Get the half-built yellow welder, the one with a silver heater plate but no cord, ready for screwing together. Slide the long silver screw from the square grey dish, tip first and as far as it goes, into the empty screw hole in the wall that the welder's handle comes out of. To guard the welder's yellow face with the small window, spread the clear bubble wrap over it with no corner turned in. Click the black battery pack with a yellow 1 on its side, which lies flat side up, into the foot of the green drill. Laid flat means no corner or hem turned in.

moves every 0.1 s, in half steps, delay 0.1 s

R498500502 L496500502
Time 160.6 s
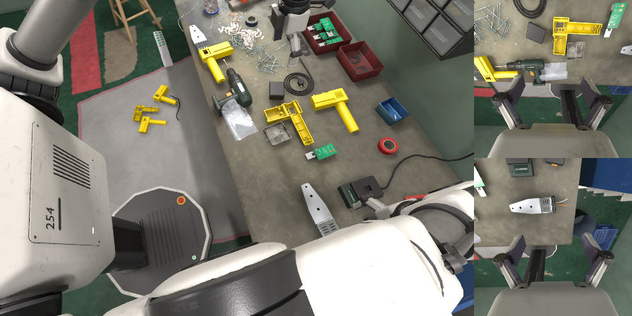C568 R572629259500600500531500405096e503544237 L534620377500600500531500405096e462541355

hold
hold
R496506500e507512493 L498508502e507514493
R496520500e507526493 L498522502e507528493
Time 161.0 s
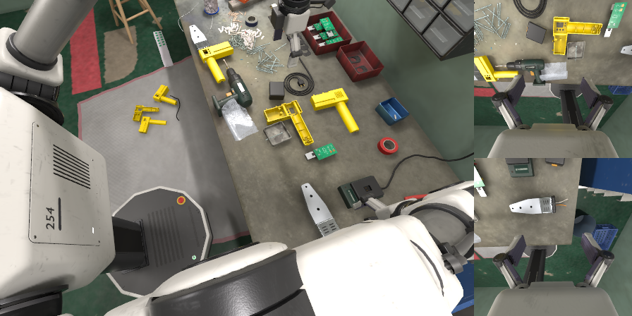C568 R573629259500600500531500405096e503544237 L534620377500600500531500405096e462541355

R496538502e507544495 L498540500e507542493
R498552502e509554495 L498554500e507550493
R498554502e509556495 L498556502e507552495
R498548502e507552495 L496550502e507550495
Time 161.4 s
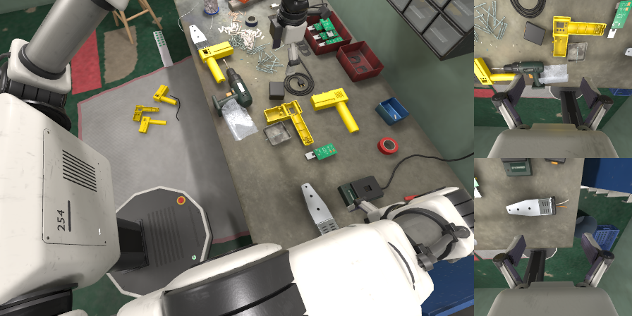C568 R572639259500600500531500405096e503553237 L534630377500600500531500405096e462550355

R496544502e507550495 L496544502e505548494
R496540502e505548494 L496540502e505546492
R498542502e507550495 L498544502e505548494
R498542502e507550495 L498542502e505548494
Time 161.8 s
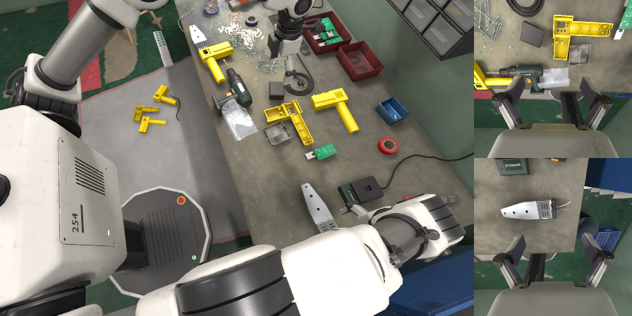C568 R572647259500600500531500405096e503561237 L534639377500600500531500405096e462558355

R498540502e505550494 L498540502e505548494
R498528500e503544492 L498530502e503544492
R498514500
hold
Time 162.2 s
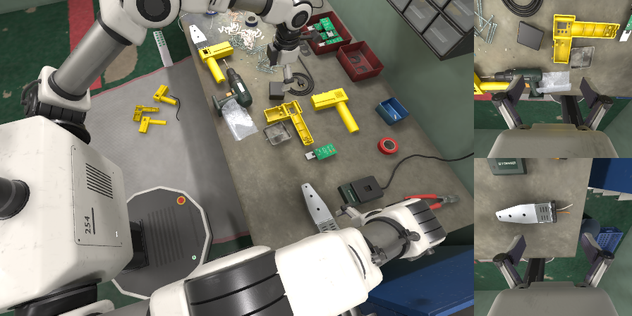C568 R573654259500600500531500405096e503569237 L534645377500600500531500405096e462566354

hold
hold
hold
hold
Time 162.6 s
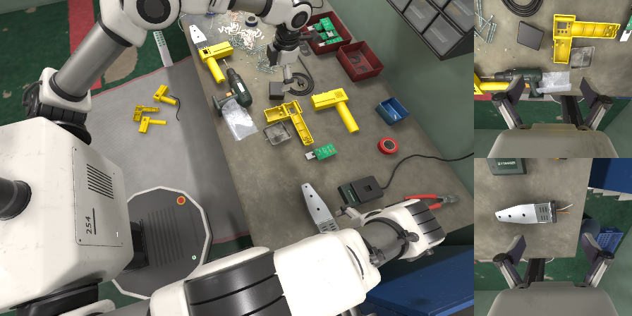C568 R573653259500600500531500405096e503569237 L534645377500600500531500405096e462566355

R488502523506498503493 L499512488500498500493
R475506548511496507479 L503526474500496500478
R462514579519494512500 L506544458500494500500
R454518600527492515485 L509554449500492498477
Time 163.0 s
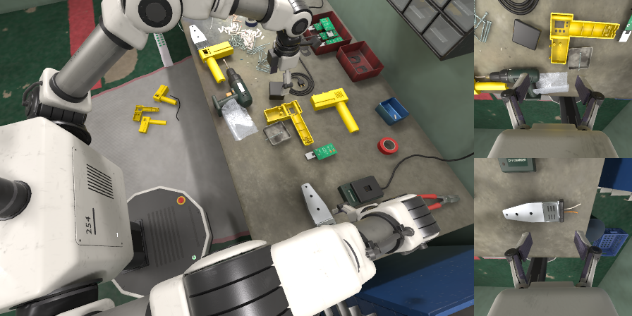C568 R569655267495600507533508406075e502569240 L535649372500600500534501406074e464567352

R449520611530492517500 L510560441498492500500
R447520613532492517483 L510562437498492500482
R447522613533494515500 L510562439498492500500
R445522613533494515483 L510562441500492498487
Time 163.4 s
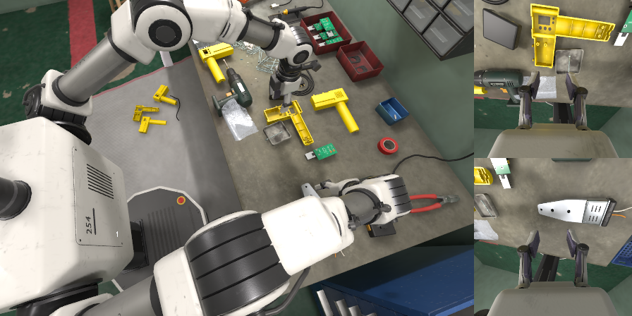C568 R559659289484595526536530412047e501573249 L537661360499600500539500408045e469571344

R445524611533496515500 L507554448500492498500
R445524611535496513484 L507546454498494498494
R445526611537498514500 L504534464498494500500
R445528609537498514485 L502524476
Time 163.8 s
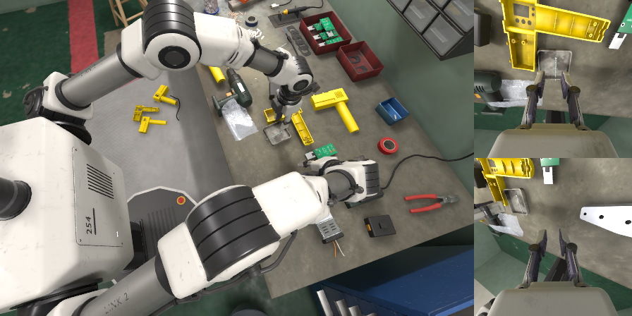C568 R549663311475586545535551421020e499579257 L539671350500600500543500410030e472576337

R443530609537500512500 L499514488
R447530605535500512491
R455528588531502509500
R466522563523502506500
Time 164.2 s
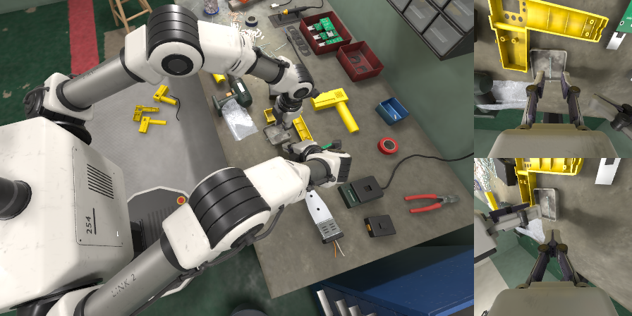C568 R540669331469572562530570435000e498587265 L539672349500600500544500410030e473577336

R481512534516502504500
R491504513
hold
hold
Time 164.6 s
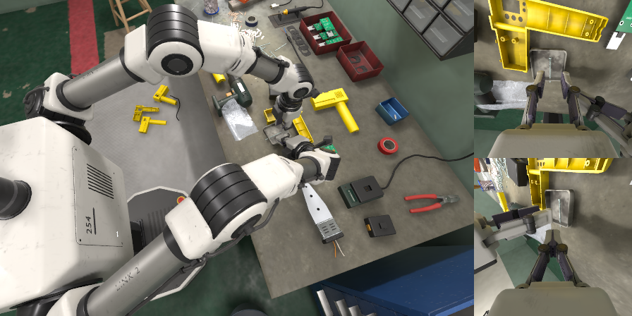C568 R537671335468567567529574439000e498590267 L539672349500600500544500410030e473577336

hold
hold
hold
R498500502 L496500502
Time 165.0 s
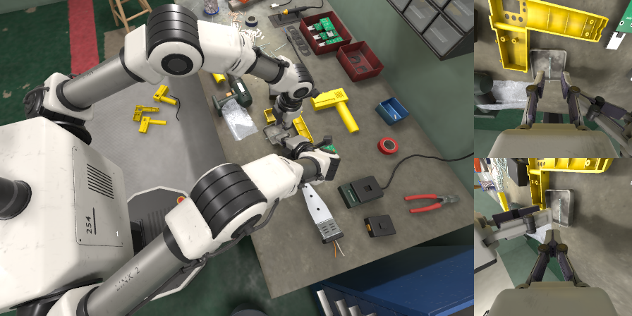C568 R537671335468567567529574440000e498589267 L539672349500600500544500410030e473577336

R496500504
hold
hold
hold
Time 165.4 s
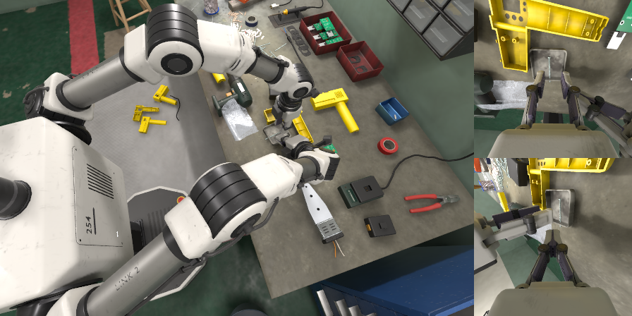C568 R537671335468567567529574440000e498589267 L539672349500600500544500410030e473577336

hold
hold
hold
hold
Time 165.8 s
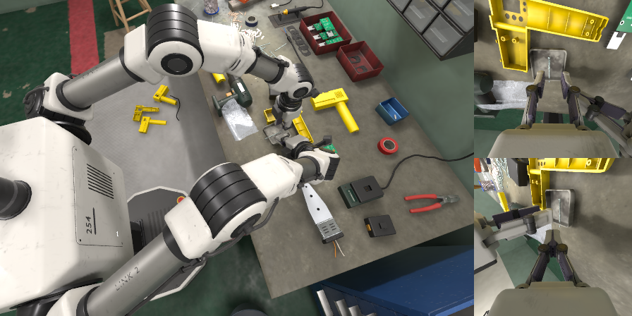C568 R537671335468567567529574440000e498589267 L539672349500600500544500410030e473577336

hold
hold
hold
hold
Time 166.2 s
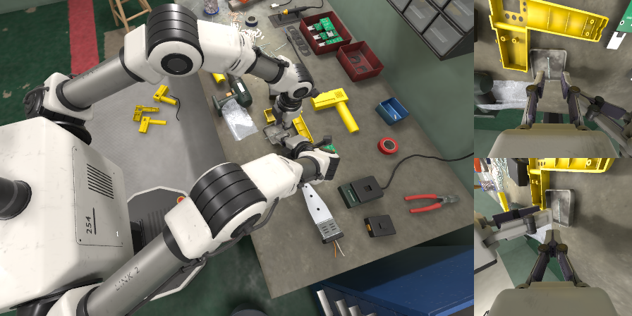C568 R537671335468567567529574440000e498589267 L539672349500600500544500410030e473577336

hold
hold
hold
hold
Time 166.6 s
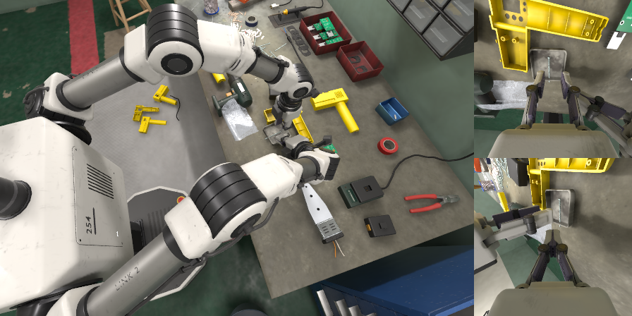C568 R537671335468567567529574440000e498589267 L539672349500600500544500410030e473577336

hold
hold
hold
hold
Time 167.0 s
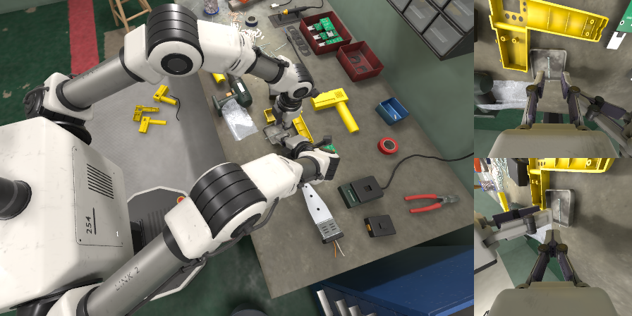C568 R537671335468567567529574440000e498589267 L539672349500600500544500410030e473577336

hold
hold
hold
hold
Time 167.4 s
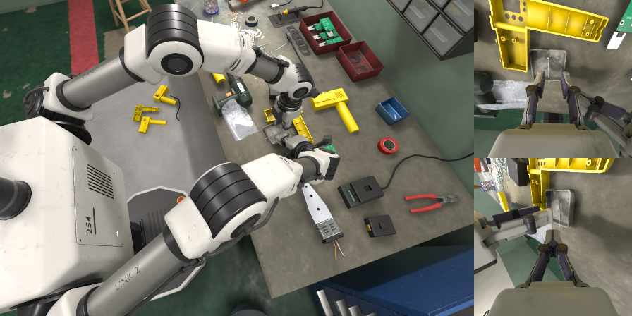C568 R537671335468567567529574440000e498589267 L539672349500600500544500410030e473577336

hold
hold
hold
hold
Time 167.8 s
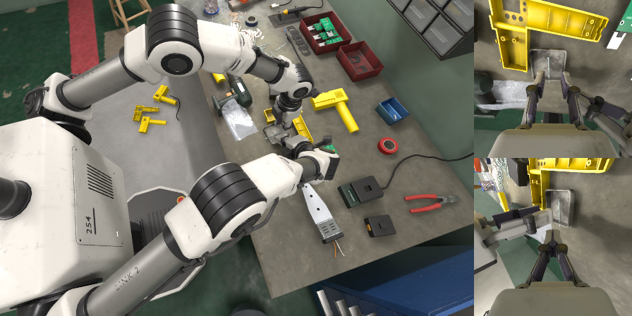C568 R537671335468567567529574440000e498589267 L539672349500600500544500410030e473577336

hold
hold
hold
hold
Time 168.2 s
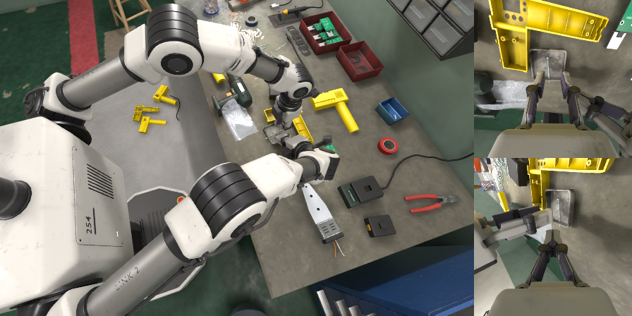C568 R537671335468567567529574440000e498589267 L539672349500600500544500410030e473577336

hold
hold
hold
hold
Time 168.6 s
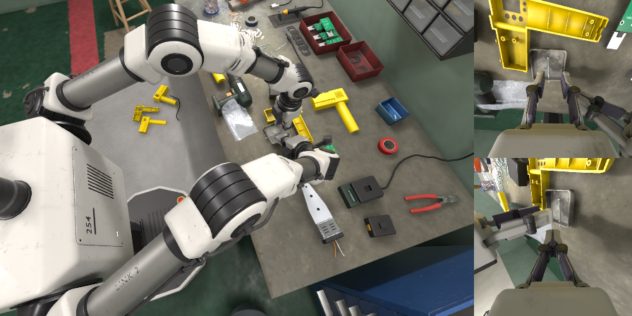C568 R537671335468567567529574440000e498589267 L539672349500600500544500410030e473577336

hold
hold
hold
hold
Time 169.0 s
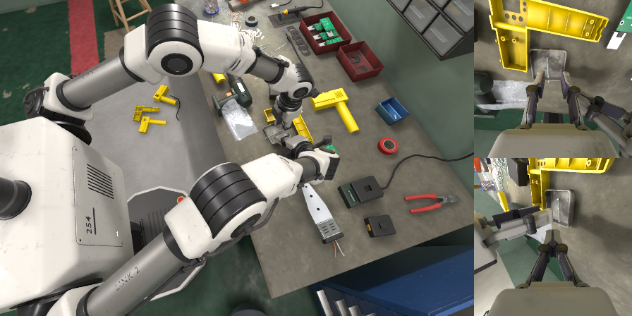C568 R537671335468567567529574440000e498589267 L539672349500600500544500410030e473577336

hold
hold
hold
hold
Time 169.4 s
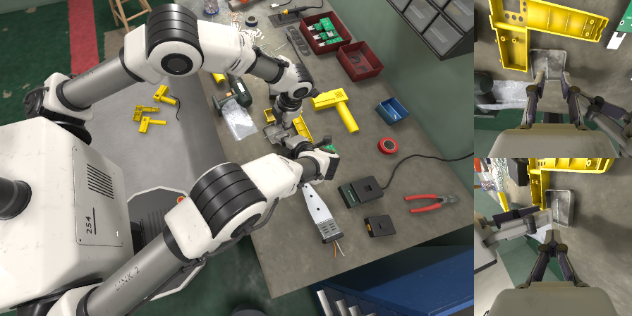C568 R537671335468567567529574440000e498589267 L539672349500600500544500410030e473577336

hold
hold
hold
hold
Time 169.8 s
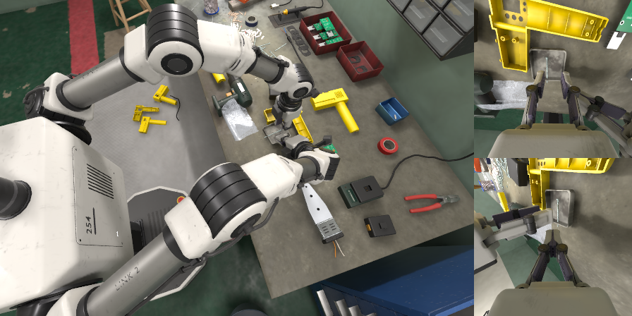C568 R537671335468567567529574440000e498589267 L539672349500600500544500410030e473577336

hold
hold
hold
hold
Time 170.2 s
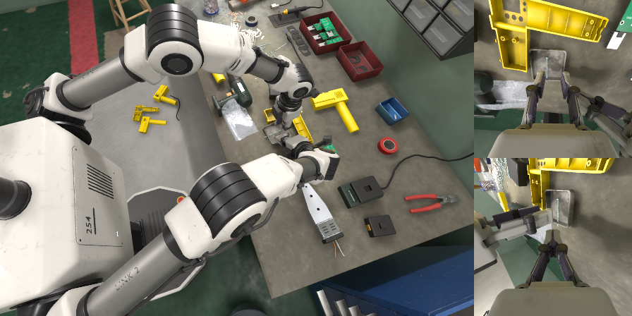C568 R537671335468567567529574440000e498589267 L539672349500600500544500410030e473577336

hold
hold
hold
hold
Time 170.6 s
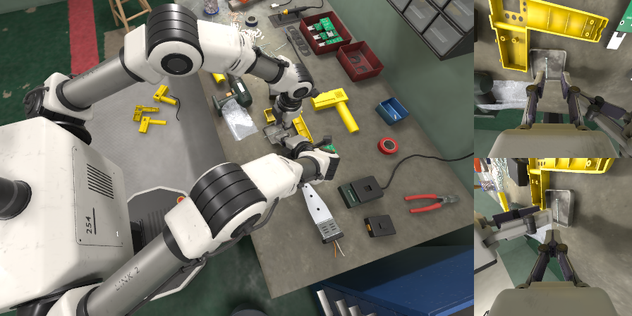C568 R537671335468567567529574440000e498589267 L539672349500600500544500410030e473577336

hold
hold
hold
hold
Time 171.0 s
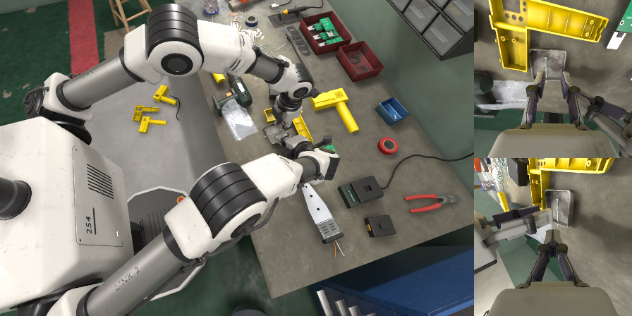C568 R537671335468567567529574440000e498589267 L539672349500600500544500410030e473577336

hold
hold
hold
hold
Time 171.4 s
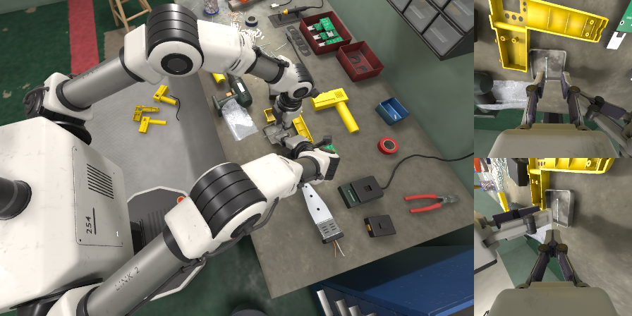C568 R537671335468567567529574440000e498589267 L539672349500600500544500410030e473577336

hold
hold
hold
hold
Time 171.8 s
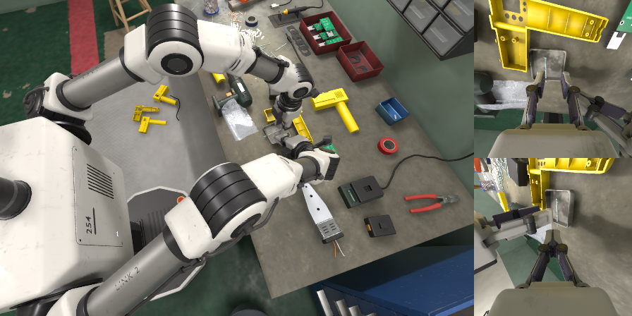C568 R537671335468567567529574440000e498589267 L539672349500600500544500410030e473577336

hold
hold
hold
hold
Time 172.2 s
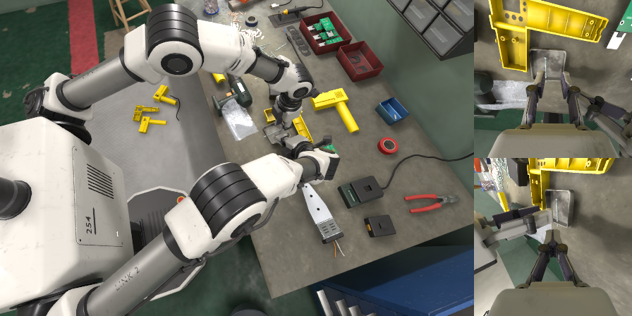C568 R537671335468567567529574440000e498589267 L539672349500600500544500410030e473577336

hold
hold
hold
hold
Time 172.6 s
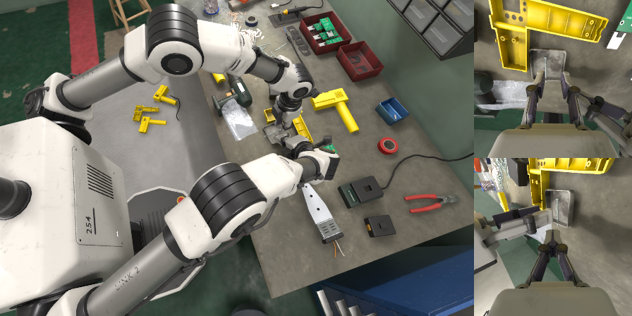C568 R537671335468567567529574440000e498589267 L539672349500600500544500410030e473577336

hold
hold
hold
hold
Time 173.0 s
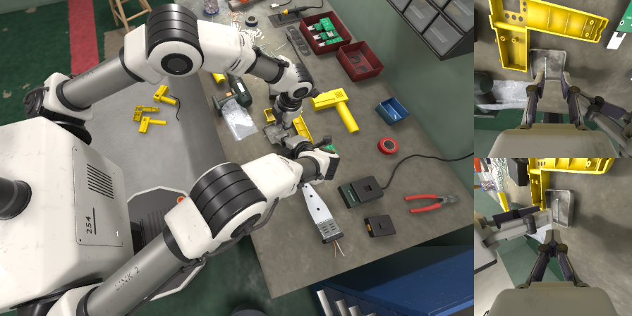C568 R537671335468567567529574440000e498589267 L539672349500600500544500410030e473577336

hold
hold
hold
hold
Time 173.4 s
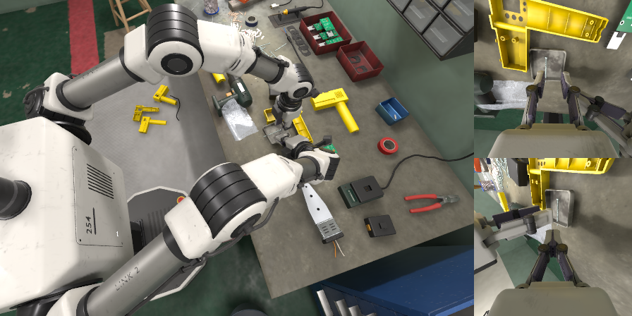C568 R537671335468567567529574440000e498589267 L539672349500600500544500410030e473577336

hold
hold
hold
hold
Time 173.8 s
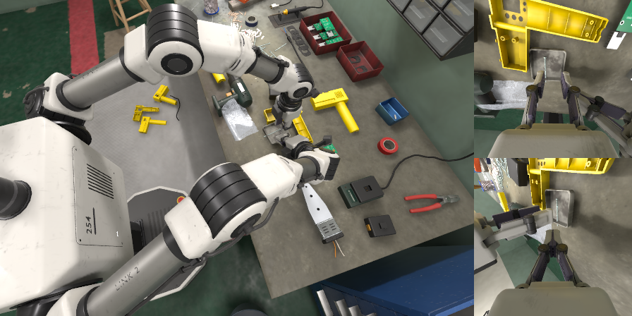C568 R537671335468567567529574440000e498589267 L539672349500600500544500410030e473577336

hold
hold
hold
hold
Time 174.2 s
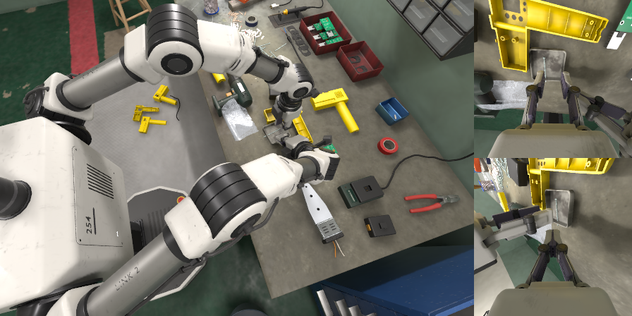C568 R537671335468567567529574440000e498589267 L539672349500600500544500410030e473577336

hold
hold
hold
hold
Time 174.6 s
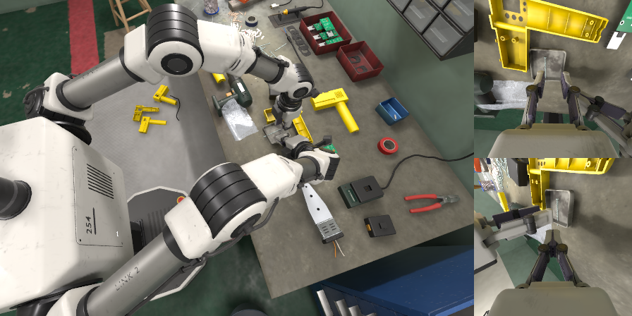C568 R537671335468567567529574440000e498589267 L539672349500600500544500410030e473577336

hold
hold
hold
hold
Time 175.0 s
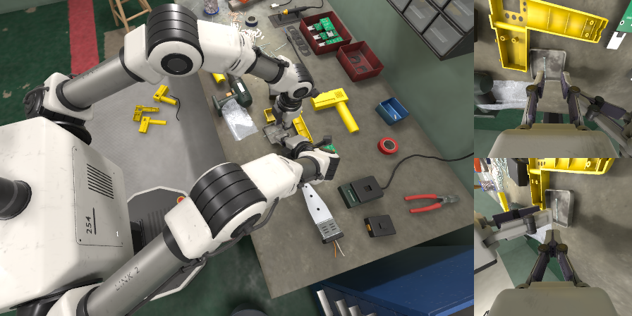C568 R537671335468567567529574440000e498589267 L539672349500600500544500410030e473577336

hold
hold
hold
hold
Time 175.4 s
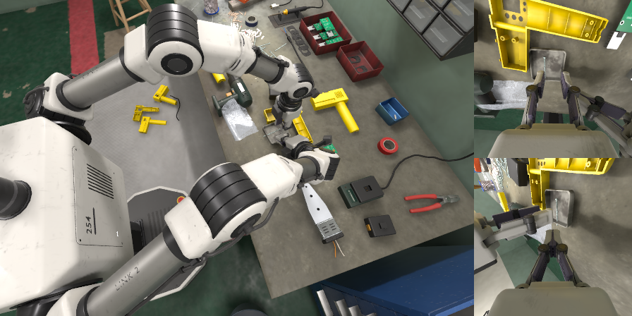C568 R537671335468567567529574440000e498589267 L539672349500600500544500410030e473577336

hold
hold
hold
hold
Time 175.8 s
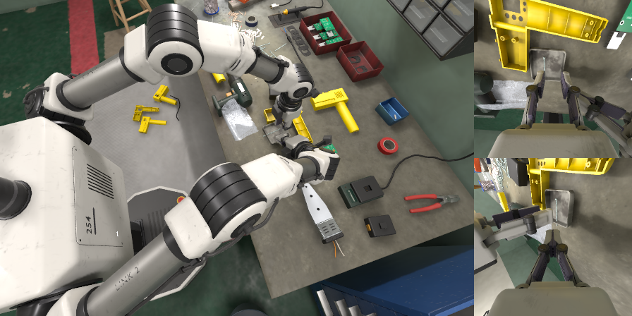C568 R537671335468567567529574440000e498589267 L539672349500600500544500410030e473577336

hold
hold
hold
hold
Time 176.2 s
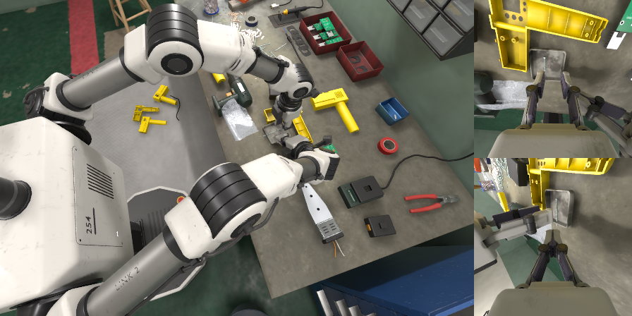C568 R537671335468567567529574440000e498589267 L539672349500600500544500410030e473577336

hold
hold
hold
hold
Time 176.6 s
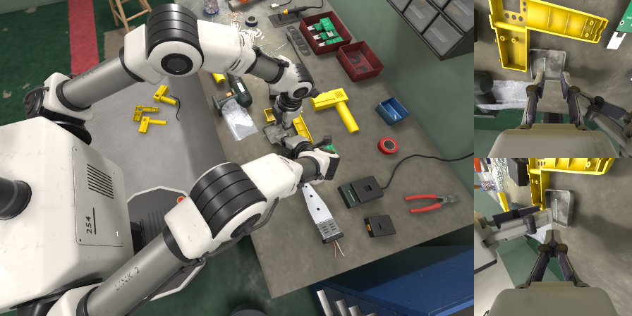C568 R537671335468567567529574440000e498589267 L539672349500600500544500410030e473577336

hold
hold
hold
hold
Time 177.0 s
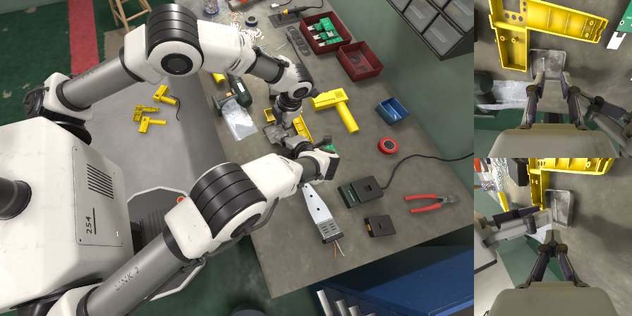C568 R537671335468567567529574440000e498589267 L539672349500600500544500410030e473577336

hold
hold
hold
hold
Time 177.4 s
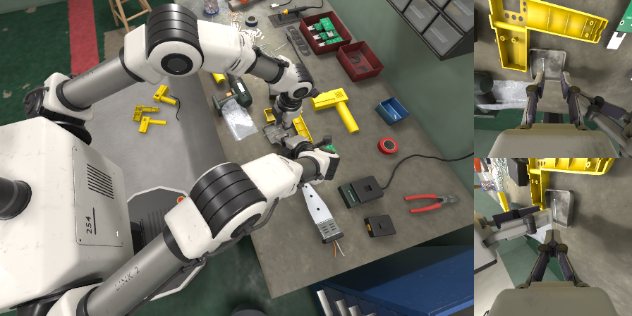C568 R537671335468567567529574440000e498589267 L539672349500600500544500410030e473577336

hold
hold
hold
hold
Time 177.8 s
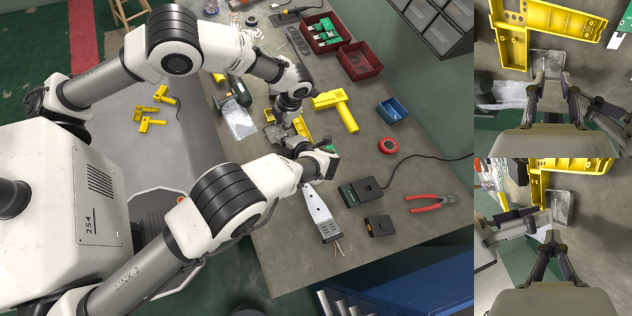C568 R537671335468567567529574440000e498589267 L539672349500600500544500410030e473577336

hold
hold
hold
hold
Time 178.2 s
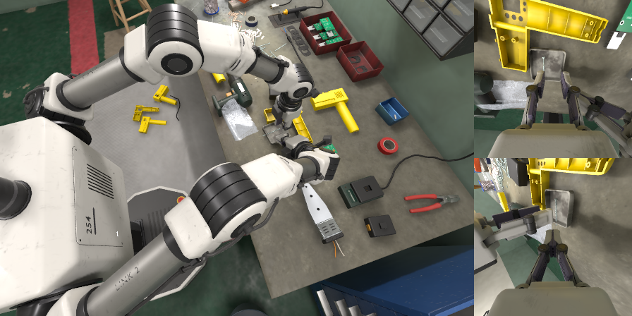C568 R537671335468567567529574440000e498589267 L539672349500600500544500410030e473577336

R495510508 L493520513500500500493
R492518517 L487538525500500500487
R490524523 L487550531
R490522523 L489546527
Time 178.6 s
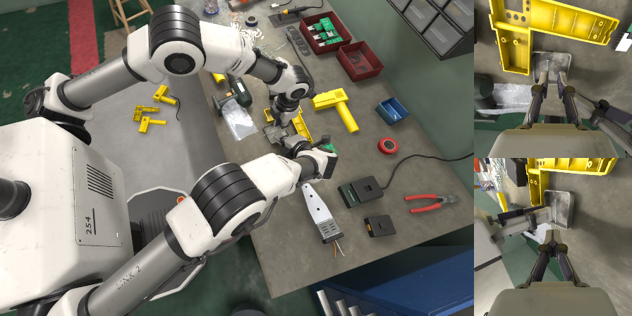C568 R536674338468567567529574440000e497592269 L538678353499600500544500410017e474580340

R490520521 L492536515
R492520519 L493528507
R490522521 L496526504
R492520521 L498524502
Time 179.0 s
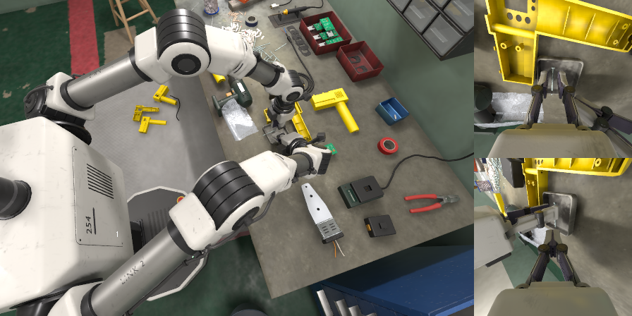C568 R535678342468567567529574440000e497597271 L537685355500600500544500410017e475583342

R493514513498500500500
R495506506 L498506500
hold
L498502502500498498492
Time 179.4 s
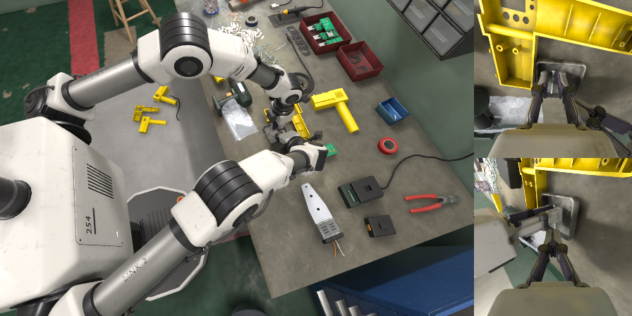C568 R534679344468567567529574439000e497598272 L537686355500600500544500410017e475584342

L498502502500500500483
L498502502500500500500
hold
R498502502
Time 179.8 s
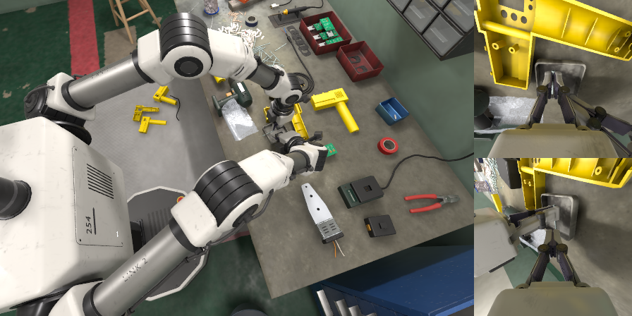C568 R534679343468567567529574439000e497598272 L537687355500600500544500410003e475584342

R496512504
R495522508
R493528509
R493528509
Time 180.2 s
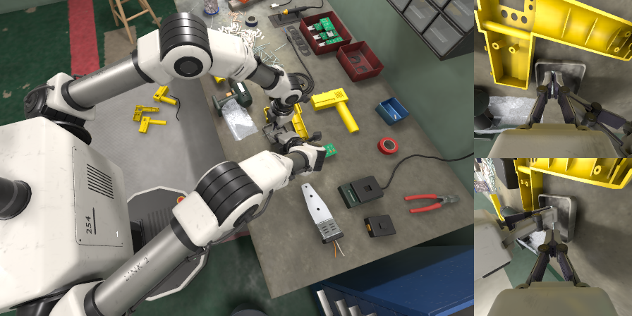C568 R534683345468567567529574439000e498601272 L537687355500600500544500410003e475584342

R495524508
R498520504
R498512502
R500506500
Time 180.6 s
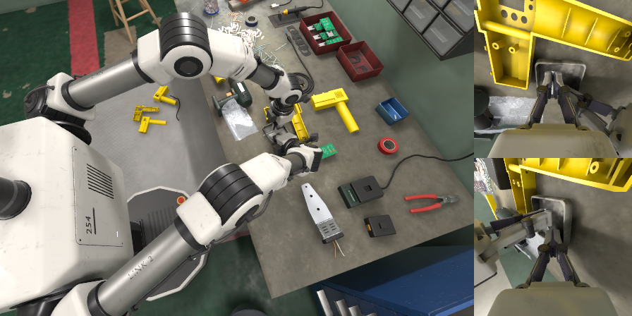C568 R533686345468567567529574439000e498604273 L537687355500600500544500410003e475584342

hold
hold
R498506500 L498498502
L500496502
L502494502
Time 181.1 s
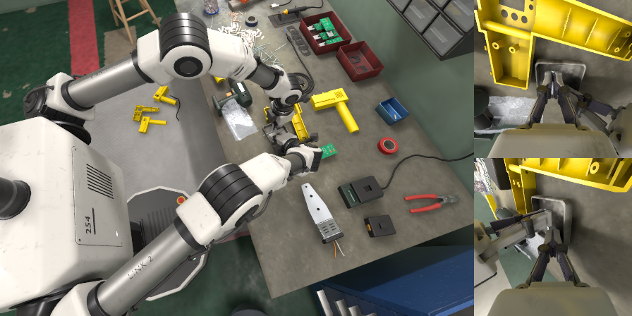C568 R533686345468567567529574439000e498604273 L537686355500600500544500410003e475584342

L504492504
L504490504
L504488504
L502486504
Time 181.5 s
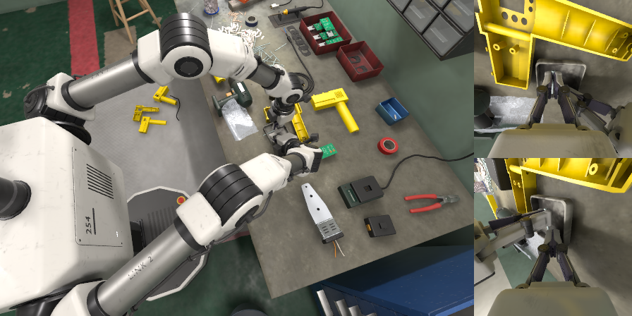C568 R534686345468567567529574439000e498604272 L538686355500600500544500410003e476585342

L502484504
R496510500 L502486504
L504486504
hold
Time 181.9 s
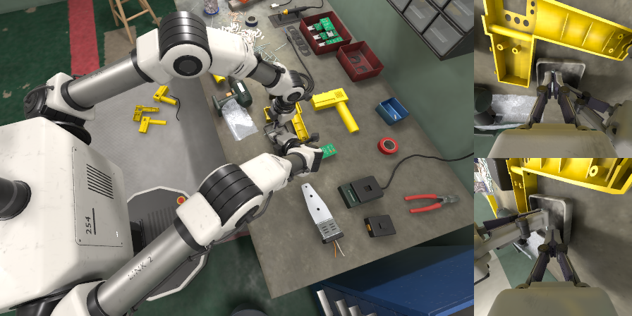C568 R534686345469567567529574440000e498604272 L538684355499600500544500410002e475584342

L502492502
hold
hold
hold
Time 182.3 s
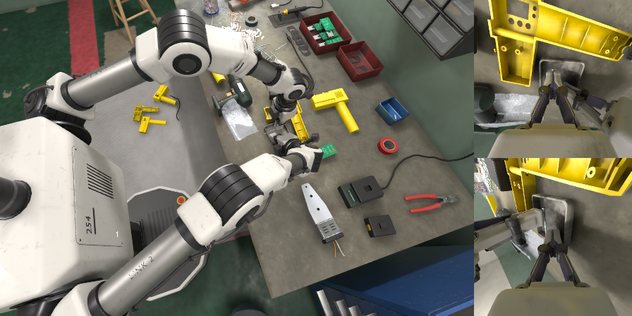C568 R534686345469567567529574439000e498604272 L538683356500600500544500410000e475583342

R494506499
hold
hold
R498500500500500500500
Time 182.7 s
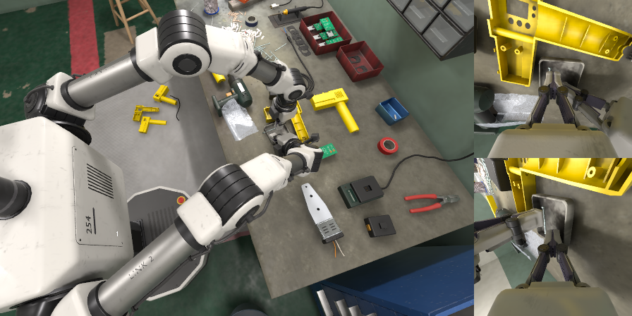C568 R534686345469567567529574439000e498604272 L538683355500600500544500410000e475583342

hold
hold
hold
hold
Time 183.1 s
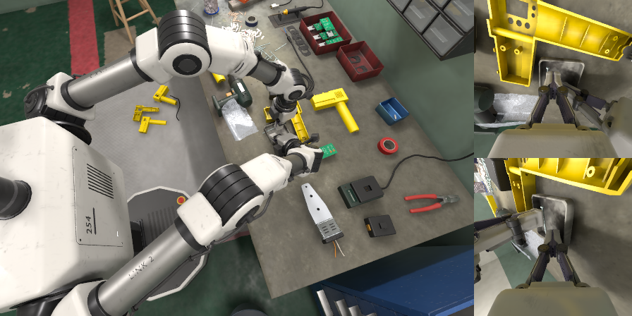C568 R534686345468567567529574439000e498604272 L538683355500600500544500410000e475583342

R500498500 L487484507500500500513
R502496500 L475468510500502500514
R502496500 L460468502
L447484491500502500500
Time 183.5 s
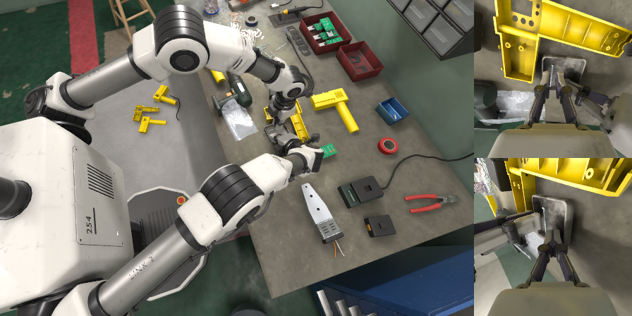C568 R534686345468567567529574439000e498604272 L536679356500600500543500410014e472577342

R495500506502502500500 L441498482500502500500
R493500509506504503500 L444504478
R491500513510506503500 L460516480
R493500513510504503500 L475528485498502502500
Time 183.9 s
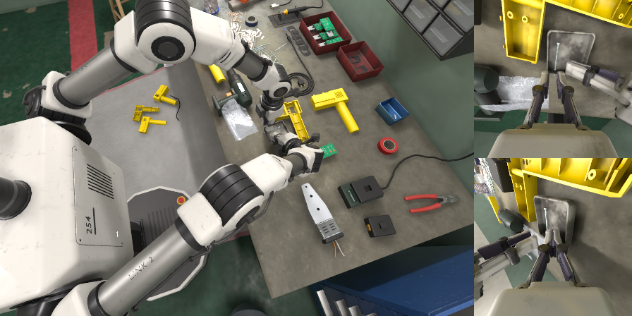C568 R534686346469565569527576441000e498604272 L525678353501600501543500410014e469570338

R495504510506502503500 L491534491
R497506506 L496534496
R498506502 L498528498
R498506500 L498524500
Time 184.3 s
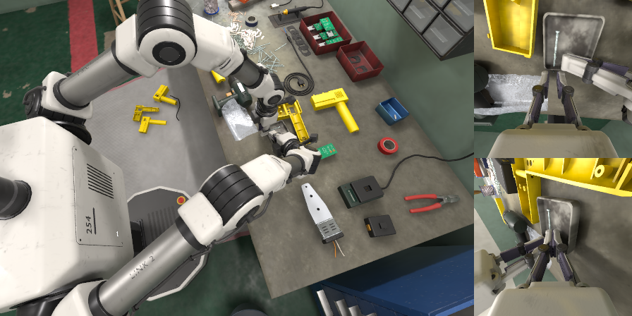C568 R533686348469562572525578443000e498606273 L524685351500600500542500409014e471574338

L498516502
hold
hold
L498500500500500500486
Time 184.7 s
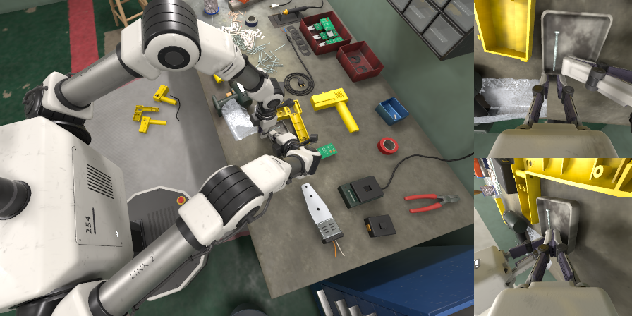C568 R533686348469562572525579443000e498606272 L524687351500600500542500409014e472575338

hold
hold
hold
hold
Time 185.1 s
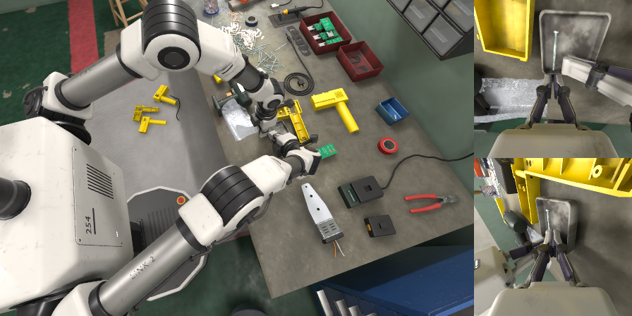C568 R533686348469562572525579443000e499606272 L524687351500600500542500409003e472575338

hold
R498508502
R498512502
L498498502
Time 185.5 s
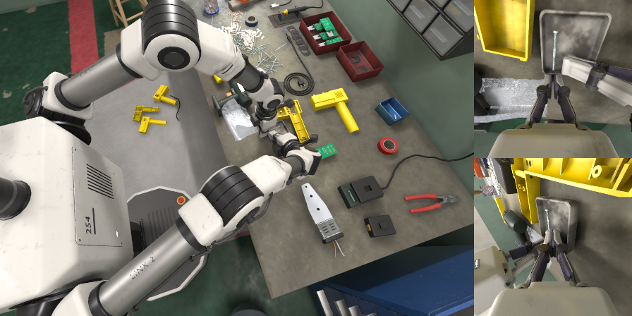C568 R533686348469562572525579443000e499606272 L524687351500600500542500409003e472575338

L498496502
L498494502
L498492502
L498490502
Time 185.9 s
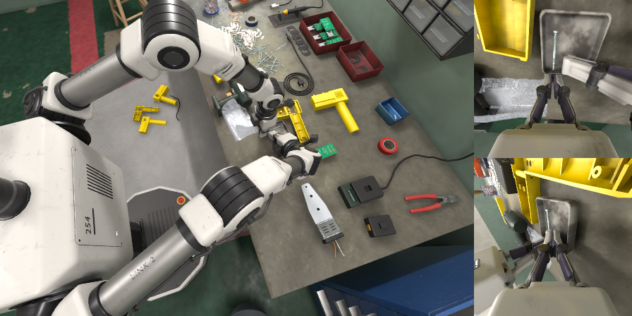C568 R534686348469561572525579444000e499606272 L523687351500600500542500409003e472575338

L498488502
L500486502
R496512502 L498488502
hold
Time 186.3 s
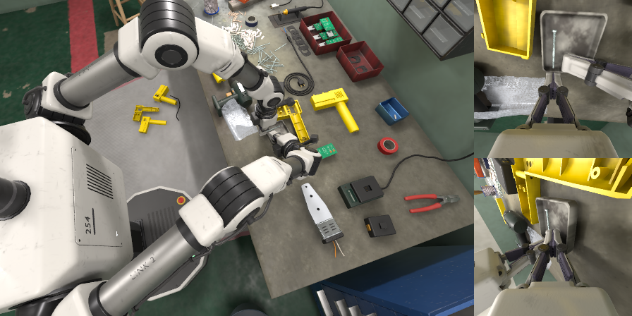C568 R534686348469561572525579444000e499607272 L524685351500600500542500409000e471574338

hold
hold
hold
R500502502500500500500
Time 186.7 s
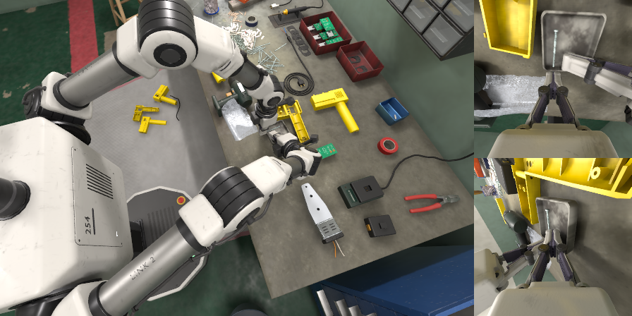C568 R534686348469561572525579444000e499607272 L523684351500600500542500409000e471573338

hold
hold
hold
hold
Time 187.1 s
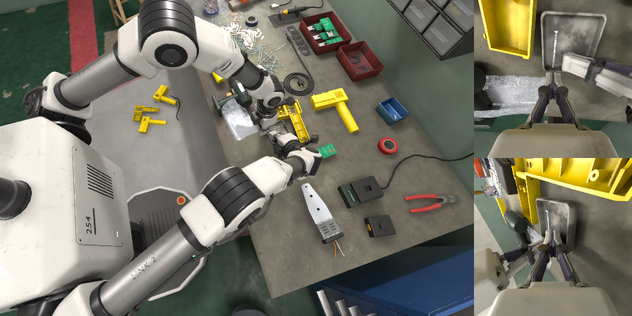C568 R534686348468561573524579444000e499607272 L524685351500600500542500409000e471573338

hold
hold
hold
R494500499 L497482508500500500510
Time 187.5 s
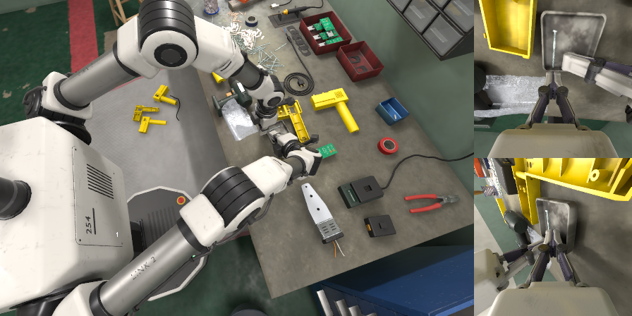C568 R534686348469561573524579444000e499607272 L524684351500600500542500409000e471573338

R490500499 L503464514
R490502499 L518462520
R494506499 L538478524500498500500
L554496525500498500500
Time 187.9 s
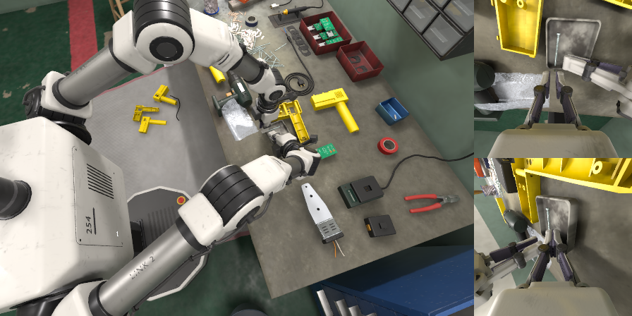C568 R533686347469561573525579444000e498605272 L525679353500600500542500409010e469571339

R498506500 L560504524
L545514512
L526520503
L510518499
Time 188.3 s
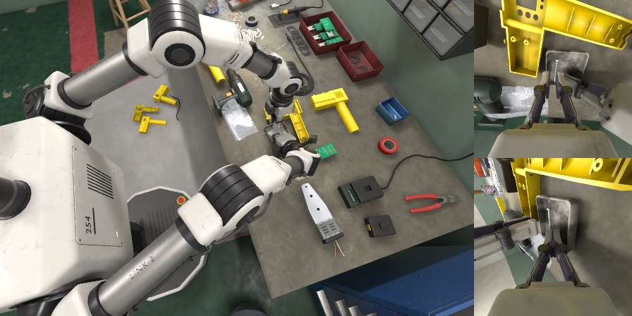C568 R533686347469561573524579444000e498605272 L536680357499600500543500409010e474581343

hold
hold
hold
L500504498500502498500
L503510494500504498500
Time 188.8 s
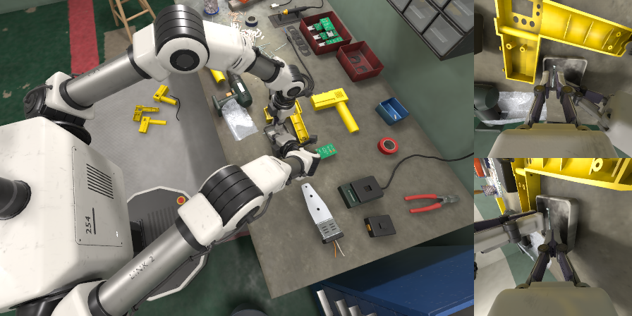C568 R533686347469561573524579444000e498605272 L537681357500600500542500409010e474582343

L501516494
L500520498
L498524502
L498524502
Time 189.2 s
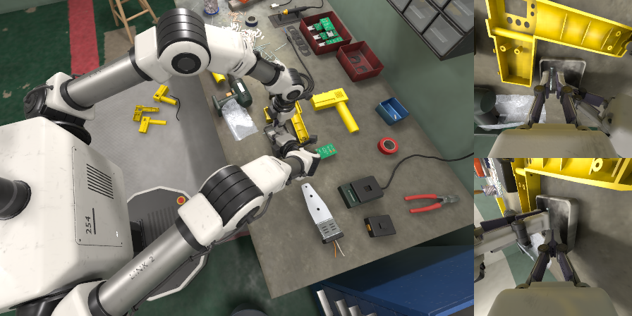C568 R533686347469561573524579444000e498605272 L538684356500600500541500409010e475584342

hold
L498506500
hold
L498502502500500500495
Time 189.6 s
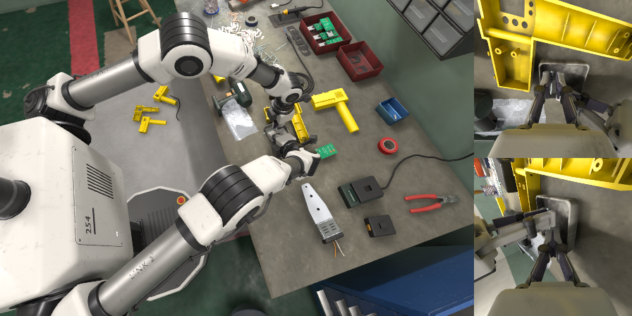C568 R533686347469561573524579444000e498606272 L538687356500600500541500409010e476585343

L498502502500500500490
hold
L500502498
hold
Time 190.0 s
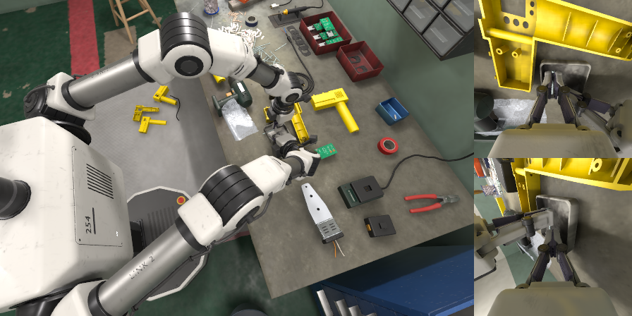C568 R533686347469561573524579444000e498605272 L537687356500600500541500409003e476585343

hold
L502502500
L504502500
L506502503
L508502503
L510502505
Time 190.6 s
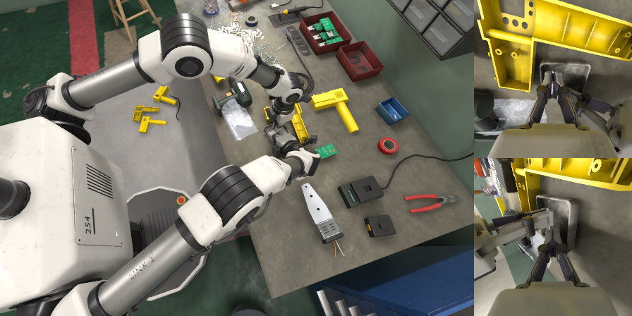C568 R533686347469561573525579444000e499606272 L538687356499600500540500408003e476586343

L512502505
L512502505
L512502505
L512502505500500496500
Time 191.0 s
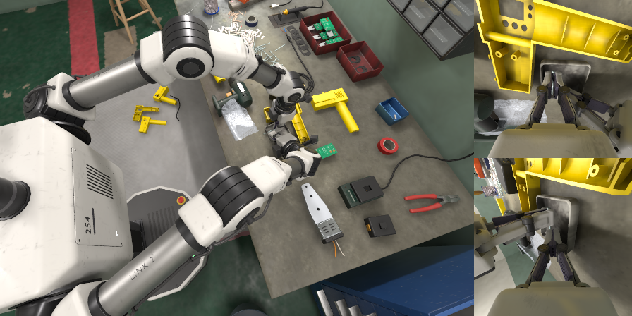C568 R534686347470561573525579444000e499606272 L538687356499600500540500408003e476587343

hold
L510502505500498496500
hold
hold
L510502505
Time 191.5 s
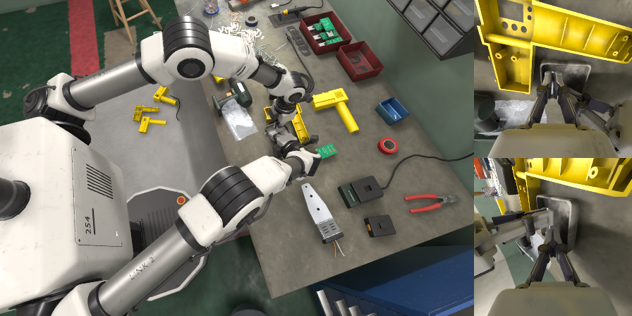C568 R534686347470561573525579444000e499606272 L539687356498600499540500408003e476587343

R488508499 L511500507
R486508499
R486510499 L513500507
hold
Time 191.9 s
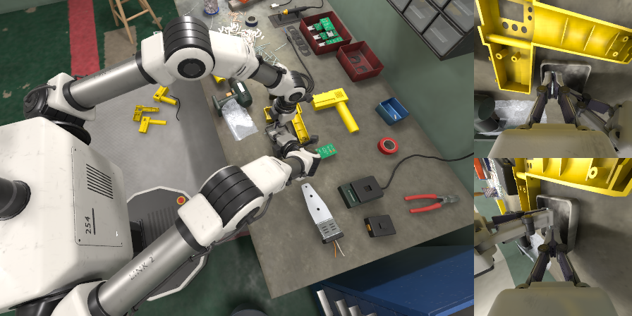C568 R534686347471561573525579444000e499605272 L539687356498600499540500408003e476588344

hold
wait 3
R484510498 L513500507
R482512498 L515500508
L517500510
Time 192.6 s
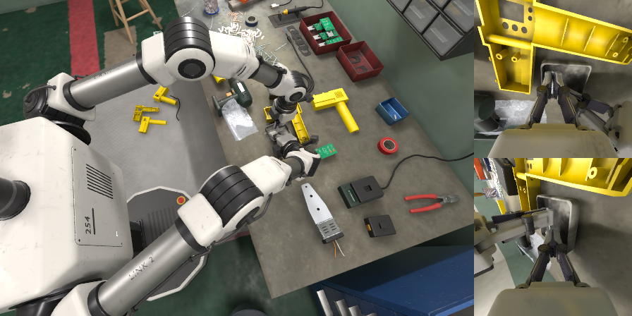C568 R534686347471561574524579444000e498605272 L539687356498600499540500408003e477588344

R480512496 L519500510
hold
hold
hold
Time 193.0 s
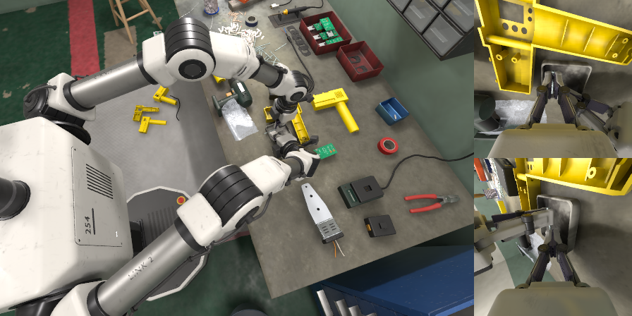C568 R534686347472561574524579444000e498605272 L539687356497600499540500408003e477589344

L517500510503498492500
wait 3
R484512498 L513500507
R490512499 L508500505
L504500504
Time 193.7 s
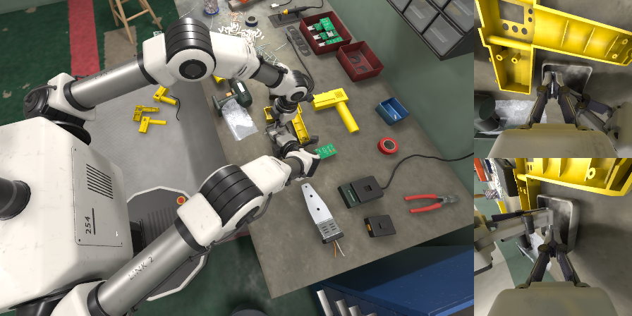C568 R534686347471561574524579444000e499606272 L539687357497600499540500408003e477588344

R490510499 L500502502
hold
hold
hold
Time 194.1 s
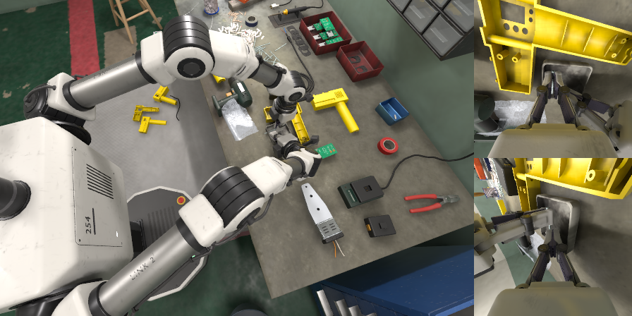C568 R534686347470561573524579444000e499606272 L539686357499600500540500408003e476587343

L502500502498498502500
L502500504495500506500
L504498504495500510500
L504498504495500510500
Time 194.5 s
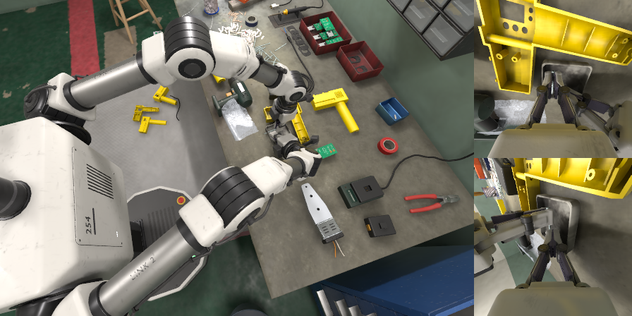C568 R534686347470561573524579444000e499606272 L539687356496600498540500409003e477589344

hold
hold
hold
hold
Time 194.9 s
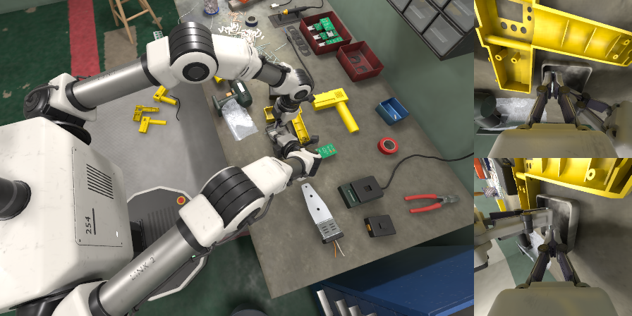C568 R534686347470561573524579444000e499606272 L539686356492600496540500409003e477591345

hold
L502500504
hold
hold
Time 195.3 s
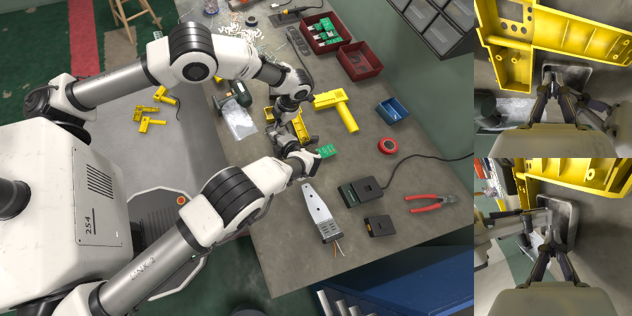C568 R534686347470561573524579444000e499606272 L539686357492600496541500409003e477591345

L502500502503500494500
L502502502505500488500
L502502502506498484500
L502502504506498484500
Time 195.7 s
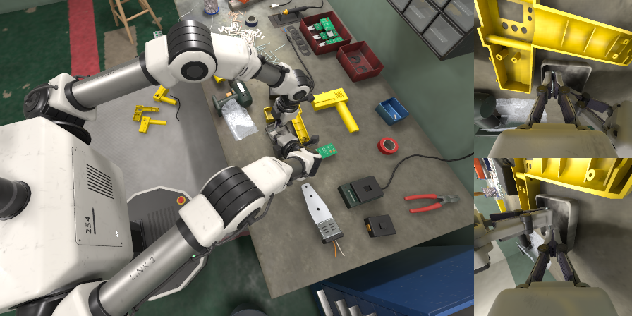C568 R534686347470561573524579444000e499606272 L539686356496600499540500408003e477588344

hold
L504502504503500494500
hold
L504502502
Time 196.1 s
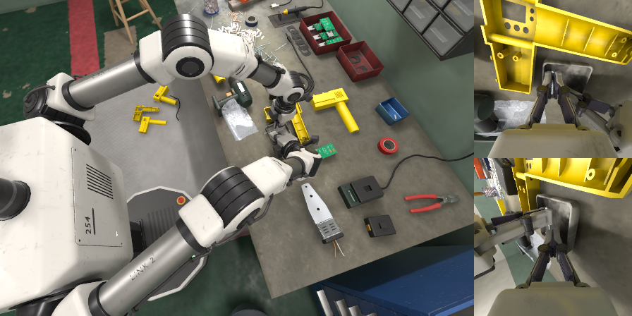C568 R534686347470561573524579444000e499606272 L539686357500600500540500408003e476586343

hold
hold
R488510501 L506502505500498496500
R486510501 L508502505
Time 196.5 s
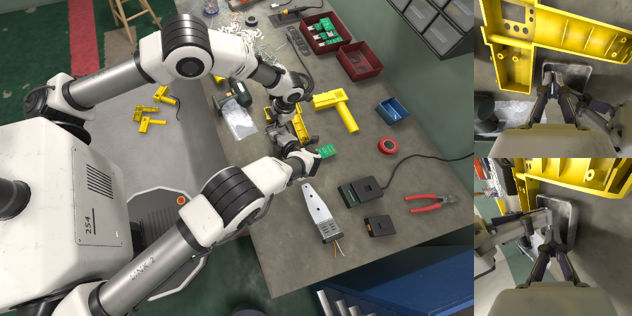C568 R534686347470561573524579444000e499606272 L539686357500600500540500408003e476586343

R484512500 L511500507503498494500
R482512500 L513500507
R480512498 L515500508503500492500
R478512498 L517500510
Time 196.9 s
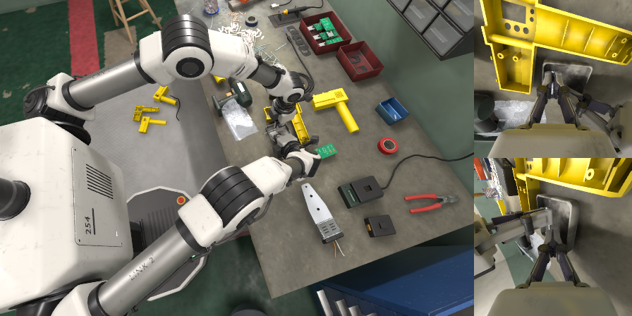C568 R534686347471561574524579444000e499605272 L539686357500600501541501409003e476586343

R474512497 L519500510503500490500
hold
hold
hold
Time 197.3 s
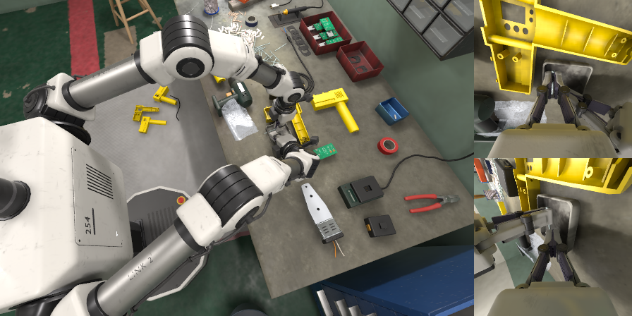C568 R534686347473561574524579444000e498604272 L539686357500600501540501408002e476586343

hold
L519500510503498490500
hold
hold
R474512497 L521500510
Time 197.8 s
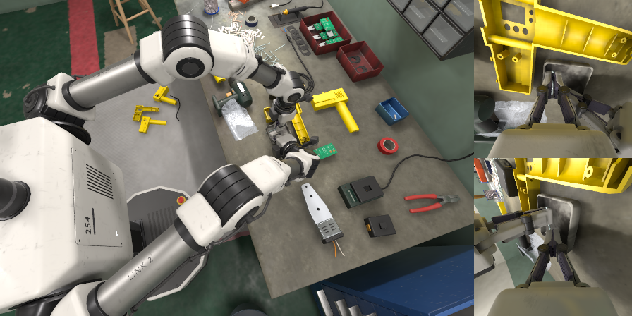C568 R534686347473561574524579444000e498604272 L539686357500600501540501408002e476586343

R472512497 L521500512503498488500
L523498512
R470512497
hold
hold
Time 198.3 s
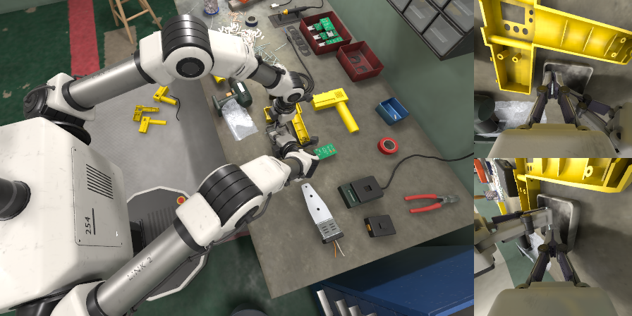C568 R534686347473561575524579444000e498604272 L539686357501600501540500408002e476586343

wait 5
R474512497 L519498512503498490500
R478512498 L515498510503498492500
R482512500 L511500509501496494500
R486512501 L509498507
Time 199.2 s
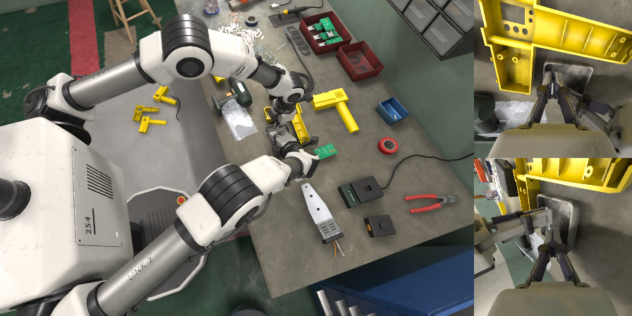C568 R534686347472561574524579444000e498605272 L539686357501600501539501408002e476586343

L507496507503498490500
L506494505506498484500
L506492505508498481500
L506492505508498481500
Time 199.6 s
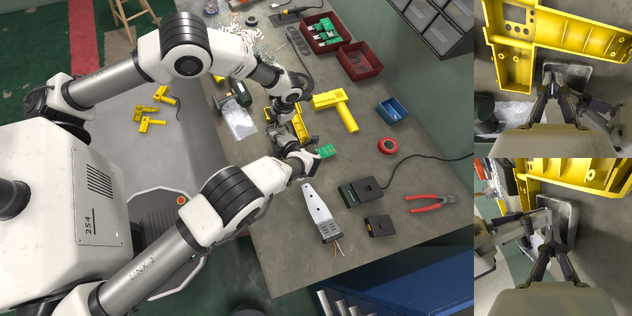C568 R534686347470561574525579444000e499605272 L539686357506600502540500408002e475583342

L506490505510498479500
L506490505508500479500
L506488505508500479500
L504486504508500481500
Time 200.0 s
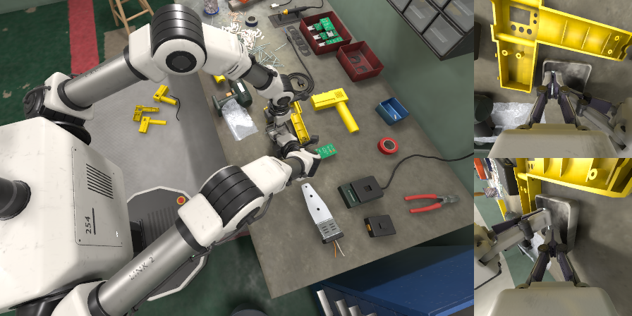C568 R534686347471561574525579444000e499605272 L538685356516598507540500408003e473578339

L504486504510498479500
L504484502510498477500
L504482502508498477500
L502480504508498481500
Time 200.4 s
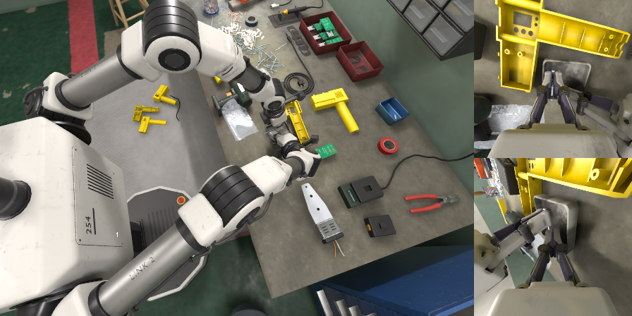C568 R534686347470561574525580445000e499605272 L538685356526596512540500408003e472575337

L502484504505500486500
hold
hold
hold
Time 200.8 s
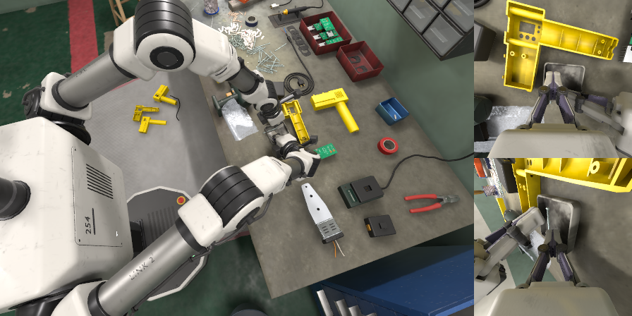C568 R533686347469561573525579445000e499606272 L538682357534593515541500409000e470572335

L498500500
hold
R498500502500500500500
hold
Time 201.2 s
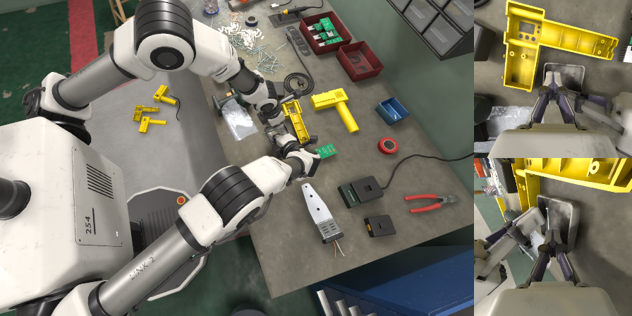C568 R533686347469561573524579444000e499606272 L538682356534593515541500409000e470572335

hold
hold
hold
hold
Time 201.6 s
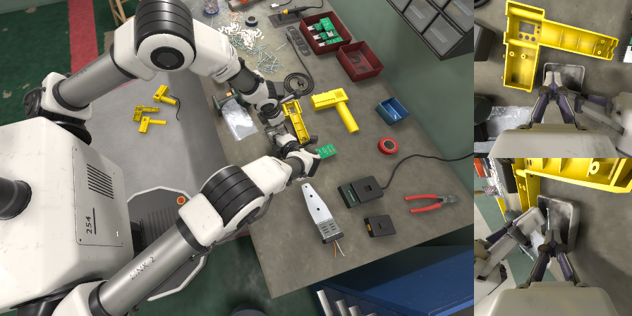C568 R533686347469561573524580445000e498605272 L539682356534593515541500409000e470572335

hold
hold
hold
hold
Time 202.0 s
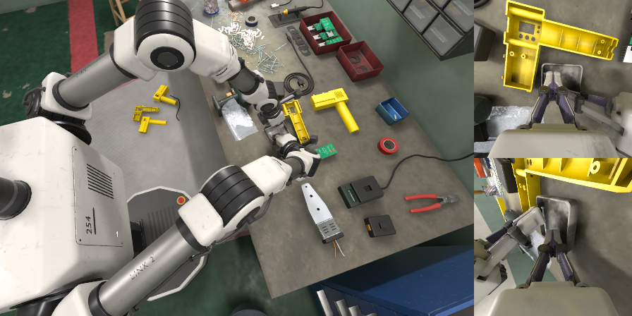C568 R533686347469561573524580444000e498605272 L539682356534593515541500409000e470572335

hold
hold
hold
hold
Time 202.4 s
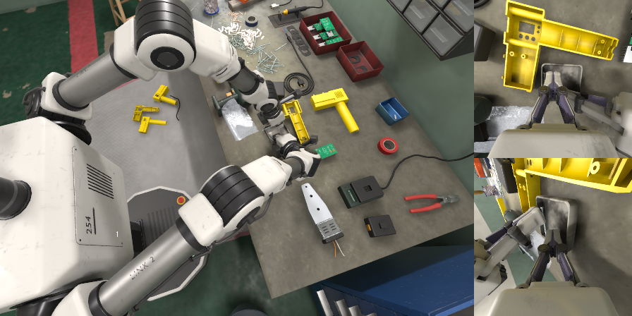C568 R533686347469561573524580444000e499605272 L539682356534593515541500409000e470572335

hold
hold
hold
hold
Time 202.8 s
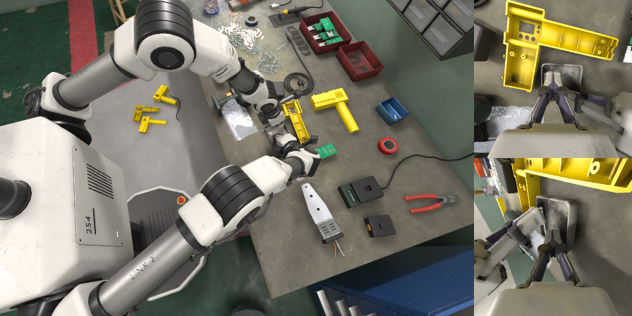C568 R533686347469561573524580444000e499605272 L539682356534593515541500409000e470572335

hold
R498502500
hold
hold
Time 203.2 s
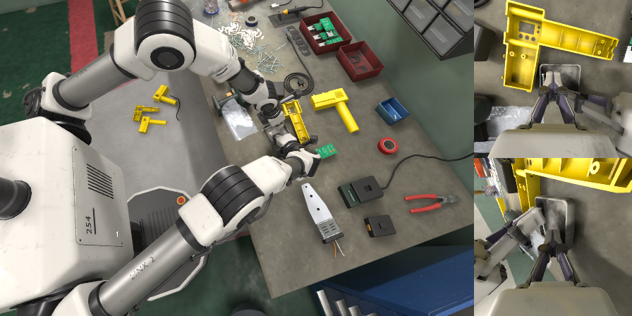C568 R533686347469561573524580444000e499605272 L539682356534593515541500409000e470572335

hold
hold
hold
L482488502495498512510
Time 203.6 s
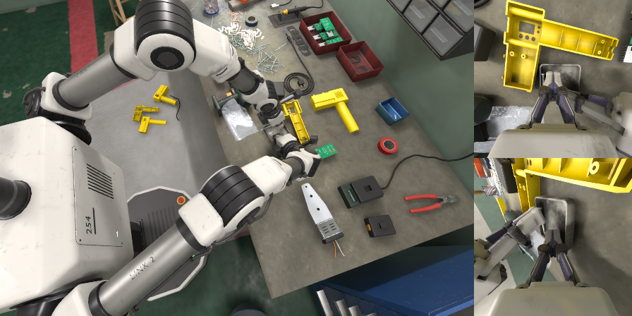C568 R533686347469561573524580445000e499605272 L539682356534593515541500409000e470572335

L466478503490496523500
L454478499485494531500
L446490493483496532500
L445496487483496532500
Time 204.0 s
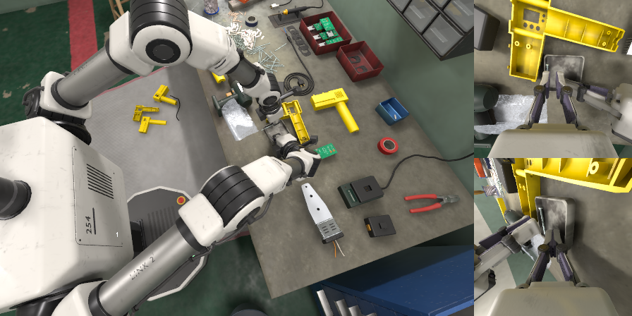C568 R533686347469561573524580445000e499605272 L532679356519598509543500410010e468569337

R498502502 L445502485485496531500
R495500508504498502500 L459516488490496523500
R495500514506498503500 L473528493492498515500
R492500517510496505500 L488532497
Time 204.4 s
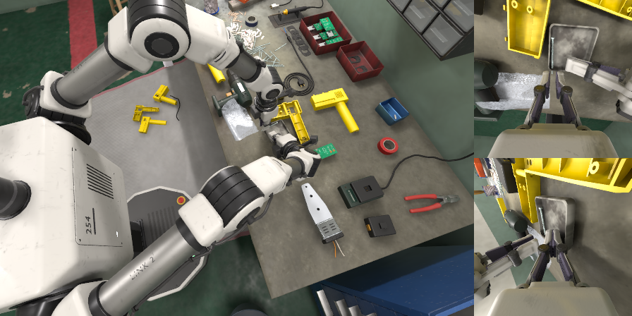C568 R533686348468559574524581446000e499607272 L523680354502600501545500411010e469571339

R492500515510496505500 L494530499
R493502509 L496526500
R497504506 L496528500
R500510504 L498530502
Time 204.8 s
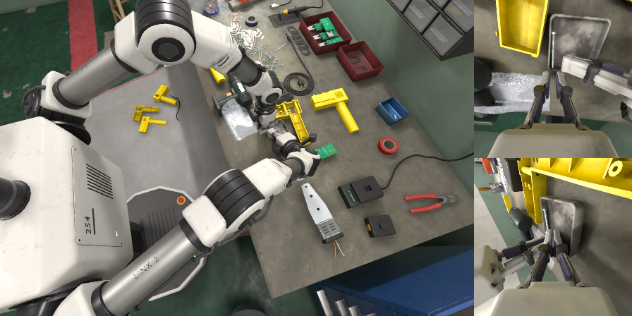C568 R532686350465555576523584450000e500610272 L523683353501600500546500411010e470572339

R502512502
L500508502
hold
L498502502500500500490
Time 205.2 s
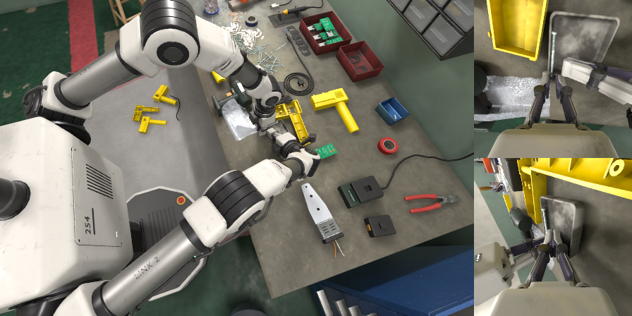C568 R532686350465554576523584451000e500611272 L522687353500600500546500411010e471575340

hold
R500510502
hold
hold
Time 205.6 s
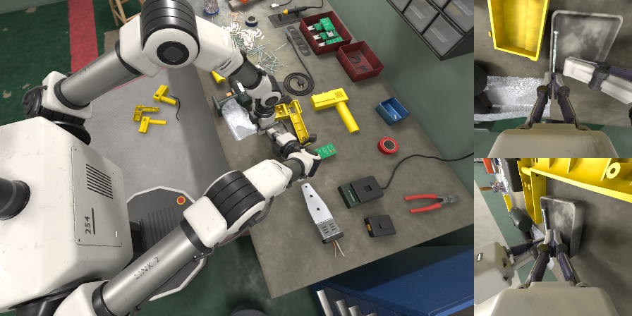C568 R532686350465554576523584451000e500611272 L522687354500600500546500411002e471575340

hold
L500498500
R498512504 L500496500
L500494500
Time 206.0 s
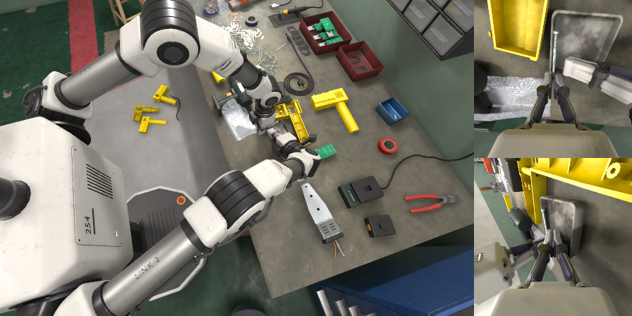C568 R532686350465554576523584451000e500611272 L522687354500600500545501411002e471575340

L498492500
hold
hold
hold
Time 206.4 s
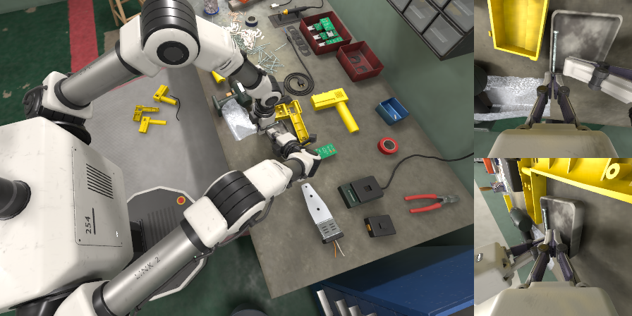C568 R532686350465554576523584451000e500611272 L522687353499600500545500411002e471575340

R498512502
hold
L500494502
hold
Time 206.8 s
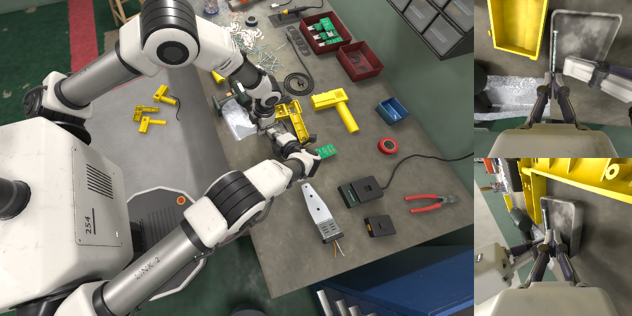C568 R532686350465554576523584451000e500611272 L522687353500600500546500411002e471574340

hold
R496516502 L500492502
R496518502 L500490502
L500488502
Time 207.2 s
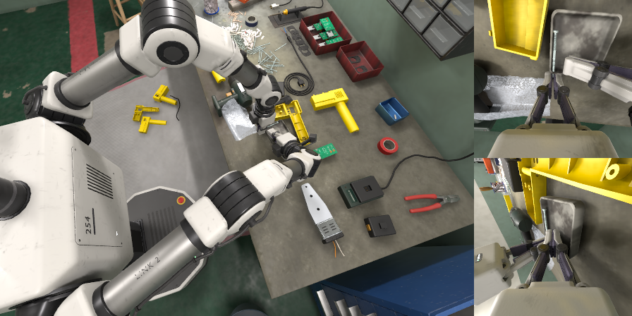C568 R532686350465554577523584451000e500611272 L522687353499600500545500411002e471574340

L500488502
L500486502
hold
hold
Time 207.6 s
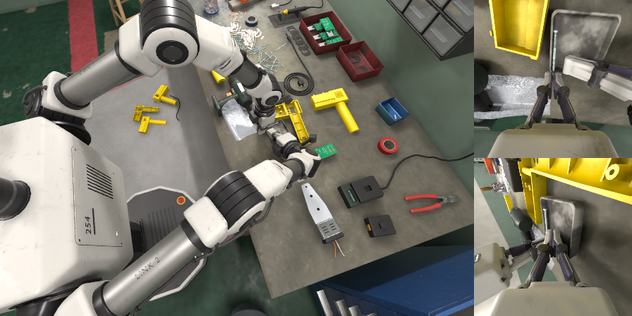C568 R532686350465554577522584451000e500611272 L522686353499600500545500411002e471574340

hold
hold
R496518502
hold
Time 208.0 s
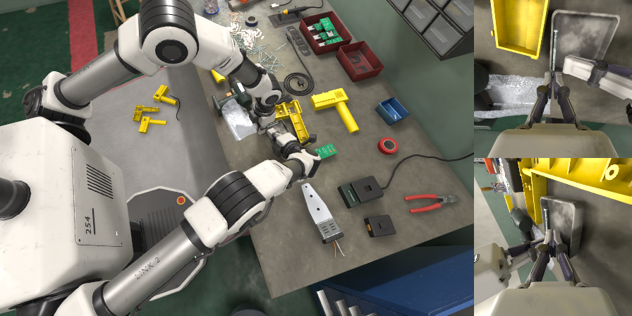C568 R532686350465553577522585451000e500611272 L522686354499600500545500411002e471574340

hold
hold
R494514501 L498496502
R492510501 L498500502500498498510
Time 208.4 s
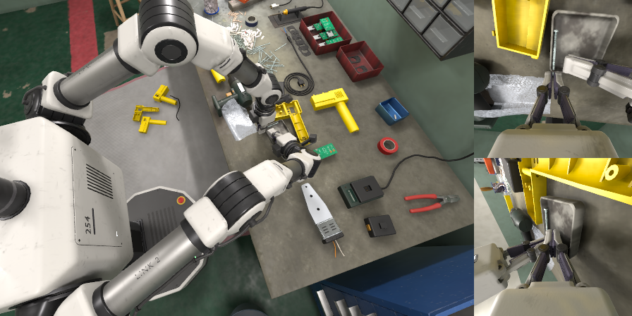C568 R532687350465554577522584451000e500611272 L522685354499600500545500411002e471574340

L498502502500498498505
L496504502500500500500
hold
hold
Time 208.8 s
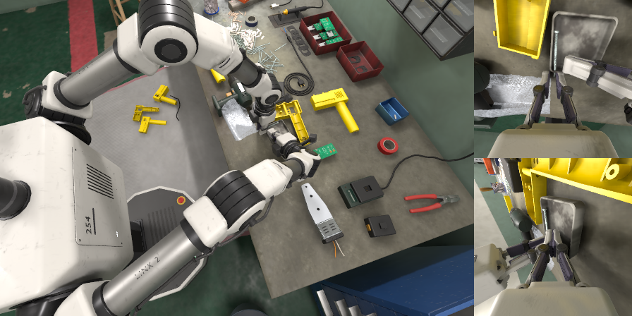C568 R532686350465554577523584451000e500611272 L522685354500600500546500411011e470573340

hold
L496502500
L492502497
R494510499 L486502495
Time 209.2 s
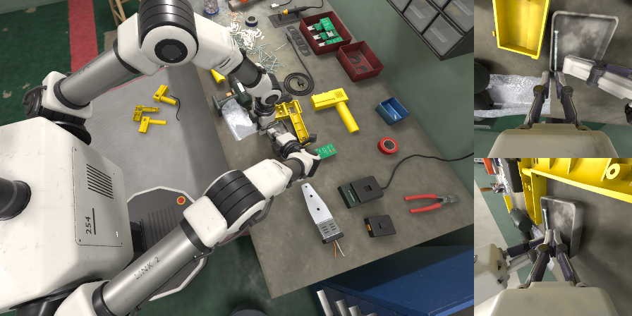C568 R532686350465554577523584451000e500610272 L522685353500600500546500411011e470573340

L484502494
L484504494500500500489
R494510499 L490504497
L496506500
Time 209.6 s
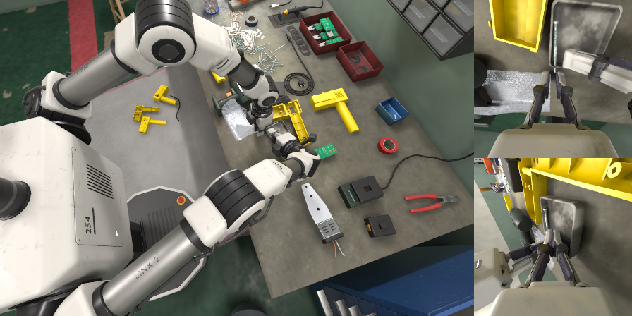C568 R532686350465554577523584451000e500611272 L520686352500600500546500411006e470572338

hold
L498504500
hold
hold
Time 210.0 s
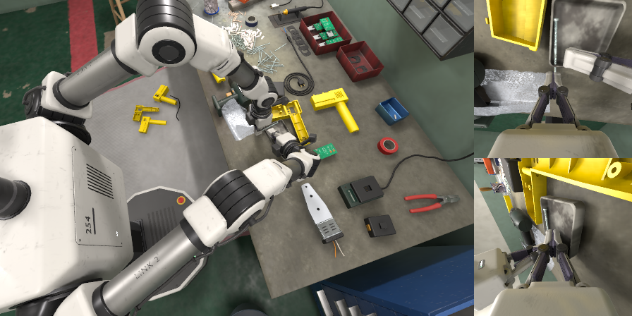C568 R532686350465554577523584451000e500610272 L519686352500600500546500411000e470572338

hold
hold
hold
hold
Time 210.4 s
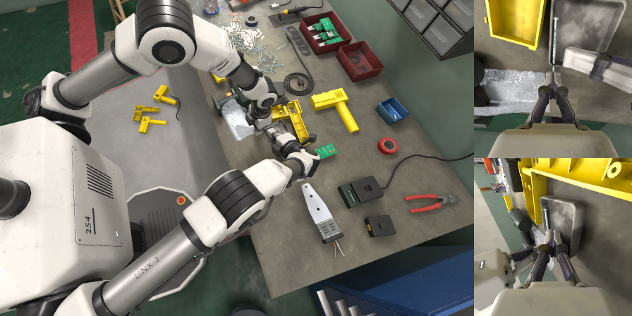C568 R532686350465554577523584451000e500610272 L519686352500600500546500411000e470572338

R490510499 L502500502
R488510497 L504500504
R486510497 L506502505500500498500
L504502504
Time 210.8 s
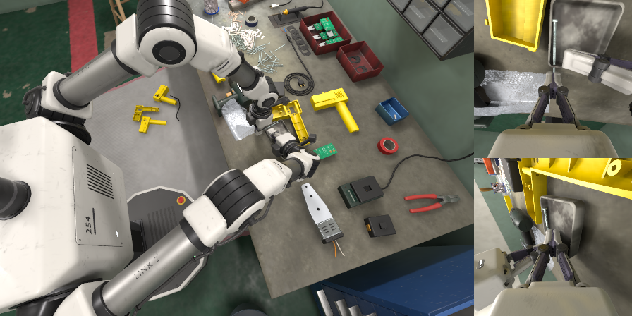C568 R532686350466554577523584451000e499610272 L520686352500600500546500411000e470573338

L506500505
L509500507
L511500507500500496500
L515500510
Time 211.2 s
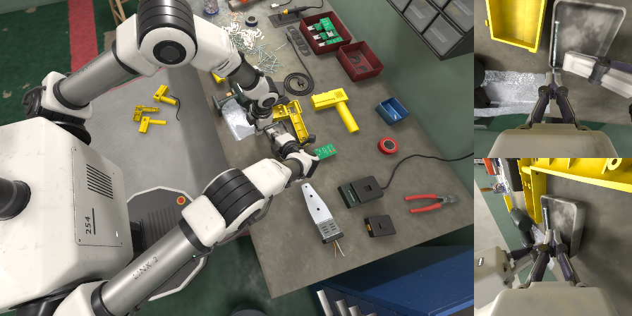C568 R532686350466554577522584451000e499609272 L520686352499600500546500411000e470573339

L515500510503500494500
L515500510
hold
L510498503
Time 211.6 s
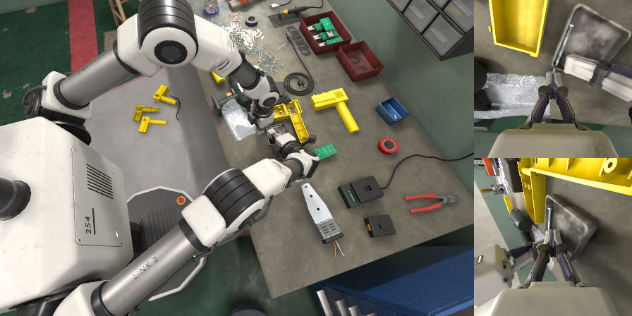C568 R532686349466554577522584451000e499609272 L521687353500600501546501411000e471574339

hold
hold
hold
hold
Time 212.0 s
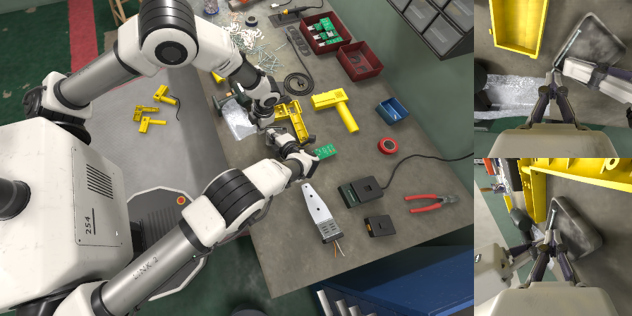C568 R532686349466554577522584451000e499609272 L522687353501600501546501411000e471574339

hold
R490510503 L506500505500514498500
R488510503 L505502507500526498500
R488510503 L505502507500534498500
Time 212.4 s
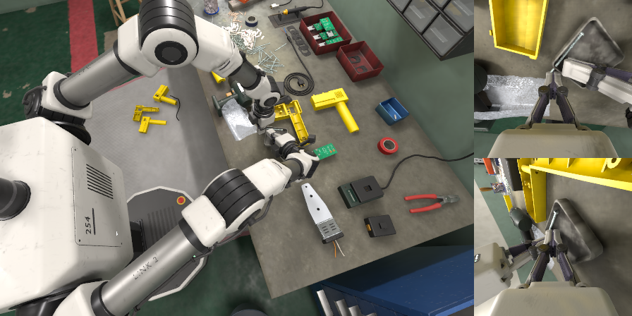C568 R531686350466554577522584451000e499609272 L522686353501600501541501409000e471574339

L505502507500534498500
L505500507500534498500
L505500507498532498500
L506500505498522496500
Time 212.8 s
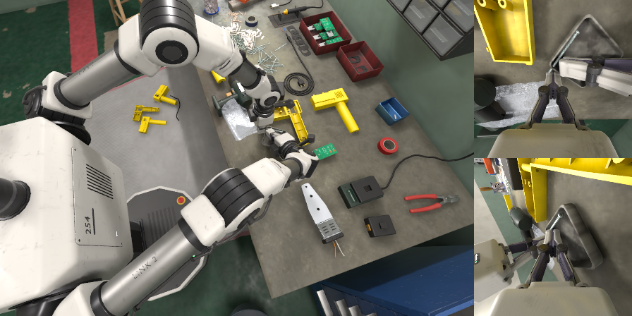C568 R531686350466554577522584451000e499609272 L522687354501600500520500402000e471574341

L506500505500510496500
hold
hold
hold
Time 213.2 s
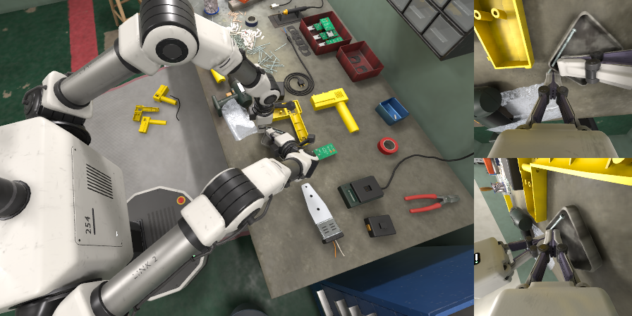C568 R531686350465554577522584451000e499609272 L523687354502600500513500401000e471574341

hold
L504500502
hold
hold
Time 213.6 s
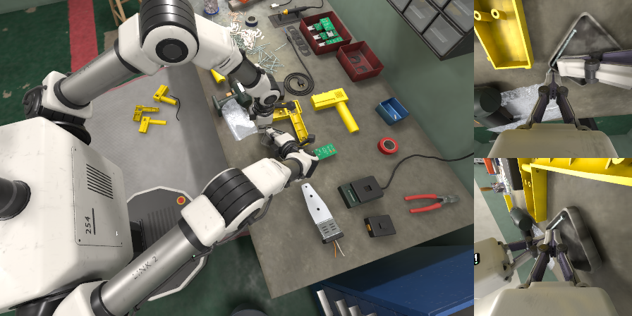C568 R531686350465554577522584451000e499609272 L523687354502600500513500401000e471574341

hold
hold
hold
hold
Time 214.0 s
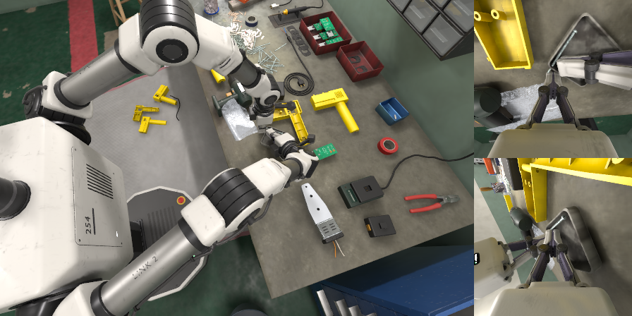C568 R531686350466554577522584451000e499609272 L523687354502600500513500401000e471574341

hold
hold
hold
hold
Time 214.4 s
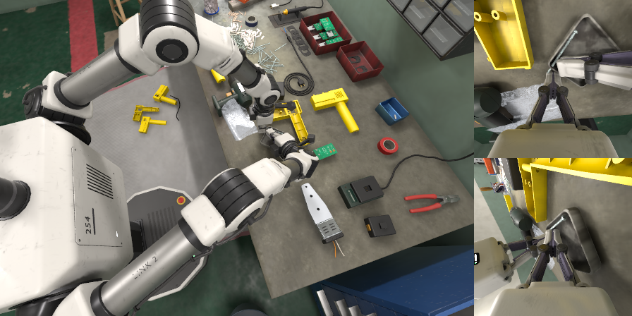C568 R531686350465554577522584451000e499609272 L523687354503600500513500401000e471574341

hold
hold
hold
hold
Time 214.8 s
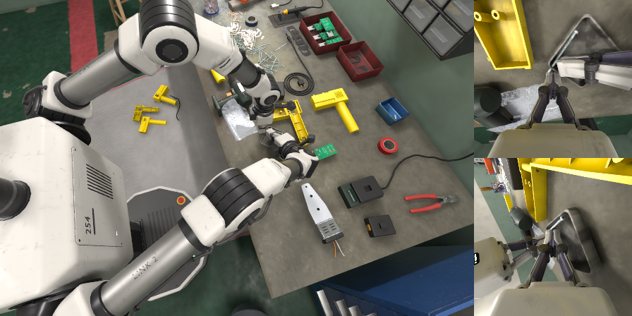C568 R531686350465554577522584451000e499609272 L523687354502600500513500401000e471574341

hold
hold
hold
hold
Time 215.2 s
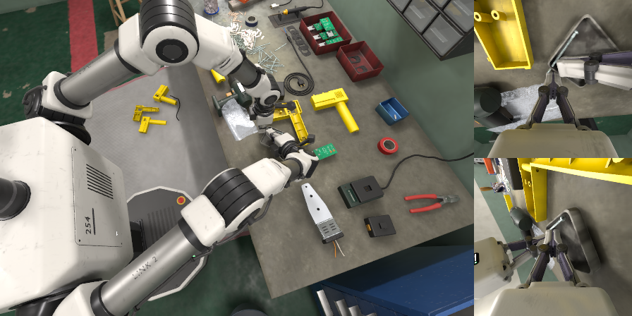C568 R531686350465554577522584451000e499609272 L523687354503600500513500401000e471574341

hold
hold
hold
hold
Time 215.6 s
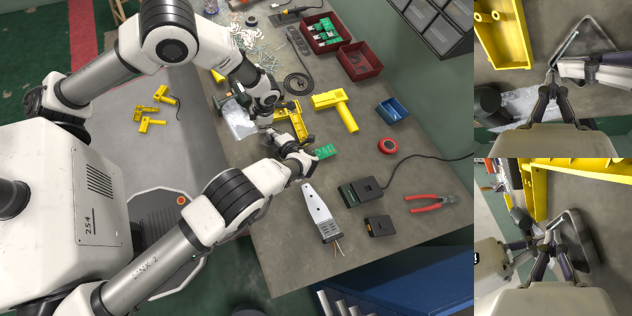C568 R531686350465554577522584451000e499609272 L523687354503600500513500401000e471574341

hold
hold
R492512503
hold
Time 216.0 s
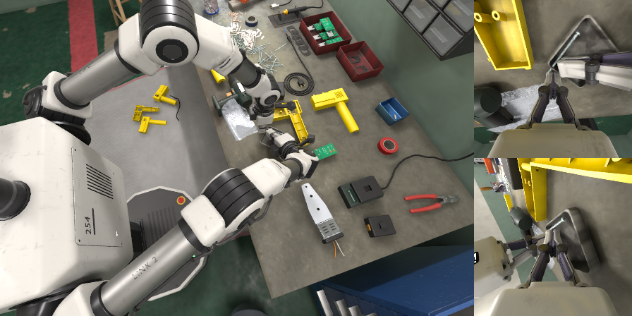C568 R531686349465554577522584451000e499609272 L523687354503600500513500401000e471574341

hold
L500500502500500500500
hold
hold
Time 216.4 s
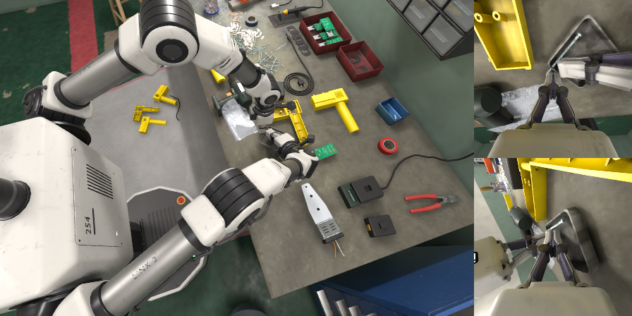C568 R531686349465554577522584451000e499609272 L523687354502600500513500401000e471574341

hold
R498506502 L496498502
R502502500498500500500 L492494501500500500511
R506494497500502498500 L492484501500502500500
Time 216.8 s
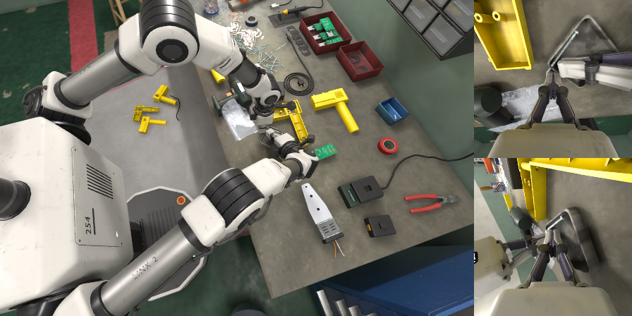C568 R531686349465554577522584451000e499609272 L523686354502600500513500401000e471574341

R509488493500502498500 L496476502500508500516
R509478489 L500476504500522500500
R507474487 L501482508500534502504
R507472487 L505488513500544502500
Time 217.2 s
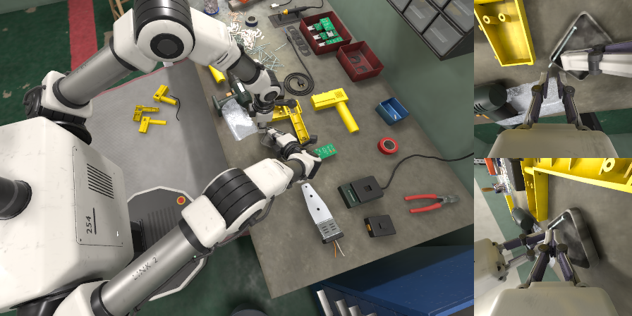C568 R532684348466554577522584451000e499607271 L523682355502600500506500400016e469571340

R507474489 L507494515500550502504
R503482492 L507496515500554502500
R500492496 L505496513500550502500
L503496508500534502500
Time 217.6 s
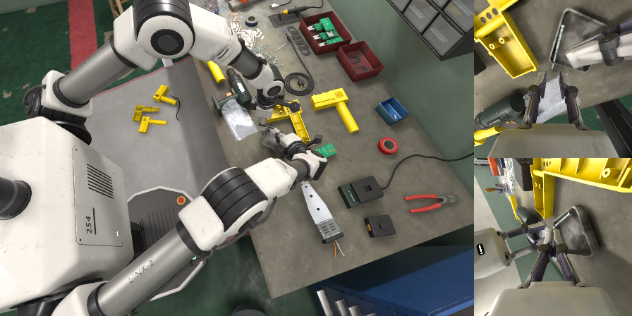C568 R534679345466554577522584451000e500602270 L524680357500600500469500405024e469572343

hold
hold
hold
hold
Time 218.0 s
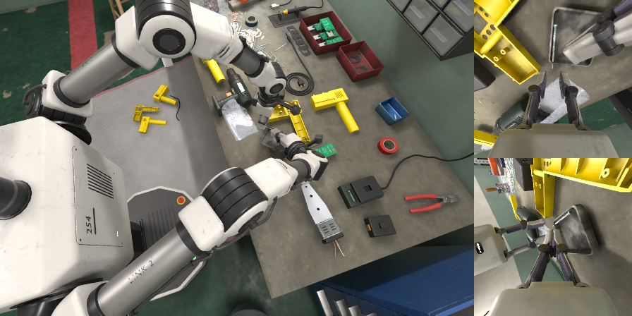C568 R534679345466554577522584451000e500602270 L525680358499600500459499409024e469572343

hold
hold
hold
hold
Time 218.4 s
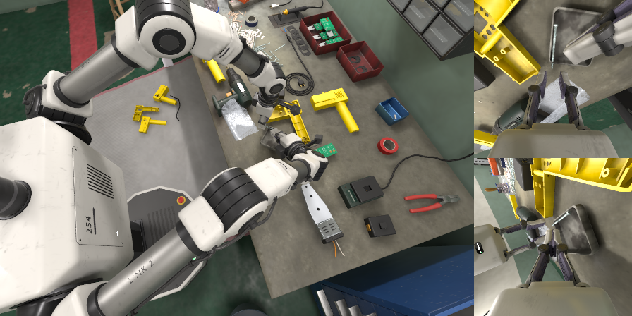C568 R534679345466554577522584451000e500602270 L525680358500600500460499409024e469572343

hold
hold
hold
hold
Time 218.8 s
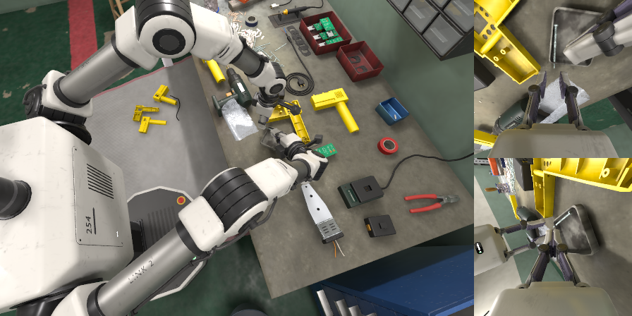C568 R534679345466554577522584451000e500602270 L525680358500600500460499409024e469572343

hold
hold
hold
hold
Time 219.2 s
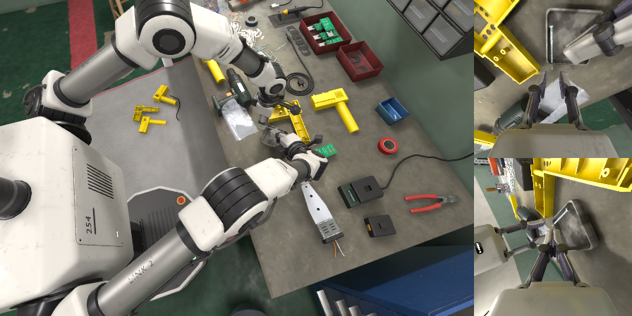C568 R534679345466554577522584451000e500602270 L525680358500600500460499409024e469572343

hold
hold
hold
hold
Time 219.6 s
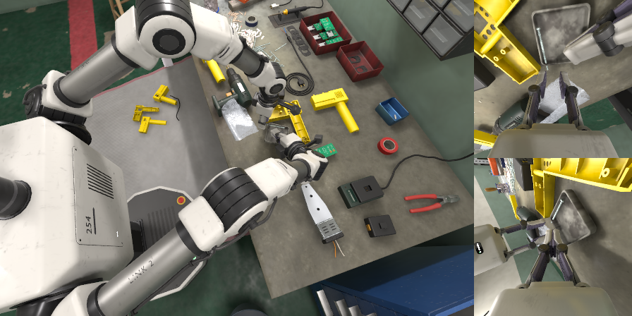C568 R534679345466554577522584451000e500602270 L525680358500600500460499409024e469572343

hold
hold
hold
hold
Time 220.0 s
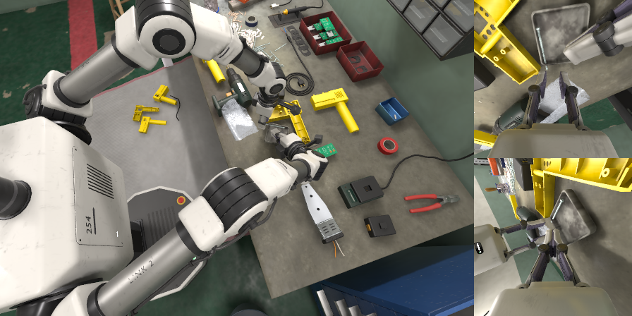C568 R534679345466554577522584451000e500602270 L525680358500600500460499409024e469572343

hold
hold
hold
hold
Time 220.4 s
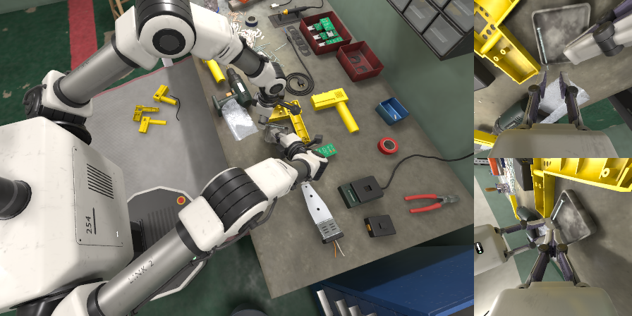C568 R534679345466554577522584451000e500602270 L525680358500600500460499409024e469572343

hold
hold
hold
hold
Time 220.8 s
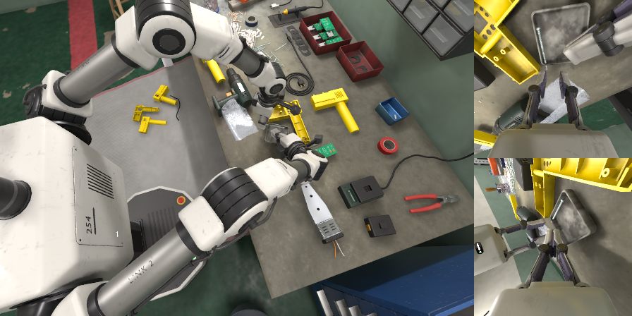C568 R534679345466554577522584451000e500602270 L525680358500600500460499409024e469572343

hold
hold
hold
hold
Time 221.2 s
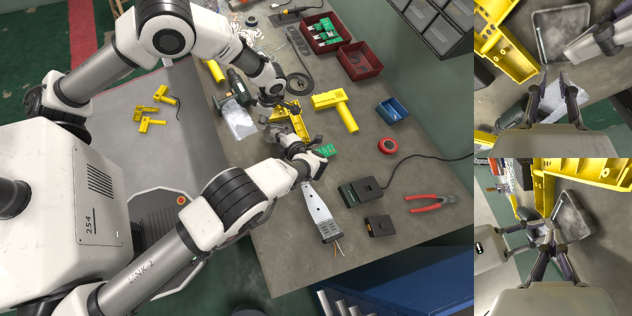C568 R534679345466554577522584451000e500602270 L525680358500600500460499409024e469572343

R509512507
R521522510498498500500
R523530510
R515528508
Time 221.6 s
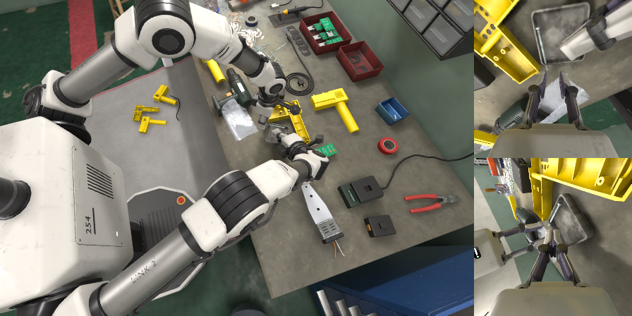C568 R537682346465555576523584450000e502610269 L525680358500600500460500409024e469572343

R506526505
R500524502
R498518500 L498500502
hold
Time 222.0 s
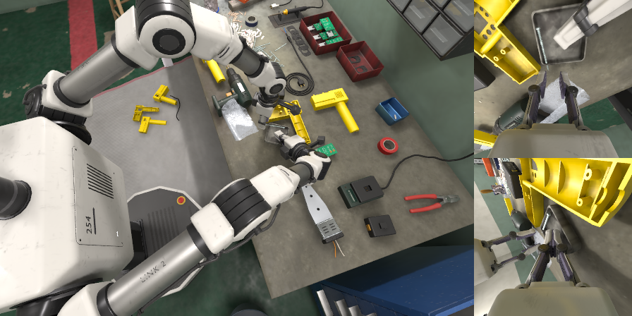C568 R538686347465555576523584450000e503614268 L525680358500600500460500409024e469572343

hold
hold
hold
hold
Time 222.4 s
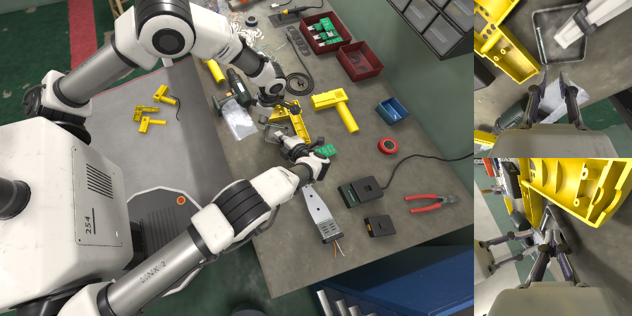C568 R538686347465554576523584451000e503615268 L525680358500600500460500409024e469572343

hold
hold
hold
hold
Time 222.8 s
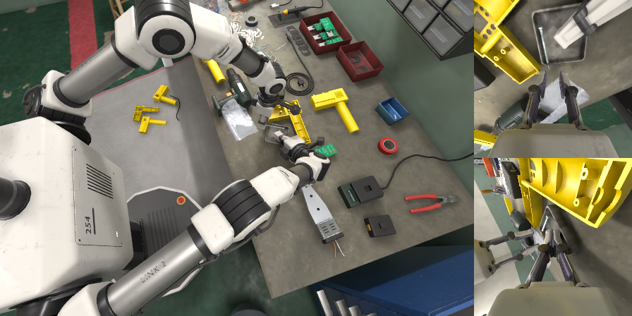C568 R538686347465554576523584451000e503615268 L525680358500600500460500409024e469572343

hold
hold
hold
hold
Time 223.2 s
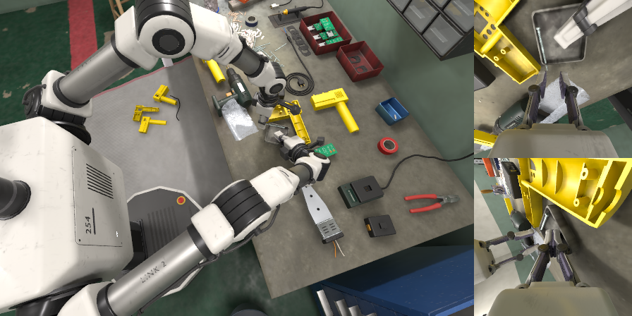C568 R538686347465554576523584451000e503615268 L525680358500600500460500409024e469572343

hold
hold
hold
hold
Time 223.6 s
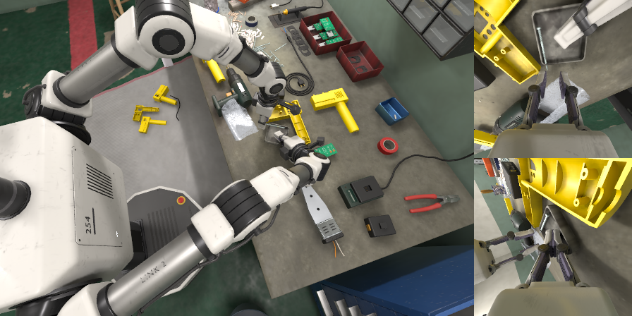C568 R538686347465554576523584451000e503615268 L525680358500600500460500409024e469572343

hold
hold
hold
hold
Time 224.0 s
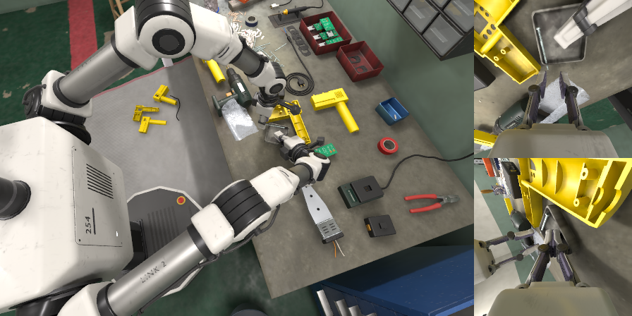C568 R538686347465554576523584451000e503615268 L525680358500600500460500409024e469572343

hold
hold
hold
hold
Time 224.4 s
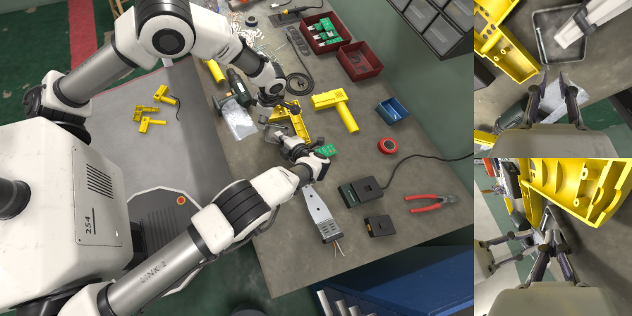C568 R538686347465554576523584451000e503615268 L525680358500600500460500409024e469572343

hold
hold
hold
hold
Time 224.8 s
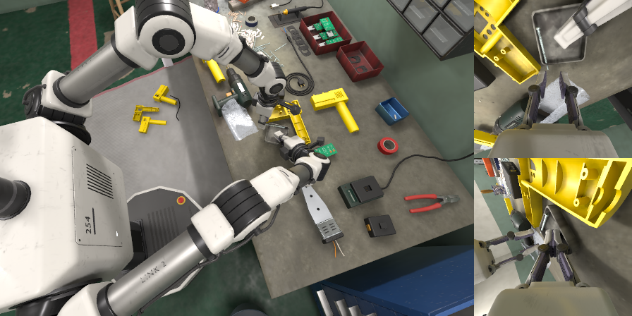C568 R538686347465554576523584451000e503615268 L525680358500600500460500409024e469572343

hold
hold
hold
hold
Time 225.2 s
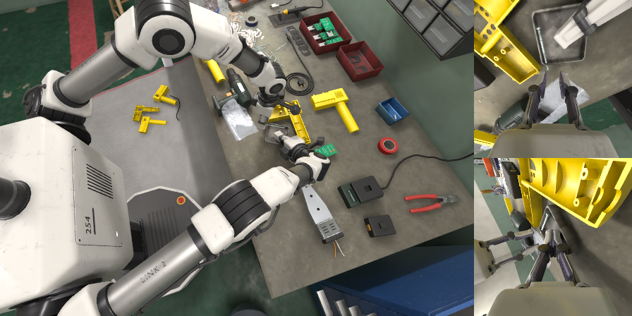C568 R538686347465554576523584451000e503615268 L525680358500600500460500409024e469572343

hold
R501506494 L502502496500494498500
R501506486 L507504491500488498500
R502506480 L509504487500484500500
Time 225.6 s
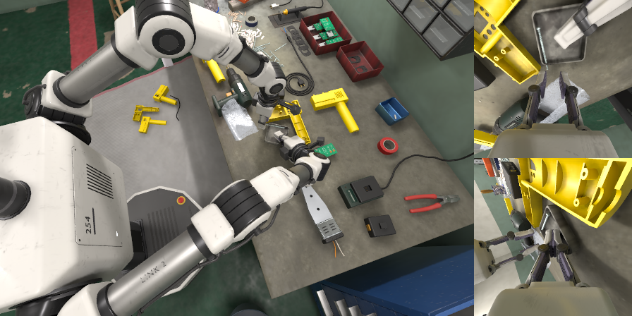C568 R539686347465554576523584451000e503614268 L525680357500600500462500408024e469572342

R502506478 L507504489500484500497
R502506478 L507504489500486500500
R500506482 L507504491500486500500
R499506488 L505502494
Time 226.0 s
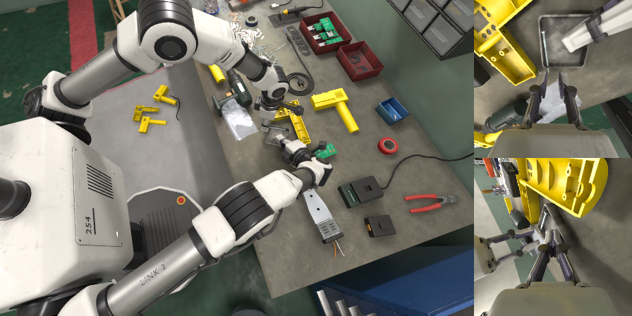C568 R540686343465554577523584451000e504612266 L527681355500600500472500404021e471574340

hold
hold
hold
hold
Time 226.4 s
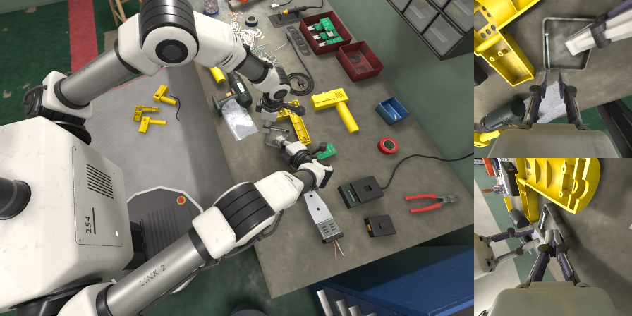C568 R540686342465554577523584451000e504612266 L528681354500600500474500403021e471574340

hold
hold
hold
hold
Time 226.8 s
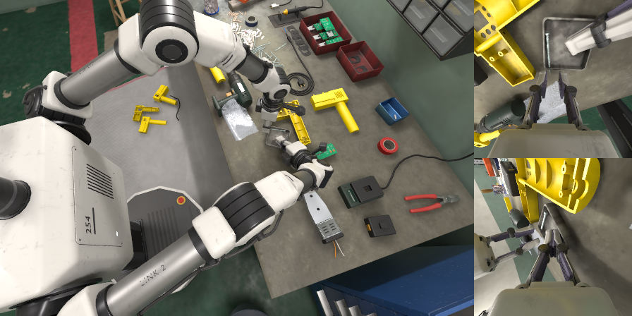C568 R540686342465554577523584451000e504612266 L528681354500600500474500403021e471574340

hold
hold
L498502500
hold
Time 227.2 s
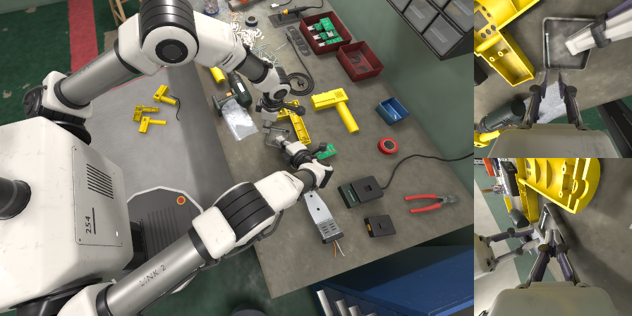C568 R540686342465554577523584451000e504612266 L528681354500600500474500403021e471574340

hold
hold
hold
hold
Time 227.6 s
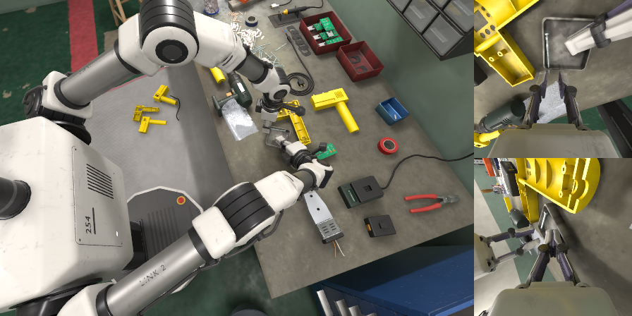C568 R540686342465554577523584451000e504612266 L528681354500600500474500403021e471574340

hold
hold
hold
hold
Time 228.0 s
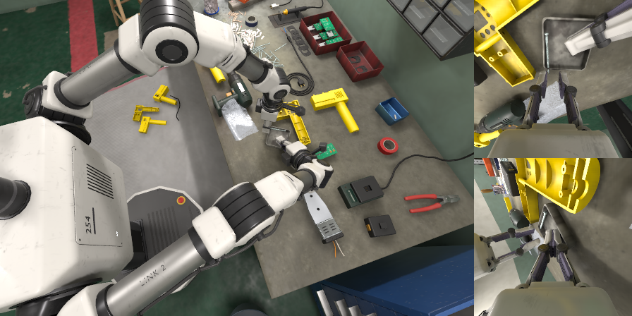C568 R540686342465554577523584451000e504612266 L528681354500600500474500403021e471574340

hold
hold
hold
hold
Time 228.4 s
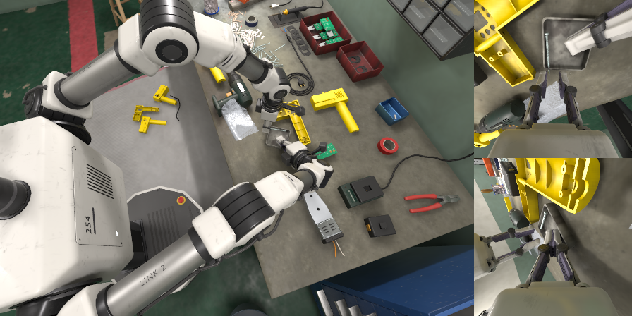C568 R540686342465554577523584451000e504612266 L528681354500600500474500403021e471574340

hold
hold
hold
hold
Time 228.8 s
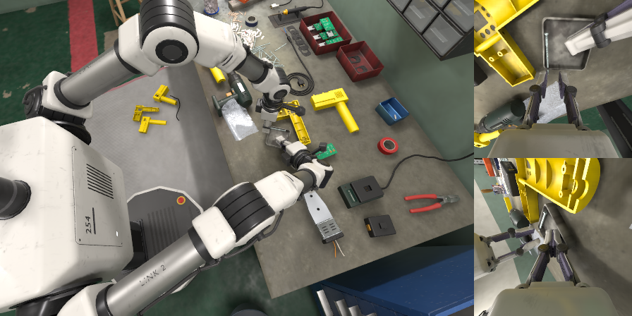C568 R540686342465554577523584451000e504612266 L528681354500600500474500403021e471574340

hold
hold
hold
hold
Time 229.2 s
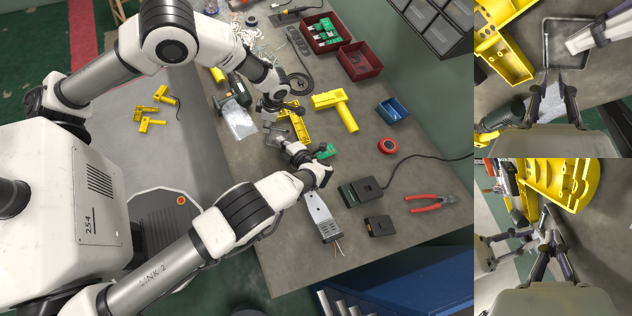C568 R540686342465554577523584451000e504612266 L528681354500600500474500403021e471574340

hold
hold
hold
hold
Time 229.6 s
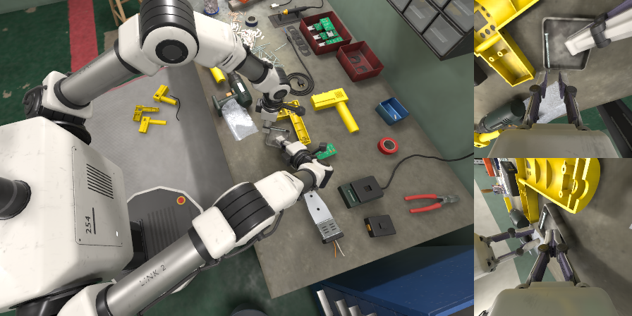C568 R540686342465554577523584451000e504612266 L528681354500600500474500403021e471574340

hold
hold
hold
hold
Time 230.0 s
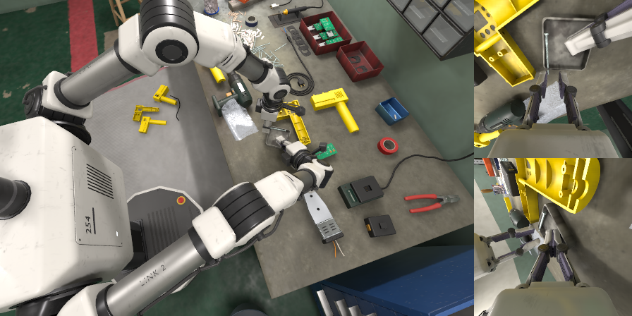C568 R540686342465554577523584451000e504612266 L528681354500600500474500403021e471574340

hold
hold
hold
hold
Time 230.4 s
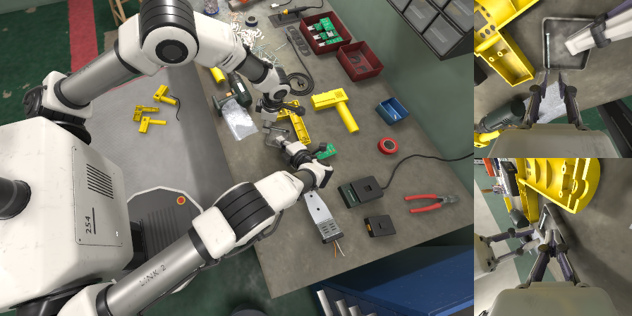C568 R540686342465554577523584451000e504612266 L528681354500600500474500403021e471574340

hold
hold
hold
hold
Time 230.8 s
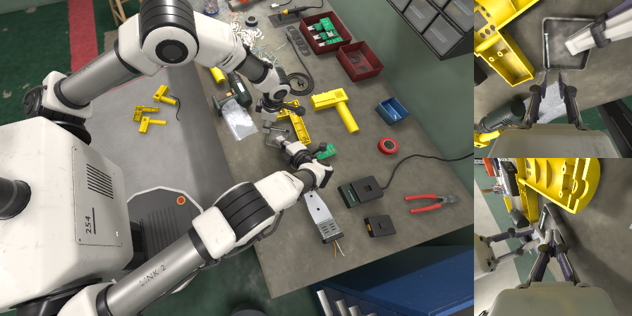C568 R540686342465554577523584451000e504612266 L528681354500600500474500403021e471574340

hold
hold
hold
hold
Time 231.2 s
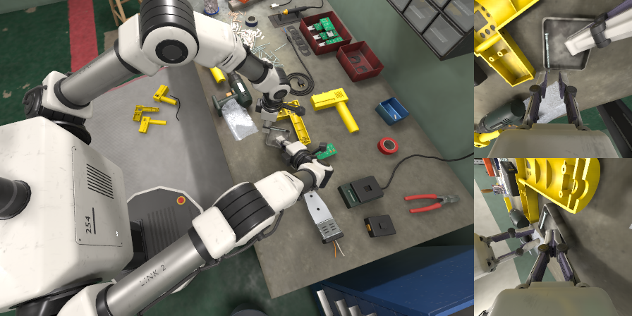C568 R540686342465554577523584451000e504612266 L528681354500600500474500403021e471574340

hold
hold
hold
hold
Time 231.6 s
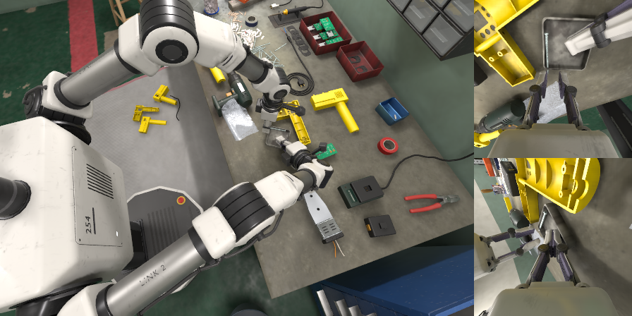C568 R540686342465554577523584451000e504612266 L528681354500600500474500403021e471574340

hold
L497502506500498500497
L495504512500496500495
L495506514
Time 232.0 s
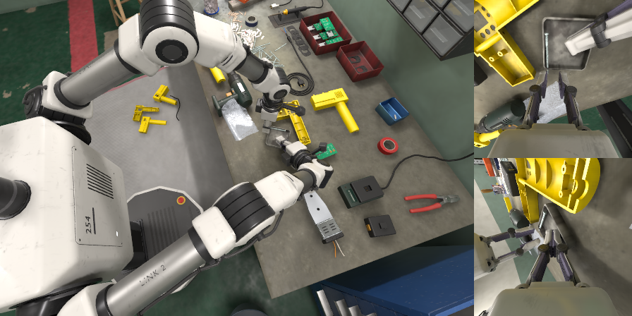C568 R540686342465554577523584451000e504612266 L527681355500600500475500403017e471574341

L495508512500496500500
L495512508
L498518504
L498520502
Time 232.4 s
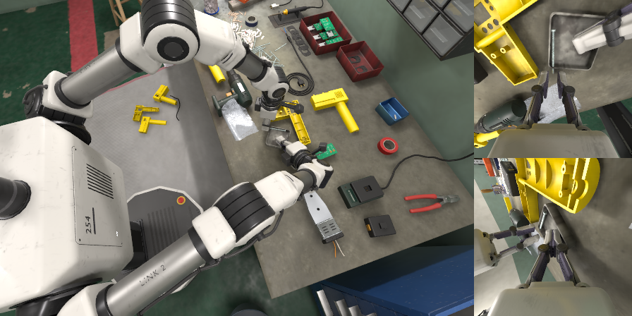C568 R540686342465554576523584451000e504612266 L527683357500600500477500403016e471575342

L498520500
L498514500
hold
hold
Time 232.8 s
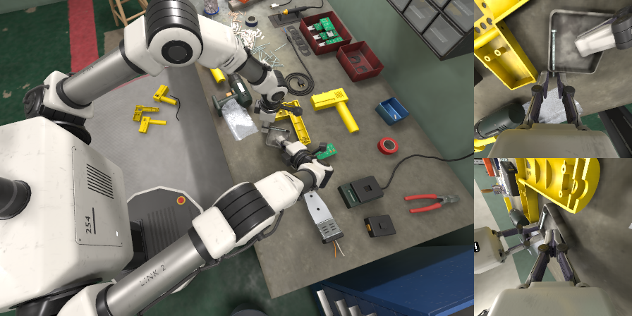C568 R540686342465554576523584451000e504612266 L527686356500600500477500403016e472577343

L498500502500500500484
hold
hold
hold
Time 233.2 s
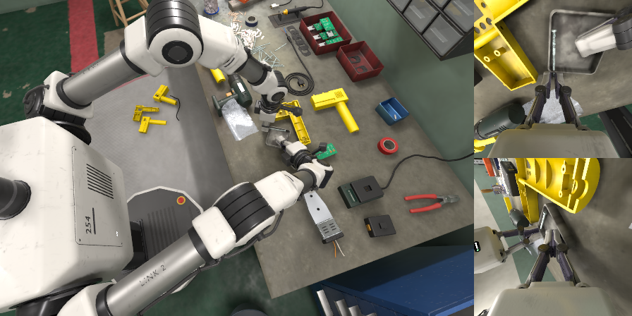C568 R540686342465554576523584451000e504612266 L527686356500600500477500403003e472577343

hold
hold
hold
R496502502
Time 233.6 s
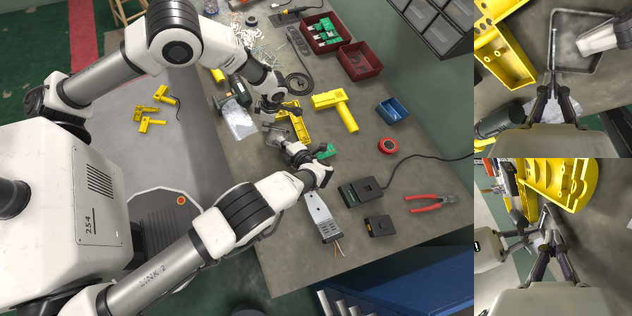C568 R540686342465554576523584450000e504612266 L527686356500600500477500403002e472577343

R498498502 L498502500500498500500
R498494504 L494500497500488500500
R497490506 L491500493500478500500
R493492505500504500500 L487500489500472498500
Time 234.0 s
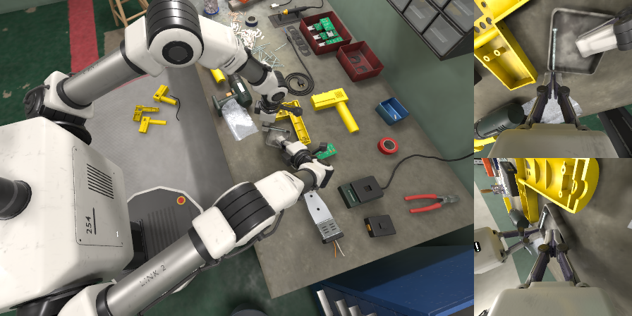C568 R540686342465555576523584450000e504611266 L526686356499600500482500402002e472576342

R492496503498506498500 L487500487500470498500
R492500503498508498500 L487500487498470500500
R494500503496508498500 L491500489498470500500
R494500503496508500500 L491502489498470500500
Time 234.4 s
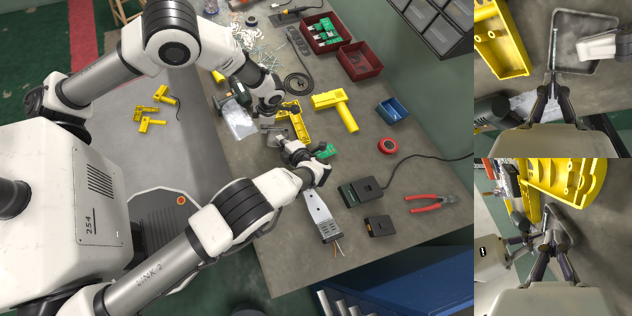C568 R539685343469555577521583449000e502607268 L524686353500600500502500400002e471575340

R492500503496508500500 L491502487500470500500
R492500503498508500500 L491500485500470500500
R494500501498508498500 L493500487500472500500
R496500502 L495500491500482500500
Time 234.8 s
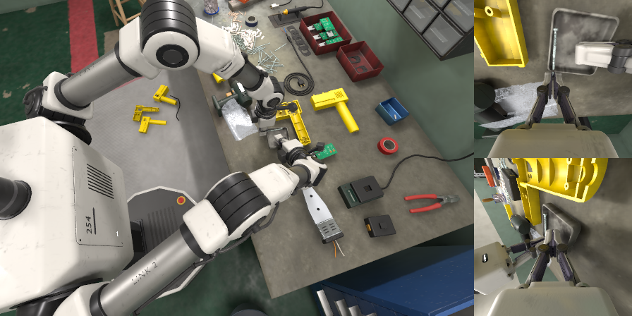C568 R538685343473557578518582446000e501603269 L523686351500600500523500403002e471574337

L496502498500492500500
hold
hold
L498500502
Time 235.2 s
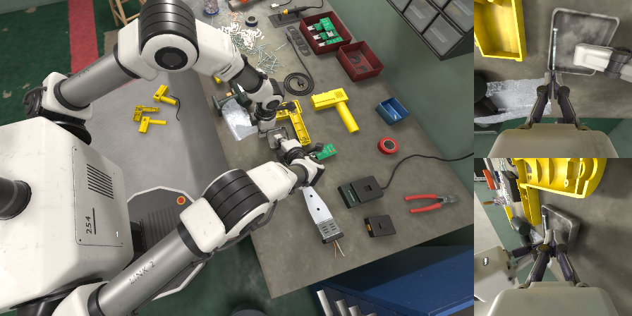C568 R538685343475558578518582445000e500603269 L523686350500600500529500404002e471574336

hold
hold
hold
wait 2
R491500505
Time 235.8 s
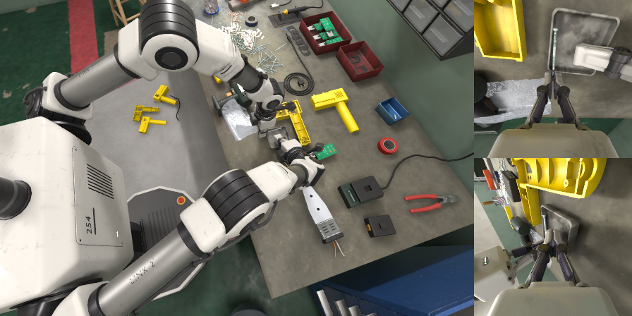C568 R538685343475558578518582445000e500603269 L523686350500600500529500404002e471574336

R485502509500498500500
R481502510500496500500
R483504510500496500500 L498500502496500500500
R483502508500496500500 L498500502486500497500
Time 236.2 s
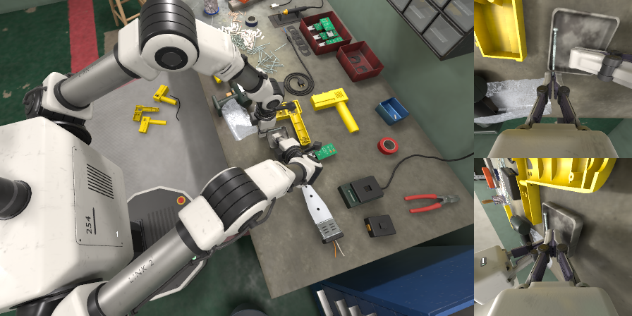C568 R536685344474558577519582446000e499603270 L523686350500600500529500404002e471574336

R483502508 L496500504475500491500
R487504507500498500500 L496500504467500489500
R493508505 L496500504465500488500
R498508502 L498500504465500488500
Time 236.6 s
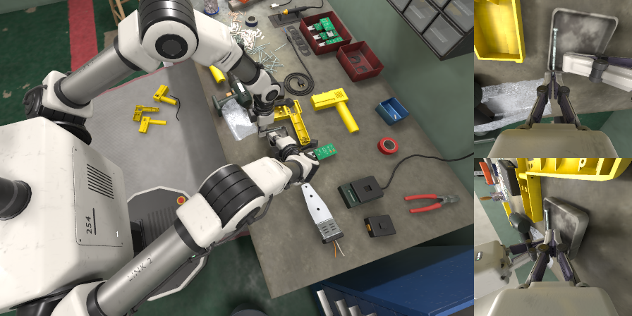C568 R533686346472558577520582446000e498603272 L523686350504599486529486405002e470573344

R498508500 L498500504465500488500
L498498504465500488500
L498498504465500488500
L498498504465500488500
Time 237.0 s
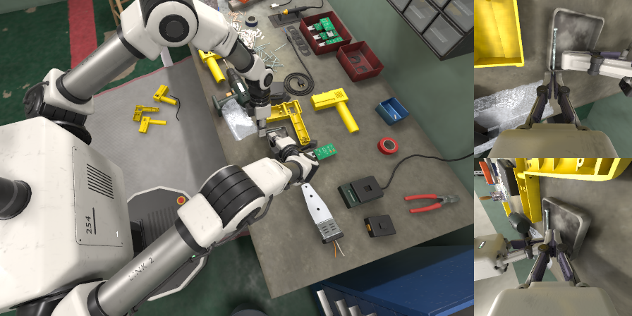C568 R533686346472557577520582446000e499604272 L523686351512591461526459413002e468577359

L498496504467500489500
L498496504467500489500
L498496504469500489500
L498498504479500494500
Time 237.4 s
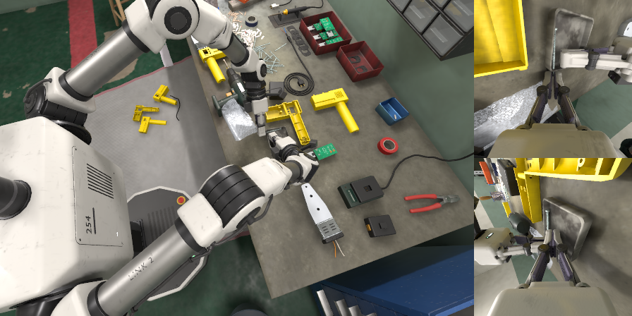C568 R533686346472557577520582446000e499604272 L523686351517581443523441423002e467581366

L498498504490500497500
hold
hold
hold
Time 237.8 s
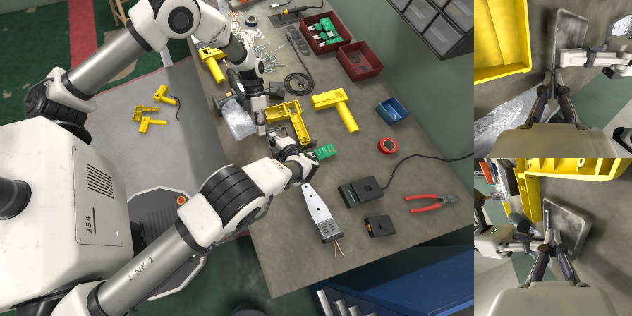C568 R533686346472557577520582446000e499604272 L522686351519574436521433429002e466584370

hold
hold
hold
R496512502 L500496502498500498500
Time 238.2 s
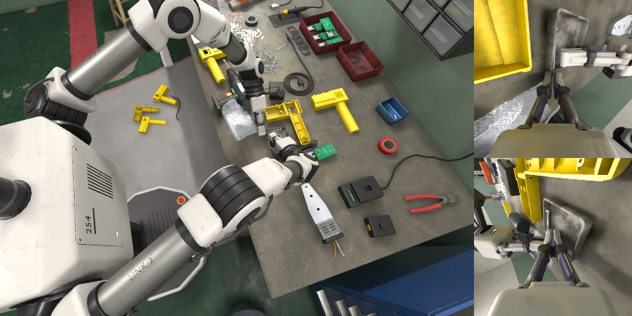C568 R533686346472557577520582446000e499604271 L522686351519574436521433429002e466584370

R496516502 L500492500496500498500
R496516502 L500490502494500497500
L500488500492498497500
L500490500492500497500
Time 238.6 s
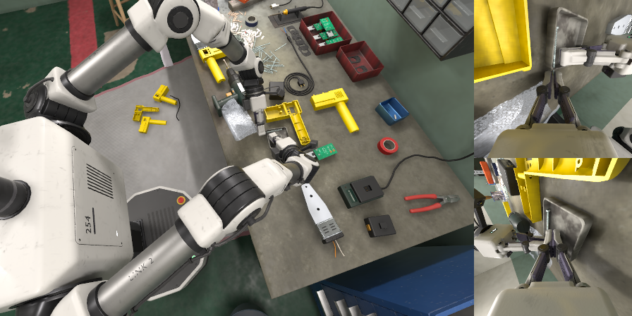C568 R533686345472557577520582447000e499604271 L522685351519574435521433429003e466584370

L500488502494500495500
L502488502496500496500
hold
hold
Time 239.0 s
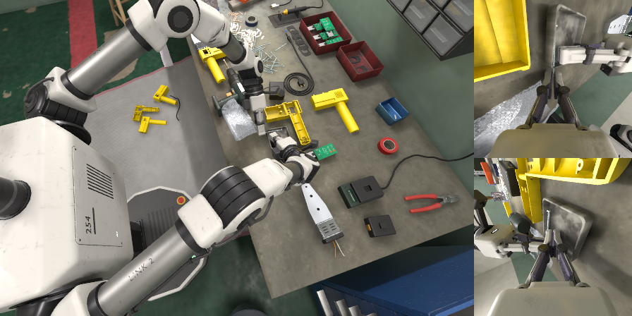C568 R534686346472557578520582447000e499604271 L522685351520572433521430432002e466584371

hold
L500490504498500498500
hold
hold
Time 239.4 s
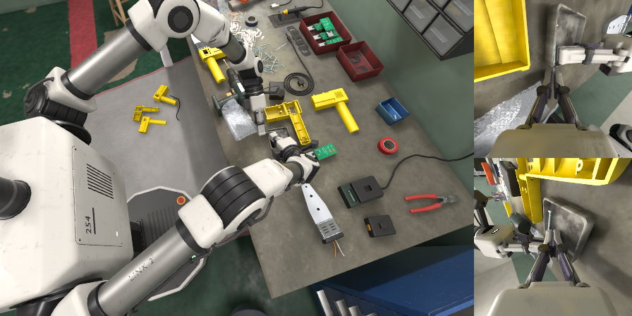C568 R534686346472556578519583447000e499604271 L522685351519571433521430432003e466585371

hold
hold
hold
hold
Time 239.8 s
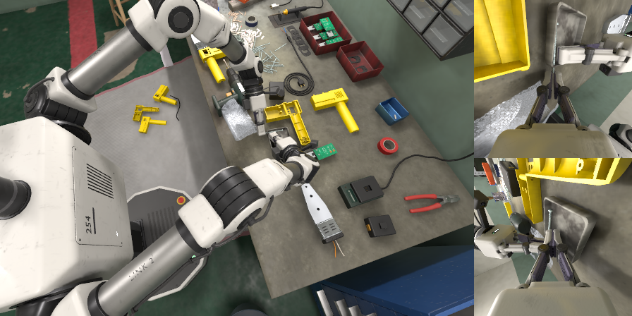C568 R534686346472556578519583447000e499604271 L522684351519571433521430432000e465584371

hold
hold
R494512501 L498508502498502500500
R496510502 L498512502498504500500
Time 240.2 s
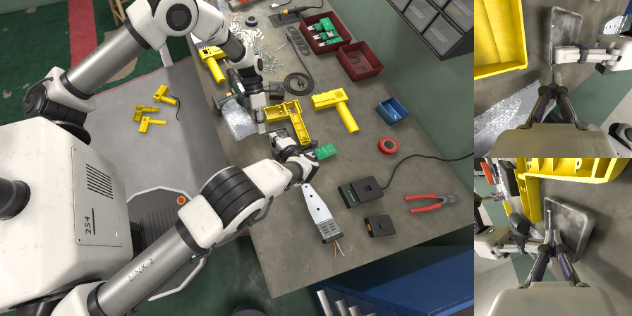C568 R534686346472557578520582447000e499604271 L522683351520571432520429432000e465584372

hold
hold
hold
R498500502500500500500
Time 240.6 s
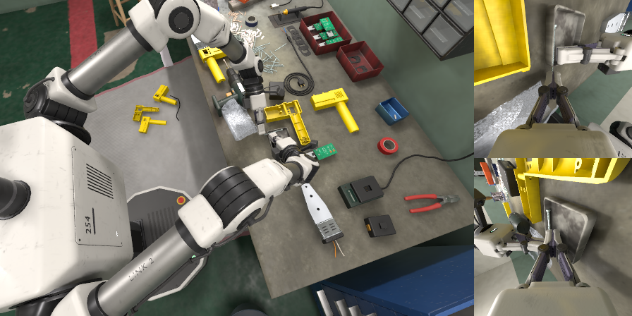C568 R534686346472557577519582447000e499604271 L522685351519570431519429432000e466585372

hold
hold
hold
hold
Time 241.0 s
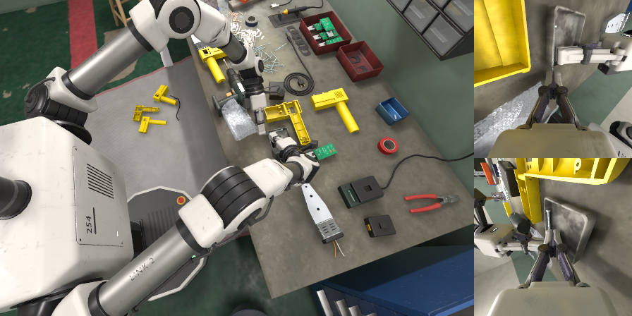C568 R534686346472557578519582447000e499604271 L522685351519570431519429432000e466585372

hold
hold
hold
hold
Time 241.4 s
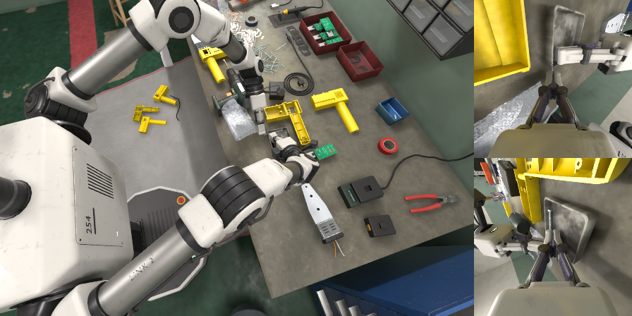C568 R534686346472557577519582447000e499604271 L522685351519570431519429432000e466585372

R498502500
hold
hold
hold
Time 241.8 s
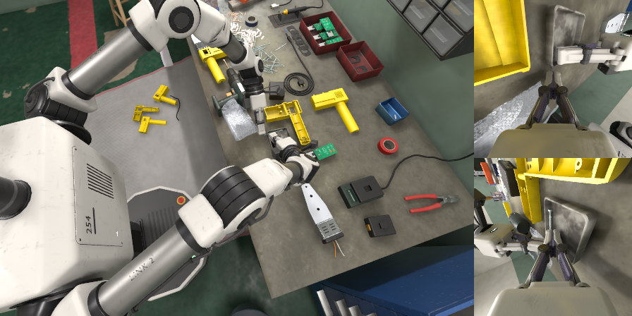C568 R534686346472557578519582447000e499604271 L522685351519570431519429432000e466585372

hold
hold
hold
hold
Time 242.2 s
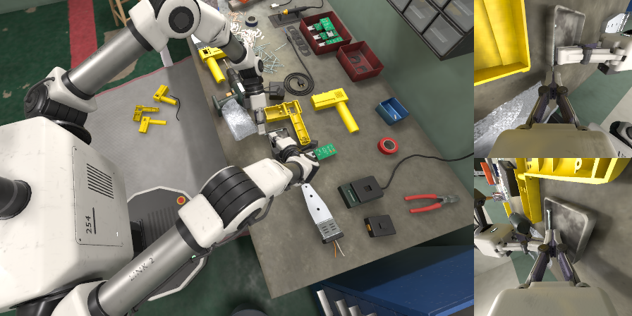C568 R534686346472557578519582447000e499604271 L522685351519570431519429432000e466585372

hold
hold
hold
hold
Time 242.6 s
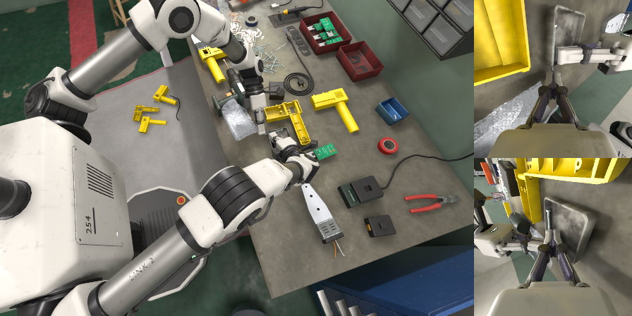C568 R534686346472556578519583447000e499604271 L522685351519570431519429432000e466585372

hold
hold
hold
hold
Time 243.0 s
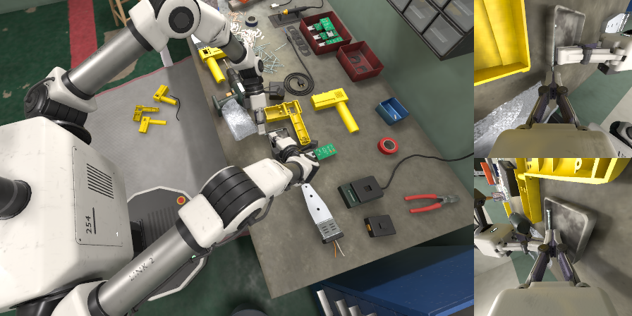C568 R534686346472556578519583447000e499604271 L522685351519570431519429432000e466585372

hold
hold
L498502502500500500512
R498500500496500498500 L492500499
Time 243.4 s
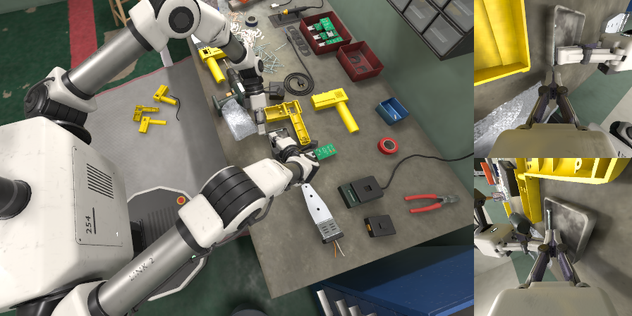C568 R534686346472556578519583447000e499604271 L522685351519570431519429432000e466585372

R498498498494498497500 L488500499
R501498494492498497500 L490500497510500503500
R501498492494500497500 L494502497520502504500
R501502492 L499504494525504507500
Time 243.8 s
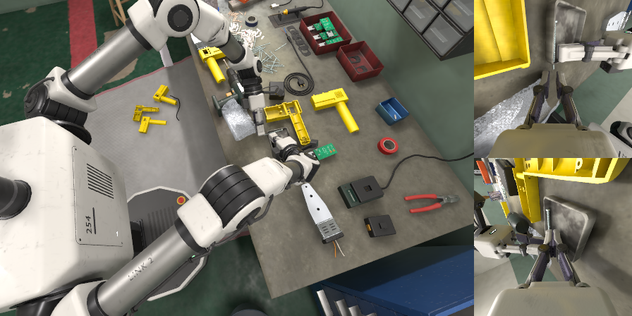C568 R534686345472560575521580444000e499603271 L521685351518573434520432430012e466582370

R498506496 L501504494525504507500
L500506496525502507500
L500504498523502506500
L498502500516502506500
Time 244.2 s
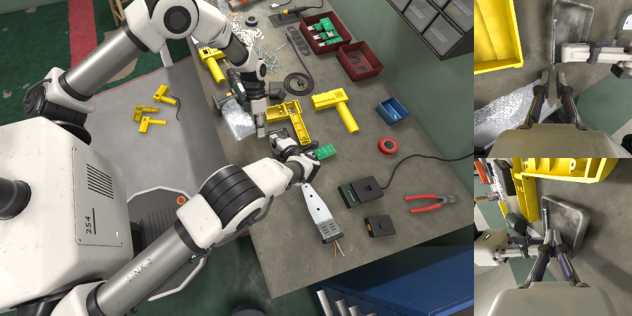C568 R534686344473560575521580444000e499602271 L521686350514584448521446419012e467578362

hold
L498502502
hold
hold
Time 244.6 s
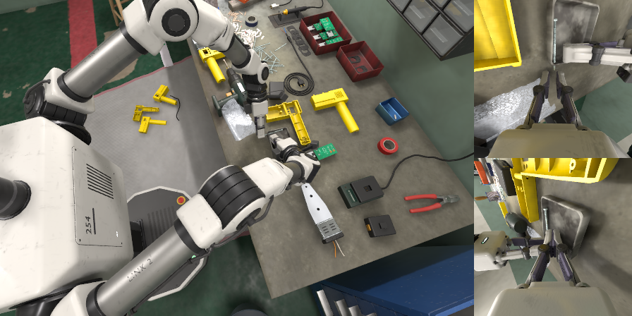C568 R534686344472560575521580444000e499602271 L521686350512587452521450416012e467578361

hold
hold
hold
hold
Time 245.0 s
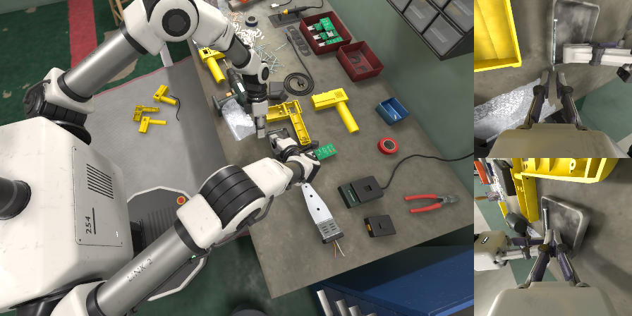C568 R534686344472560575521580444000e499602271 L521686350512587452521450416012e467578361

hold
hold
hold
hold
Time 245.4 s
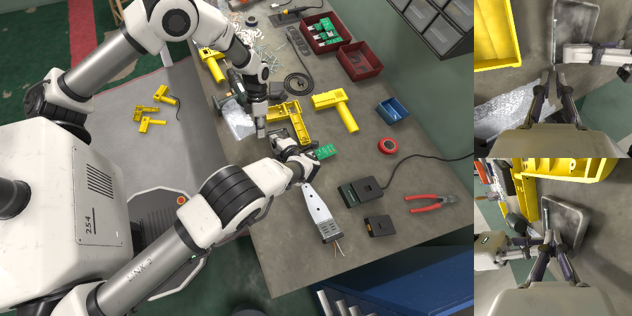C568 R534686344472560575521580444000e499602271 L521686350512587452521450416012e467578361

hold
hold
hold
hold
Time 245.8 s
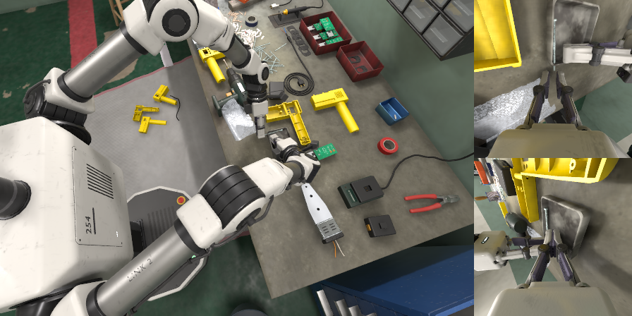C568 R534686344472560575521580444000e499602271 L521686350512587451521450416012e467578361

hold
hold
hold
hold
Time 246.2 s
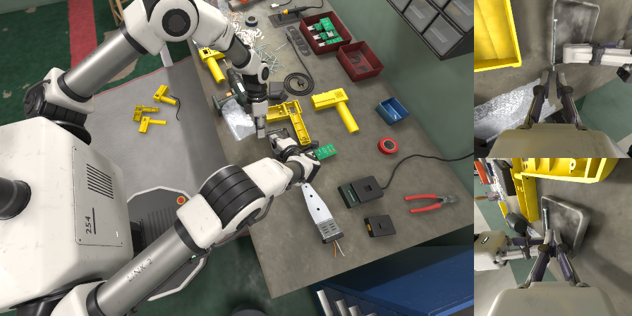C568 R534686344472560575521580444000e499602271 L521686350512587451521450416012e467578361

hold
hold
hold
hold
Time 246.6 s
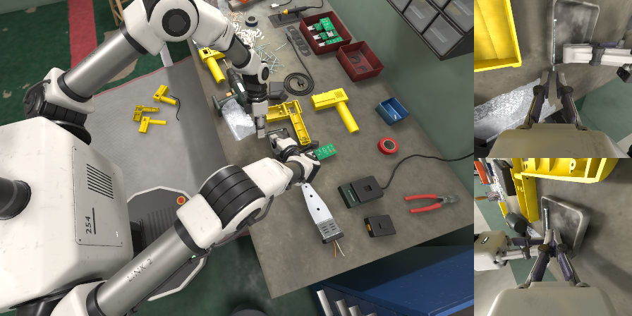C568 R534686344472560575521580444000e499602271 L521686350512587451521450416012e467578361

hold
hold
hold
hold
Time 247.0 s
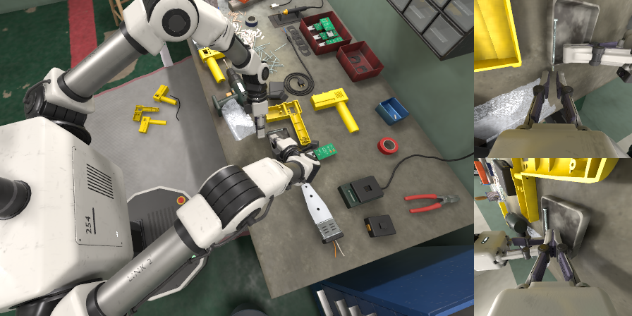C568 R534686344472560575521580444000e499602271 L521686350512587451521450416012e467578361

hold
hold
hold
hold
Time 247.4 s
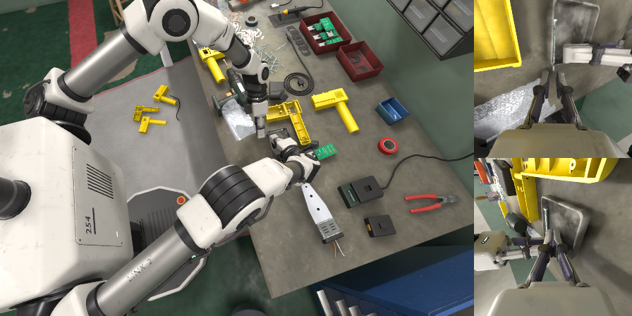C568 R534686344472560575521580444000e499602271 L521686350512587451521450416012e467578361

hold
hold
hold
L504502502
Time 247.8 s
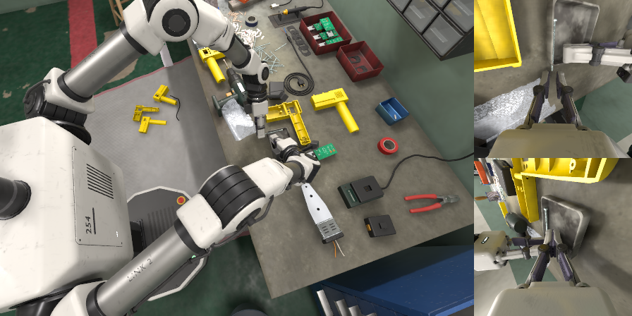C568 R534686344472560575521580444000e499602271 L521686350512587451521450416012e467578361

L512502503
L514502503
L514502505
L508500505
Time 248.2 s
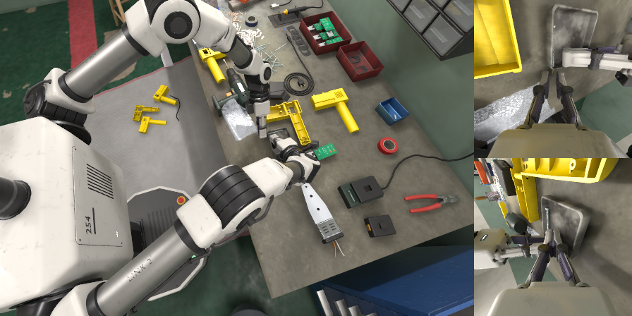C568 R534686344472560575521580444000e499602271 L524686350512587451521450416012e468580361

hold
hold
L498502502500500498488
hold
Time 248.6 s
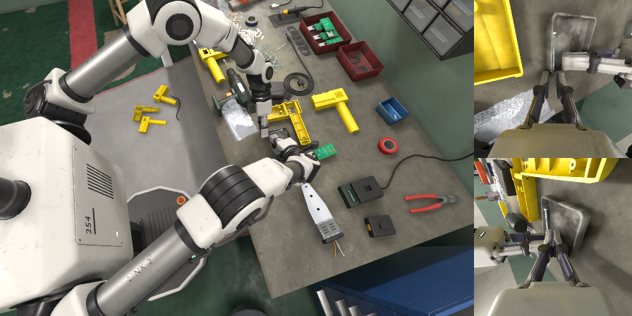C568 R534686344472560575521580444000e499602271 L525686350512587451521450416012e468580361

hold
hold
hold
hold
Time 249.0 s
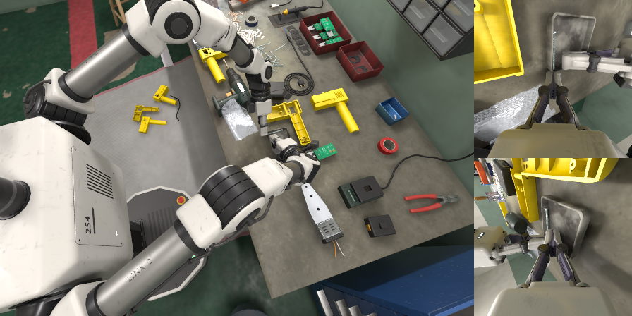C568 R534686344473560575521580444000e499602271 L525685351513587452521450416000e468580361

R496508502 L500502496
R496510502 L503498494
R494514501 L503496492
R494516501 L503494494
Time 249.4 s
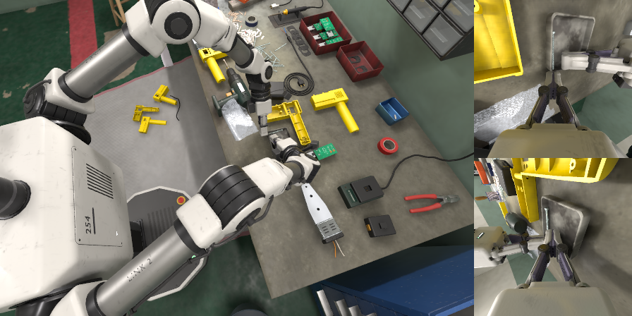C568 R534686344473560575521580444000e499602271 L525685350513587452521450416000e468579361

L503494494
L502496498
hold
R500502502500500500500 L500502502500500500500
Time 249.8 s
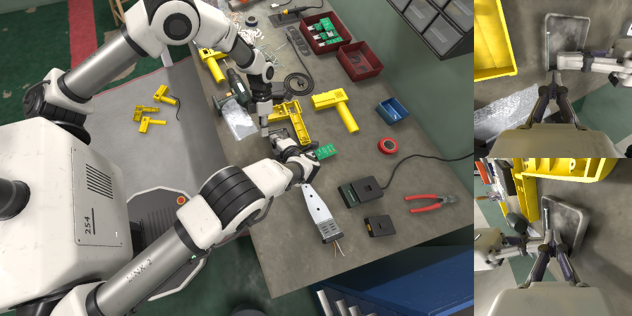C568 R534686344473559576521580444000e499603271 L525684349512587452521450416000e468579360

hold
hold
hold
hold
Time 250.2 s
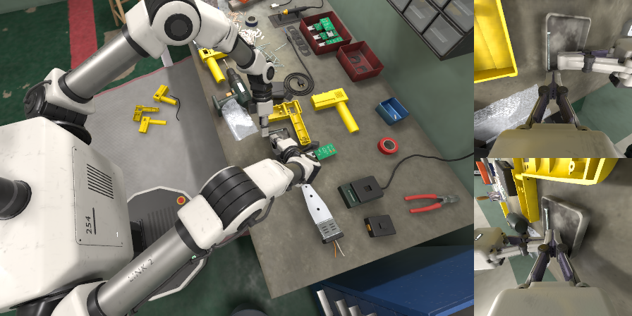C568 R534686344472559576521581445000e499603271 L525684349512587452521450416000e468579359

hold
hold
R496504502 L496496502
R496506502 L496494502502500500503
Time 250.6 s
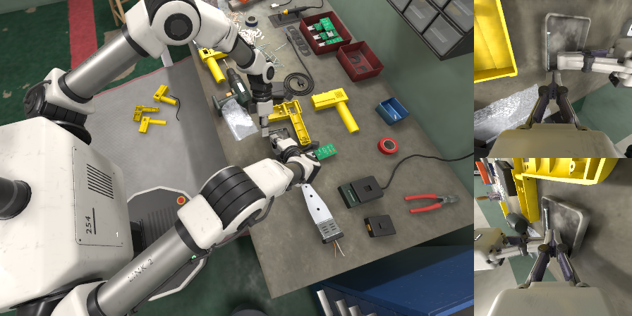C568 R534686344473559576521581445000e499603271 L525684349512587452521450416000e468579359

L496494502518500504500
L498500500535500510511
L498502498547500513500
L498502498551500513503
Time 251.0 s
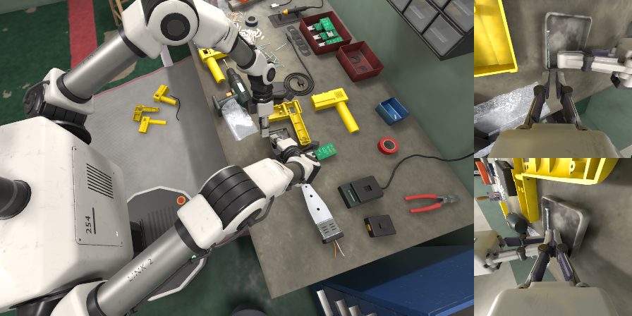C568 R534686344473559576521581445000e499603271 L525683349509593465523464409011e469575351

L498502498551500513500
L500500498547502511500
L500500500531500507500
hold
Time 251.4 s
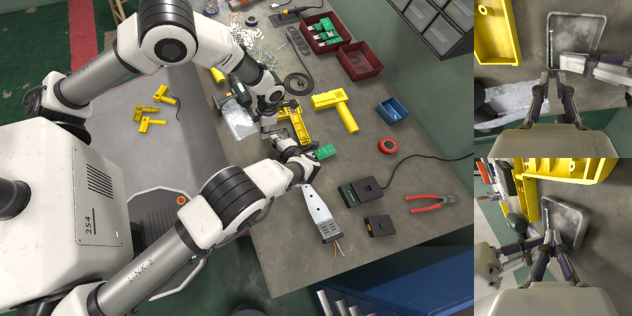C568 R534686344473559576521581445000e499603271 L525683349502600494524494403014e471573338

hold
hold
hold
hold
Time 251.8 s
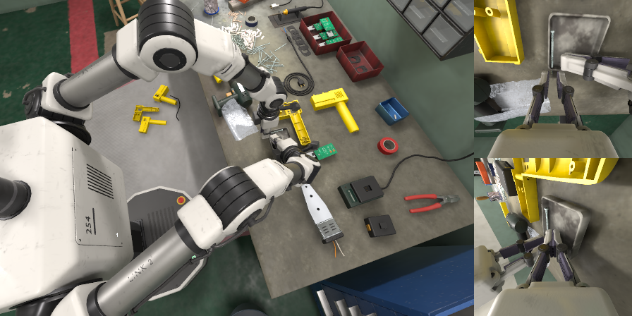C568 R534686344473559576521581445000e499603271 L525683349500600500524500403014e471573335

hold
hold
hold
hold
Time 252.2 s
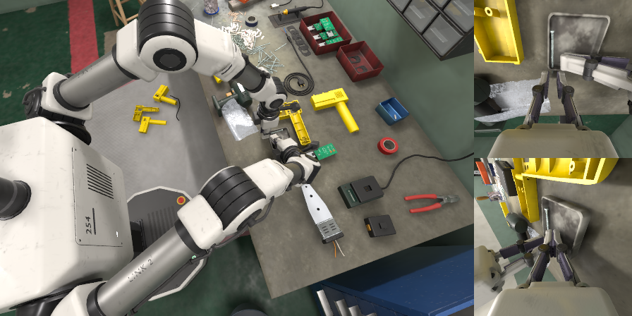C568 R534686344473559576521581445000e499603271 L525683349500600500524500403014e471573335

L498502502
R494510501 L498508502
R494512501 L498514502
R494516501 L498516502
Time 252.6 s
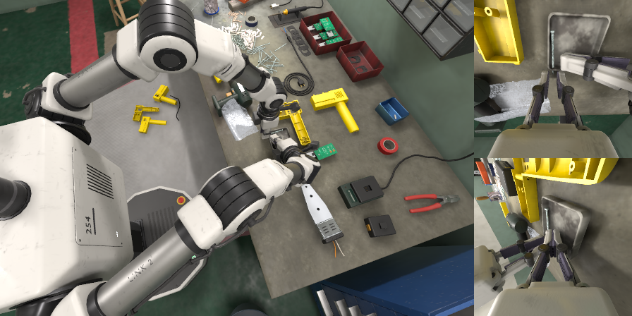C568 R534686344473559576521581445000e499603271 L525684349500600500524500403014e471574336

R494520499 L500516504
L500514504
L500512502
L500508502
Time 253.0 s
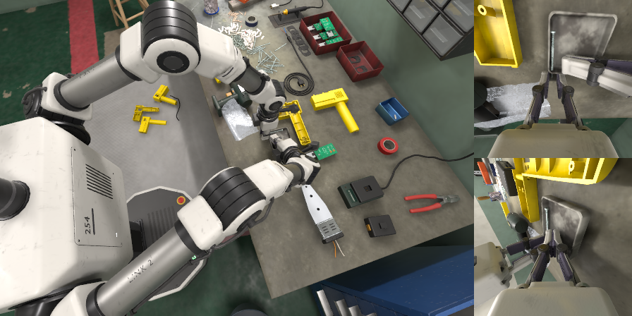C568 R534686344473558576521581446000e499603271 L525687349500600500524500403014e472576336

R494520501
hold
L498502502500500500486
hold
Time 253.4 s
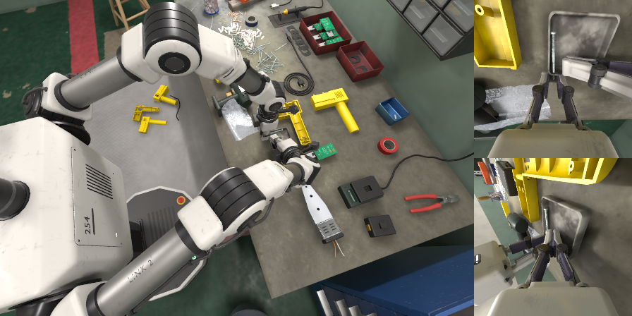C568 R534686344473558577521581446000e499604271 L525687349500600500524500403014e472576336

hold
hold
hold
hold
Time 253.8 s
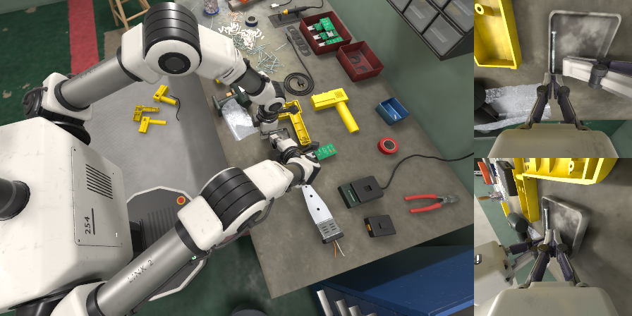C568 R534686344473558577521581446000e499604271 L525687349500600500524500403002e472576336

R492524501 L500500500
R492528501 L500498500
R492530501 L500496500
L502494500
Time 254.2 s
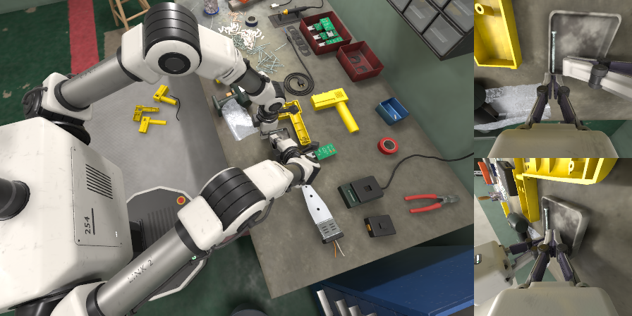C568 R534686344473558577521582446000e500604270 L525687349500600501524500403002e472576336

hold
L502494498
L502494496
L505496494
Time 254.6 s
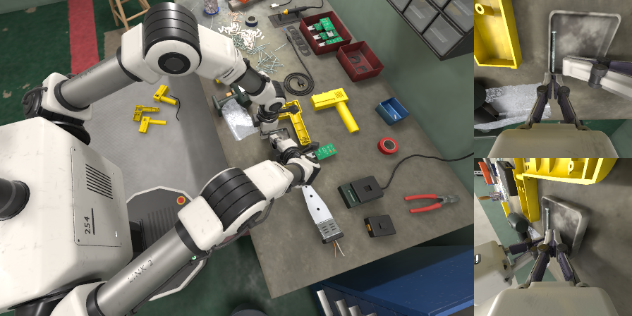C568 R534686344472558577521582446000e500604270 L525687349500600500524500403002e472576336

hold
hold
hold
hold
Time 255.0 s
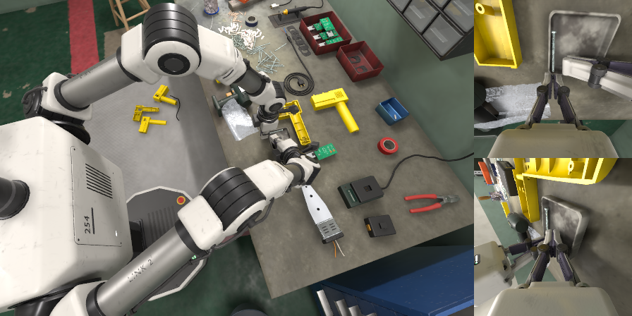C568 R534686344473558577521582446000e500604270 L525687349500600501525501403002e472576336

L503496494
hold
hold
R492532501 L505496492
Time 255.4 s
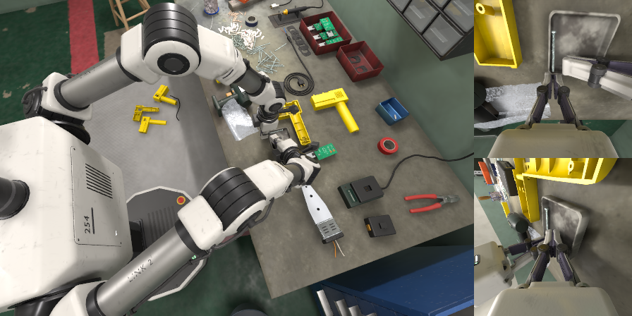C568 R534686344472558577521582446000e500604270 L525687349500600501525501403002e472576336

L505496490
R492534501 L507496487
L507496487
L507496487
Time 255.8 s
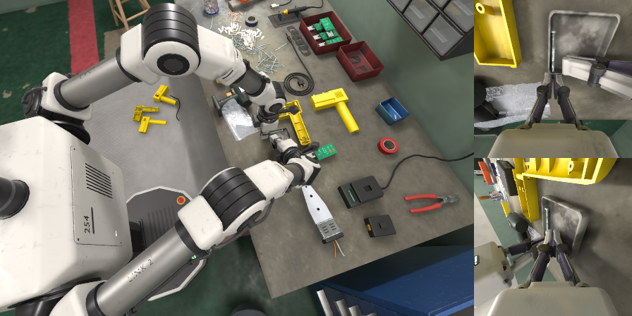C568 R534686344472558577521582446000e500604270 L525687348499600501525501403002e472576335

hold
hold
hold
hold
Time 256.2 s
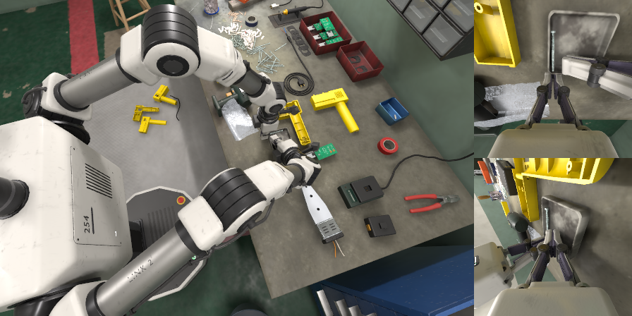C568 R534686343472558577521582446000e500604270 L525687348499600502525502403002e472576335

R489534509 L509496489
R487536513 L509496487
L512496483
L512496481
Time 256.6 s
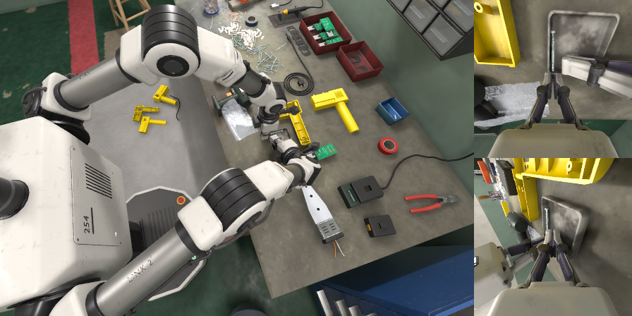C568 R534686343472558576521581446000e500604270 L525687348499600502525502403002e473576334

hold
R486536515
hold
hold
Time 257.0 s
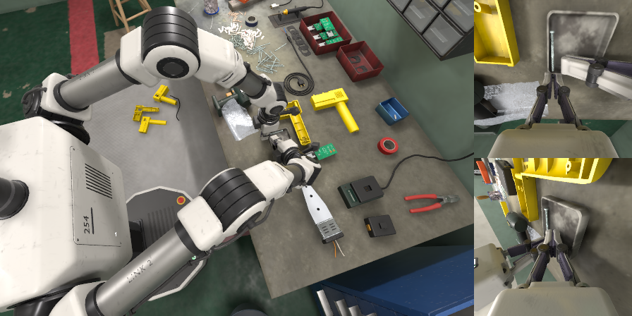C568 R535686343472559576521581445000e500604270 L525687347499600502526503403003e473577334

hold
R489530513 L509498489
R489526511 L507498491
R491520509 L505500494
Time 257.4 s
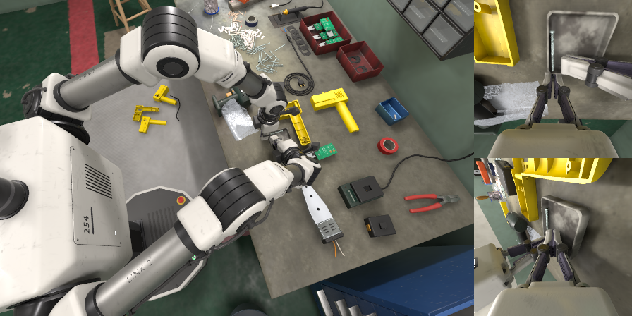C568 R535686343472559576521581445000e500603270 L525687347499600502525502403003e473576334

R493516507 L502500498
R494510503 L500502500
R496506502 L500502502496504498510
R496502502
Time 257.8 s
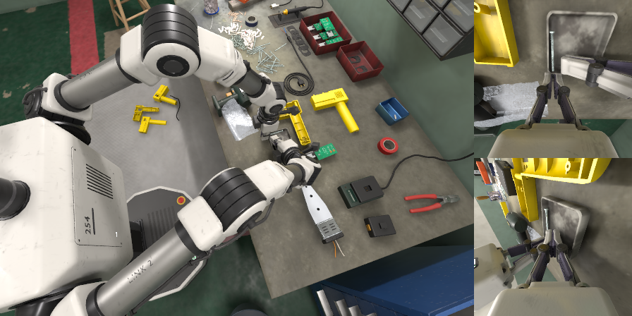C568 R534686343472559576521581445000e499603270 L525686347500600501525501403003e472576334

R498498502
R498498498 L496498504500500500500
R499498492 L496494504498500500500
R499500486 L496494504482500496500
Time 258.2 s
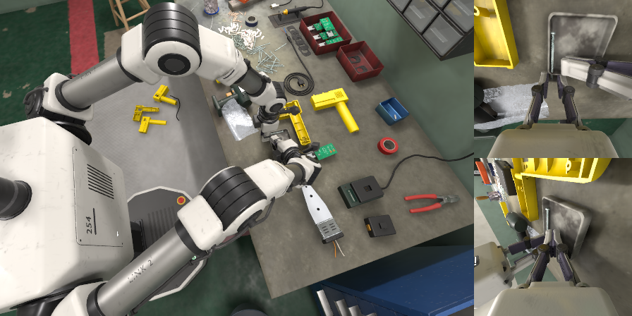C568 R534686343472559576521580444000e499601270 L525686348500600500524500403016e472575335

R502500484 L498496502463500490500
R501504490 L498500504451500487500
R498508498 L497498506449500487500
R496512500 L497498506449500487500
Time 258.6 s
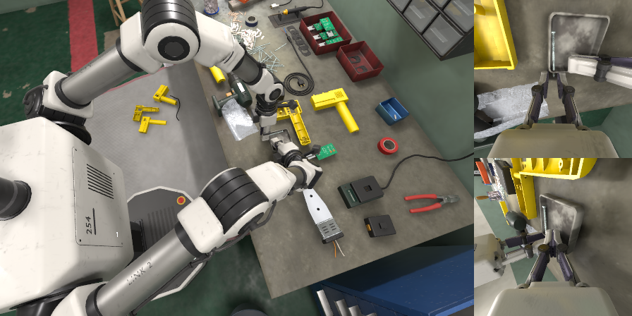C568 R535686340473559576521580444000e500601269 L525685348506597476523475406016e470575349

R496512502 L498498504453500487500
R496514502 L498502502469500491500
L498506500
hold
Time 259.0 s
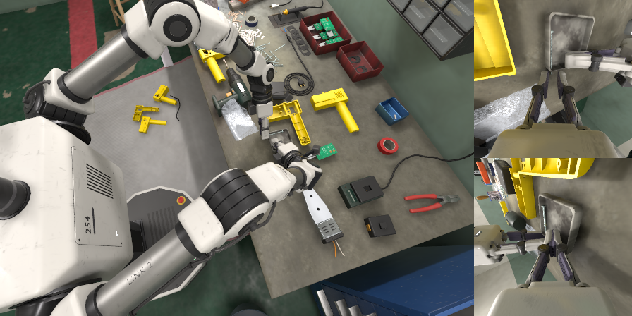C568 R535686340473559576521581445000e500601269 L525685349512587452521451416016e469579359

hold
L500502502
hold
hold
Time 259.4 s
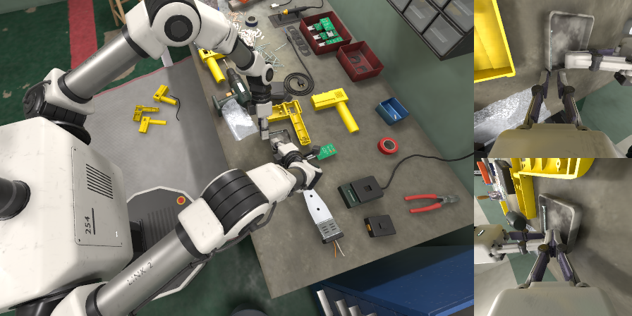C568 R535686340473559576521581445000e500601269 L525685348512587452521450416016e469579359

hold
hold
L500502502
hold
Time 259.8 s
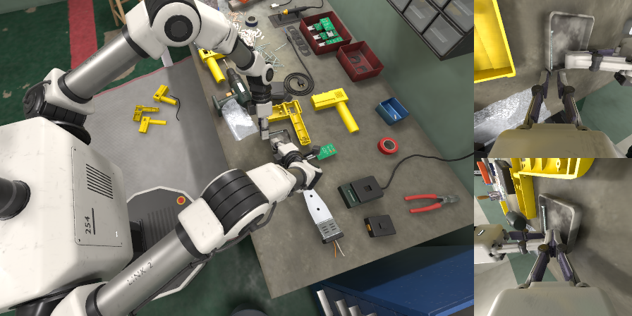C568 R535686340473559576521581445000e500601269 L525685348512587452521450416016e469579359

hold
L500502500
hold
hold
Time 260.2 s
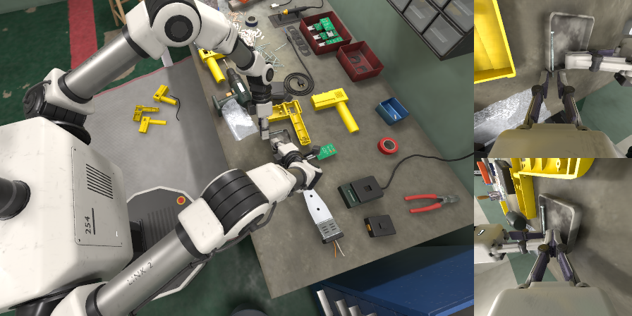C568 R535686340473559576521581445000e500601269 L525685348512587452521450416016e469579359

R496516502 L500502498
R496518502 L502502496
L503502494
L503504494
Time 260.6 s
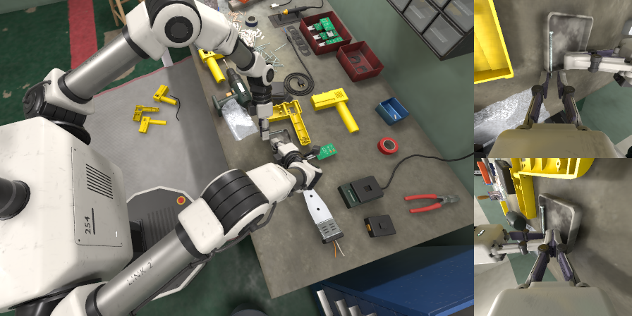C568 R535686340473558576521581445000e500602269 L525685348512587452521450416016e469580358

L503504494
L503502494
hold
R496520504 L503500494
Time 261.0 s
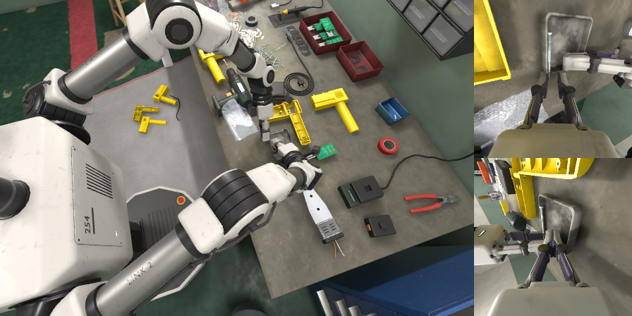C568 R535686340472558576521581445000e500602269 L526686347512587452521451416017e470580358

hold
L503500494
L503500494
L503500492
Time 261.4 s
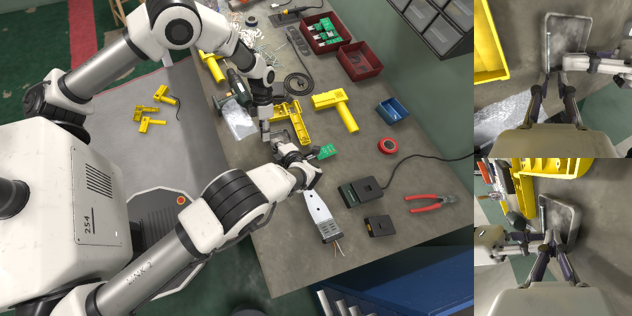C568 R535686340472558576521581445000e501602269 L526686347512587452521451415018e470580357

L503500492
L503500492
L503500492
hold
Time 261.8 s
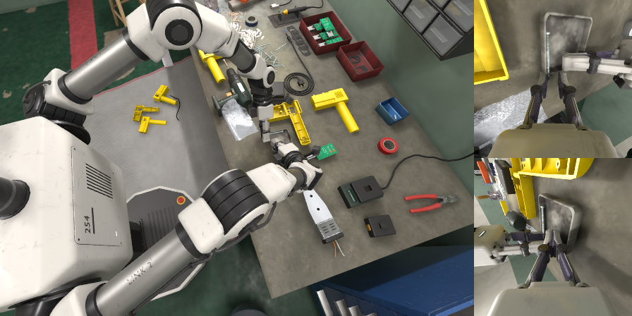C568 R535686340472558576521581445000e501602269 L526686346512587453521451415019e470580357

R494520503
hold
hold
hold
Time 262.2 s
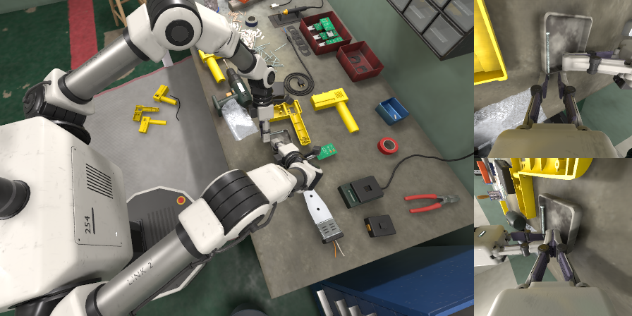C568 R535686340472559576521581445000e501602269 L526686346512587453521451415018e470580357

hold
hold
hold
R494520503 L502500498488502497500
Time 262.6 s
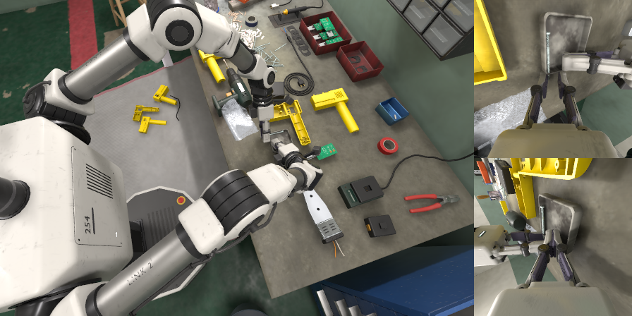C568 R535686339472559576521581445000e501601269 L526686346512587452521451415018e470580357

L500498502479502494500
L500498504473502491500
L497498506473500491500
L497498508475500493500
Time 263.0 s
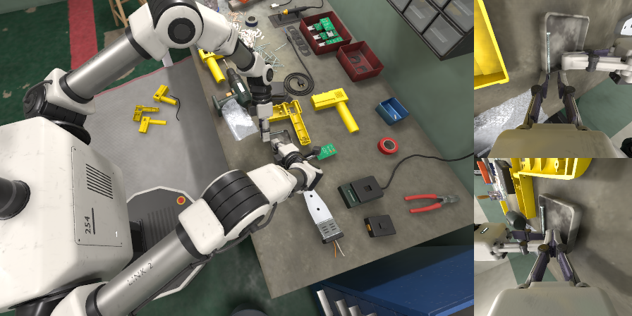C568 R535686339472558576521581445000e501601268 L526686346514580442519440422017e469584363

L497498508477500494500
L497500506484500494500
L498500504492500497500
hold
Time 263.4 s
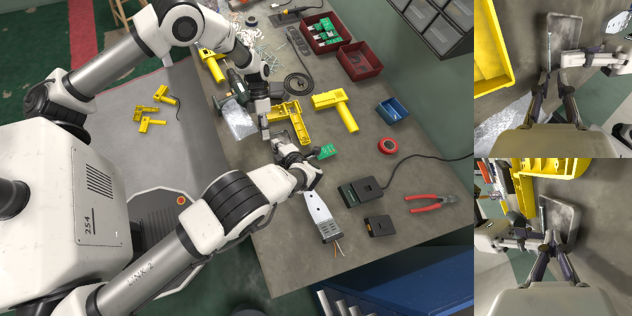C568 R535686339472558576521581445000e501602268 L525685347517571432517429431016e469587368

hold
R494520503 L500502502
hold
L500500500
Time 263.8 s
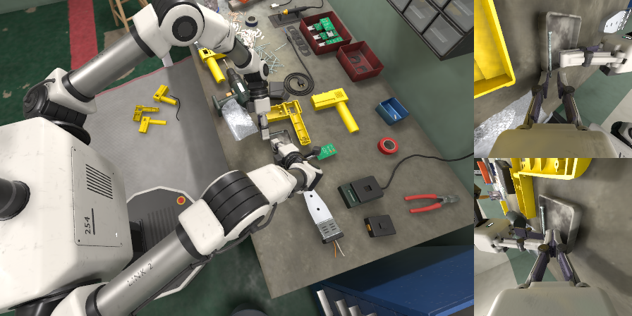C568 R535686339472558576521581445000e501602269 L525685347517571431517429431016e469587368

hold
hold
L500500500
hold
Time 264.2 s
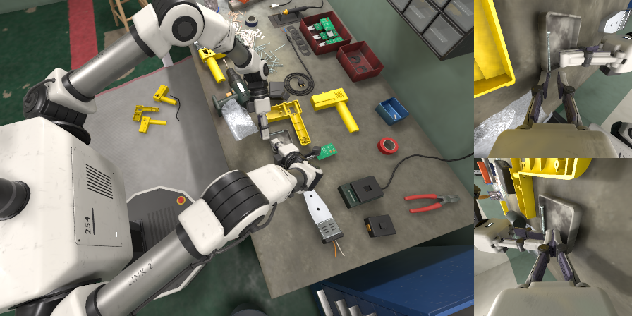C568 R535686339472558576521581445000e501602269 L525685347517571431517429431016e468587368

hold
L500498500
hold
hold
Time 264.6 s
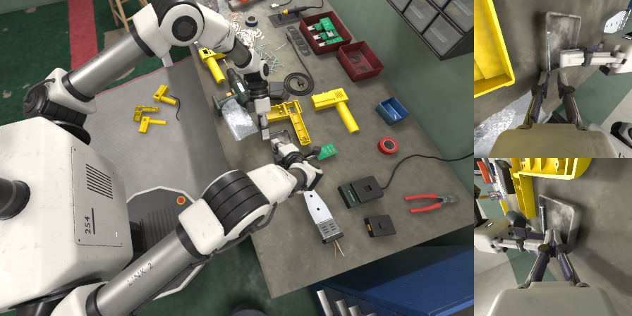C568 R535686339472558576521581445000e501601269 L525685347517571432517430431017e468586368

hold
hold
hold
hold
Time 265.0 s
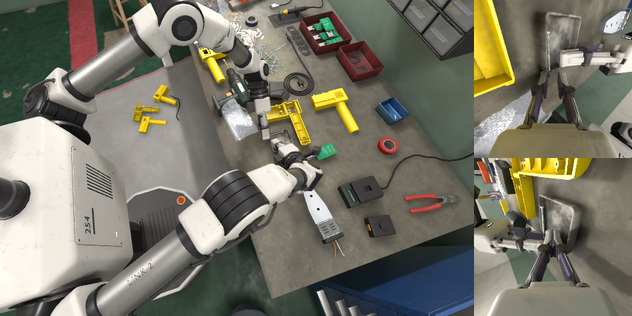C568 R535686339472558576521581445000e501601269 L525685347517571432517430431017e468586368

hold
R493522505 L502498498
R491524505 L502498496
L503498494
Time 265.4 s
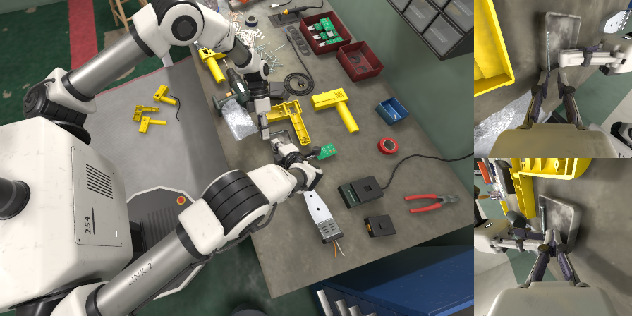C568 R535686339472558576521581445000e501602268 L525684347517571432517430431018e469586367

L503496492
hold
hold
R491526507 L503496494498502498507
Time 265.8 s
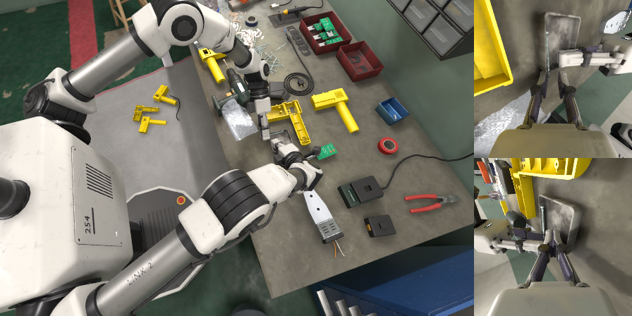C568 R535686339472558576521581445000e501601268 L526684347517572432517430431019e469586367

hold
hold
hold
hold
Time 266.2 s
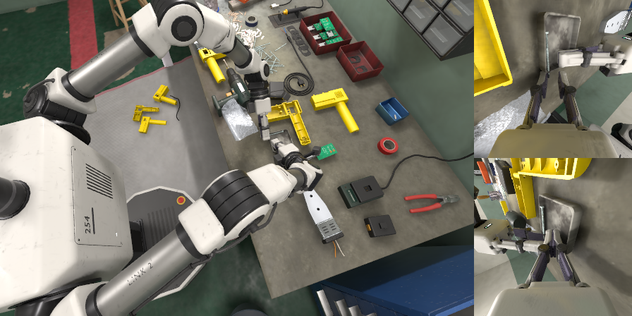C568 R535686339472558576521581445000e501602268 L526684347517572433517431430019e469586367

R491526505 L500500500
R494526503 L497504506
L497504506
L500504504498500500500
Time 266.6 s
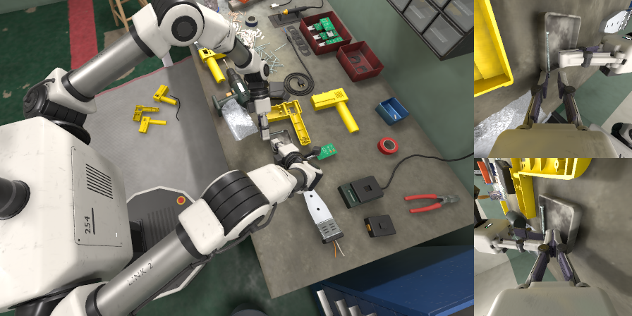C568 R535686339472558577521581446000e501602268 L525685347517571432516430431016e469587368

L500504502498500500510
hold
L500502502500500500497
hold
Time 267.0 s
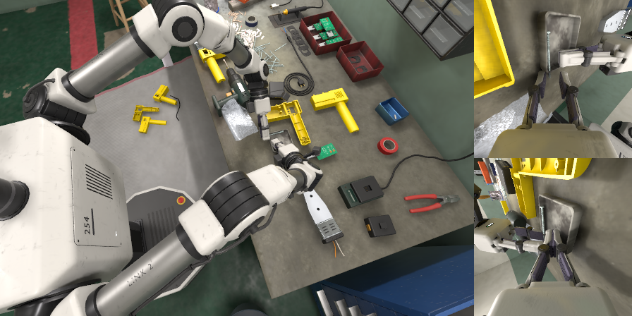C568 R535686339472558577521582446000e501602268 L525685347517571431516429431026e469587368

hold
hold
hold
hold
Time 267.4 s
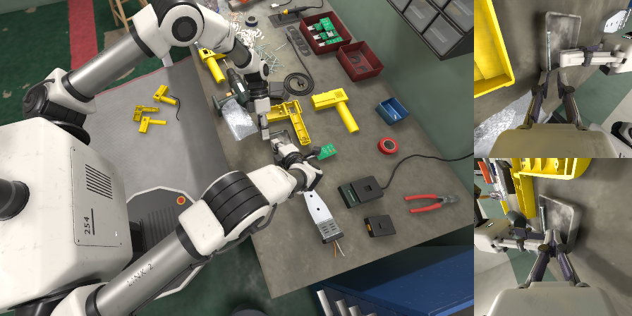C568 R535686339472558577521581446000e501602268 L525685347517571432516429431016e469587368

hold
hold
L500502502
hold
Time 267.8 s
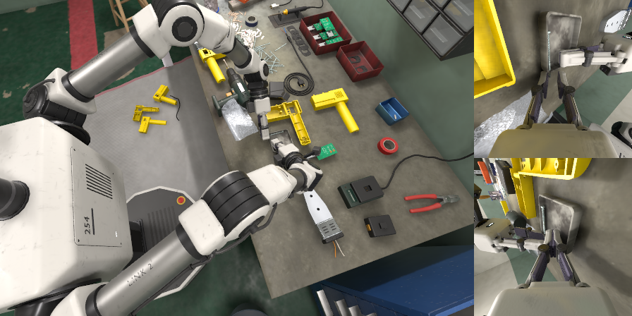C568 R535686339472558577521581446000e501602268 L525685347517571432516430431016e469587368

hold
hold
hold
hold
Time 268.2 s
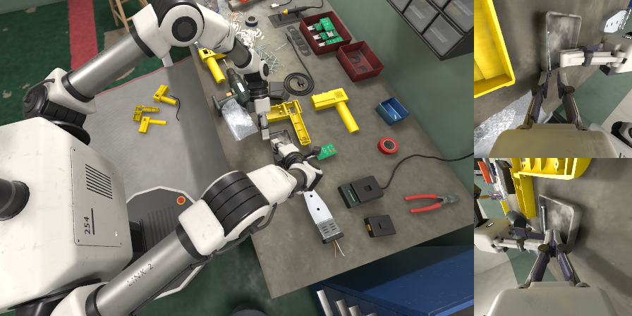C568 R535686339472558577521581446000e501602268 L525685347517571432516429431016e469587368

hold
hold
hold
hold
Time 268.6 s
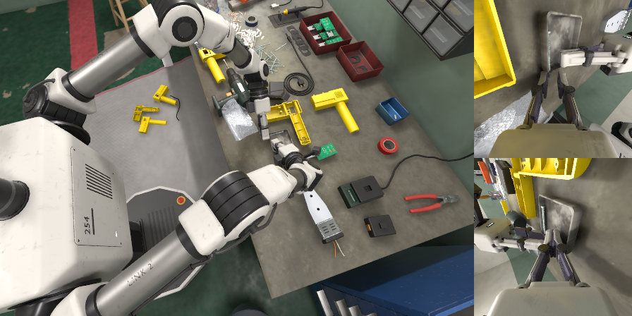C568 R535686339472558577521581446000e501602268 L525685347517571432517430431017e469587368

hold
hold
hold
hold
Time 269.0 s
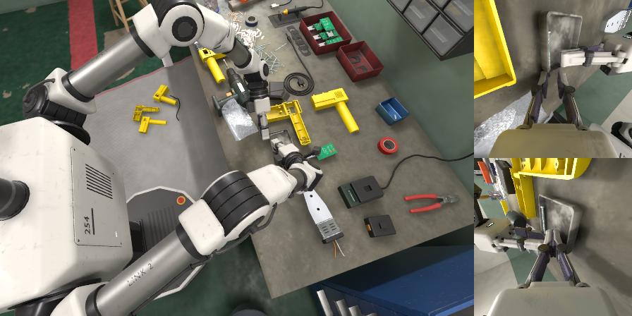C568 R535686339472558577521581446000e501602268 L525685347517571432517430431017e469587368

hold
hold
hold
hold
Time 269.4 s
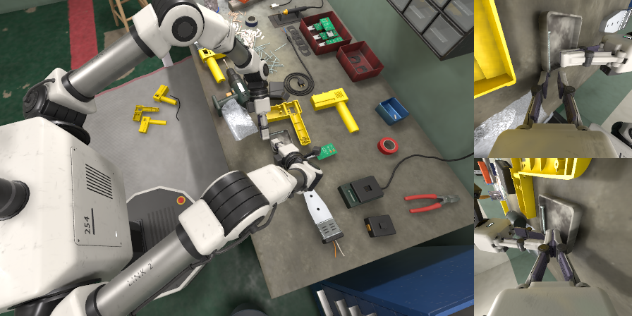C568 R535686339472558577521581446000e501602268 L525685347517571432517430431017e469587368

hold
hold
hold
hold
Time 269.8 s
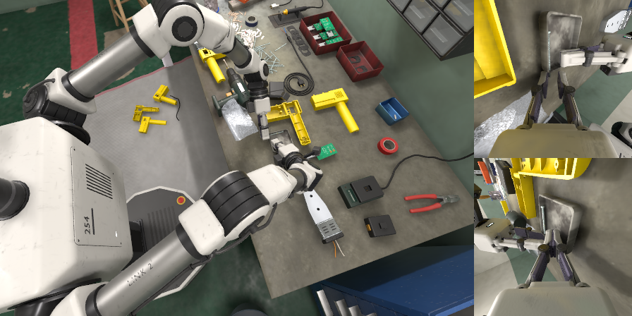C568 R535686339472558577521581446000e501602268 L525685347517571432517430431017e469587368

hold
hold
hold
hold
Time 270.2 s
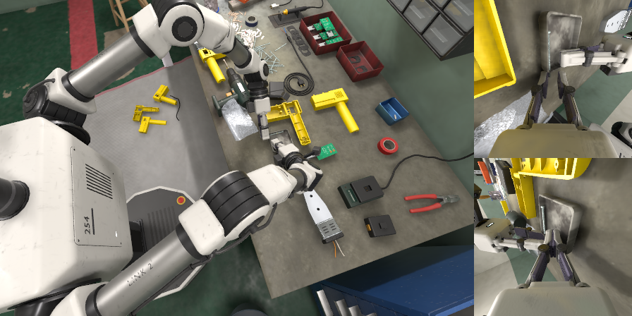C568 R535686339472558577521581446000e501602268 L525685347517571432517430431017e469587368

hold
R500502502500500500500 L500502502
hold
hold
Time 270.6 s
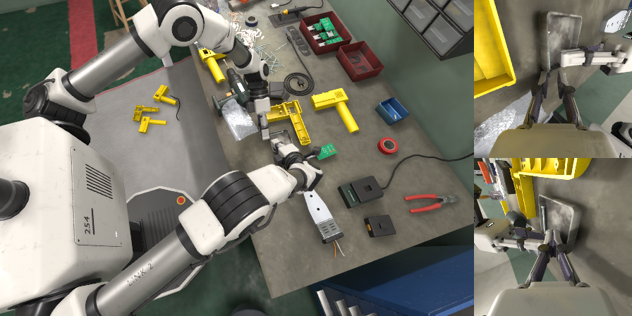C568 R535686339472557577520582446000e501602268 L526685348517571432517430431016e469587368

hold
hold
hold
hold
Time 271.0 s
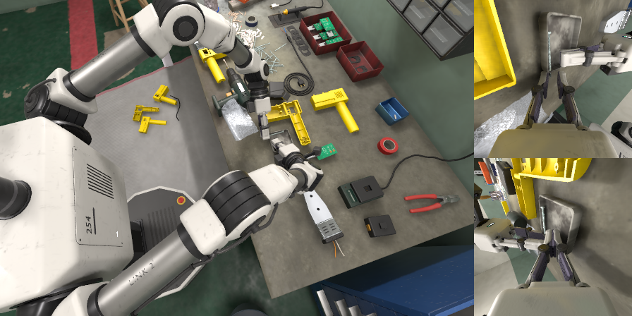C568 R535686339472558577521582446000e501601268 L526685348517571431516429431016e468587368

hold
hold
hold
hold
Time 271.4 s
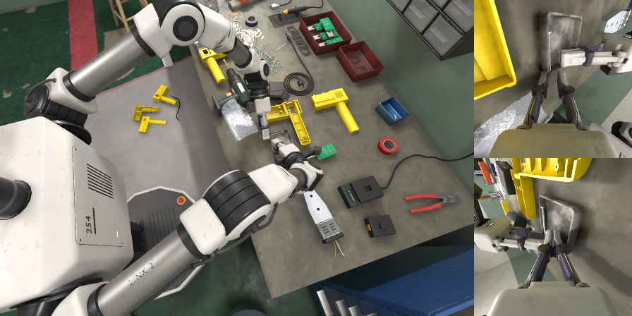C568 R535686339472558577521582446000e501601268 L526685348517571431516429431016e468587368

hold
hold
hold
hold
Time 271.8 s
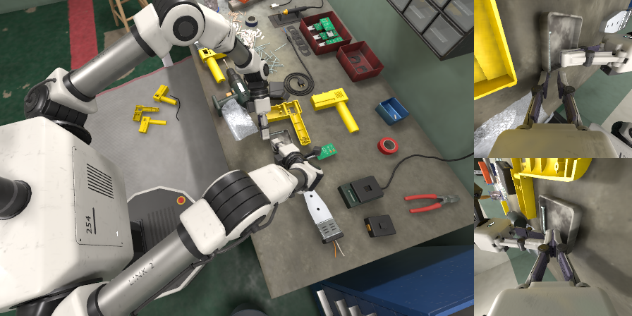C568 R535686339472558577521582446000e501601268 L525685348517571432517430431017e468587368

hold
L498500500
hold
hold
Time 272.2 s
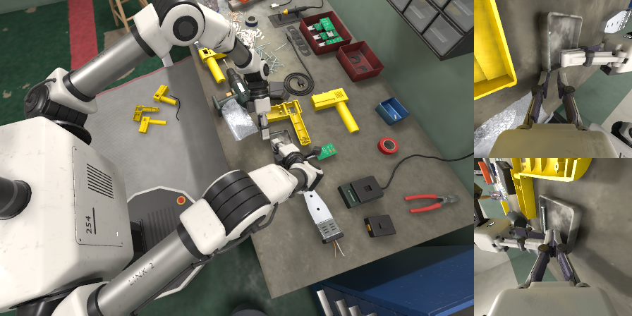C568 R535686339472558577521582446000e501601268 L525685348517571432517430431016e468587368

L500500500
hold
hold
L498500500
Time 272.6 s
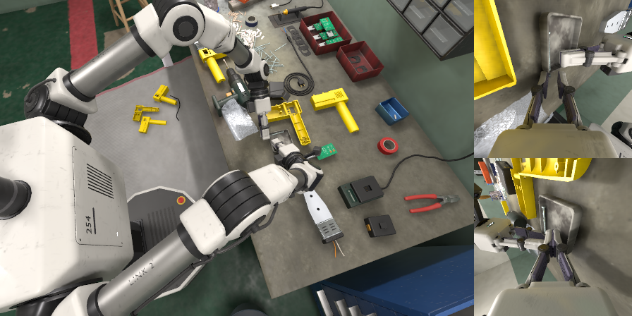C568 R535686339472558577521582446000e501601268 L526685348517571432517430431017e469587368

hold
hold
hold
L498500500
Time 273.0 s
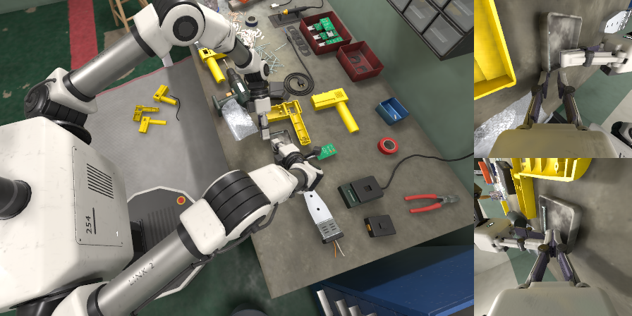C568 R535686339472558577521582446000e501601268 L526685348517571432517430431017e468587368

hold
L498498498
hold
hold
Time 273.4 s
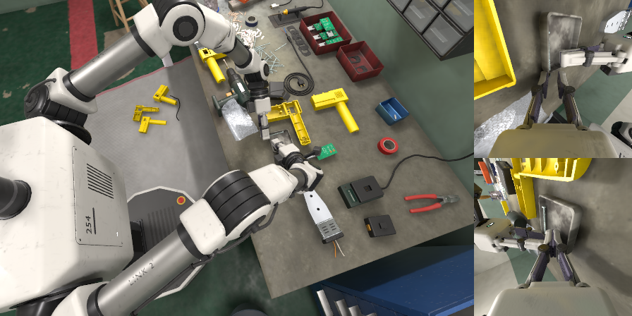C568 R535686339472558577521582446000e501601268 L526685347517571432517430431017e468586367

hold
hold
hold
hold
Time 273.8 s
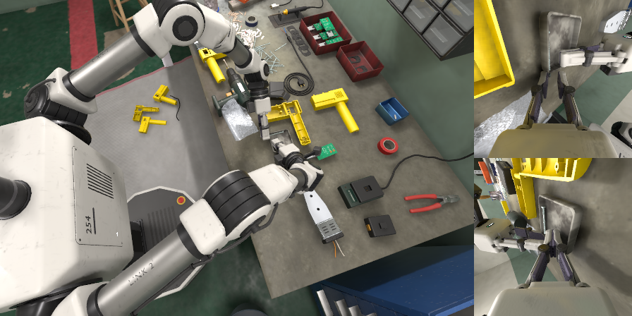C568 R535686339472558577521582446000e501601268 L526685347517571432517430431017e468586367

hold
hold
hold
hold
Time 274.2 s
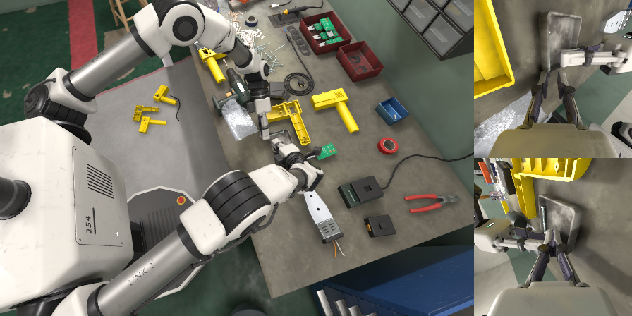C568 R535686339472558577521582446000e501601268 L526685347517571432517430431017e468586367

L498498500
hold
hold
hold
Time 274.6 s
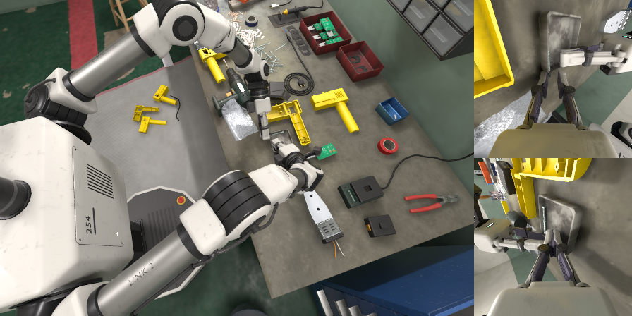C568 R535686339472558577521582446000e501601268 L526685347517571432517430431017e468586367

hold
L500500498
hold
hold
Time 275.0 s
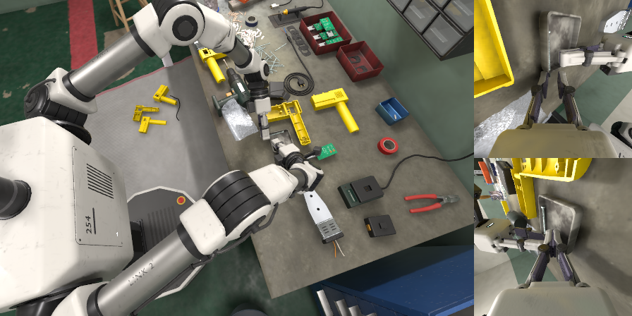C568 R535686339472558577521582446000e501601268 L526685347517571432517430431017e469586367

L498498500
hold
hold
hold
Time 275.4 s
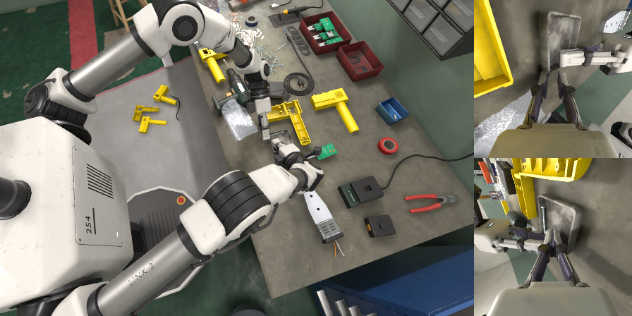C568 R535686339472558577521582446000e501601268 L526684347517571432517430431017e468586367

hold
hold
hold
hold
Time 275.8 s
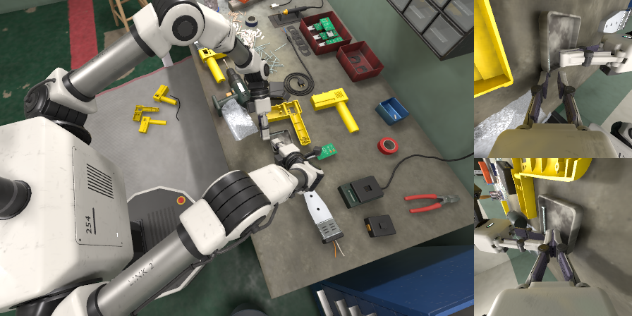C568 R535686339472558577521582446000e501601268 L526684347517571432517430431017e468586367

hold
hold
hold
hold
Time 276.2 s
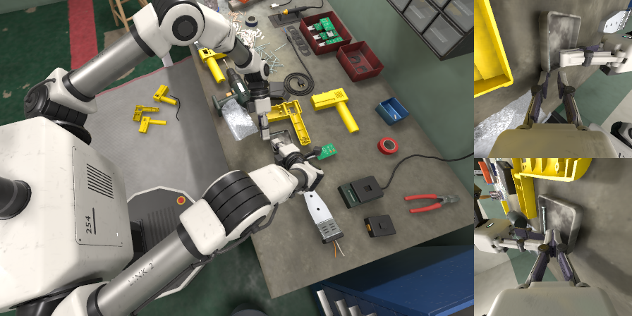C568 R535686339472558577521582446000e501601268 L526684347517571432517430431017e468586367

hold
hold
hold
hold
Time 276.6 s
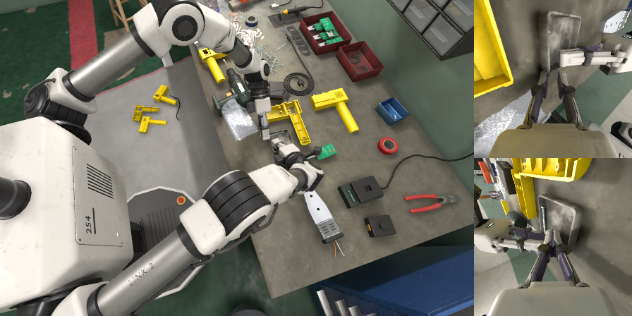C568 R536686339472558577521582446000e501601268 L526684347517571432517430431017e468586367

hold
hold
hold
hold
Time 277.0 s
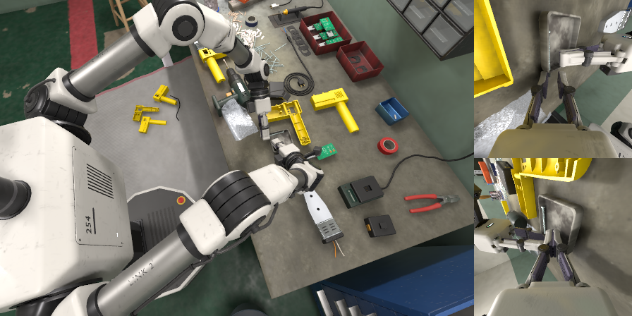C568 R536686339472558577521582446000e501601268 L526684347517571432517430431017e468586367

hold
hold
hold
hold
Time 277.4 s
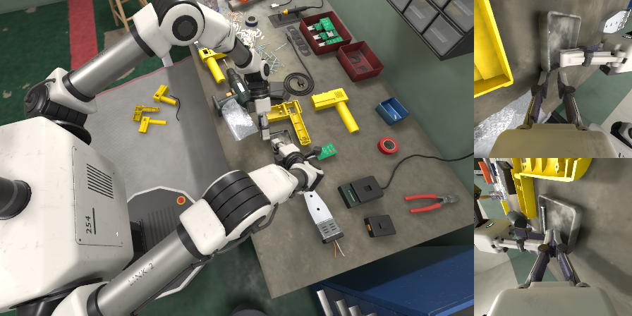C568 R536686339472558577521582446000e501601268 L526684347517571432517430431017e468586367

hold
hold
hold
hold
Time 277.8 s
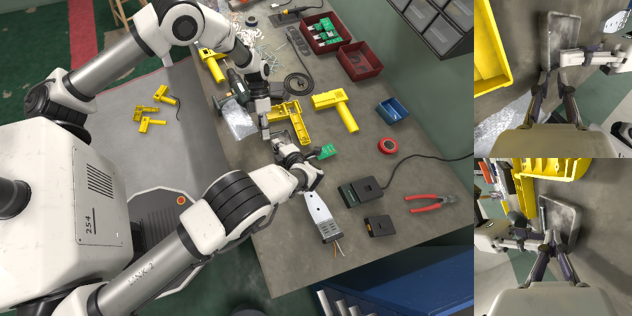C568 R536686339472558577521582446000e501601268 L526684347517571432517430431017e468586367

hold
hold
hold
hold
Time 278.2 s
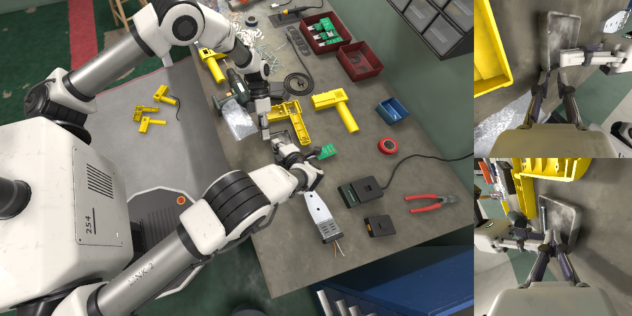C568 R536686339472558577521582446000e501601268 L526684347517571432517430431017e468586367

hold
hold
hold
R496506504
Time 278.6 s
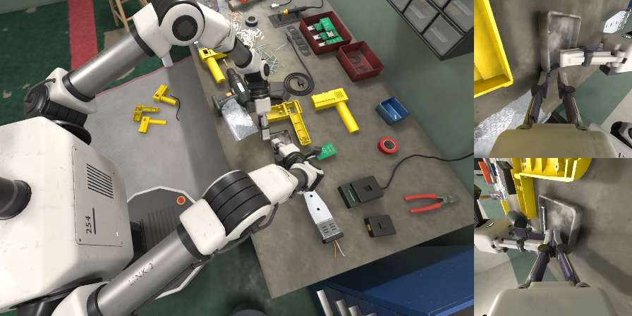C568 R536686339472558577521582446000e501601268 L526684347517571432517430431017e468586367

hold
hold
L498498498
R496508504
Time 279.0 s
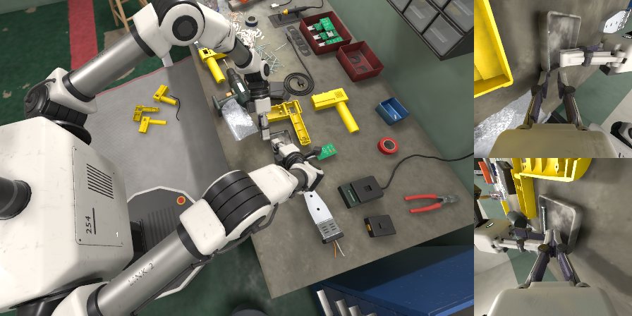C568 R535686339472558577521582446000e501601268 L526684347517571432517430431017e468586367

hold
hold
hold
hold
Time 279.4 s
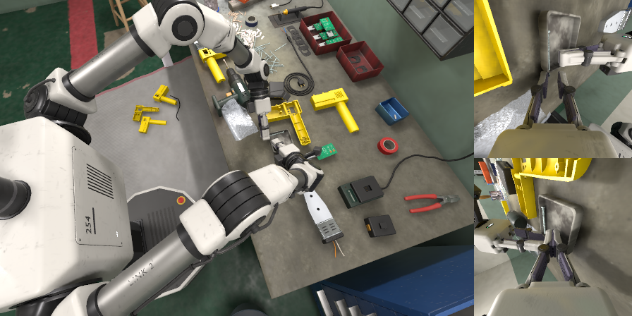C568 R535686339472558577521582446000e501601268 L525684347517571432517430431018e468586367

R495510506
hold
hold
hold
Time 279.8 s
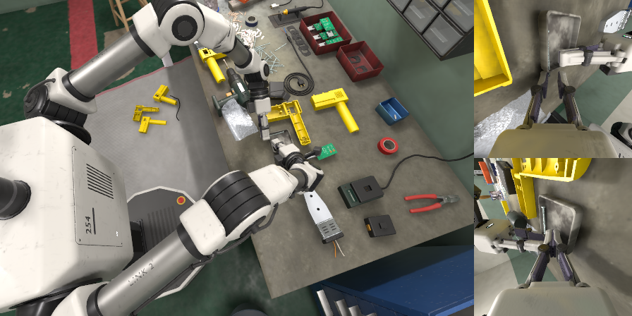C568 R535686339472558577521582446000e501601268 L525684347517571432517430431018e468586367

hold
hold
hold
hold
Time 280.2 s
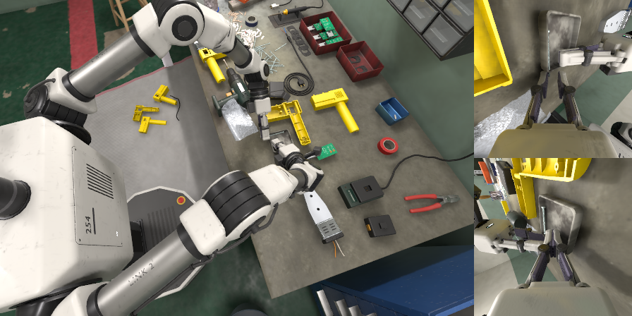C568 R535686339472558577521582446000e501601268 L525684347517571432517430431018e468586367

L500498498
hold
hold
hold
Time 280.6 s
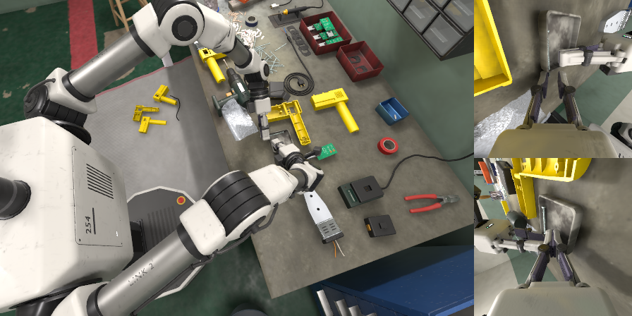C568 R535686339472558577521582446000e501601268 L525684347517571432517430431018e468586367

hold
hold
hold
hold
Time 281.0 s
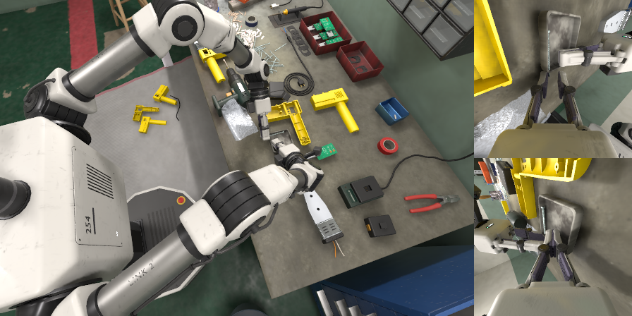C568 R535686339472558577521582446000e501601268 L526684347517571432517430431018e469586367

hold
hold
hold
hold
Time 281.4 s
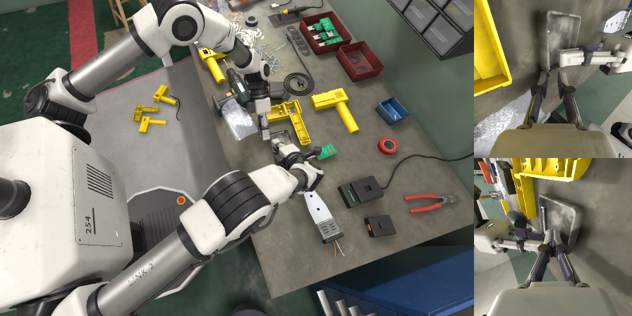C568 R535686339472558577521582446000e501601268 L526684347517571432517430431018e469586367

hold
hold
hold
hold
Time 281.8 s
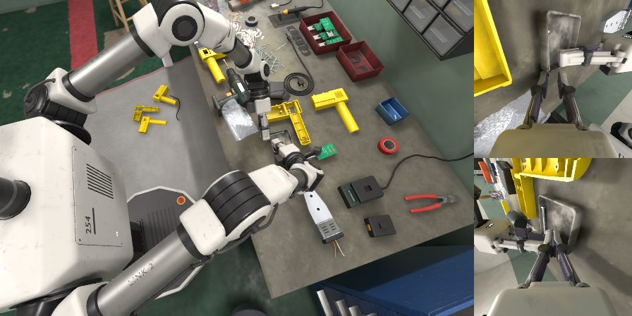C568 R535686339472558577521582446000e501601268 L526684347517571432517430431018e469586367

hold
hold
hold
hold
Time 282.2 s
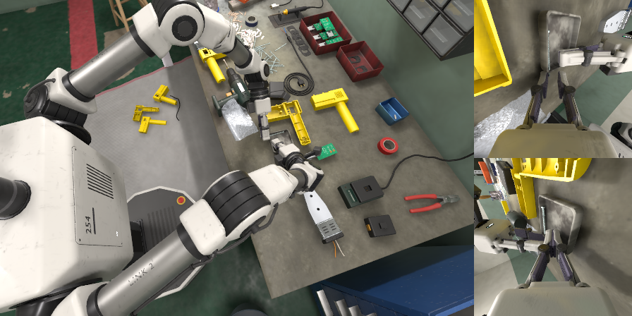C568 R536686339472558577521582446000e501601268 L526684347517571432517430431018e469586367

hold
hold
hold
hold
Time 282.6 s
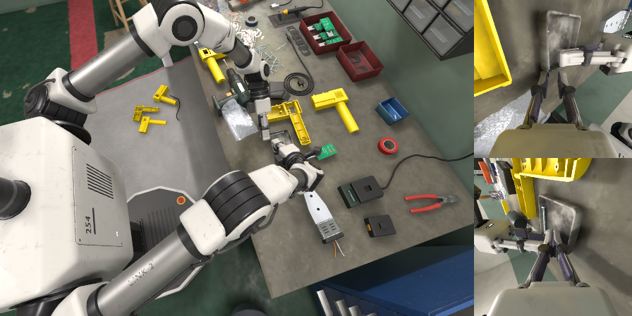C568 R536686339472558577521582446000e501601268 L526684347517571432517430431018e469586367

hold
hold
hold
hold
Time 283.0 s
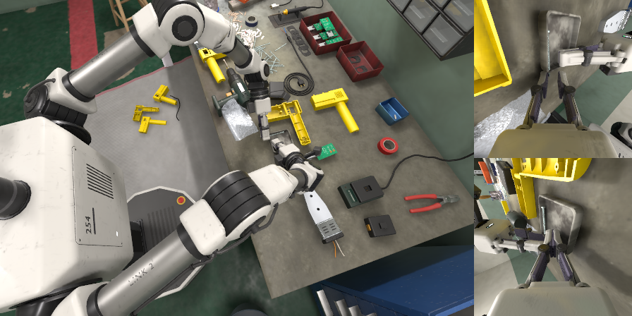C568 R536686339472558577521582446000e501601268 L526684347517571432517430431018e469586367

hold
hold
hold
hold
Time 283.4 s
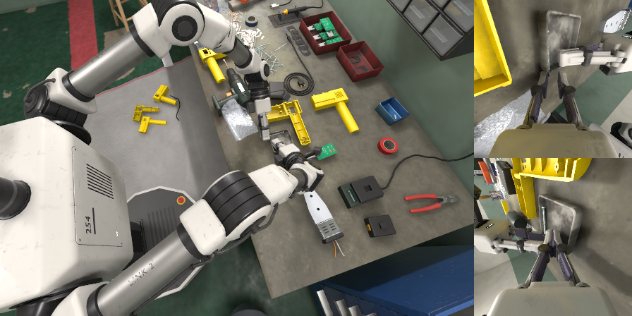C568 R536686339472558577521582446000e501601268 L526684347517571432517430431018e469586367

hold
hold
hold
hold
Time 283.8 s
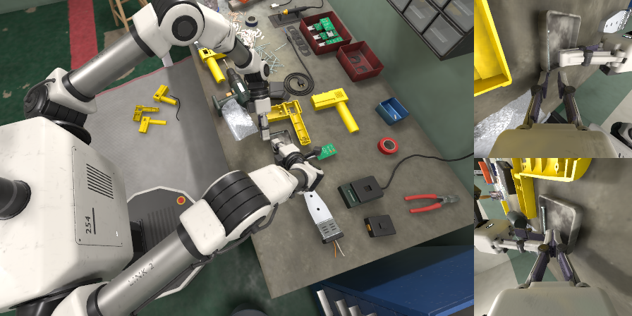C568 R536686339472558577521582446000e501601268 L526684347517571432517430431018e469586367

hold
L500496498
R495512506
hold
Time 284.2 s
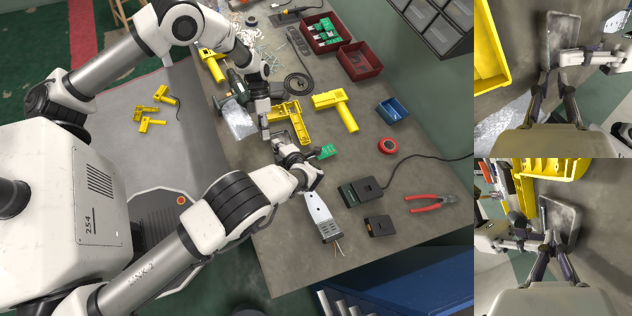C568 R536686339472558577521582446000e501601268 L526684347517571432517430431018e469586367

hold
hold
L500496498
R495514506
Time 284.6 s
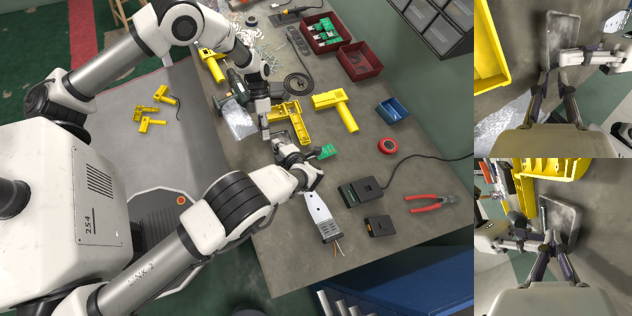C568 R536686339472558577521582446000e501602268 L526684347517571432517430431018e469586367

L500496496
hold
hold
hold
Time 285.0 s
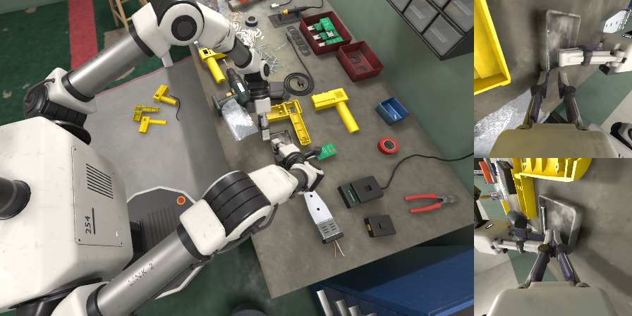C568 R536686339472557577521582446000e501602268 L525684347517572432517430431018e469586367

R495516506
L500496496
hold
L500494496
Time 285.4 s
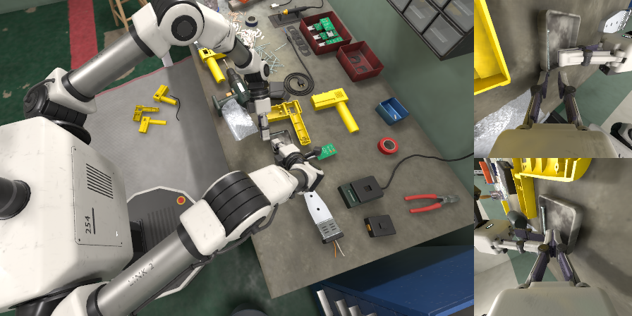C568 R536686339472557577521582446000e501602268 L525684346517572432517430430019e469585367

R495518508
hold
hold
hold
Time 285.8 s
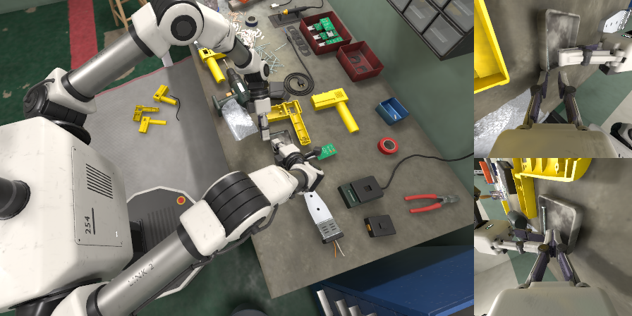C568 R536686339472557577521582447000e501602268 L525684346517572432517430430019e469585366

hold
hold
hold
hold
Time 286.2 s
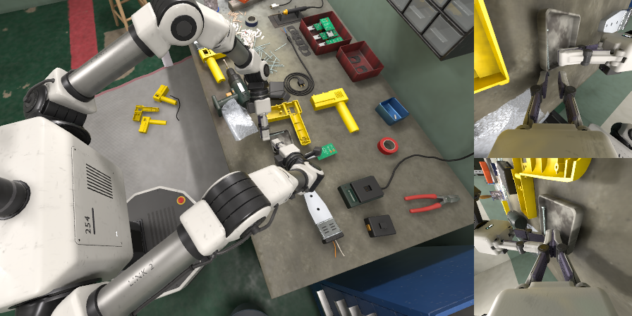C568 R536686339472557577521582447000e501602268 L525684346516572432517430430019e469585366

L502496498498504496500
R495516508 L500496500499506492500
L500498500499508490500
L500498500499510490500
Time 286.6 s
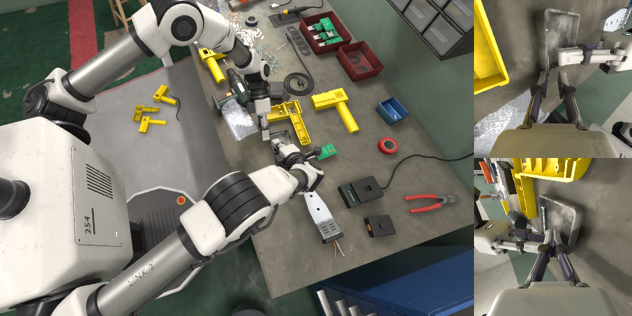C568 R536686339472557577520582446000e501602268 L525684346517572432514430430018e468585367

R495514508 L500498500499510490500
L500498500501508490500
L500498500501506492500
hold
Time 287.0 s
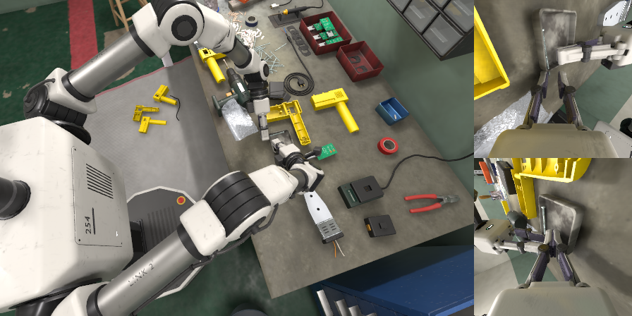C568 R536686339472558577520582446000e501602268 L525684347517571432507430429018e468586367

hold
hold
hold
hold
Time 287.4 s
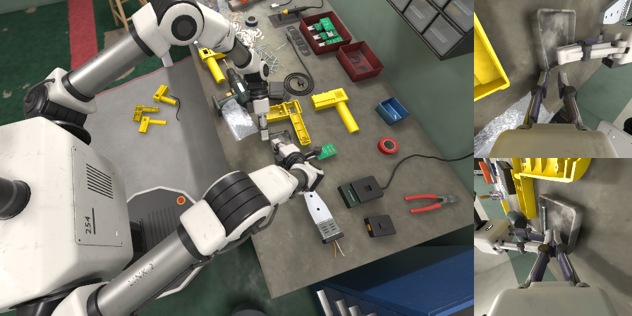C568 R536686339472558577521582446000e501602268 L525684347517572432505431428018e468586367

hold
hold
hold
hold
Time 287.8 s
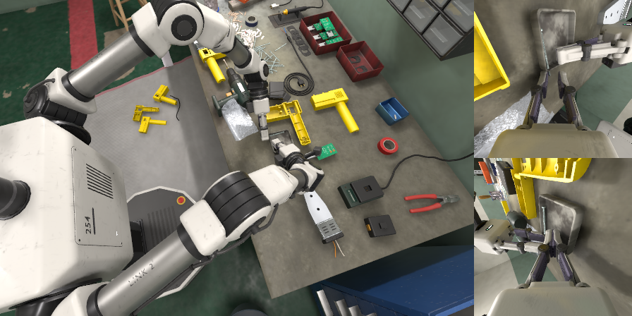C568 R536686339472558577521582446000e501602268 L525684347517572432505431428018e468586367

hold
hold
hold
hold
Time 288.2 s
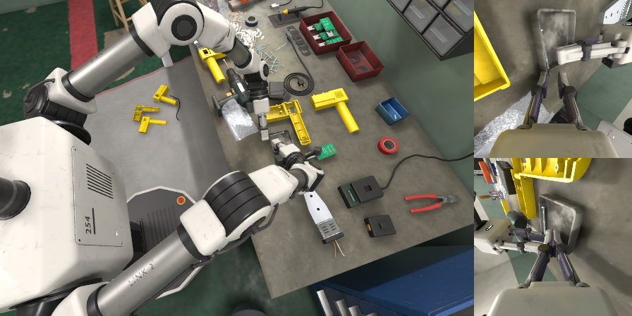C568 R536686339472558577521582446000e501602268 L525684347517572432505431428018e468586367

hold
hold
hold
hold
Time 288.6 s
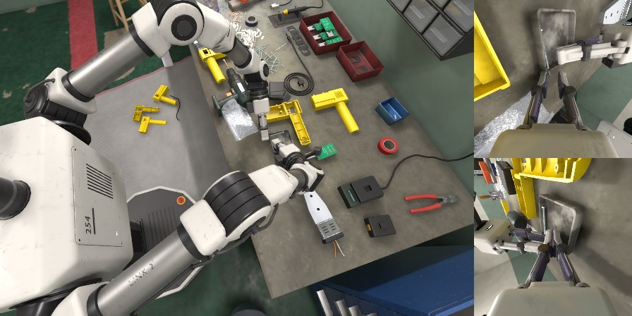C568 R536686339472558577521582446000e501602268 L525684347517572432505431428018e468586367

R495512506 L502498500
hold
L502498500
R495510506 L502498500
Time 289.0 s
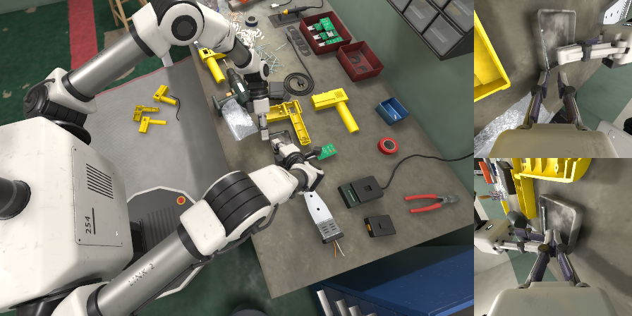C568 R536686339472558577521582446000e501602268 L525684347516572432505431428018e468586367

L502498500
L502498502
L502500502
R495508506
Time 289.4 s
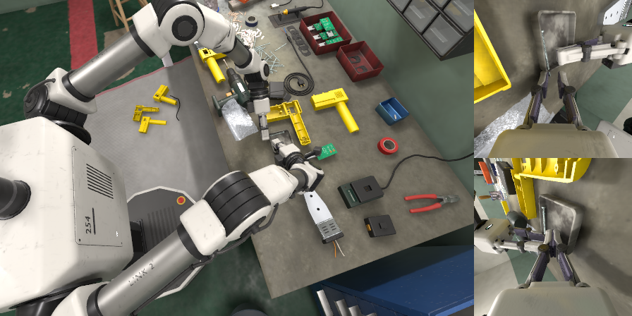C568 R536686339472558577520582446000e501602268 L525684347516571432505430428017e469586367

L502498500
hold
hold
hold
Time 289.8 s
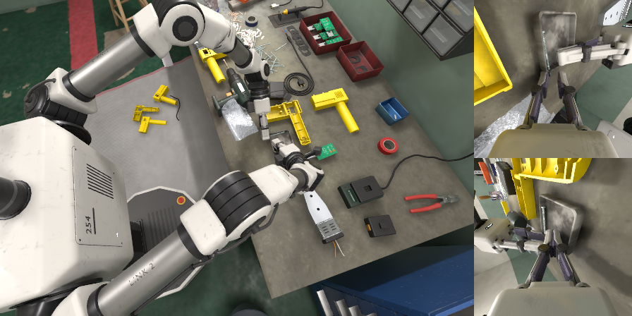C568 R536686339472558577521582446000e501602268 L526685347517571432505430428017e469586367

hold
hold
hold
hold
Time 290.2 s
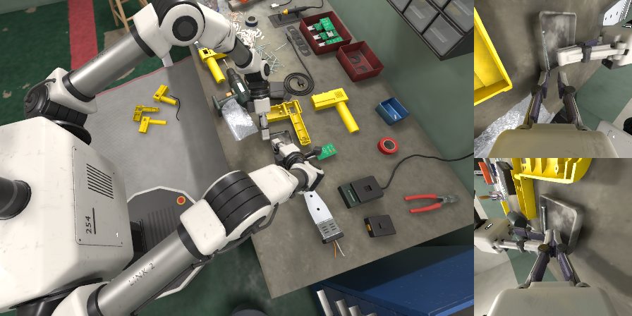C568 R536686339472558577521582446000e501602268 L526684347517571432505430428018e469586367

hold
hold
hold
hold
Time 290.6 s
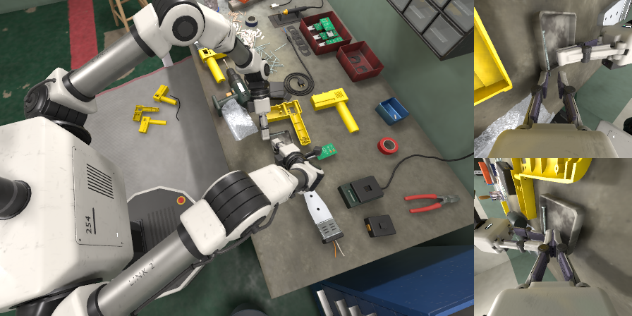C568 R536686339472558577521582446000e501602268 L526684347517571432505430428017e469586367

hold
hold
hold
hold
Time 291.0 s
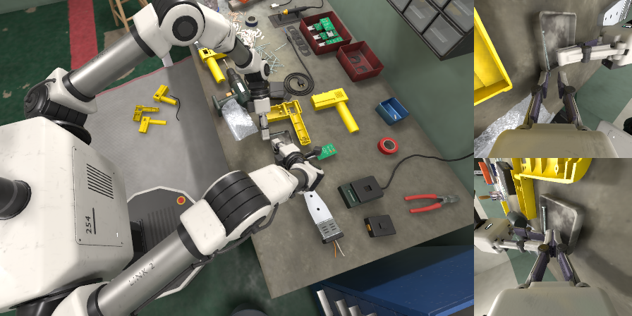C568 R536686339472558577521582446000e501602268 L526684347517571432505430428017e469586367

hold
hold
hold
hold
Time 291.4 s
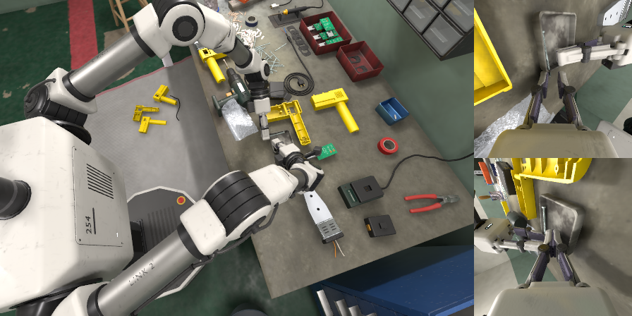C568 R536686339472558577521582446000e501602268 L526684347517571432505430428018e469586367

hold
R496510504
hold
hold
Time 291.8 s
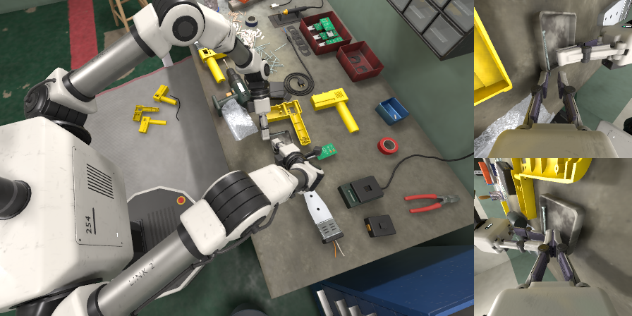C568 R536686339472558577521582446000e501602268 L526685347517571432505430428017e469586367

hold
L500496498
R495510506
hold
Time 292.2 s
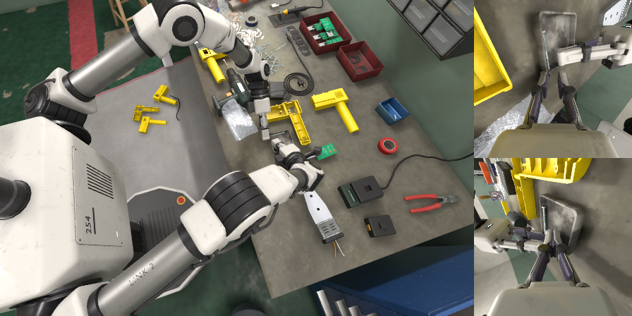C568 R536686339472558577521582446000e501602268 L526684347517571432505431428018e469586367

R495512506
hold
hold
R495514506 L500496498
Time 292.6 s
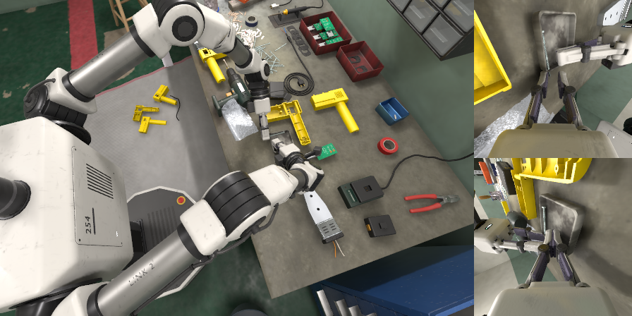C568 R536686339472558577520582446000e501602268 L526684347517571432505431428018e469586367

hold
hold
hold
R493514505 L500496498
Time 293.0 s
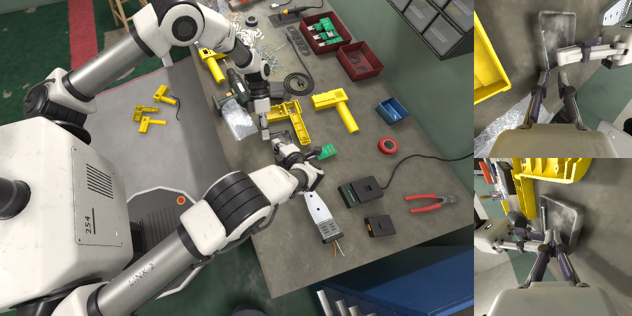C568 R536686339472557577520582446000e501602268 L526684347517572432505431428018e469586367

hold
R493516505
L500494498
hold
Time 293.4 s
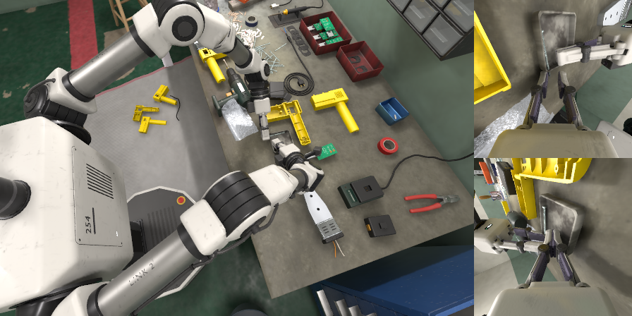C568 R536686339472557577521582446000e501602268 L526684347517572432505431428018e469586367

hold
R493518505
hold
L502494496
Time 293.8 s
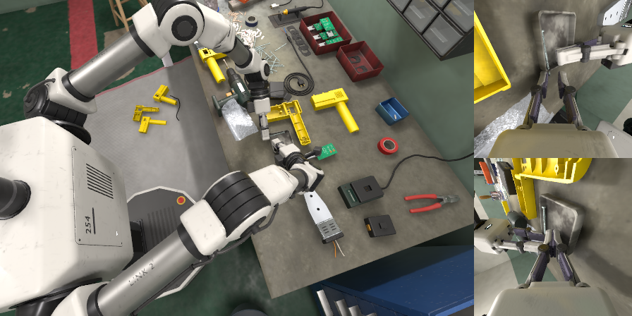C568 R536686339472557577521582447000e501602268 L526684347517572432505431428019e469586367

hold
hold
R493520507
L500494496496500498500
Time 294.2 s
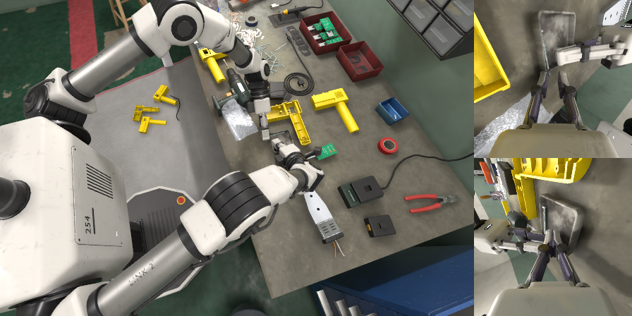C568 R536686339472557577521582447000e501602268 L526684347516572432505431428019e469586367

hold
L502494498496500498507
hold
hold
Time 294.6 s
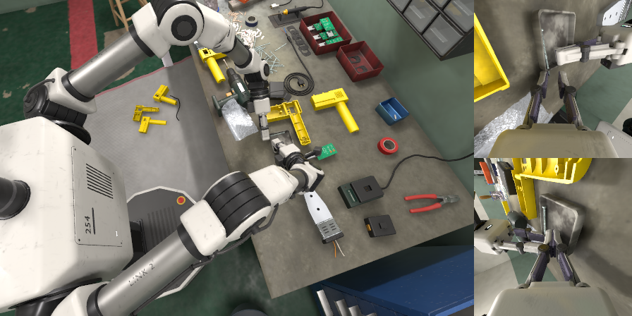C568 R536686339472557577521582447000e501602268 L526684347517571432506430428019e469586367

hold
hold
L502494496498502498500
hold
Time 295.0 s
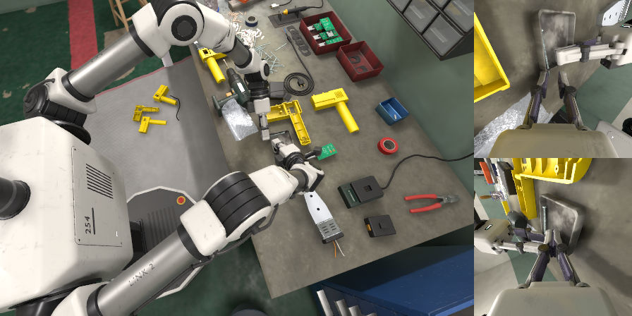C568 R536686339472557577521582447000e501602268 L526684347517571432506430428019e469586367

hold
R493522507
L502494498
hold
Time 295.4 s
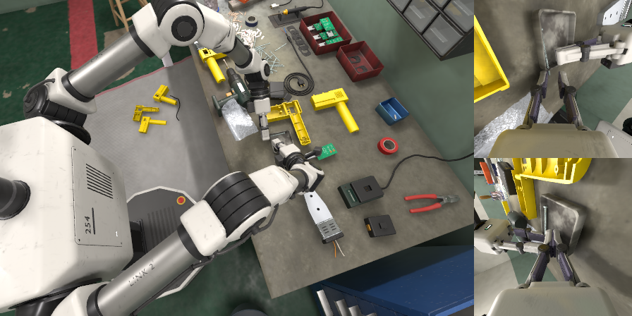C568 R536686339472557577521582447000e501602268 L526684346516571432505430428019e469586367

hold
hold
hold
hold
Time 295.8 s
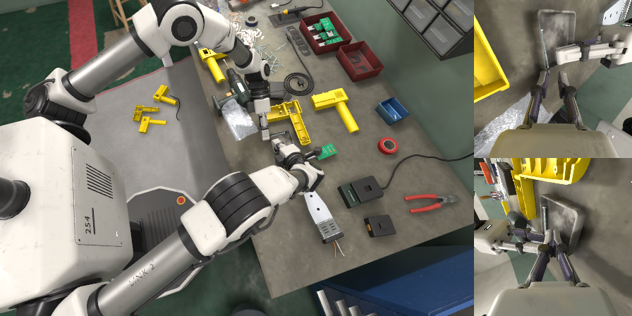C568 R536686339472557577520582446000e501603268 L526683347517571432505430428017e468585367

hold
L500506500
hold
L500506498
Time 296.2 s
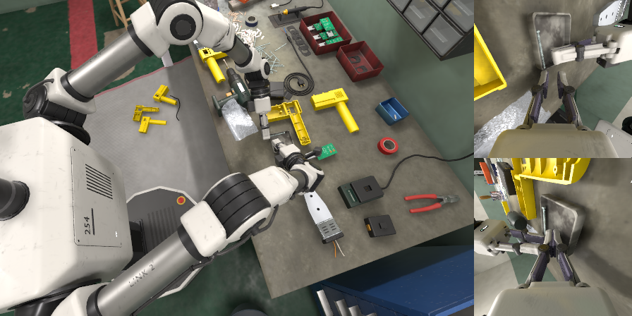C568 R536686339472557577521582447000e501603268 L526682346517571432504430429016e468585367

hold
R491522507 L500506498
hold
R491522509
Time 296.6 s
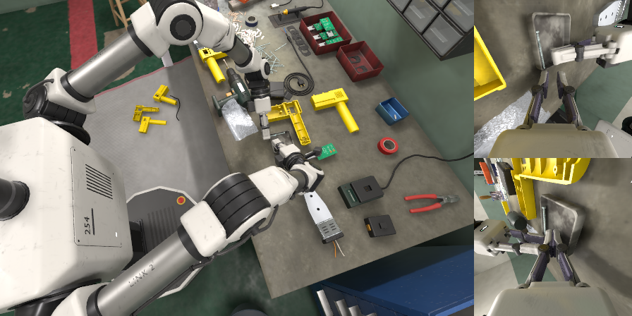C568 R536686339472557577521582447000e501603268 L526682346517571432504430429016e468585367

L500504498
hold
R491524509
hold
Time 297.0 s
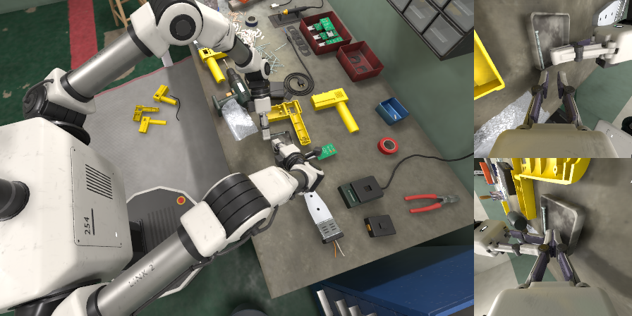C568 R536686339472557577521582447000e501603268 L526682346517571432504430429016e468585366

hold
L500506498
R491526511 L500504498
hold
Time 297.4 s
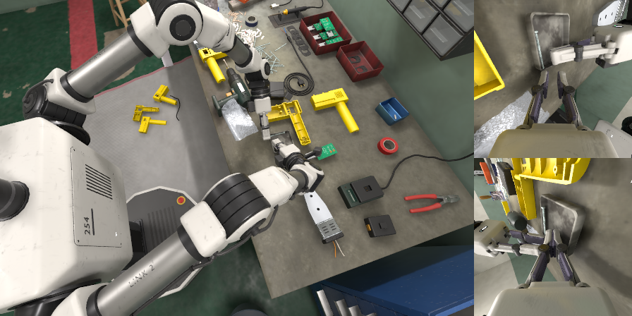C568 R536686339472557577521582447000e501603268 L526682346517571432504430429016e468585366

hold
L502506500
R489528511
L502504498
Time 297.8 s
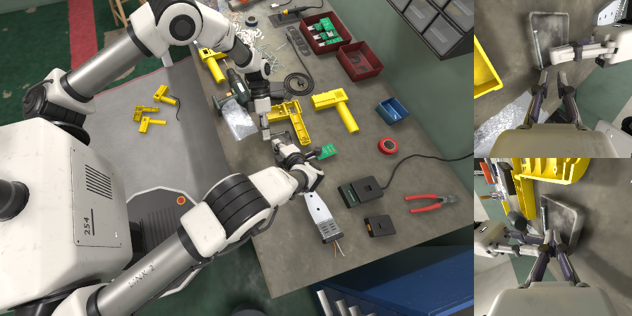C568 R536686339472557577520582447000e501603268 L526682345517571432504430429016e469585366

hold
hold
hold
hold
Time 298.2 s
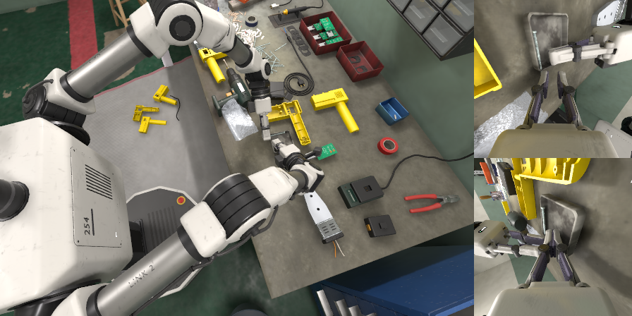C568 R536686339472557577521582447000e501603268 L526681345517571432504430429016e468585366

hold
hold
hold
hold
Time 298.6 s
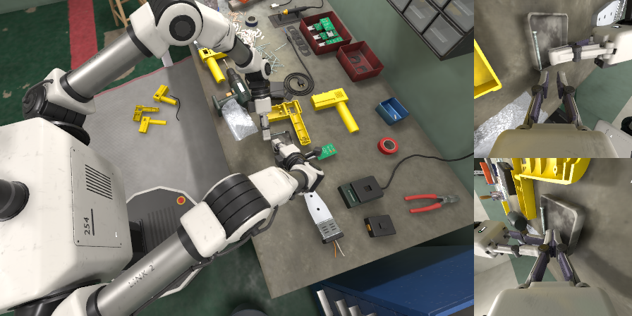C568 R536686339472557577521582447000e501603268 L526682345517571431504430429016e469585366

hold
hold
L500506502
R491524509 L497502508498496502500
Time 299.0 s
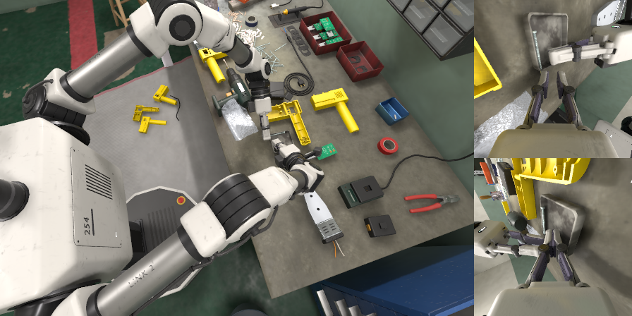C568 R536686339472557577521582447000e501603268 L526682345517571431504430429016e469585366

R491522509 L492498515498492502500
R493518507 L492502517498492502500
R493516505 L494504520
R496512504 L496512516
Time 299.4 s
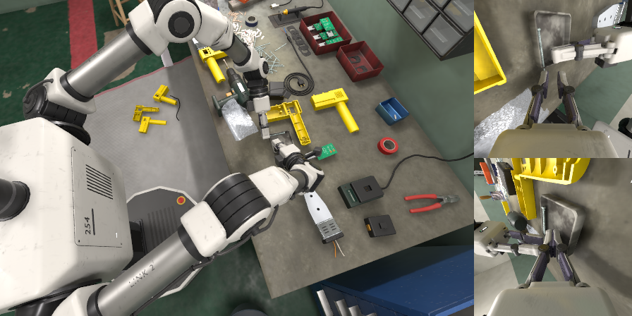C568 R536686339472557577520582447000e501603268 L525682347519570432508429430016e467584368

R496510502 L497516510
L498518504
L500516498
L501512494
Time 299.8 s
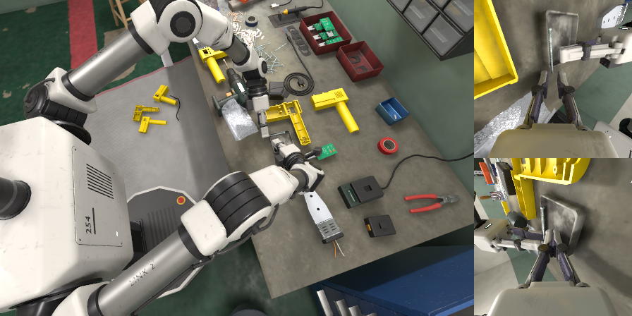C568 R536686339472557577520582446000e501602268 L525684349519570431508429430016e468586369

L503508490
L503504490
L503504490
L501504492
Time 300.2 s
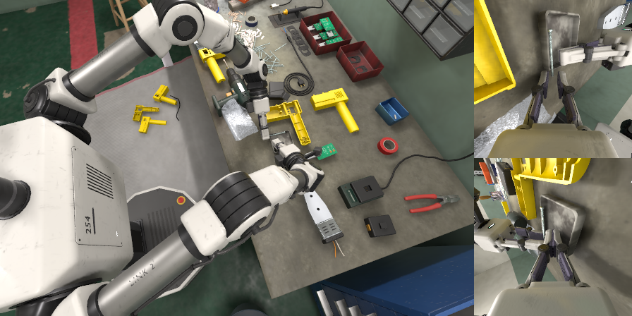C568 R536686339472557577520582446000e501602268 L526685347519570431508429430016e469587368

hold
hold
hold
hold
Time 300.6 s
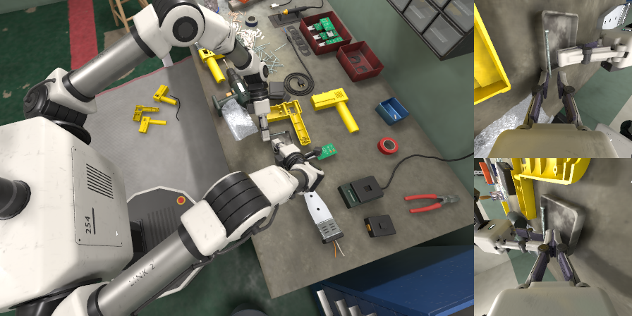C568 R536686339472557577520582446000e501602268 L526685346519570432508429430016e469587367

hold
hold
L498504500500500500492
L498504502
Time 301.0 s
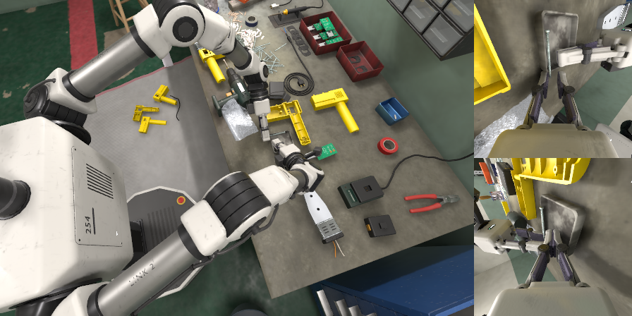C568 R536686339472557577520582446000e501602268 L526685346519570432508429430016e469587367

hold
hold
hold
hold
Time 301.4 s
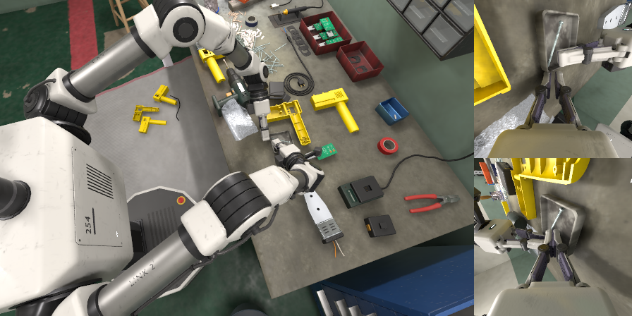C568 R536686339472557577520582446000e501602268 L526686346519571432508429430007e469587367

hold
R496512504 L500502504
hold
L500502502
hold
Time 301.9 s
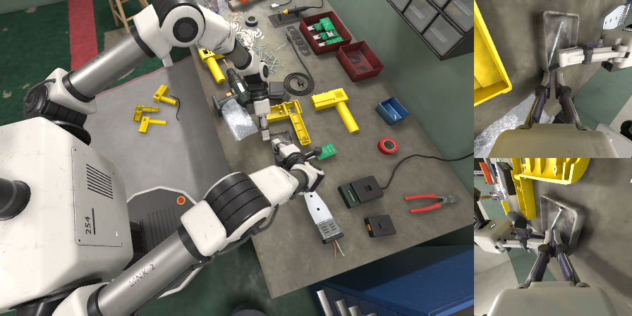C568 R536686339472557577520582446000e501602268 L526686346519571432508429430007e469587367

R496514504 L498500500
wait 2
L500502502
R495516506
L500500500
hold
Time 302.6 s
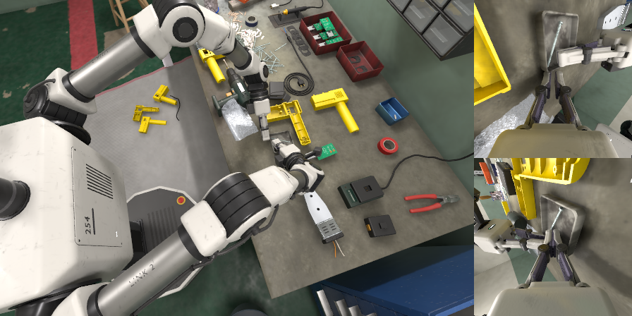C568 R536686339472557577520582447000e501603268 L526685346519571432508430430007e469587367

R495518506
L500502502
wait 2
R493520505
L500502500
L500500500
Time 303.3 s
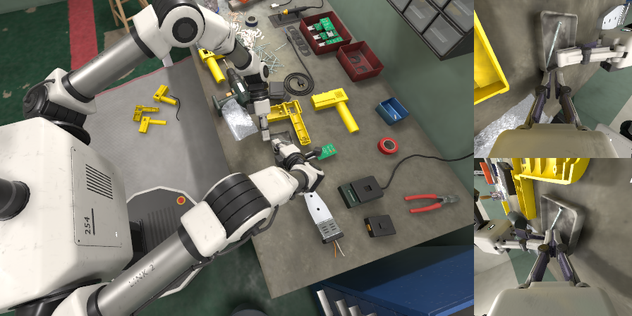C568 R536686339472557577520582447000e501603268 L526685346519571432508430430007e469587367

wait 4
L500502502
hold
hold
R495510506 L497488510510506503500
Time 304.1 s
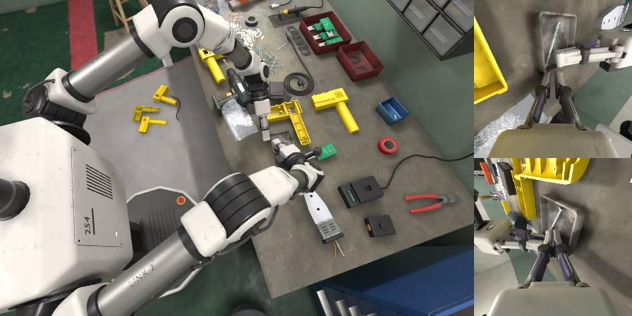C568 R536686339472557577520582447000e501603268 L526685346519571432508430430007e469587367

R496498502 L496474518522512504500
R499486494 L500466518530516505500
R502472484 L505466513532516505506
R507460469 L520472500536520506500
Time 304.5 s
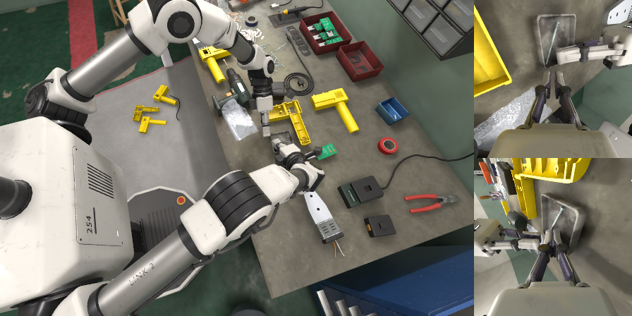C568 R536685339472558577520582446000e501601268 L526680349512580441504440420007e468581364

R508456457 L537480492540522506509
R509456447 L550488485542522504500
R510458441 L554490481542522502505
R508460442 L556490481542522500500
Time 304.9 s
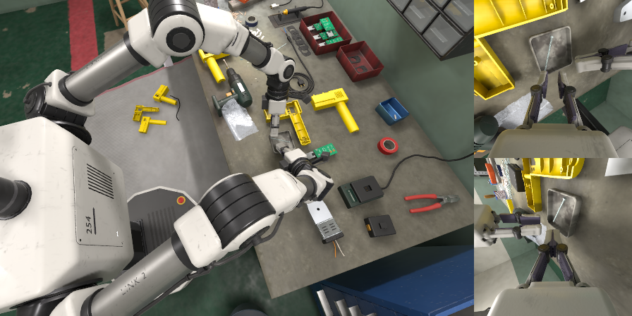C568 R538675328473558577520582446000e501589262 L536676346501594466491467406024e472580348

R505466452 L556488481542520498506
R504474464 L558488482545520496500
R503482474 L554488483541520496500
R499492486 L533494487526512497500
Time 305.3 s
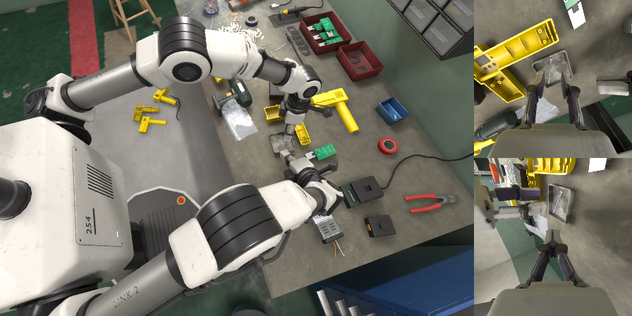C568 R540670319473558577521582446000e502583257 L547673342499600495477495403030e477586335

hold
hold
hold
L498500502
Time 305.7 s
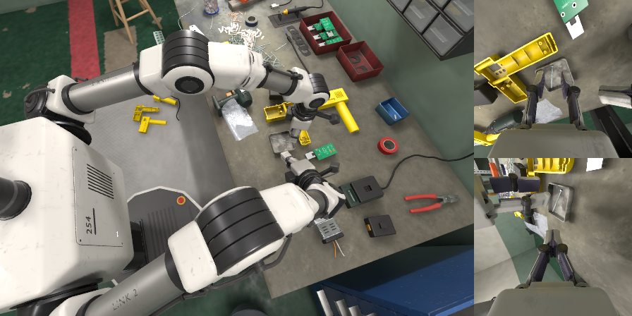C568 R540669319472558577521582446000e502583256 L549673341500600500476500403030e477587333

hold
hold
R511520507504502502500 L485520505500500500489
R525538515508504503500 L477540508500500500482
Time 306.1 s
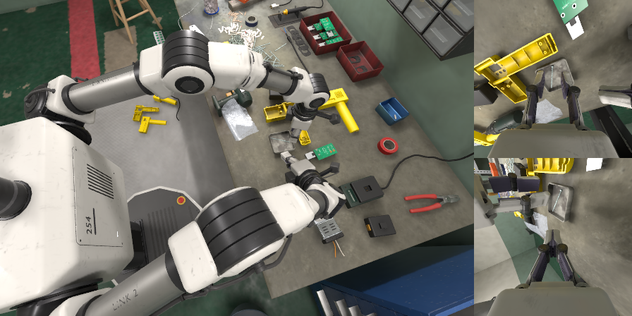C568 R540670319472557577520582446000e503584256 L549674342500600500476500403030e477586333

R532552517510504505500 L475550508
R530550517510504503500 L481544506
R521544516508504503500 L486534503
R513540515506504501500 L492528501
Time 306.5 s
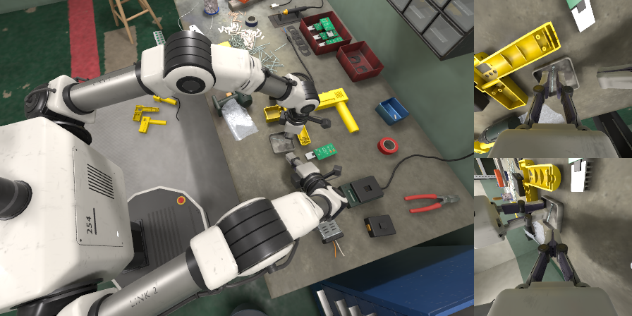C568 R547680322472552581516586451000e508598255 L545683343500600500476500403012e478588334

R502536516 L496524502
R497532514 L496522502
R495518510 L496514502
hold
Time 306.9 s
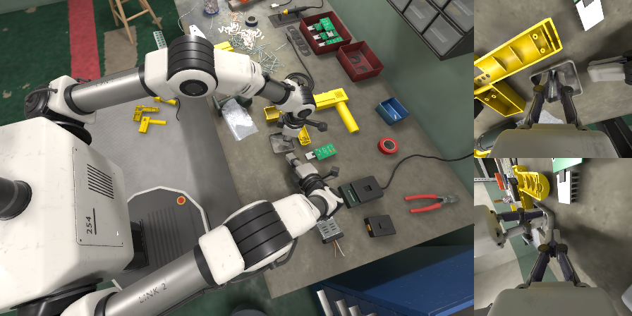C568 R547686325473551582516586452000e509604256 L545687343500600500476500403012e478590334

R498500502
L498504500500500500488
hold
hold
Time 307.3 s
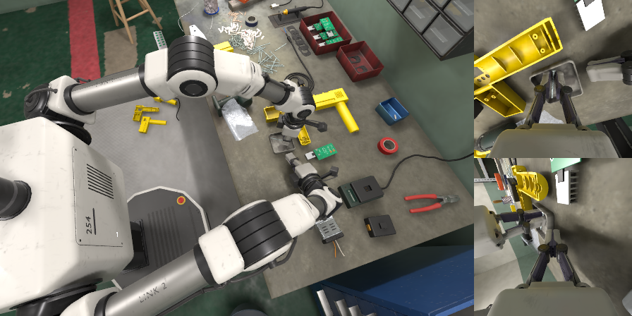C568 R547686325473551582516586452000e509604256 L545687343500600500476500403003e478590334

hold
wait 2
L496482500
L496462500
L498448502
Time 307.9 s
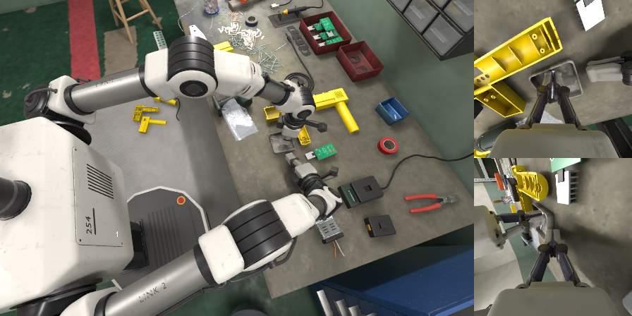C568 R547686325473551582516586452000e509604256 L545685343500600500476500403002e478588334

L498452502
L498470502
hold
hold
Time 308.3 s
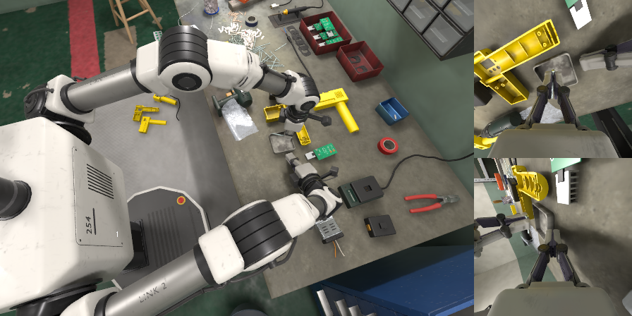C568 R547686325473551582516586452000e509604256 L545677343500600500476500403002e476584333

hold
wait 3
L496498502
hold
hold
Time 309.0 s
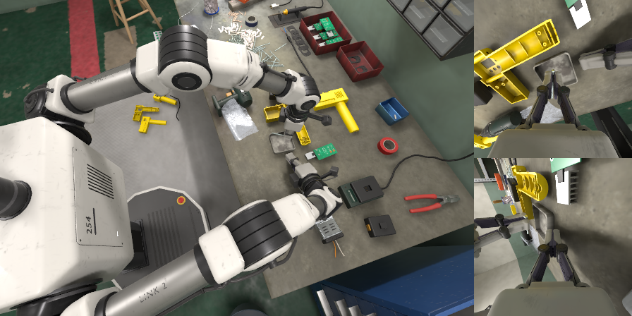C568 R547686325473551582516586452000e509604256 L545677343500600500476500403002e476584333

hold
L489486507
R498500504 L478468516500496500500
R493500509500498500500 L467446527500492500500
R490500519500496500500 L459436532500490502500
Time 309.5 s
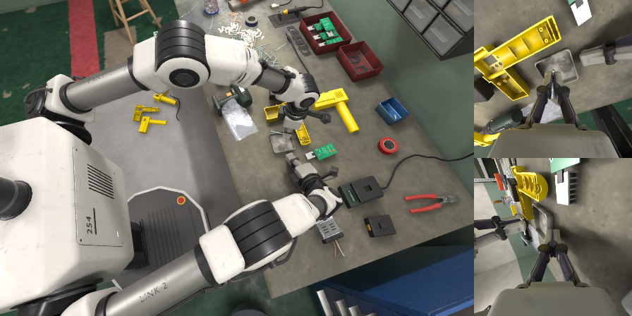C568 R547686325473550582516586452000e509604256 L543674344500600500477500403002e475581334

R488500523500494500500 L454432542500490502500
R487500525500494500500 L449438547500490502500
R488500523500494500500 L442452557500490500500
R490500523500494500500 L435466566500488500500
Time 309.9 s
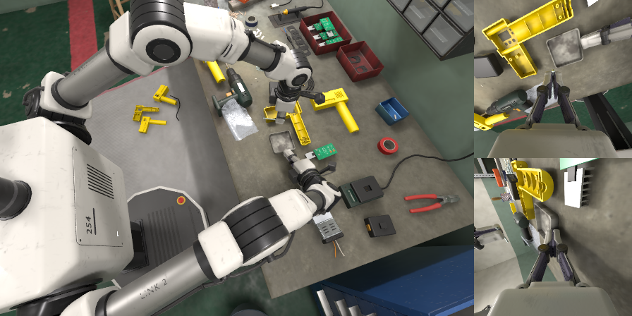C568 R545686330470550581518586453000e508607259 L534660353500600500484500401002e465565339

R489500525500494500500 L428482577500488502500
R487502525500494500500 L423492587500488502500
R487502525500494500500 L421500591502488502500
R490500519 L421500591502486502500
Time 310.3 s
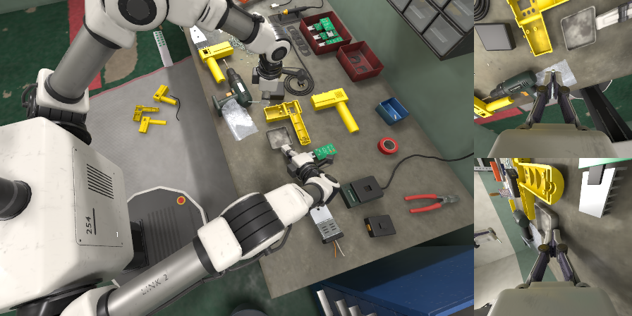C568 R543686334466551579519586453000e507610262 L520657368501600499492499400002e456557352

R498492500502496498500 L419500590502486502500
R504484476 L418502592502486502500
R506474458502500500500 L421502591502488502500
R501466448 L421502591504488502500
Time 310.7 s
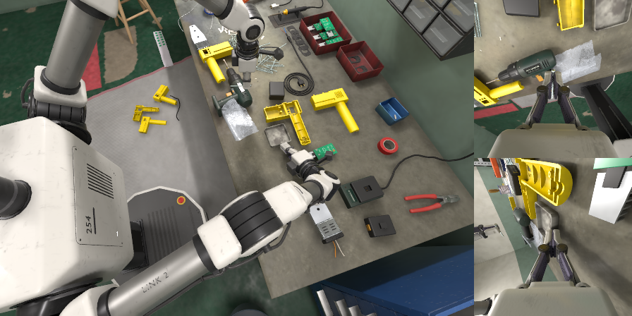C568 R544684333465550579521587455000e508607260 L505657386501600498501498400002e443554370

R492456441504500502500 L421500591504488502500
R484448434506500503500 L421502591502486502500
R481446430506500503500 L428502581502488502500
R483446430506500503500 L439502572504490502500
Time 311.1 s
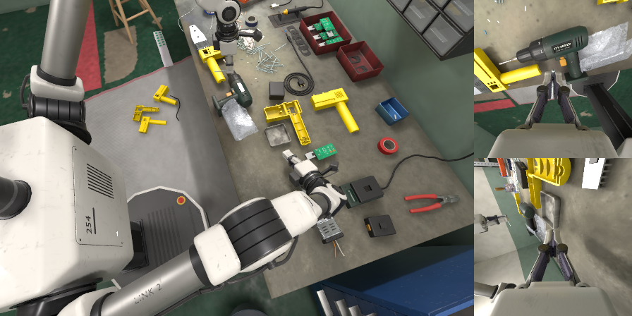C568 R542675321465547581519588457000e508594253 L490657403500600498510498400002e427556388

R484450436506500505500 L452500556504492502500
R485458444 L466500541
R488468459504498502500 L480502524502496500500
R489478473
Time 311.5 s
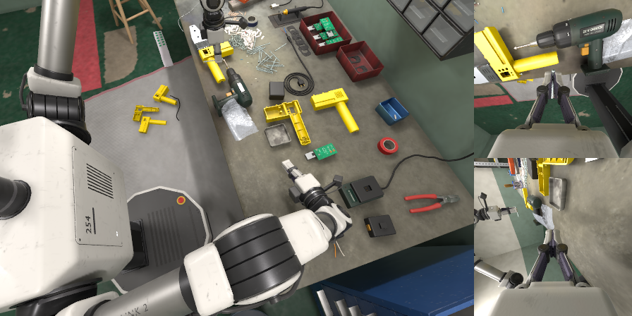C568 R539666308465544583517590460000e508583245 L482657413500600499514499401002e419559395

R493488485
hold
R498500502500500500500
R498500502
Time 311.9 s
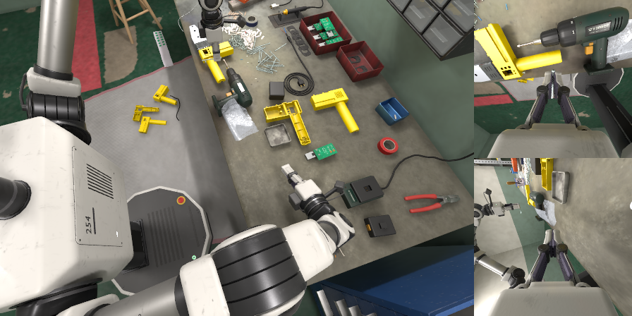C568 R539664306464542583517591461000e508582244 L482657413500600500515500401002e419559395

hold
hold
L501510506490520499500
L507520513480540498500
L510526519474550499500
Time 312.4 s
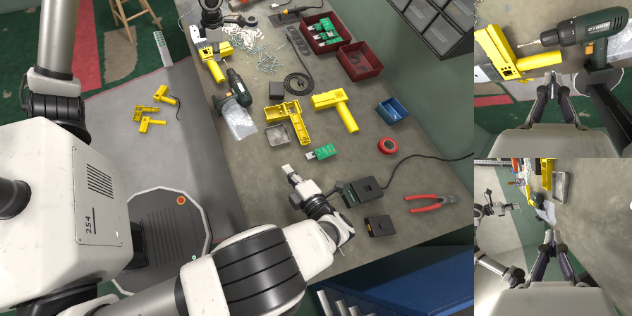C568 R538664305464542583517591461000e508582244 L482658414500600496507496400002e420561397

L510526519474550499500
L510524517476550502500
L508524517478550504500
L508526517477552508500
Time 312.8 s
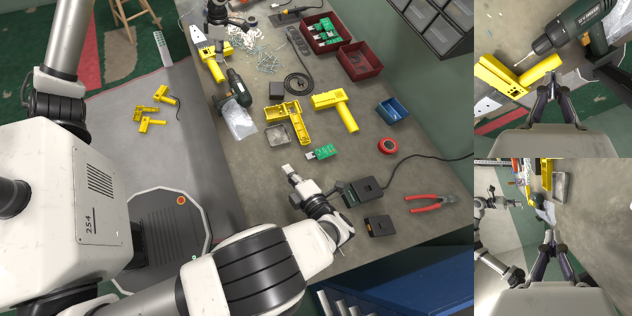C568 R539664306464542583517591461000e508582244 L485662417494598479473478406002e429570399

L508526517477552510500
L510526519479552512500
L508524519481550512500
L508524519481550514500
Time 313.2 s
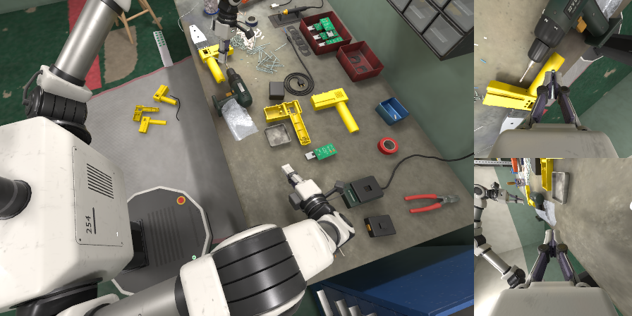C568 R539664306465542583517591461000e508582244 L487667421478593469445462425002e443583397

L506526519482550516500
L506526519484550519500
L504526519486548519500
L501526514490540517500
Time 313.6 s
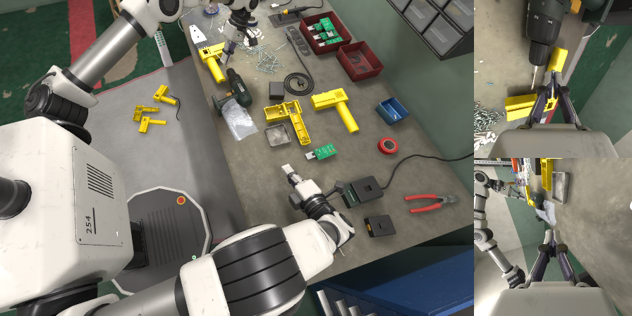C568 R539664306465542583517591461000e508582244 L489671424458585469429448453002e455602394

L493528511492532515500
L485530509497520510500
L480530504498510504500
L476530502500504502500
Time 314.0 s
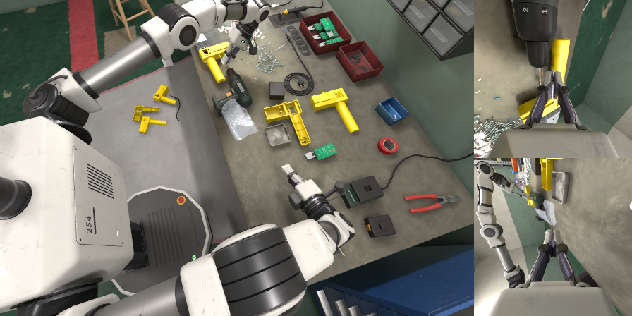C568 R539664306464542583517591461000e508582244 L488677426445579475427439469002e459612392

L476528500
L484518500
hold
hold
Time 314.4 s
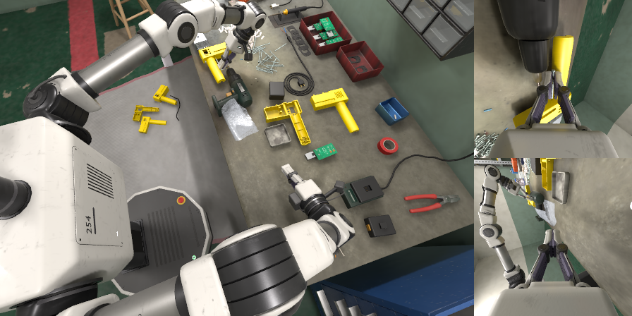C568 R539664305464542583517591461000e508582244 L484681426444579475427439470002e458610393

hold
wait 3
L498504502
hold
hold
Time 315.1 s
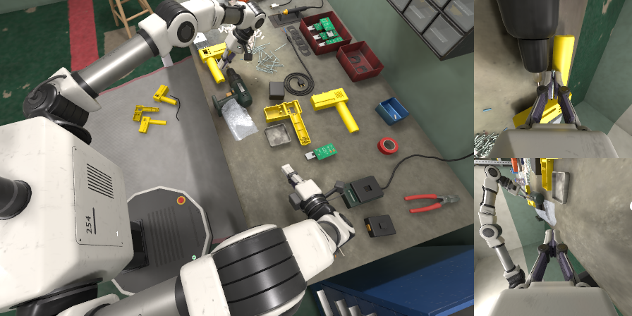C568 R539664305464542583517591461000e508582244 L484681426444579475427439470002e458611393

hold
L493500505
L491498507
L491498509
L493500507
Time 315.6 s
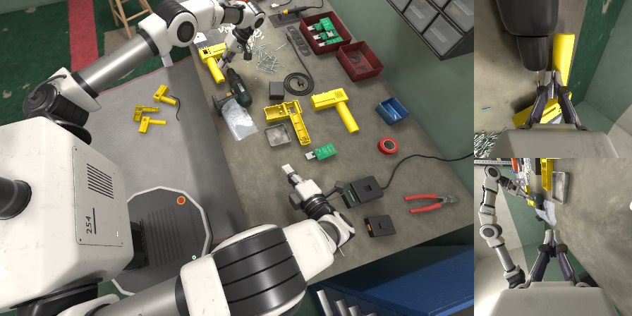C568 R539664306464542583517591461000e508582244 L484681427444579475427439470002e457610393

L495502508
L495502508
L493502509
L493502509
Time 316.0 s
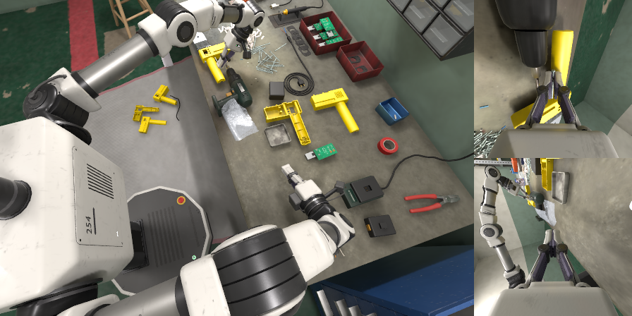C568 R539664305464542583517591461000e508582244 L483681428444579475427439470002e457611394

L495502510
L495502508
hold
hold
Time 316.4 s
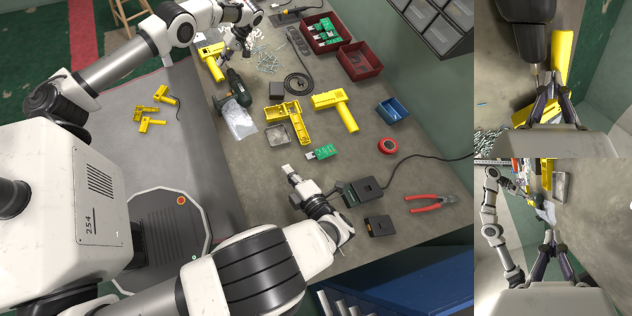C568 R539664306464542583517591461000e508582244 L482681429444579475427439470002e457612394

hold
L500502502
L500504500500498500500
hold
L498504500
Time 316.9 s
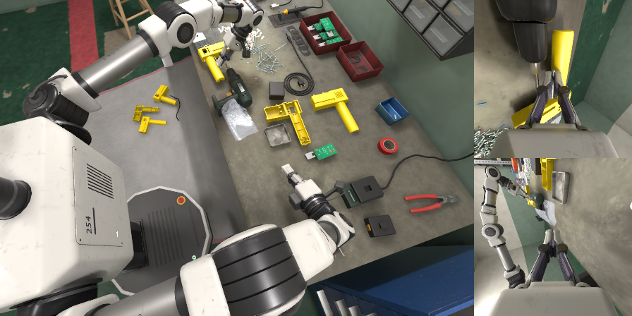C568 R539664306464542583517591461000e508582244 L483681429444579475427439469002e457613394

L498504500
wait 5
L498502502
L496502504
L495502506
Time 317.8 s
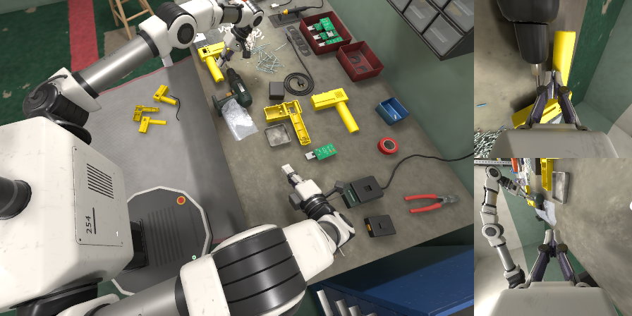C568 R539664305464542583517591461000e508582244 L483681429444579475427439469002e457613394

L495502508
L498502500
hold
hold
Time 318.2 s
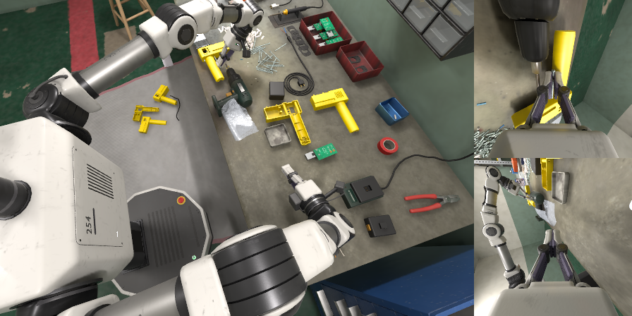C568 R539664306464542583517591461000e508582244 L483681429444579475427439469002e457613394

R498500500
L498502502
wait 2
L498502500500500498500
hold
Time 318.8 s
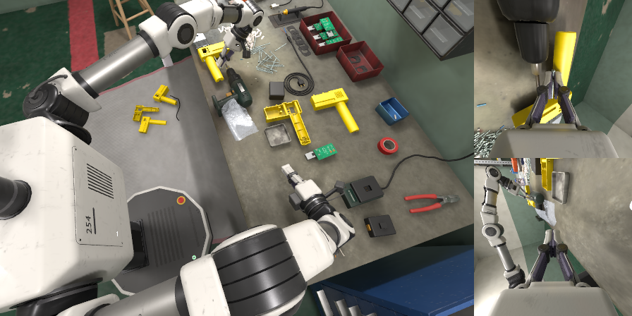C568 R539664305464542583517591461000e508582244 L483681429444579475427439469002e457612394

L496500500
hold
hold
hold
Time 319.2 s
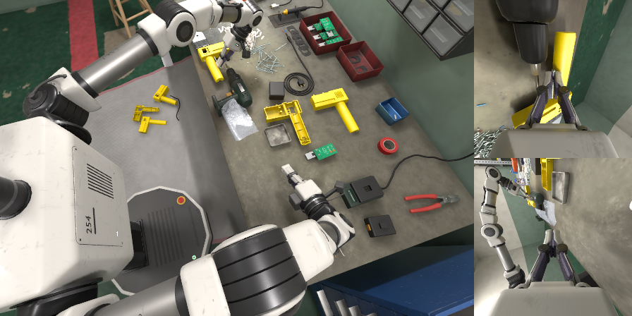C568 R539664305464542583517591461000e508582244 L482681429445579475427439469002e457611395

L496500502
L496502504
L495502506
L495502506
L498502502
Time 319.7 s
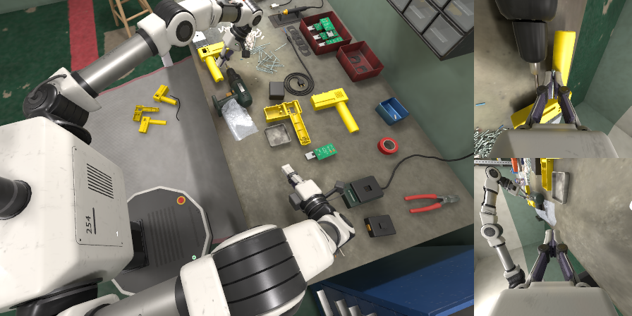C568 R539664305464542583517591461000e508582244 L482681429445579475427439469002e456612395

hold
L498502500
hold
hold
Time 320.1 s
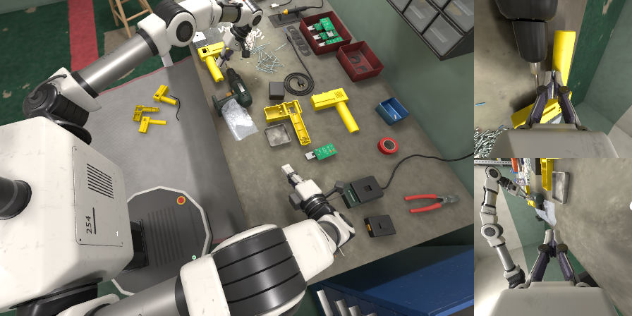C568 R539664306464542583517591461000e508582244 L482681429445579475427439469002e456611395

hold
hold
L498502502
hold
hold
L496502502
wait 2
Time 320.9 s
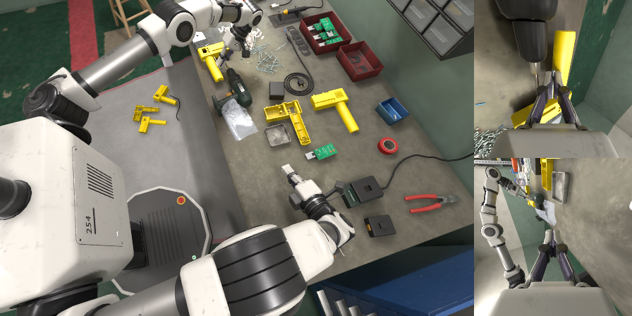C568 R539664305464542583517591461000e508582244 L482681429445579475427439469002e456611395

hold
hold
L498502502
hold
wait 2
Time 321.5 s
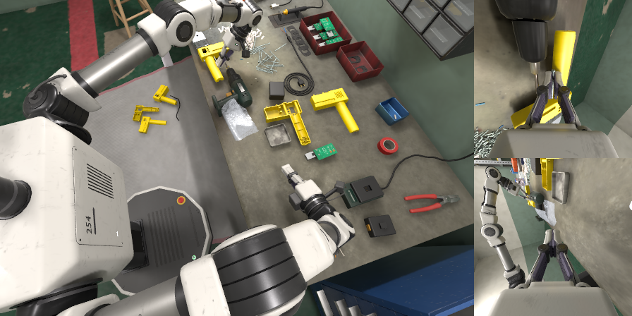C568 R539664305464542583517591461000e508582244 L482681429445579475427439469002e456612395

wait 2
L496502502
hold
L496500502
L498500502
hold
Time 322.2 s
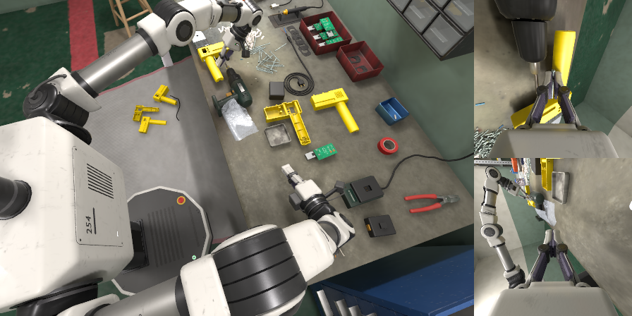C568 R539664305464542583517591461000e508582244 L482681429445579475427439469002e456611395

L500502502
L500504502
L500504502
L498504502
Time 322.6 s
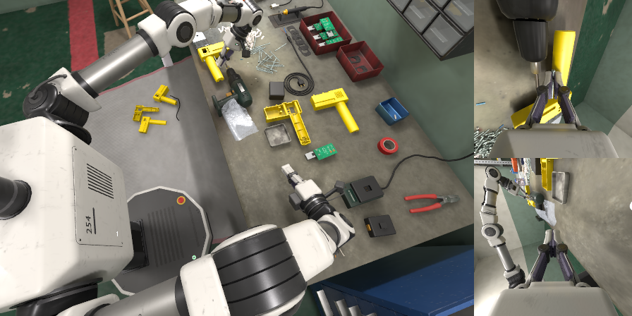C568 R539664305464542583517591461000e508582244 L482681429445579475427439469002e457612395

L496506502
L494504499
hold
L494502499
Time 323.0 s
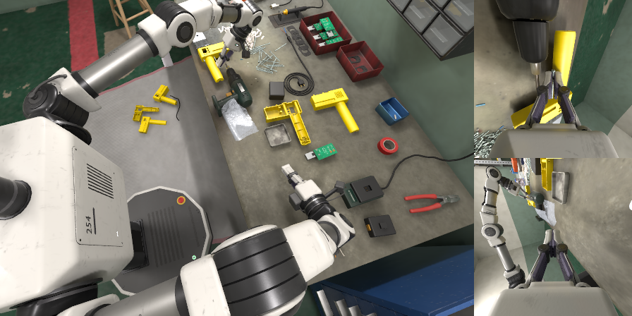C568 R539664305464542583517591461000e508582244 L482681429445579475427439469002e456611395

L494500499
hold
L496500502
hold
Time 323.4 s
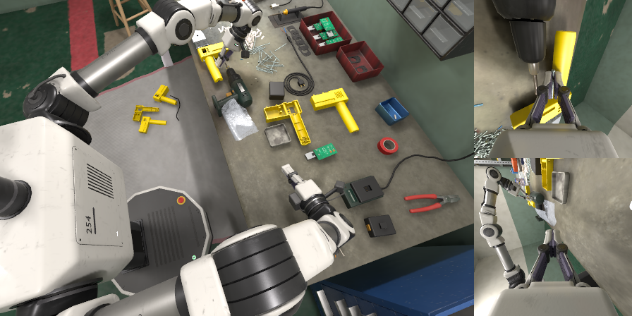C568 R539664305464542583517591461000e508582244 L482681429445579475427439469002e456610395

L498500504
L498500502
L498500502
L498498502
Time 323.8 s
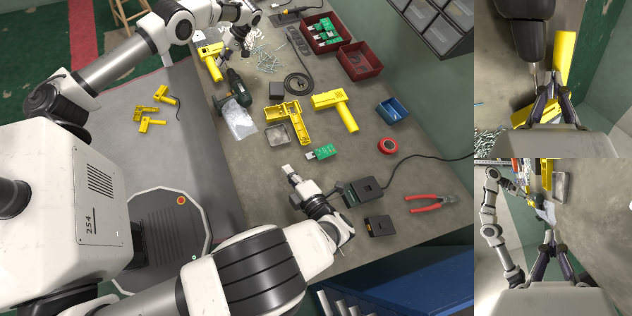C568 R539664305464542583517591461000e508582244 L482681429445579475427439469002e456610395

L500498504
L502498504
L498502502
L496504500
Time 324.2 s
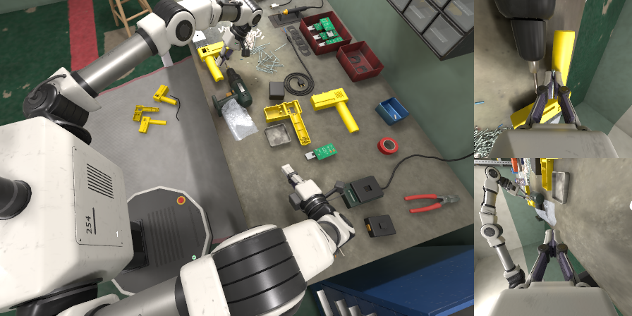C568 R539664305464542583517591461000e508582244 L482680429445579475427439469002e456611395

hold
hold
L498502502
L498502504
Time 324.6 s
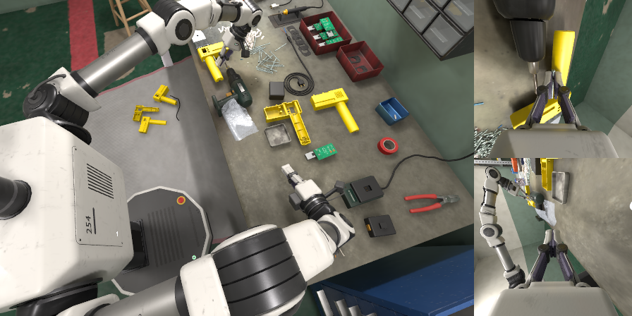C568 R539664305464542583517591461000e508582244 L482681429445579475427439469002e456610395

L502500504
L502502504
L498504502
hold
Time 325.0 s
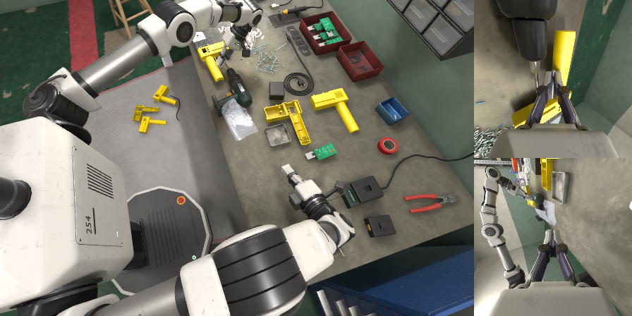C568 R539664305464542583517591461000e508582244 L482681429445579475427439469002e456612395

hold
hold
hold
L500502502
L502502502
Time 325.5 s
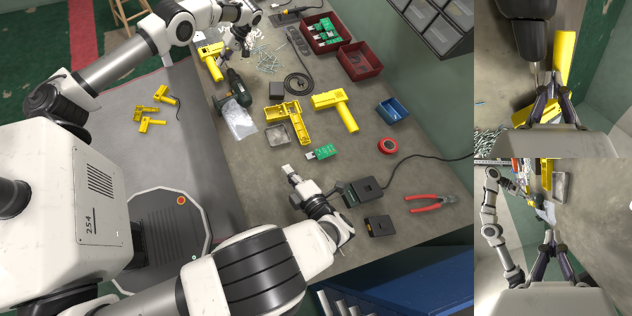C568 R539664305464542583517591461000e508582244 L482681429445579475427439469002e456612395

L502502504
L500504502
L500504502
L498502502
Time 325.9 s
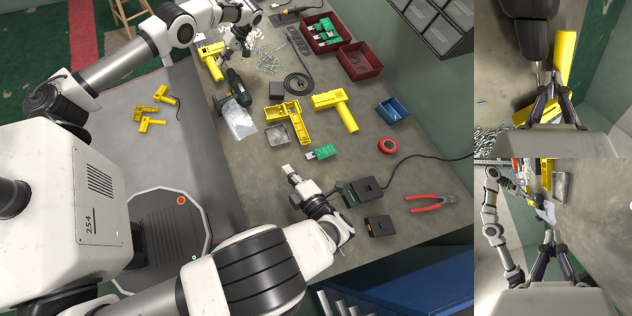C568 R539664305464542583517591461000e508582244 L483681430445579475427439469002e457613395

hold
hold
hold
L498500504
hold
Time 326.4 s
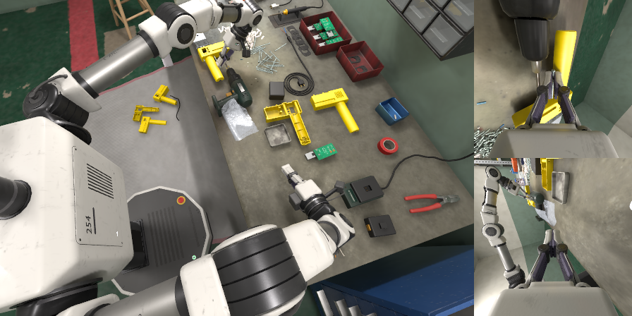C568 R539664305464542583517591461000e508582244 L483681430445579474427439469002e457613395

L495502506
L496502504500500500500
hold
hold
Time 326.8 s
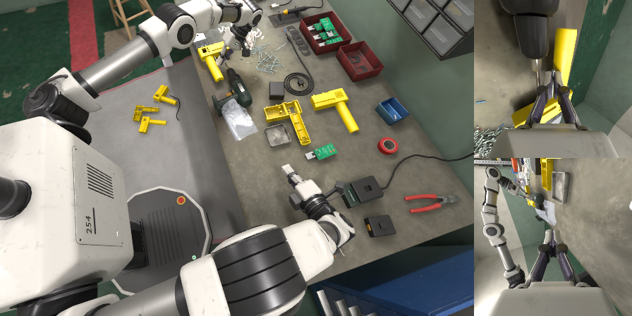C568 R539664305464542583517591461000e508582244 L482681430445579474427439469002e456614395

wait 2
L498502504
hold
L496502504
L496500504
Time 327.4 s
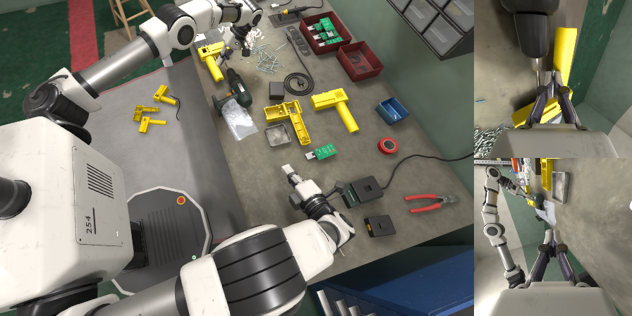C568 R539664305464542583517591461000e508582244 L482681431445579474427439469002e456614395

L496500504
hold
L498502504
L497502506
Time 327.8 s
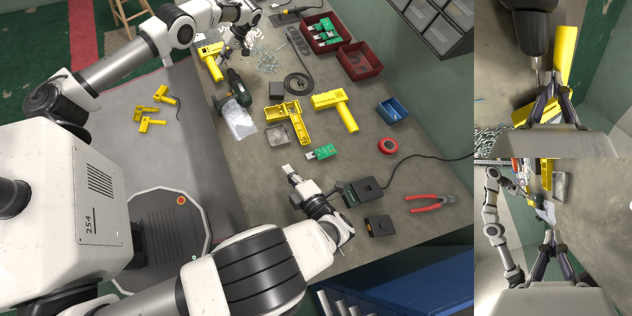C568 R539664305464542583517591461000e508582244 L482681431445579474427439469002e456614395

hold
L496502504
L496502504498500500500
hold
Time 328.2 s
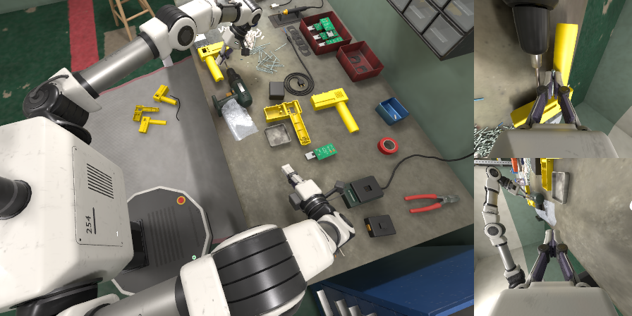C568 R539664305464542583517591461000e508582244 L482681432445579474427439469002e456616396

L496502504
hold
L496500504
L498500504
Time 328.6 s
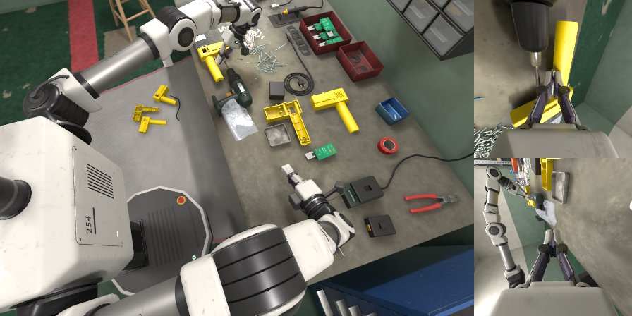C568 R539664305464542583517591461000e508582244 L481681432445579474427439470002e456616396

L498502504
L498502504
L496502504
hold
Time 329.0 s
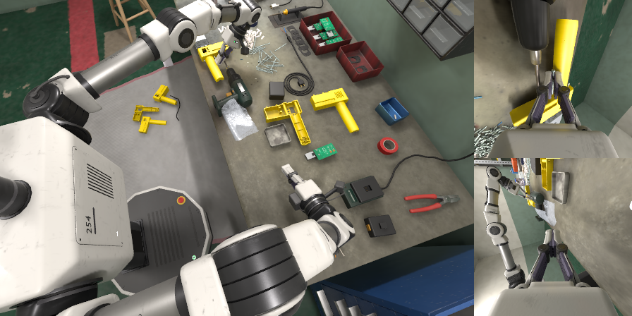C568 R539664305464542583517591461000e508582244 L481681433445579474427439470002e456618396

L496502504
hold
L498502504
L498500504
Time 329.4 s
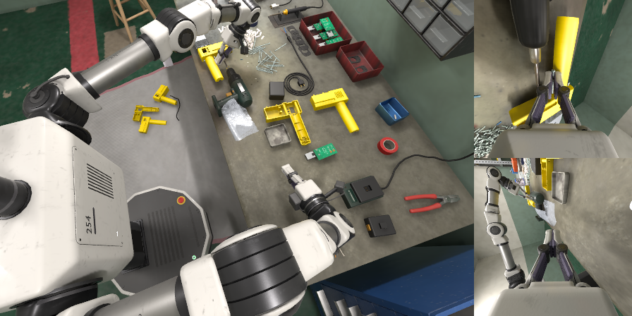C568 R539664305464542583517591461000e508582244 L481681433445579474427439470002e456618396

L496500504
L496502504
L496502504
L498502504
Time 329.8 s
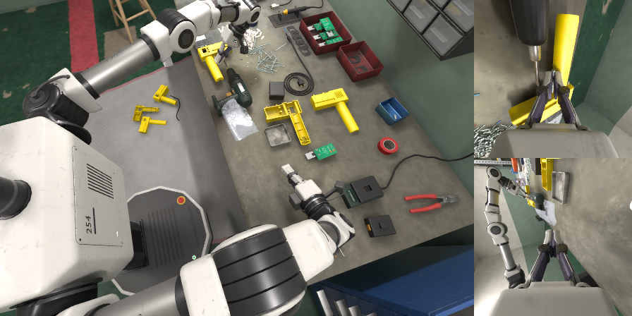C568 R539664305464542583517591461000e508582244 L481681434445579474427439470002e455619396

hold
L496502504
hold
L496502504
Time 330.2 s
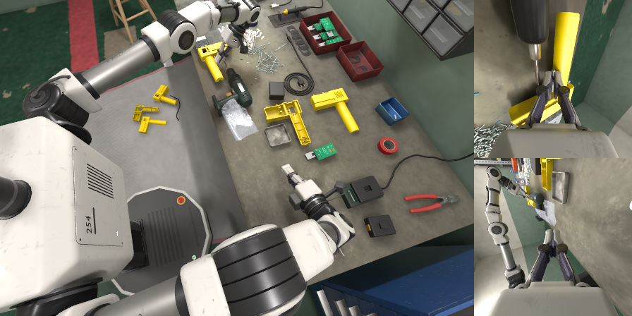C568 R539664305464542583517591461000e508582244 L480681434445579474427439470002e455619396

L498502504
hold
L498502504
L496500504
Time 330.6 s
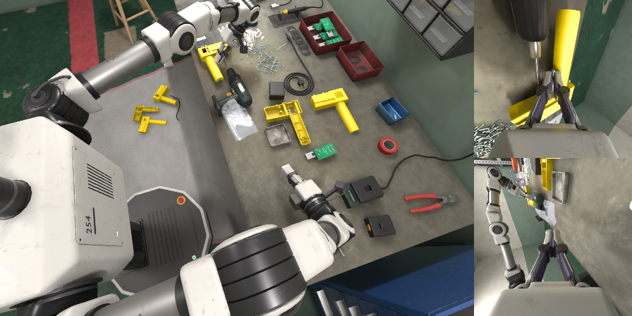C568 R539664305464542583517591461000e508582244 L480681435445579474427439470002e455621397

L495500506
hold
L496502504
hold
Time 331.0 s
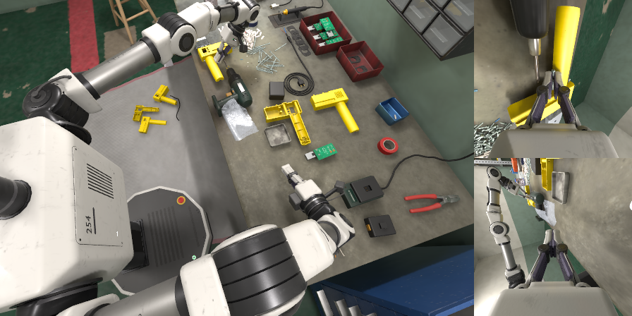C568 R539664305464542583517591461000e508582244 L480681436445579474427439470002e455621397

L496502504
hold
L498502504
L498502504
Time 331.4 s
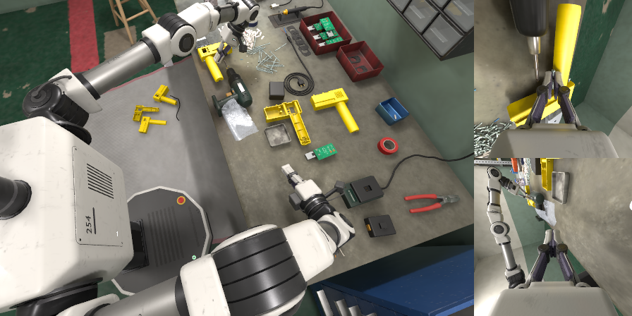C568 R539664305464542583517591461000e508582244 L480681436445579474427439470002e455622397

L496502504
L496502504
hold
L496502504500498498500
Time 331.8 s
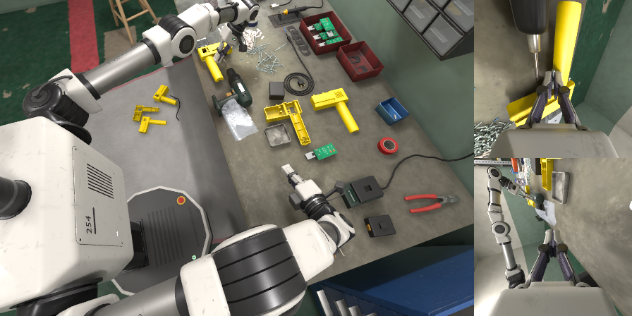C568 R539664305464542583517591461000e508582244 L479681437445579474427439470002e455624397

L496502504
L495500506
L495502506
hold
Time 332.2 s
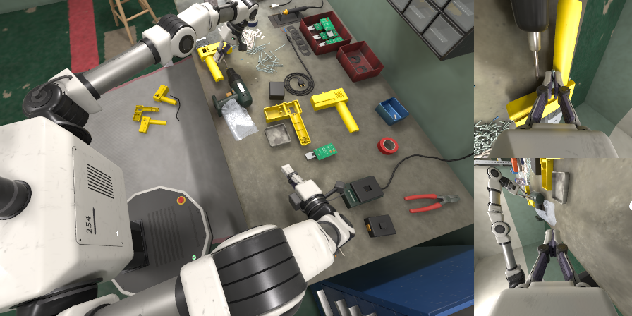C568 R539664305464542583517591461000e508582244 L479681437446580473427440469002e454624397

L496502502500502500500
hold
L498502504
L497502506
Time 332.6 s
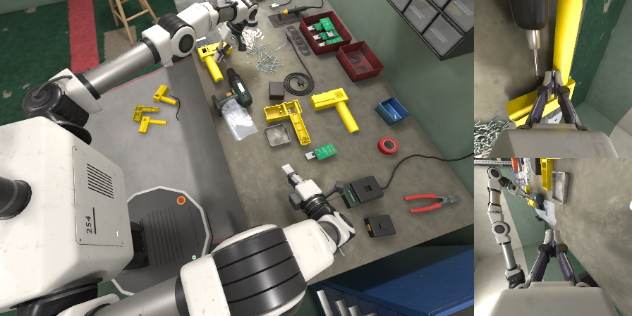C568 R539664305464542583517591461000e508582244 L479681438445580474426440470002e454624397

hold
L496502504
hold
L496502504
L496502504
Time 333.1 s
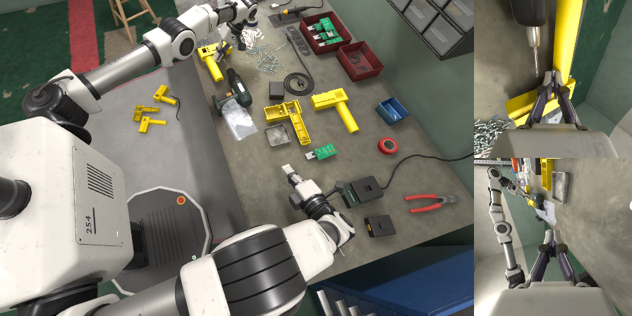C568 R539664305464542583517591461000e508582244 L479681438445580474426440470002e454626398

L495502506
hold
hold
hold
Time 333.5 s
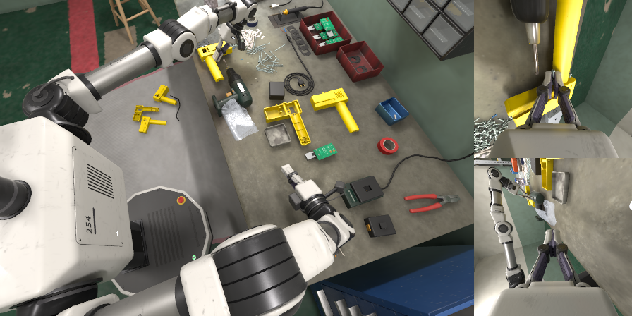C568 R539664305464542583517591461000e508582244 L478681439446580474426440470002e453628398

L498502502500500500510e501520494
L498502502500500500508
hold
hold
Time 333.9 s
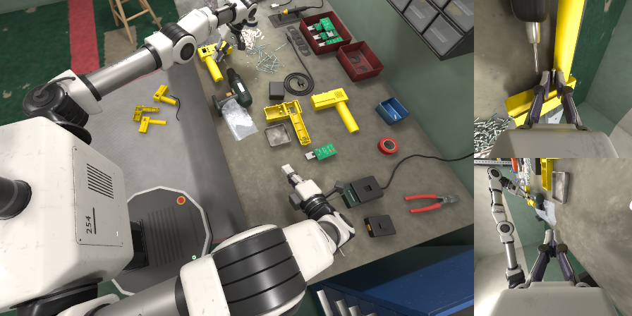C568 R539664305464542583517591461000e508582244 L478681439446580474426440470014e453630397

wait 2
L500500498
L505498494e507478493
L509496487e515456493
L512494479
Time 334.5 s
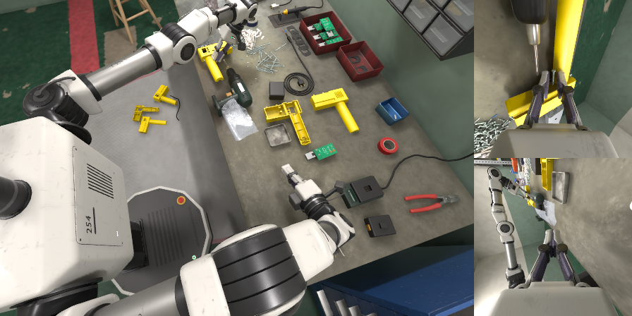C568 R539664305464542583517591461000e508582244 L479681438445580474426440470014e454626397

L513496473
L513496471
L513498473500500500496
L506500484
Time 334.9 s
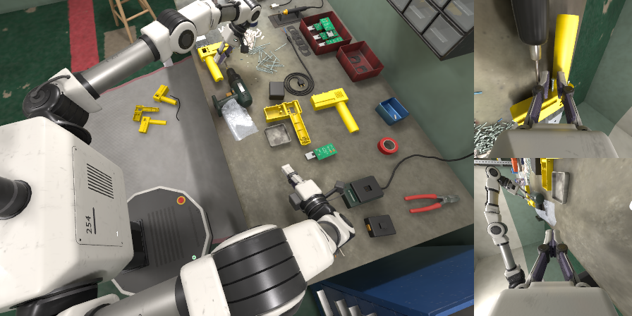C568 R539664305464542583517591461000e508582244 L482680433445579474427439470014e456616395

L500504496500500498494
L496504502
L496504502500500500495
hold
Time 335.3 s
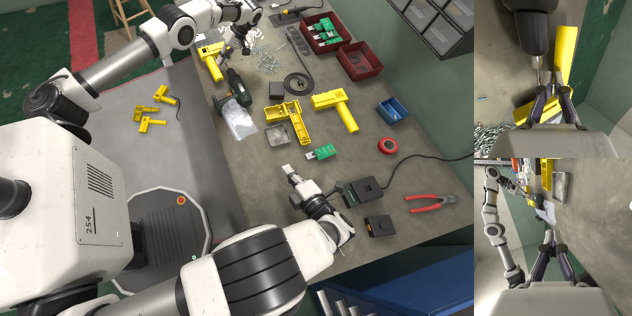C568 R539664305464542583517591461000e508582244 L482680431445580474426440470002e456614395

L496504502
L493502507
L491502511
L490502515
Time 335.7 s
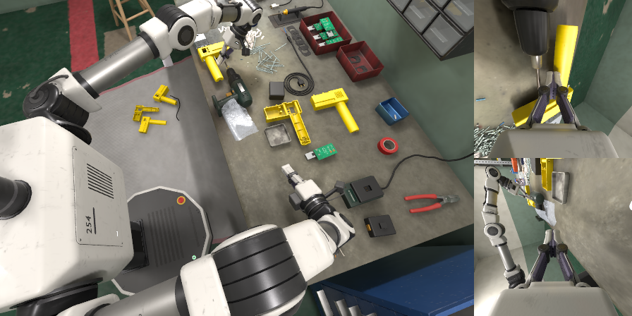C568 R539664305464542583517591461000e508582244 L482681432445580474427439470000e456615396

L490504515
L490504515
L493502513
L493502513
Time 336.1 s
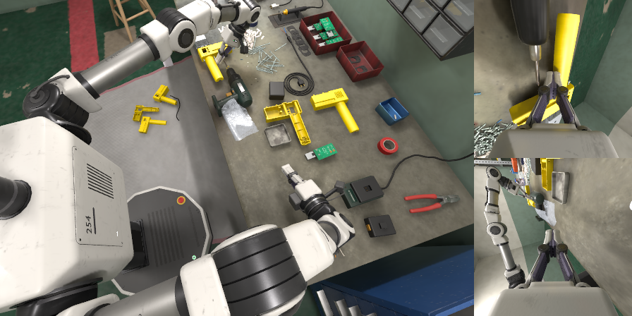C568 R539664305464542583517591461000e508582244 L480681435445580474426440469000e455619397

L493502511
L493502507
hold
hold
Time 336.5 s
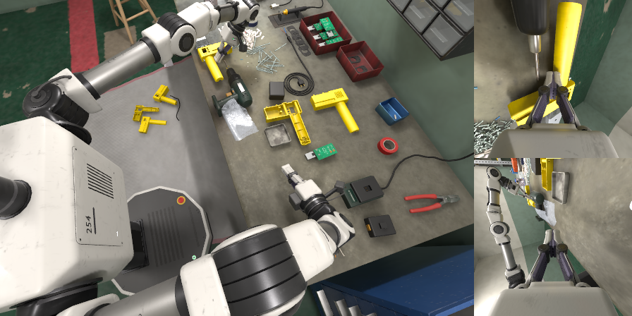C568 R539664305464542583517591461000e508582244 L480681436445580474426439470000e455621397

L498502502
hold
hold
hold
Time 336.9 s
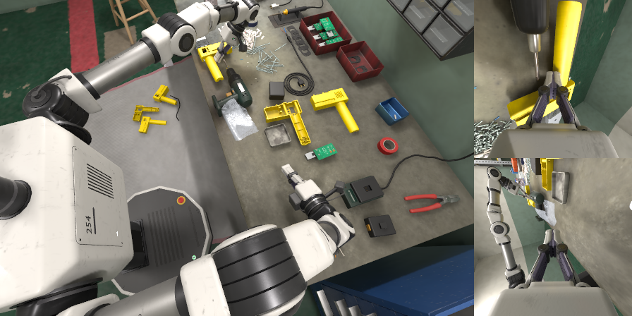C568 R539664305464542583517591461000e508582244 L480681437445580474427439470000e455622397

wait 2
L498500504
hold
L498502500
hold
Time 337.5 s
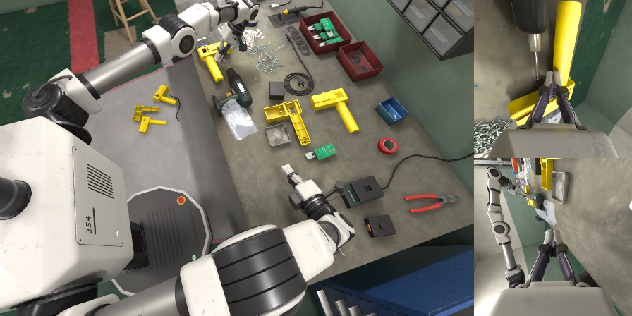C568 R539664305464542583517591461000e508582244 L480681437445579474427439470000e455623397

hold
hold
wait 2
L503494492
L508486481500500496500
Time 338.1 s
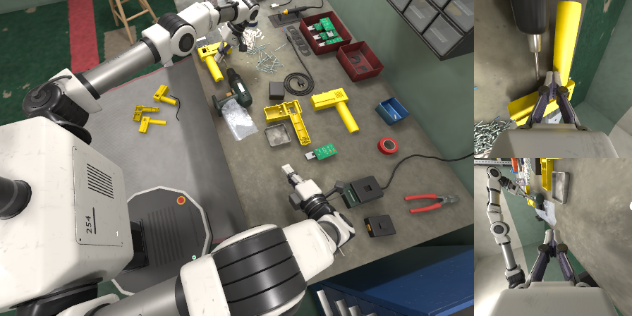C568 R539664306464542583517591461000e508582244 L480681436445579474427439470000e455621397

L515472471505498486500
L517458466511498475500
L520446462518498464500
L520440458520498458500
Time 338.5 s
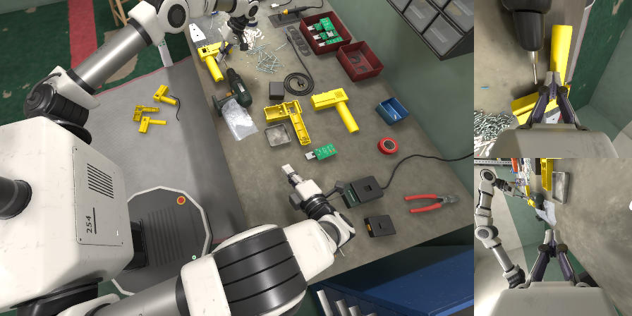C568 R539664305464542583517591461000e508582244 L484674430457588480419453465000e450594396

L522438456521498454500
L522438458521498454500
L520444462518498460500
L515452467515498465500
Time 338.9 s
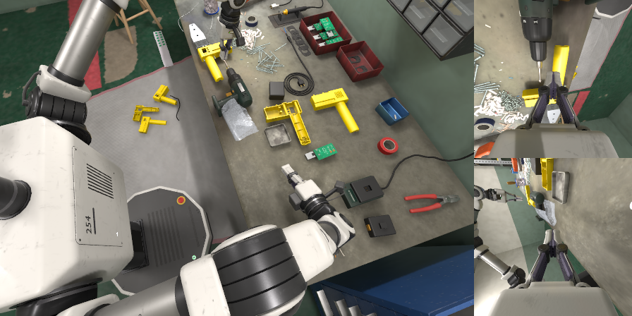C568 R539664305464542583517591461000e508582244 L488661421486599493410484460000e435569394

L512464477511498473500
L508476485508500481500
L503488492
L500496498500500496500
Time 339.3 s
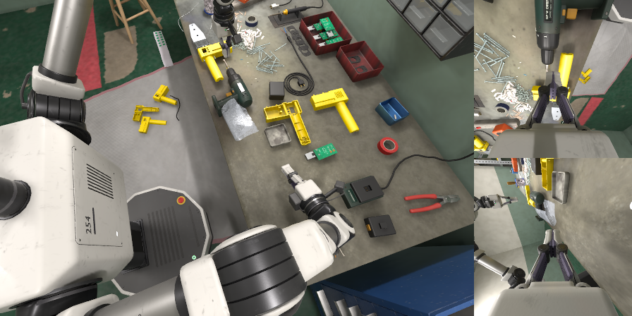C568 R539664305464542583517591461000e508582244 L490656417500600500409500459000e428561392

hold
hold
hold
hold
R498494500 L496496500
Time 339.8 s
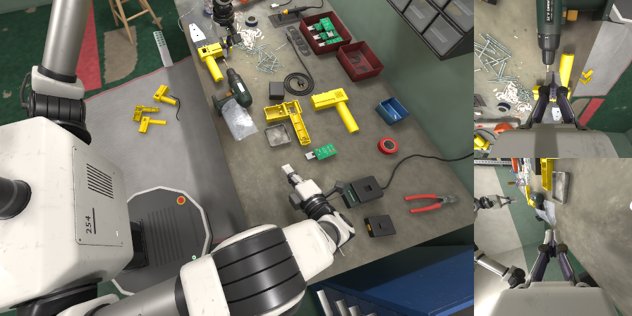C568 R539664305464542583517591461000e508582244 L490656417501600499409500459000e427561392

R498484502e505488494 L496486502e507482493
R498470502e505476494 L498472502e509468493
R496460502e504464496 L498460502e509456493
R496452500e503458494 L498452500e507452493
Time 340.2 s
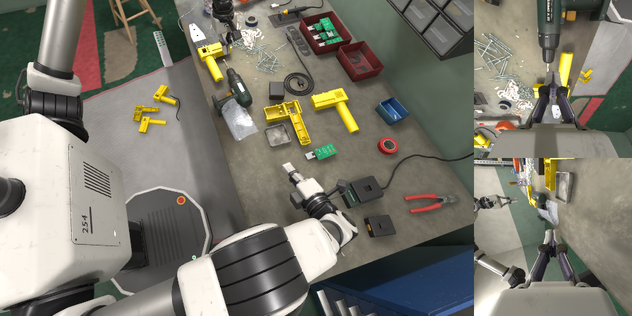C568 R539659305464542583517591461000e508577244 L490651417500600499409500459000e427556392

R498444500e501452494 L498444500e503448490
R498448502e503456494 L498450502e505450490
R498454502e505460494 L498456502e507452493
R498456502e505460494 L498458502e509452495
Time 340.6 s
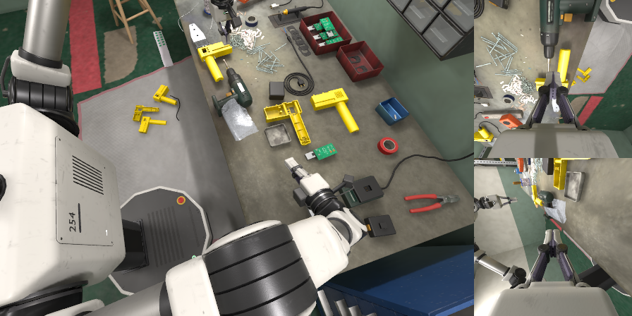C568 R539648305464542583517591461000e507567244 L490640417501600500409500459000e427546392

R498456502e505460494 L498456502e507452493
R496454502e505460494 L496454502e507452493
R496456502e505460494 L496456502e507452493
R496456502e505460494 L496458502e509452493
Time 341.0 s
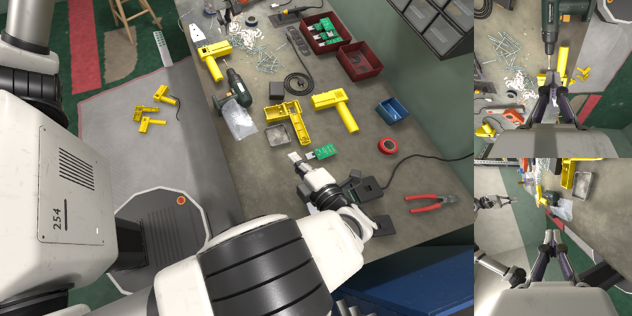C568 R539639305464542583517591461000e507558244 L490631417500600499409500459000e427537392

R498456502e507460495 L498458502e509452493
R498454502e505458494 L498456502e509450493
R498452500e505458492 L498454500e509450493
R498454500e505458492 L498454500e509450493
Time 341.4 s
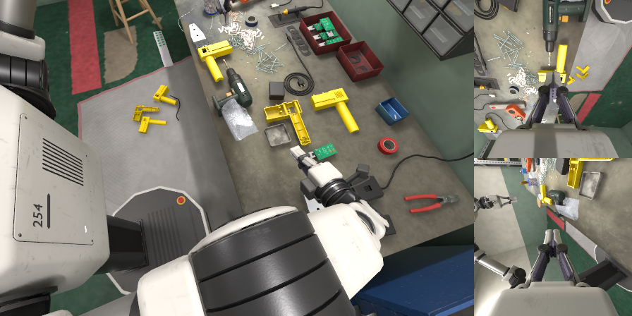C568 R539630305464542583517591461000e507548244 L490622417500600499409500459000e427528392

R498452502e505458494 L498452502e507450493
R498454502e505458494 L496454502e507450493
R496452502e505458494 L496454502e507450493
R496456502e507460495 L496458502e509452493
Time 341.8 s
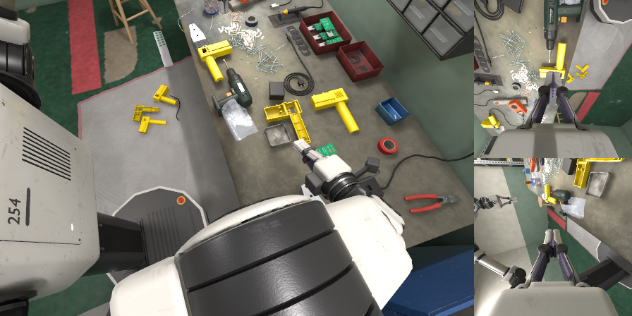C568 R539621305464542583517591461000e507539244 L490612417500600499409500459000e427519392

R498464502e509466495 L498464502e513454495
R498476502e509476495 L498476502e513466495
R498488502 L498490502
hold
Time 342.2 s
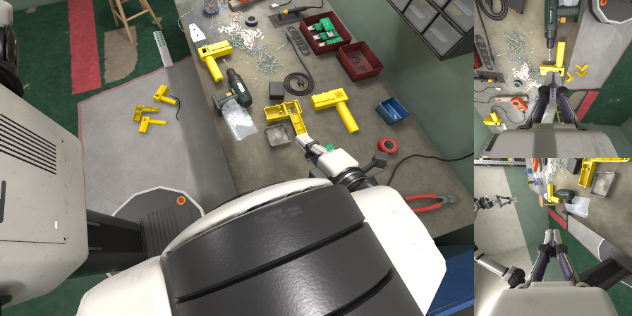C568 R539616305464542583517591461000e508534244 L490607417500600499409500459000e427513392

hold
hold
hold
hold
R497504508495506512500 L497518486492504497510
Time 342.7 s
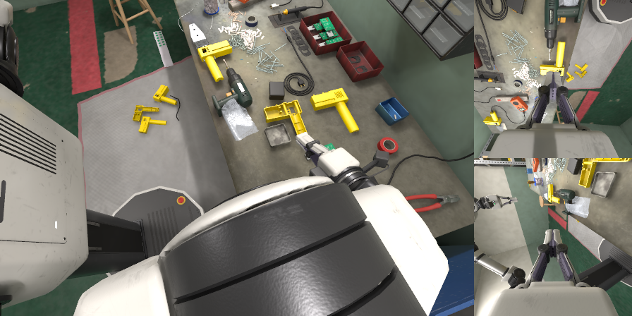C568 R539615305464542583517591461000e508533244 L490607417500600499409500459000e427512392

R499510514492512523510 L497538470482508496500
R498518524486518539507 L493566451471510493500
R497524530481524550505 L490584441465510488507
R495530534478528556500 L484596438463508486500
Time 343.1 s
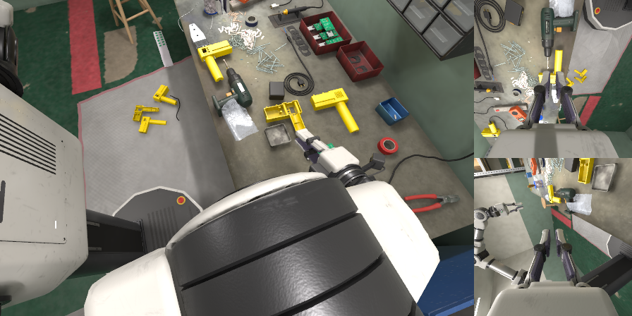C568 R539618308464541584496589454007e508537247 L490616410503599486407498464013e429517396

R492530535478528556505 L480598442467504487506
R488534535478526558500 L475602449471500487500
R489538533478526558503 L470606455477498488507
R487542533480526558500 L466608462481496488500
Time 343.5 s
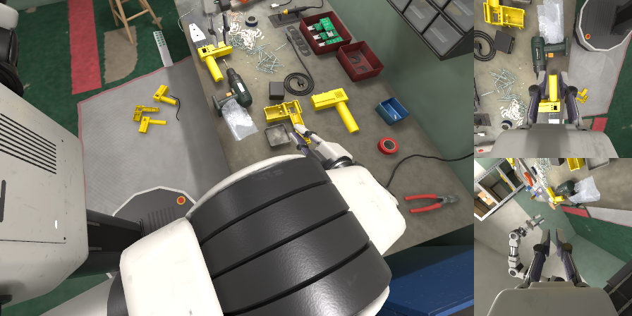C568 R538624315463539584454571447013e509545252 L487635398510593466406498467026e431528402

R483546534480526558503 L463606468487494491506
R481548534480526558500 L458608476491492493500
R479550534480524558503 L458604480492492495504
R477552534480524558500 L461588486496492496500
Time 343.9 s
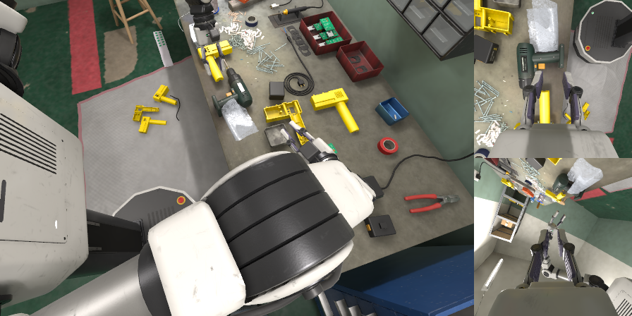C568 R535633322462536586422538450019e509554256 L480656392516589458407500463039e433542407

R473556533480524560503 L469564491498494498500
R471556533480522560500 L482534496
R469560531480522560503
R469562533480522560500
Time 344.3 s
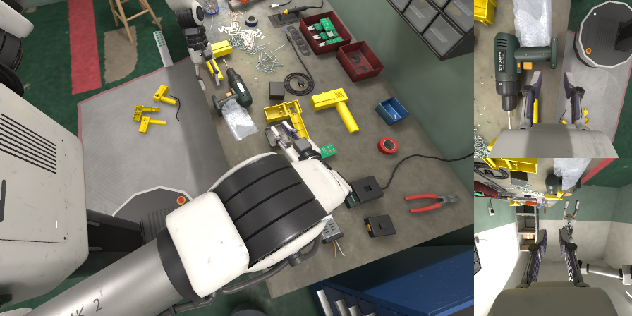C568 R530644329461531587408496460025e508566260 L475668391519588457408500460040e434548409

R465566533480522560503
R465566533480520560500
R461568532480520562503
R461570532480518562500
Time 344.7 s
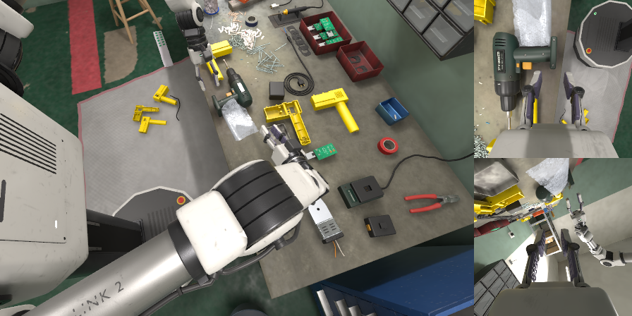C568 R524657335461526588415453476031e506581263 L475668391519588457408500460040e434548409

R461568530482518559500
R465558525485514549500
R472542517488512537500
R485524509494506520500
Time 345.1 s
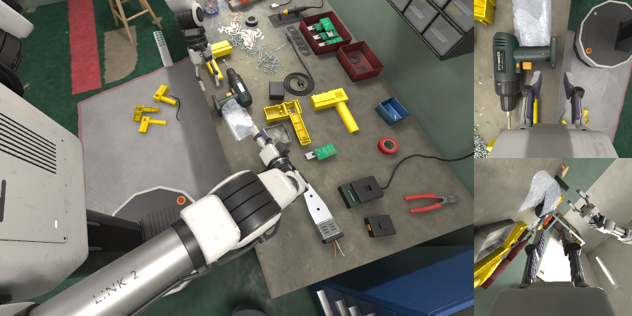C568 R517669341461521589437423491032e502594265 L475668391519588457408500460040e434547409

R494510503497504508503
hold
R498500502500500498500
hold
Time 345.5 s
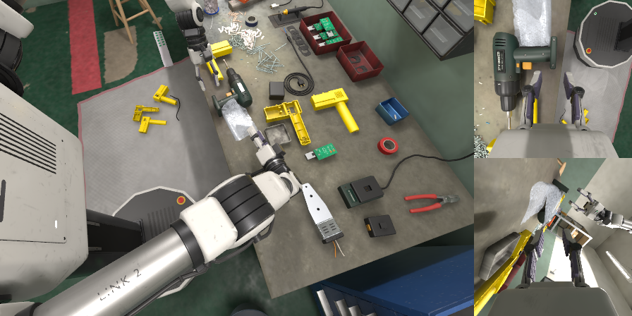C568 R516671341462521590442419494035e502596265 L475668391519588457408500460040e434548409

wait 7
L498500500
hold
hold
hold
R497506512500500500504 L500512498
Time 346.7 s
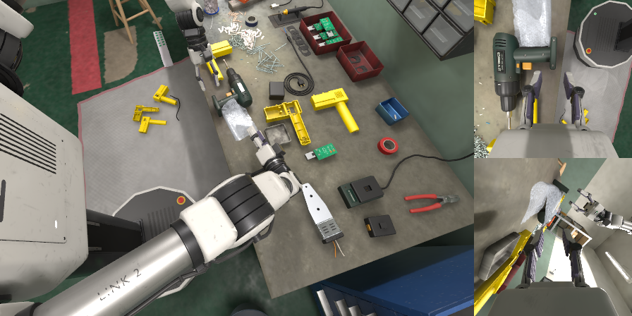C568 R516672341461521590442419494035e501596265 L475667390519588457408500460040e434547409

R494512523500500500507 L503522492
R491516533 L505530488
R488514535 L503528488
R482510536 L503528488
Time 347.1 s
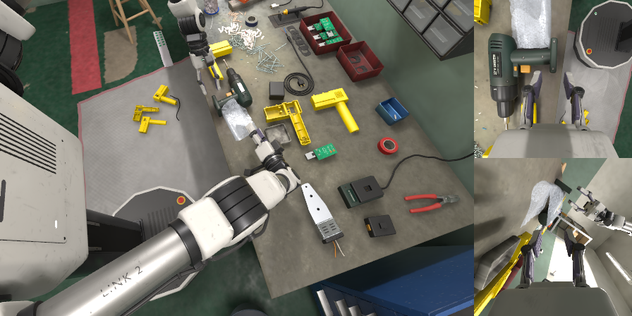C568 R515674347461521590442419493042e498602266 L476672388519588457408500460040e440551406

R478506538 L503528488
R476504538 L503528488
R476500536 L503526488
R482500522 L501518494
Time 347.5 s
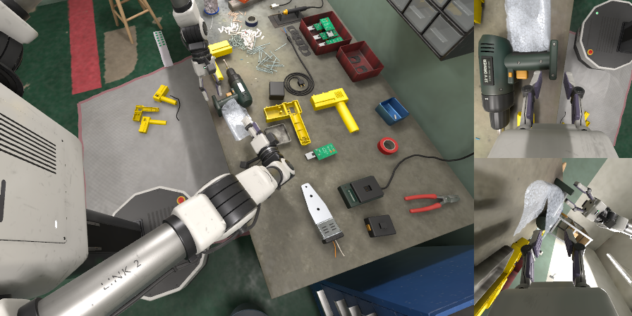C568 R511675354461521590442419493042e494605269 L477678386519588457408500460040e445555404

R491500511
hold
R498500500500500500460 L498500500500500500460
R498500500500500500460
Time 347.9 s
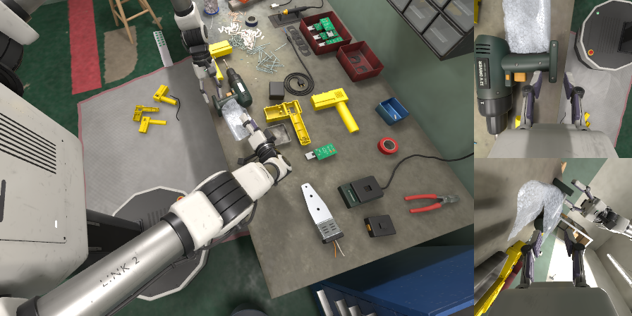C568 R510675355461521590442419494042e494605269 L477678385519588457408500460040e445556403

R498500500500500500460
R498500502500500500471
hold
hold
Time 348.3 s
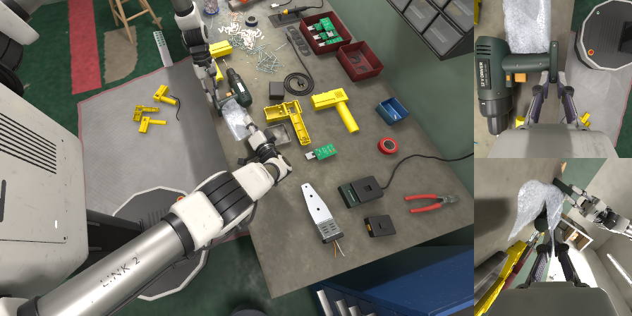C568 R510675355461520590442419493002e494606269 L477678385519589457408500460014e445555403

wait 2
R490498495510496481500
R483496488520490462500
R479494486527486452500
R479494486527486452500
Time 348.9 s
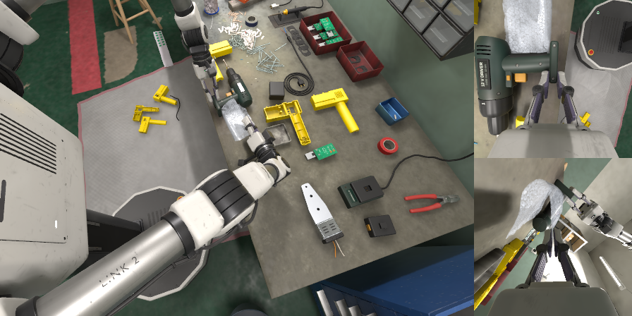C568 R508674354461519590430430485002e495603270 L477678385519588457408500460014e445555403

R479496486527486452500
R479496486527486452500
R479494486527486452500
R479494486527486452500
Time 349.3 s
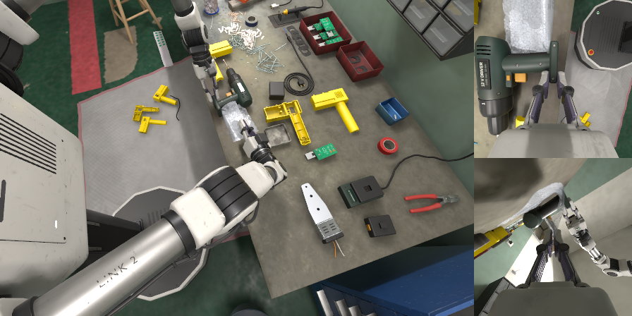C568 R505673351459516590414461467002e496600270 L477678385519588457408500460014e445555403

R477494486527486452500
R477494486527484450500
R479494486527484450500
R481496486525486454500
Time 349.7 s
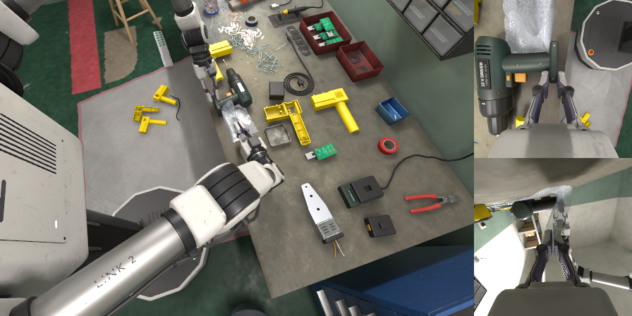C568 R501672348455514588411498455002e496597271 L477678385519588457408500460014e445555403

R492494483517492472500
R502490480507496489500
R510488479
R512488477
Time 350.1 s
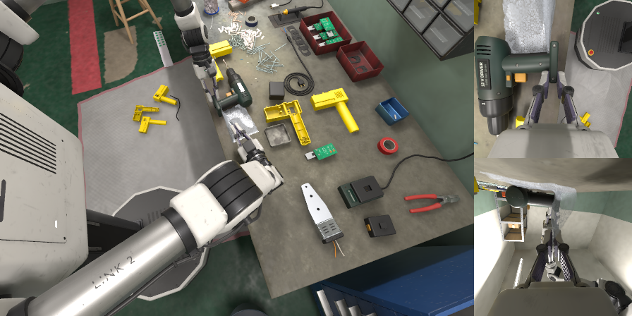C568 R500671344453514587414517452002e498594270 L477678385519588457408500460014e445556403

R512488477
R515486475
R515486473 L496502504
R515488473
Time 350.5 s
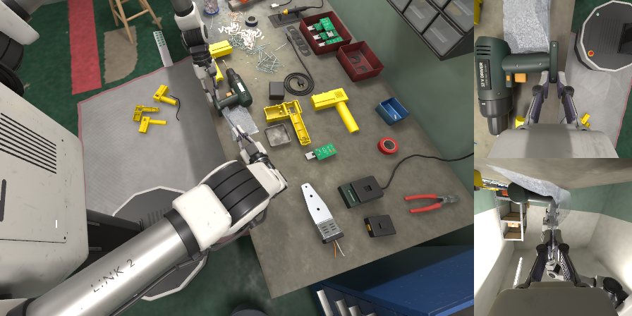C568 R502668341453513587414517451002e500591268 L478678385519588457408500460014e445556403

R515488473
R510488479
hold
R500498498
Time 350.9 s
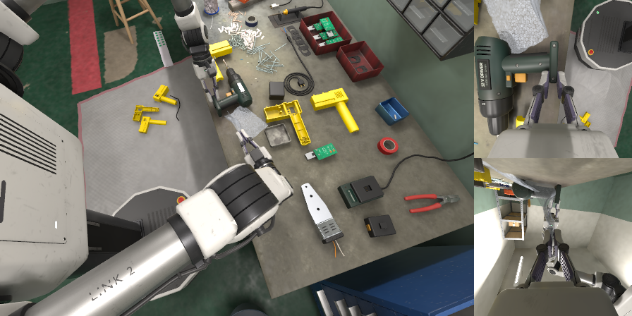C568 R505666335453514587414517452002e502588266 L477678385519588457408500461014e445556403

hold
hold
hold
hold
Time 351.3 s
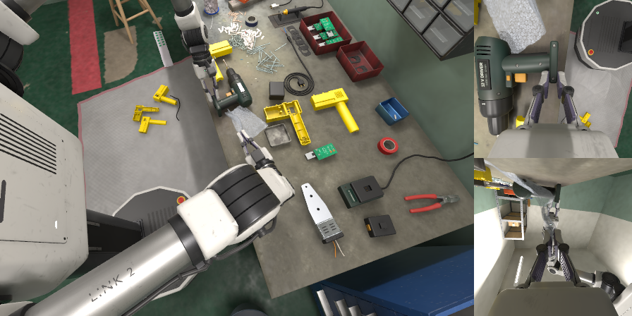C568 R505666335453514587414517451002e503588266 L477678385519588457408500461014e445556403

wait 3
R488508503510496481500
R480516504520492464500
R474522503527488452500
R474520503527488452500
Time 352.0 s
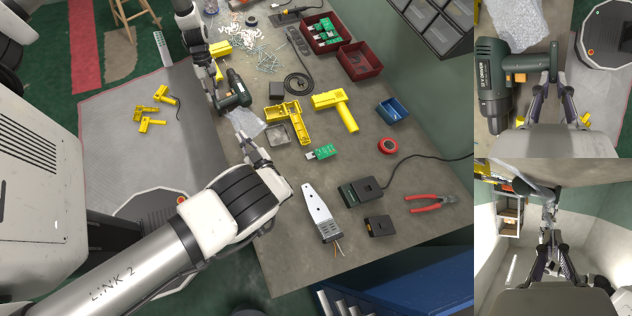C568 R504667336452514587418530451002e502589267 L477678385519588457408500461014e445556403

R474520503527488454500
R474520503525488454500
R474522503527488452500
R474520503527488452500
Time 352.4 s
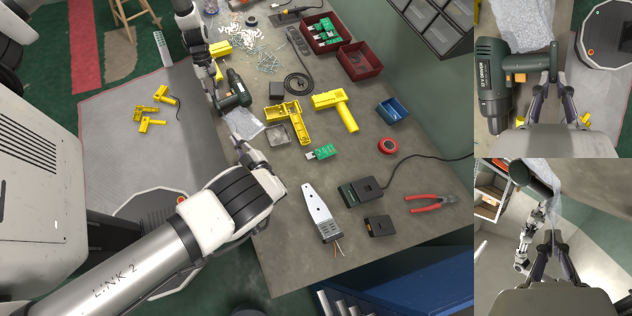C568 R498672336449514585440566454002e500594268 L477678385519588457408500461014e445556403

R476520504527488454500
R476520504525488454500
R474522503527490452500
R474522503527490452500
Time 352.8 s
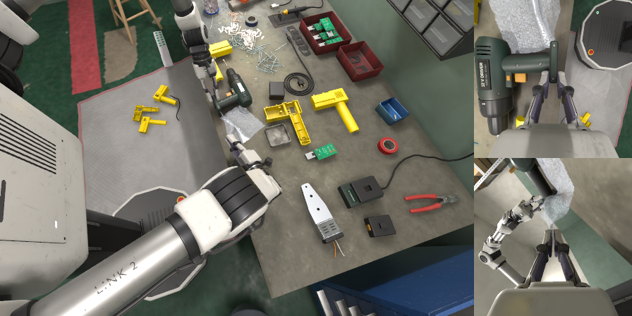C568 R494675337447515584465586463002e499596268 L477678385519588457408500461014e445556403

R474522503527488454500
R476518502524488456500
R479510494515492471500
R483500484505498486500
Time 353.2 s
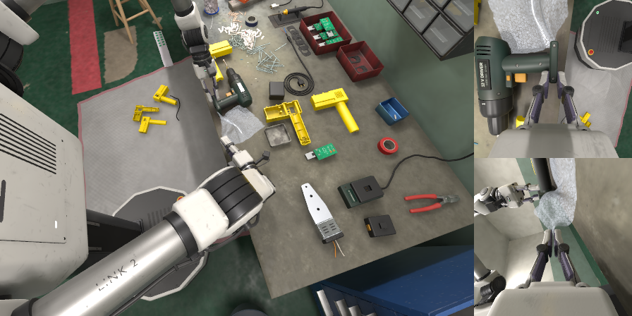C568 R490679337446516582497598478002e497599269 L477678385519588457408500461014e445556403

R488496479
R488496477
R488496477
R486496477
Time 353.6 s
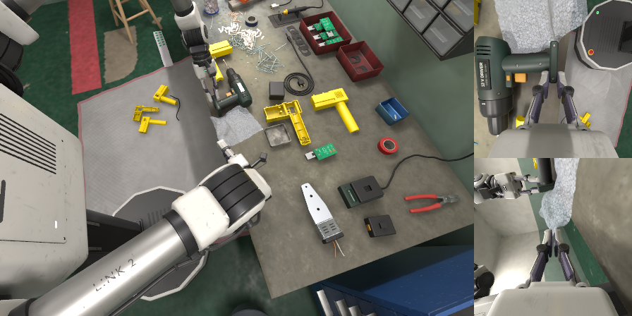C568 R487679333447518583502598480002e499595269 L477678385519588457408500461014e445556403

R486496477
R486494477
R486494477
R486496475
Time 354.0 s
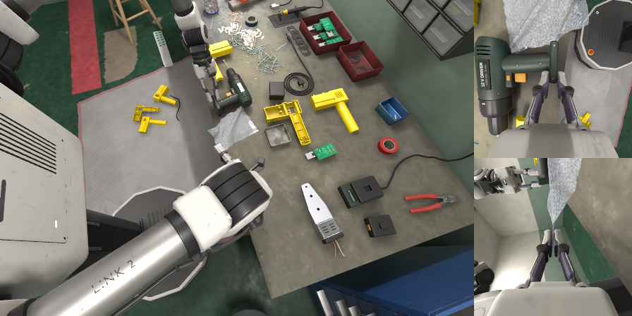C568 R485678329447518583502598480002e499593269 L477678385519588457408500461014e445556403

R486496475
R487496473
R486494475
R486494475
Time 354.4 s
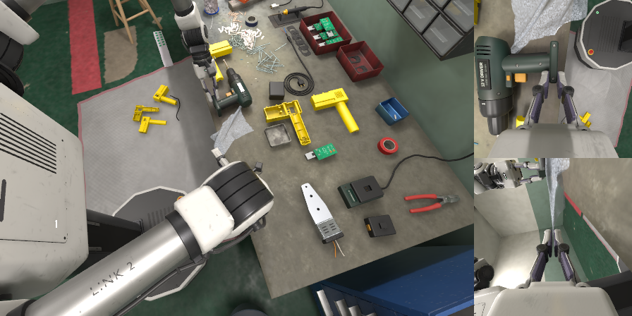C568 R483677324447518583502598480002e501590268 L477678385518588457408500461014e445556403

R485494472
R486496475
R491498487
R496500498
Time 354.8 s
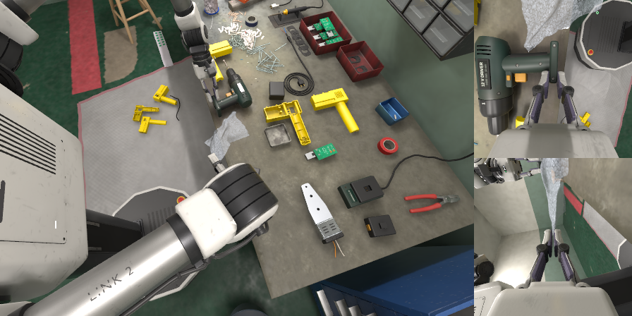C568 R480676318447518583502598481002e502588266 L477678385518588457408500461014e445556403

hold
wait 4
L498502502500500500500
hold
hold
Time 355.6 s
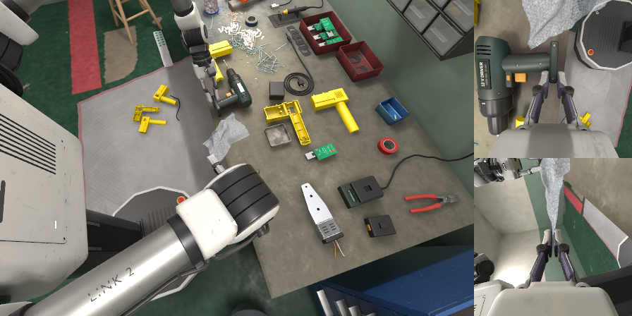C568 R480676318446518582502598480002e502588266 L477678385519588457408501461014e445556403

hold
L498502502500500500500
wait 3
R498498502502500500500 L498500502500500500526
R502484498508502505500
R506468497513504507500 L498498502
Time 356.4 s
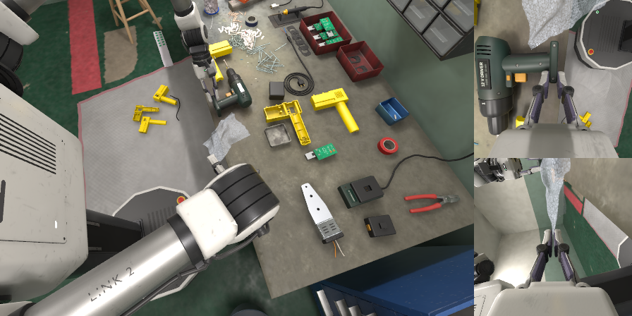C568 R480675318446517583502598481002e503588266 L477678385518588457408501462018e445555403

R509458495517504510500 L495482508500496500500
R507456495519504510500 L492462515
R507456495519504512500 L490450521
R506458497517504510500 L490454519
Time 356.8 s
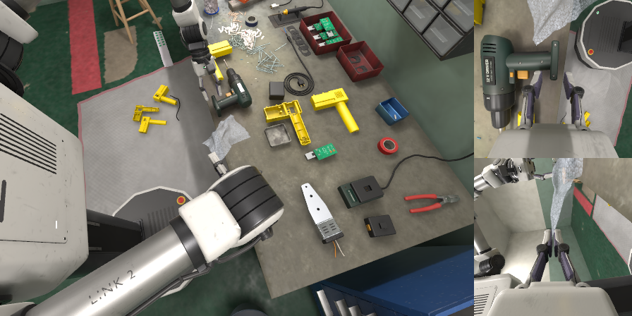C568 R482667317448504585495600492002e504587265 L476673387519589458408501460040e440550406

R504474498511504507500 L493470511
hold
L498500502
hold
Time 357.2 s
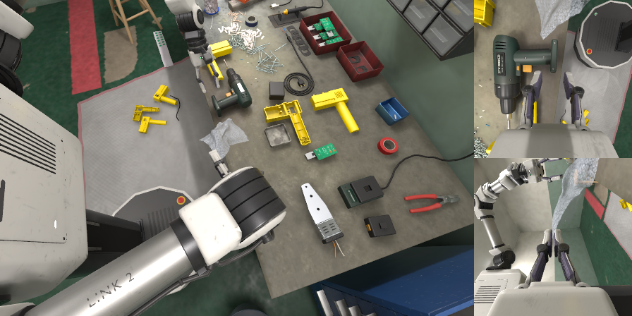C568 R483663316450496586491600499002e504586264 L476668389519589458408501460040e436548408

hold
R498498502 L496500500498498502500
R500482498506502505500 L491500491491490505500
R504466496513504507500 L484500478483480510503
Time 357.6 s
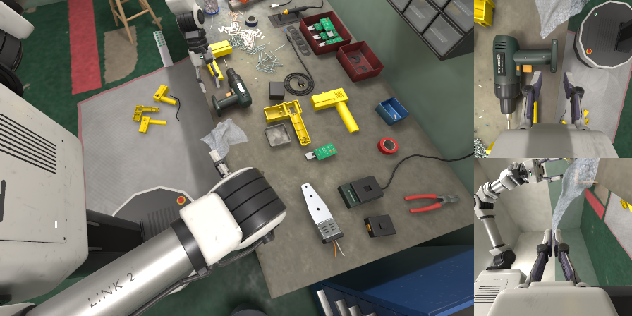C568 R483662316450496587491600499002e504586264 L475668389519588457409499459040e436548408

R509458495519504510500 L473498465472468519500
R508460497519504510500 L468494455463460525503
R504472498 L467492450457454530500
R500488500 L469492453457454530500
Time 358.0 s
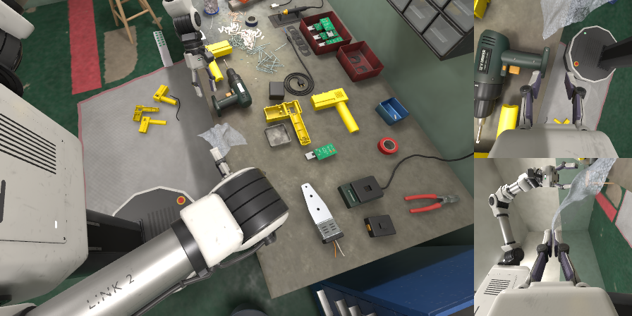C568 R485655315453485587486599509002e505585264 L471667382518583447419482444045e434549409

L472490455457454530500
L478488458457454530504
L482488462457454530500
L485488466457454530500
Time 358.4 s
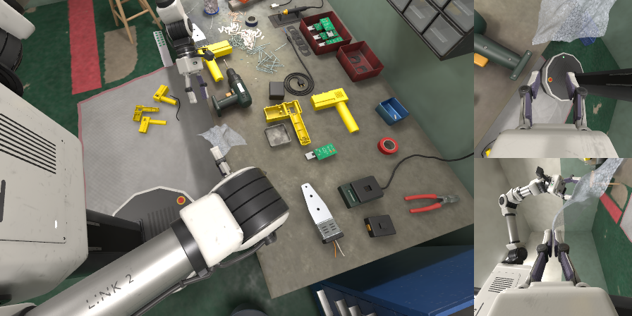C568 R485654315453483587485598511002e505585264 L466665372523567429451445432049e430554413

L489488473455454528500
L490488477455456528504
L494488483455456530500
L495490487455456530500
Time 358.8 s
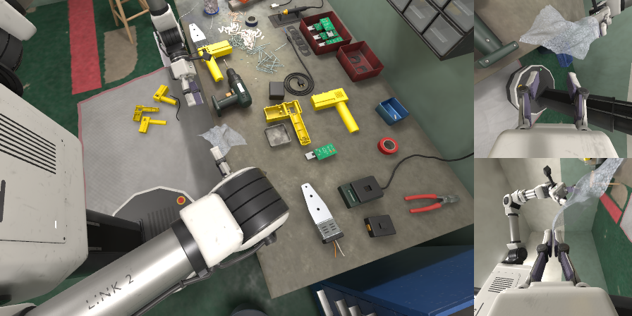C568 R485654315453483587485598511002e505585264 L464662366534551421485420442053e427560415

L497492492455456528500
L498496498455454528504
L500498504455456528500
L501502510453456526500
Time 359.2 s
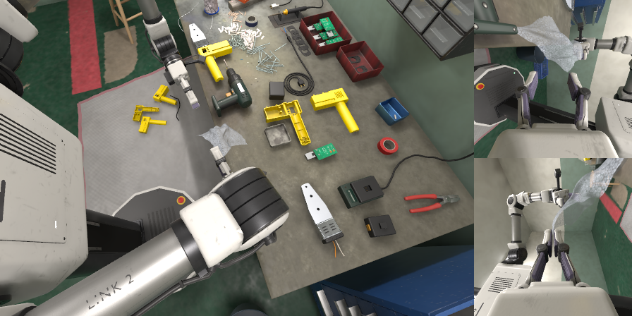C568 R485654315453483587485598511002e505585264 L464661365550535421518406470057e425566416

L502504518451456523500
L500508522454456522503
L498508522462462518500
L498508518473472513500
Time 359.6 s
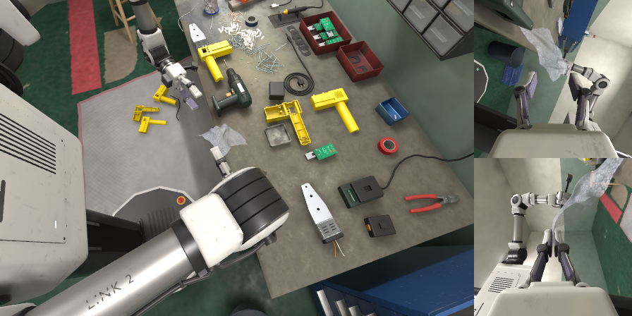C568 R485654315453483587485598511002e505585264 L465662368568521430537408508060e425574417

L499506512483484506500
L497504506
hold
hold
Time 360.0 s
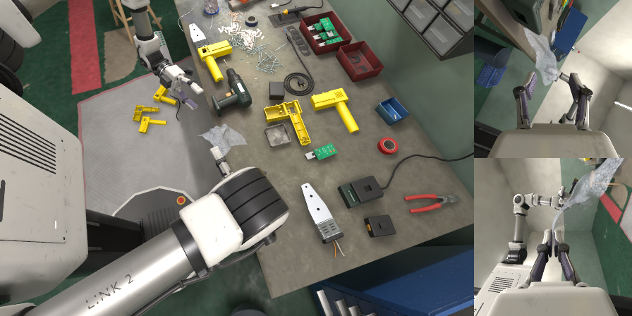C568 R485654315453483587485598511002e505585264 L465662370574517435540411521060e425576416

L503512486487504509500
L511524473474510518500
L515534465466512523500
L515534467465510525500
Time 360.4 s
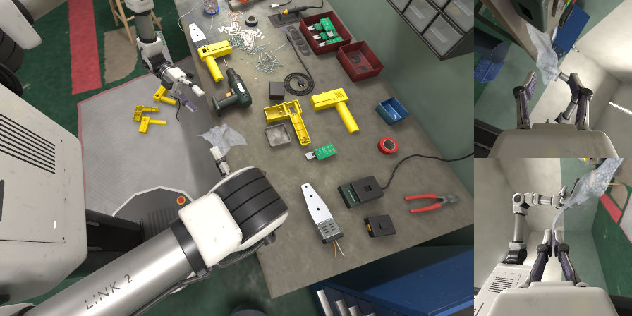C568 R485654315453483587485598511002e505585264 L466665367569516430548417529060e434581412

L513532467465510525500
L513528465468510523500
L520522464479506514500
L526514462
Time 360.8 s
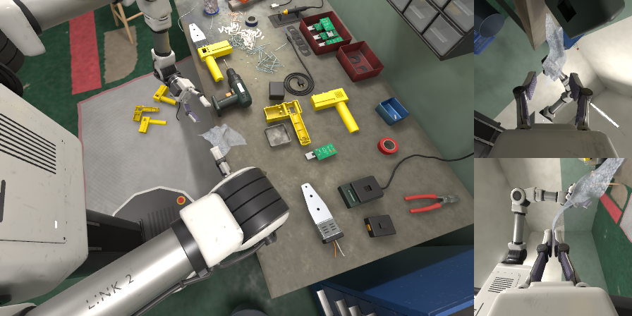C568 R485654315453483587485598511002e505585264 L470671360562509422563435542060e444589403

L528506463
L528504463
L528504465500500500500
L527506467500500500460
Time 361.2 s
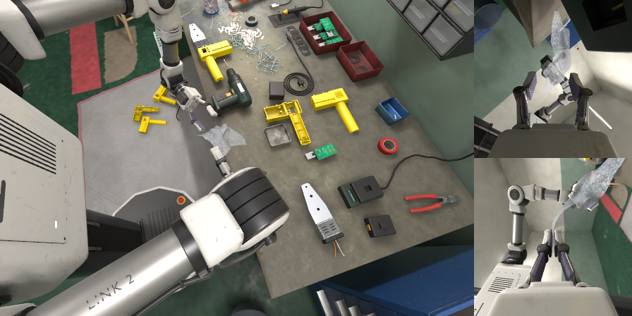C568 R485654315453483587485598511002e505585264 L476672352562509422563436543060e452591397

L518504478500500500460
L505502490500500500460
L498500500500500500460
hold
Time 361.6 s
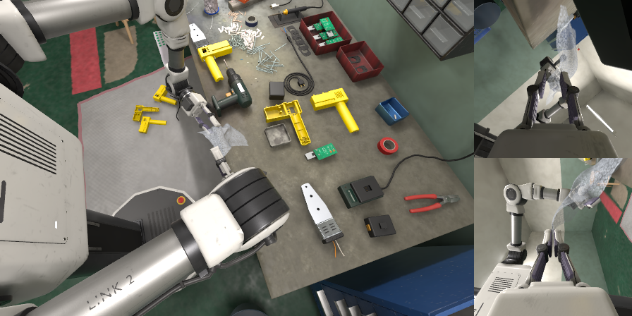C568 R485654315453483587484598511002e505585264 L479673348562509422564436543018e455591394

hold
L498502502
hold
hold
hold
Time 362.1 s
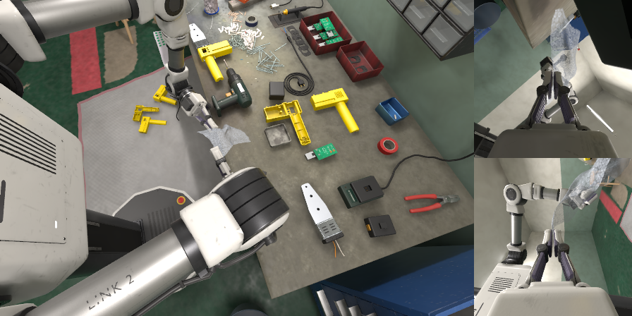C568 R485654315453483587485598511002e505585264 L479673348562509422564436543002e455591394

R498500502500500500540
R498500502500500500540
R498500502500500500540
R498500500500500500531
hold
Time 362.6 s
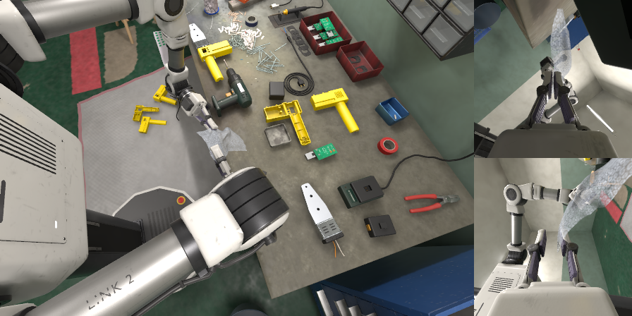C568 R485654315453483587484598511042e505585264 L479673348562509422564436543002e455591394

hold
hold
hold
R503502488
R518504464
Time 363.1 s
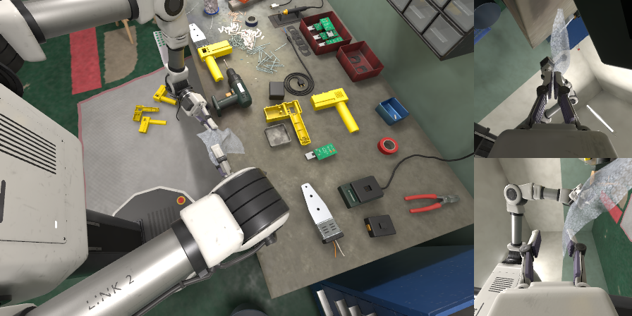C568 R486654314453483587484598511045e505585263 L479673348562509422564436543002e454591394

R528504442 L500490504508500499500
R533504435 L499472512524500498500
R532502437 L496458518535502495500
R532502437 L494452521539502494500
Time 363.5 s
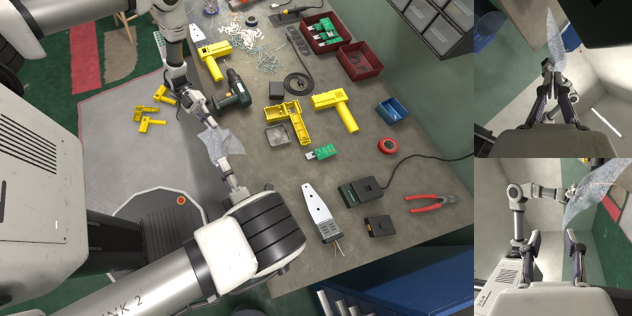C568 R492654302454483587484598511045e511585252 L479668350562518424563430534002e452581399

R523502450 L494452523537502490500
R513502473 L493454529537500488500
L490458541538498482500
L485462555538496478500
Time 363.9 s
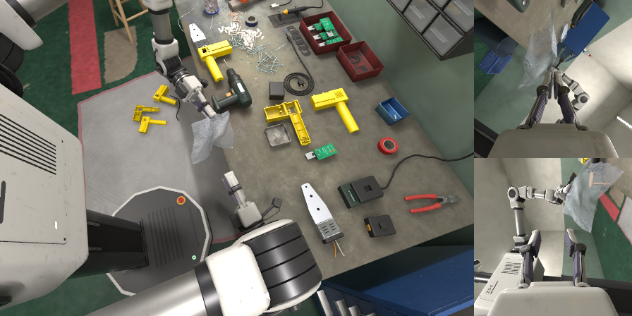C568 R496655295453483587484598511045e514586246 L478659355565532431556418515002e441566408

L479466566537492472500
R496500502 L477468574533490467500
L476472578528488463500
L478472580522486462500
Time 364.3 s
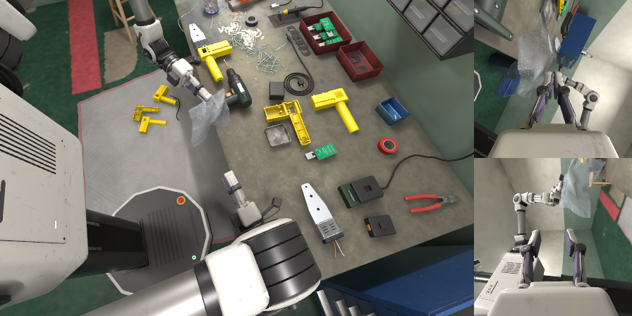C568 R495655295453483587484598511045e514586246 L474653367574533442539408499002e424561416

L480472582514482463500
L482474585505480466500
L485478591501476470500
L491484596498472476500
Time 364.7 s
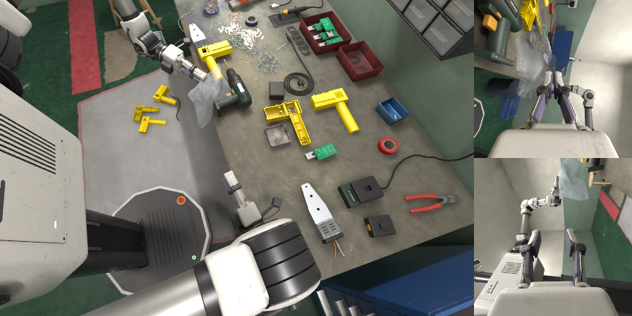C568 R495655295453483587484598511045e514586246 L471647386588516455515401495002e400565423

L496490600500466484500
L502496605499462492500
L505500607498460496500
L505500609498460498500
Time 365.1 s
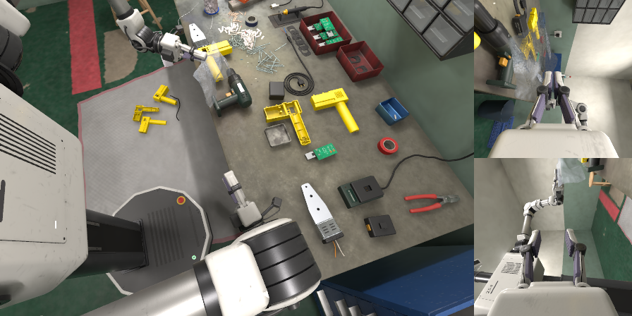C568 R495655295453483587484598511045e514586246 L471646403596509474509400497002e395567423

L507502611500460500500
L507502611500458500500
L507502611500458500500
L505502611498458500500
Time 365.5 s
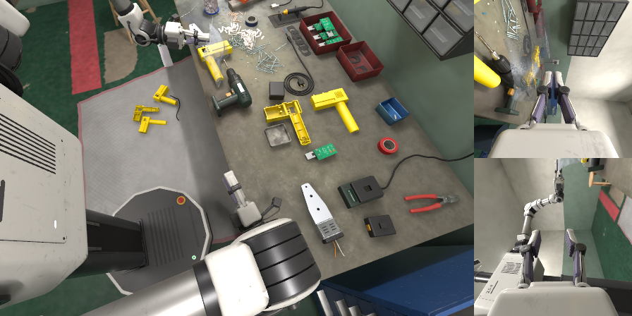C568 R495655295453483587484598511045e514586246 L473646427600508503508400499002e394567423

L506502605498462500500
L505502591500466500500
L505502575500470500500
L503502555500476500500
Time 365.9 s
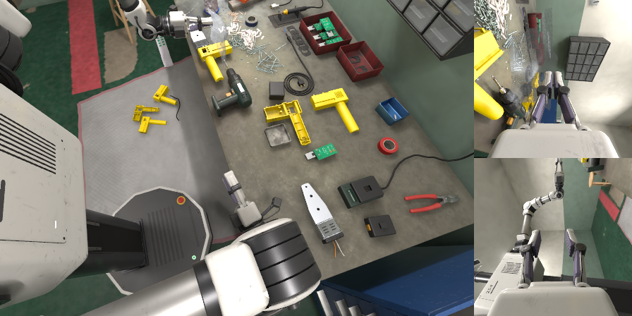C568 R495655295453483587484598511045e514586246 L474646446596508525508400501002e399567423

L501504534498486500500
hold
L499502506
L500502502500498500500
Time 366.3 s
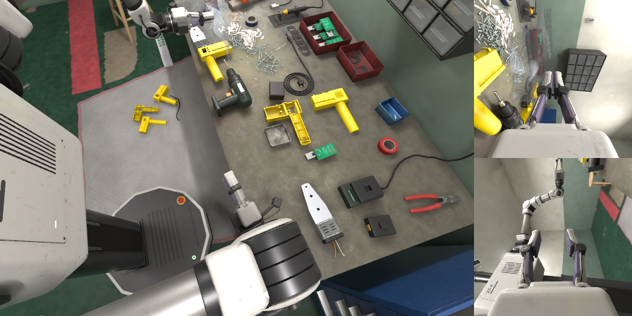C568 R495655295453483587484598511045e514586246 L475646450595509531508400502002e401567423

hold
L498502500
hold
hold
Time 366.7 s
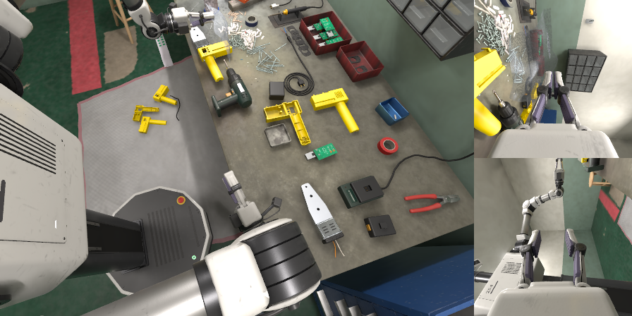C568 R495655295453483587484598511045e514586246 L475646450594509532508400502002e401567423

L496520502498500502500
L494538499498500504500
L492548497497500506500
L490546497497500506500
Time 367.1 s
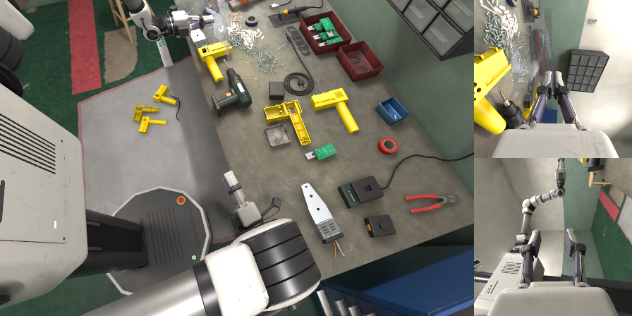C568 R495655295453483587484598511045e514586246 L474651450594511531511401503002e407570422

L484542496
L479538494500500504500
L475534491
L473532489
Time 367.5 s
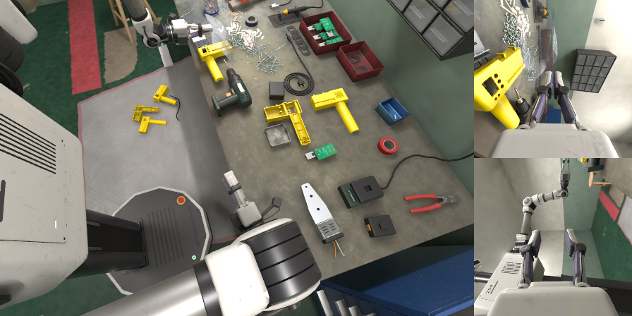C568 R495655295453483587484598511045e514586246 L471659448594514531513401504002e411575421

L473532489
L473532489
L473532489
L473530489
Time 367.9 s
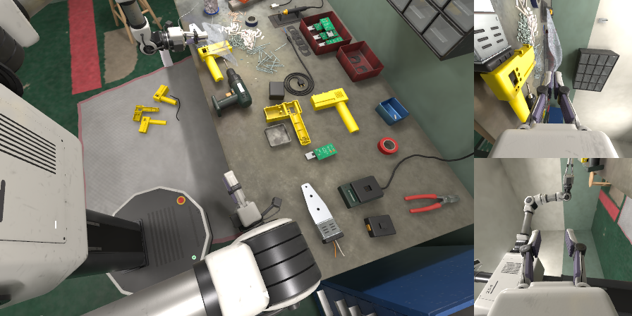C568 R495655295453483587484598511045e514586246 L466665446594514531513401504002e413580420

L475528491
L477528492
L479526492
L481526492
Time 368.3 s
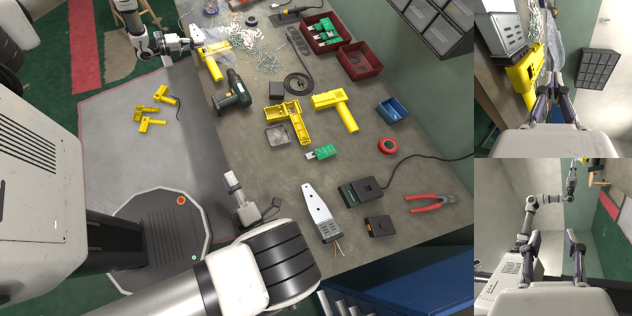C568 R495655295453483587484598511045e514586246 L461670444594514531513401504002e415585419

L480524494
L482524494
L482524494
L482524494498498500500
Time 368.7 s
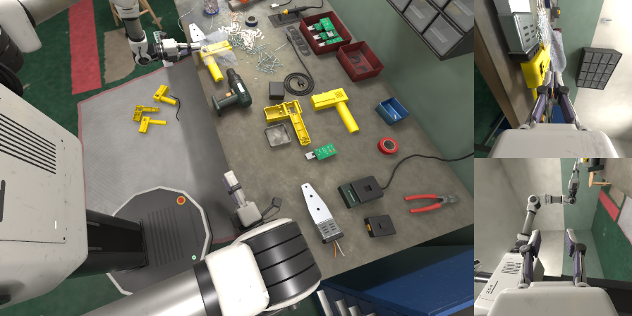C568 R495655295453483587484598511045e514586246 L458674442594514531513401504002e416590417

L488516497
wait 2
L498502500
hold
L494502499
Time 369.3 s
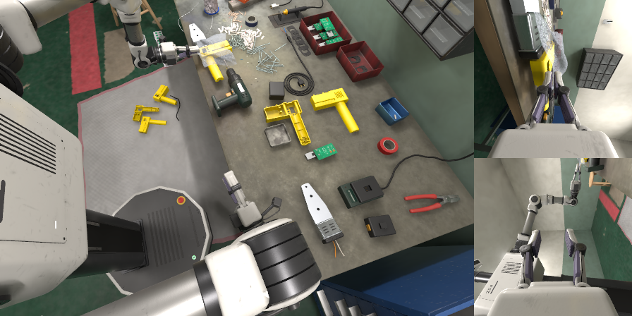C568 R495655295453483587484598511045e514586246 L457676442594514532513401504002e417592417

L490502497
L484502494
L482504494
L480504494
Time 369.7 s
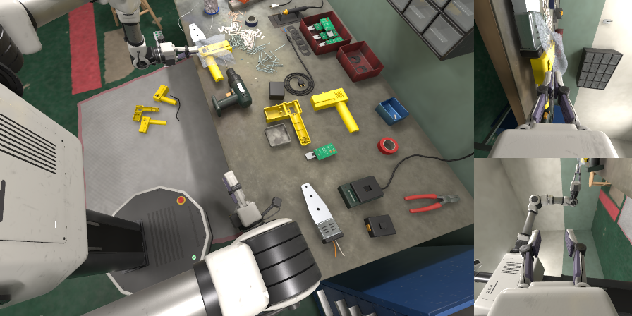C568 R495655295453483587484598511045e514586246 L455676441594514532513401505002e416592417

L482504494
L484502496
hold
hold
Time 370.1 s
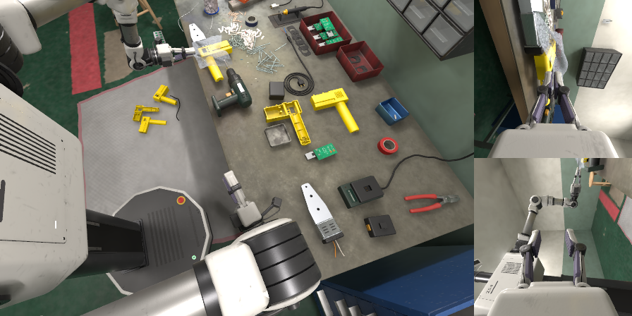C568 R495655295453483587484598511045e514586246 L452676440594514532513401504002e415593417

hold
L500502500500500500540
L498502500500500500540
L498502502500500498540
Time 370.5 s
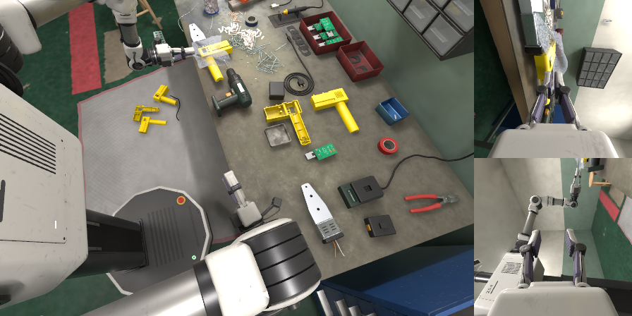C568 R495655295453483587484598511045e514586246 L452676439594514532514401504020e415592417

L498502502500500498540
L498502502500500500522
hold
L494502501
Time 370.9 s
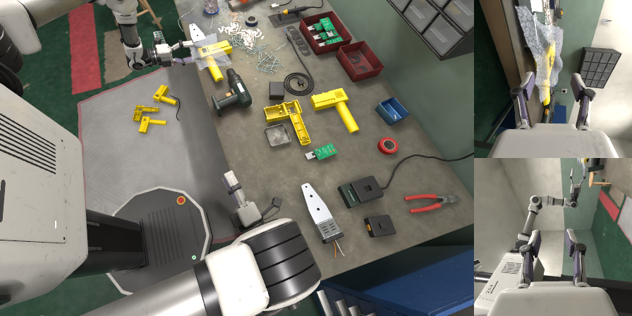C568 R495655295453483587484598511045e514586246 L452676440594514532513401504066e415593417

L480502494
L463504488
L451504485
L453502487
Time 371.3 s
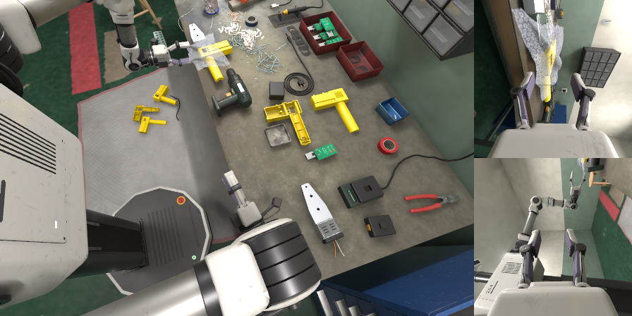C568 R495655295453483587484598511045e514586246 L446676438594514532513401504066e412593418

L469502491
hold
hold
hold
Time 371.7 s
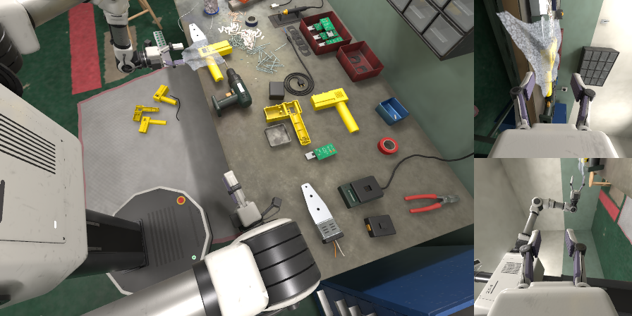C568 R495655295453483587484598511045e514586246 L442676436594514532513401504066e410593419

hold
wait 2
L498504502
hold
hold
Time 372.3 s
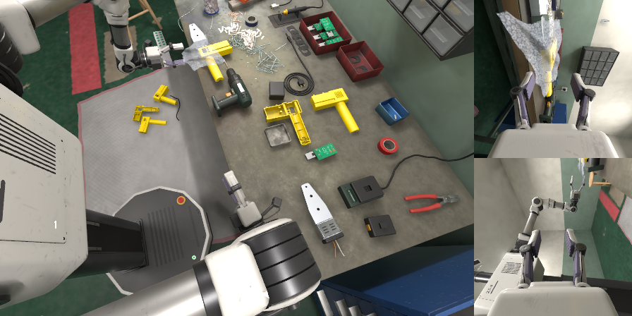C568 R495655295453483587484598511045e514586246 L442676436594514532513401504066e410594418

hold
L498514504
L500522504
L510522505
L517514508
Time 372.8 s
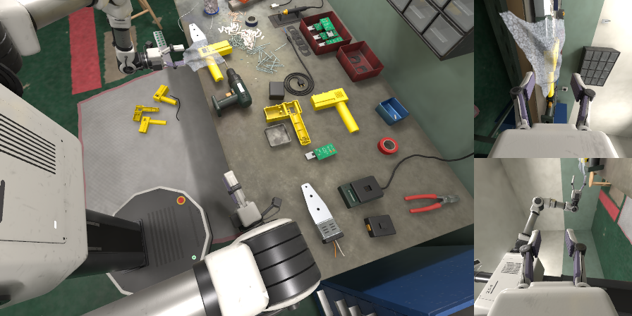C568 R495655295453483587484598511045e514586246 L443679437594514531513401504066e413597417

L523508510
L523504512500500500500
L517502508
hold
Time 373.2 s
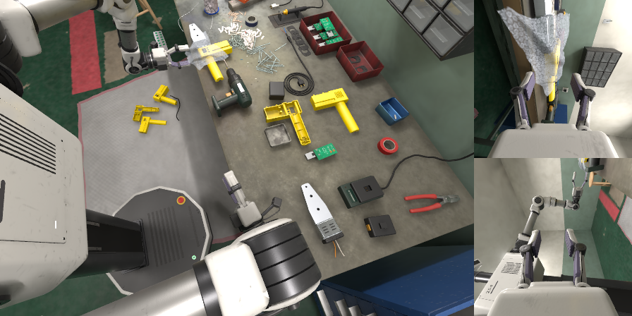C568 R495655295453483587484598511045e514586246 L448680439594514531513401504066e415598416

hold
L496502502500500500460
L496502502500500500460
L498504502500500500460
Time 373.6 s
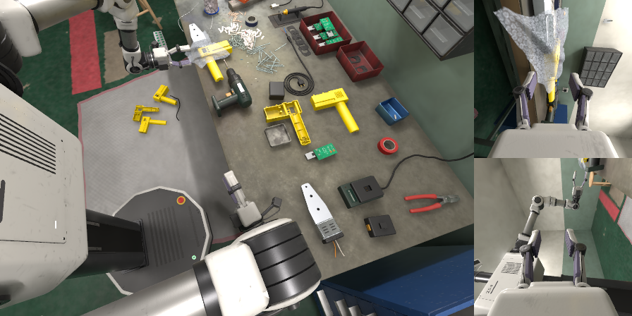C568 R495655295453483587484598511045e514586246 L448680439594514531513401504038e415597416

L498504502500500498461
hold
L498502502500500500500
L500498502
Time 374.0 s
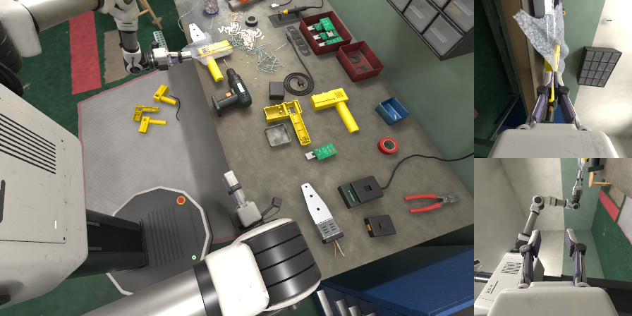C568 R495655295453483587484598511045e514586246 L448680439594514531513401504002e415598416

L506486503
L514476505
L519470508
L521472510
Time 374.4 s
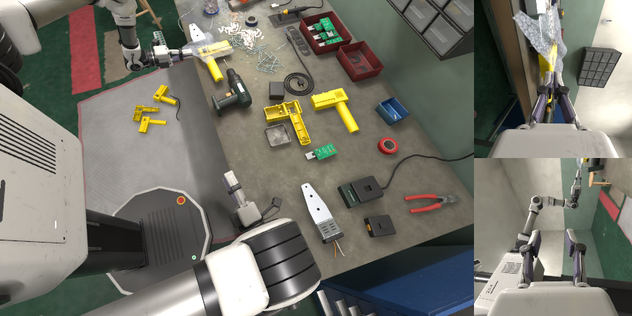C568 R495655295453483587484598511045e514586246 L450676439594514532513401504002e414592418

L525480511
L527488513
L527494515
L526498517
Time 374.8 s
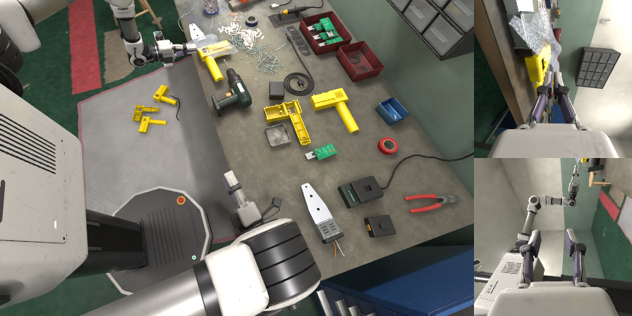C568 R495655295453483587484598511045e514586246 L456672441594514531513401504002e414588419

L525502515
L523504512
L511506507
L498510500
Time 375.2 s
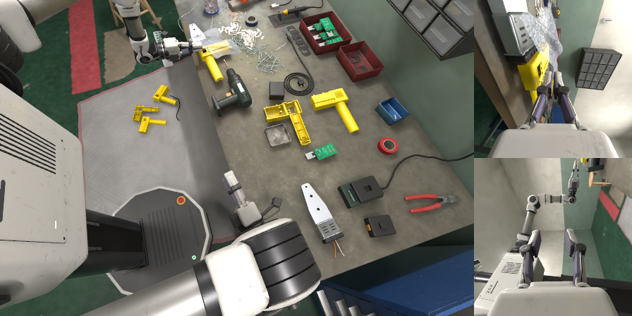C568 R495655295453483587484598511045e514586246 L461673444594514531513401504002e417589418

L486516495
L482518494
L480518494
L482516494
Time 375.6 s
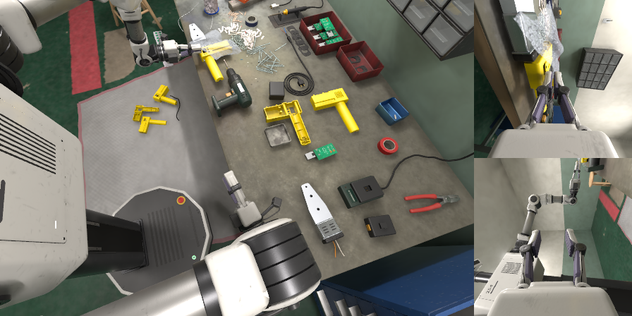C568 R495655295453483587484598511045e514586246 L458675442594514531513401504002e417592417

L488512497
hold
hold
hold
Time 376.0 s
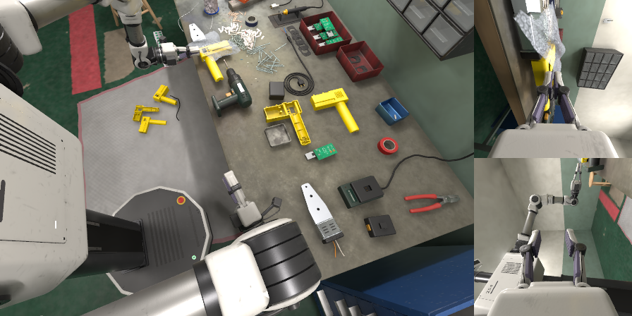C568 R495655295453483587484598511045e514586246 L457677442594514531513401504002e418593416

L498486500500506500500
L498472500500510500500
L494468499498516498500
L490476497498520498500
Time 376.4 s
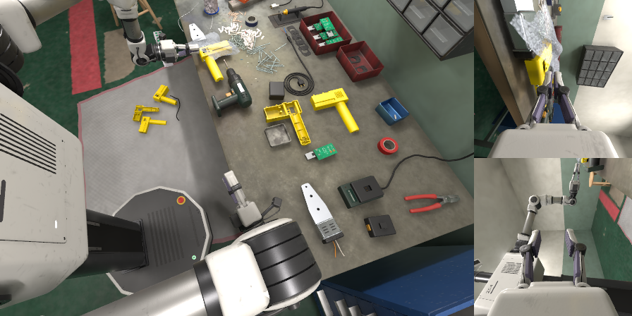C568 R495655295453483587484598511045e514586246 L457672441596514526513401504002e413588419

L484486496500524500500
L482494496500526500500
L480500496500528500500
L480504494500526500500
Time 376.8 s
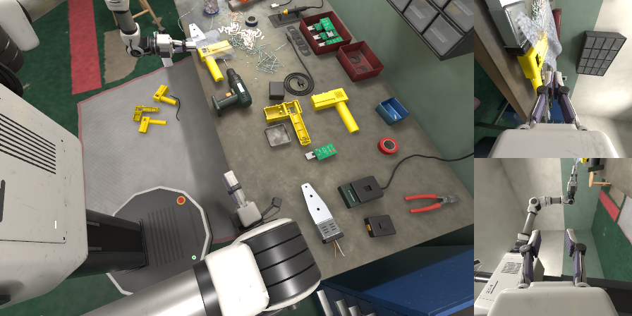C568 R495655295453483587484598511045e514586246 L454670440599514509514401501002e407587420

L480510494500522500500
L484516494500518498500
L488522497500512498500
L490526497500508500500
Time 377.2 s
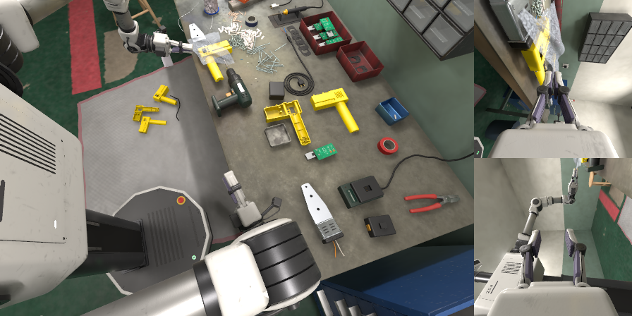C568 R495655295453483587484598511045e514586246 L451672439599513496513401500002e408592419

L490528497
L490528497500504500500
L494520499
hold
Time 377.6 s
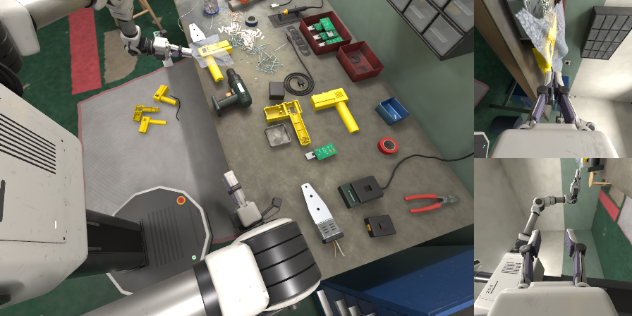C568 R495655295453483587484598511045e514586246 L449677438599514493514401499002e410598417

L498504502
hold
hold
L498502502500500500540
L498502502500500500540
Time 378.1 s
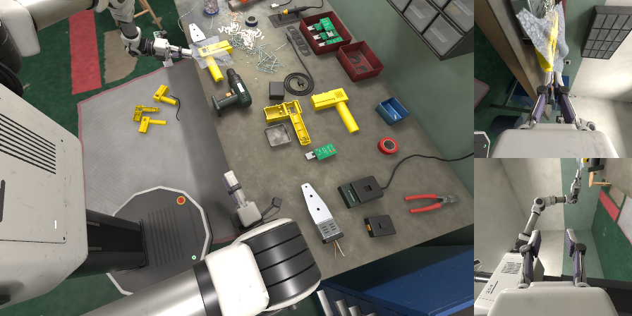C568 R495655295453483587484598511045e514586246 L449677438599514493514401499005e410598417

L498502502500500500540
L498504502500500500537
hold
hold
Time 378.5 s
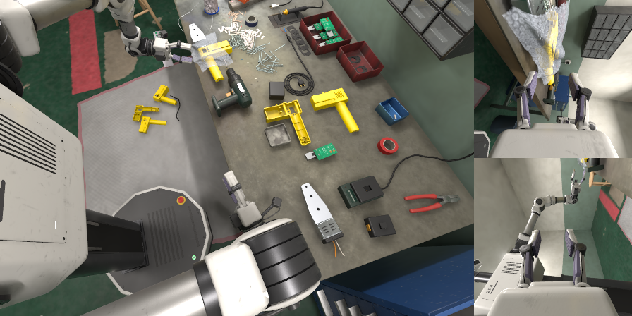C568 R495655295453483587484598511045e514586246 L449677438599514493514401499060e410598417

L490502503
L476502504
L463502504
L459502504
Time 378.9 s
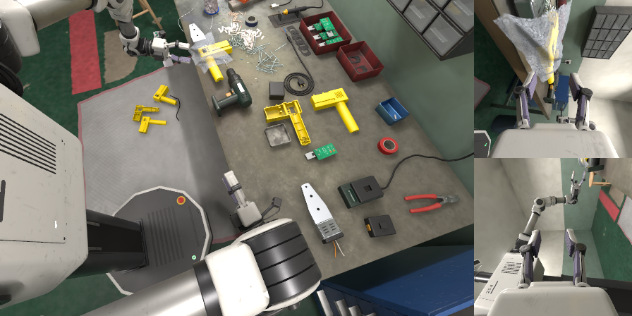C568 R495655295453483587484598511045e514586246 L446677439599514493514401499060e408598418

L470502503
hold
L494504501
hold
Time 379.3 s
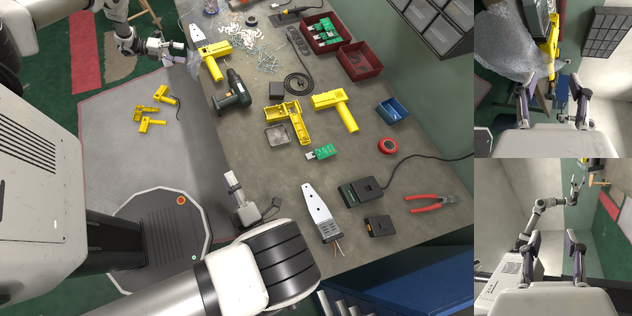C568 R495655295453483587484598511045e514586246 L442677439599514493514401499060e406599418

hold
hold
hold
hold
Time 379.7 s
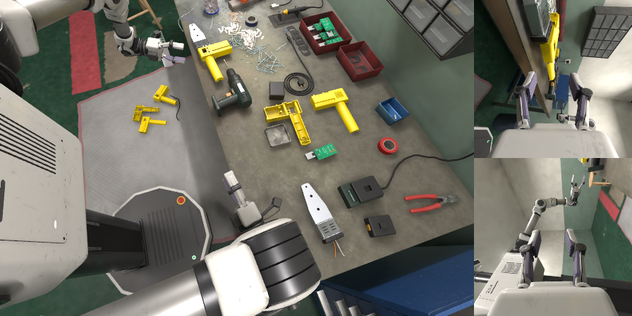C568 R495655295453483587484598511045e514586246 L442677439599514493514401499060e406599418

hold
hold
hold
hold
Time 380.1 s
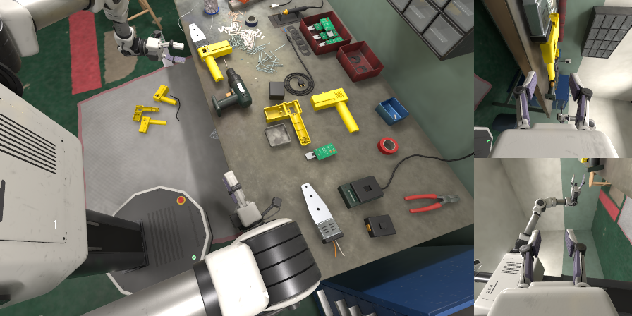C568 R495655295453483587484598511045e514586246 L442677439599514493514401499060e406599418

hold
hold
hold
L498502502
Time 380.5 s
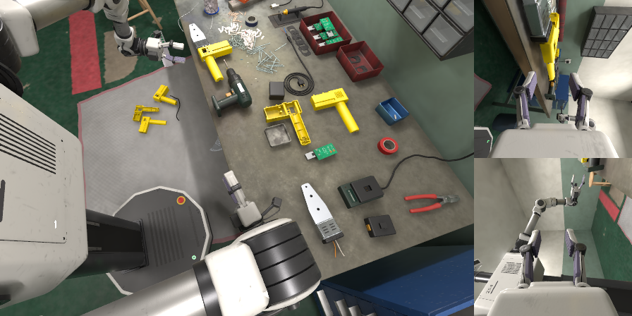C568 R495655295453483587484598511045e514586246 L442677439599514493514401499060e406599418

hold
hold
R510492483498502500500 L486512497501492510500
R522480460494506499500 L475522491500482520500
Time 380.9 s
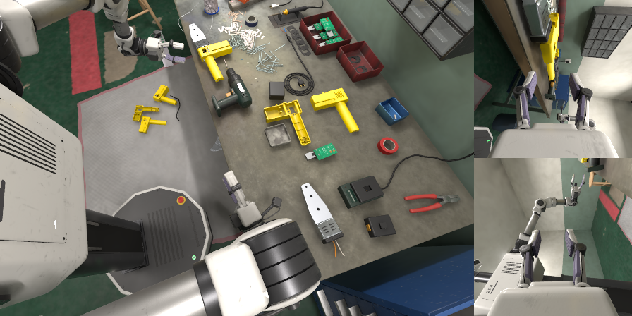C568 R496654295454483587484598511045e515585245 L441678439599516495516401499060e406598418

R535462431492510499500 L469528487499478528500
R537450415490512501500 L471530485499478530500
R533438407492514501500 L477536484497478534500
R523428406494514501500 L482542480494474536500
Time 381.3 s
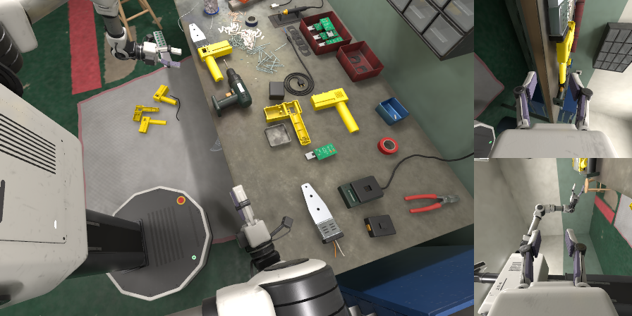C568 R503645279461489592485599506045e520573229 L436683436593535510535406503060e400589421

R511418409498514504500 L490548479492472537500
R498412415502512504500 L494552477490472537500
R485406424508510505500 L496554476488472539500
R473402431512510503500 L497556474486470539500
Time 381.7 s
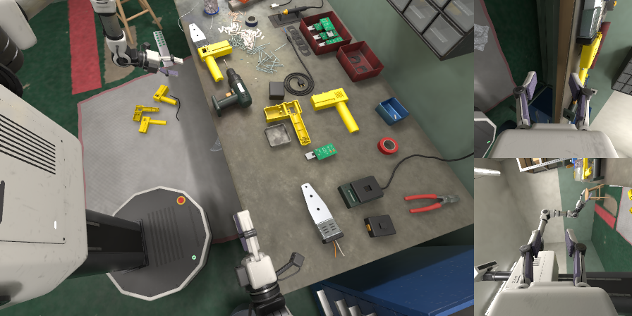C568 R504628261471488595483598508045e520557203 L435693431578558524555418518060e402585422

R460400440516508504500 L497554474484470539500
R451398447520506502500 L496550478485472535500
R442394454524504500500 L497532486488482523500
R439398462526502499500
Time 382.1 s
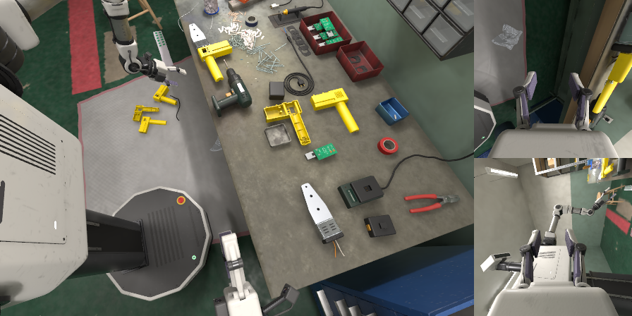C568 R495608250477476594482596520045e511547176 L435702426558576530567435535060e412584420

R444418474524500496500 L498504502
R455440484518498498500
R475468493510498499500
R490488497
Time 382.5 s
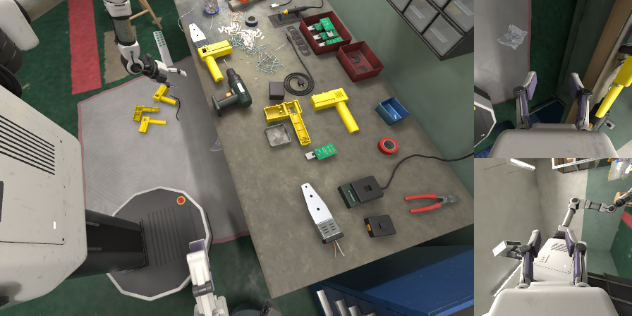C568 R487595246477465591484593532045e503545161 L435702426557576530567435536060e412584420

L498502502
R498500502
hold
hold
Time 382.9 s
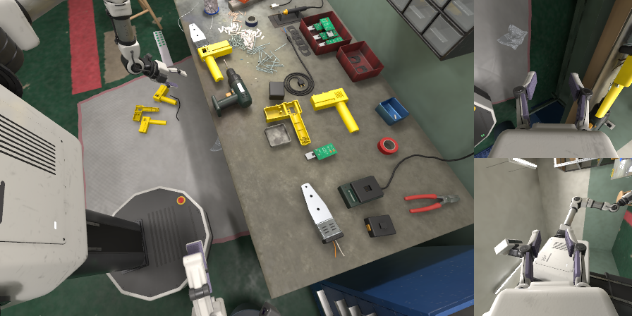C568 R487595246477465591484593532045e503545161 L435702426557576530567435536060e412584420

hold
R498504502 L498506502
R498512502e497516494 L498514502e502508500
R498522504e497528492 L498524500e500516500
R498530504e495536489 L498532500e498526502
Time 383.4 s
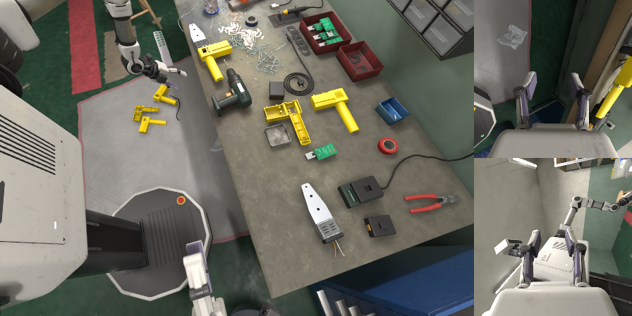C568 R487597246477465591484593532045e503547162 L435704426557576530567435536060e413587420

R496536504e495542491 L498538502e500532500
R496546502e500550496 L500548502e508542499
R498554502e504554502 L500556502e515550495
R498552502e504554500 L498554500e513550495
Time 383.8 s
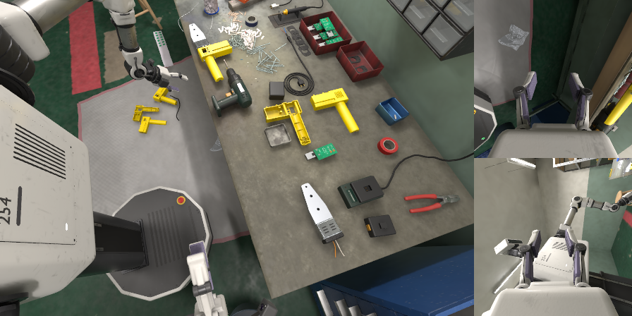C568 R486605246477465591484593532045e504555163 L435712426557576530567435536060e414595419

R498544504e499546494 L498544500e502538500
R496540502e495546489 L498542502e498536502
R496542502e495546491 L498544502e500538502
R498542502e495548491 L498544502e500538500
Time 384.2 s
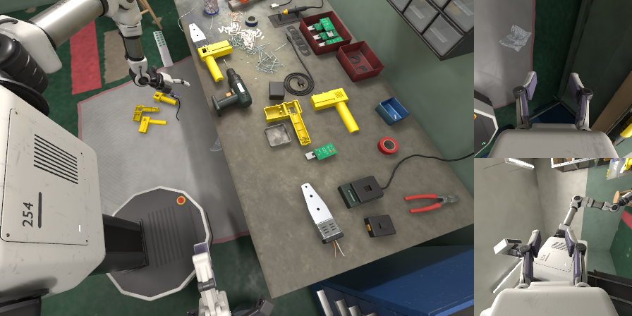C568 R486614246477465591484593532045e504564163 L435721426557576530567435536060e414604419

R500544504e497548494 L498546500e502540500
R498540502e495546491 L498544502e498536502
R496542502e495548491 L498544502e500538502
R496540502e495546491 L500542502e500536502
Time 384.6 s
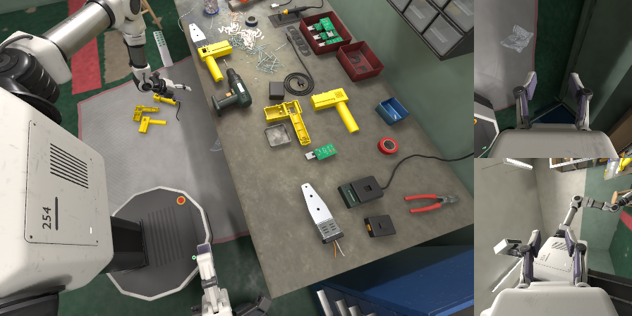C568 R487622246477465591484593532045e504572163 L434729426557576530567435536060e414613419

R498542502e497546494 L500542500e500536500
R498542502e497546494 L500544500e500536500
R498544502e497548494 L498546502e500538502
R498542502e497546492 L498544502e498538502
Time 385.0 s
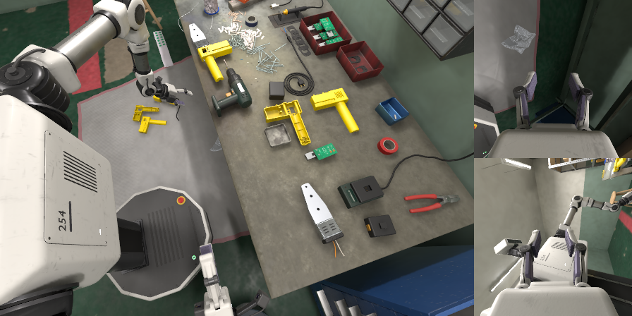C568 R487631246477465591484593532045e505581163 L435737426557576530567435536060e415621419

R498542502e497546492 L498544502e500536502
R498542502e497546494 L498544500e500538500
R498542502e497546494 L498544500e500538500
R498540504e497546494 L498542500e500536502
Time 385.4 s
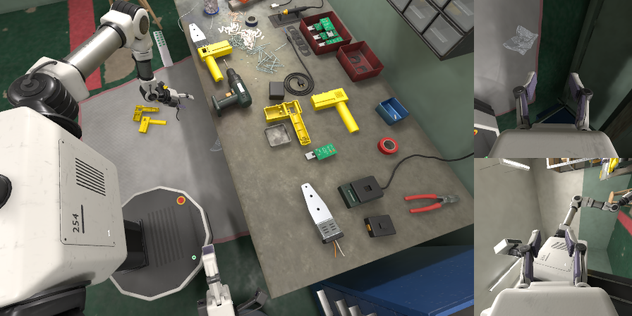C568 R487639246477465591484593532045e505589163 L435746426557576530567435536060e415629419

R496540504e495546491 L500544502e498536502
R498542502e497548492 L500546502e500538502
R498546502e499550494 L500548502e502540500
R498546502e498550496 L498548500e502540500
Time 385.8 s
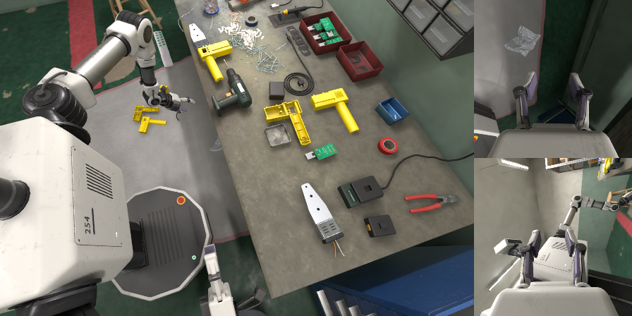C568 R487647246477465591484593532045e504597163 L435754426557576530567435536060e415638419

R498544502e497548494 L498546500e500540502
R498542502e495548491 L498544500e498538502
R498544502e497548492 L498544502e498538502
R498544502e497548494 L500544502e498538502
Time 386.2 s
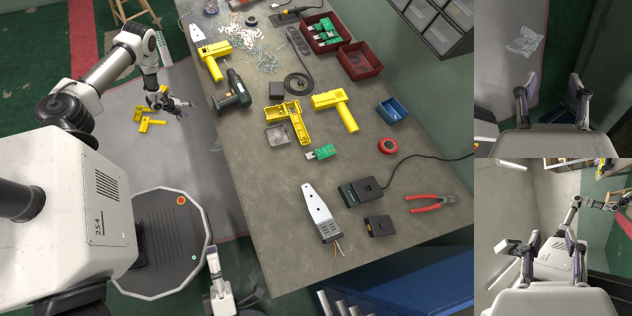C568 R487656246477465591484593532045e504606163 L435763426557576530567435536060e415646419

R498544502e497548494 L500546502e500538502
R498542502e497548492 L500546500e498538502
R498542502e495548489 L498544500e496538502
R498538502e491546487 L498540500e489532505
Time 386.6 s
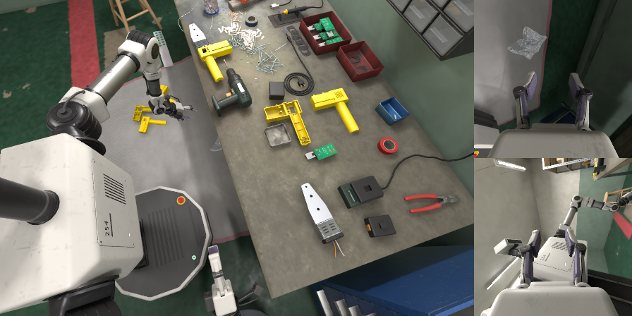C568 R487665246477465591484593532045e504615163 L435771426557576530567435536060e414655419

R498530502e488540483 L498532502e485524507
R498520502e491528485 L500522502e489516505
R498510502e495516491 L500512502500500500500e496506502
hold
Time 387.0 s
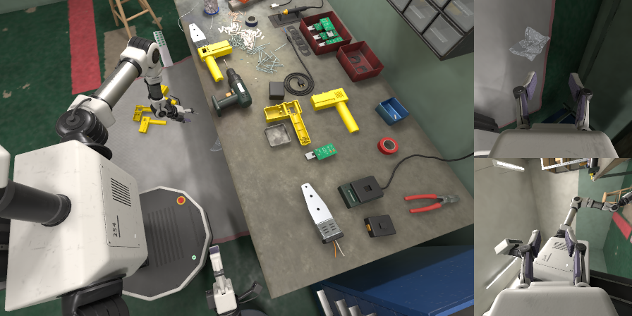C568 R487670246477465591484593532045e503619161 L434776426557576530567435536060e412659420

hold
L498504500
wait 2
R498502502
R498506502 L500508502
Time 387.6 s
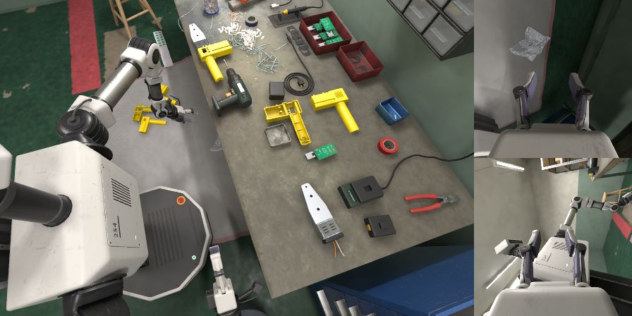C568 R487670246477465591484593532045e503620161 L434777426557576530567435536060e412659420

R498516502e499520494 L500516502e500510500
R498526502e497530492 L500528500e498520502
R498534502e495540489 L498536500e494530503
R498540502e497546494 L498544502e500538500
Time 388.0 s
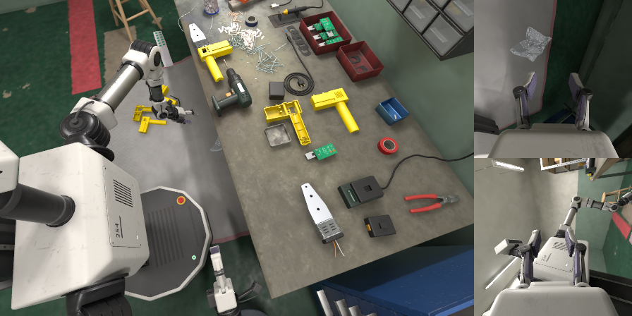C568 R487674246477465591484593532045e503624161 L435781426557576530567435536060e413663420

R498550502e502552500 L498552502e506546499
R498556502e508556505 L500558500e513552495
R498554502e506554503 L500556500e510550497
R498550502e500552498 L500552500e502546500
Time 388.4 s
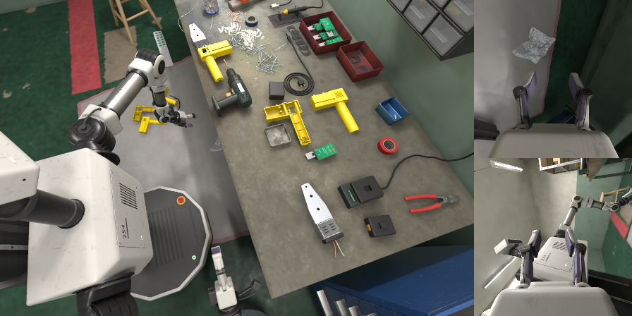C568 R486685246477465591484593532045e504634163 L435792426557576530567436536060e415674419

R498548502e498552496 L498548502e498542502
R498546500e498550496 L498548502e500542500
R498544500e500548496 L498548502e502540500
R498542502e498546496 L500544500e500538500
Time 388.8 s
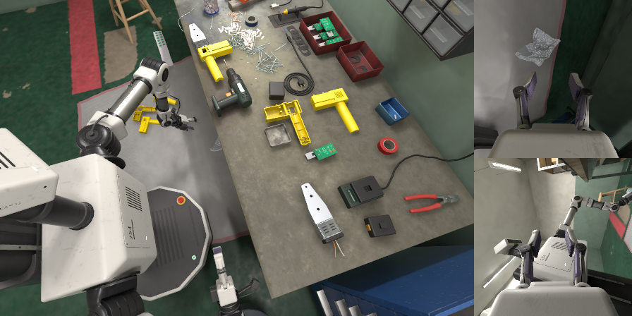C568 R487693246477465591484593532045e504641163 L434800426557576530567435536060e415681419

R498542502e498546496 L500544500e498536502
R498542502e497546494 L500544500e496536502
R498540502e495546491 L498544500e496536504
R498544502e498548496 L498546500e498540502
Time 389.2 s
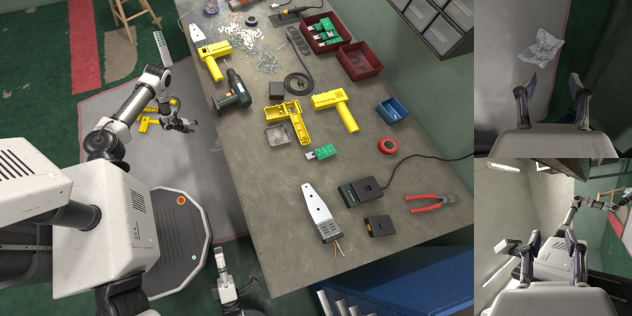C568 R486702246477465591484593532045e504651162 L434809426557576530567435536060e415691419

R498546502e500550498 L500546500e500540502
R498544500e498548496 L500546502e498540502
R498540500e497546494 L500544502e496536502
R498544502e500548498 L498546500e500540500
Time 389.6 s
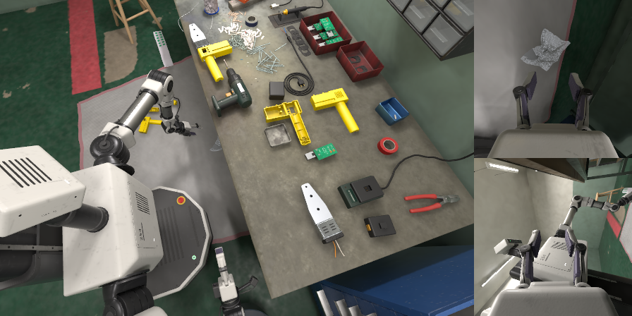C568 R486710246477464591484593532045e504658163 L434817426557576530567435536060e415698419

R500544502e500548498 L500546500e498538502
R500544502e498548496 L500546500e498538502
R498542500e497548494 L500546502e496538502
R498544502e498548496 L498546500e498540502
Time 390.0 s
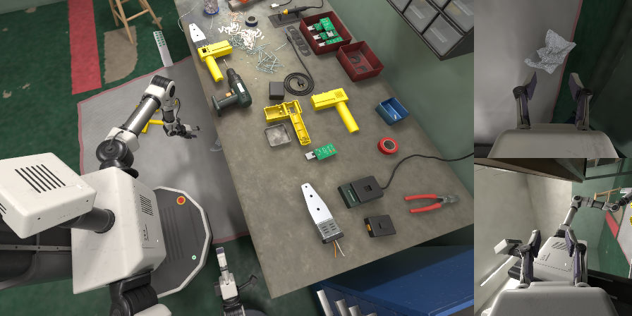C568 R486720246477465591484593532045e504669162 L434826426557576530567435536060e415709419

R498546502e500548498 L500546500e498540502
R498544502e500548498 L500546500e498540502
R498544500e498548496 L500546502e496538502
R498544500e498548496 L500546500e498540502
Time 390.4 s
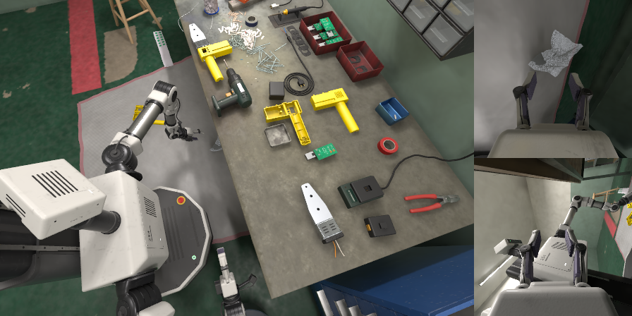C568 R486728246477465591484593532045e504677162 L434835426557576530567435536060e415718419

R498544500e498548496 L500546500e498540502
R498540502e497546494 L500544500e494536503
R498530502e489540485 L498534502e481526508
R498522502e491530487 L498524500e481516508
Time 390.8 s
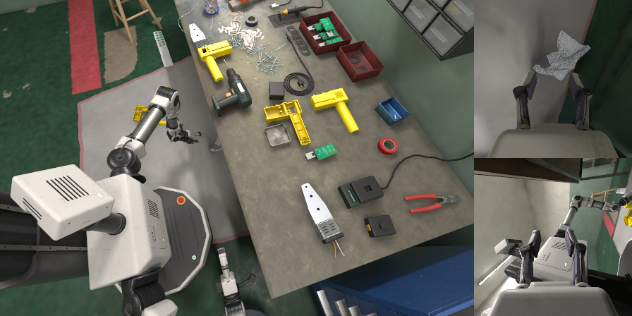C568 R486736246477465591484593532045e503686161 L434843426557576530567435536060e414725419

R500512500e495518491 L500514500e489506505
hold
hold
hold
L502504498500502500500
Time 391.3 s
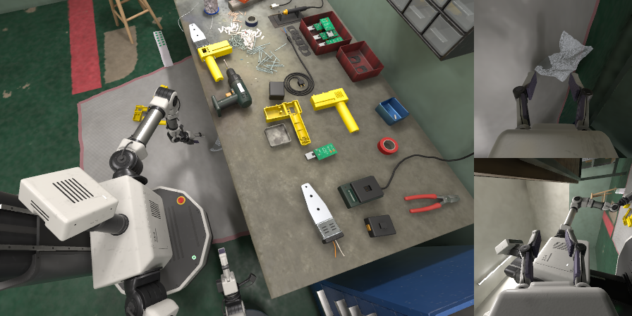C568 R486737246477465591484593532045e503687161 L434844426557576530567435536060e413727420

L517506486496512500500
L535508469490526499496
L553512447486546499500
L559516431484560502494
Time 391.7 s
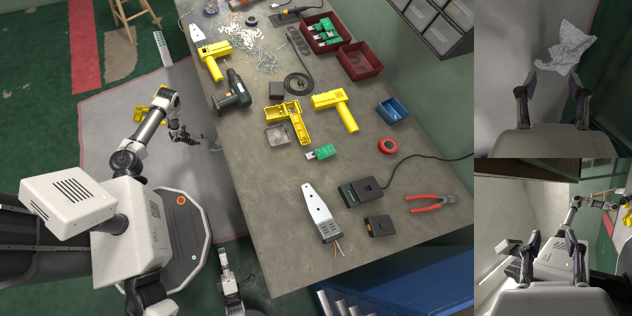C568 R486738246477465591484593532045e502687160 L441845420561577516572437528056e416727419

L552520425483568506500
L540520426485570511500
L524520436491570513500
L513522445494570516495
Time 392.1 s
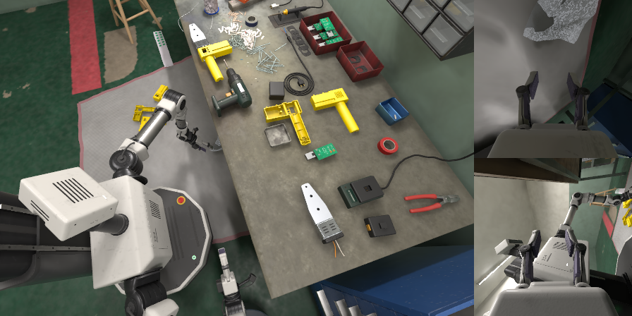C568 R486738246477465591484593532045e502687160 L449849406555581481582443497053e425728415

L504524460500568518500
L497526474506568521497
L495524489512568519500
L496524504518566520500
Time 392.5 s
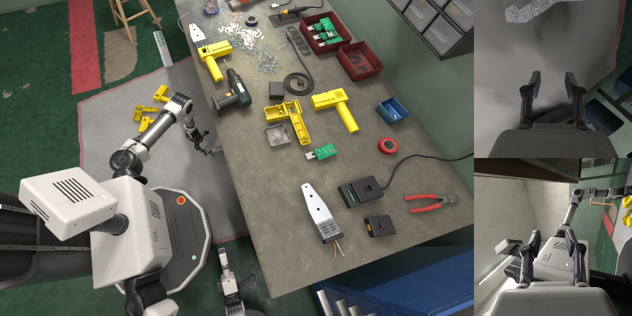C568 R486738246477465591484593532045e502687160 L449853400531588464578455457045e433729411

L500524520522566518500
L507522533527564515495
L518518544531562511500
L529516553535562510497
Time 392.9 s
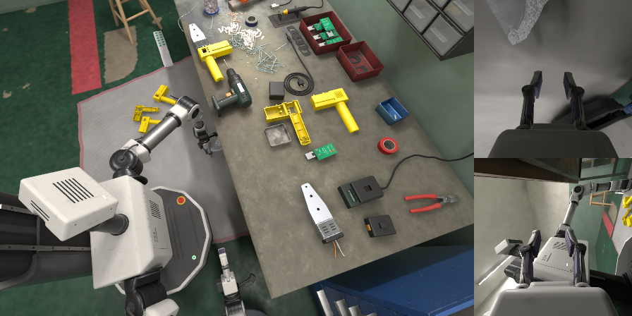C568 R486738246477465591484593532045e502687160 L450857406507596472554472421040e441729406

L542510558538562506500
L552506559538558502500
L555502550532548497500
L547502537524536496500
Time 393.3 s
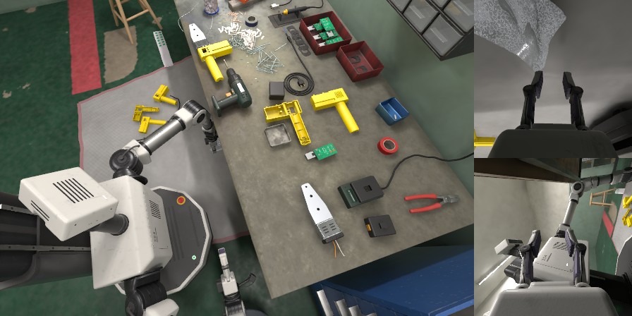C568 R486738246477465591484593532045e502687160 L460858417499600494520494402037e448730401

L526502521512520497500
hold
hold
hold
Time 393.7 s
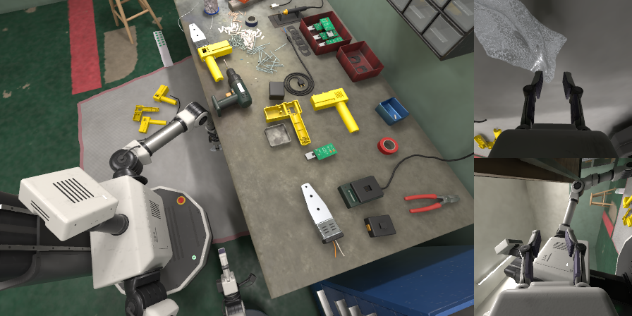C568 R486738246477465591484593532045e502687160 L463858419500600500511500401037e450730399

hold
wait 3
L500528498
L500552498
L498564498
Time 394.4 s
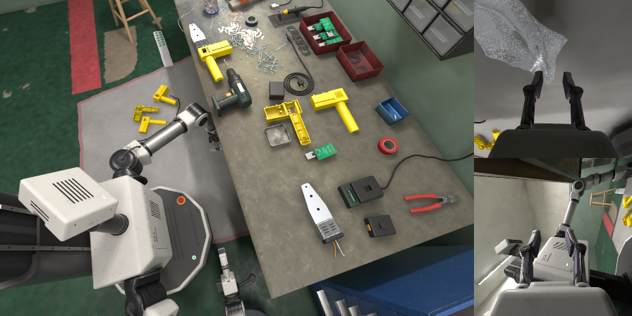C568 R486738246477465591484593532045e502687160 L463863419499600499511500401037e450735397

L500556500
L500550502
L500540500
L500524500
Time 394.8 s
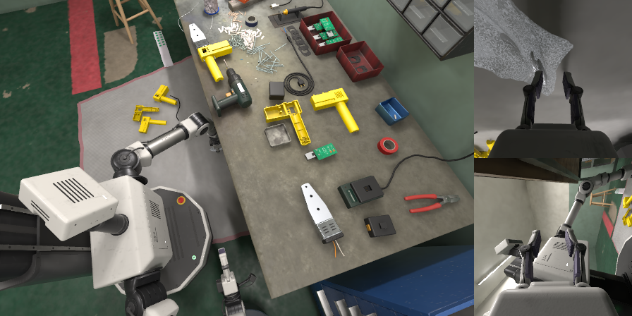C568 R486738246477465591484593532045e502687160 L463873419499600499511499401037e450746394

hold
hold
L500500500502500500463
hold
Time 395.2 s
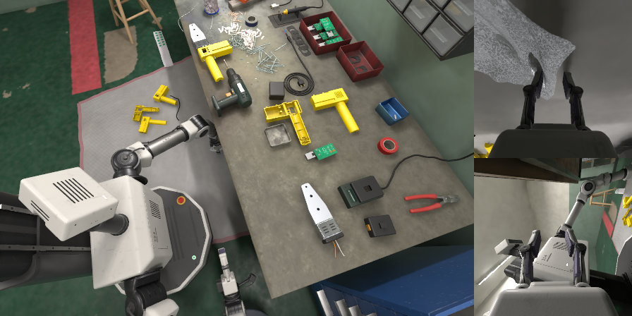C568 R486738246477465591484593532045e502687160 L463874419500600500511500401037e450747393

L500502500
hold
hold
hold
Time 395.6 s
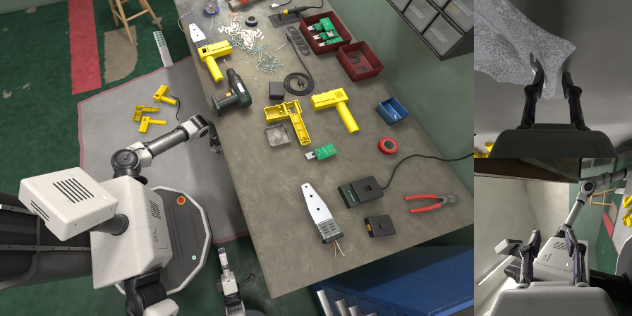C568 R486738246477465591484593532045e502687160 L463874419499600500511500401025e450747393

hold
hold
L498498500
L498482500
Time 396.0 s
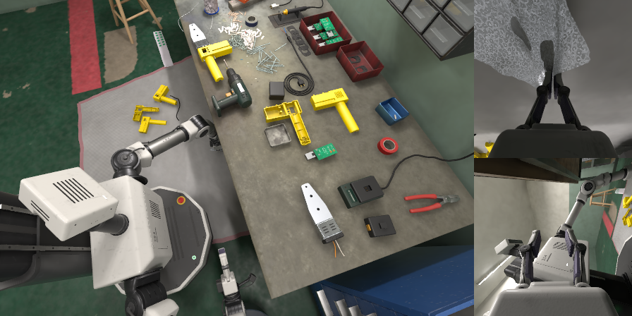C568 R486738246477465591484593532045e502687160 L463873419499600500511500401002e450747393

L500464500
L500452500
L500452500498500500500
L500452500
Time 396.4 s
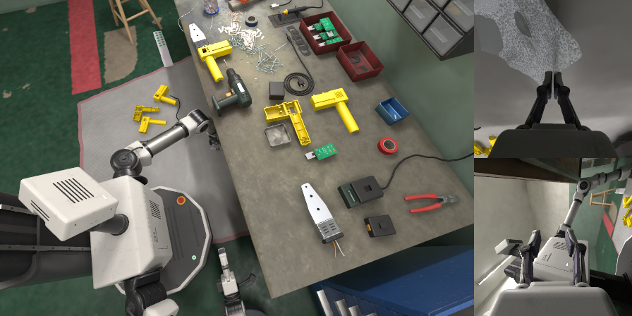C568 R486738246477465591484593532045e503687160 L463865419500600501511501401002e451737397

L498454500
L498472500
L500490500
hold
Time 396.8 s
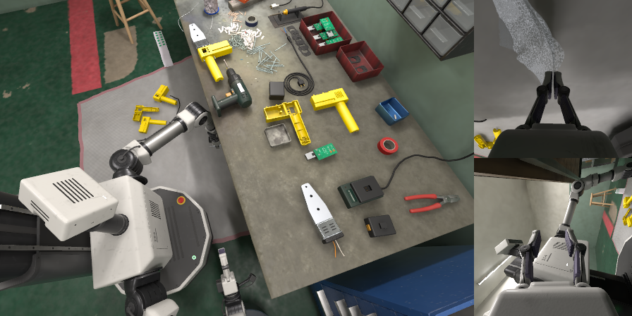C568 R486738246477465591484593532045e503687160 L463858419500600500511500401002e450730399

hold
hold
L483492488492498501500
L467480473483494504500
L447460450471490507500
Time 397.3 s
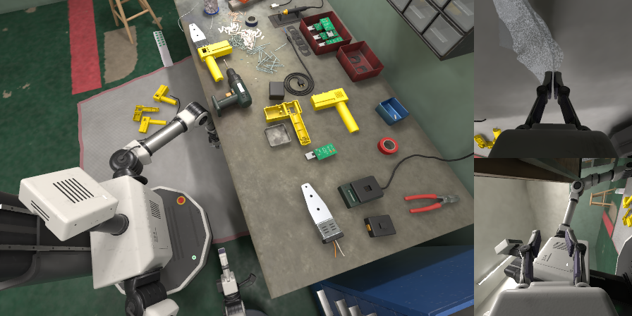C568 R487738246477465591484593532045e503687160 L461857418499600497512497401002e449727401

L438450434461488510500
L437438421453486507500
L446436416449486505500
L454430413448484501500
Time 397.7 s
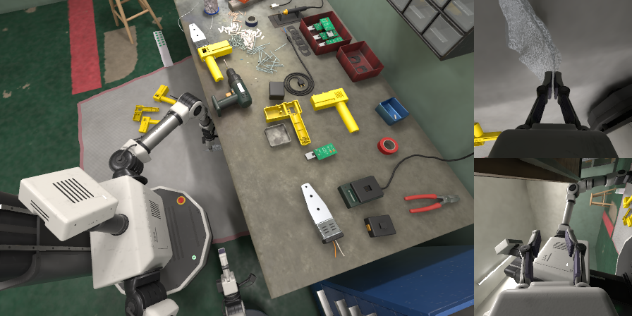C568 R486738246477465591484593532045e503687160 L450846405495596473521474406002e440717409

L463426412446484497500
L473422411446482493500
L482420414447482489500
L492416419447482485500
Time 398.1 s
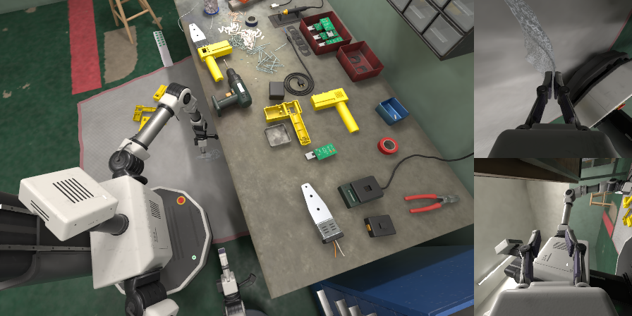C568 R486738246477465591484593532045e503687160 L443833390501584446529448420002e430711414

L500414424446480481500
L507414432448478477500
L512414441450476475500
L517414449452474473500
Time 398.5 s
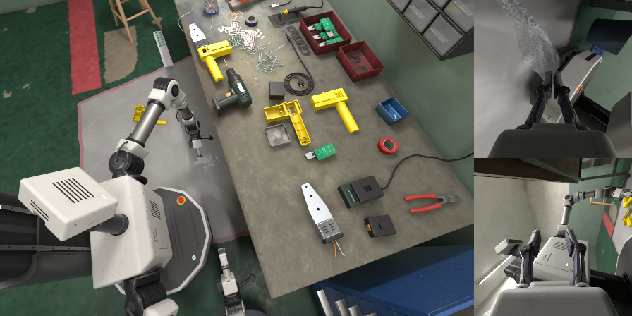C568 R486738246477465591484593532045e503687160 L443814373521557420529419450002e414708420

L522416458455474471500
L525418470457472468500
L524422480461470466500
L523426490461466466500
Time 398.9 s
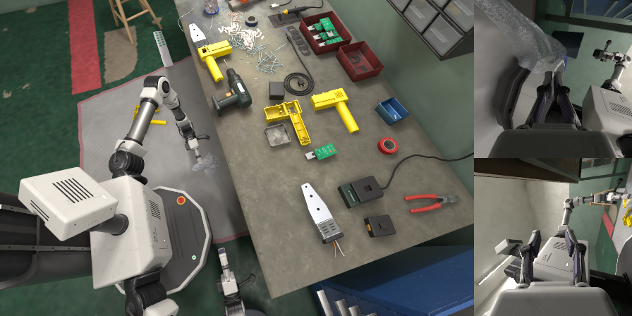C568 R486738246477465591484593532045e503687160 L447798366543527414519404479002e405709422

L522428498463466466500
L519434508467466465500
L517440514469464465500
L512454517475468471500
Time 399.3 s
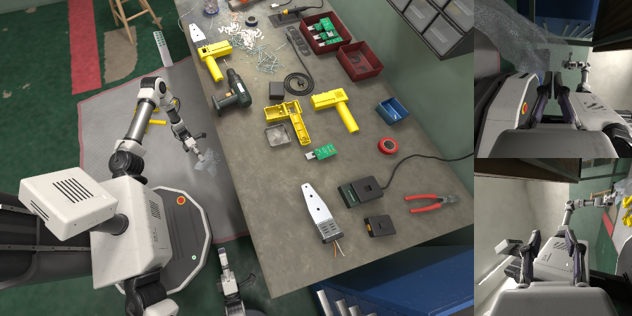C568 R486738246477465591484593532045e503687160 L452784365564496424498400504002e404712423

L508470517482476480500
L503484510489486489500
hold
hold
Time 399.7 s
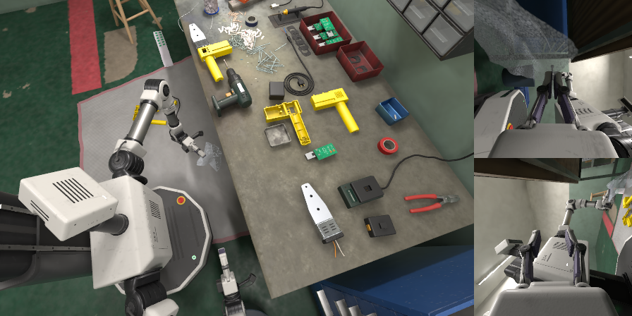C568 R486738246477465591484593532045e503687160 L453778368573481434486402513002e406714422

L500502500500500498500
hold
hold
hold
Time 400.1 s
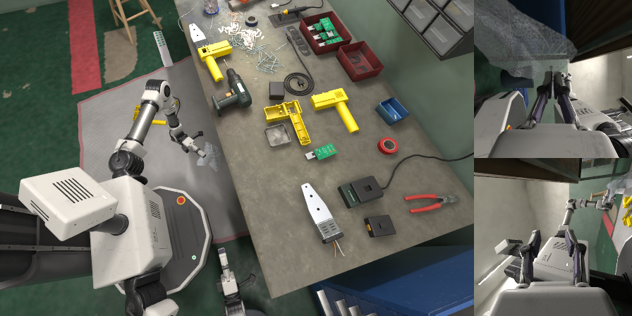C568 R486738246477465591484593532045e503687160 L453778368573480435485402514002e407714422

hold
hold
L500500500
hold
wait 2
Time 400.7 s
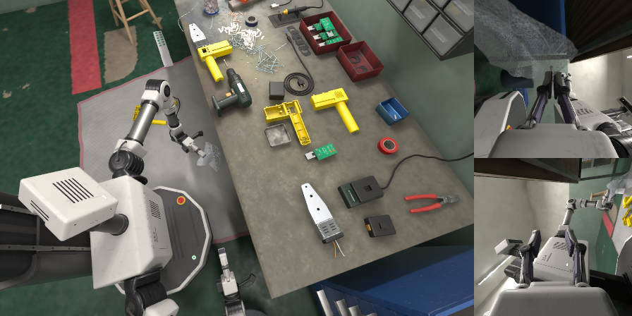C568 R486738246477465591484593532045e503687160 L454778367573480435485402514002e407714422

L489500491500508500500
L476500482498516500500
L468500475498522498500
L470502477500520498500
L481500484500514498500
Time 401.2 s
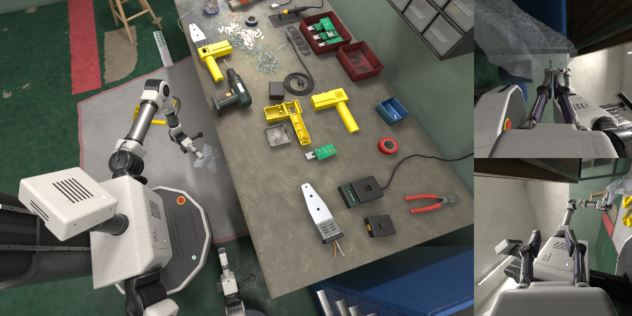C568 R486738246477465591484593532045e503687160 L449778364566479428486402516002e406714422

hold
L498502500
hold
hold
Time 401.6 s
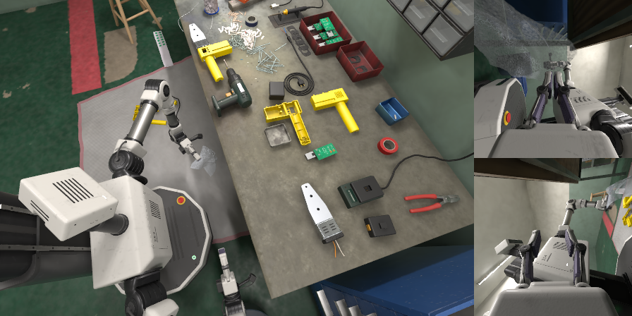C568 R486738246477465591484593532045e503687160 L448778363563479425486402516002e406714422

hold
R498498502 L500498500
R498492502e502496500 L500494500e496488500
R498484502e502488500 L500486500e498482500
R498478500e502480500 L498480502e502474500
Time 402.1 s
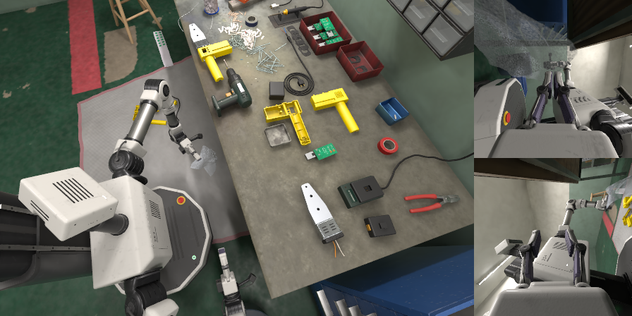C568 R486737246477465591484593532045e503686161 L448777362563479425486402516002e406713422

R498472500e500474498 L498472500e500468500
R498464500e500468498 L498466500e500462500
R498458502e500462498 L500460500e498456500
R498452502e497458494 L500454502e490450501
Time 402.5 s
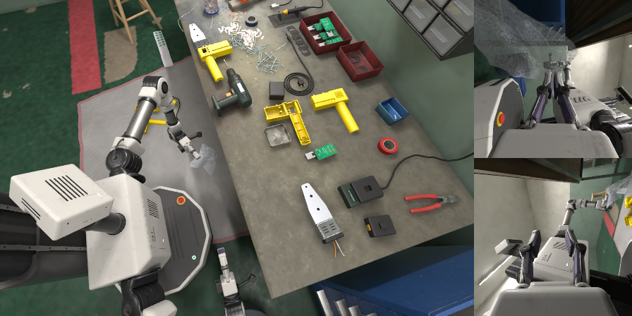C568 R486731246477465591484593532045e503681161 L448771362563479425486402516002e405708422

R500446500e491454487 L500448502e478446504
R500446500e491456487 L498448502e482448502
R498450500e495456491 L498452500e490450501
R498456502e500460498 L498458500e500454500
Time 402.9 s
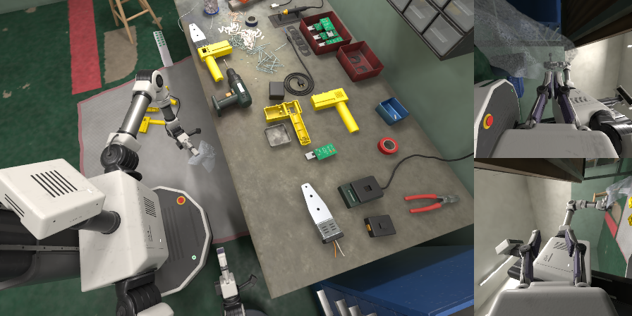C568 R487721246477465591484593532045e501672159 L448761363563479425486402516002e402698423

R498458502e500460498 L500458500e502454500
R498456502e500460498 L500458502e498454500
R498458500e500462498 L500458500e502454500
R498456500e500460496 L498458500e500454500
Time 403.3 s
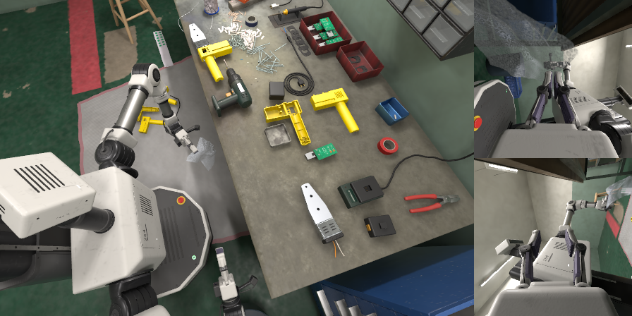C568 R486712246477465591484593532045e501663159 L448752362563479425486402516002e402689423

R498456500e498460496 L498456500e498452500
R498454502e500458498 L498456502e500452500
R498454502e500458498 L498456502e500452500
R500454502e500458498 L500458502e504452500
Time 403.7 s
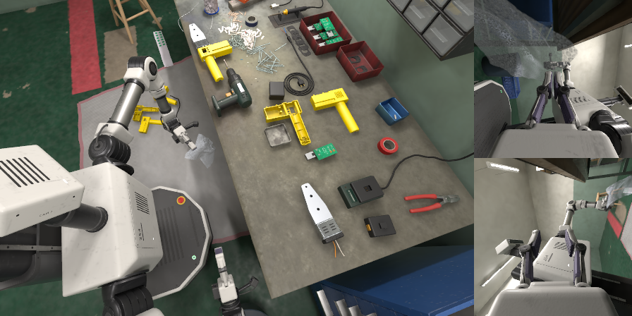C568 R486702246477465591484593532045e501652159 L448742362563479425486402516002e402678423

R498456502e500460498 L500458500e502454500
R498458502e500462496 L500460500e502454500
R498458502e498462496 L498458500e498454500
R498458500e498462496 L498458502e500454500
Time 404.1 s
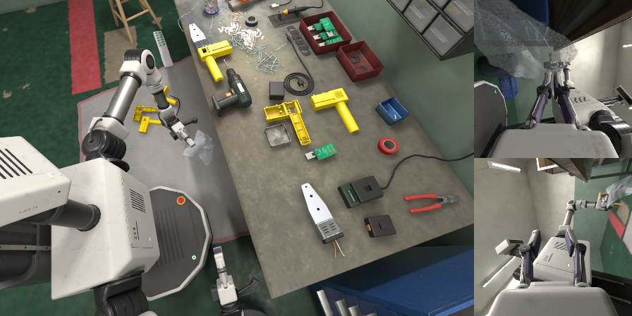C568 R486694246477465591484593532045e501643159 L448734362563479425487402516002e402670423

R498452500e497458494 L498454502e496450500
R498454502e498458496 L498456502e500452500
R498454502e498458496 L498456500e502452500
R498454502e498458496 L500456500e500452500
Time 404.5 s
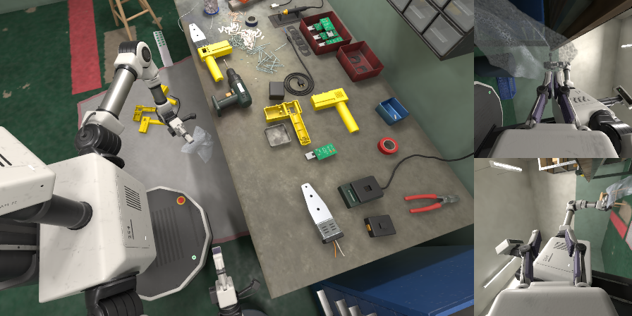C568 R486684246477465591484593532045e501634159 L448725362563479425486402516002e402660423

R498454502e497460494 L500456500e498452500
R498456502e497460494 L498456502e498452500
R498458502e500462496 L498460502e504454500
R498458500e500462498 L498458502e506454499
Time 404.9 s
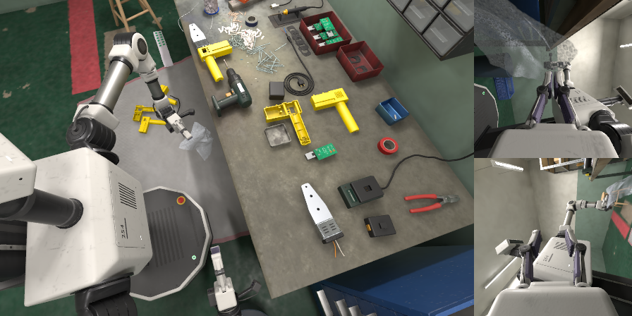C568 R486676246477465591484593532045e501627159 L448717362563479425487402516002e402654423

R498456502e500460496 L498458500e506452499
R498454502e499458494 L498454500e500450500
R498452502e497458494 L500454500e498450500
R498456502e498462496 L500458502e504454500
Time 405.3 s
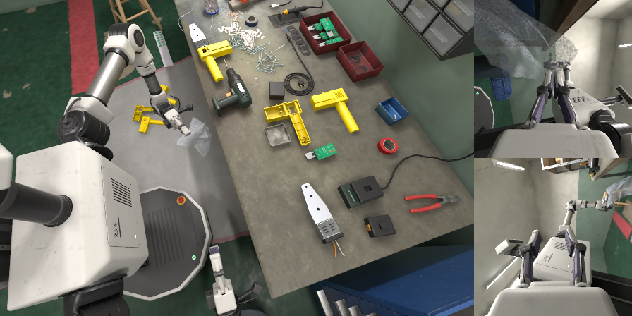C568 R486667246477465591484593532045e501616159 L448707362563479425486402516002e402643423

R498458502e498462496 L498460502e504456498
R498458502e500462496 L498460502e504456500
R498456502e497460494 L498456502e498452500
R498454502e497460494 L498456500e498452500
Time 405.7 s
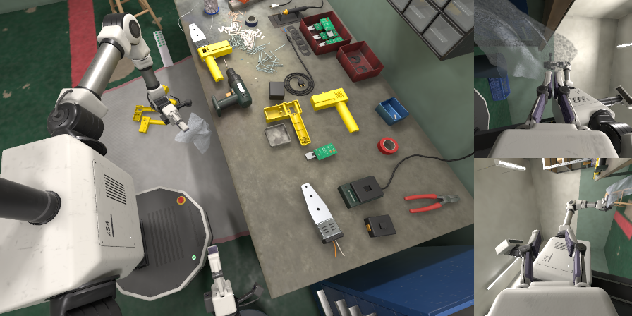C568 R487659246477465591484593532045e502610160 L448699362563479425486402516002e402636423

R498456502e497460492 L498456500e498452500
R498458502e499462494 L498460502e504454498
R498458502e498462496 L498458502e506454499
R498456502e499460494 L498458502e504452498
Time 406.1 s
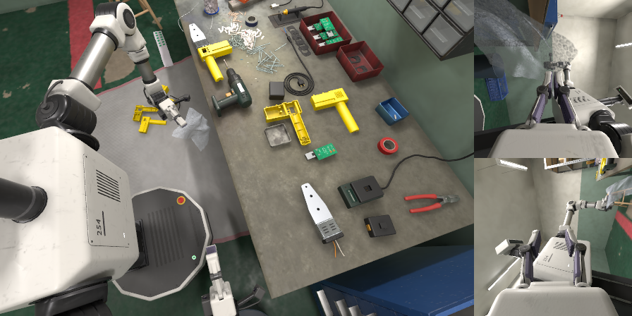C568 R487649246477465591484593532045e502599160 L448689362563479425486402516002e402625423

R498456502e499462494 L498458500e506454499
R498460502e502462498 L498462502e512456497
R498468502e508466505 L500468502e526460497
R498474502e506474503 L500476502e522468496
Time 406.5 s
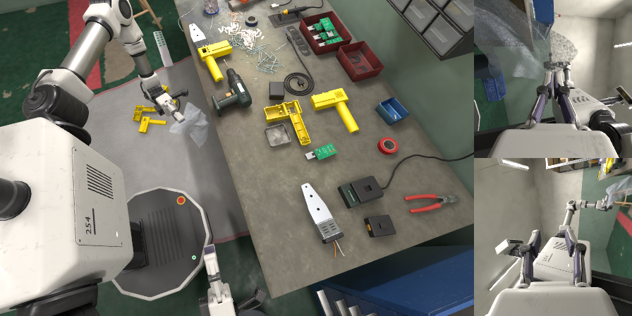C568 R487641246477465591484593532045e503590161 L447681362563479425486402516002e404617422

R498482502e500486498 L500484500e512478497
R498490502e497494492 L498490500e500486500
hold
hold
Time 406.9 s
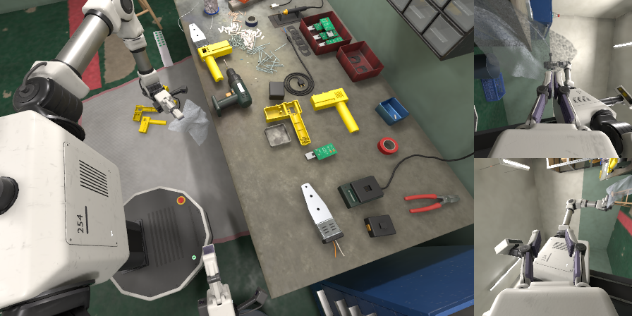C568 R487638246477465591484593532045e503588161 L448678362563479425486402516002e406615422

hold
R498496502 L498500502
R496490502e497496492 L498492502e502488500
R496478502e499484494 L498480502e502476500
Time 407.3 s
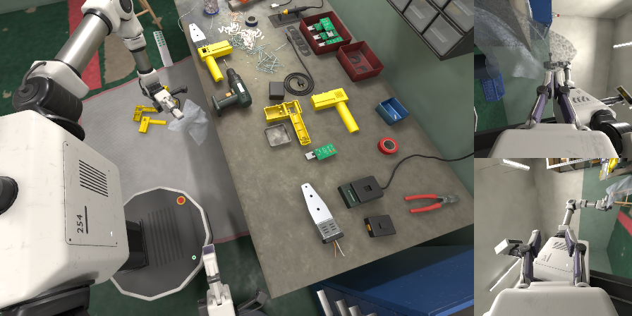C568 R487637246477465591484593532045e503587161 L448677362563479425486402516002e405614422

R496466502e500470496 L498466502e502460500
R498454502e495460491 L498456502e496452502
R498444502e488454483 L498444502e482444502
R498444502e488454483 L498444500e482444502
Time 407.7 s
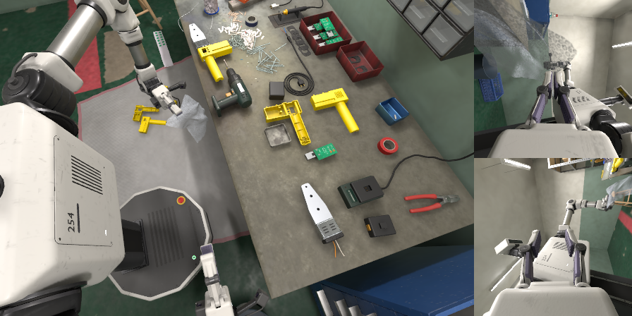C568 R487630246477465591484593532045e503581161 L448670362563479425487402516002e405608422

R496450502e493458487 L498450500e492448501
R498454502e497460492 L498456502e502452500
R498456502e497460494 L498458502e504452500
R498454502e497460492 L498456502e502452500
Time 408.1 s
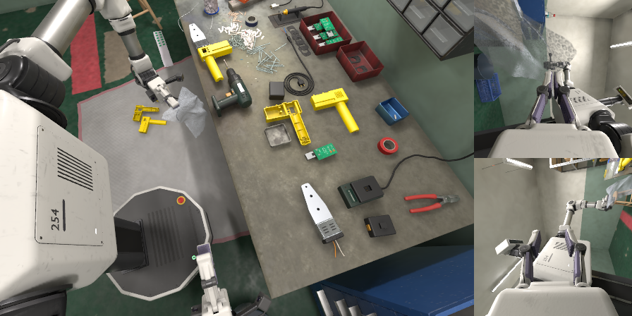C568 R487619246477465591484593532045e502569160 L448659362563479425487402516002e402596423

R498454502e497460492 L498454502e500452500
R498456502e498460496 L498458502e506454499
R498456504e497460494 L498456502e504452500
R498456504e497460492 L498458502e504454500
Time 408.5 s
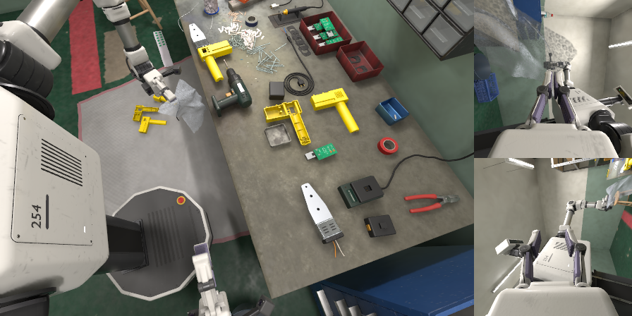C568 R487610246477465591484593532045e502560160 L448650362563479425486402516002e402587423

R496456502e497462492 L498458502e504454500
R496458502e499462494 L496460502e508454499
R498456502e497462492 L498458500e506454499
R498456502e497462494 L498458502e506454499
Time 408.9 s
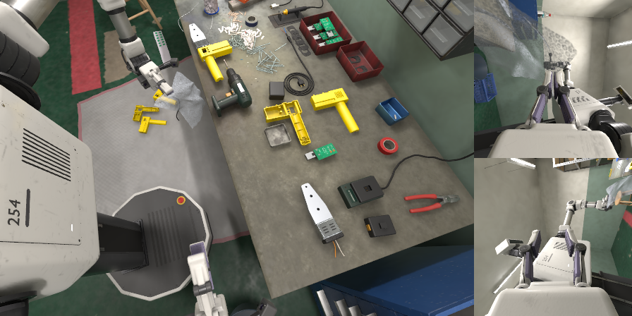C568 R487601246477465591484593532045e502551160 L448641362563479425486402516002e402578423

R498462502e502464498 L498462502e516456498
R496474502e508472505 L498474502e529466495
R498486504e504486502 L498486502e522480496
hold
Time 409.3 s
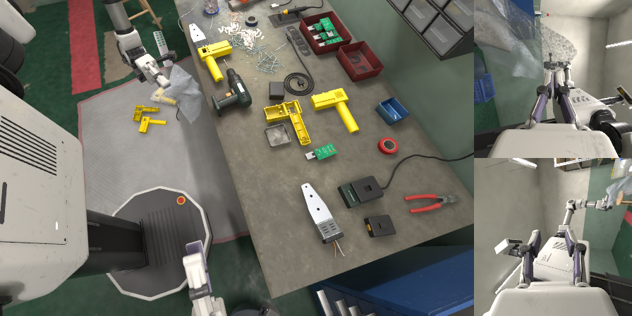C568 R487595246477465591484593532045e503545162 L448635362563479425486402516002e405572422

hold
L498500500
hold
hold
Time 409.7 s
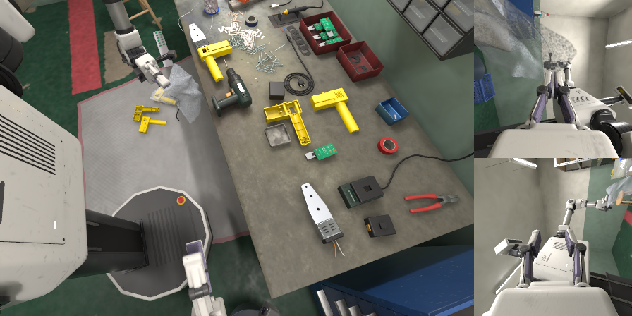C568 R486595246477465591484593532045e503545162 L448635362563479425486402516002e406572422

hold
L508496517500494504500
L523492536501488506500
L540488560503480510500
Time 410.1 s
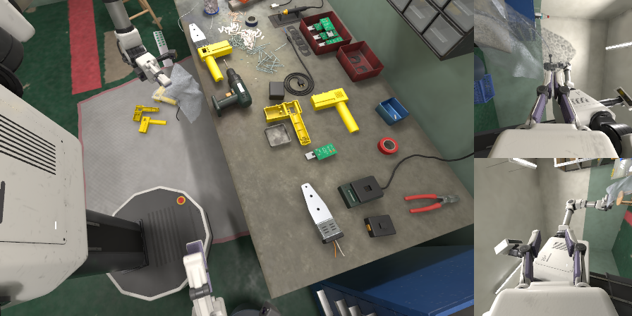C568 R487595246477465591484593532045e503545162 L449635364565480427488402516002e404571422

L551488577503474512500
L556488588503470512500
L555490592503468510500
L553492594503466508500
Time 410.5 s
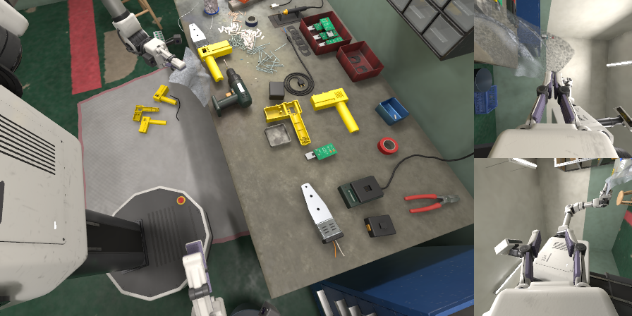C568 R487595246477465591484593532045e503545162 L461632381579488440493401511002e389567424

L551496593502466504500
L549498595502468502500
L547502597502468502500
L546502599502466500500
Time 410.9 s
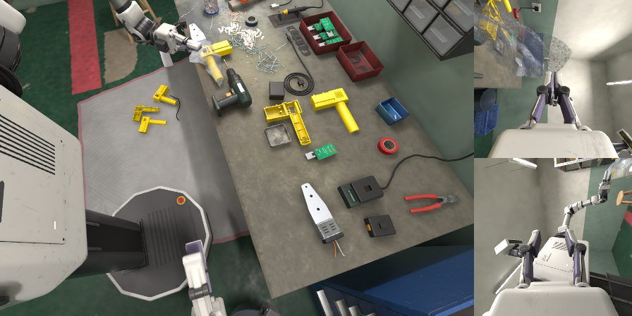C568 R487595246477465591484593532045e503545162 L472631399590491457494401508002e390565424

L542502601502466498500
L540504598503466494500
L540506600503466492500
L538510600503466490500
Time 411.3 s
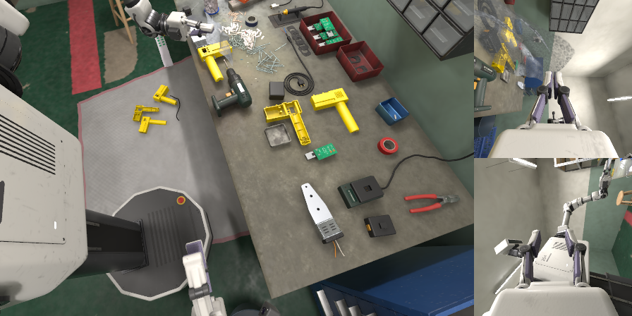C568 R487595246477465591484593532045e503545161 L480631418597489477490401505002e402565423

L538510602501466488500
L534514602501466486500
L532516600502466484500
L524516583502470484500
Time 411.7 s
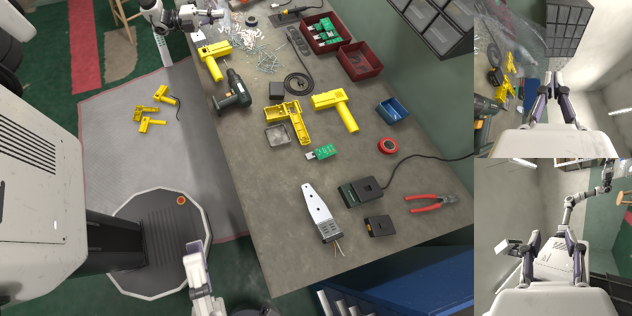C568 R487595246477465591484593532045e503545161 L488633438598481497481402501002e418571419

L516514560501476486500
L507510533
L501504512500492496500
L498502504
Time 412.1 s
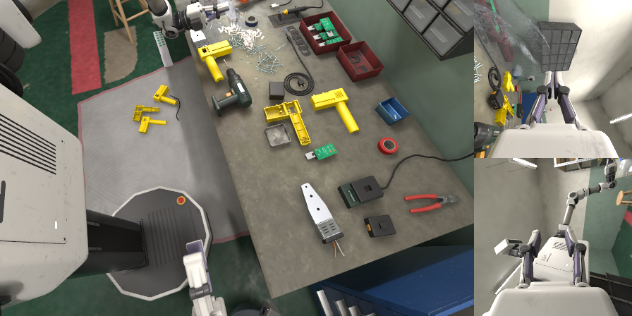C568 R487595246477465591484593532045e503545161 L490635446597475507475403498002e424577417

hold
hold
hold
hold
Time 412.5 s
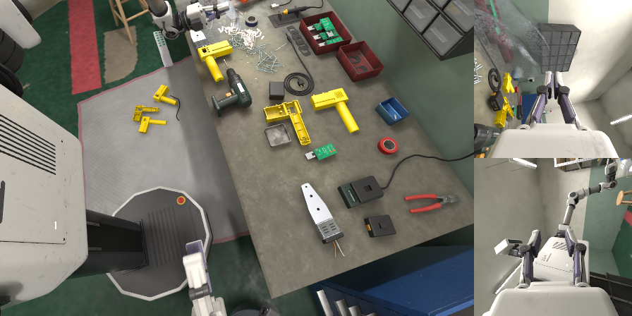C568 R487595246477465591484593532045e503545161 L490635446596475507475403498002e424577417

hold
L496502502
hold
hold
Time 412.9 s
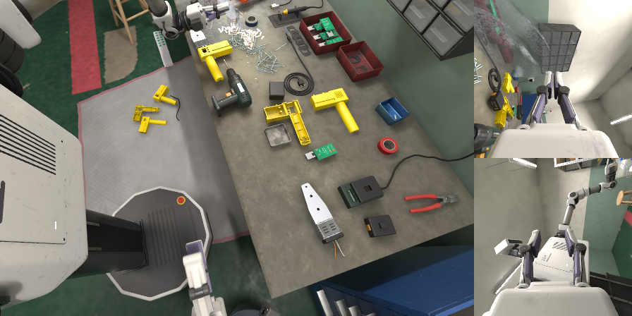C568 R487595246477465591484593532045e503545161 L490635446596475507475403498002e424577417

hold
hold
L488520501
L480538500
L474548499
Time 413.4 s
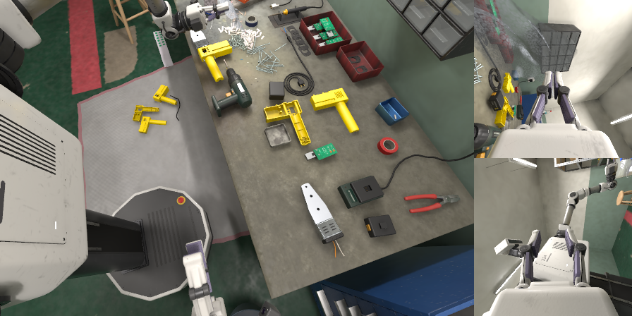C568 R487595246477465591484593532045e503545161 L489636446597475507475403498002e424578417

L476548498500500498500
L476542498
L474534497
L474530499
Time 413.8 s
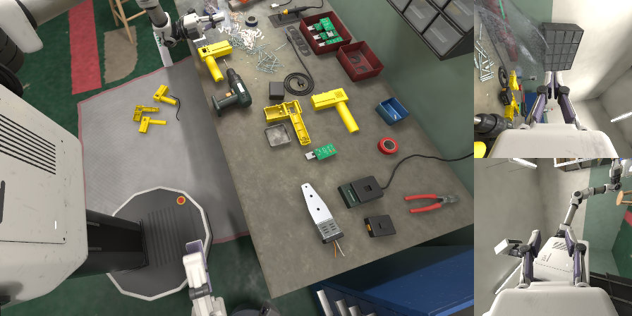C568 R487595246477465591484593532045e503545161 L484645445596474507474403498002e426588414

L472530497
L470524497500500502500
L464518494499500506500
L462514494499500508500
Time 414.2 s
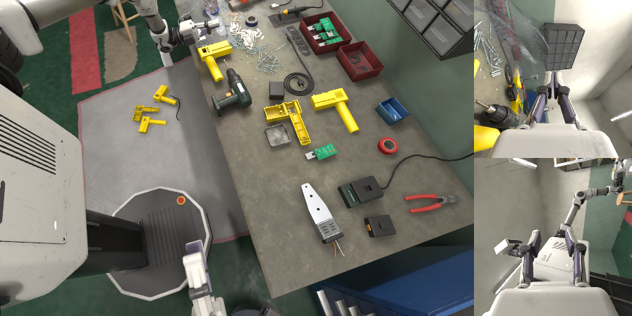C568 R487595246477465591484593532045e503545161 L479650444597475507475403498002e424591415

L460514496499500508500
L462518496499500506500
L464520496499502506500
L464524494499502508500
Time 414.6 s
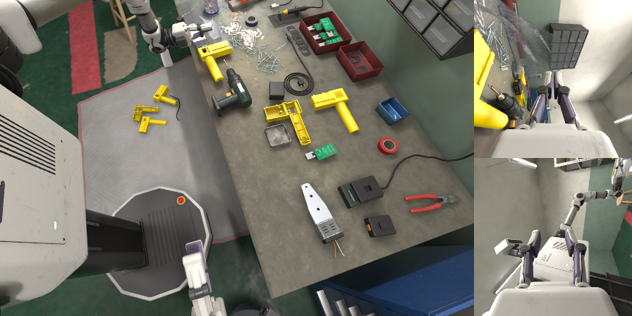C568 R487595246477465591484593532045e503545161 L471653443598480508480402498002e420590416

L466522497499500508500
L466524497499500508500
L468526495499500510500
L470530495499500510500
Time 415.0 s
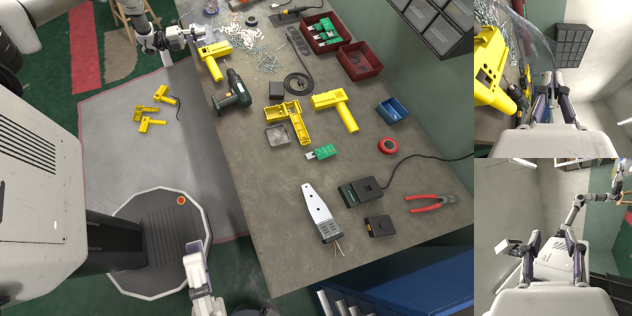C568 R487595246477465591484593532045e503545161 L466657442599485507485401499002e417591417

L470530497499500510500
L472530499499500510500
L474532499499500510500
L476534498499500510500
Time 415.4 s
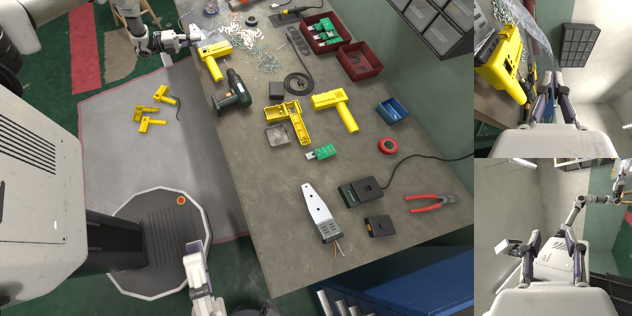C568 R487595246477465591484593532045e503545161 L460663441599493507493400500002e414593417

L478534498499500512500
L482532498499500512500
L486532501499500510500
L488532501499500510500
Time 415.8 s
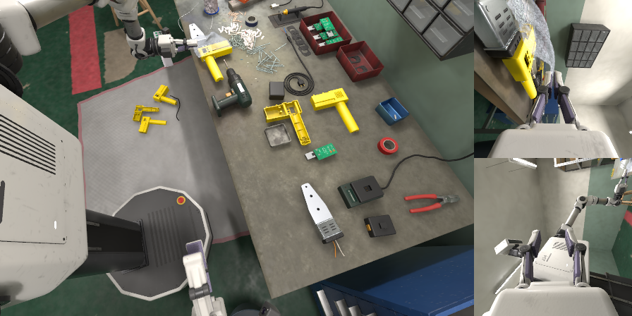C568 R487595246477465591484593532045e503545161 L456668440600499507499400500002e414595417

L488532501499500510500
L492528499499500508500
L494524499499500506500
hold
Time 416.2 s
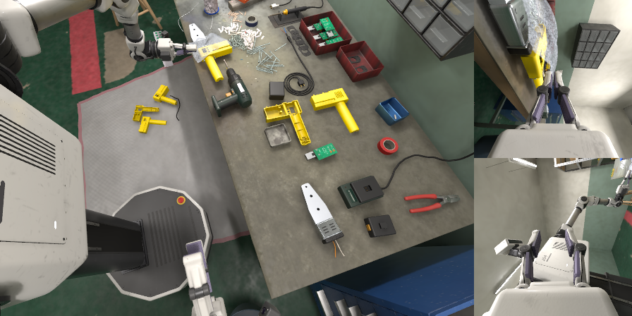C568 R487595246477465591484593532045e503545161 L454674440600506507506400501002e414598416

L498508502
L498504502
hold
hold
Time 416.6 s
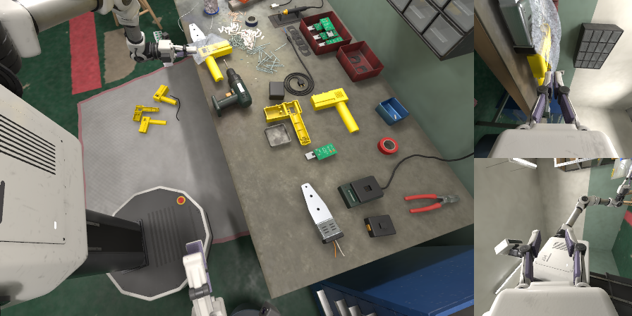C568 R487595246477465591484593532045e503545161 L454675440600507507507400501002e414599416

L498498502500506500500
L496494500500514500500
L496492500500518498500
L494494499500518498500
L496502500500514498500
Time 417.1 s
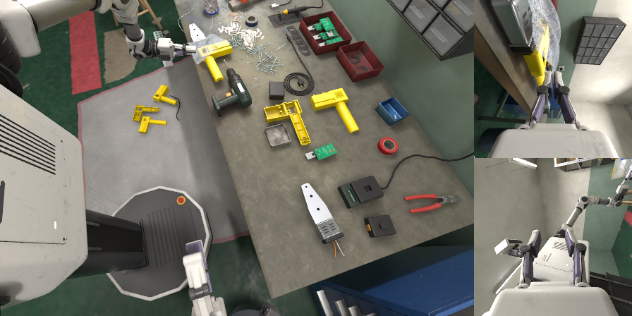C568 R487595246477465591484593532045e503545161 L454674440600506498506400500002e413599416

L496508500500512500500
L496512500500510502500
L496512502500510502500
L496512500500510502500
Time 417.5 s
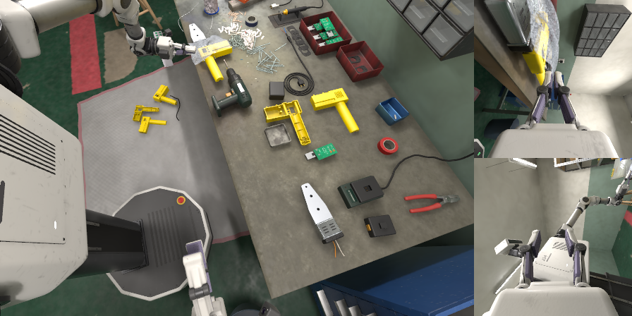C568 R487595246477465591484593532045e503545161 L454674439599506491506400500002e412601416

L498510500500510502500
L498508502
hold
hold
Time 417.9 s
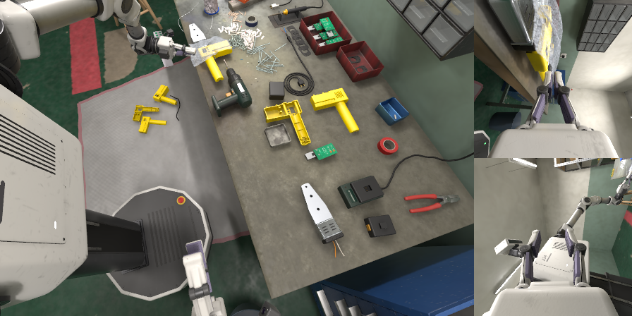C568 R487595246477465591484593532045e503545161 L453676439598507484507400499002e412604415

hold
L500504498
L503506492
L505508488
L505508490
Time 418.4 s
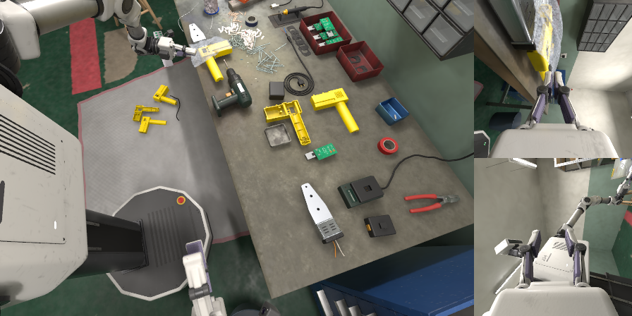C568 R487595246477465591484593532045e503545161 L454676438599507485507400499002e413603415

hold
L500504500500500500512
hold
hold
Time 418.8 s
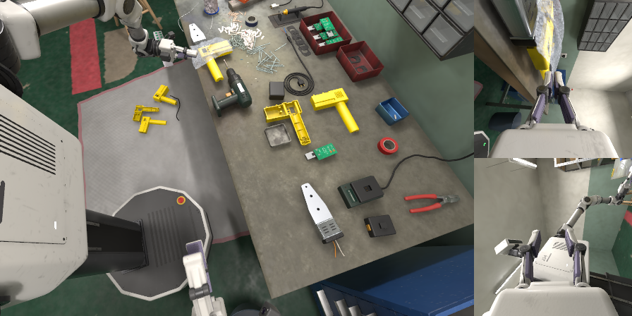C568 R487595246477465591484593532045e503545161 L455677437599507485507400499006e414604414

hold
L498502502500500500515
hold
hold
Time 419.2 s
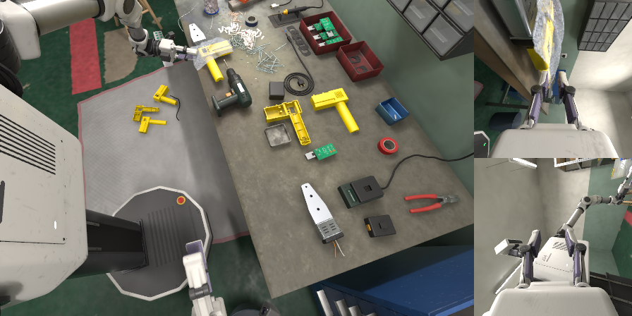C568 R487595246477465591484593532045e503545161 L455677437599507485507400499029e414603414

hold
L498504502500500500516
hold
hold
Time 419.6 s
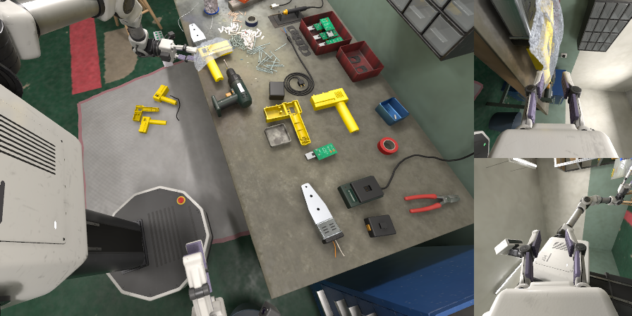C568 R487595246477465591484593532045e503545161 L455677437599508485508400499045e414603414

hold
L498502502500500498517
hold
hold
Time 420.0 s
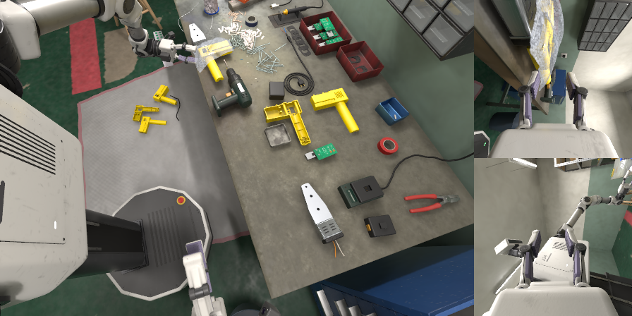C568 R487595246477465591484593532045e503545161 L455677437599507485507400499062e414604414

hold
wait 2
L492508503
L485512505
L481512504
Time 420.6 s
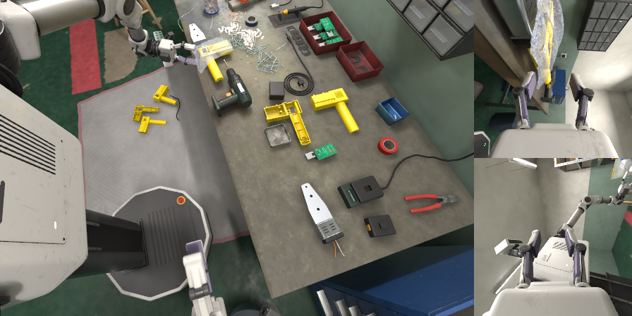C568 R487595246477465591484593532045e503545161 L454678437599507485507400499062e413605414

L480508504
L477506506
L475506506
L469504507
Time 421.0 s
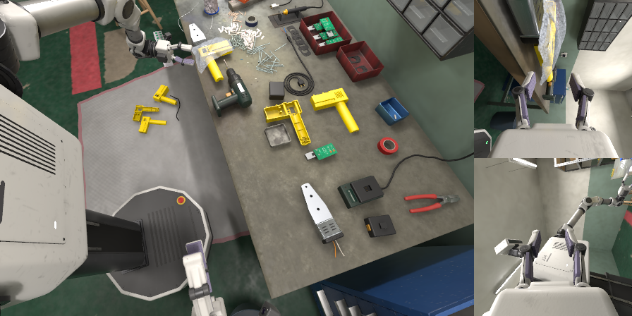C568 R487595246477465591484593532045e503545161 L450679437599507485507400499062e411607414

L463500508
L457498508
L459500508
L473502505
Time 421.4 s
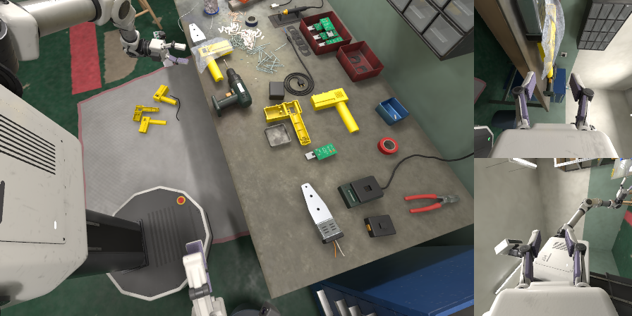C568 R487595246477465591484593532045e503545161 L442678438599507485507400499062e407607415

hold
hold
L498502502
hold
L496496500500504502500
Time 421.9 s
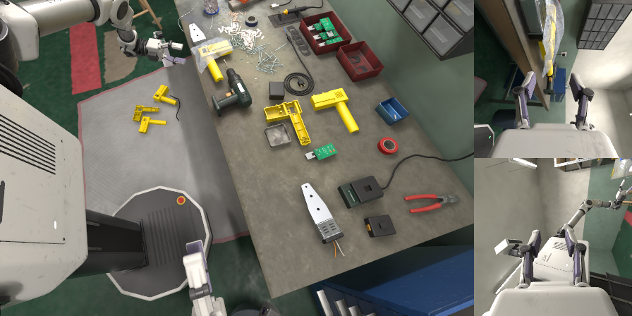C568 R487595246477465591484593532045e503545161 L441678439599507485507400499062e407607415

L498482496504508502500
L502464484506516503500
L506446464506526503500
L518436441502532504500
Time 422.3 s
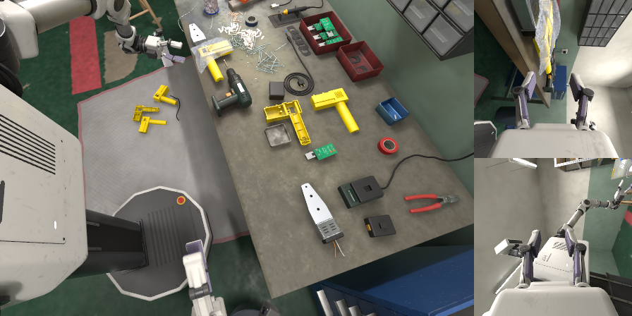C568 R487595246477465591484593532045e503545161 L441674437598509480508400496062e406601417

L536434421495534506500
L555438409487536507500
L571444409485534511500
L583450412484532517500
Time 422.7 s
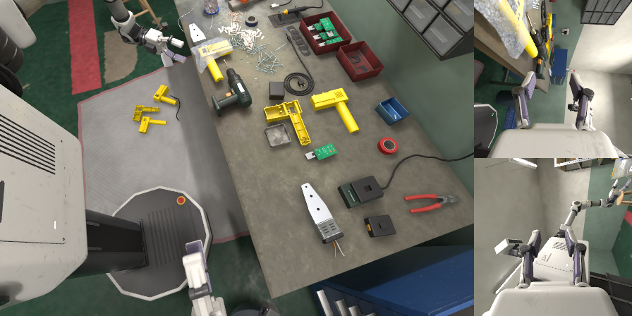C568 R486595246477465591484593532045e503545162 L450660420590512458512401498062e399578423

L587452414488530521500
L590454419497534526500
L596456427509538529500
L598462441523542532500
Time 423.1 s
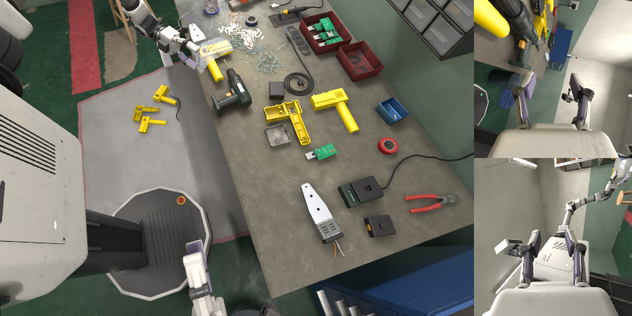C568 R487595246477465591484593532045e503545162 L467651403577522439527404499062e404564422

L594474459533544531500
L593488477543546528506
L587500491550544525500
L585508498552540519506
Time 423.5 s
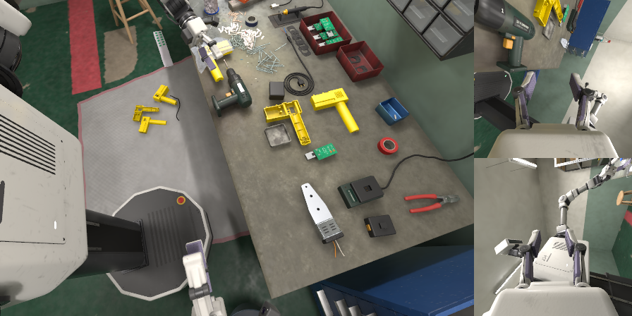C568 R487595246477465591484593532045e503545162 L486646395549551429541415466068e427551413

L586514501555540515500
L588524501557538512505
L592532501559536510500
L596542503560536504504
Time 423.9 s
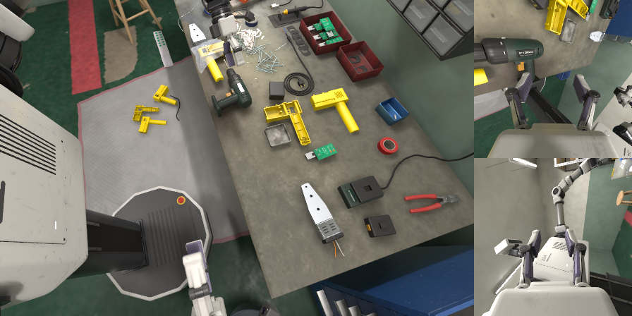C568 R487595246477465591484593532045e503545161 L504650395524580445534440428078e450547397

L598548508560534498500
L600556510561532490504
L601560512562530484500
L590554509554526481500
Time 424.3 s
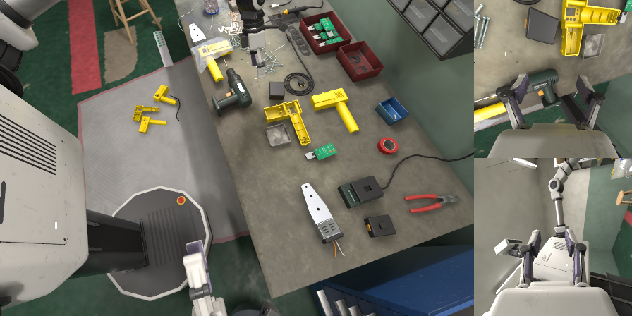C568 R487595246477465591484593532045e503545161 L524659396516596476513474404086e466555381

L574542505544522480500
L548526503528514485500
L522514502513506491500
L502506502504502496503
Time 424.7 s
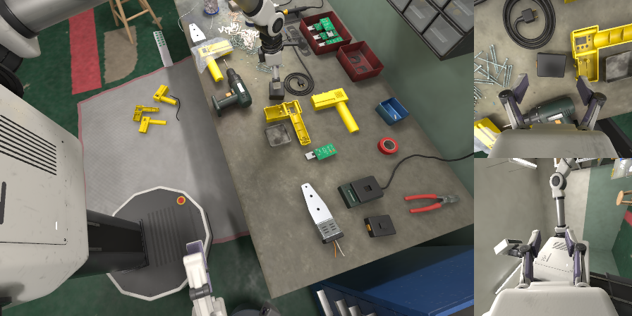C568 R487595246477465591484593532045e503545161 L538666397525597498498499400086e472561373

hold
hold
hold
hold
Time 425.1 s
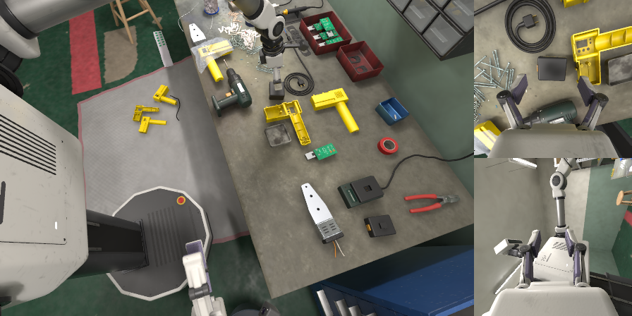C568 R487595246477465591484593532045e503545161 L538667397525597499497500400089e472561373

hold
L498526504500500500496
L500550504500500500494
L500562502
L500554502
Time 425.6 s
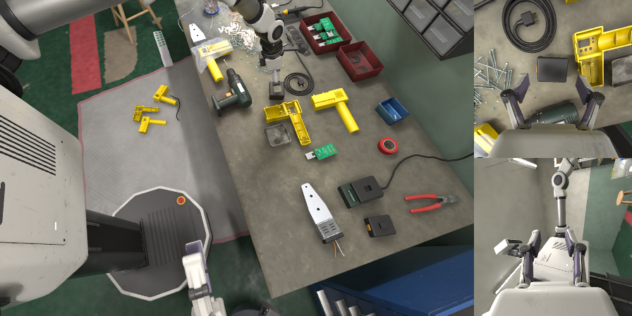C568 R487595246477465591484593532045e503545161 L538673397525597499497500400083e472568373

L498546500
L498538500
L498522500
L498508502
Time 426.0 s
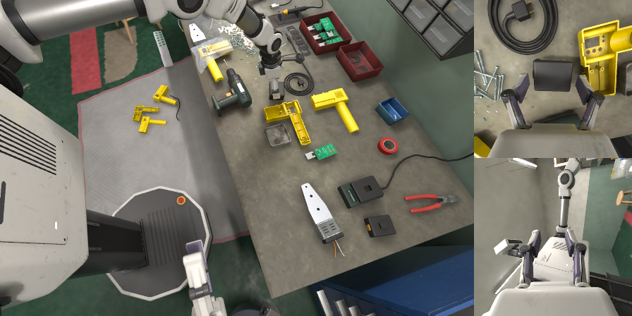C568 R487595246477465591484593532045e503545161 L538681397525597499497500400083e473576373

hold
L498500502500500498460
L498500502500502498460
L498502502500500500460
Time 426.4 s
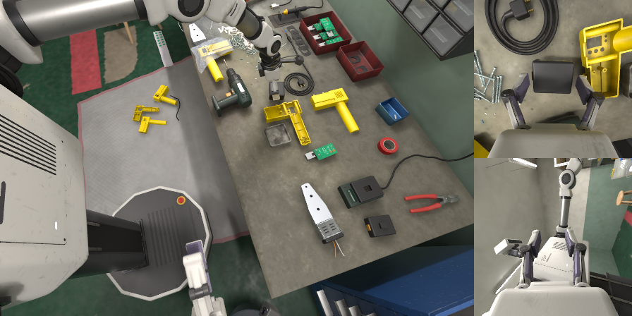C568 R487595246477465591484593532045e503545161 L538682397526597499497500400074e472575373

L498502500498500500460
L498502500498500500490
L498502500500500500490
L498502500500500500490
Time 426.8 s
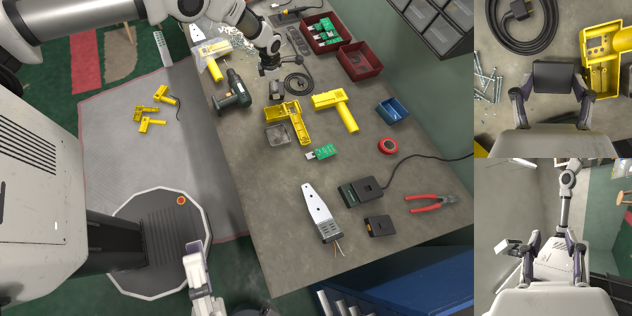C568 R487595246477465591484593532045e503545161 L538682397526597499497500400069e472576373

hold
hold
hold
hold
L496494500500510500500
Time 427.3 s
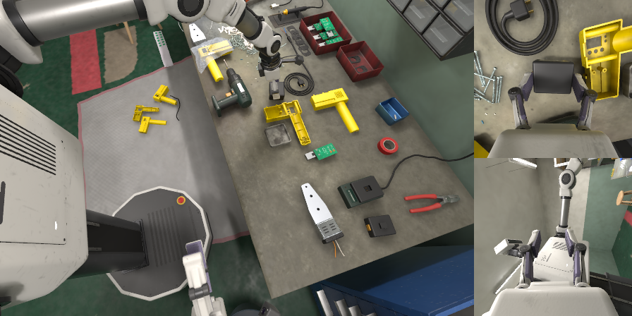C568 R487595246477465591484593532045e503545161 L538682397526597499497500400069e472576373

L492488499500520500500
L490486501500540500500
L486492499498554500500
L482496498498566500500
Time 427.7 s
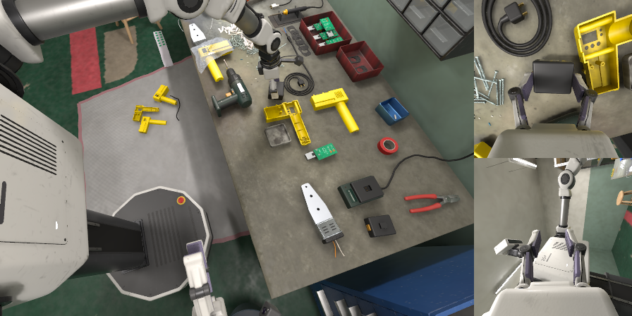C568 R487595246477465591484593532045e503545161 L537680396525597495478500402069e472574374

L482498498500568500500
L482498498500568498500
L482500496500566500500
L482500496498566500500
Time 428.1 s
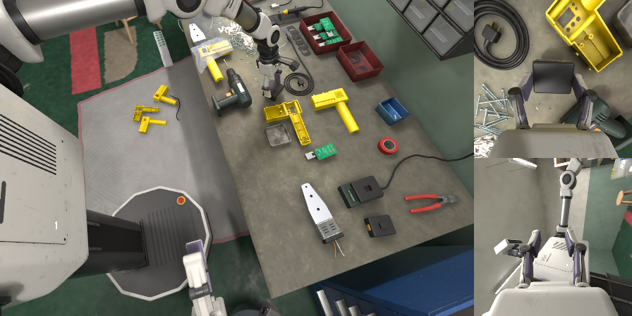C568 R487595246477465591484593532045e503545161 L534680396520597484437500422069e470577377

L482500498500568500500
L482500498500568500500
L482500498500568500500
L482500496498564500500
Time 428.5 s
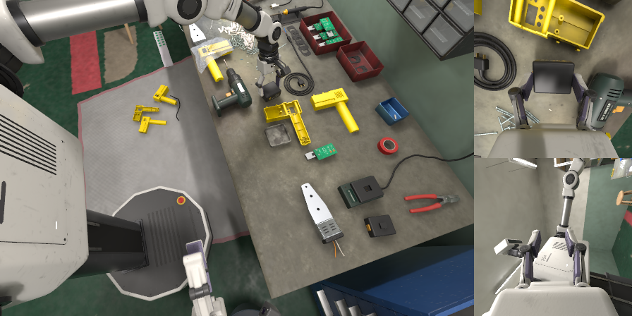C568 R487595246477465591484593532045e503545161 L531680395510597477409500459069e470583377

L484502498498558498500
L488508499500538498500
L492514499500520500513
L494512499500508500500
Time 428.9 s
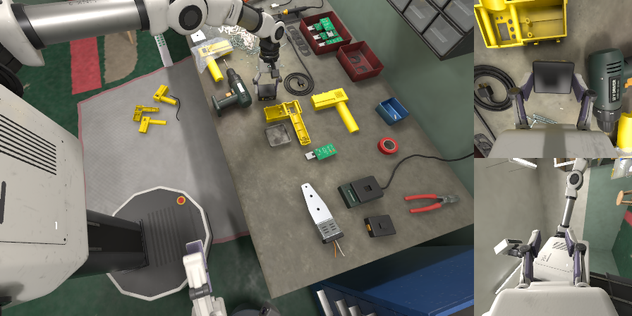C568 R487595246477465591484593532045e503545161 L529681395502597474400500492070e469588376

hold
hold
hold
hold
hold
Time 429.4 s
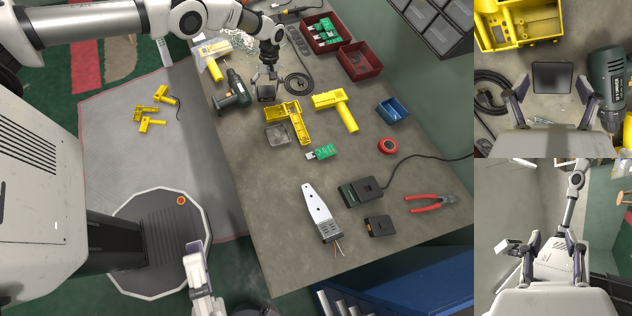C568 R487595246477465591484593532045e503545161 L528682395501597474400500495082e469589376

hold
hold
hold
L500498500
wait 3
L498502498514500501500
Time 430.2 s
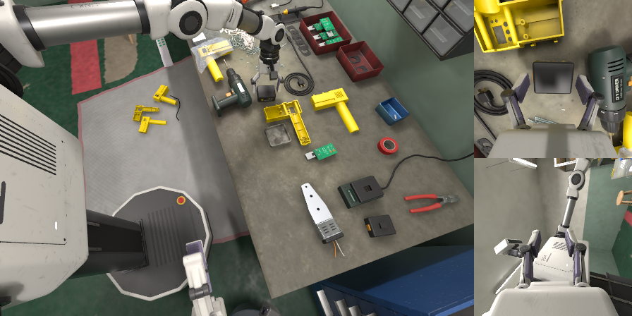C568 R487595246477465591484593532045e503545161 L529681394501597474400500495082e469589376

L496504496530500503500
L499502492538500504500
L499500490538500502500
L499500492540500502500
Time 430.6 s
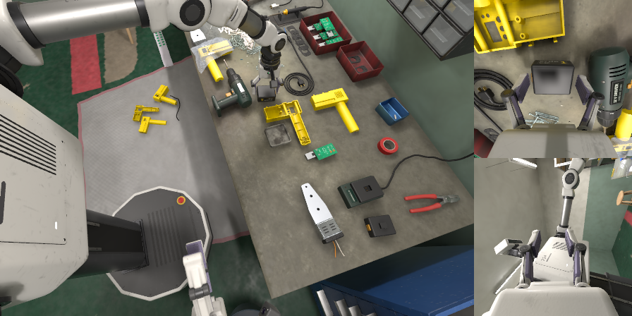C568 R487595246477465591484593532045e503545161 L529682393500600495400499494082e473578371

L499502492540500502500
L499502492538500504500
L499502490538500504500
L499502492540500502500
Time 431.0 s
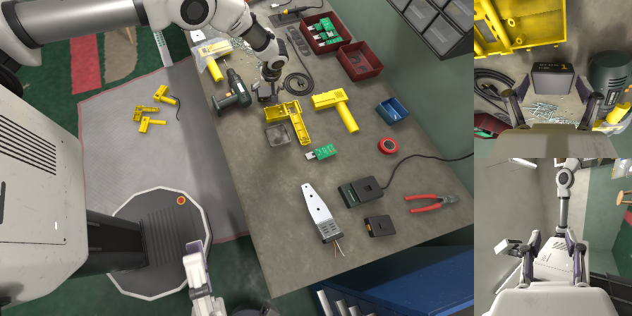C568 R487595246477465591484593532045e503545162 L529682391498598521400499494082e477573362

L499502492540500502500
L499502492540500502500
L499504492540500504500
L499504492540500504500
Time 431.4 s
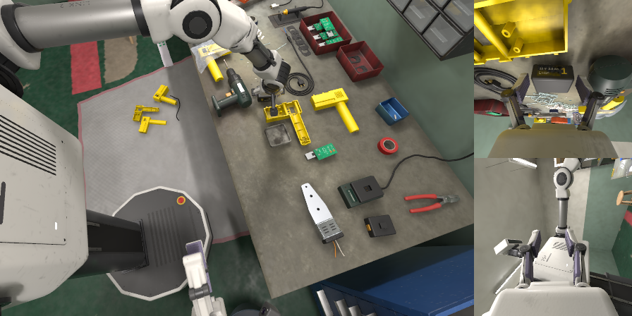C568 R487595246477465591484593532045e503545162 L529683390497589546400500494082e480575353

L499504492540500502500
L497502492540500502500
L497502492536500502500
L498500496524500500500
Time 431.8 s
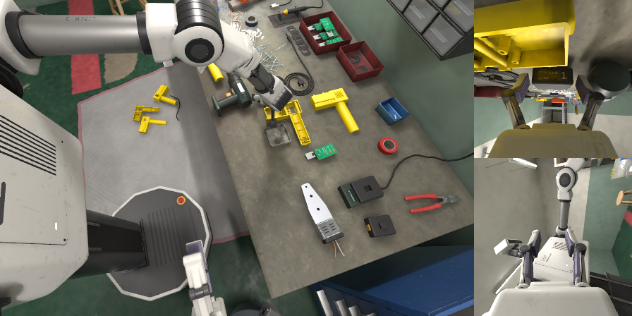C568 R487595246477465591484593532045e503545162 L529683388496574567400500494082e481582345

hold
hold
L496502502502500500460
L496502500500500500460
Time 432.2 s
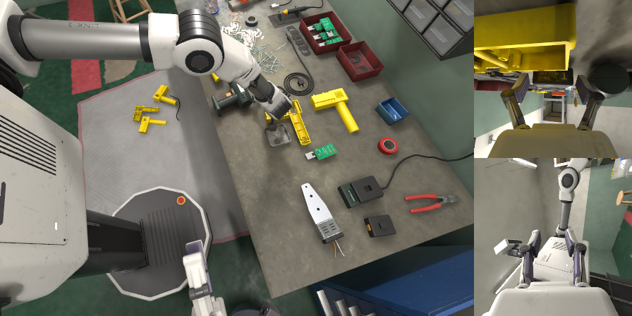C568 R487595246477465591484593532045e503545162 L529683388496571570400500494082e481584344

L496500500500500500460
L498500502500500500460
L498500502500500500490
L498500502500500500490
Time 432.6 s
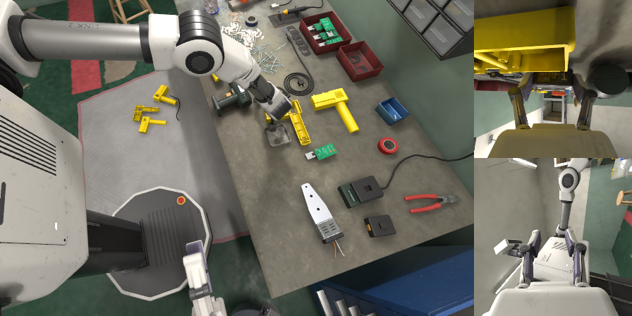C568 R487595246477465591484593532045e503545162 L529683388496571570400500494069e481584344

L498500502500500500490
hold
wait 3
L496478502502502500500
L496454502502502502500
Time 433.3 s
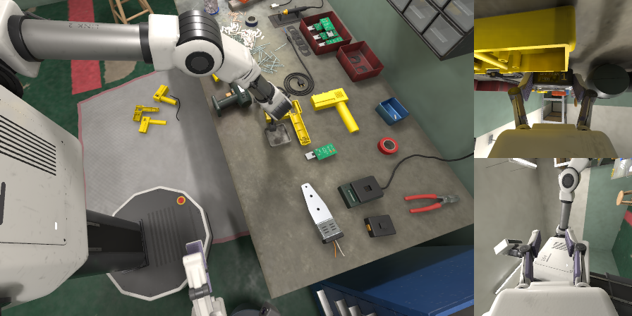C568 R487595246477465591484593532045e503545162 L529683388496571570400500494069e481584344

L498424500498500500500
L496408498491496493500
L490410497476488482500
L480428496461478470500
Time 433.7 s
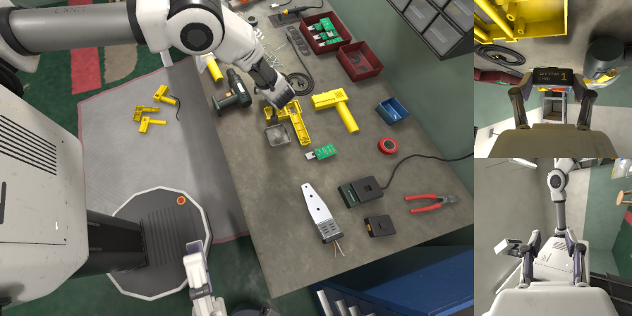C568 R487595246477465591484593532045e503545162 L528667387498575566400505492069e482563344

L470446495453470463500
L465454490452466461500
L457464488451462463500
L451470487451462465500
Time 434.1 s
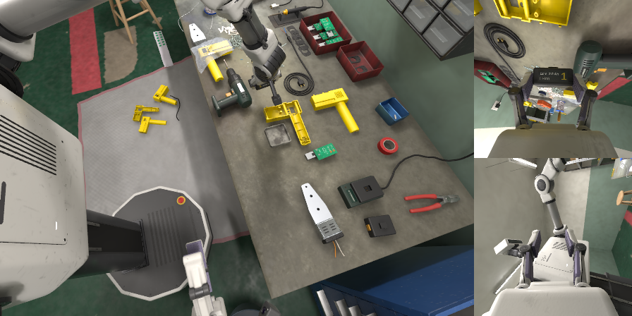C568 R487595246477465591484593532045e503545162 L522658385508592539408523467069e476542353

L445478487453458467500
L443482486453456467500
L441486486455454469500
L441488486457452470500
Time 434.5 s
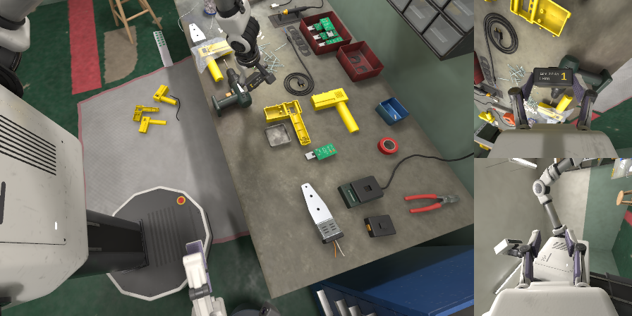C568 R487595246477465591484593532045e503545162 L512654382522597514428525435069e466531366

L439490486459450472500
L439490486459450472500
L439490488461448472500
L439492488462446474500
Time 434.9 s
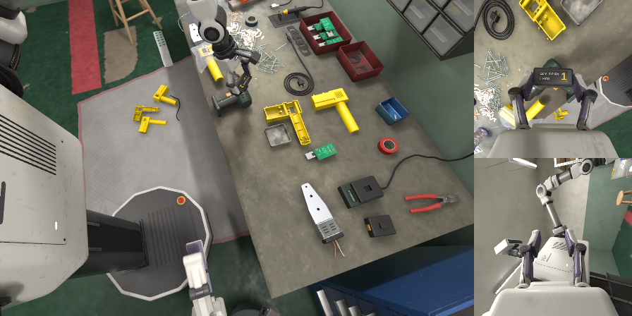C568 R487595246477465591484593532045e503545161 L503652380536593499455516412069e458528377

L439496490464444478500
L439500488468442481500
L433508487472440483500
L427518487479438486500
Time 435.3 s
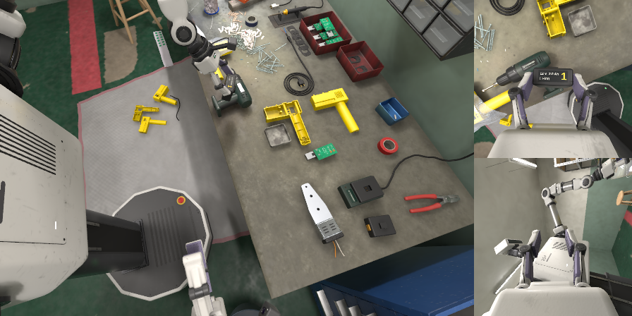C568 R487595246477465591484593532045e503545161 L490651377553585496499496400069e444530394

L417534488491440491500
L413544487504446498500
L421544488512460503500
L438536492516474506500
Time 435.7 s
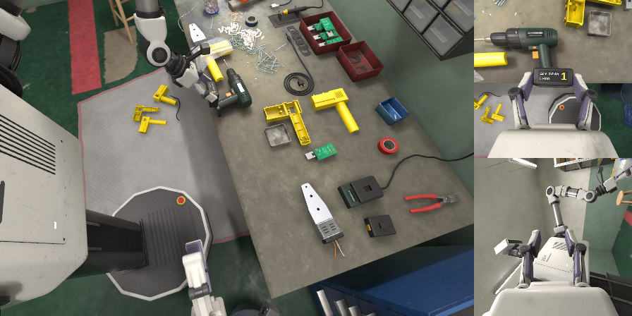C568 R487595246477465591484593532045e503545161 L474659374554583515535494407069e451541394

L466520497512488505500
hold
hold
hold
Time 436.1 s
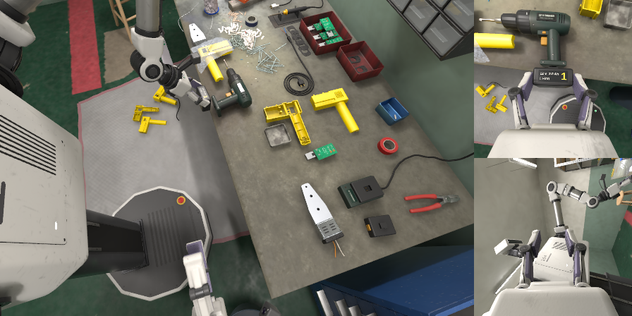C568 R487595246477465591484593532045e503545162 L470661374551583522540500408069e457544389

hold
hold
L498518502
L498536502
L498548500
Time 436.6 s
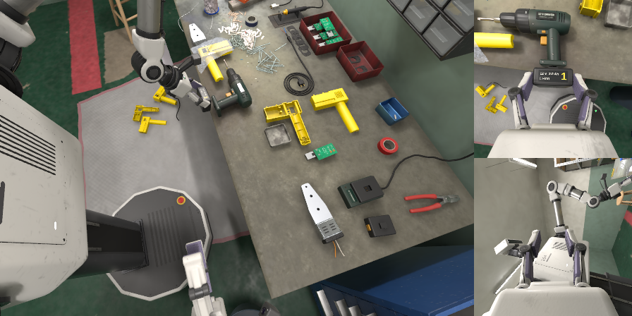C568 R486595246477465591484593532045e503545162 L470663374551583522540500408069e457545389

L496546500
L496544500
L496542502
L498532502
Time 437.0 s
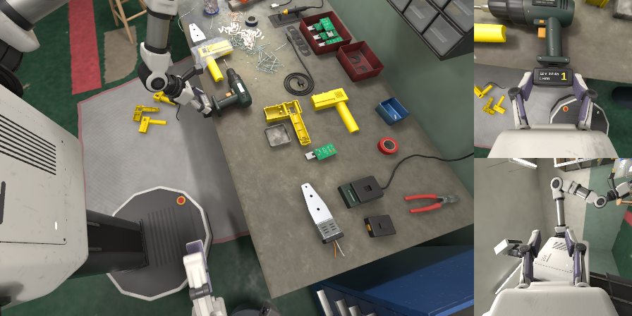C568 R487595246477465591484593532045e503545162 L470672373551583522540500408069e462555386

L502518504
L502510502
L502508502
L500506502
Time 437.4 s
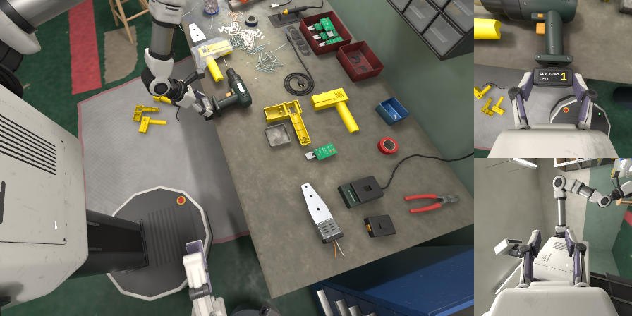C568 R487595246477465591484593532045e503545161 L471677374551583522540500408069e464560385

hold
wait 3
L500500502
L502500504
L504500504
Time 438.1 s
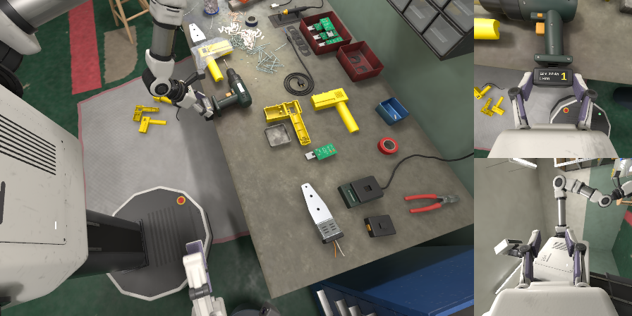C568 R487595246477465591484593532045e503545162 L471677374551583522540500408069e465560385

L502500504
L504500504
L504502504
L502502504502500496500
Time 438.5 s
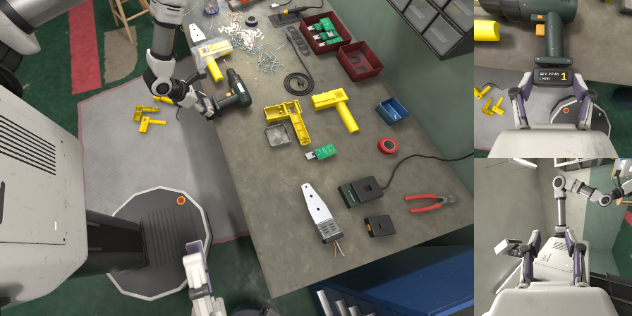C568 R487595246477465591484593532045e503545162 L472677374551583522540500408069e465560385

L498502502503500492500
L498502502503500490500
L498502502503500490500
L498502502505500490500
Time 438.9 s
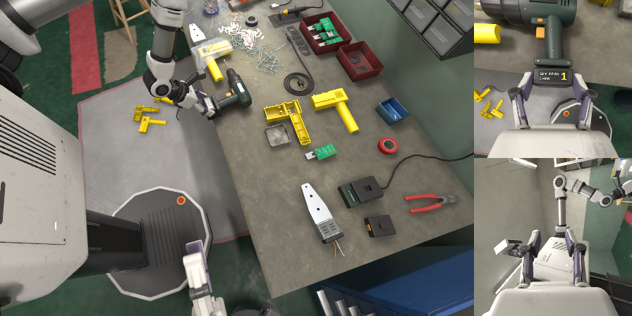C568 R487595246477465591484593532045e503545162 L472677374555580524540500408069e465563384

L498504502505502488500
L496504502503502490500
L496504502503500490500
L496504502503500490500
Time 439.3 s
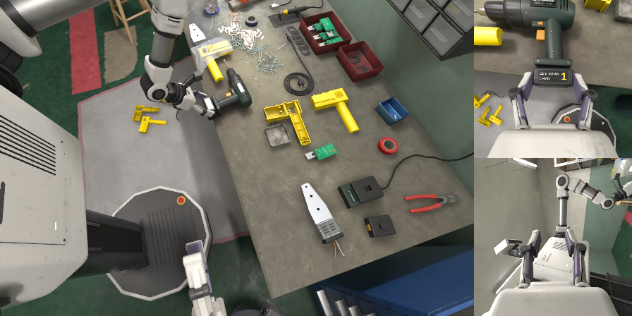C568 R487595246477465591484593532045e503545162 L472677374560576526539500408069e466567384

L498504502503500492500
L498504502503500492500
hold
L498502502501500494500
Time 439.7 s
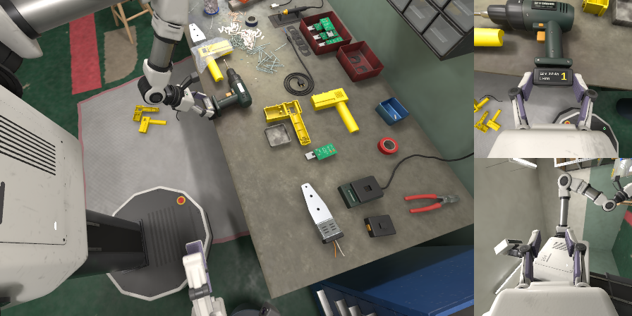C568 R487595246477465591484593532045e503545162 L472678374563572528540500408069e466570384

L500502502
hold
hold
L504502504
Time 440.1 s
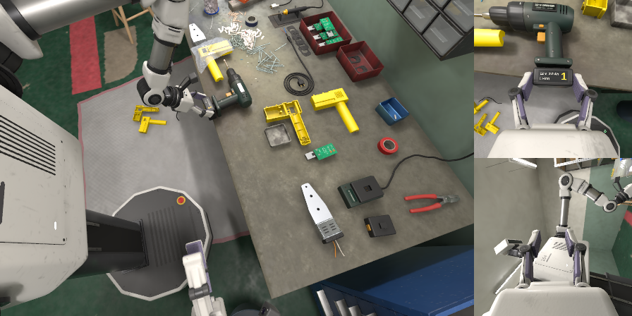C568 R487595246477465591484593532045e503545162 L472678374565571528540500408069e466572383

L506502505
L509502507
L509502507
L509502507
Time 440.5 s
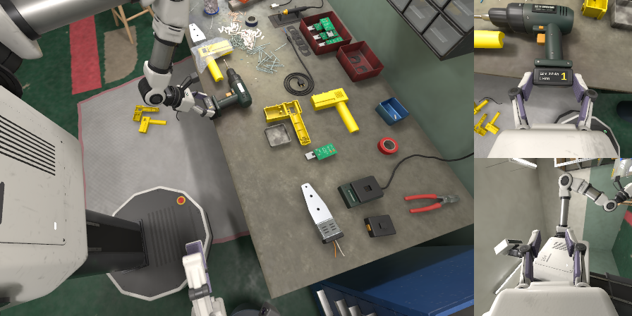C568 R486595246477465591484593532045e503545162 L473678374565571528540500408069e466571383

L511502507
hold
L505502507
hold
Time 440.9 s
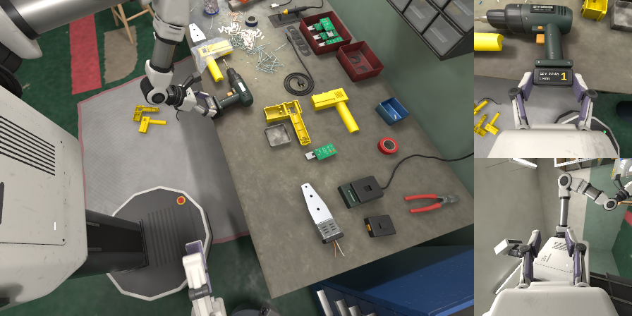C568 R487595246477465591484593532045e503545162 L474678375565571528540500408069e466570383

hold
L498500502500500500500
hold
hold
hold
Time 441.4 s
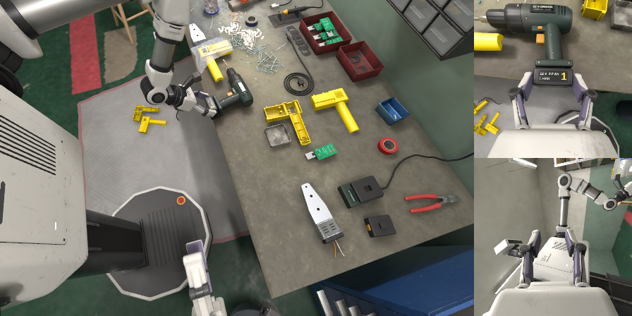C568 R487595246477465591484593532045e503545162 L474678375564571528540500408069e466570383

L498500502
hold
hold
hold
L498500502500500500518
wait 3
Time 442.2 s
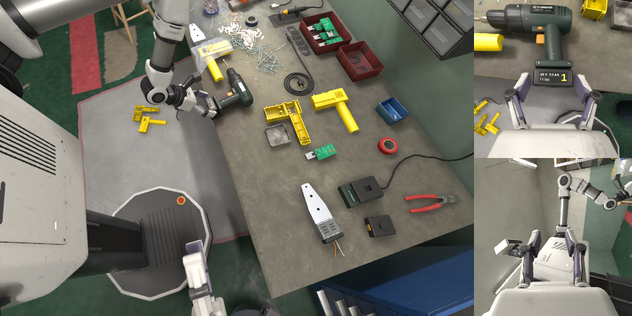C568 R487595246477465591484593532045e503545162 L474677375564571528540500408087e466570383

hold
hold
L494498499
L486488497500500498500
L477476494
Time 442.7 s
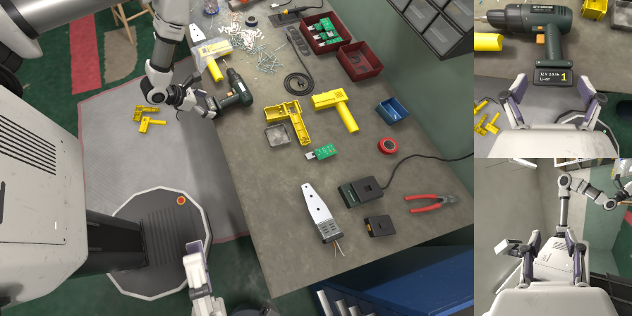C568 R487595246477465591484593532045e503545162 L473677375564571528540500408088e466569384

L471470491
L471470491496496500497
L482480496484478498500
L498492504470458495497
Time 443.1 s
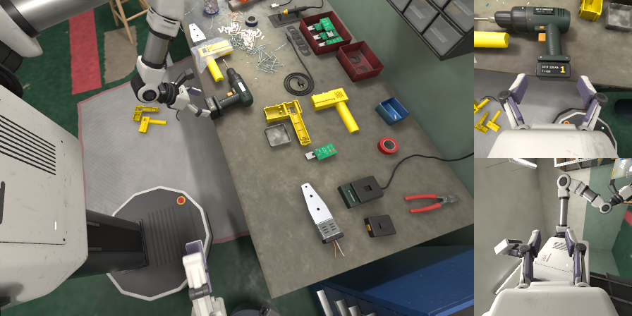C568 R487595246477465591484593532045e503545162 L468671373564572528542498409084e464566386

L505500507462446494500
L505500507462446496500
L504500504462446498500
L505498507462446496496
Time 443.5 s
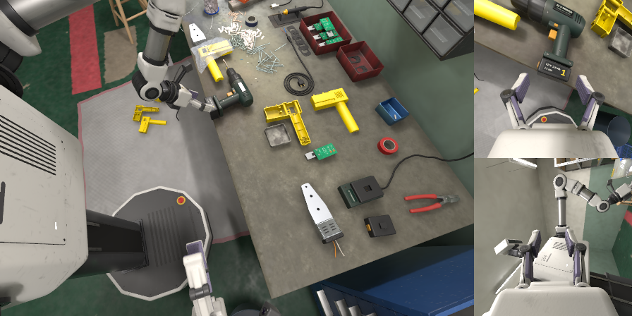C568 R487595246477465591484593532045e503545162 L469671373557576531567479428083e467561382

L505498507460446496500
L506500505460448496500
L506500505460446496500
L506500505462446496495
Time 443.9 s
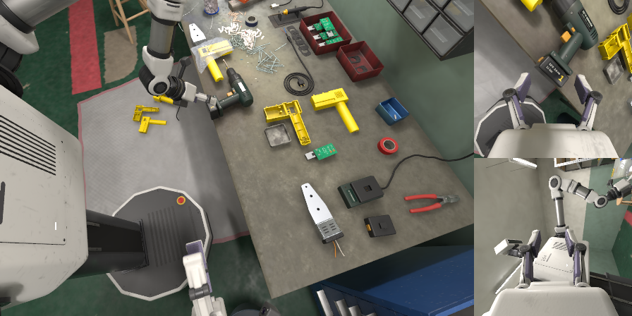C568 R487595246477465591484593532045e503545162 L471671374547584528587461471079e466552380

L506498505462448496500
L506498505460446496500
L504498504460446496500
L506498505464452496500
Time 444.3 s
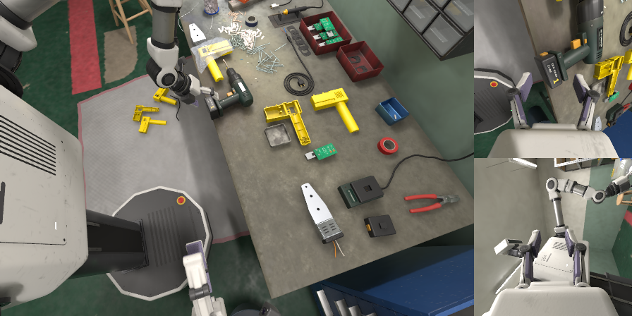C568 R487595246477465591484593532045e503545162 L472670374540589522590457509074e464548382

L502500502478470498500
L500500502492488499497
L498502502498498500497
hold
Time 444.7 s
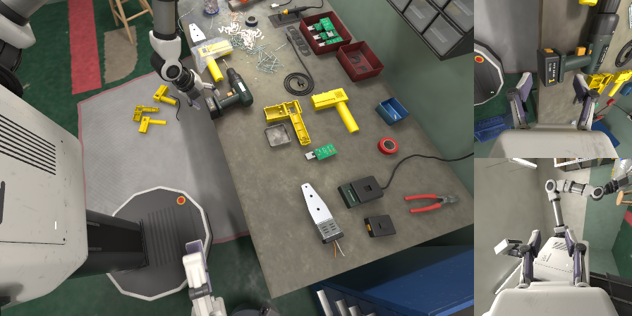C568 R487595246477465591484593532045e503545162 L473670375537591516584459537071e461545385

hold
hold
hold
hold
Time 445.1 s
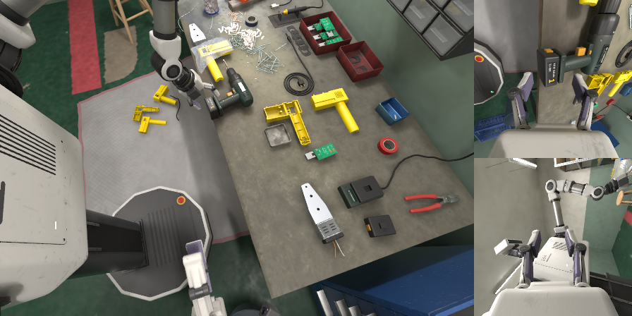C568 R487595246477465591484593532045e503545162 L473670375537591516584459537071e461545385

L502512502
L506524505
L509532507
L509532507500498500500
L509530507
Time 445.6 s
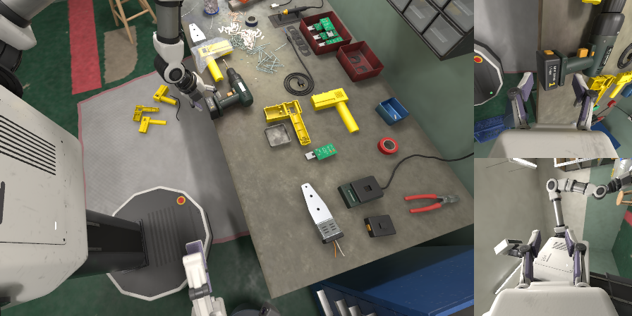C568 R487595246477465591484593532045e503545162 L475675376537591516584460537071e463550383

L507528507
L504518504
hold
hold
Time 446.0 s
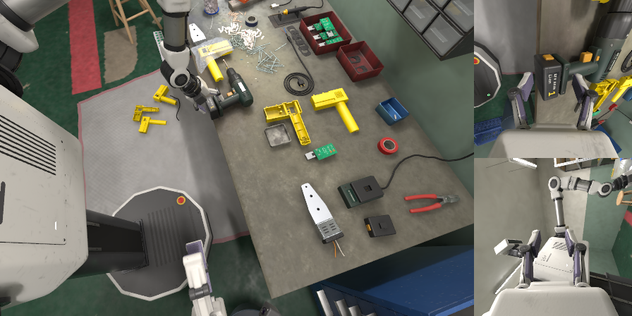C568 R487595246477465591484593532045e503545162 L477679376537591516583460538071e465553382

L498500502500500500460
L498502502500500500460
L498502502500500500460
L498502502500500500460
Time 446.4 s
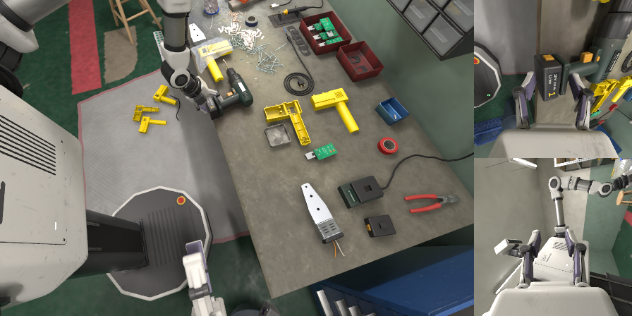C568 R487595246477465591484593532045e503545162 L477679376537591516583460538053e465553382

L498504502500500500460
L498504502500500500460
L498504502500500500460
hold
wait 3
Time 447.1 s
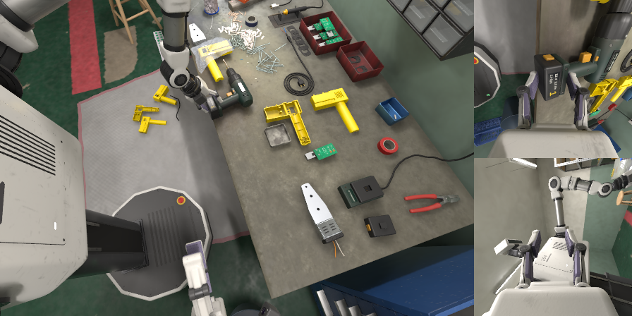C568 R487595246477465591484593532045e503545162 L477679376537591517583459538052e465553382

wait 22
L498506500
hold
hold
hold
hold
hold
hold
hold
hold
hold
hold
hold
hold
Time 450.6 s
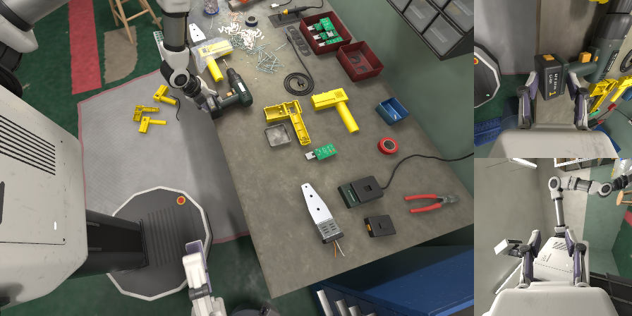C568 R487595246477465591484593532045e503545162 L477678376537591517583459538052e465553382

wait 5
L498506500500500500500
L498506500500500496500
L498506500503500494500
hold
hold
L498504500500502498500
L498502500500502500500
L498502500500500502500
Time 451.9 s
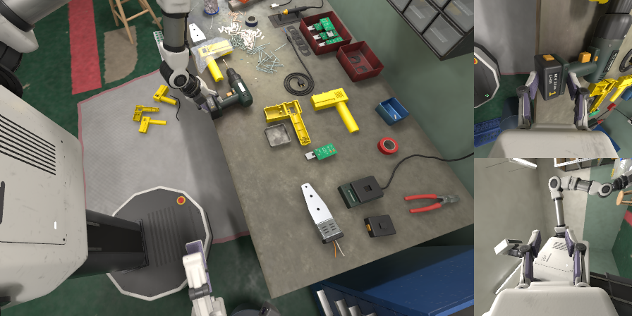C568 R487595246477465591484593532045e503545162 L477679376538591517583458538052e465553382

hold
hold
hold
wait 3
L498502502498502502523
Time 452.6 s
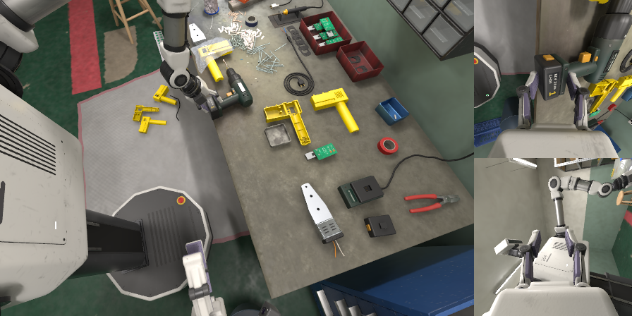C568 R487595246477465591484593532045e503545161 L477678376537591517583459538052e465553382

hold
hold
L498500500500500500500
hold
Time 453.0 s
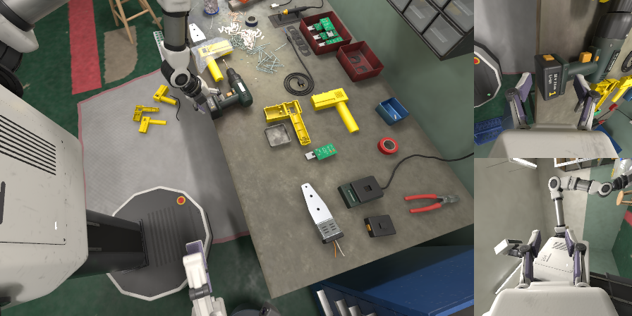C568 R487595246477465591484593532045e503545162 L477679376537592516584460538075e465553382

hold
hold
L492488499
L486472497
L482462494
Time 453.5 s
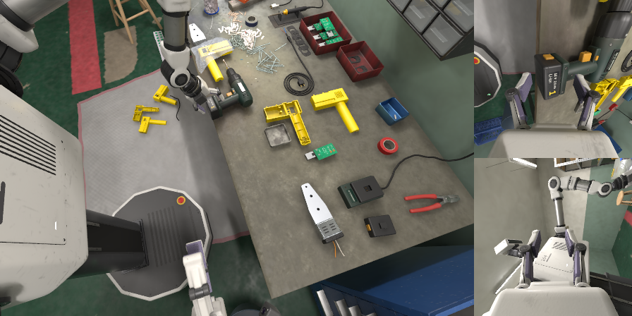C568 R487595246477465591484593532045e503545162 L476677376537592516584460538075e464550383

L482458494
L484444496
L488424499
L490412499
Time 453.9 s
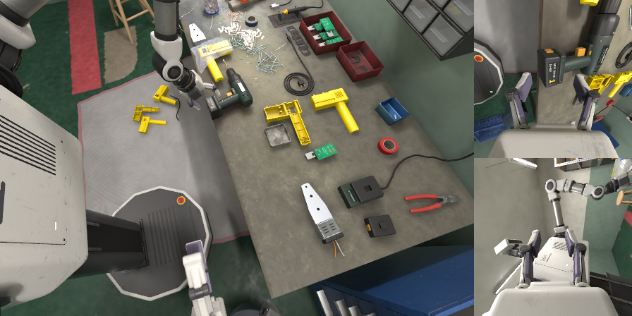C568 R487595246477465591484593532045e503545162 L473667375537592516583460538075e458539385

L492414499
L494442499
L496476502
hold
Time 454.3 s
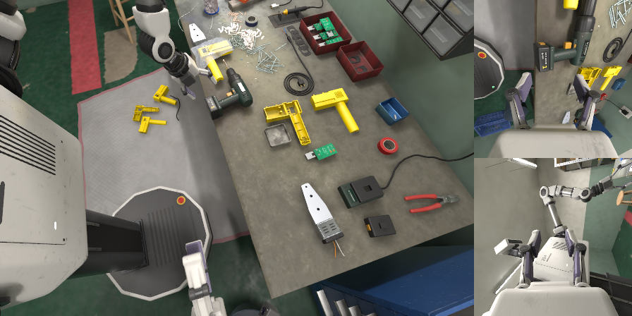C568 R486595246477465591484593532045e503545162 L472653374537591516583460538075e450528386

hold
hold
R496500502
hold
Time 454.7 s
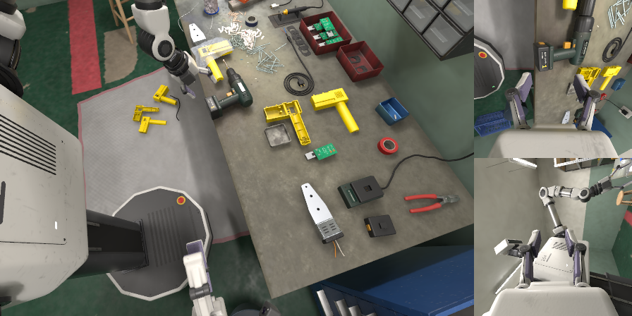C568 R487595246477465591484593532045e503545162 L472652374537592516583460538075e450527386

L498500504
hold
hold
L496500504
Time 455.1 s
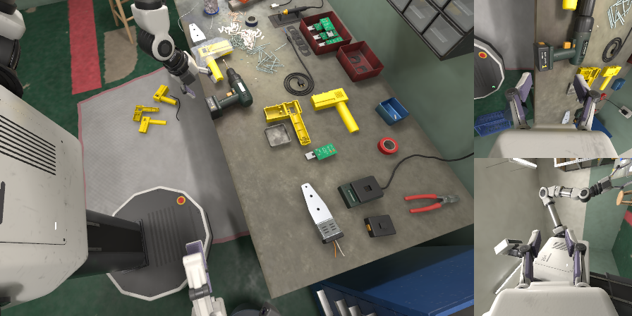C568 R487595246477465591484593532045e503545161 L472652374537592516583460538075e450527386

hold
hold
hold
hold
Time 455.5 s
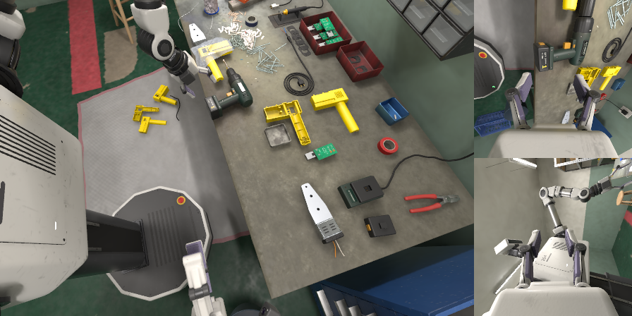C568 R487595246477465591484593532045e503545161 L472652374537592516583460538075e450527387

hold
hold
hold
hold
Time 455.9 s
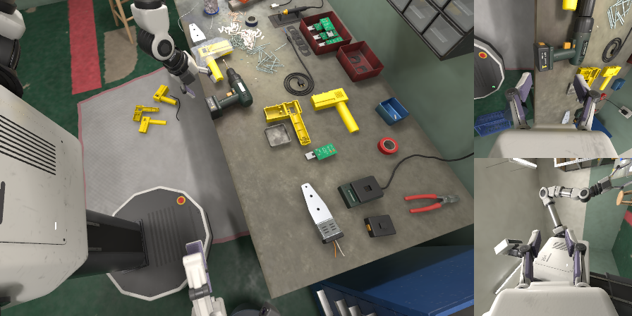C568 R487595246477465591484593532045e503545161 L472652374537592516583460538075e450527387

hold
hold
hold
hold
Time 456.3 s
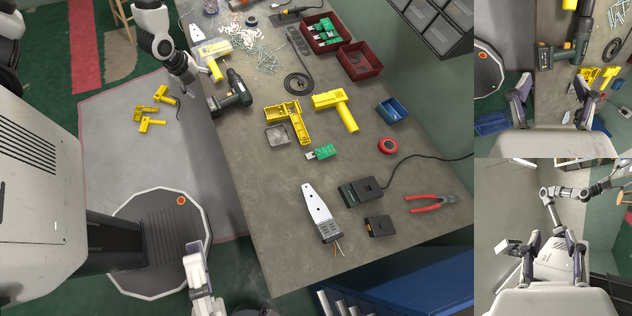C568 R487595246477465591484593532045e503545161 L472652374537592516583460538075e450527387

done
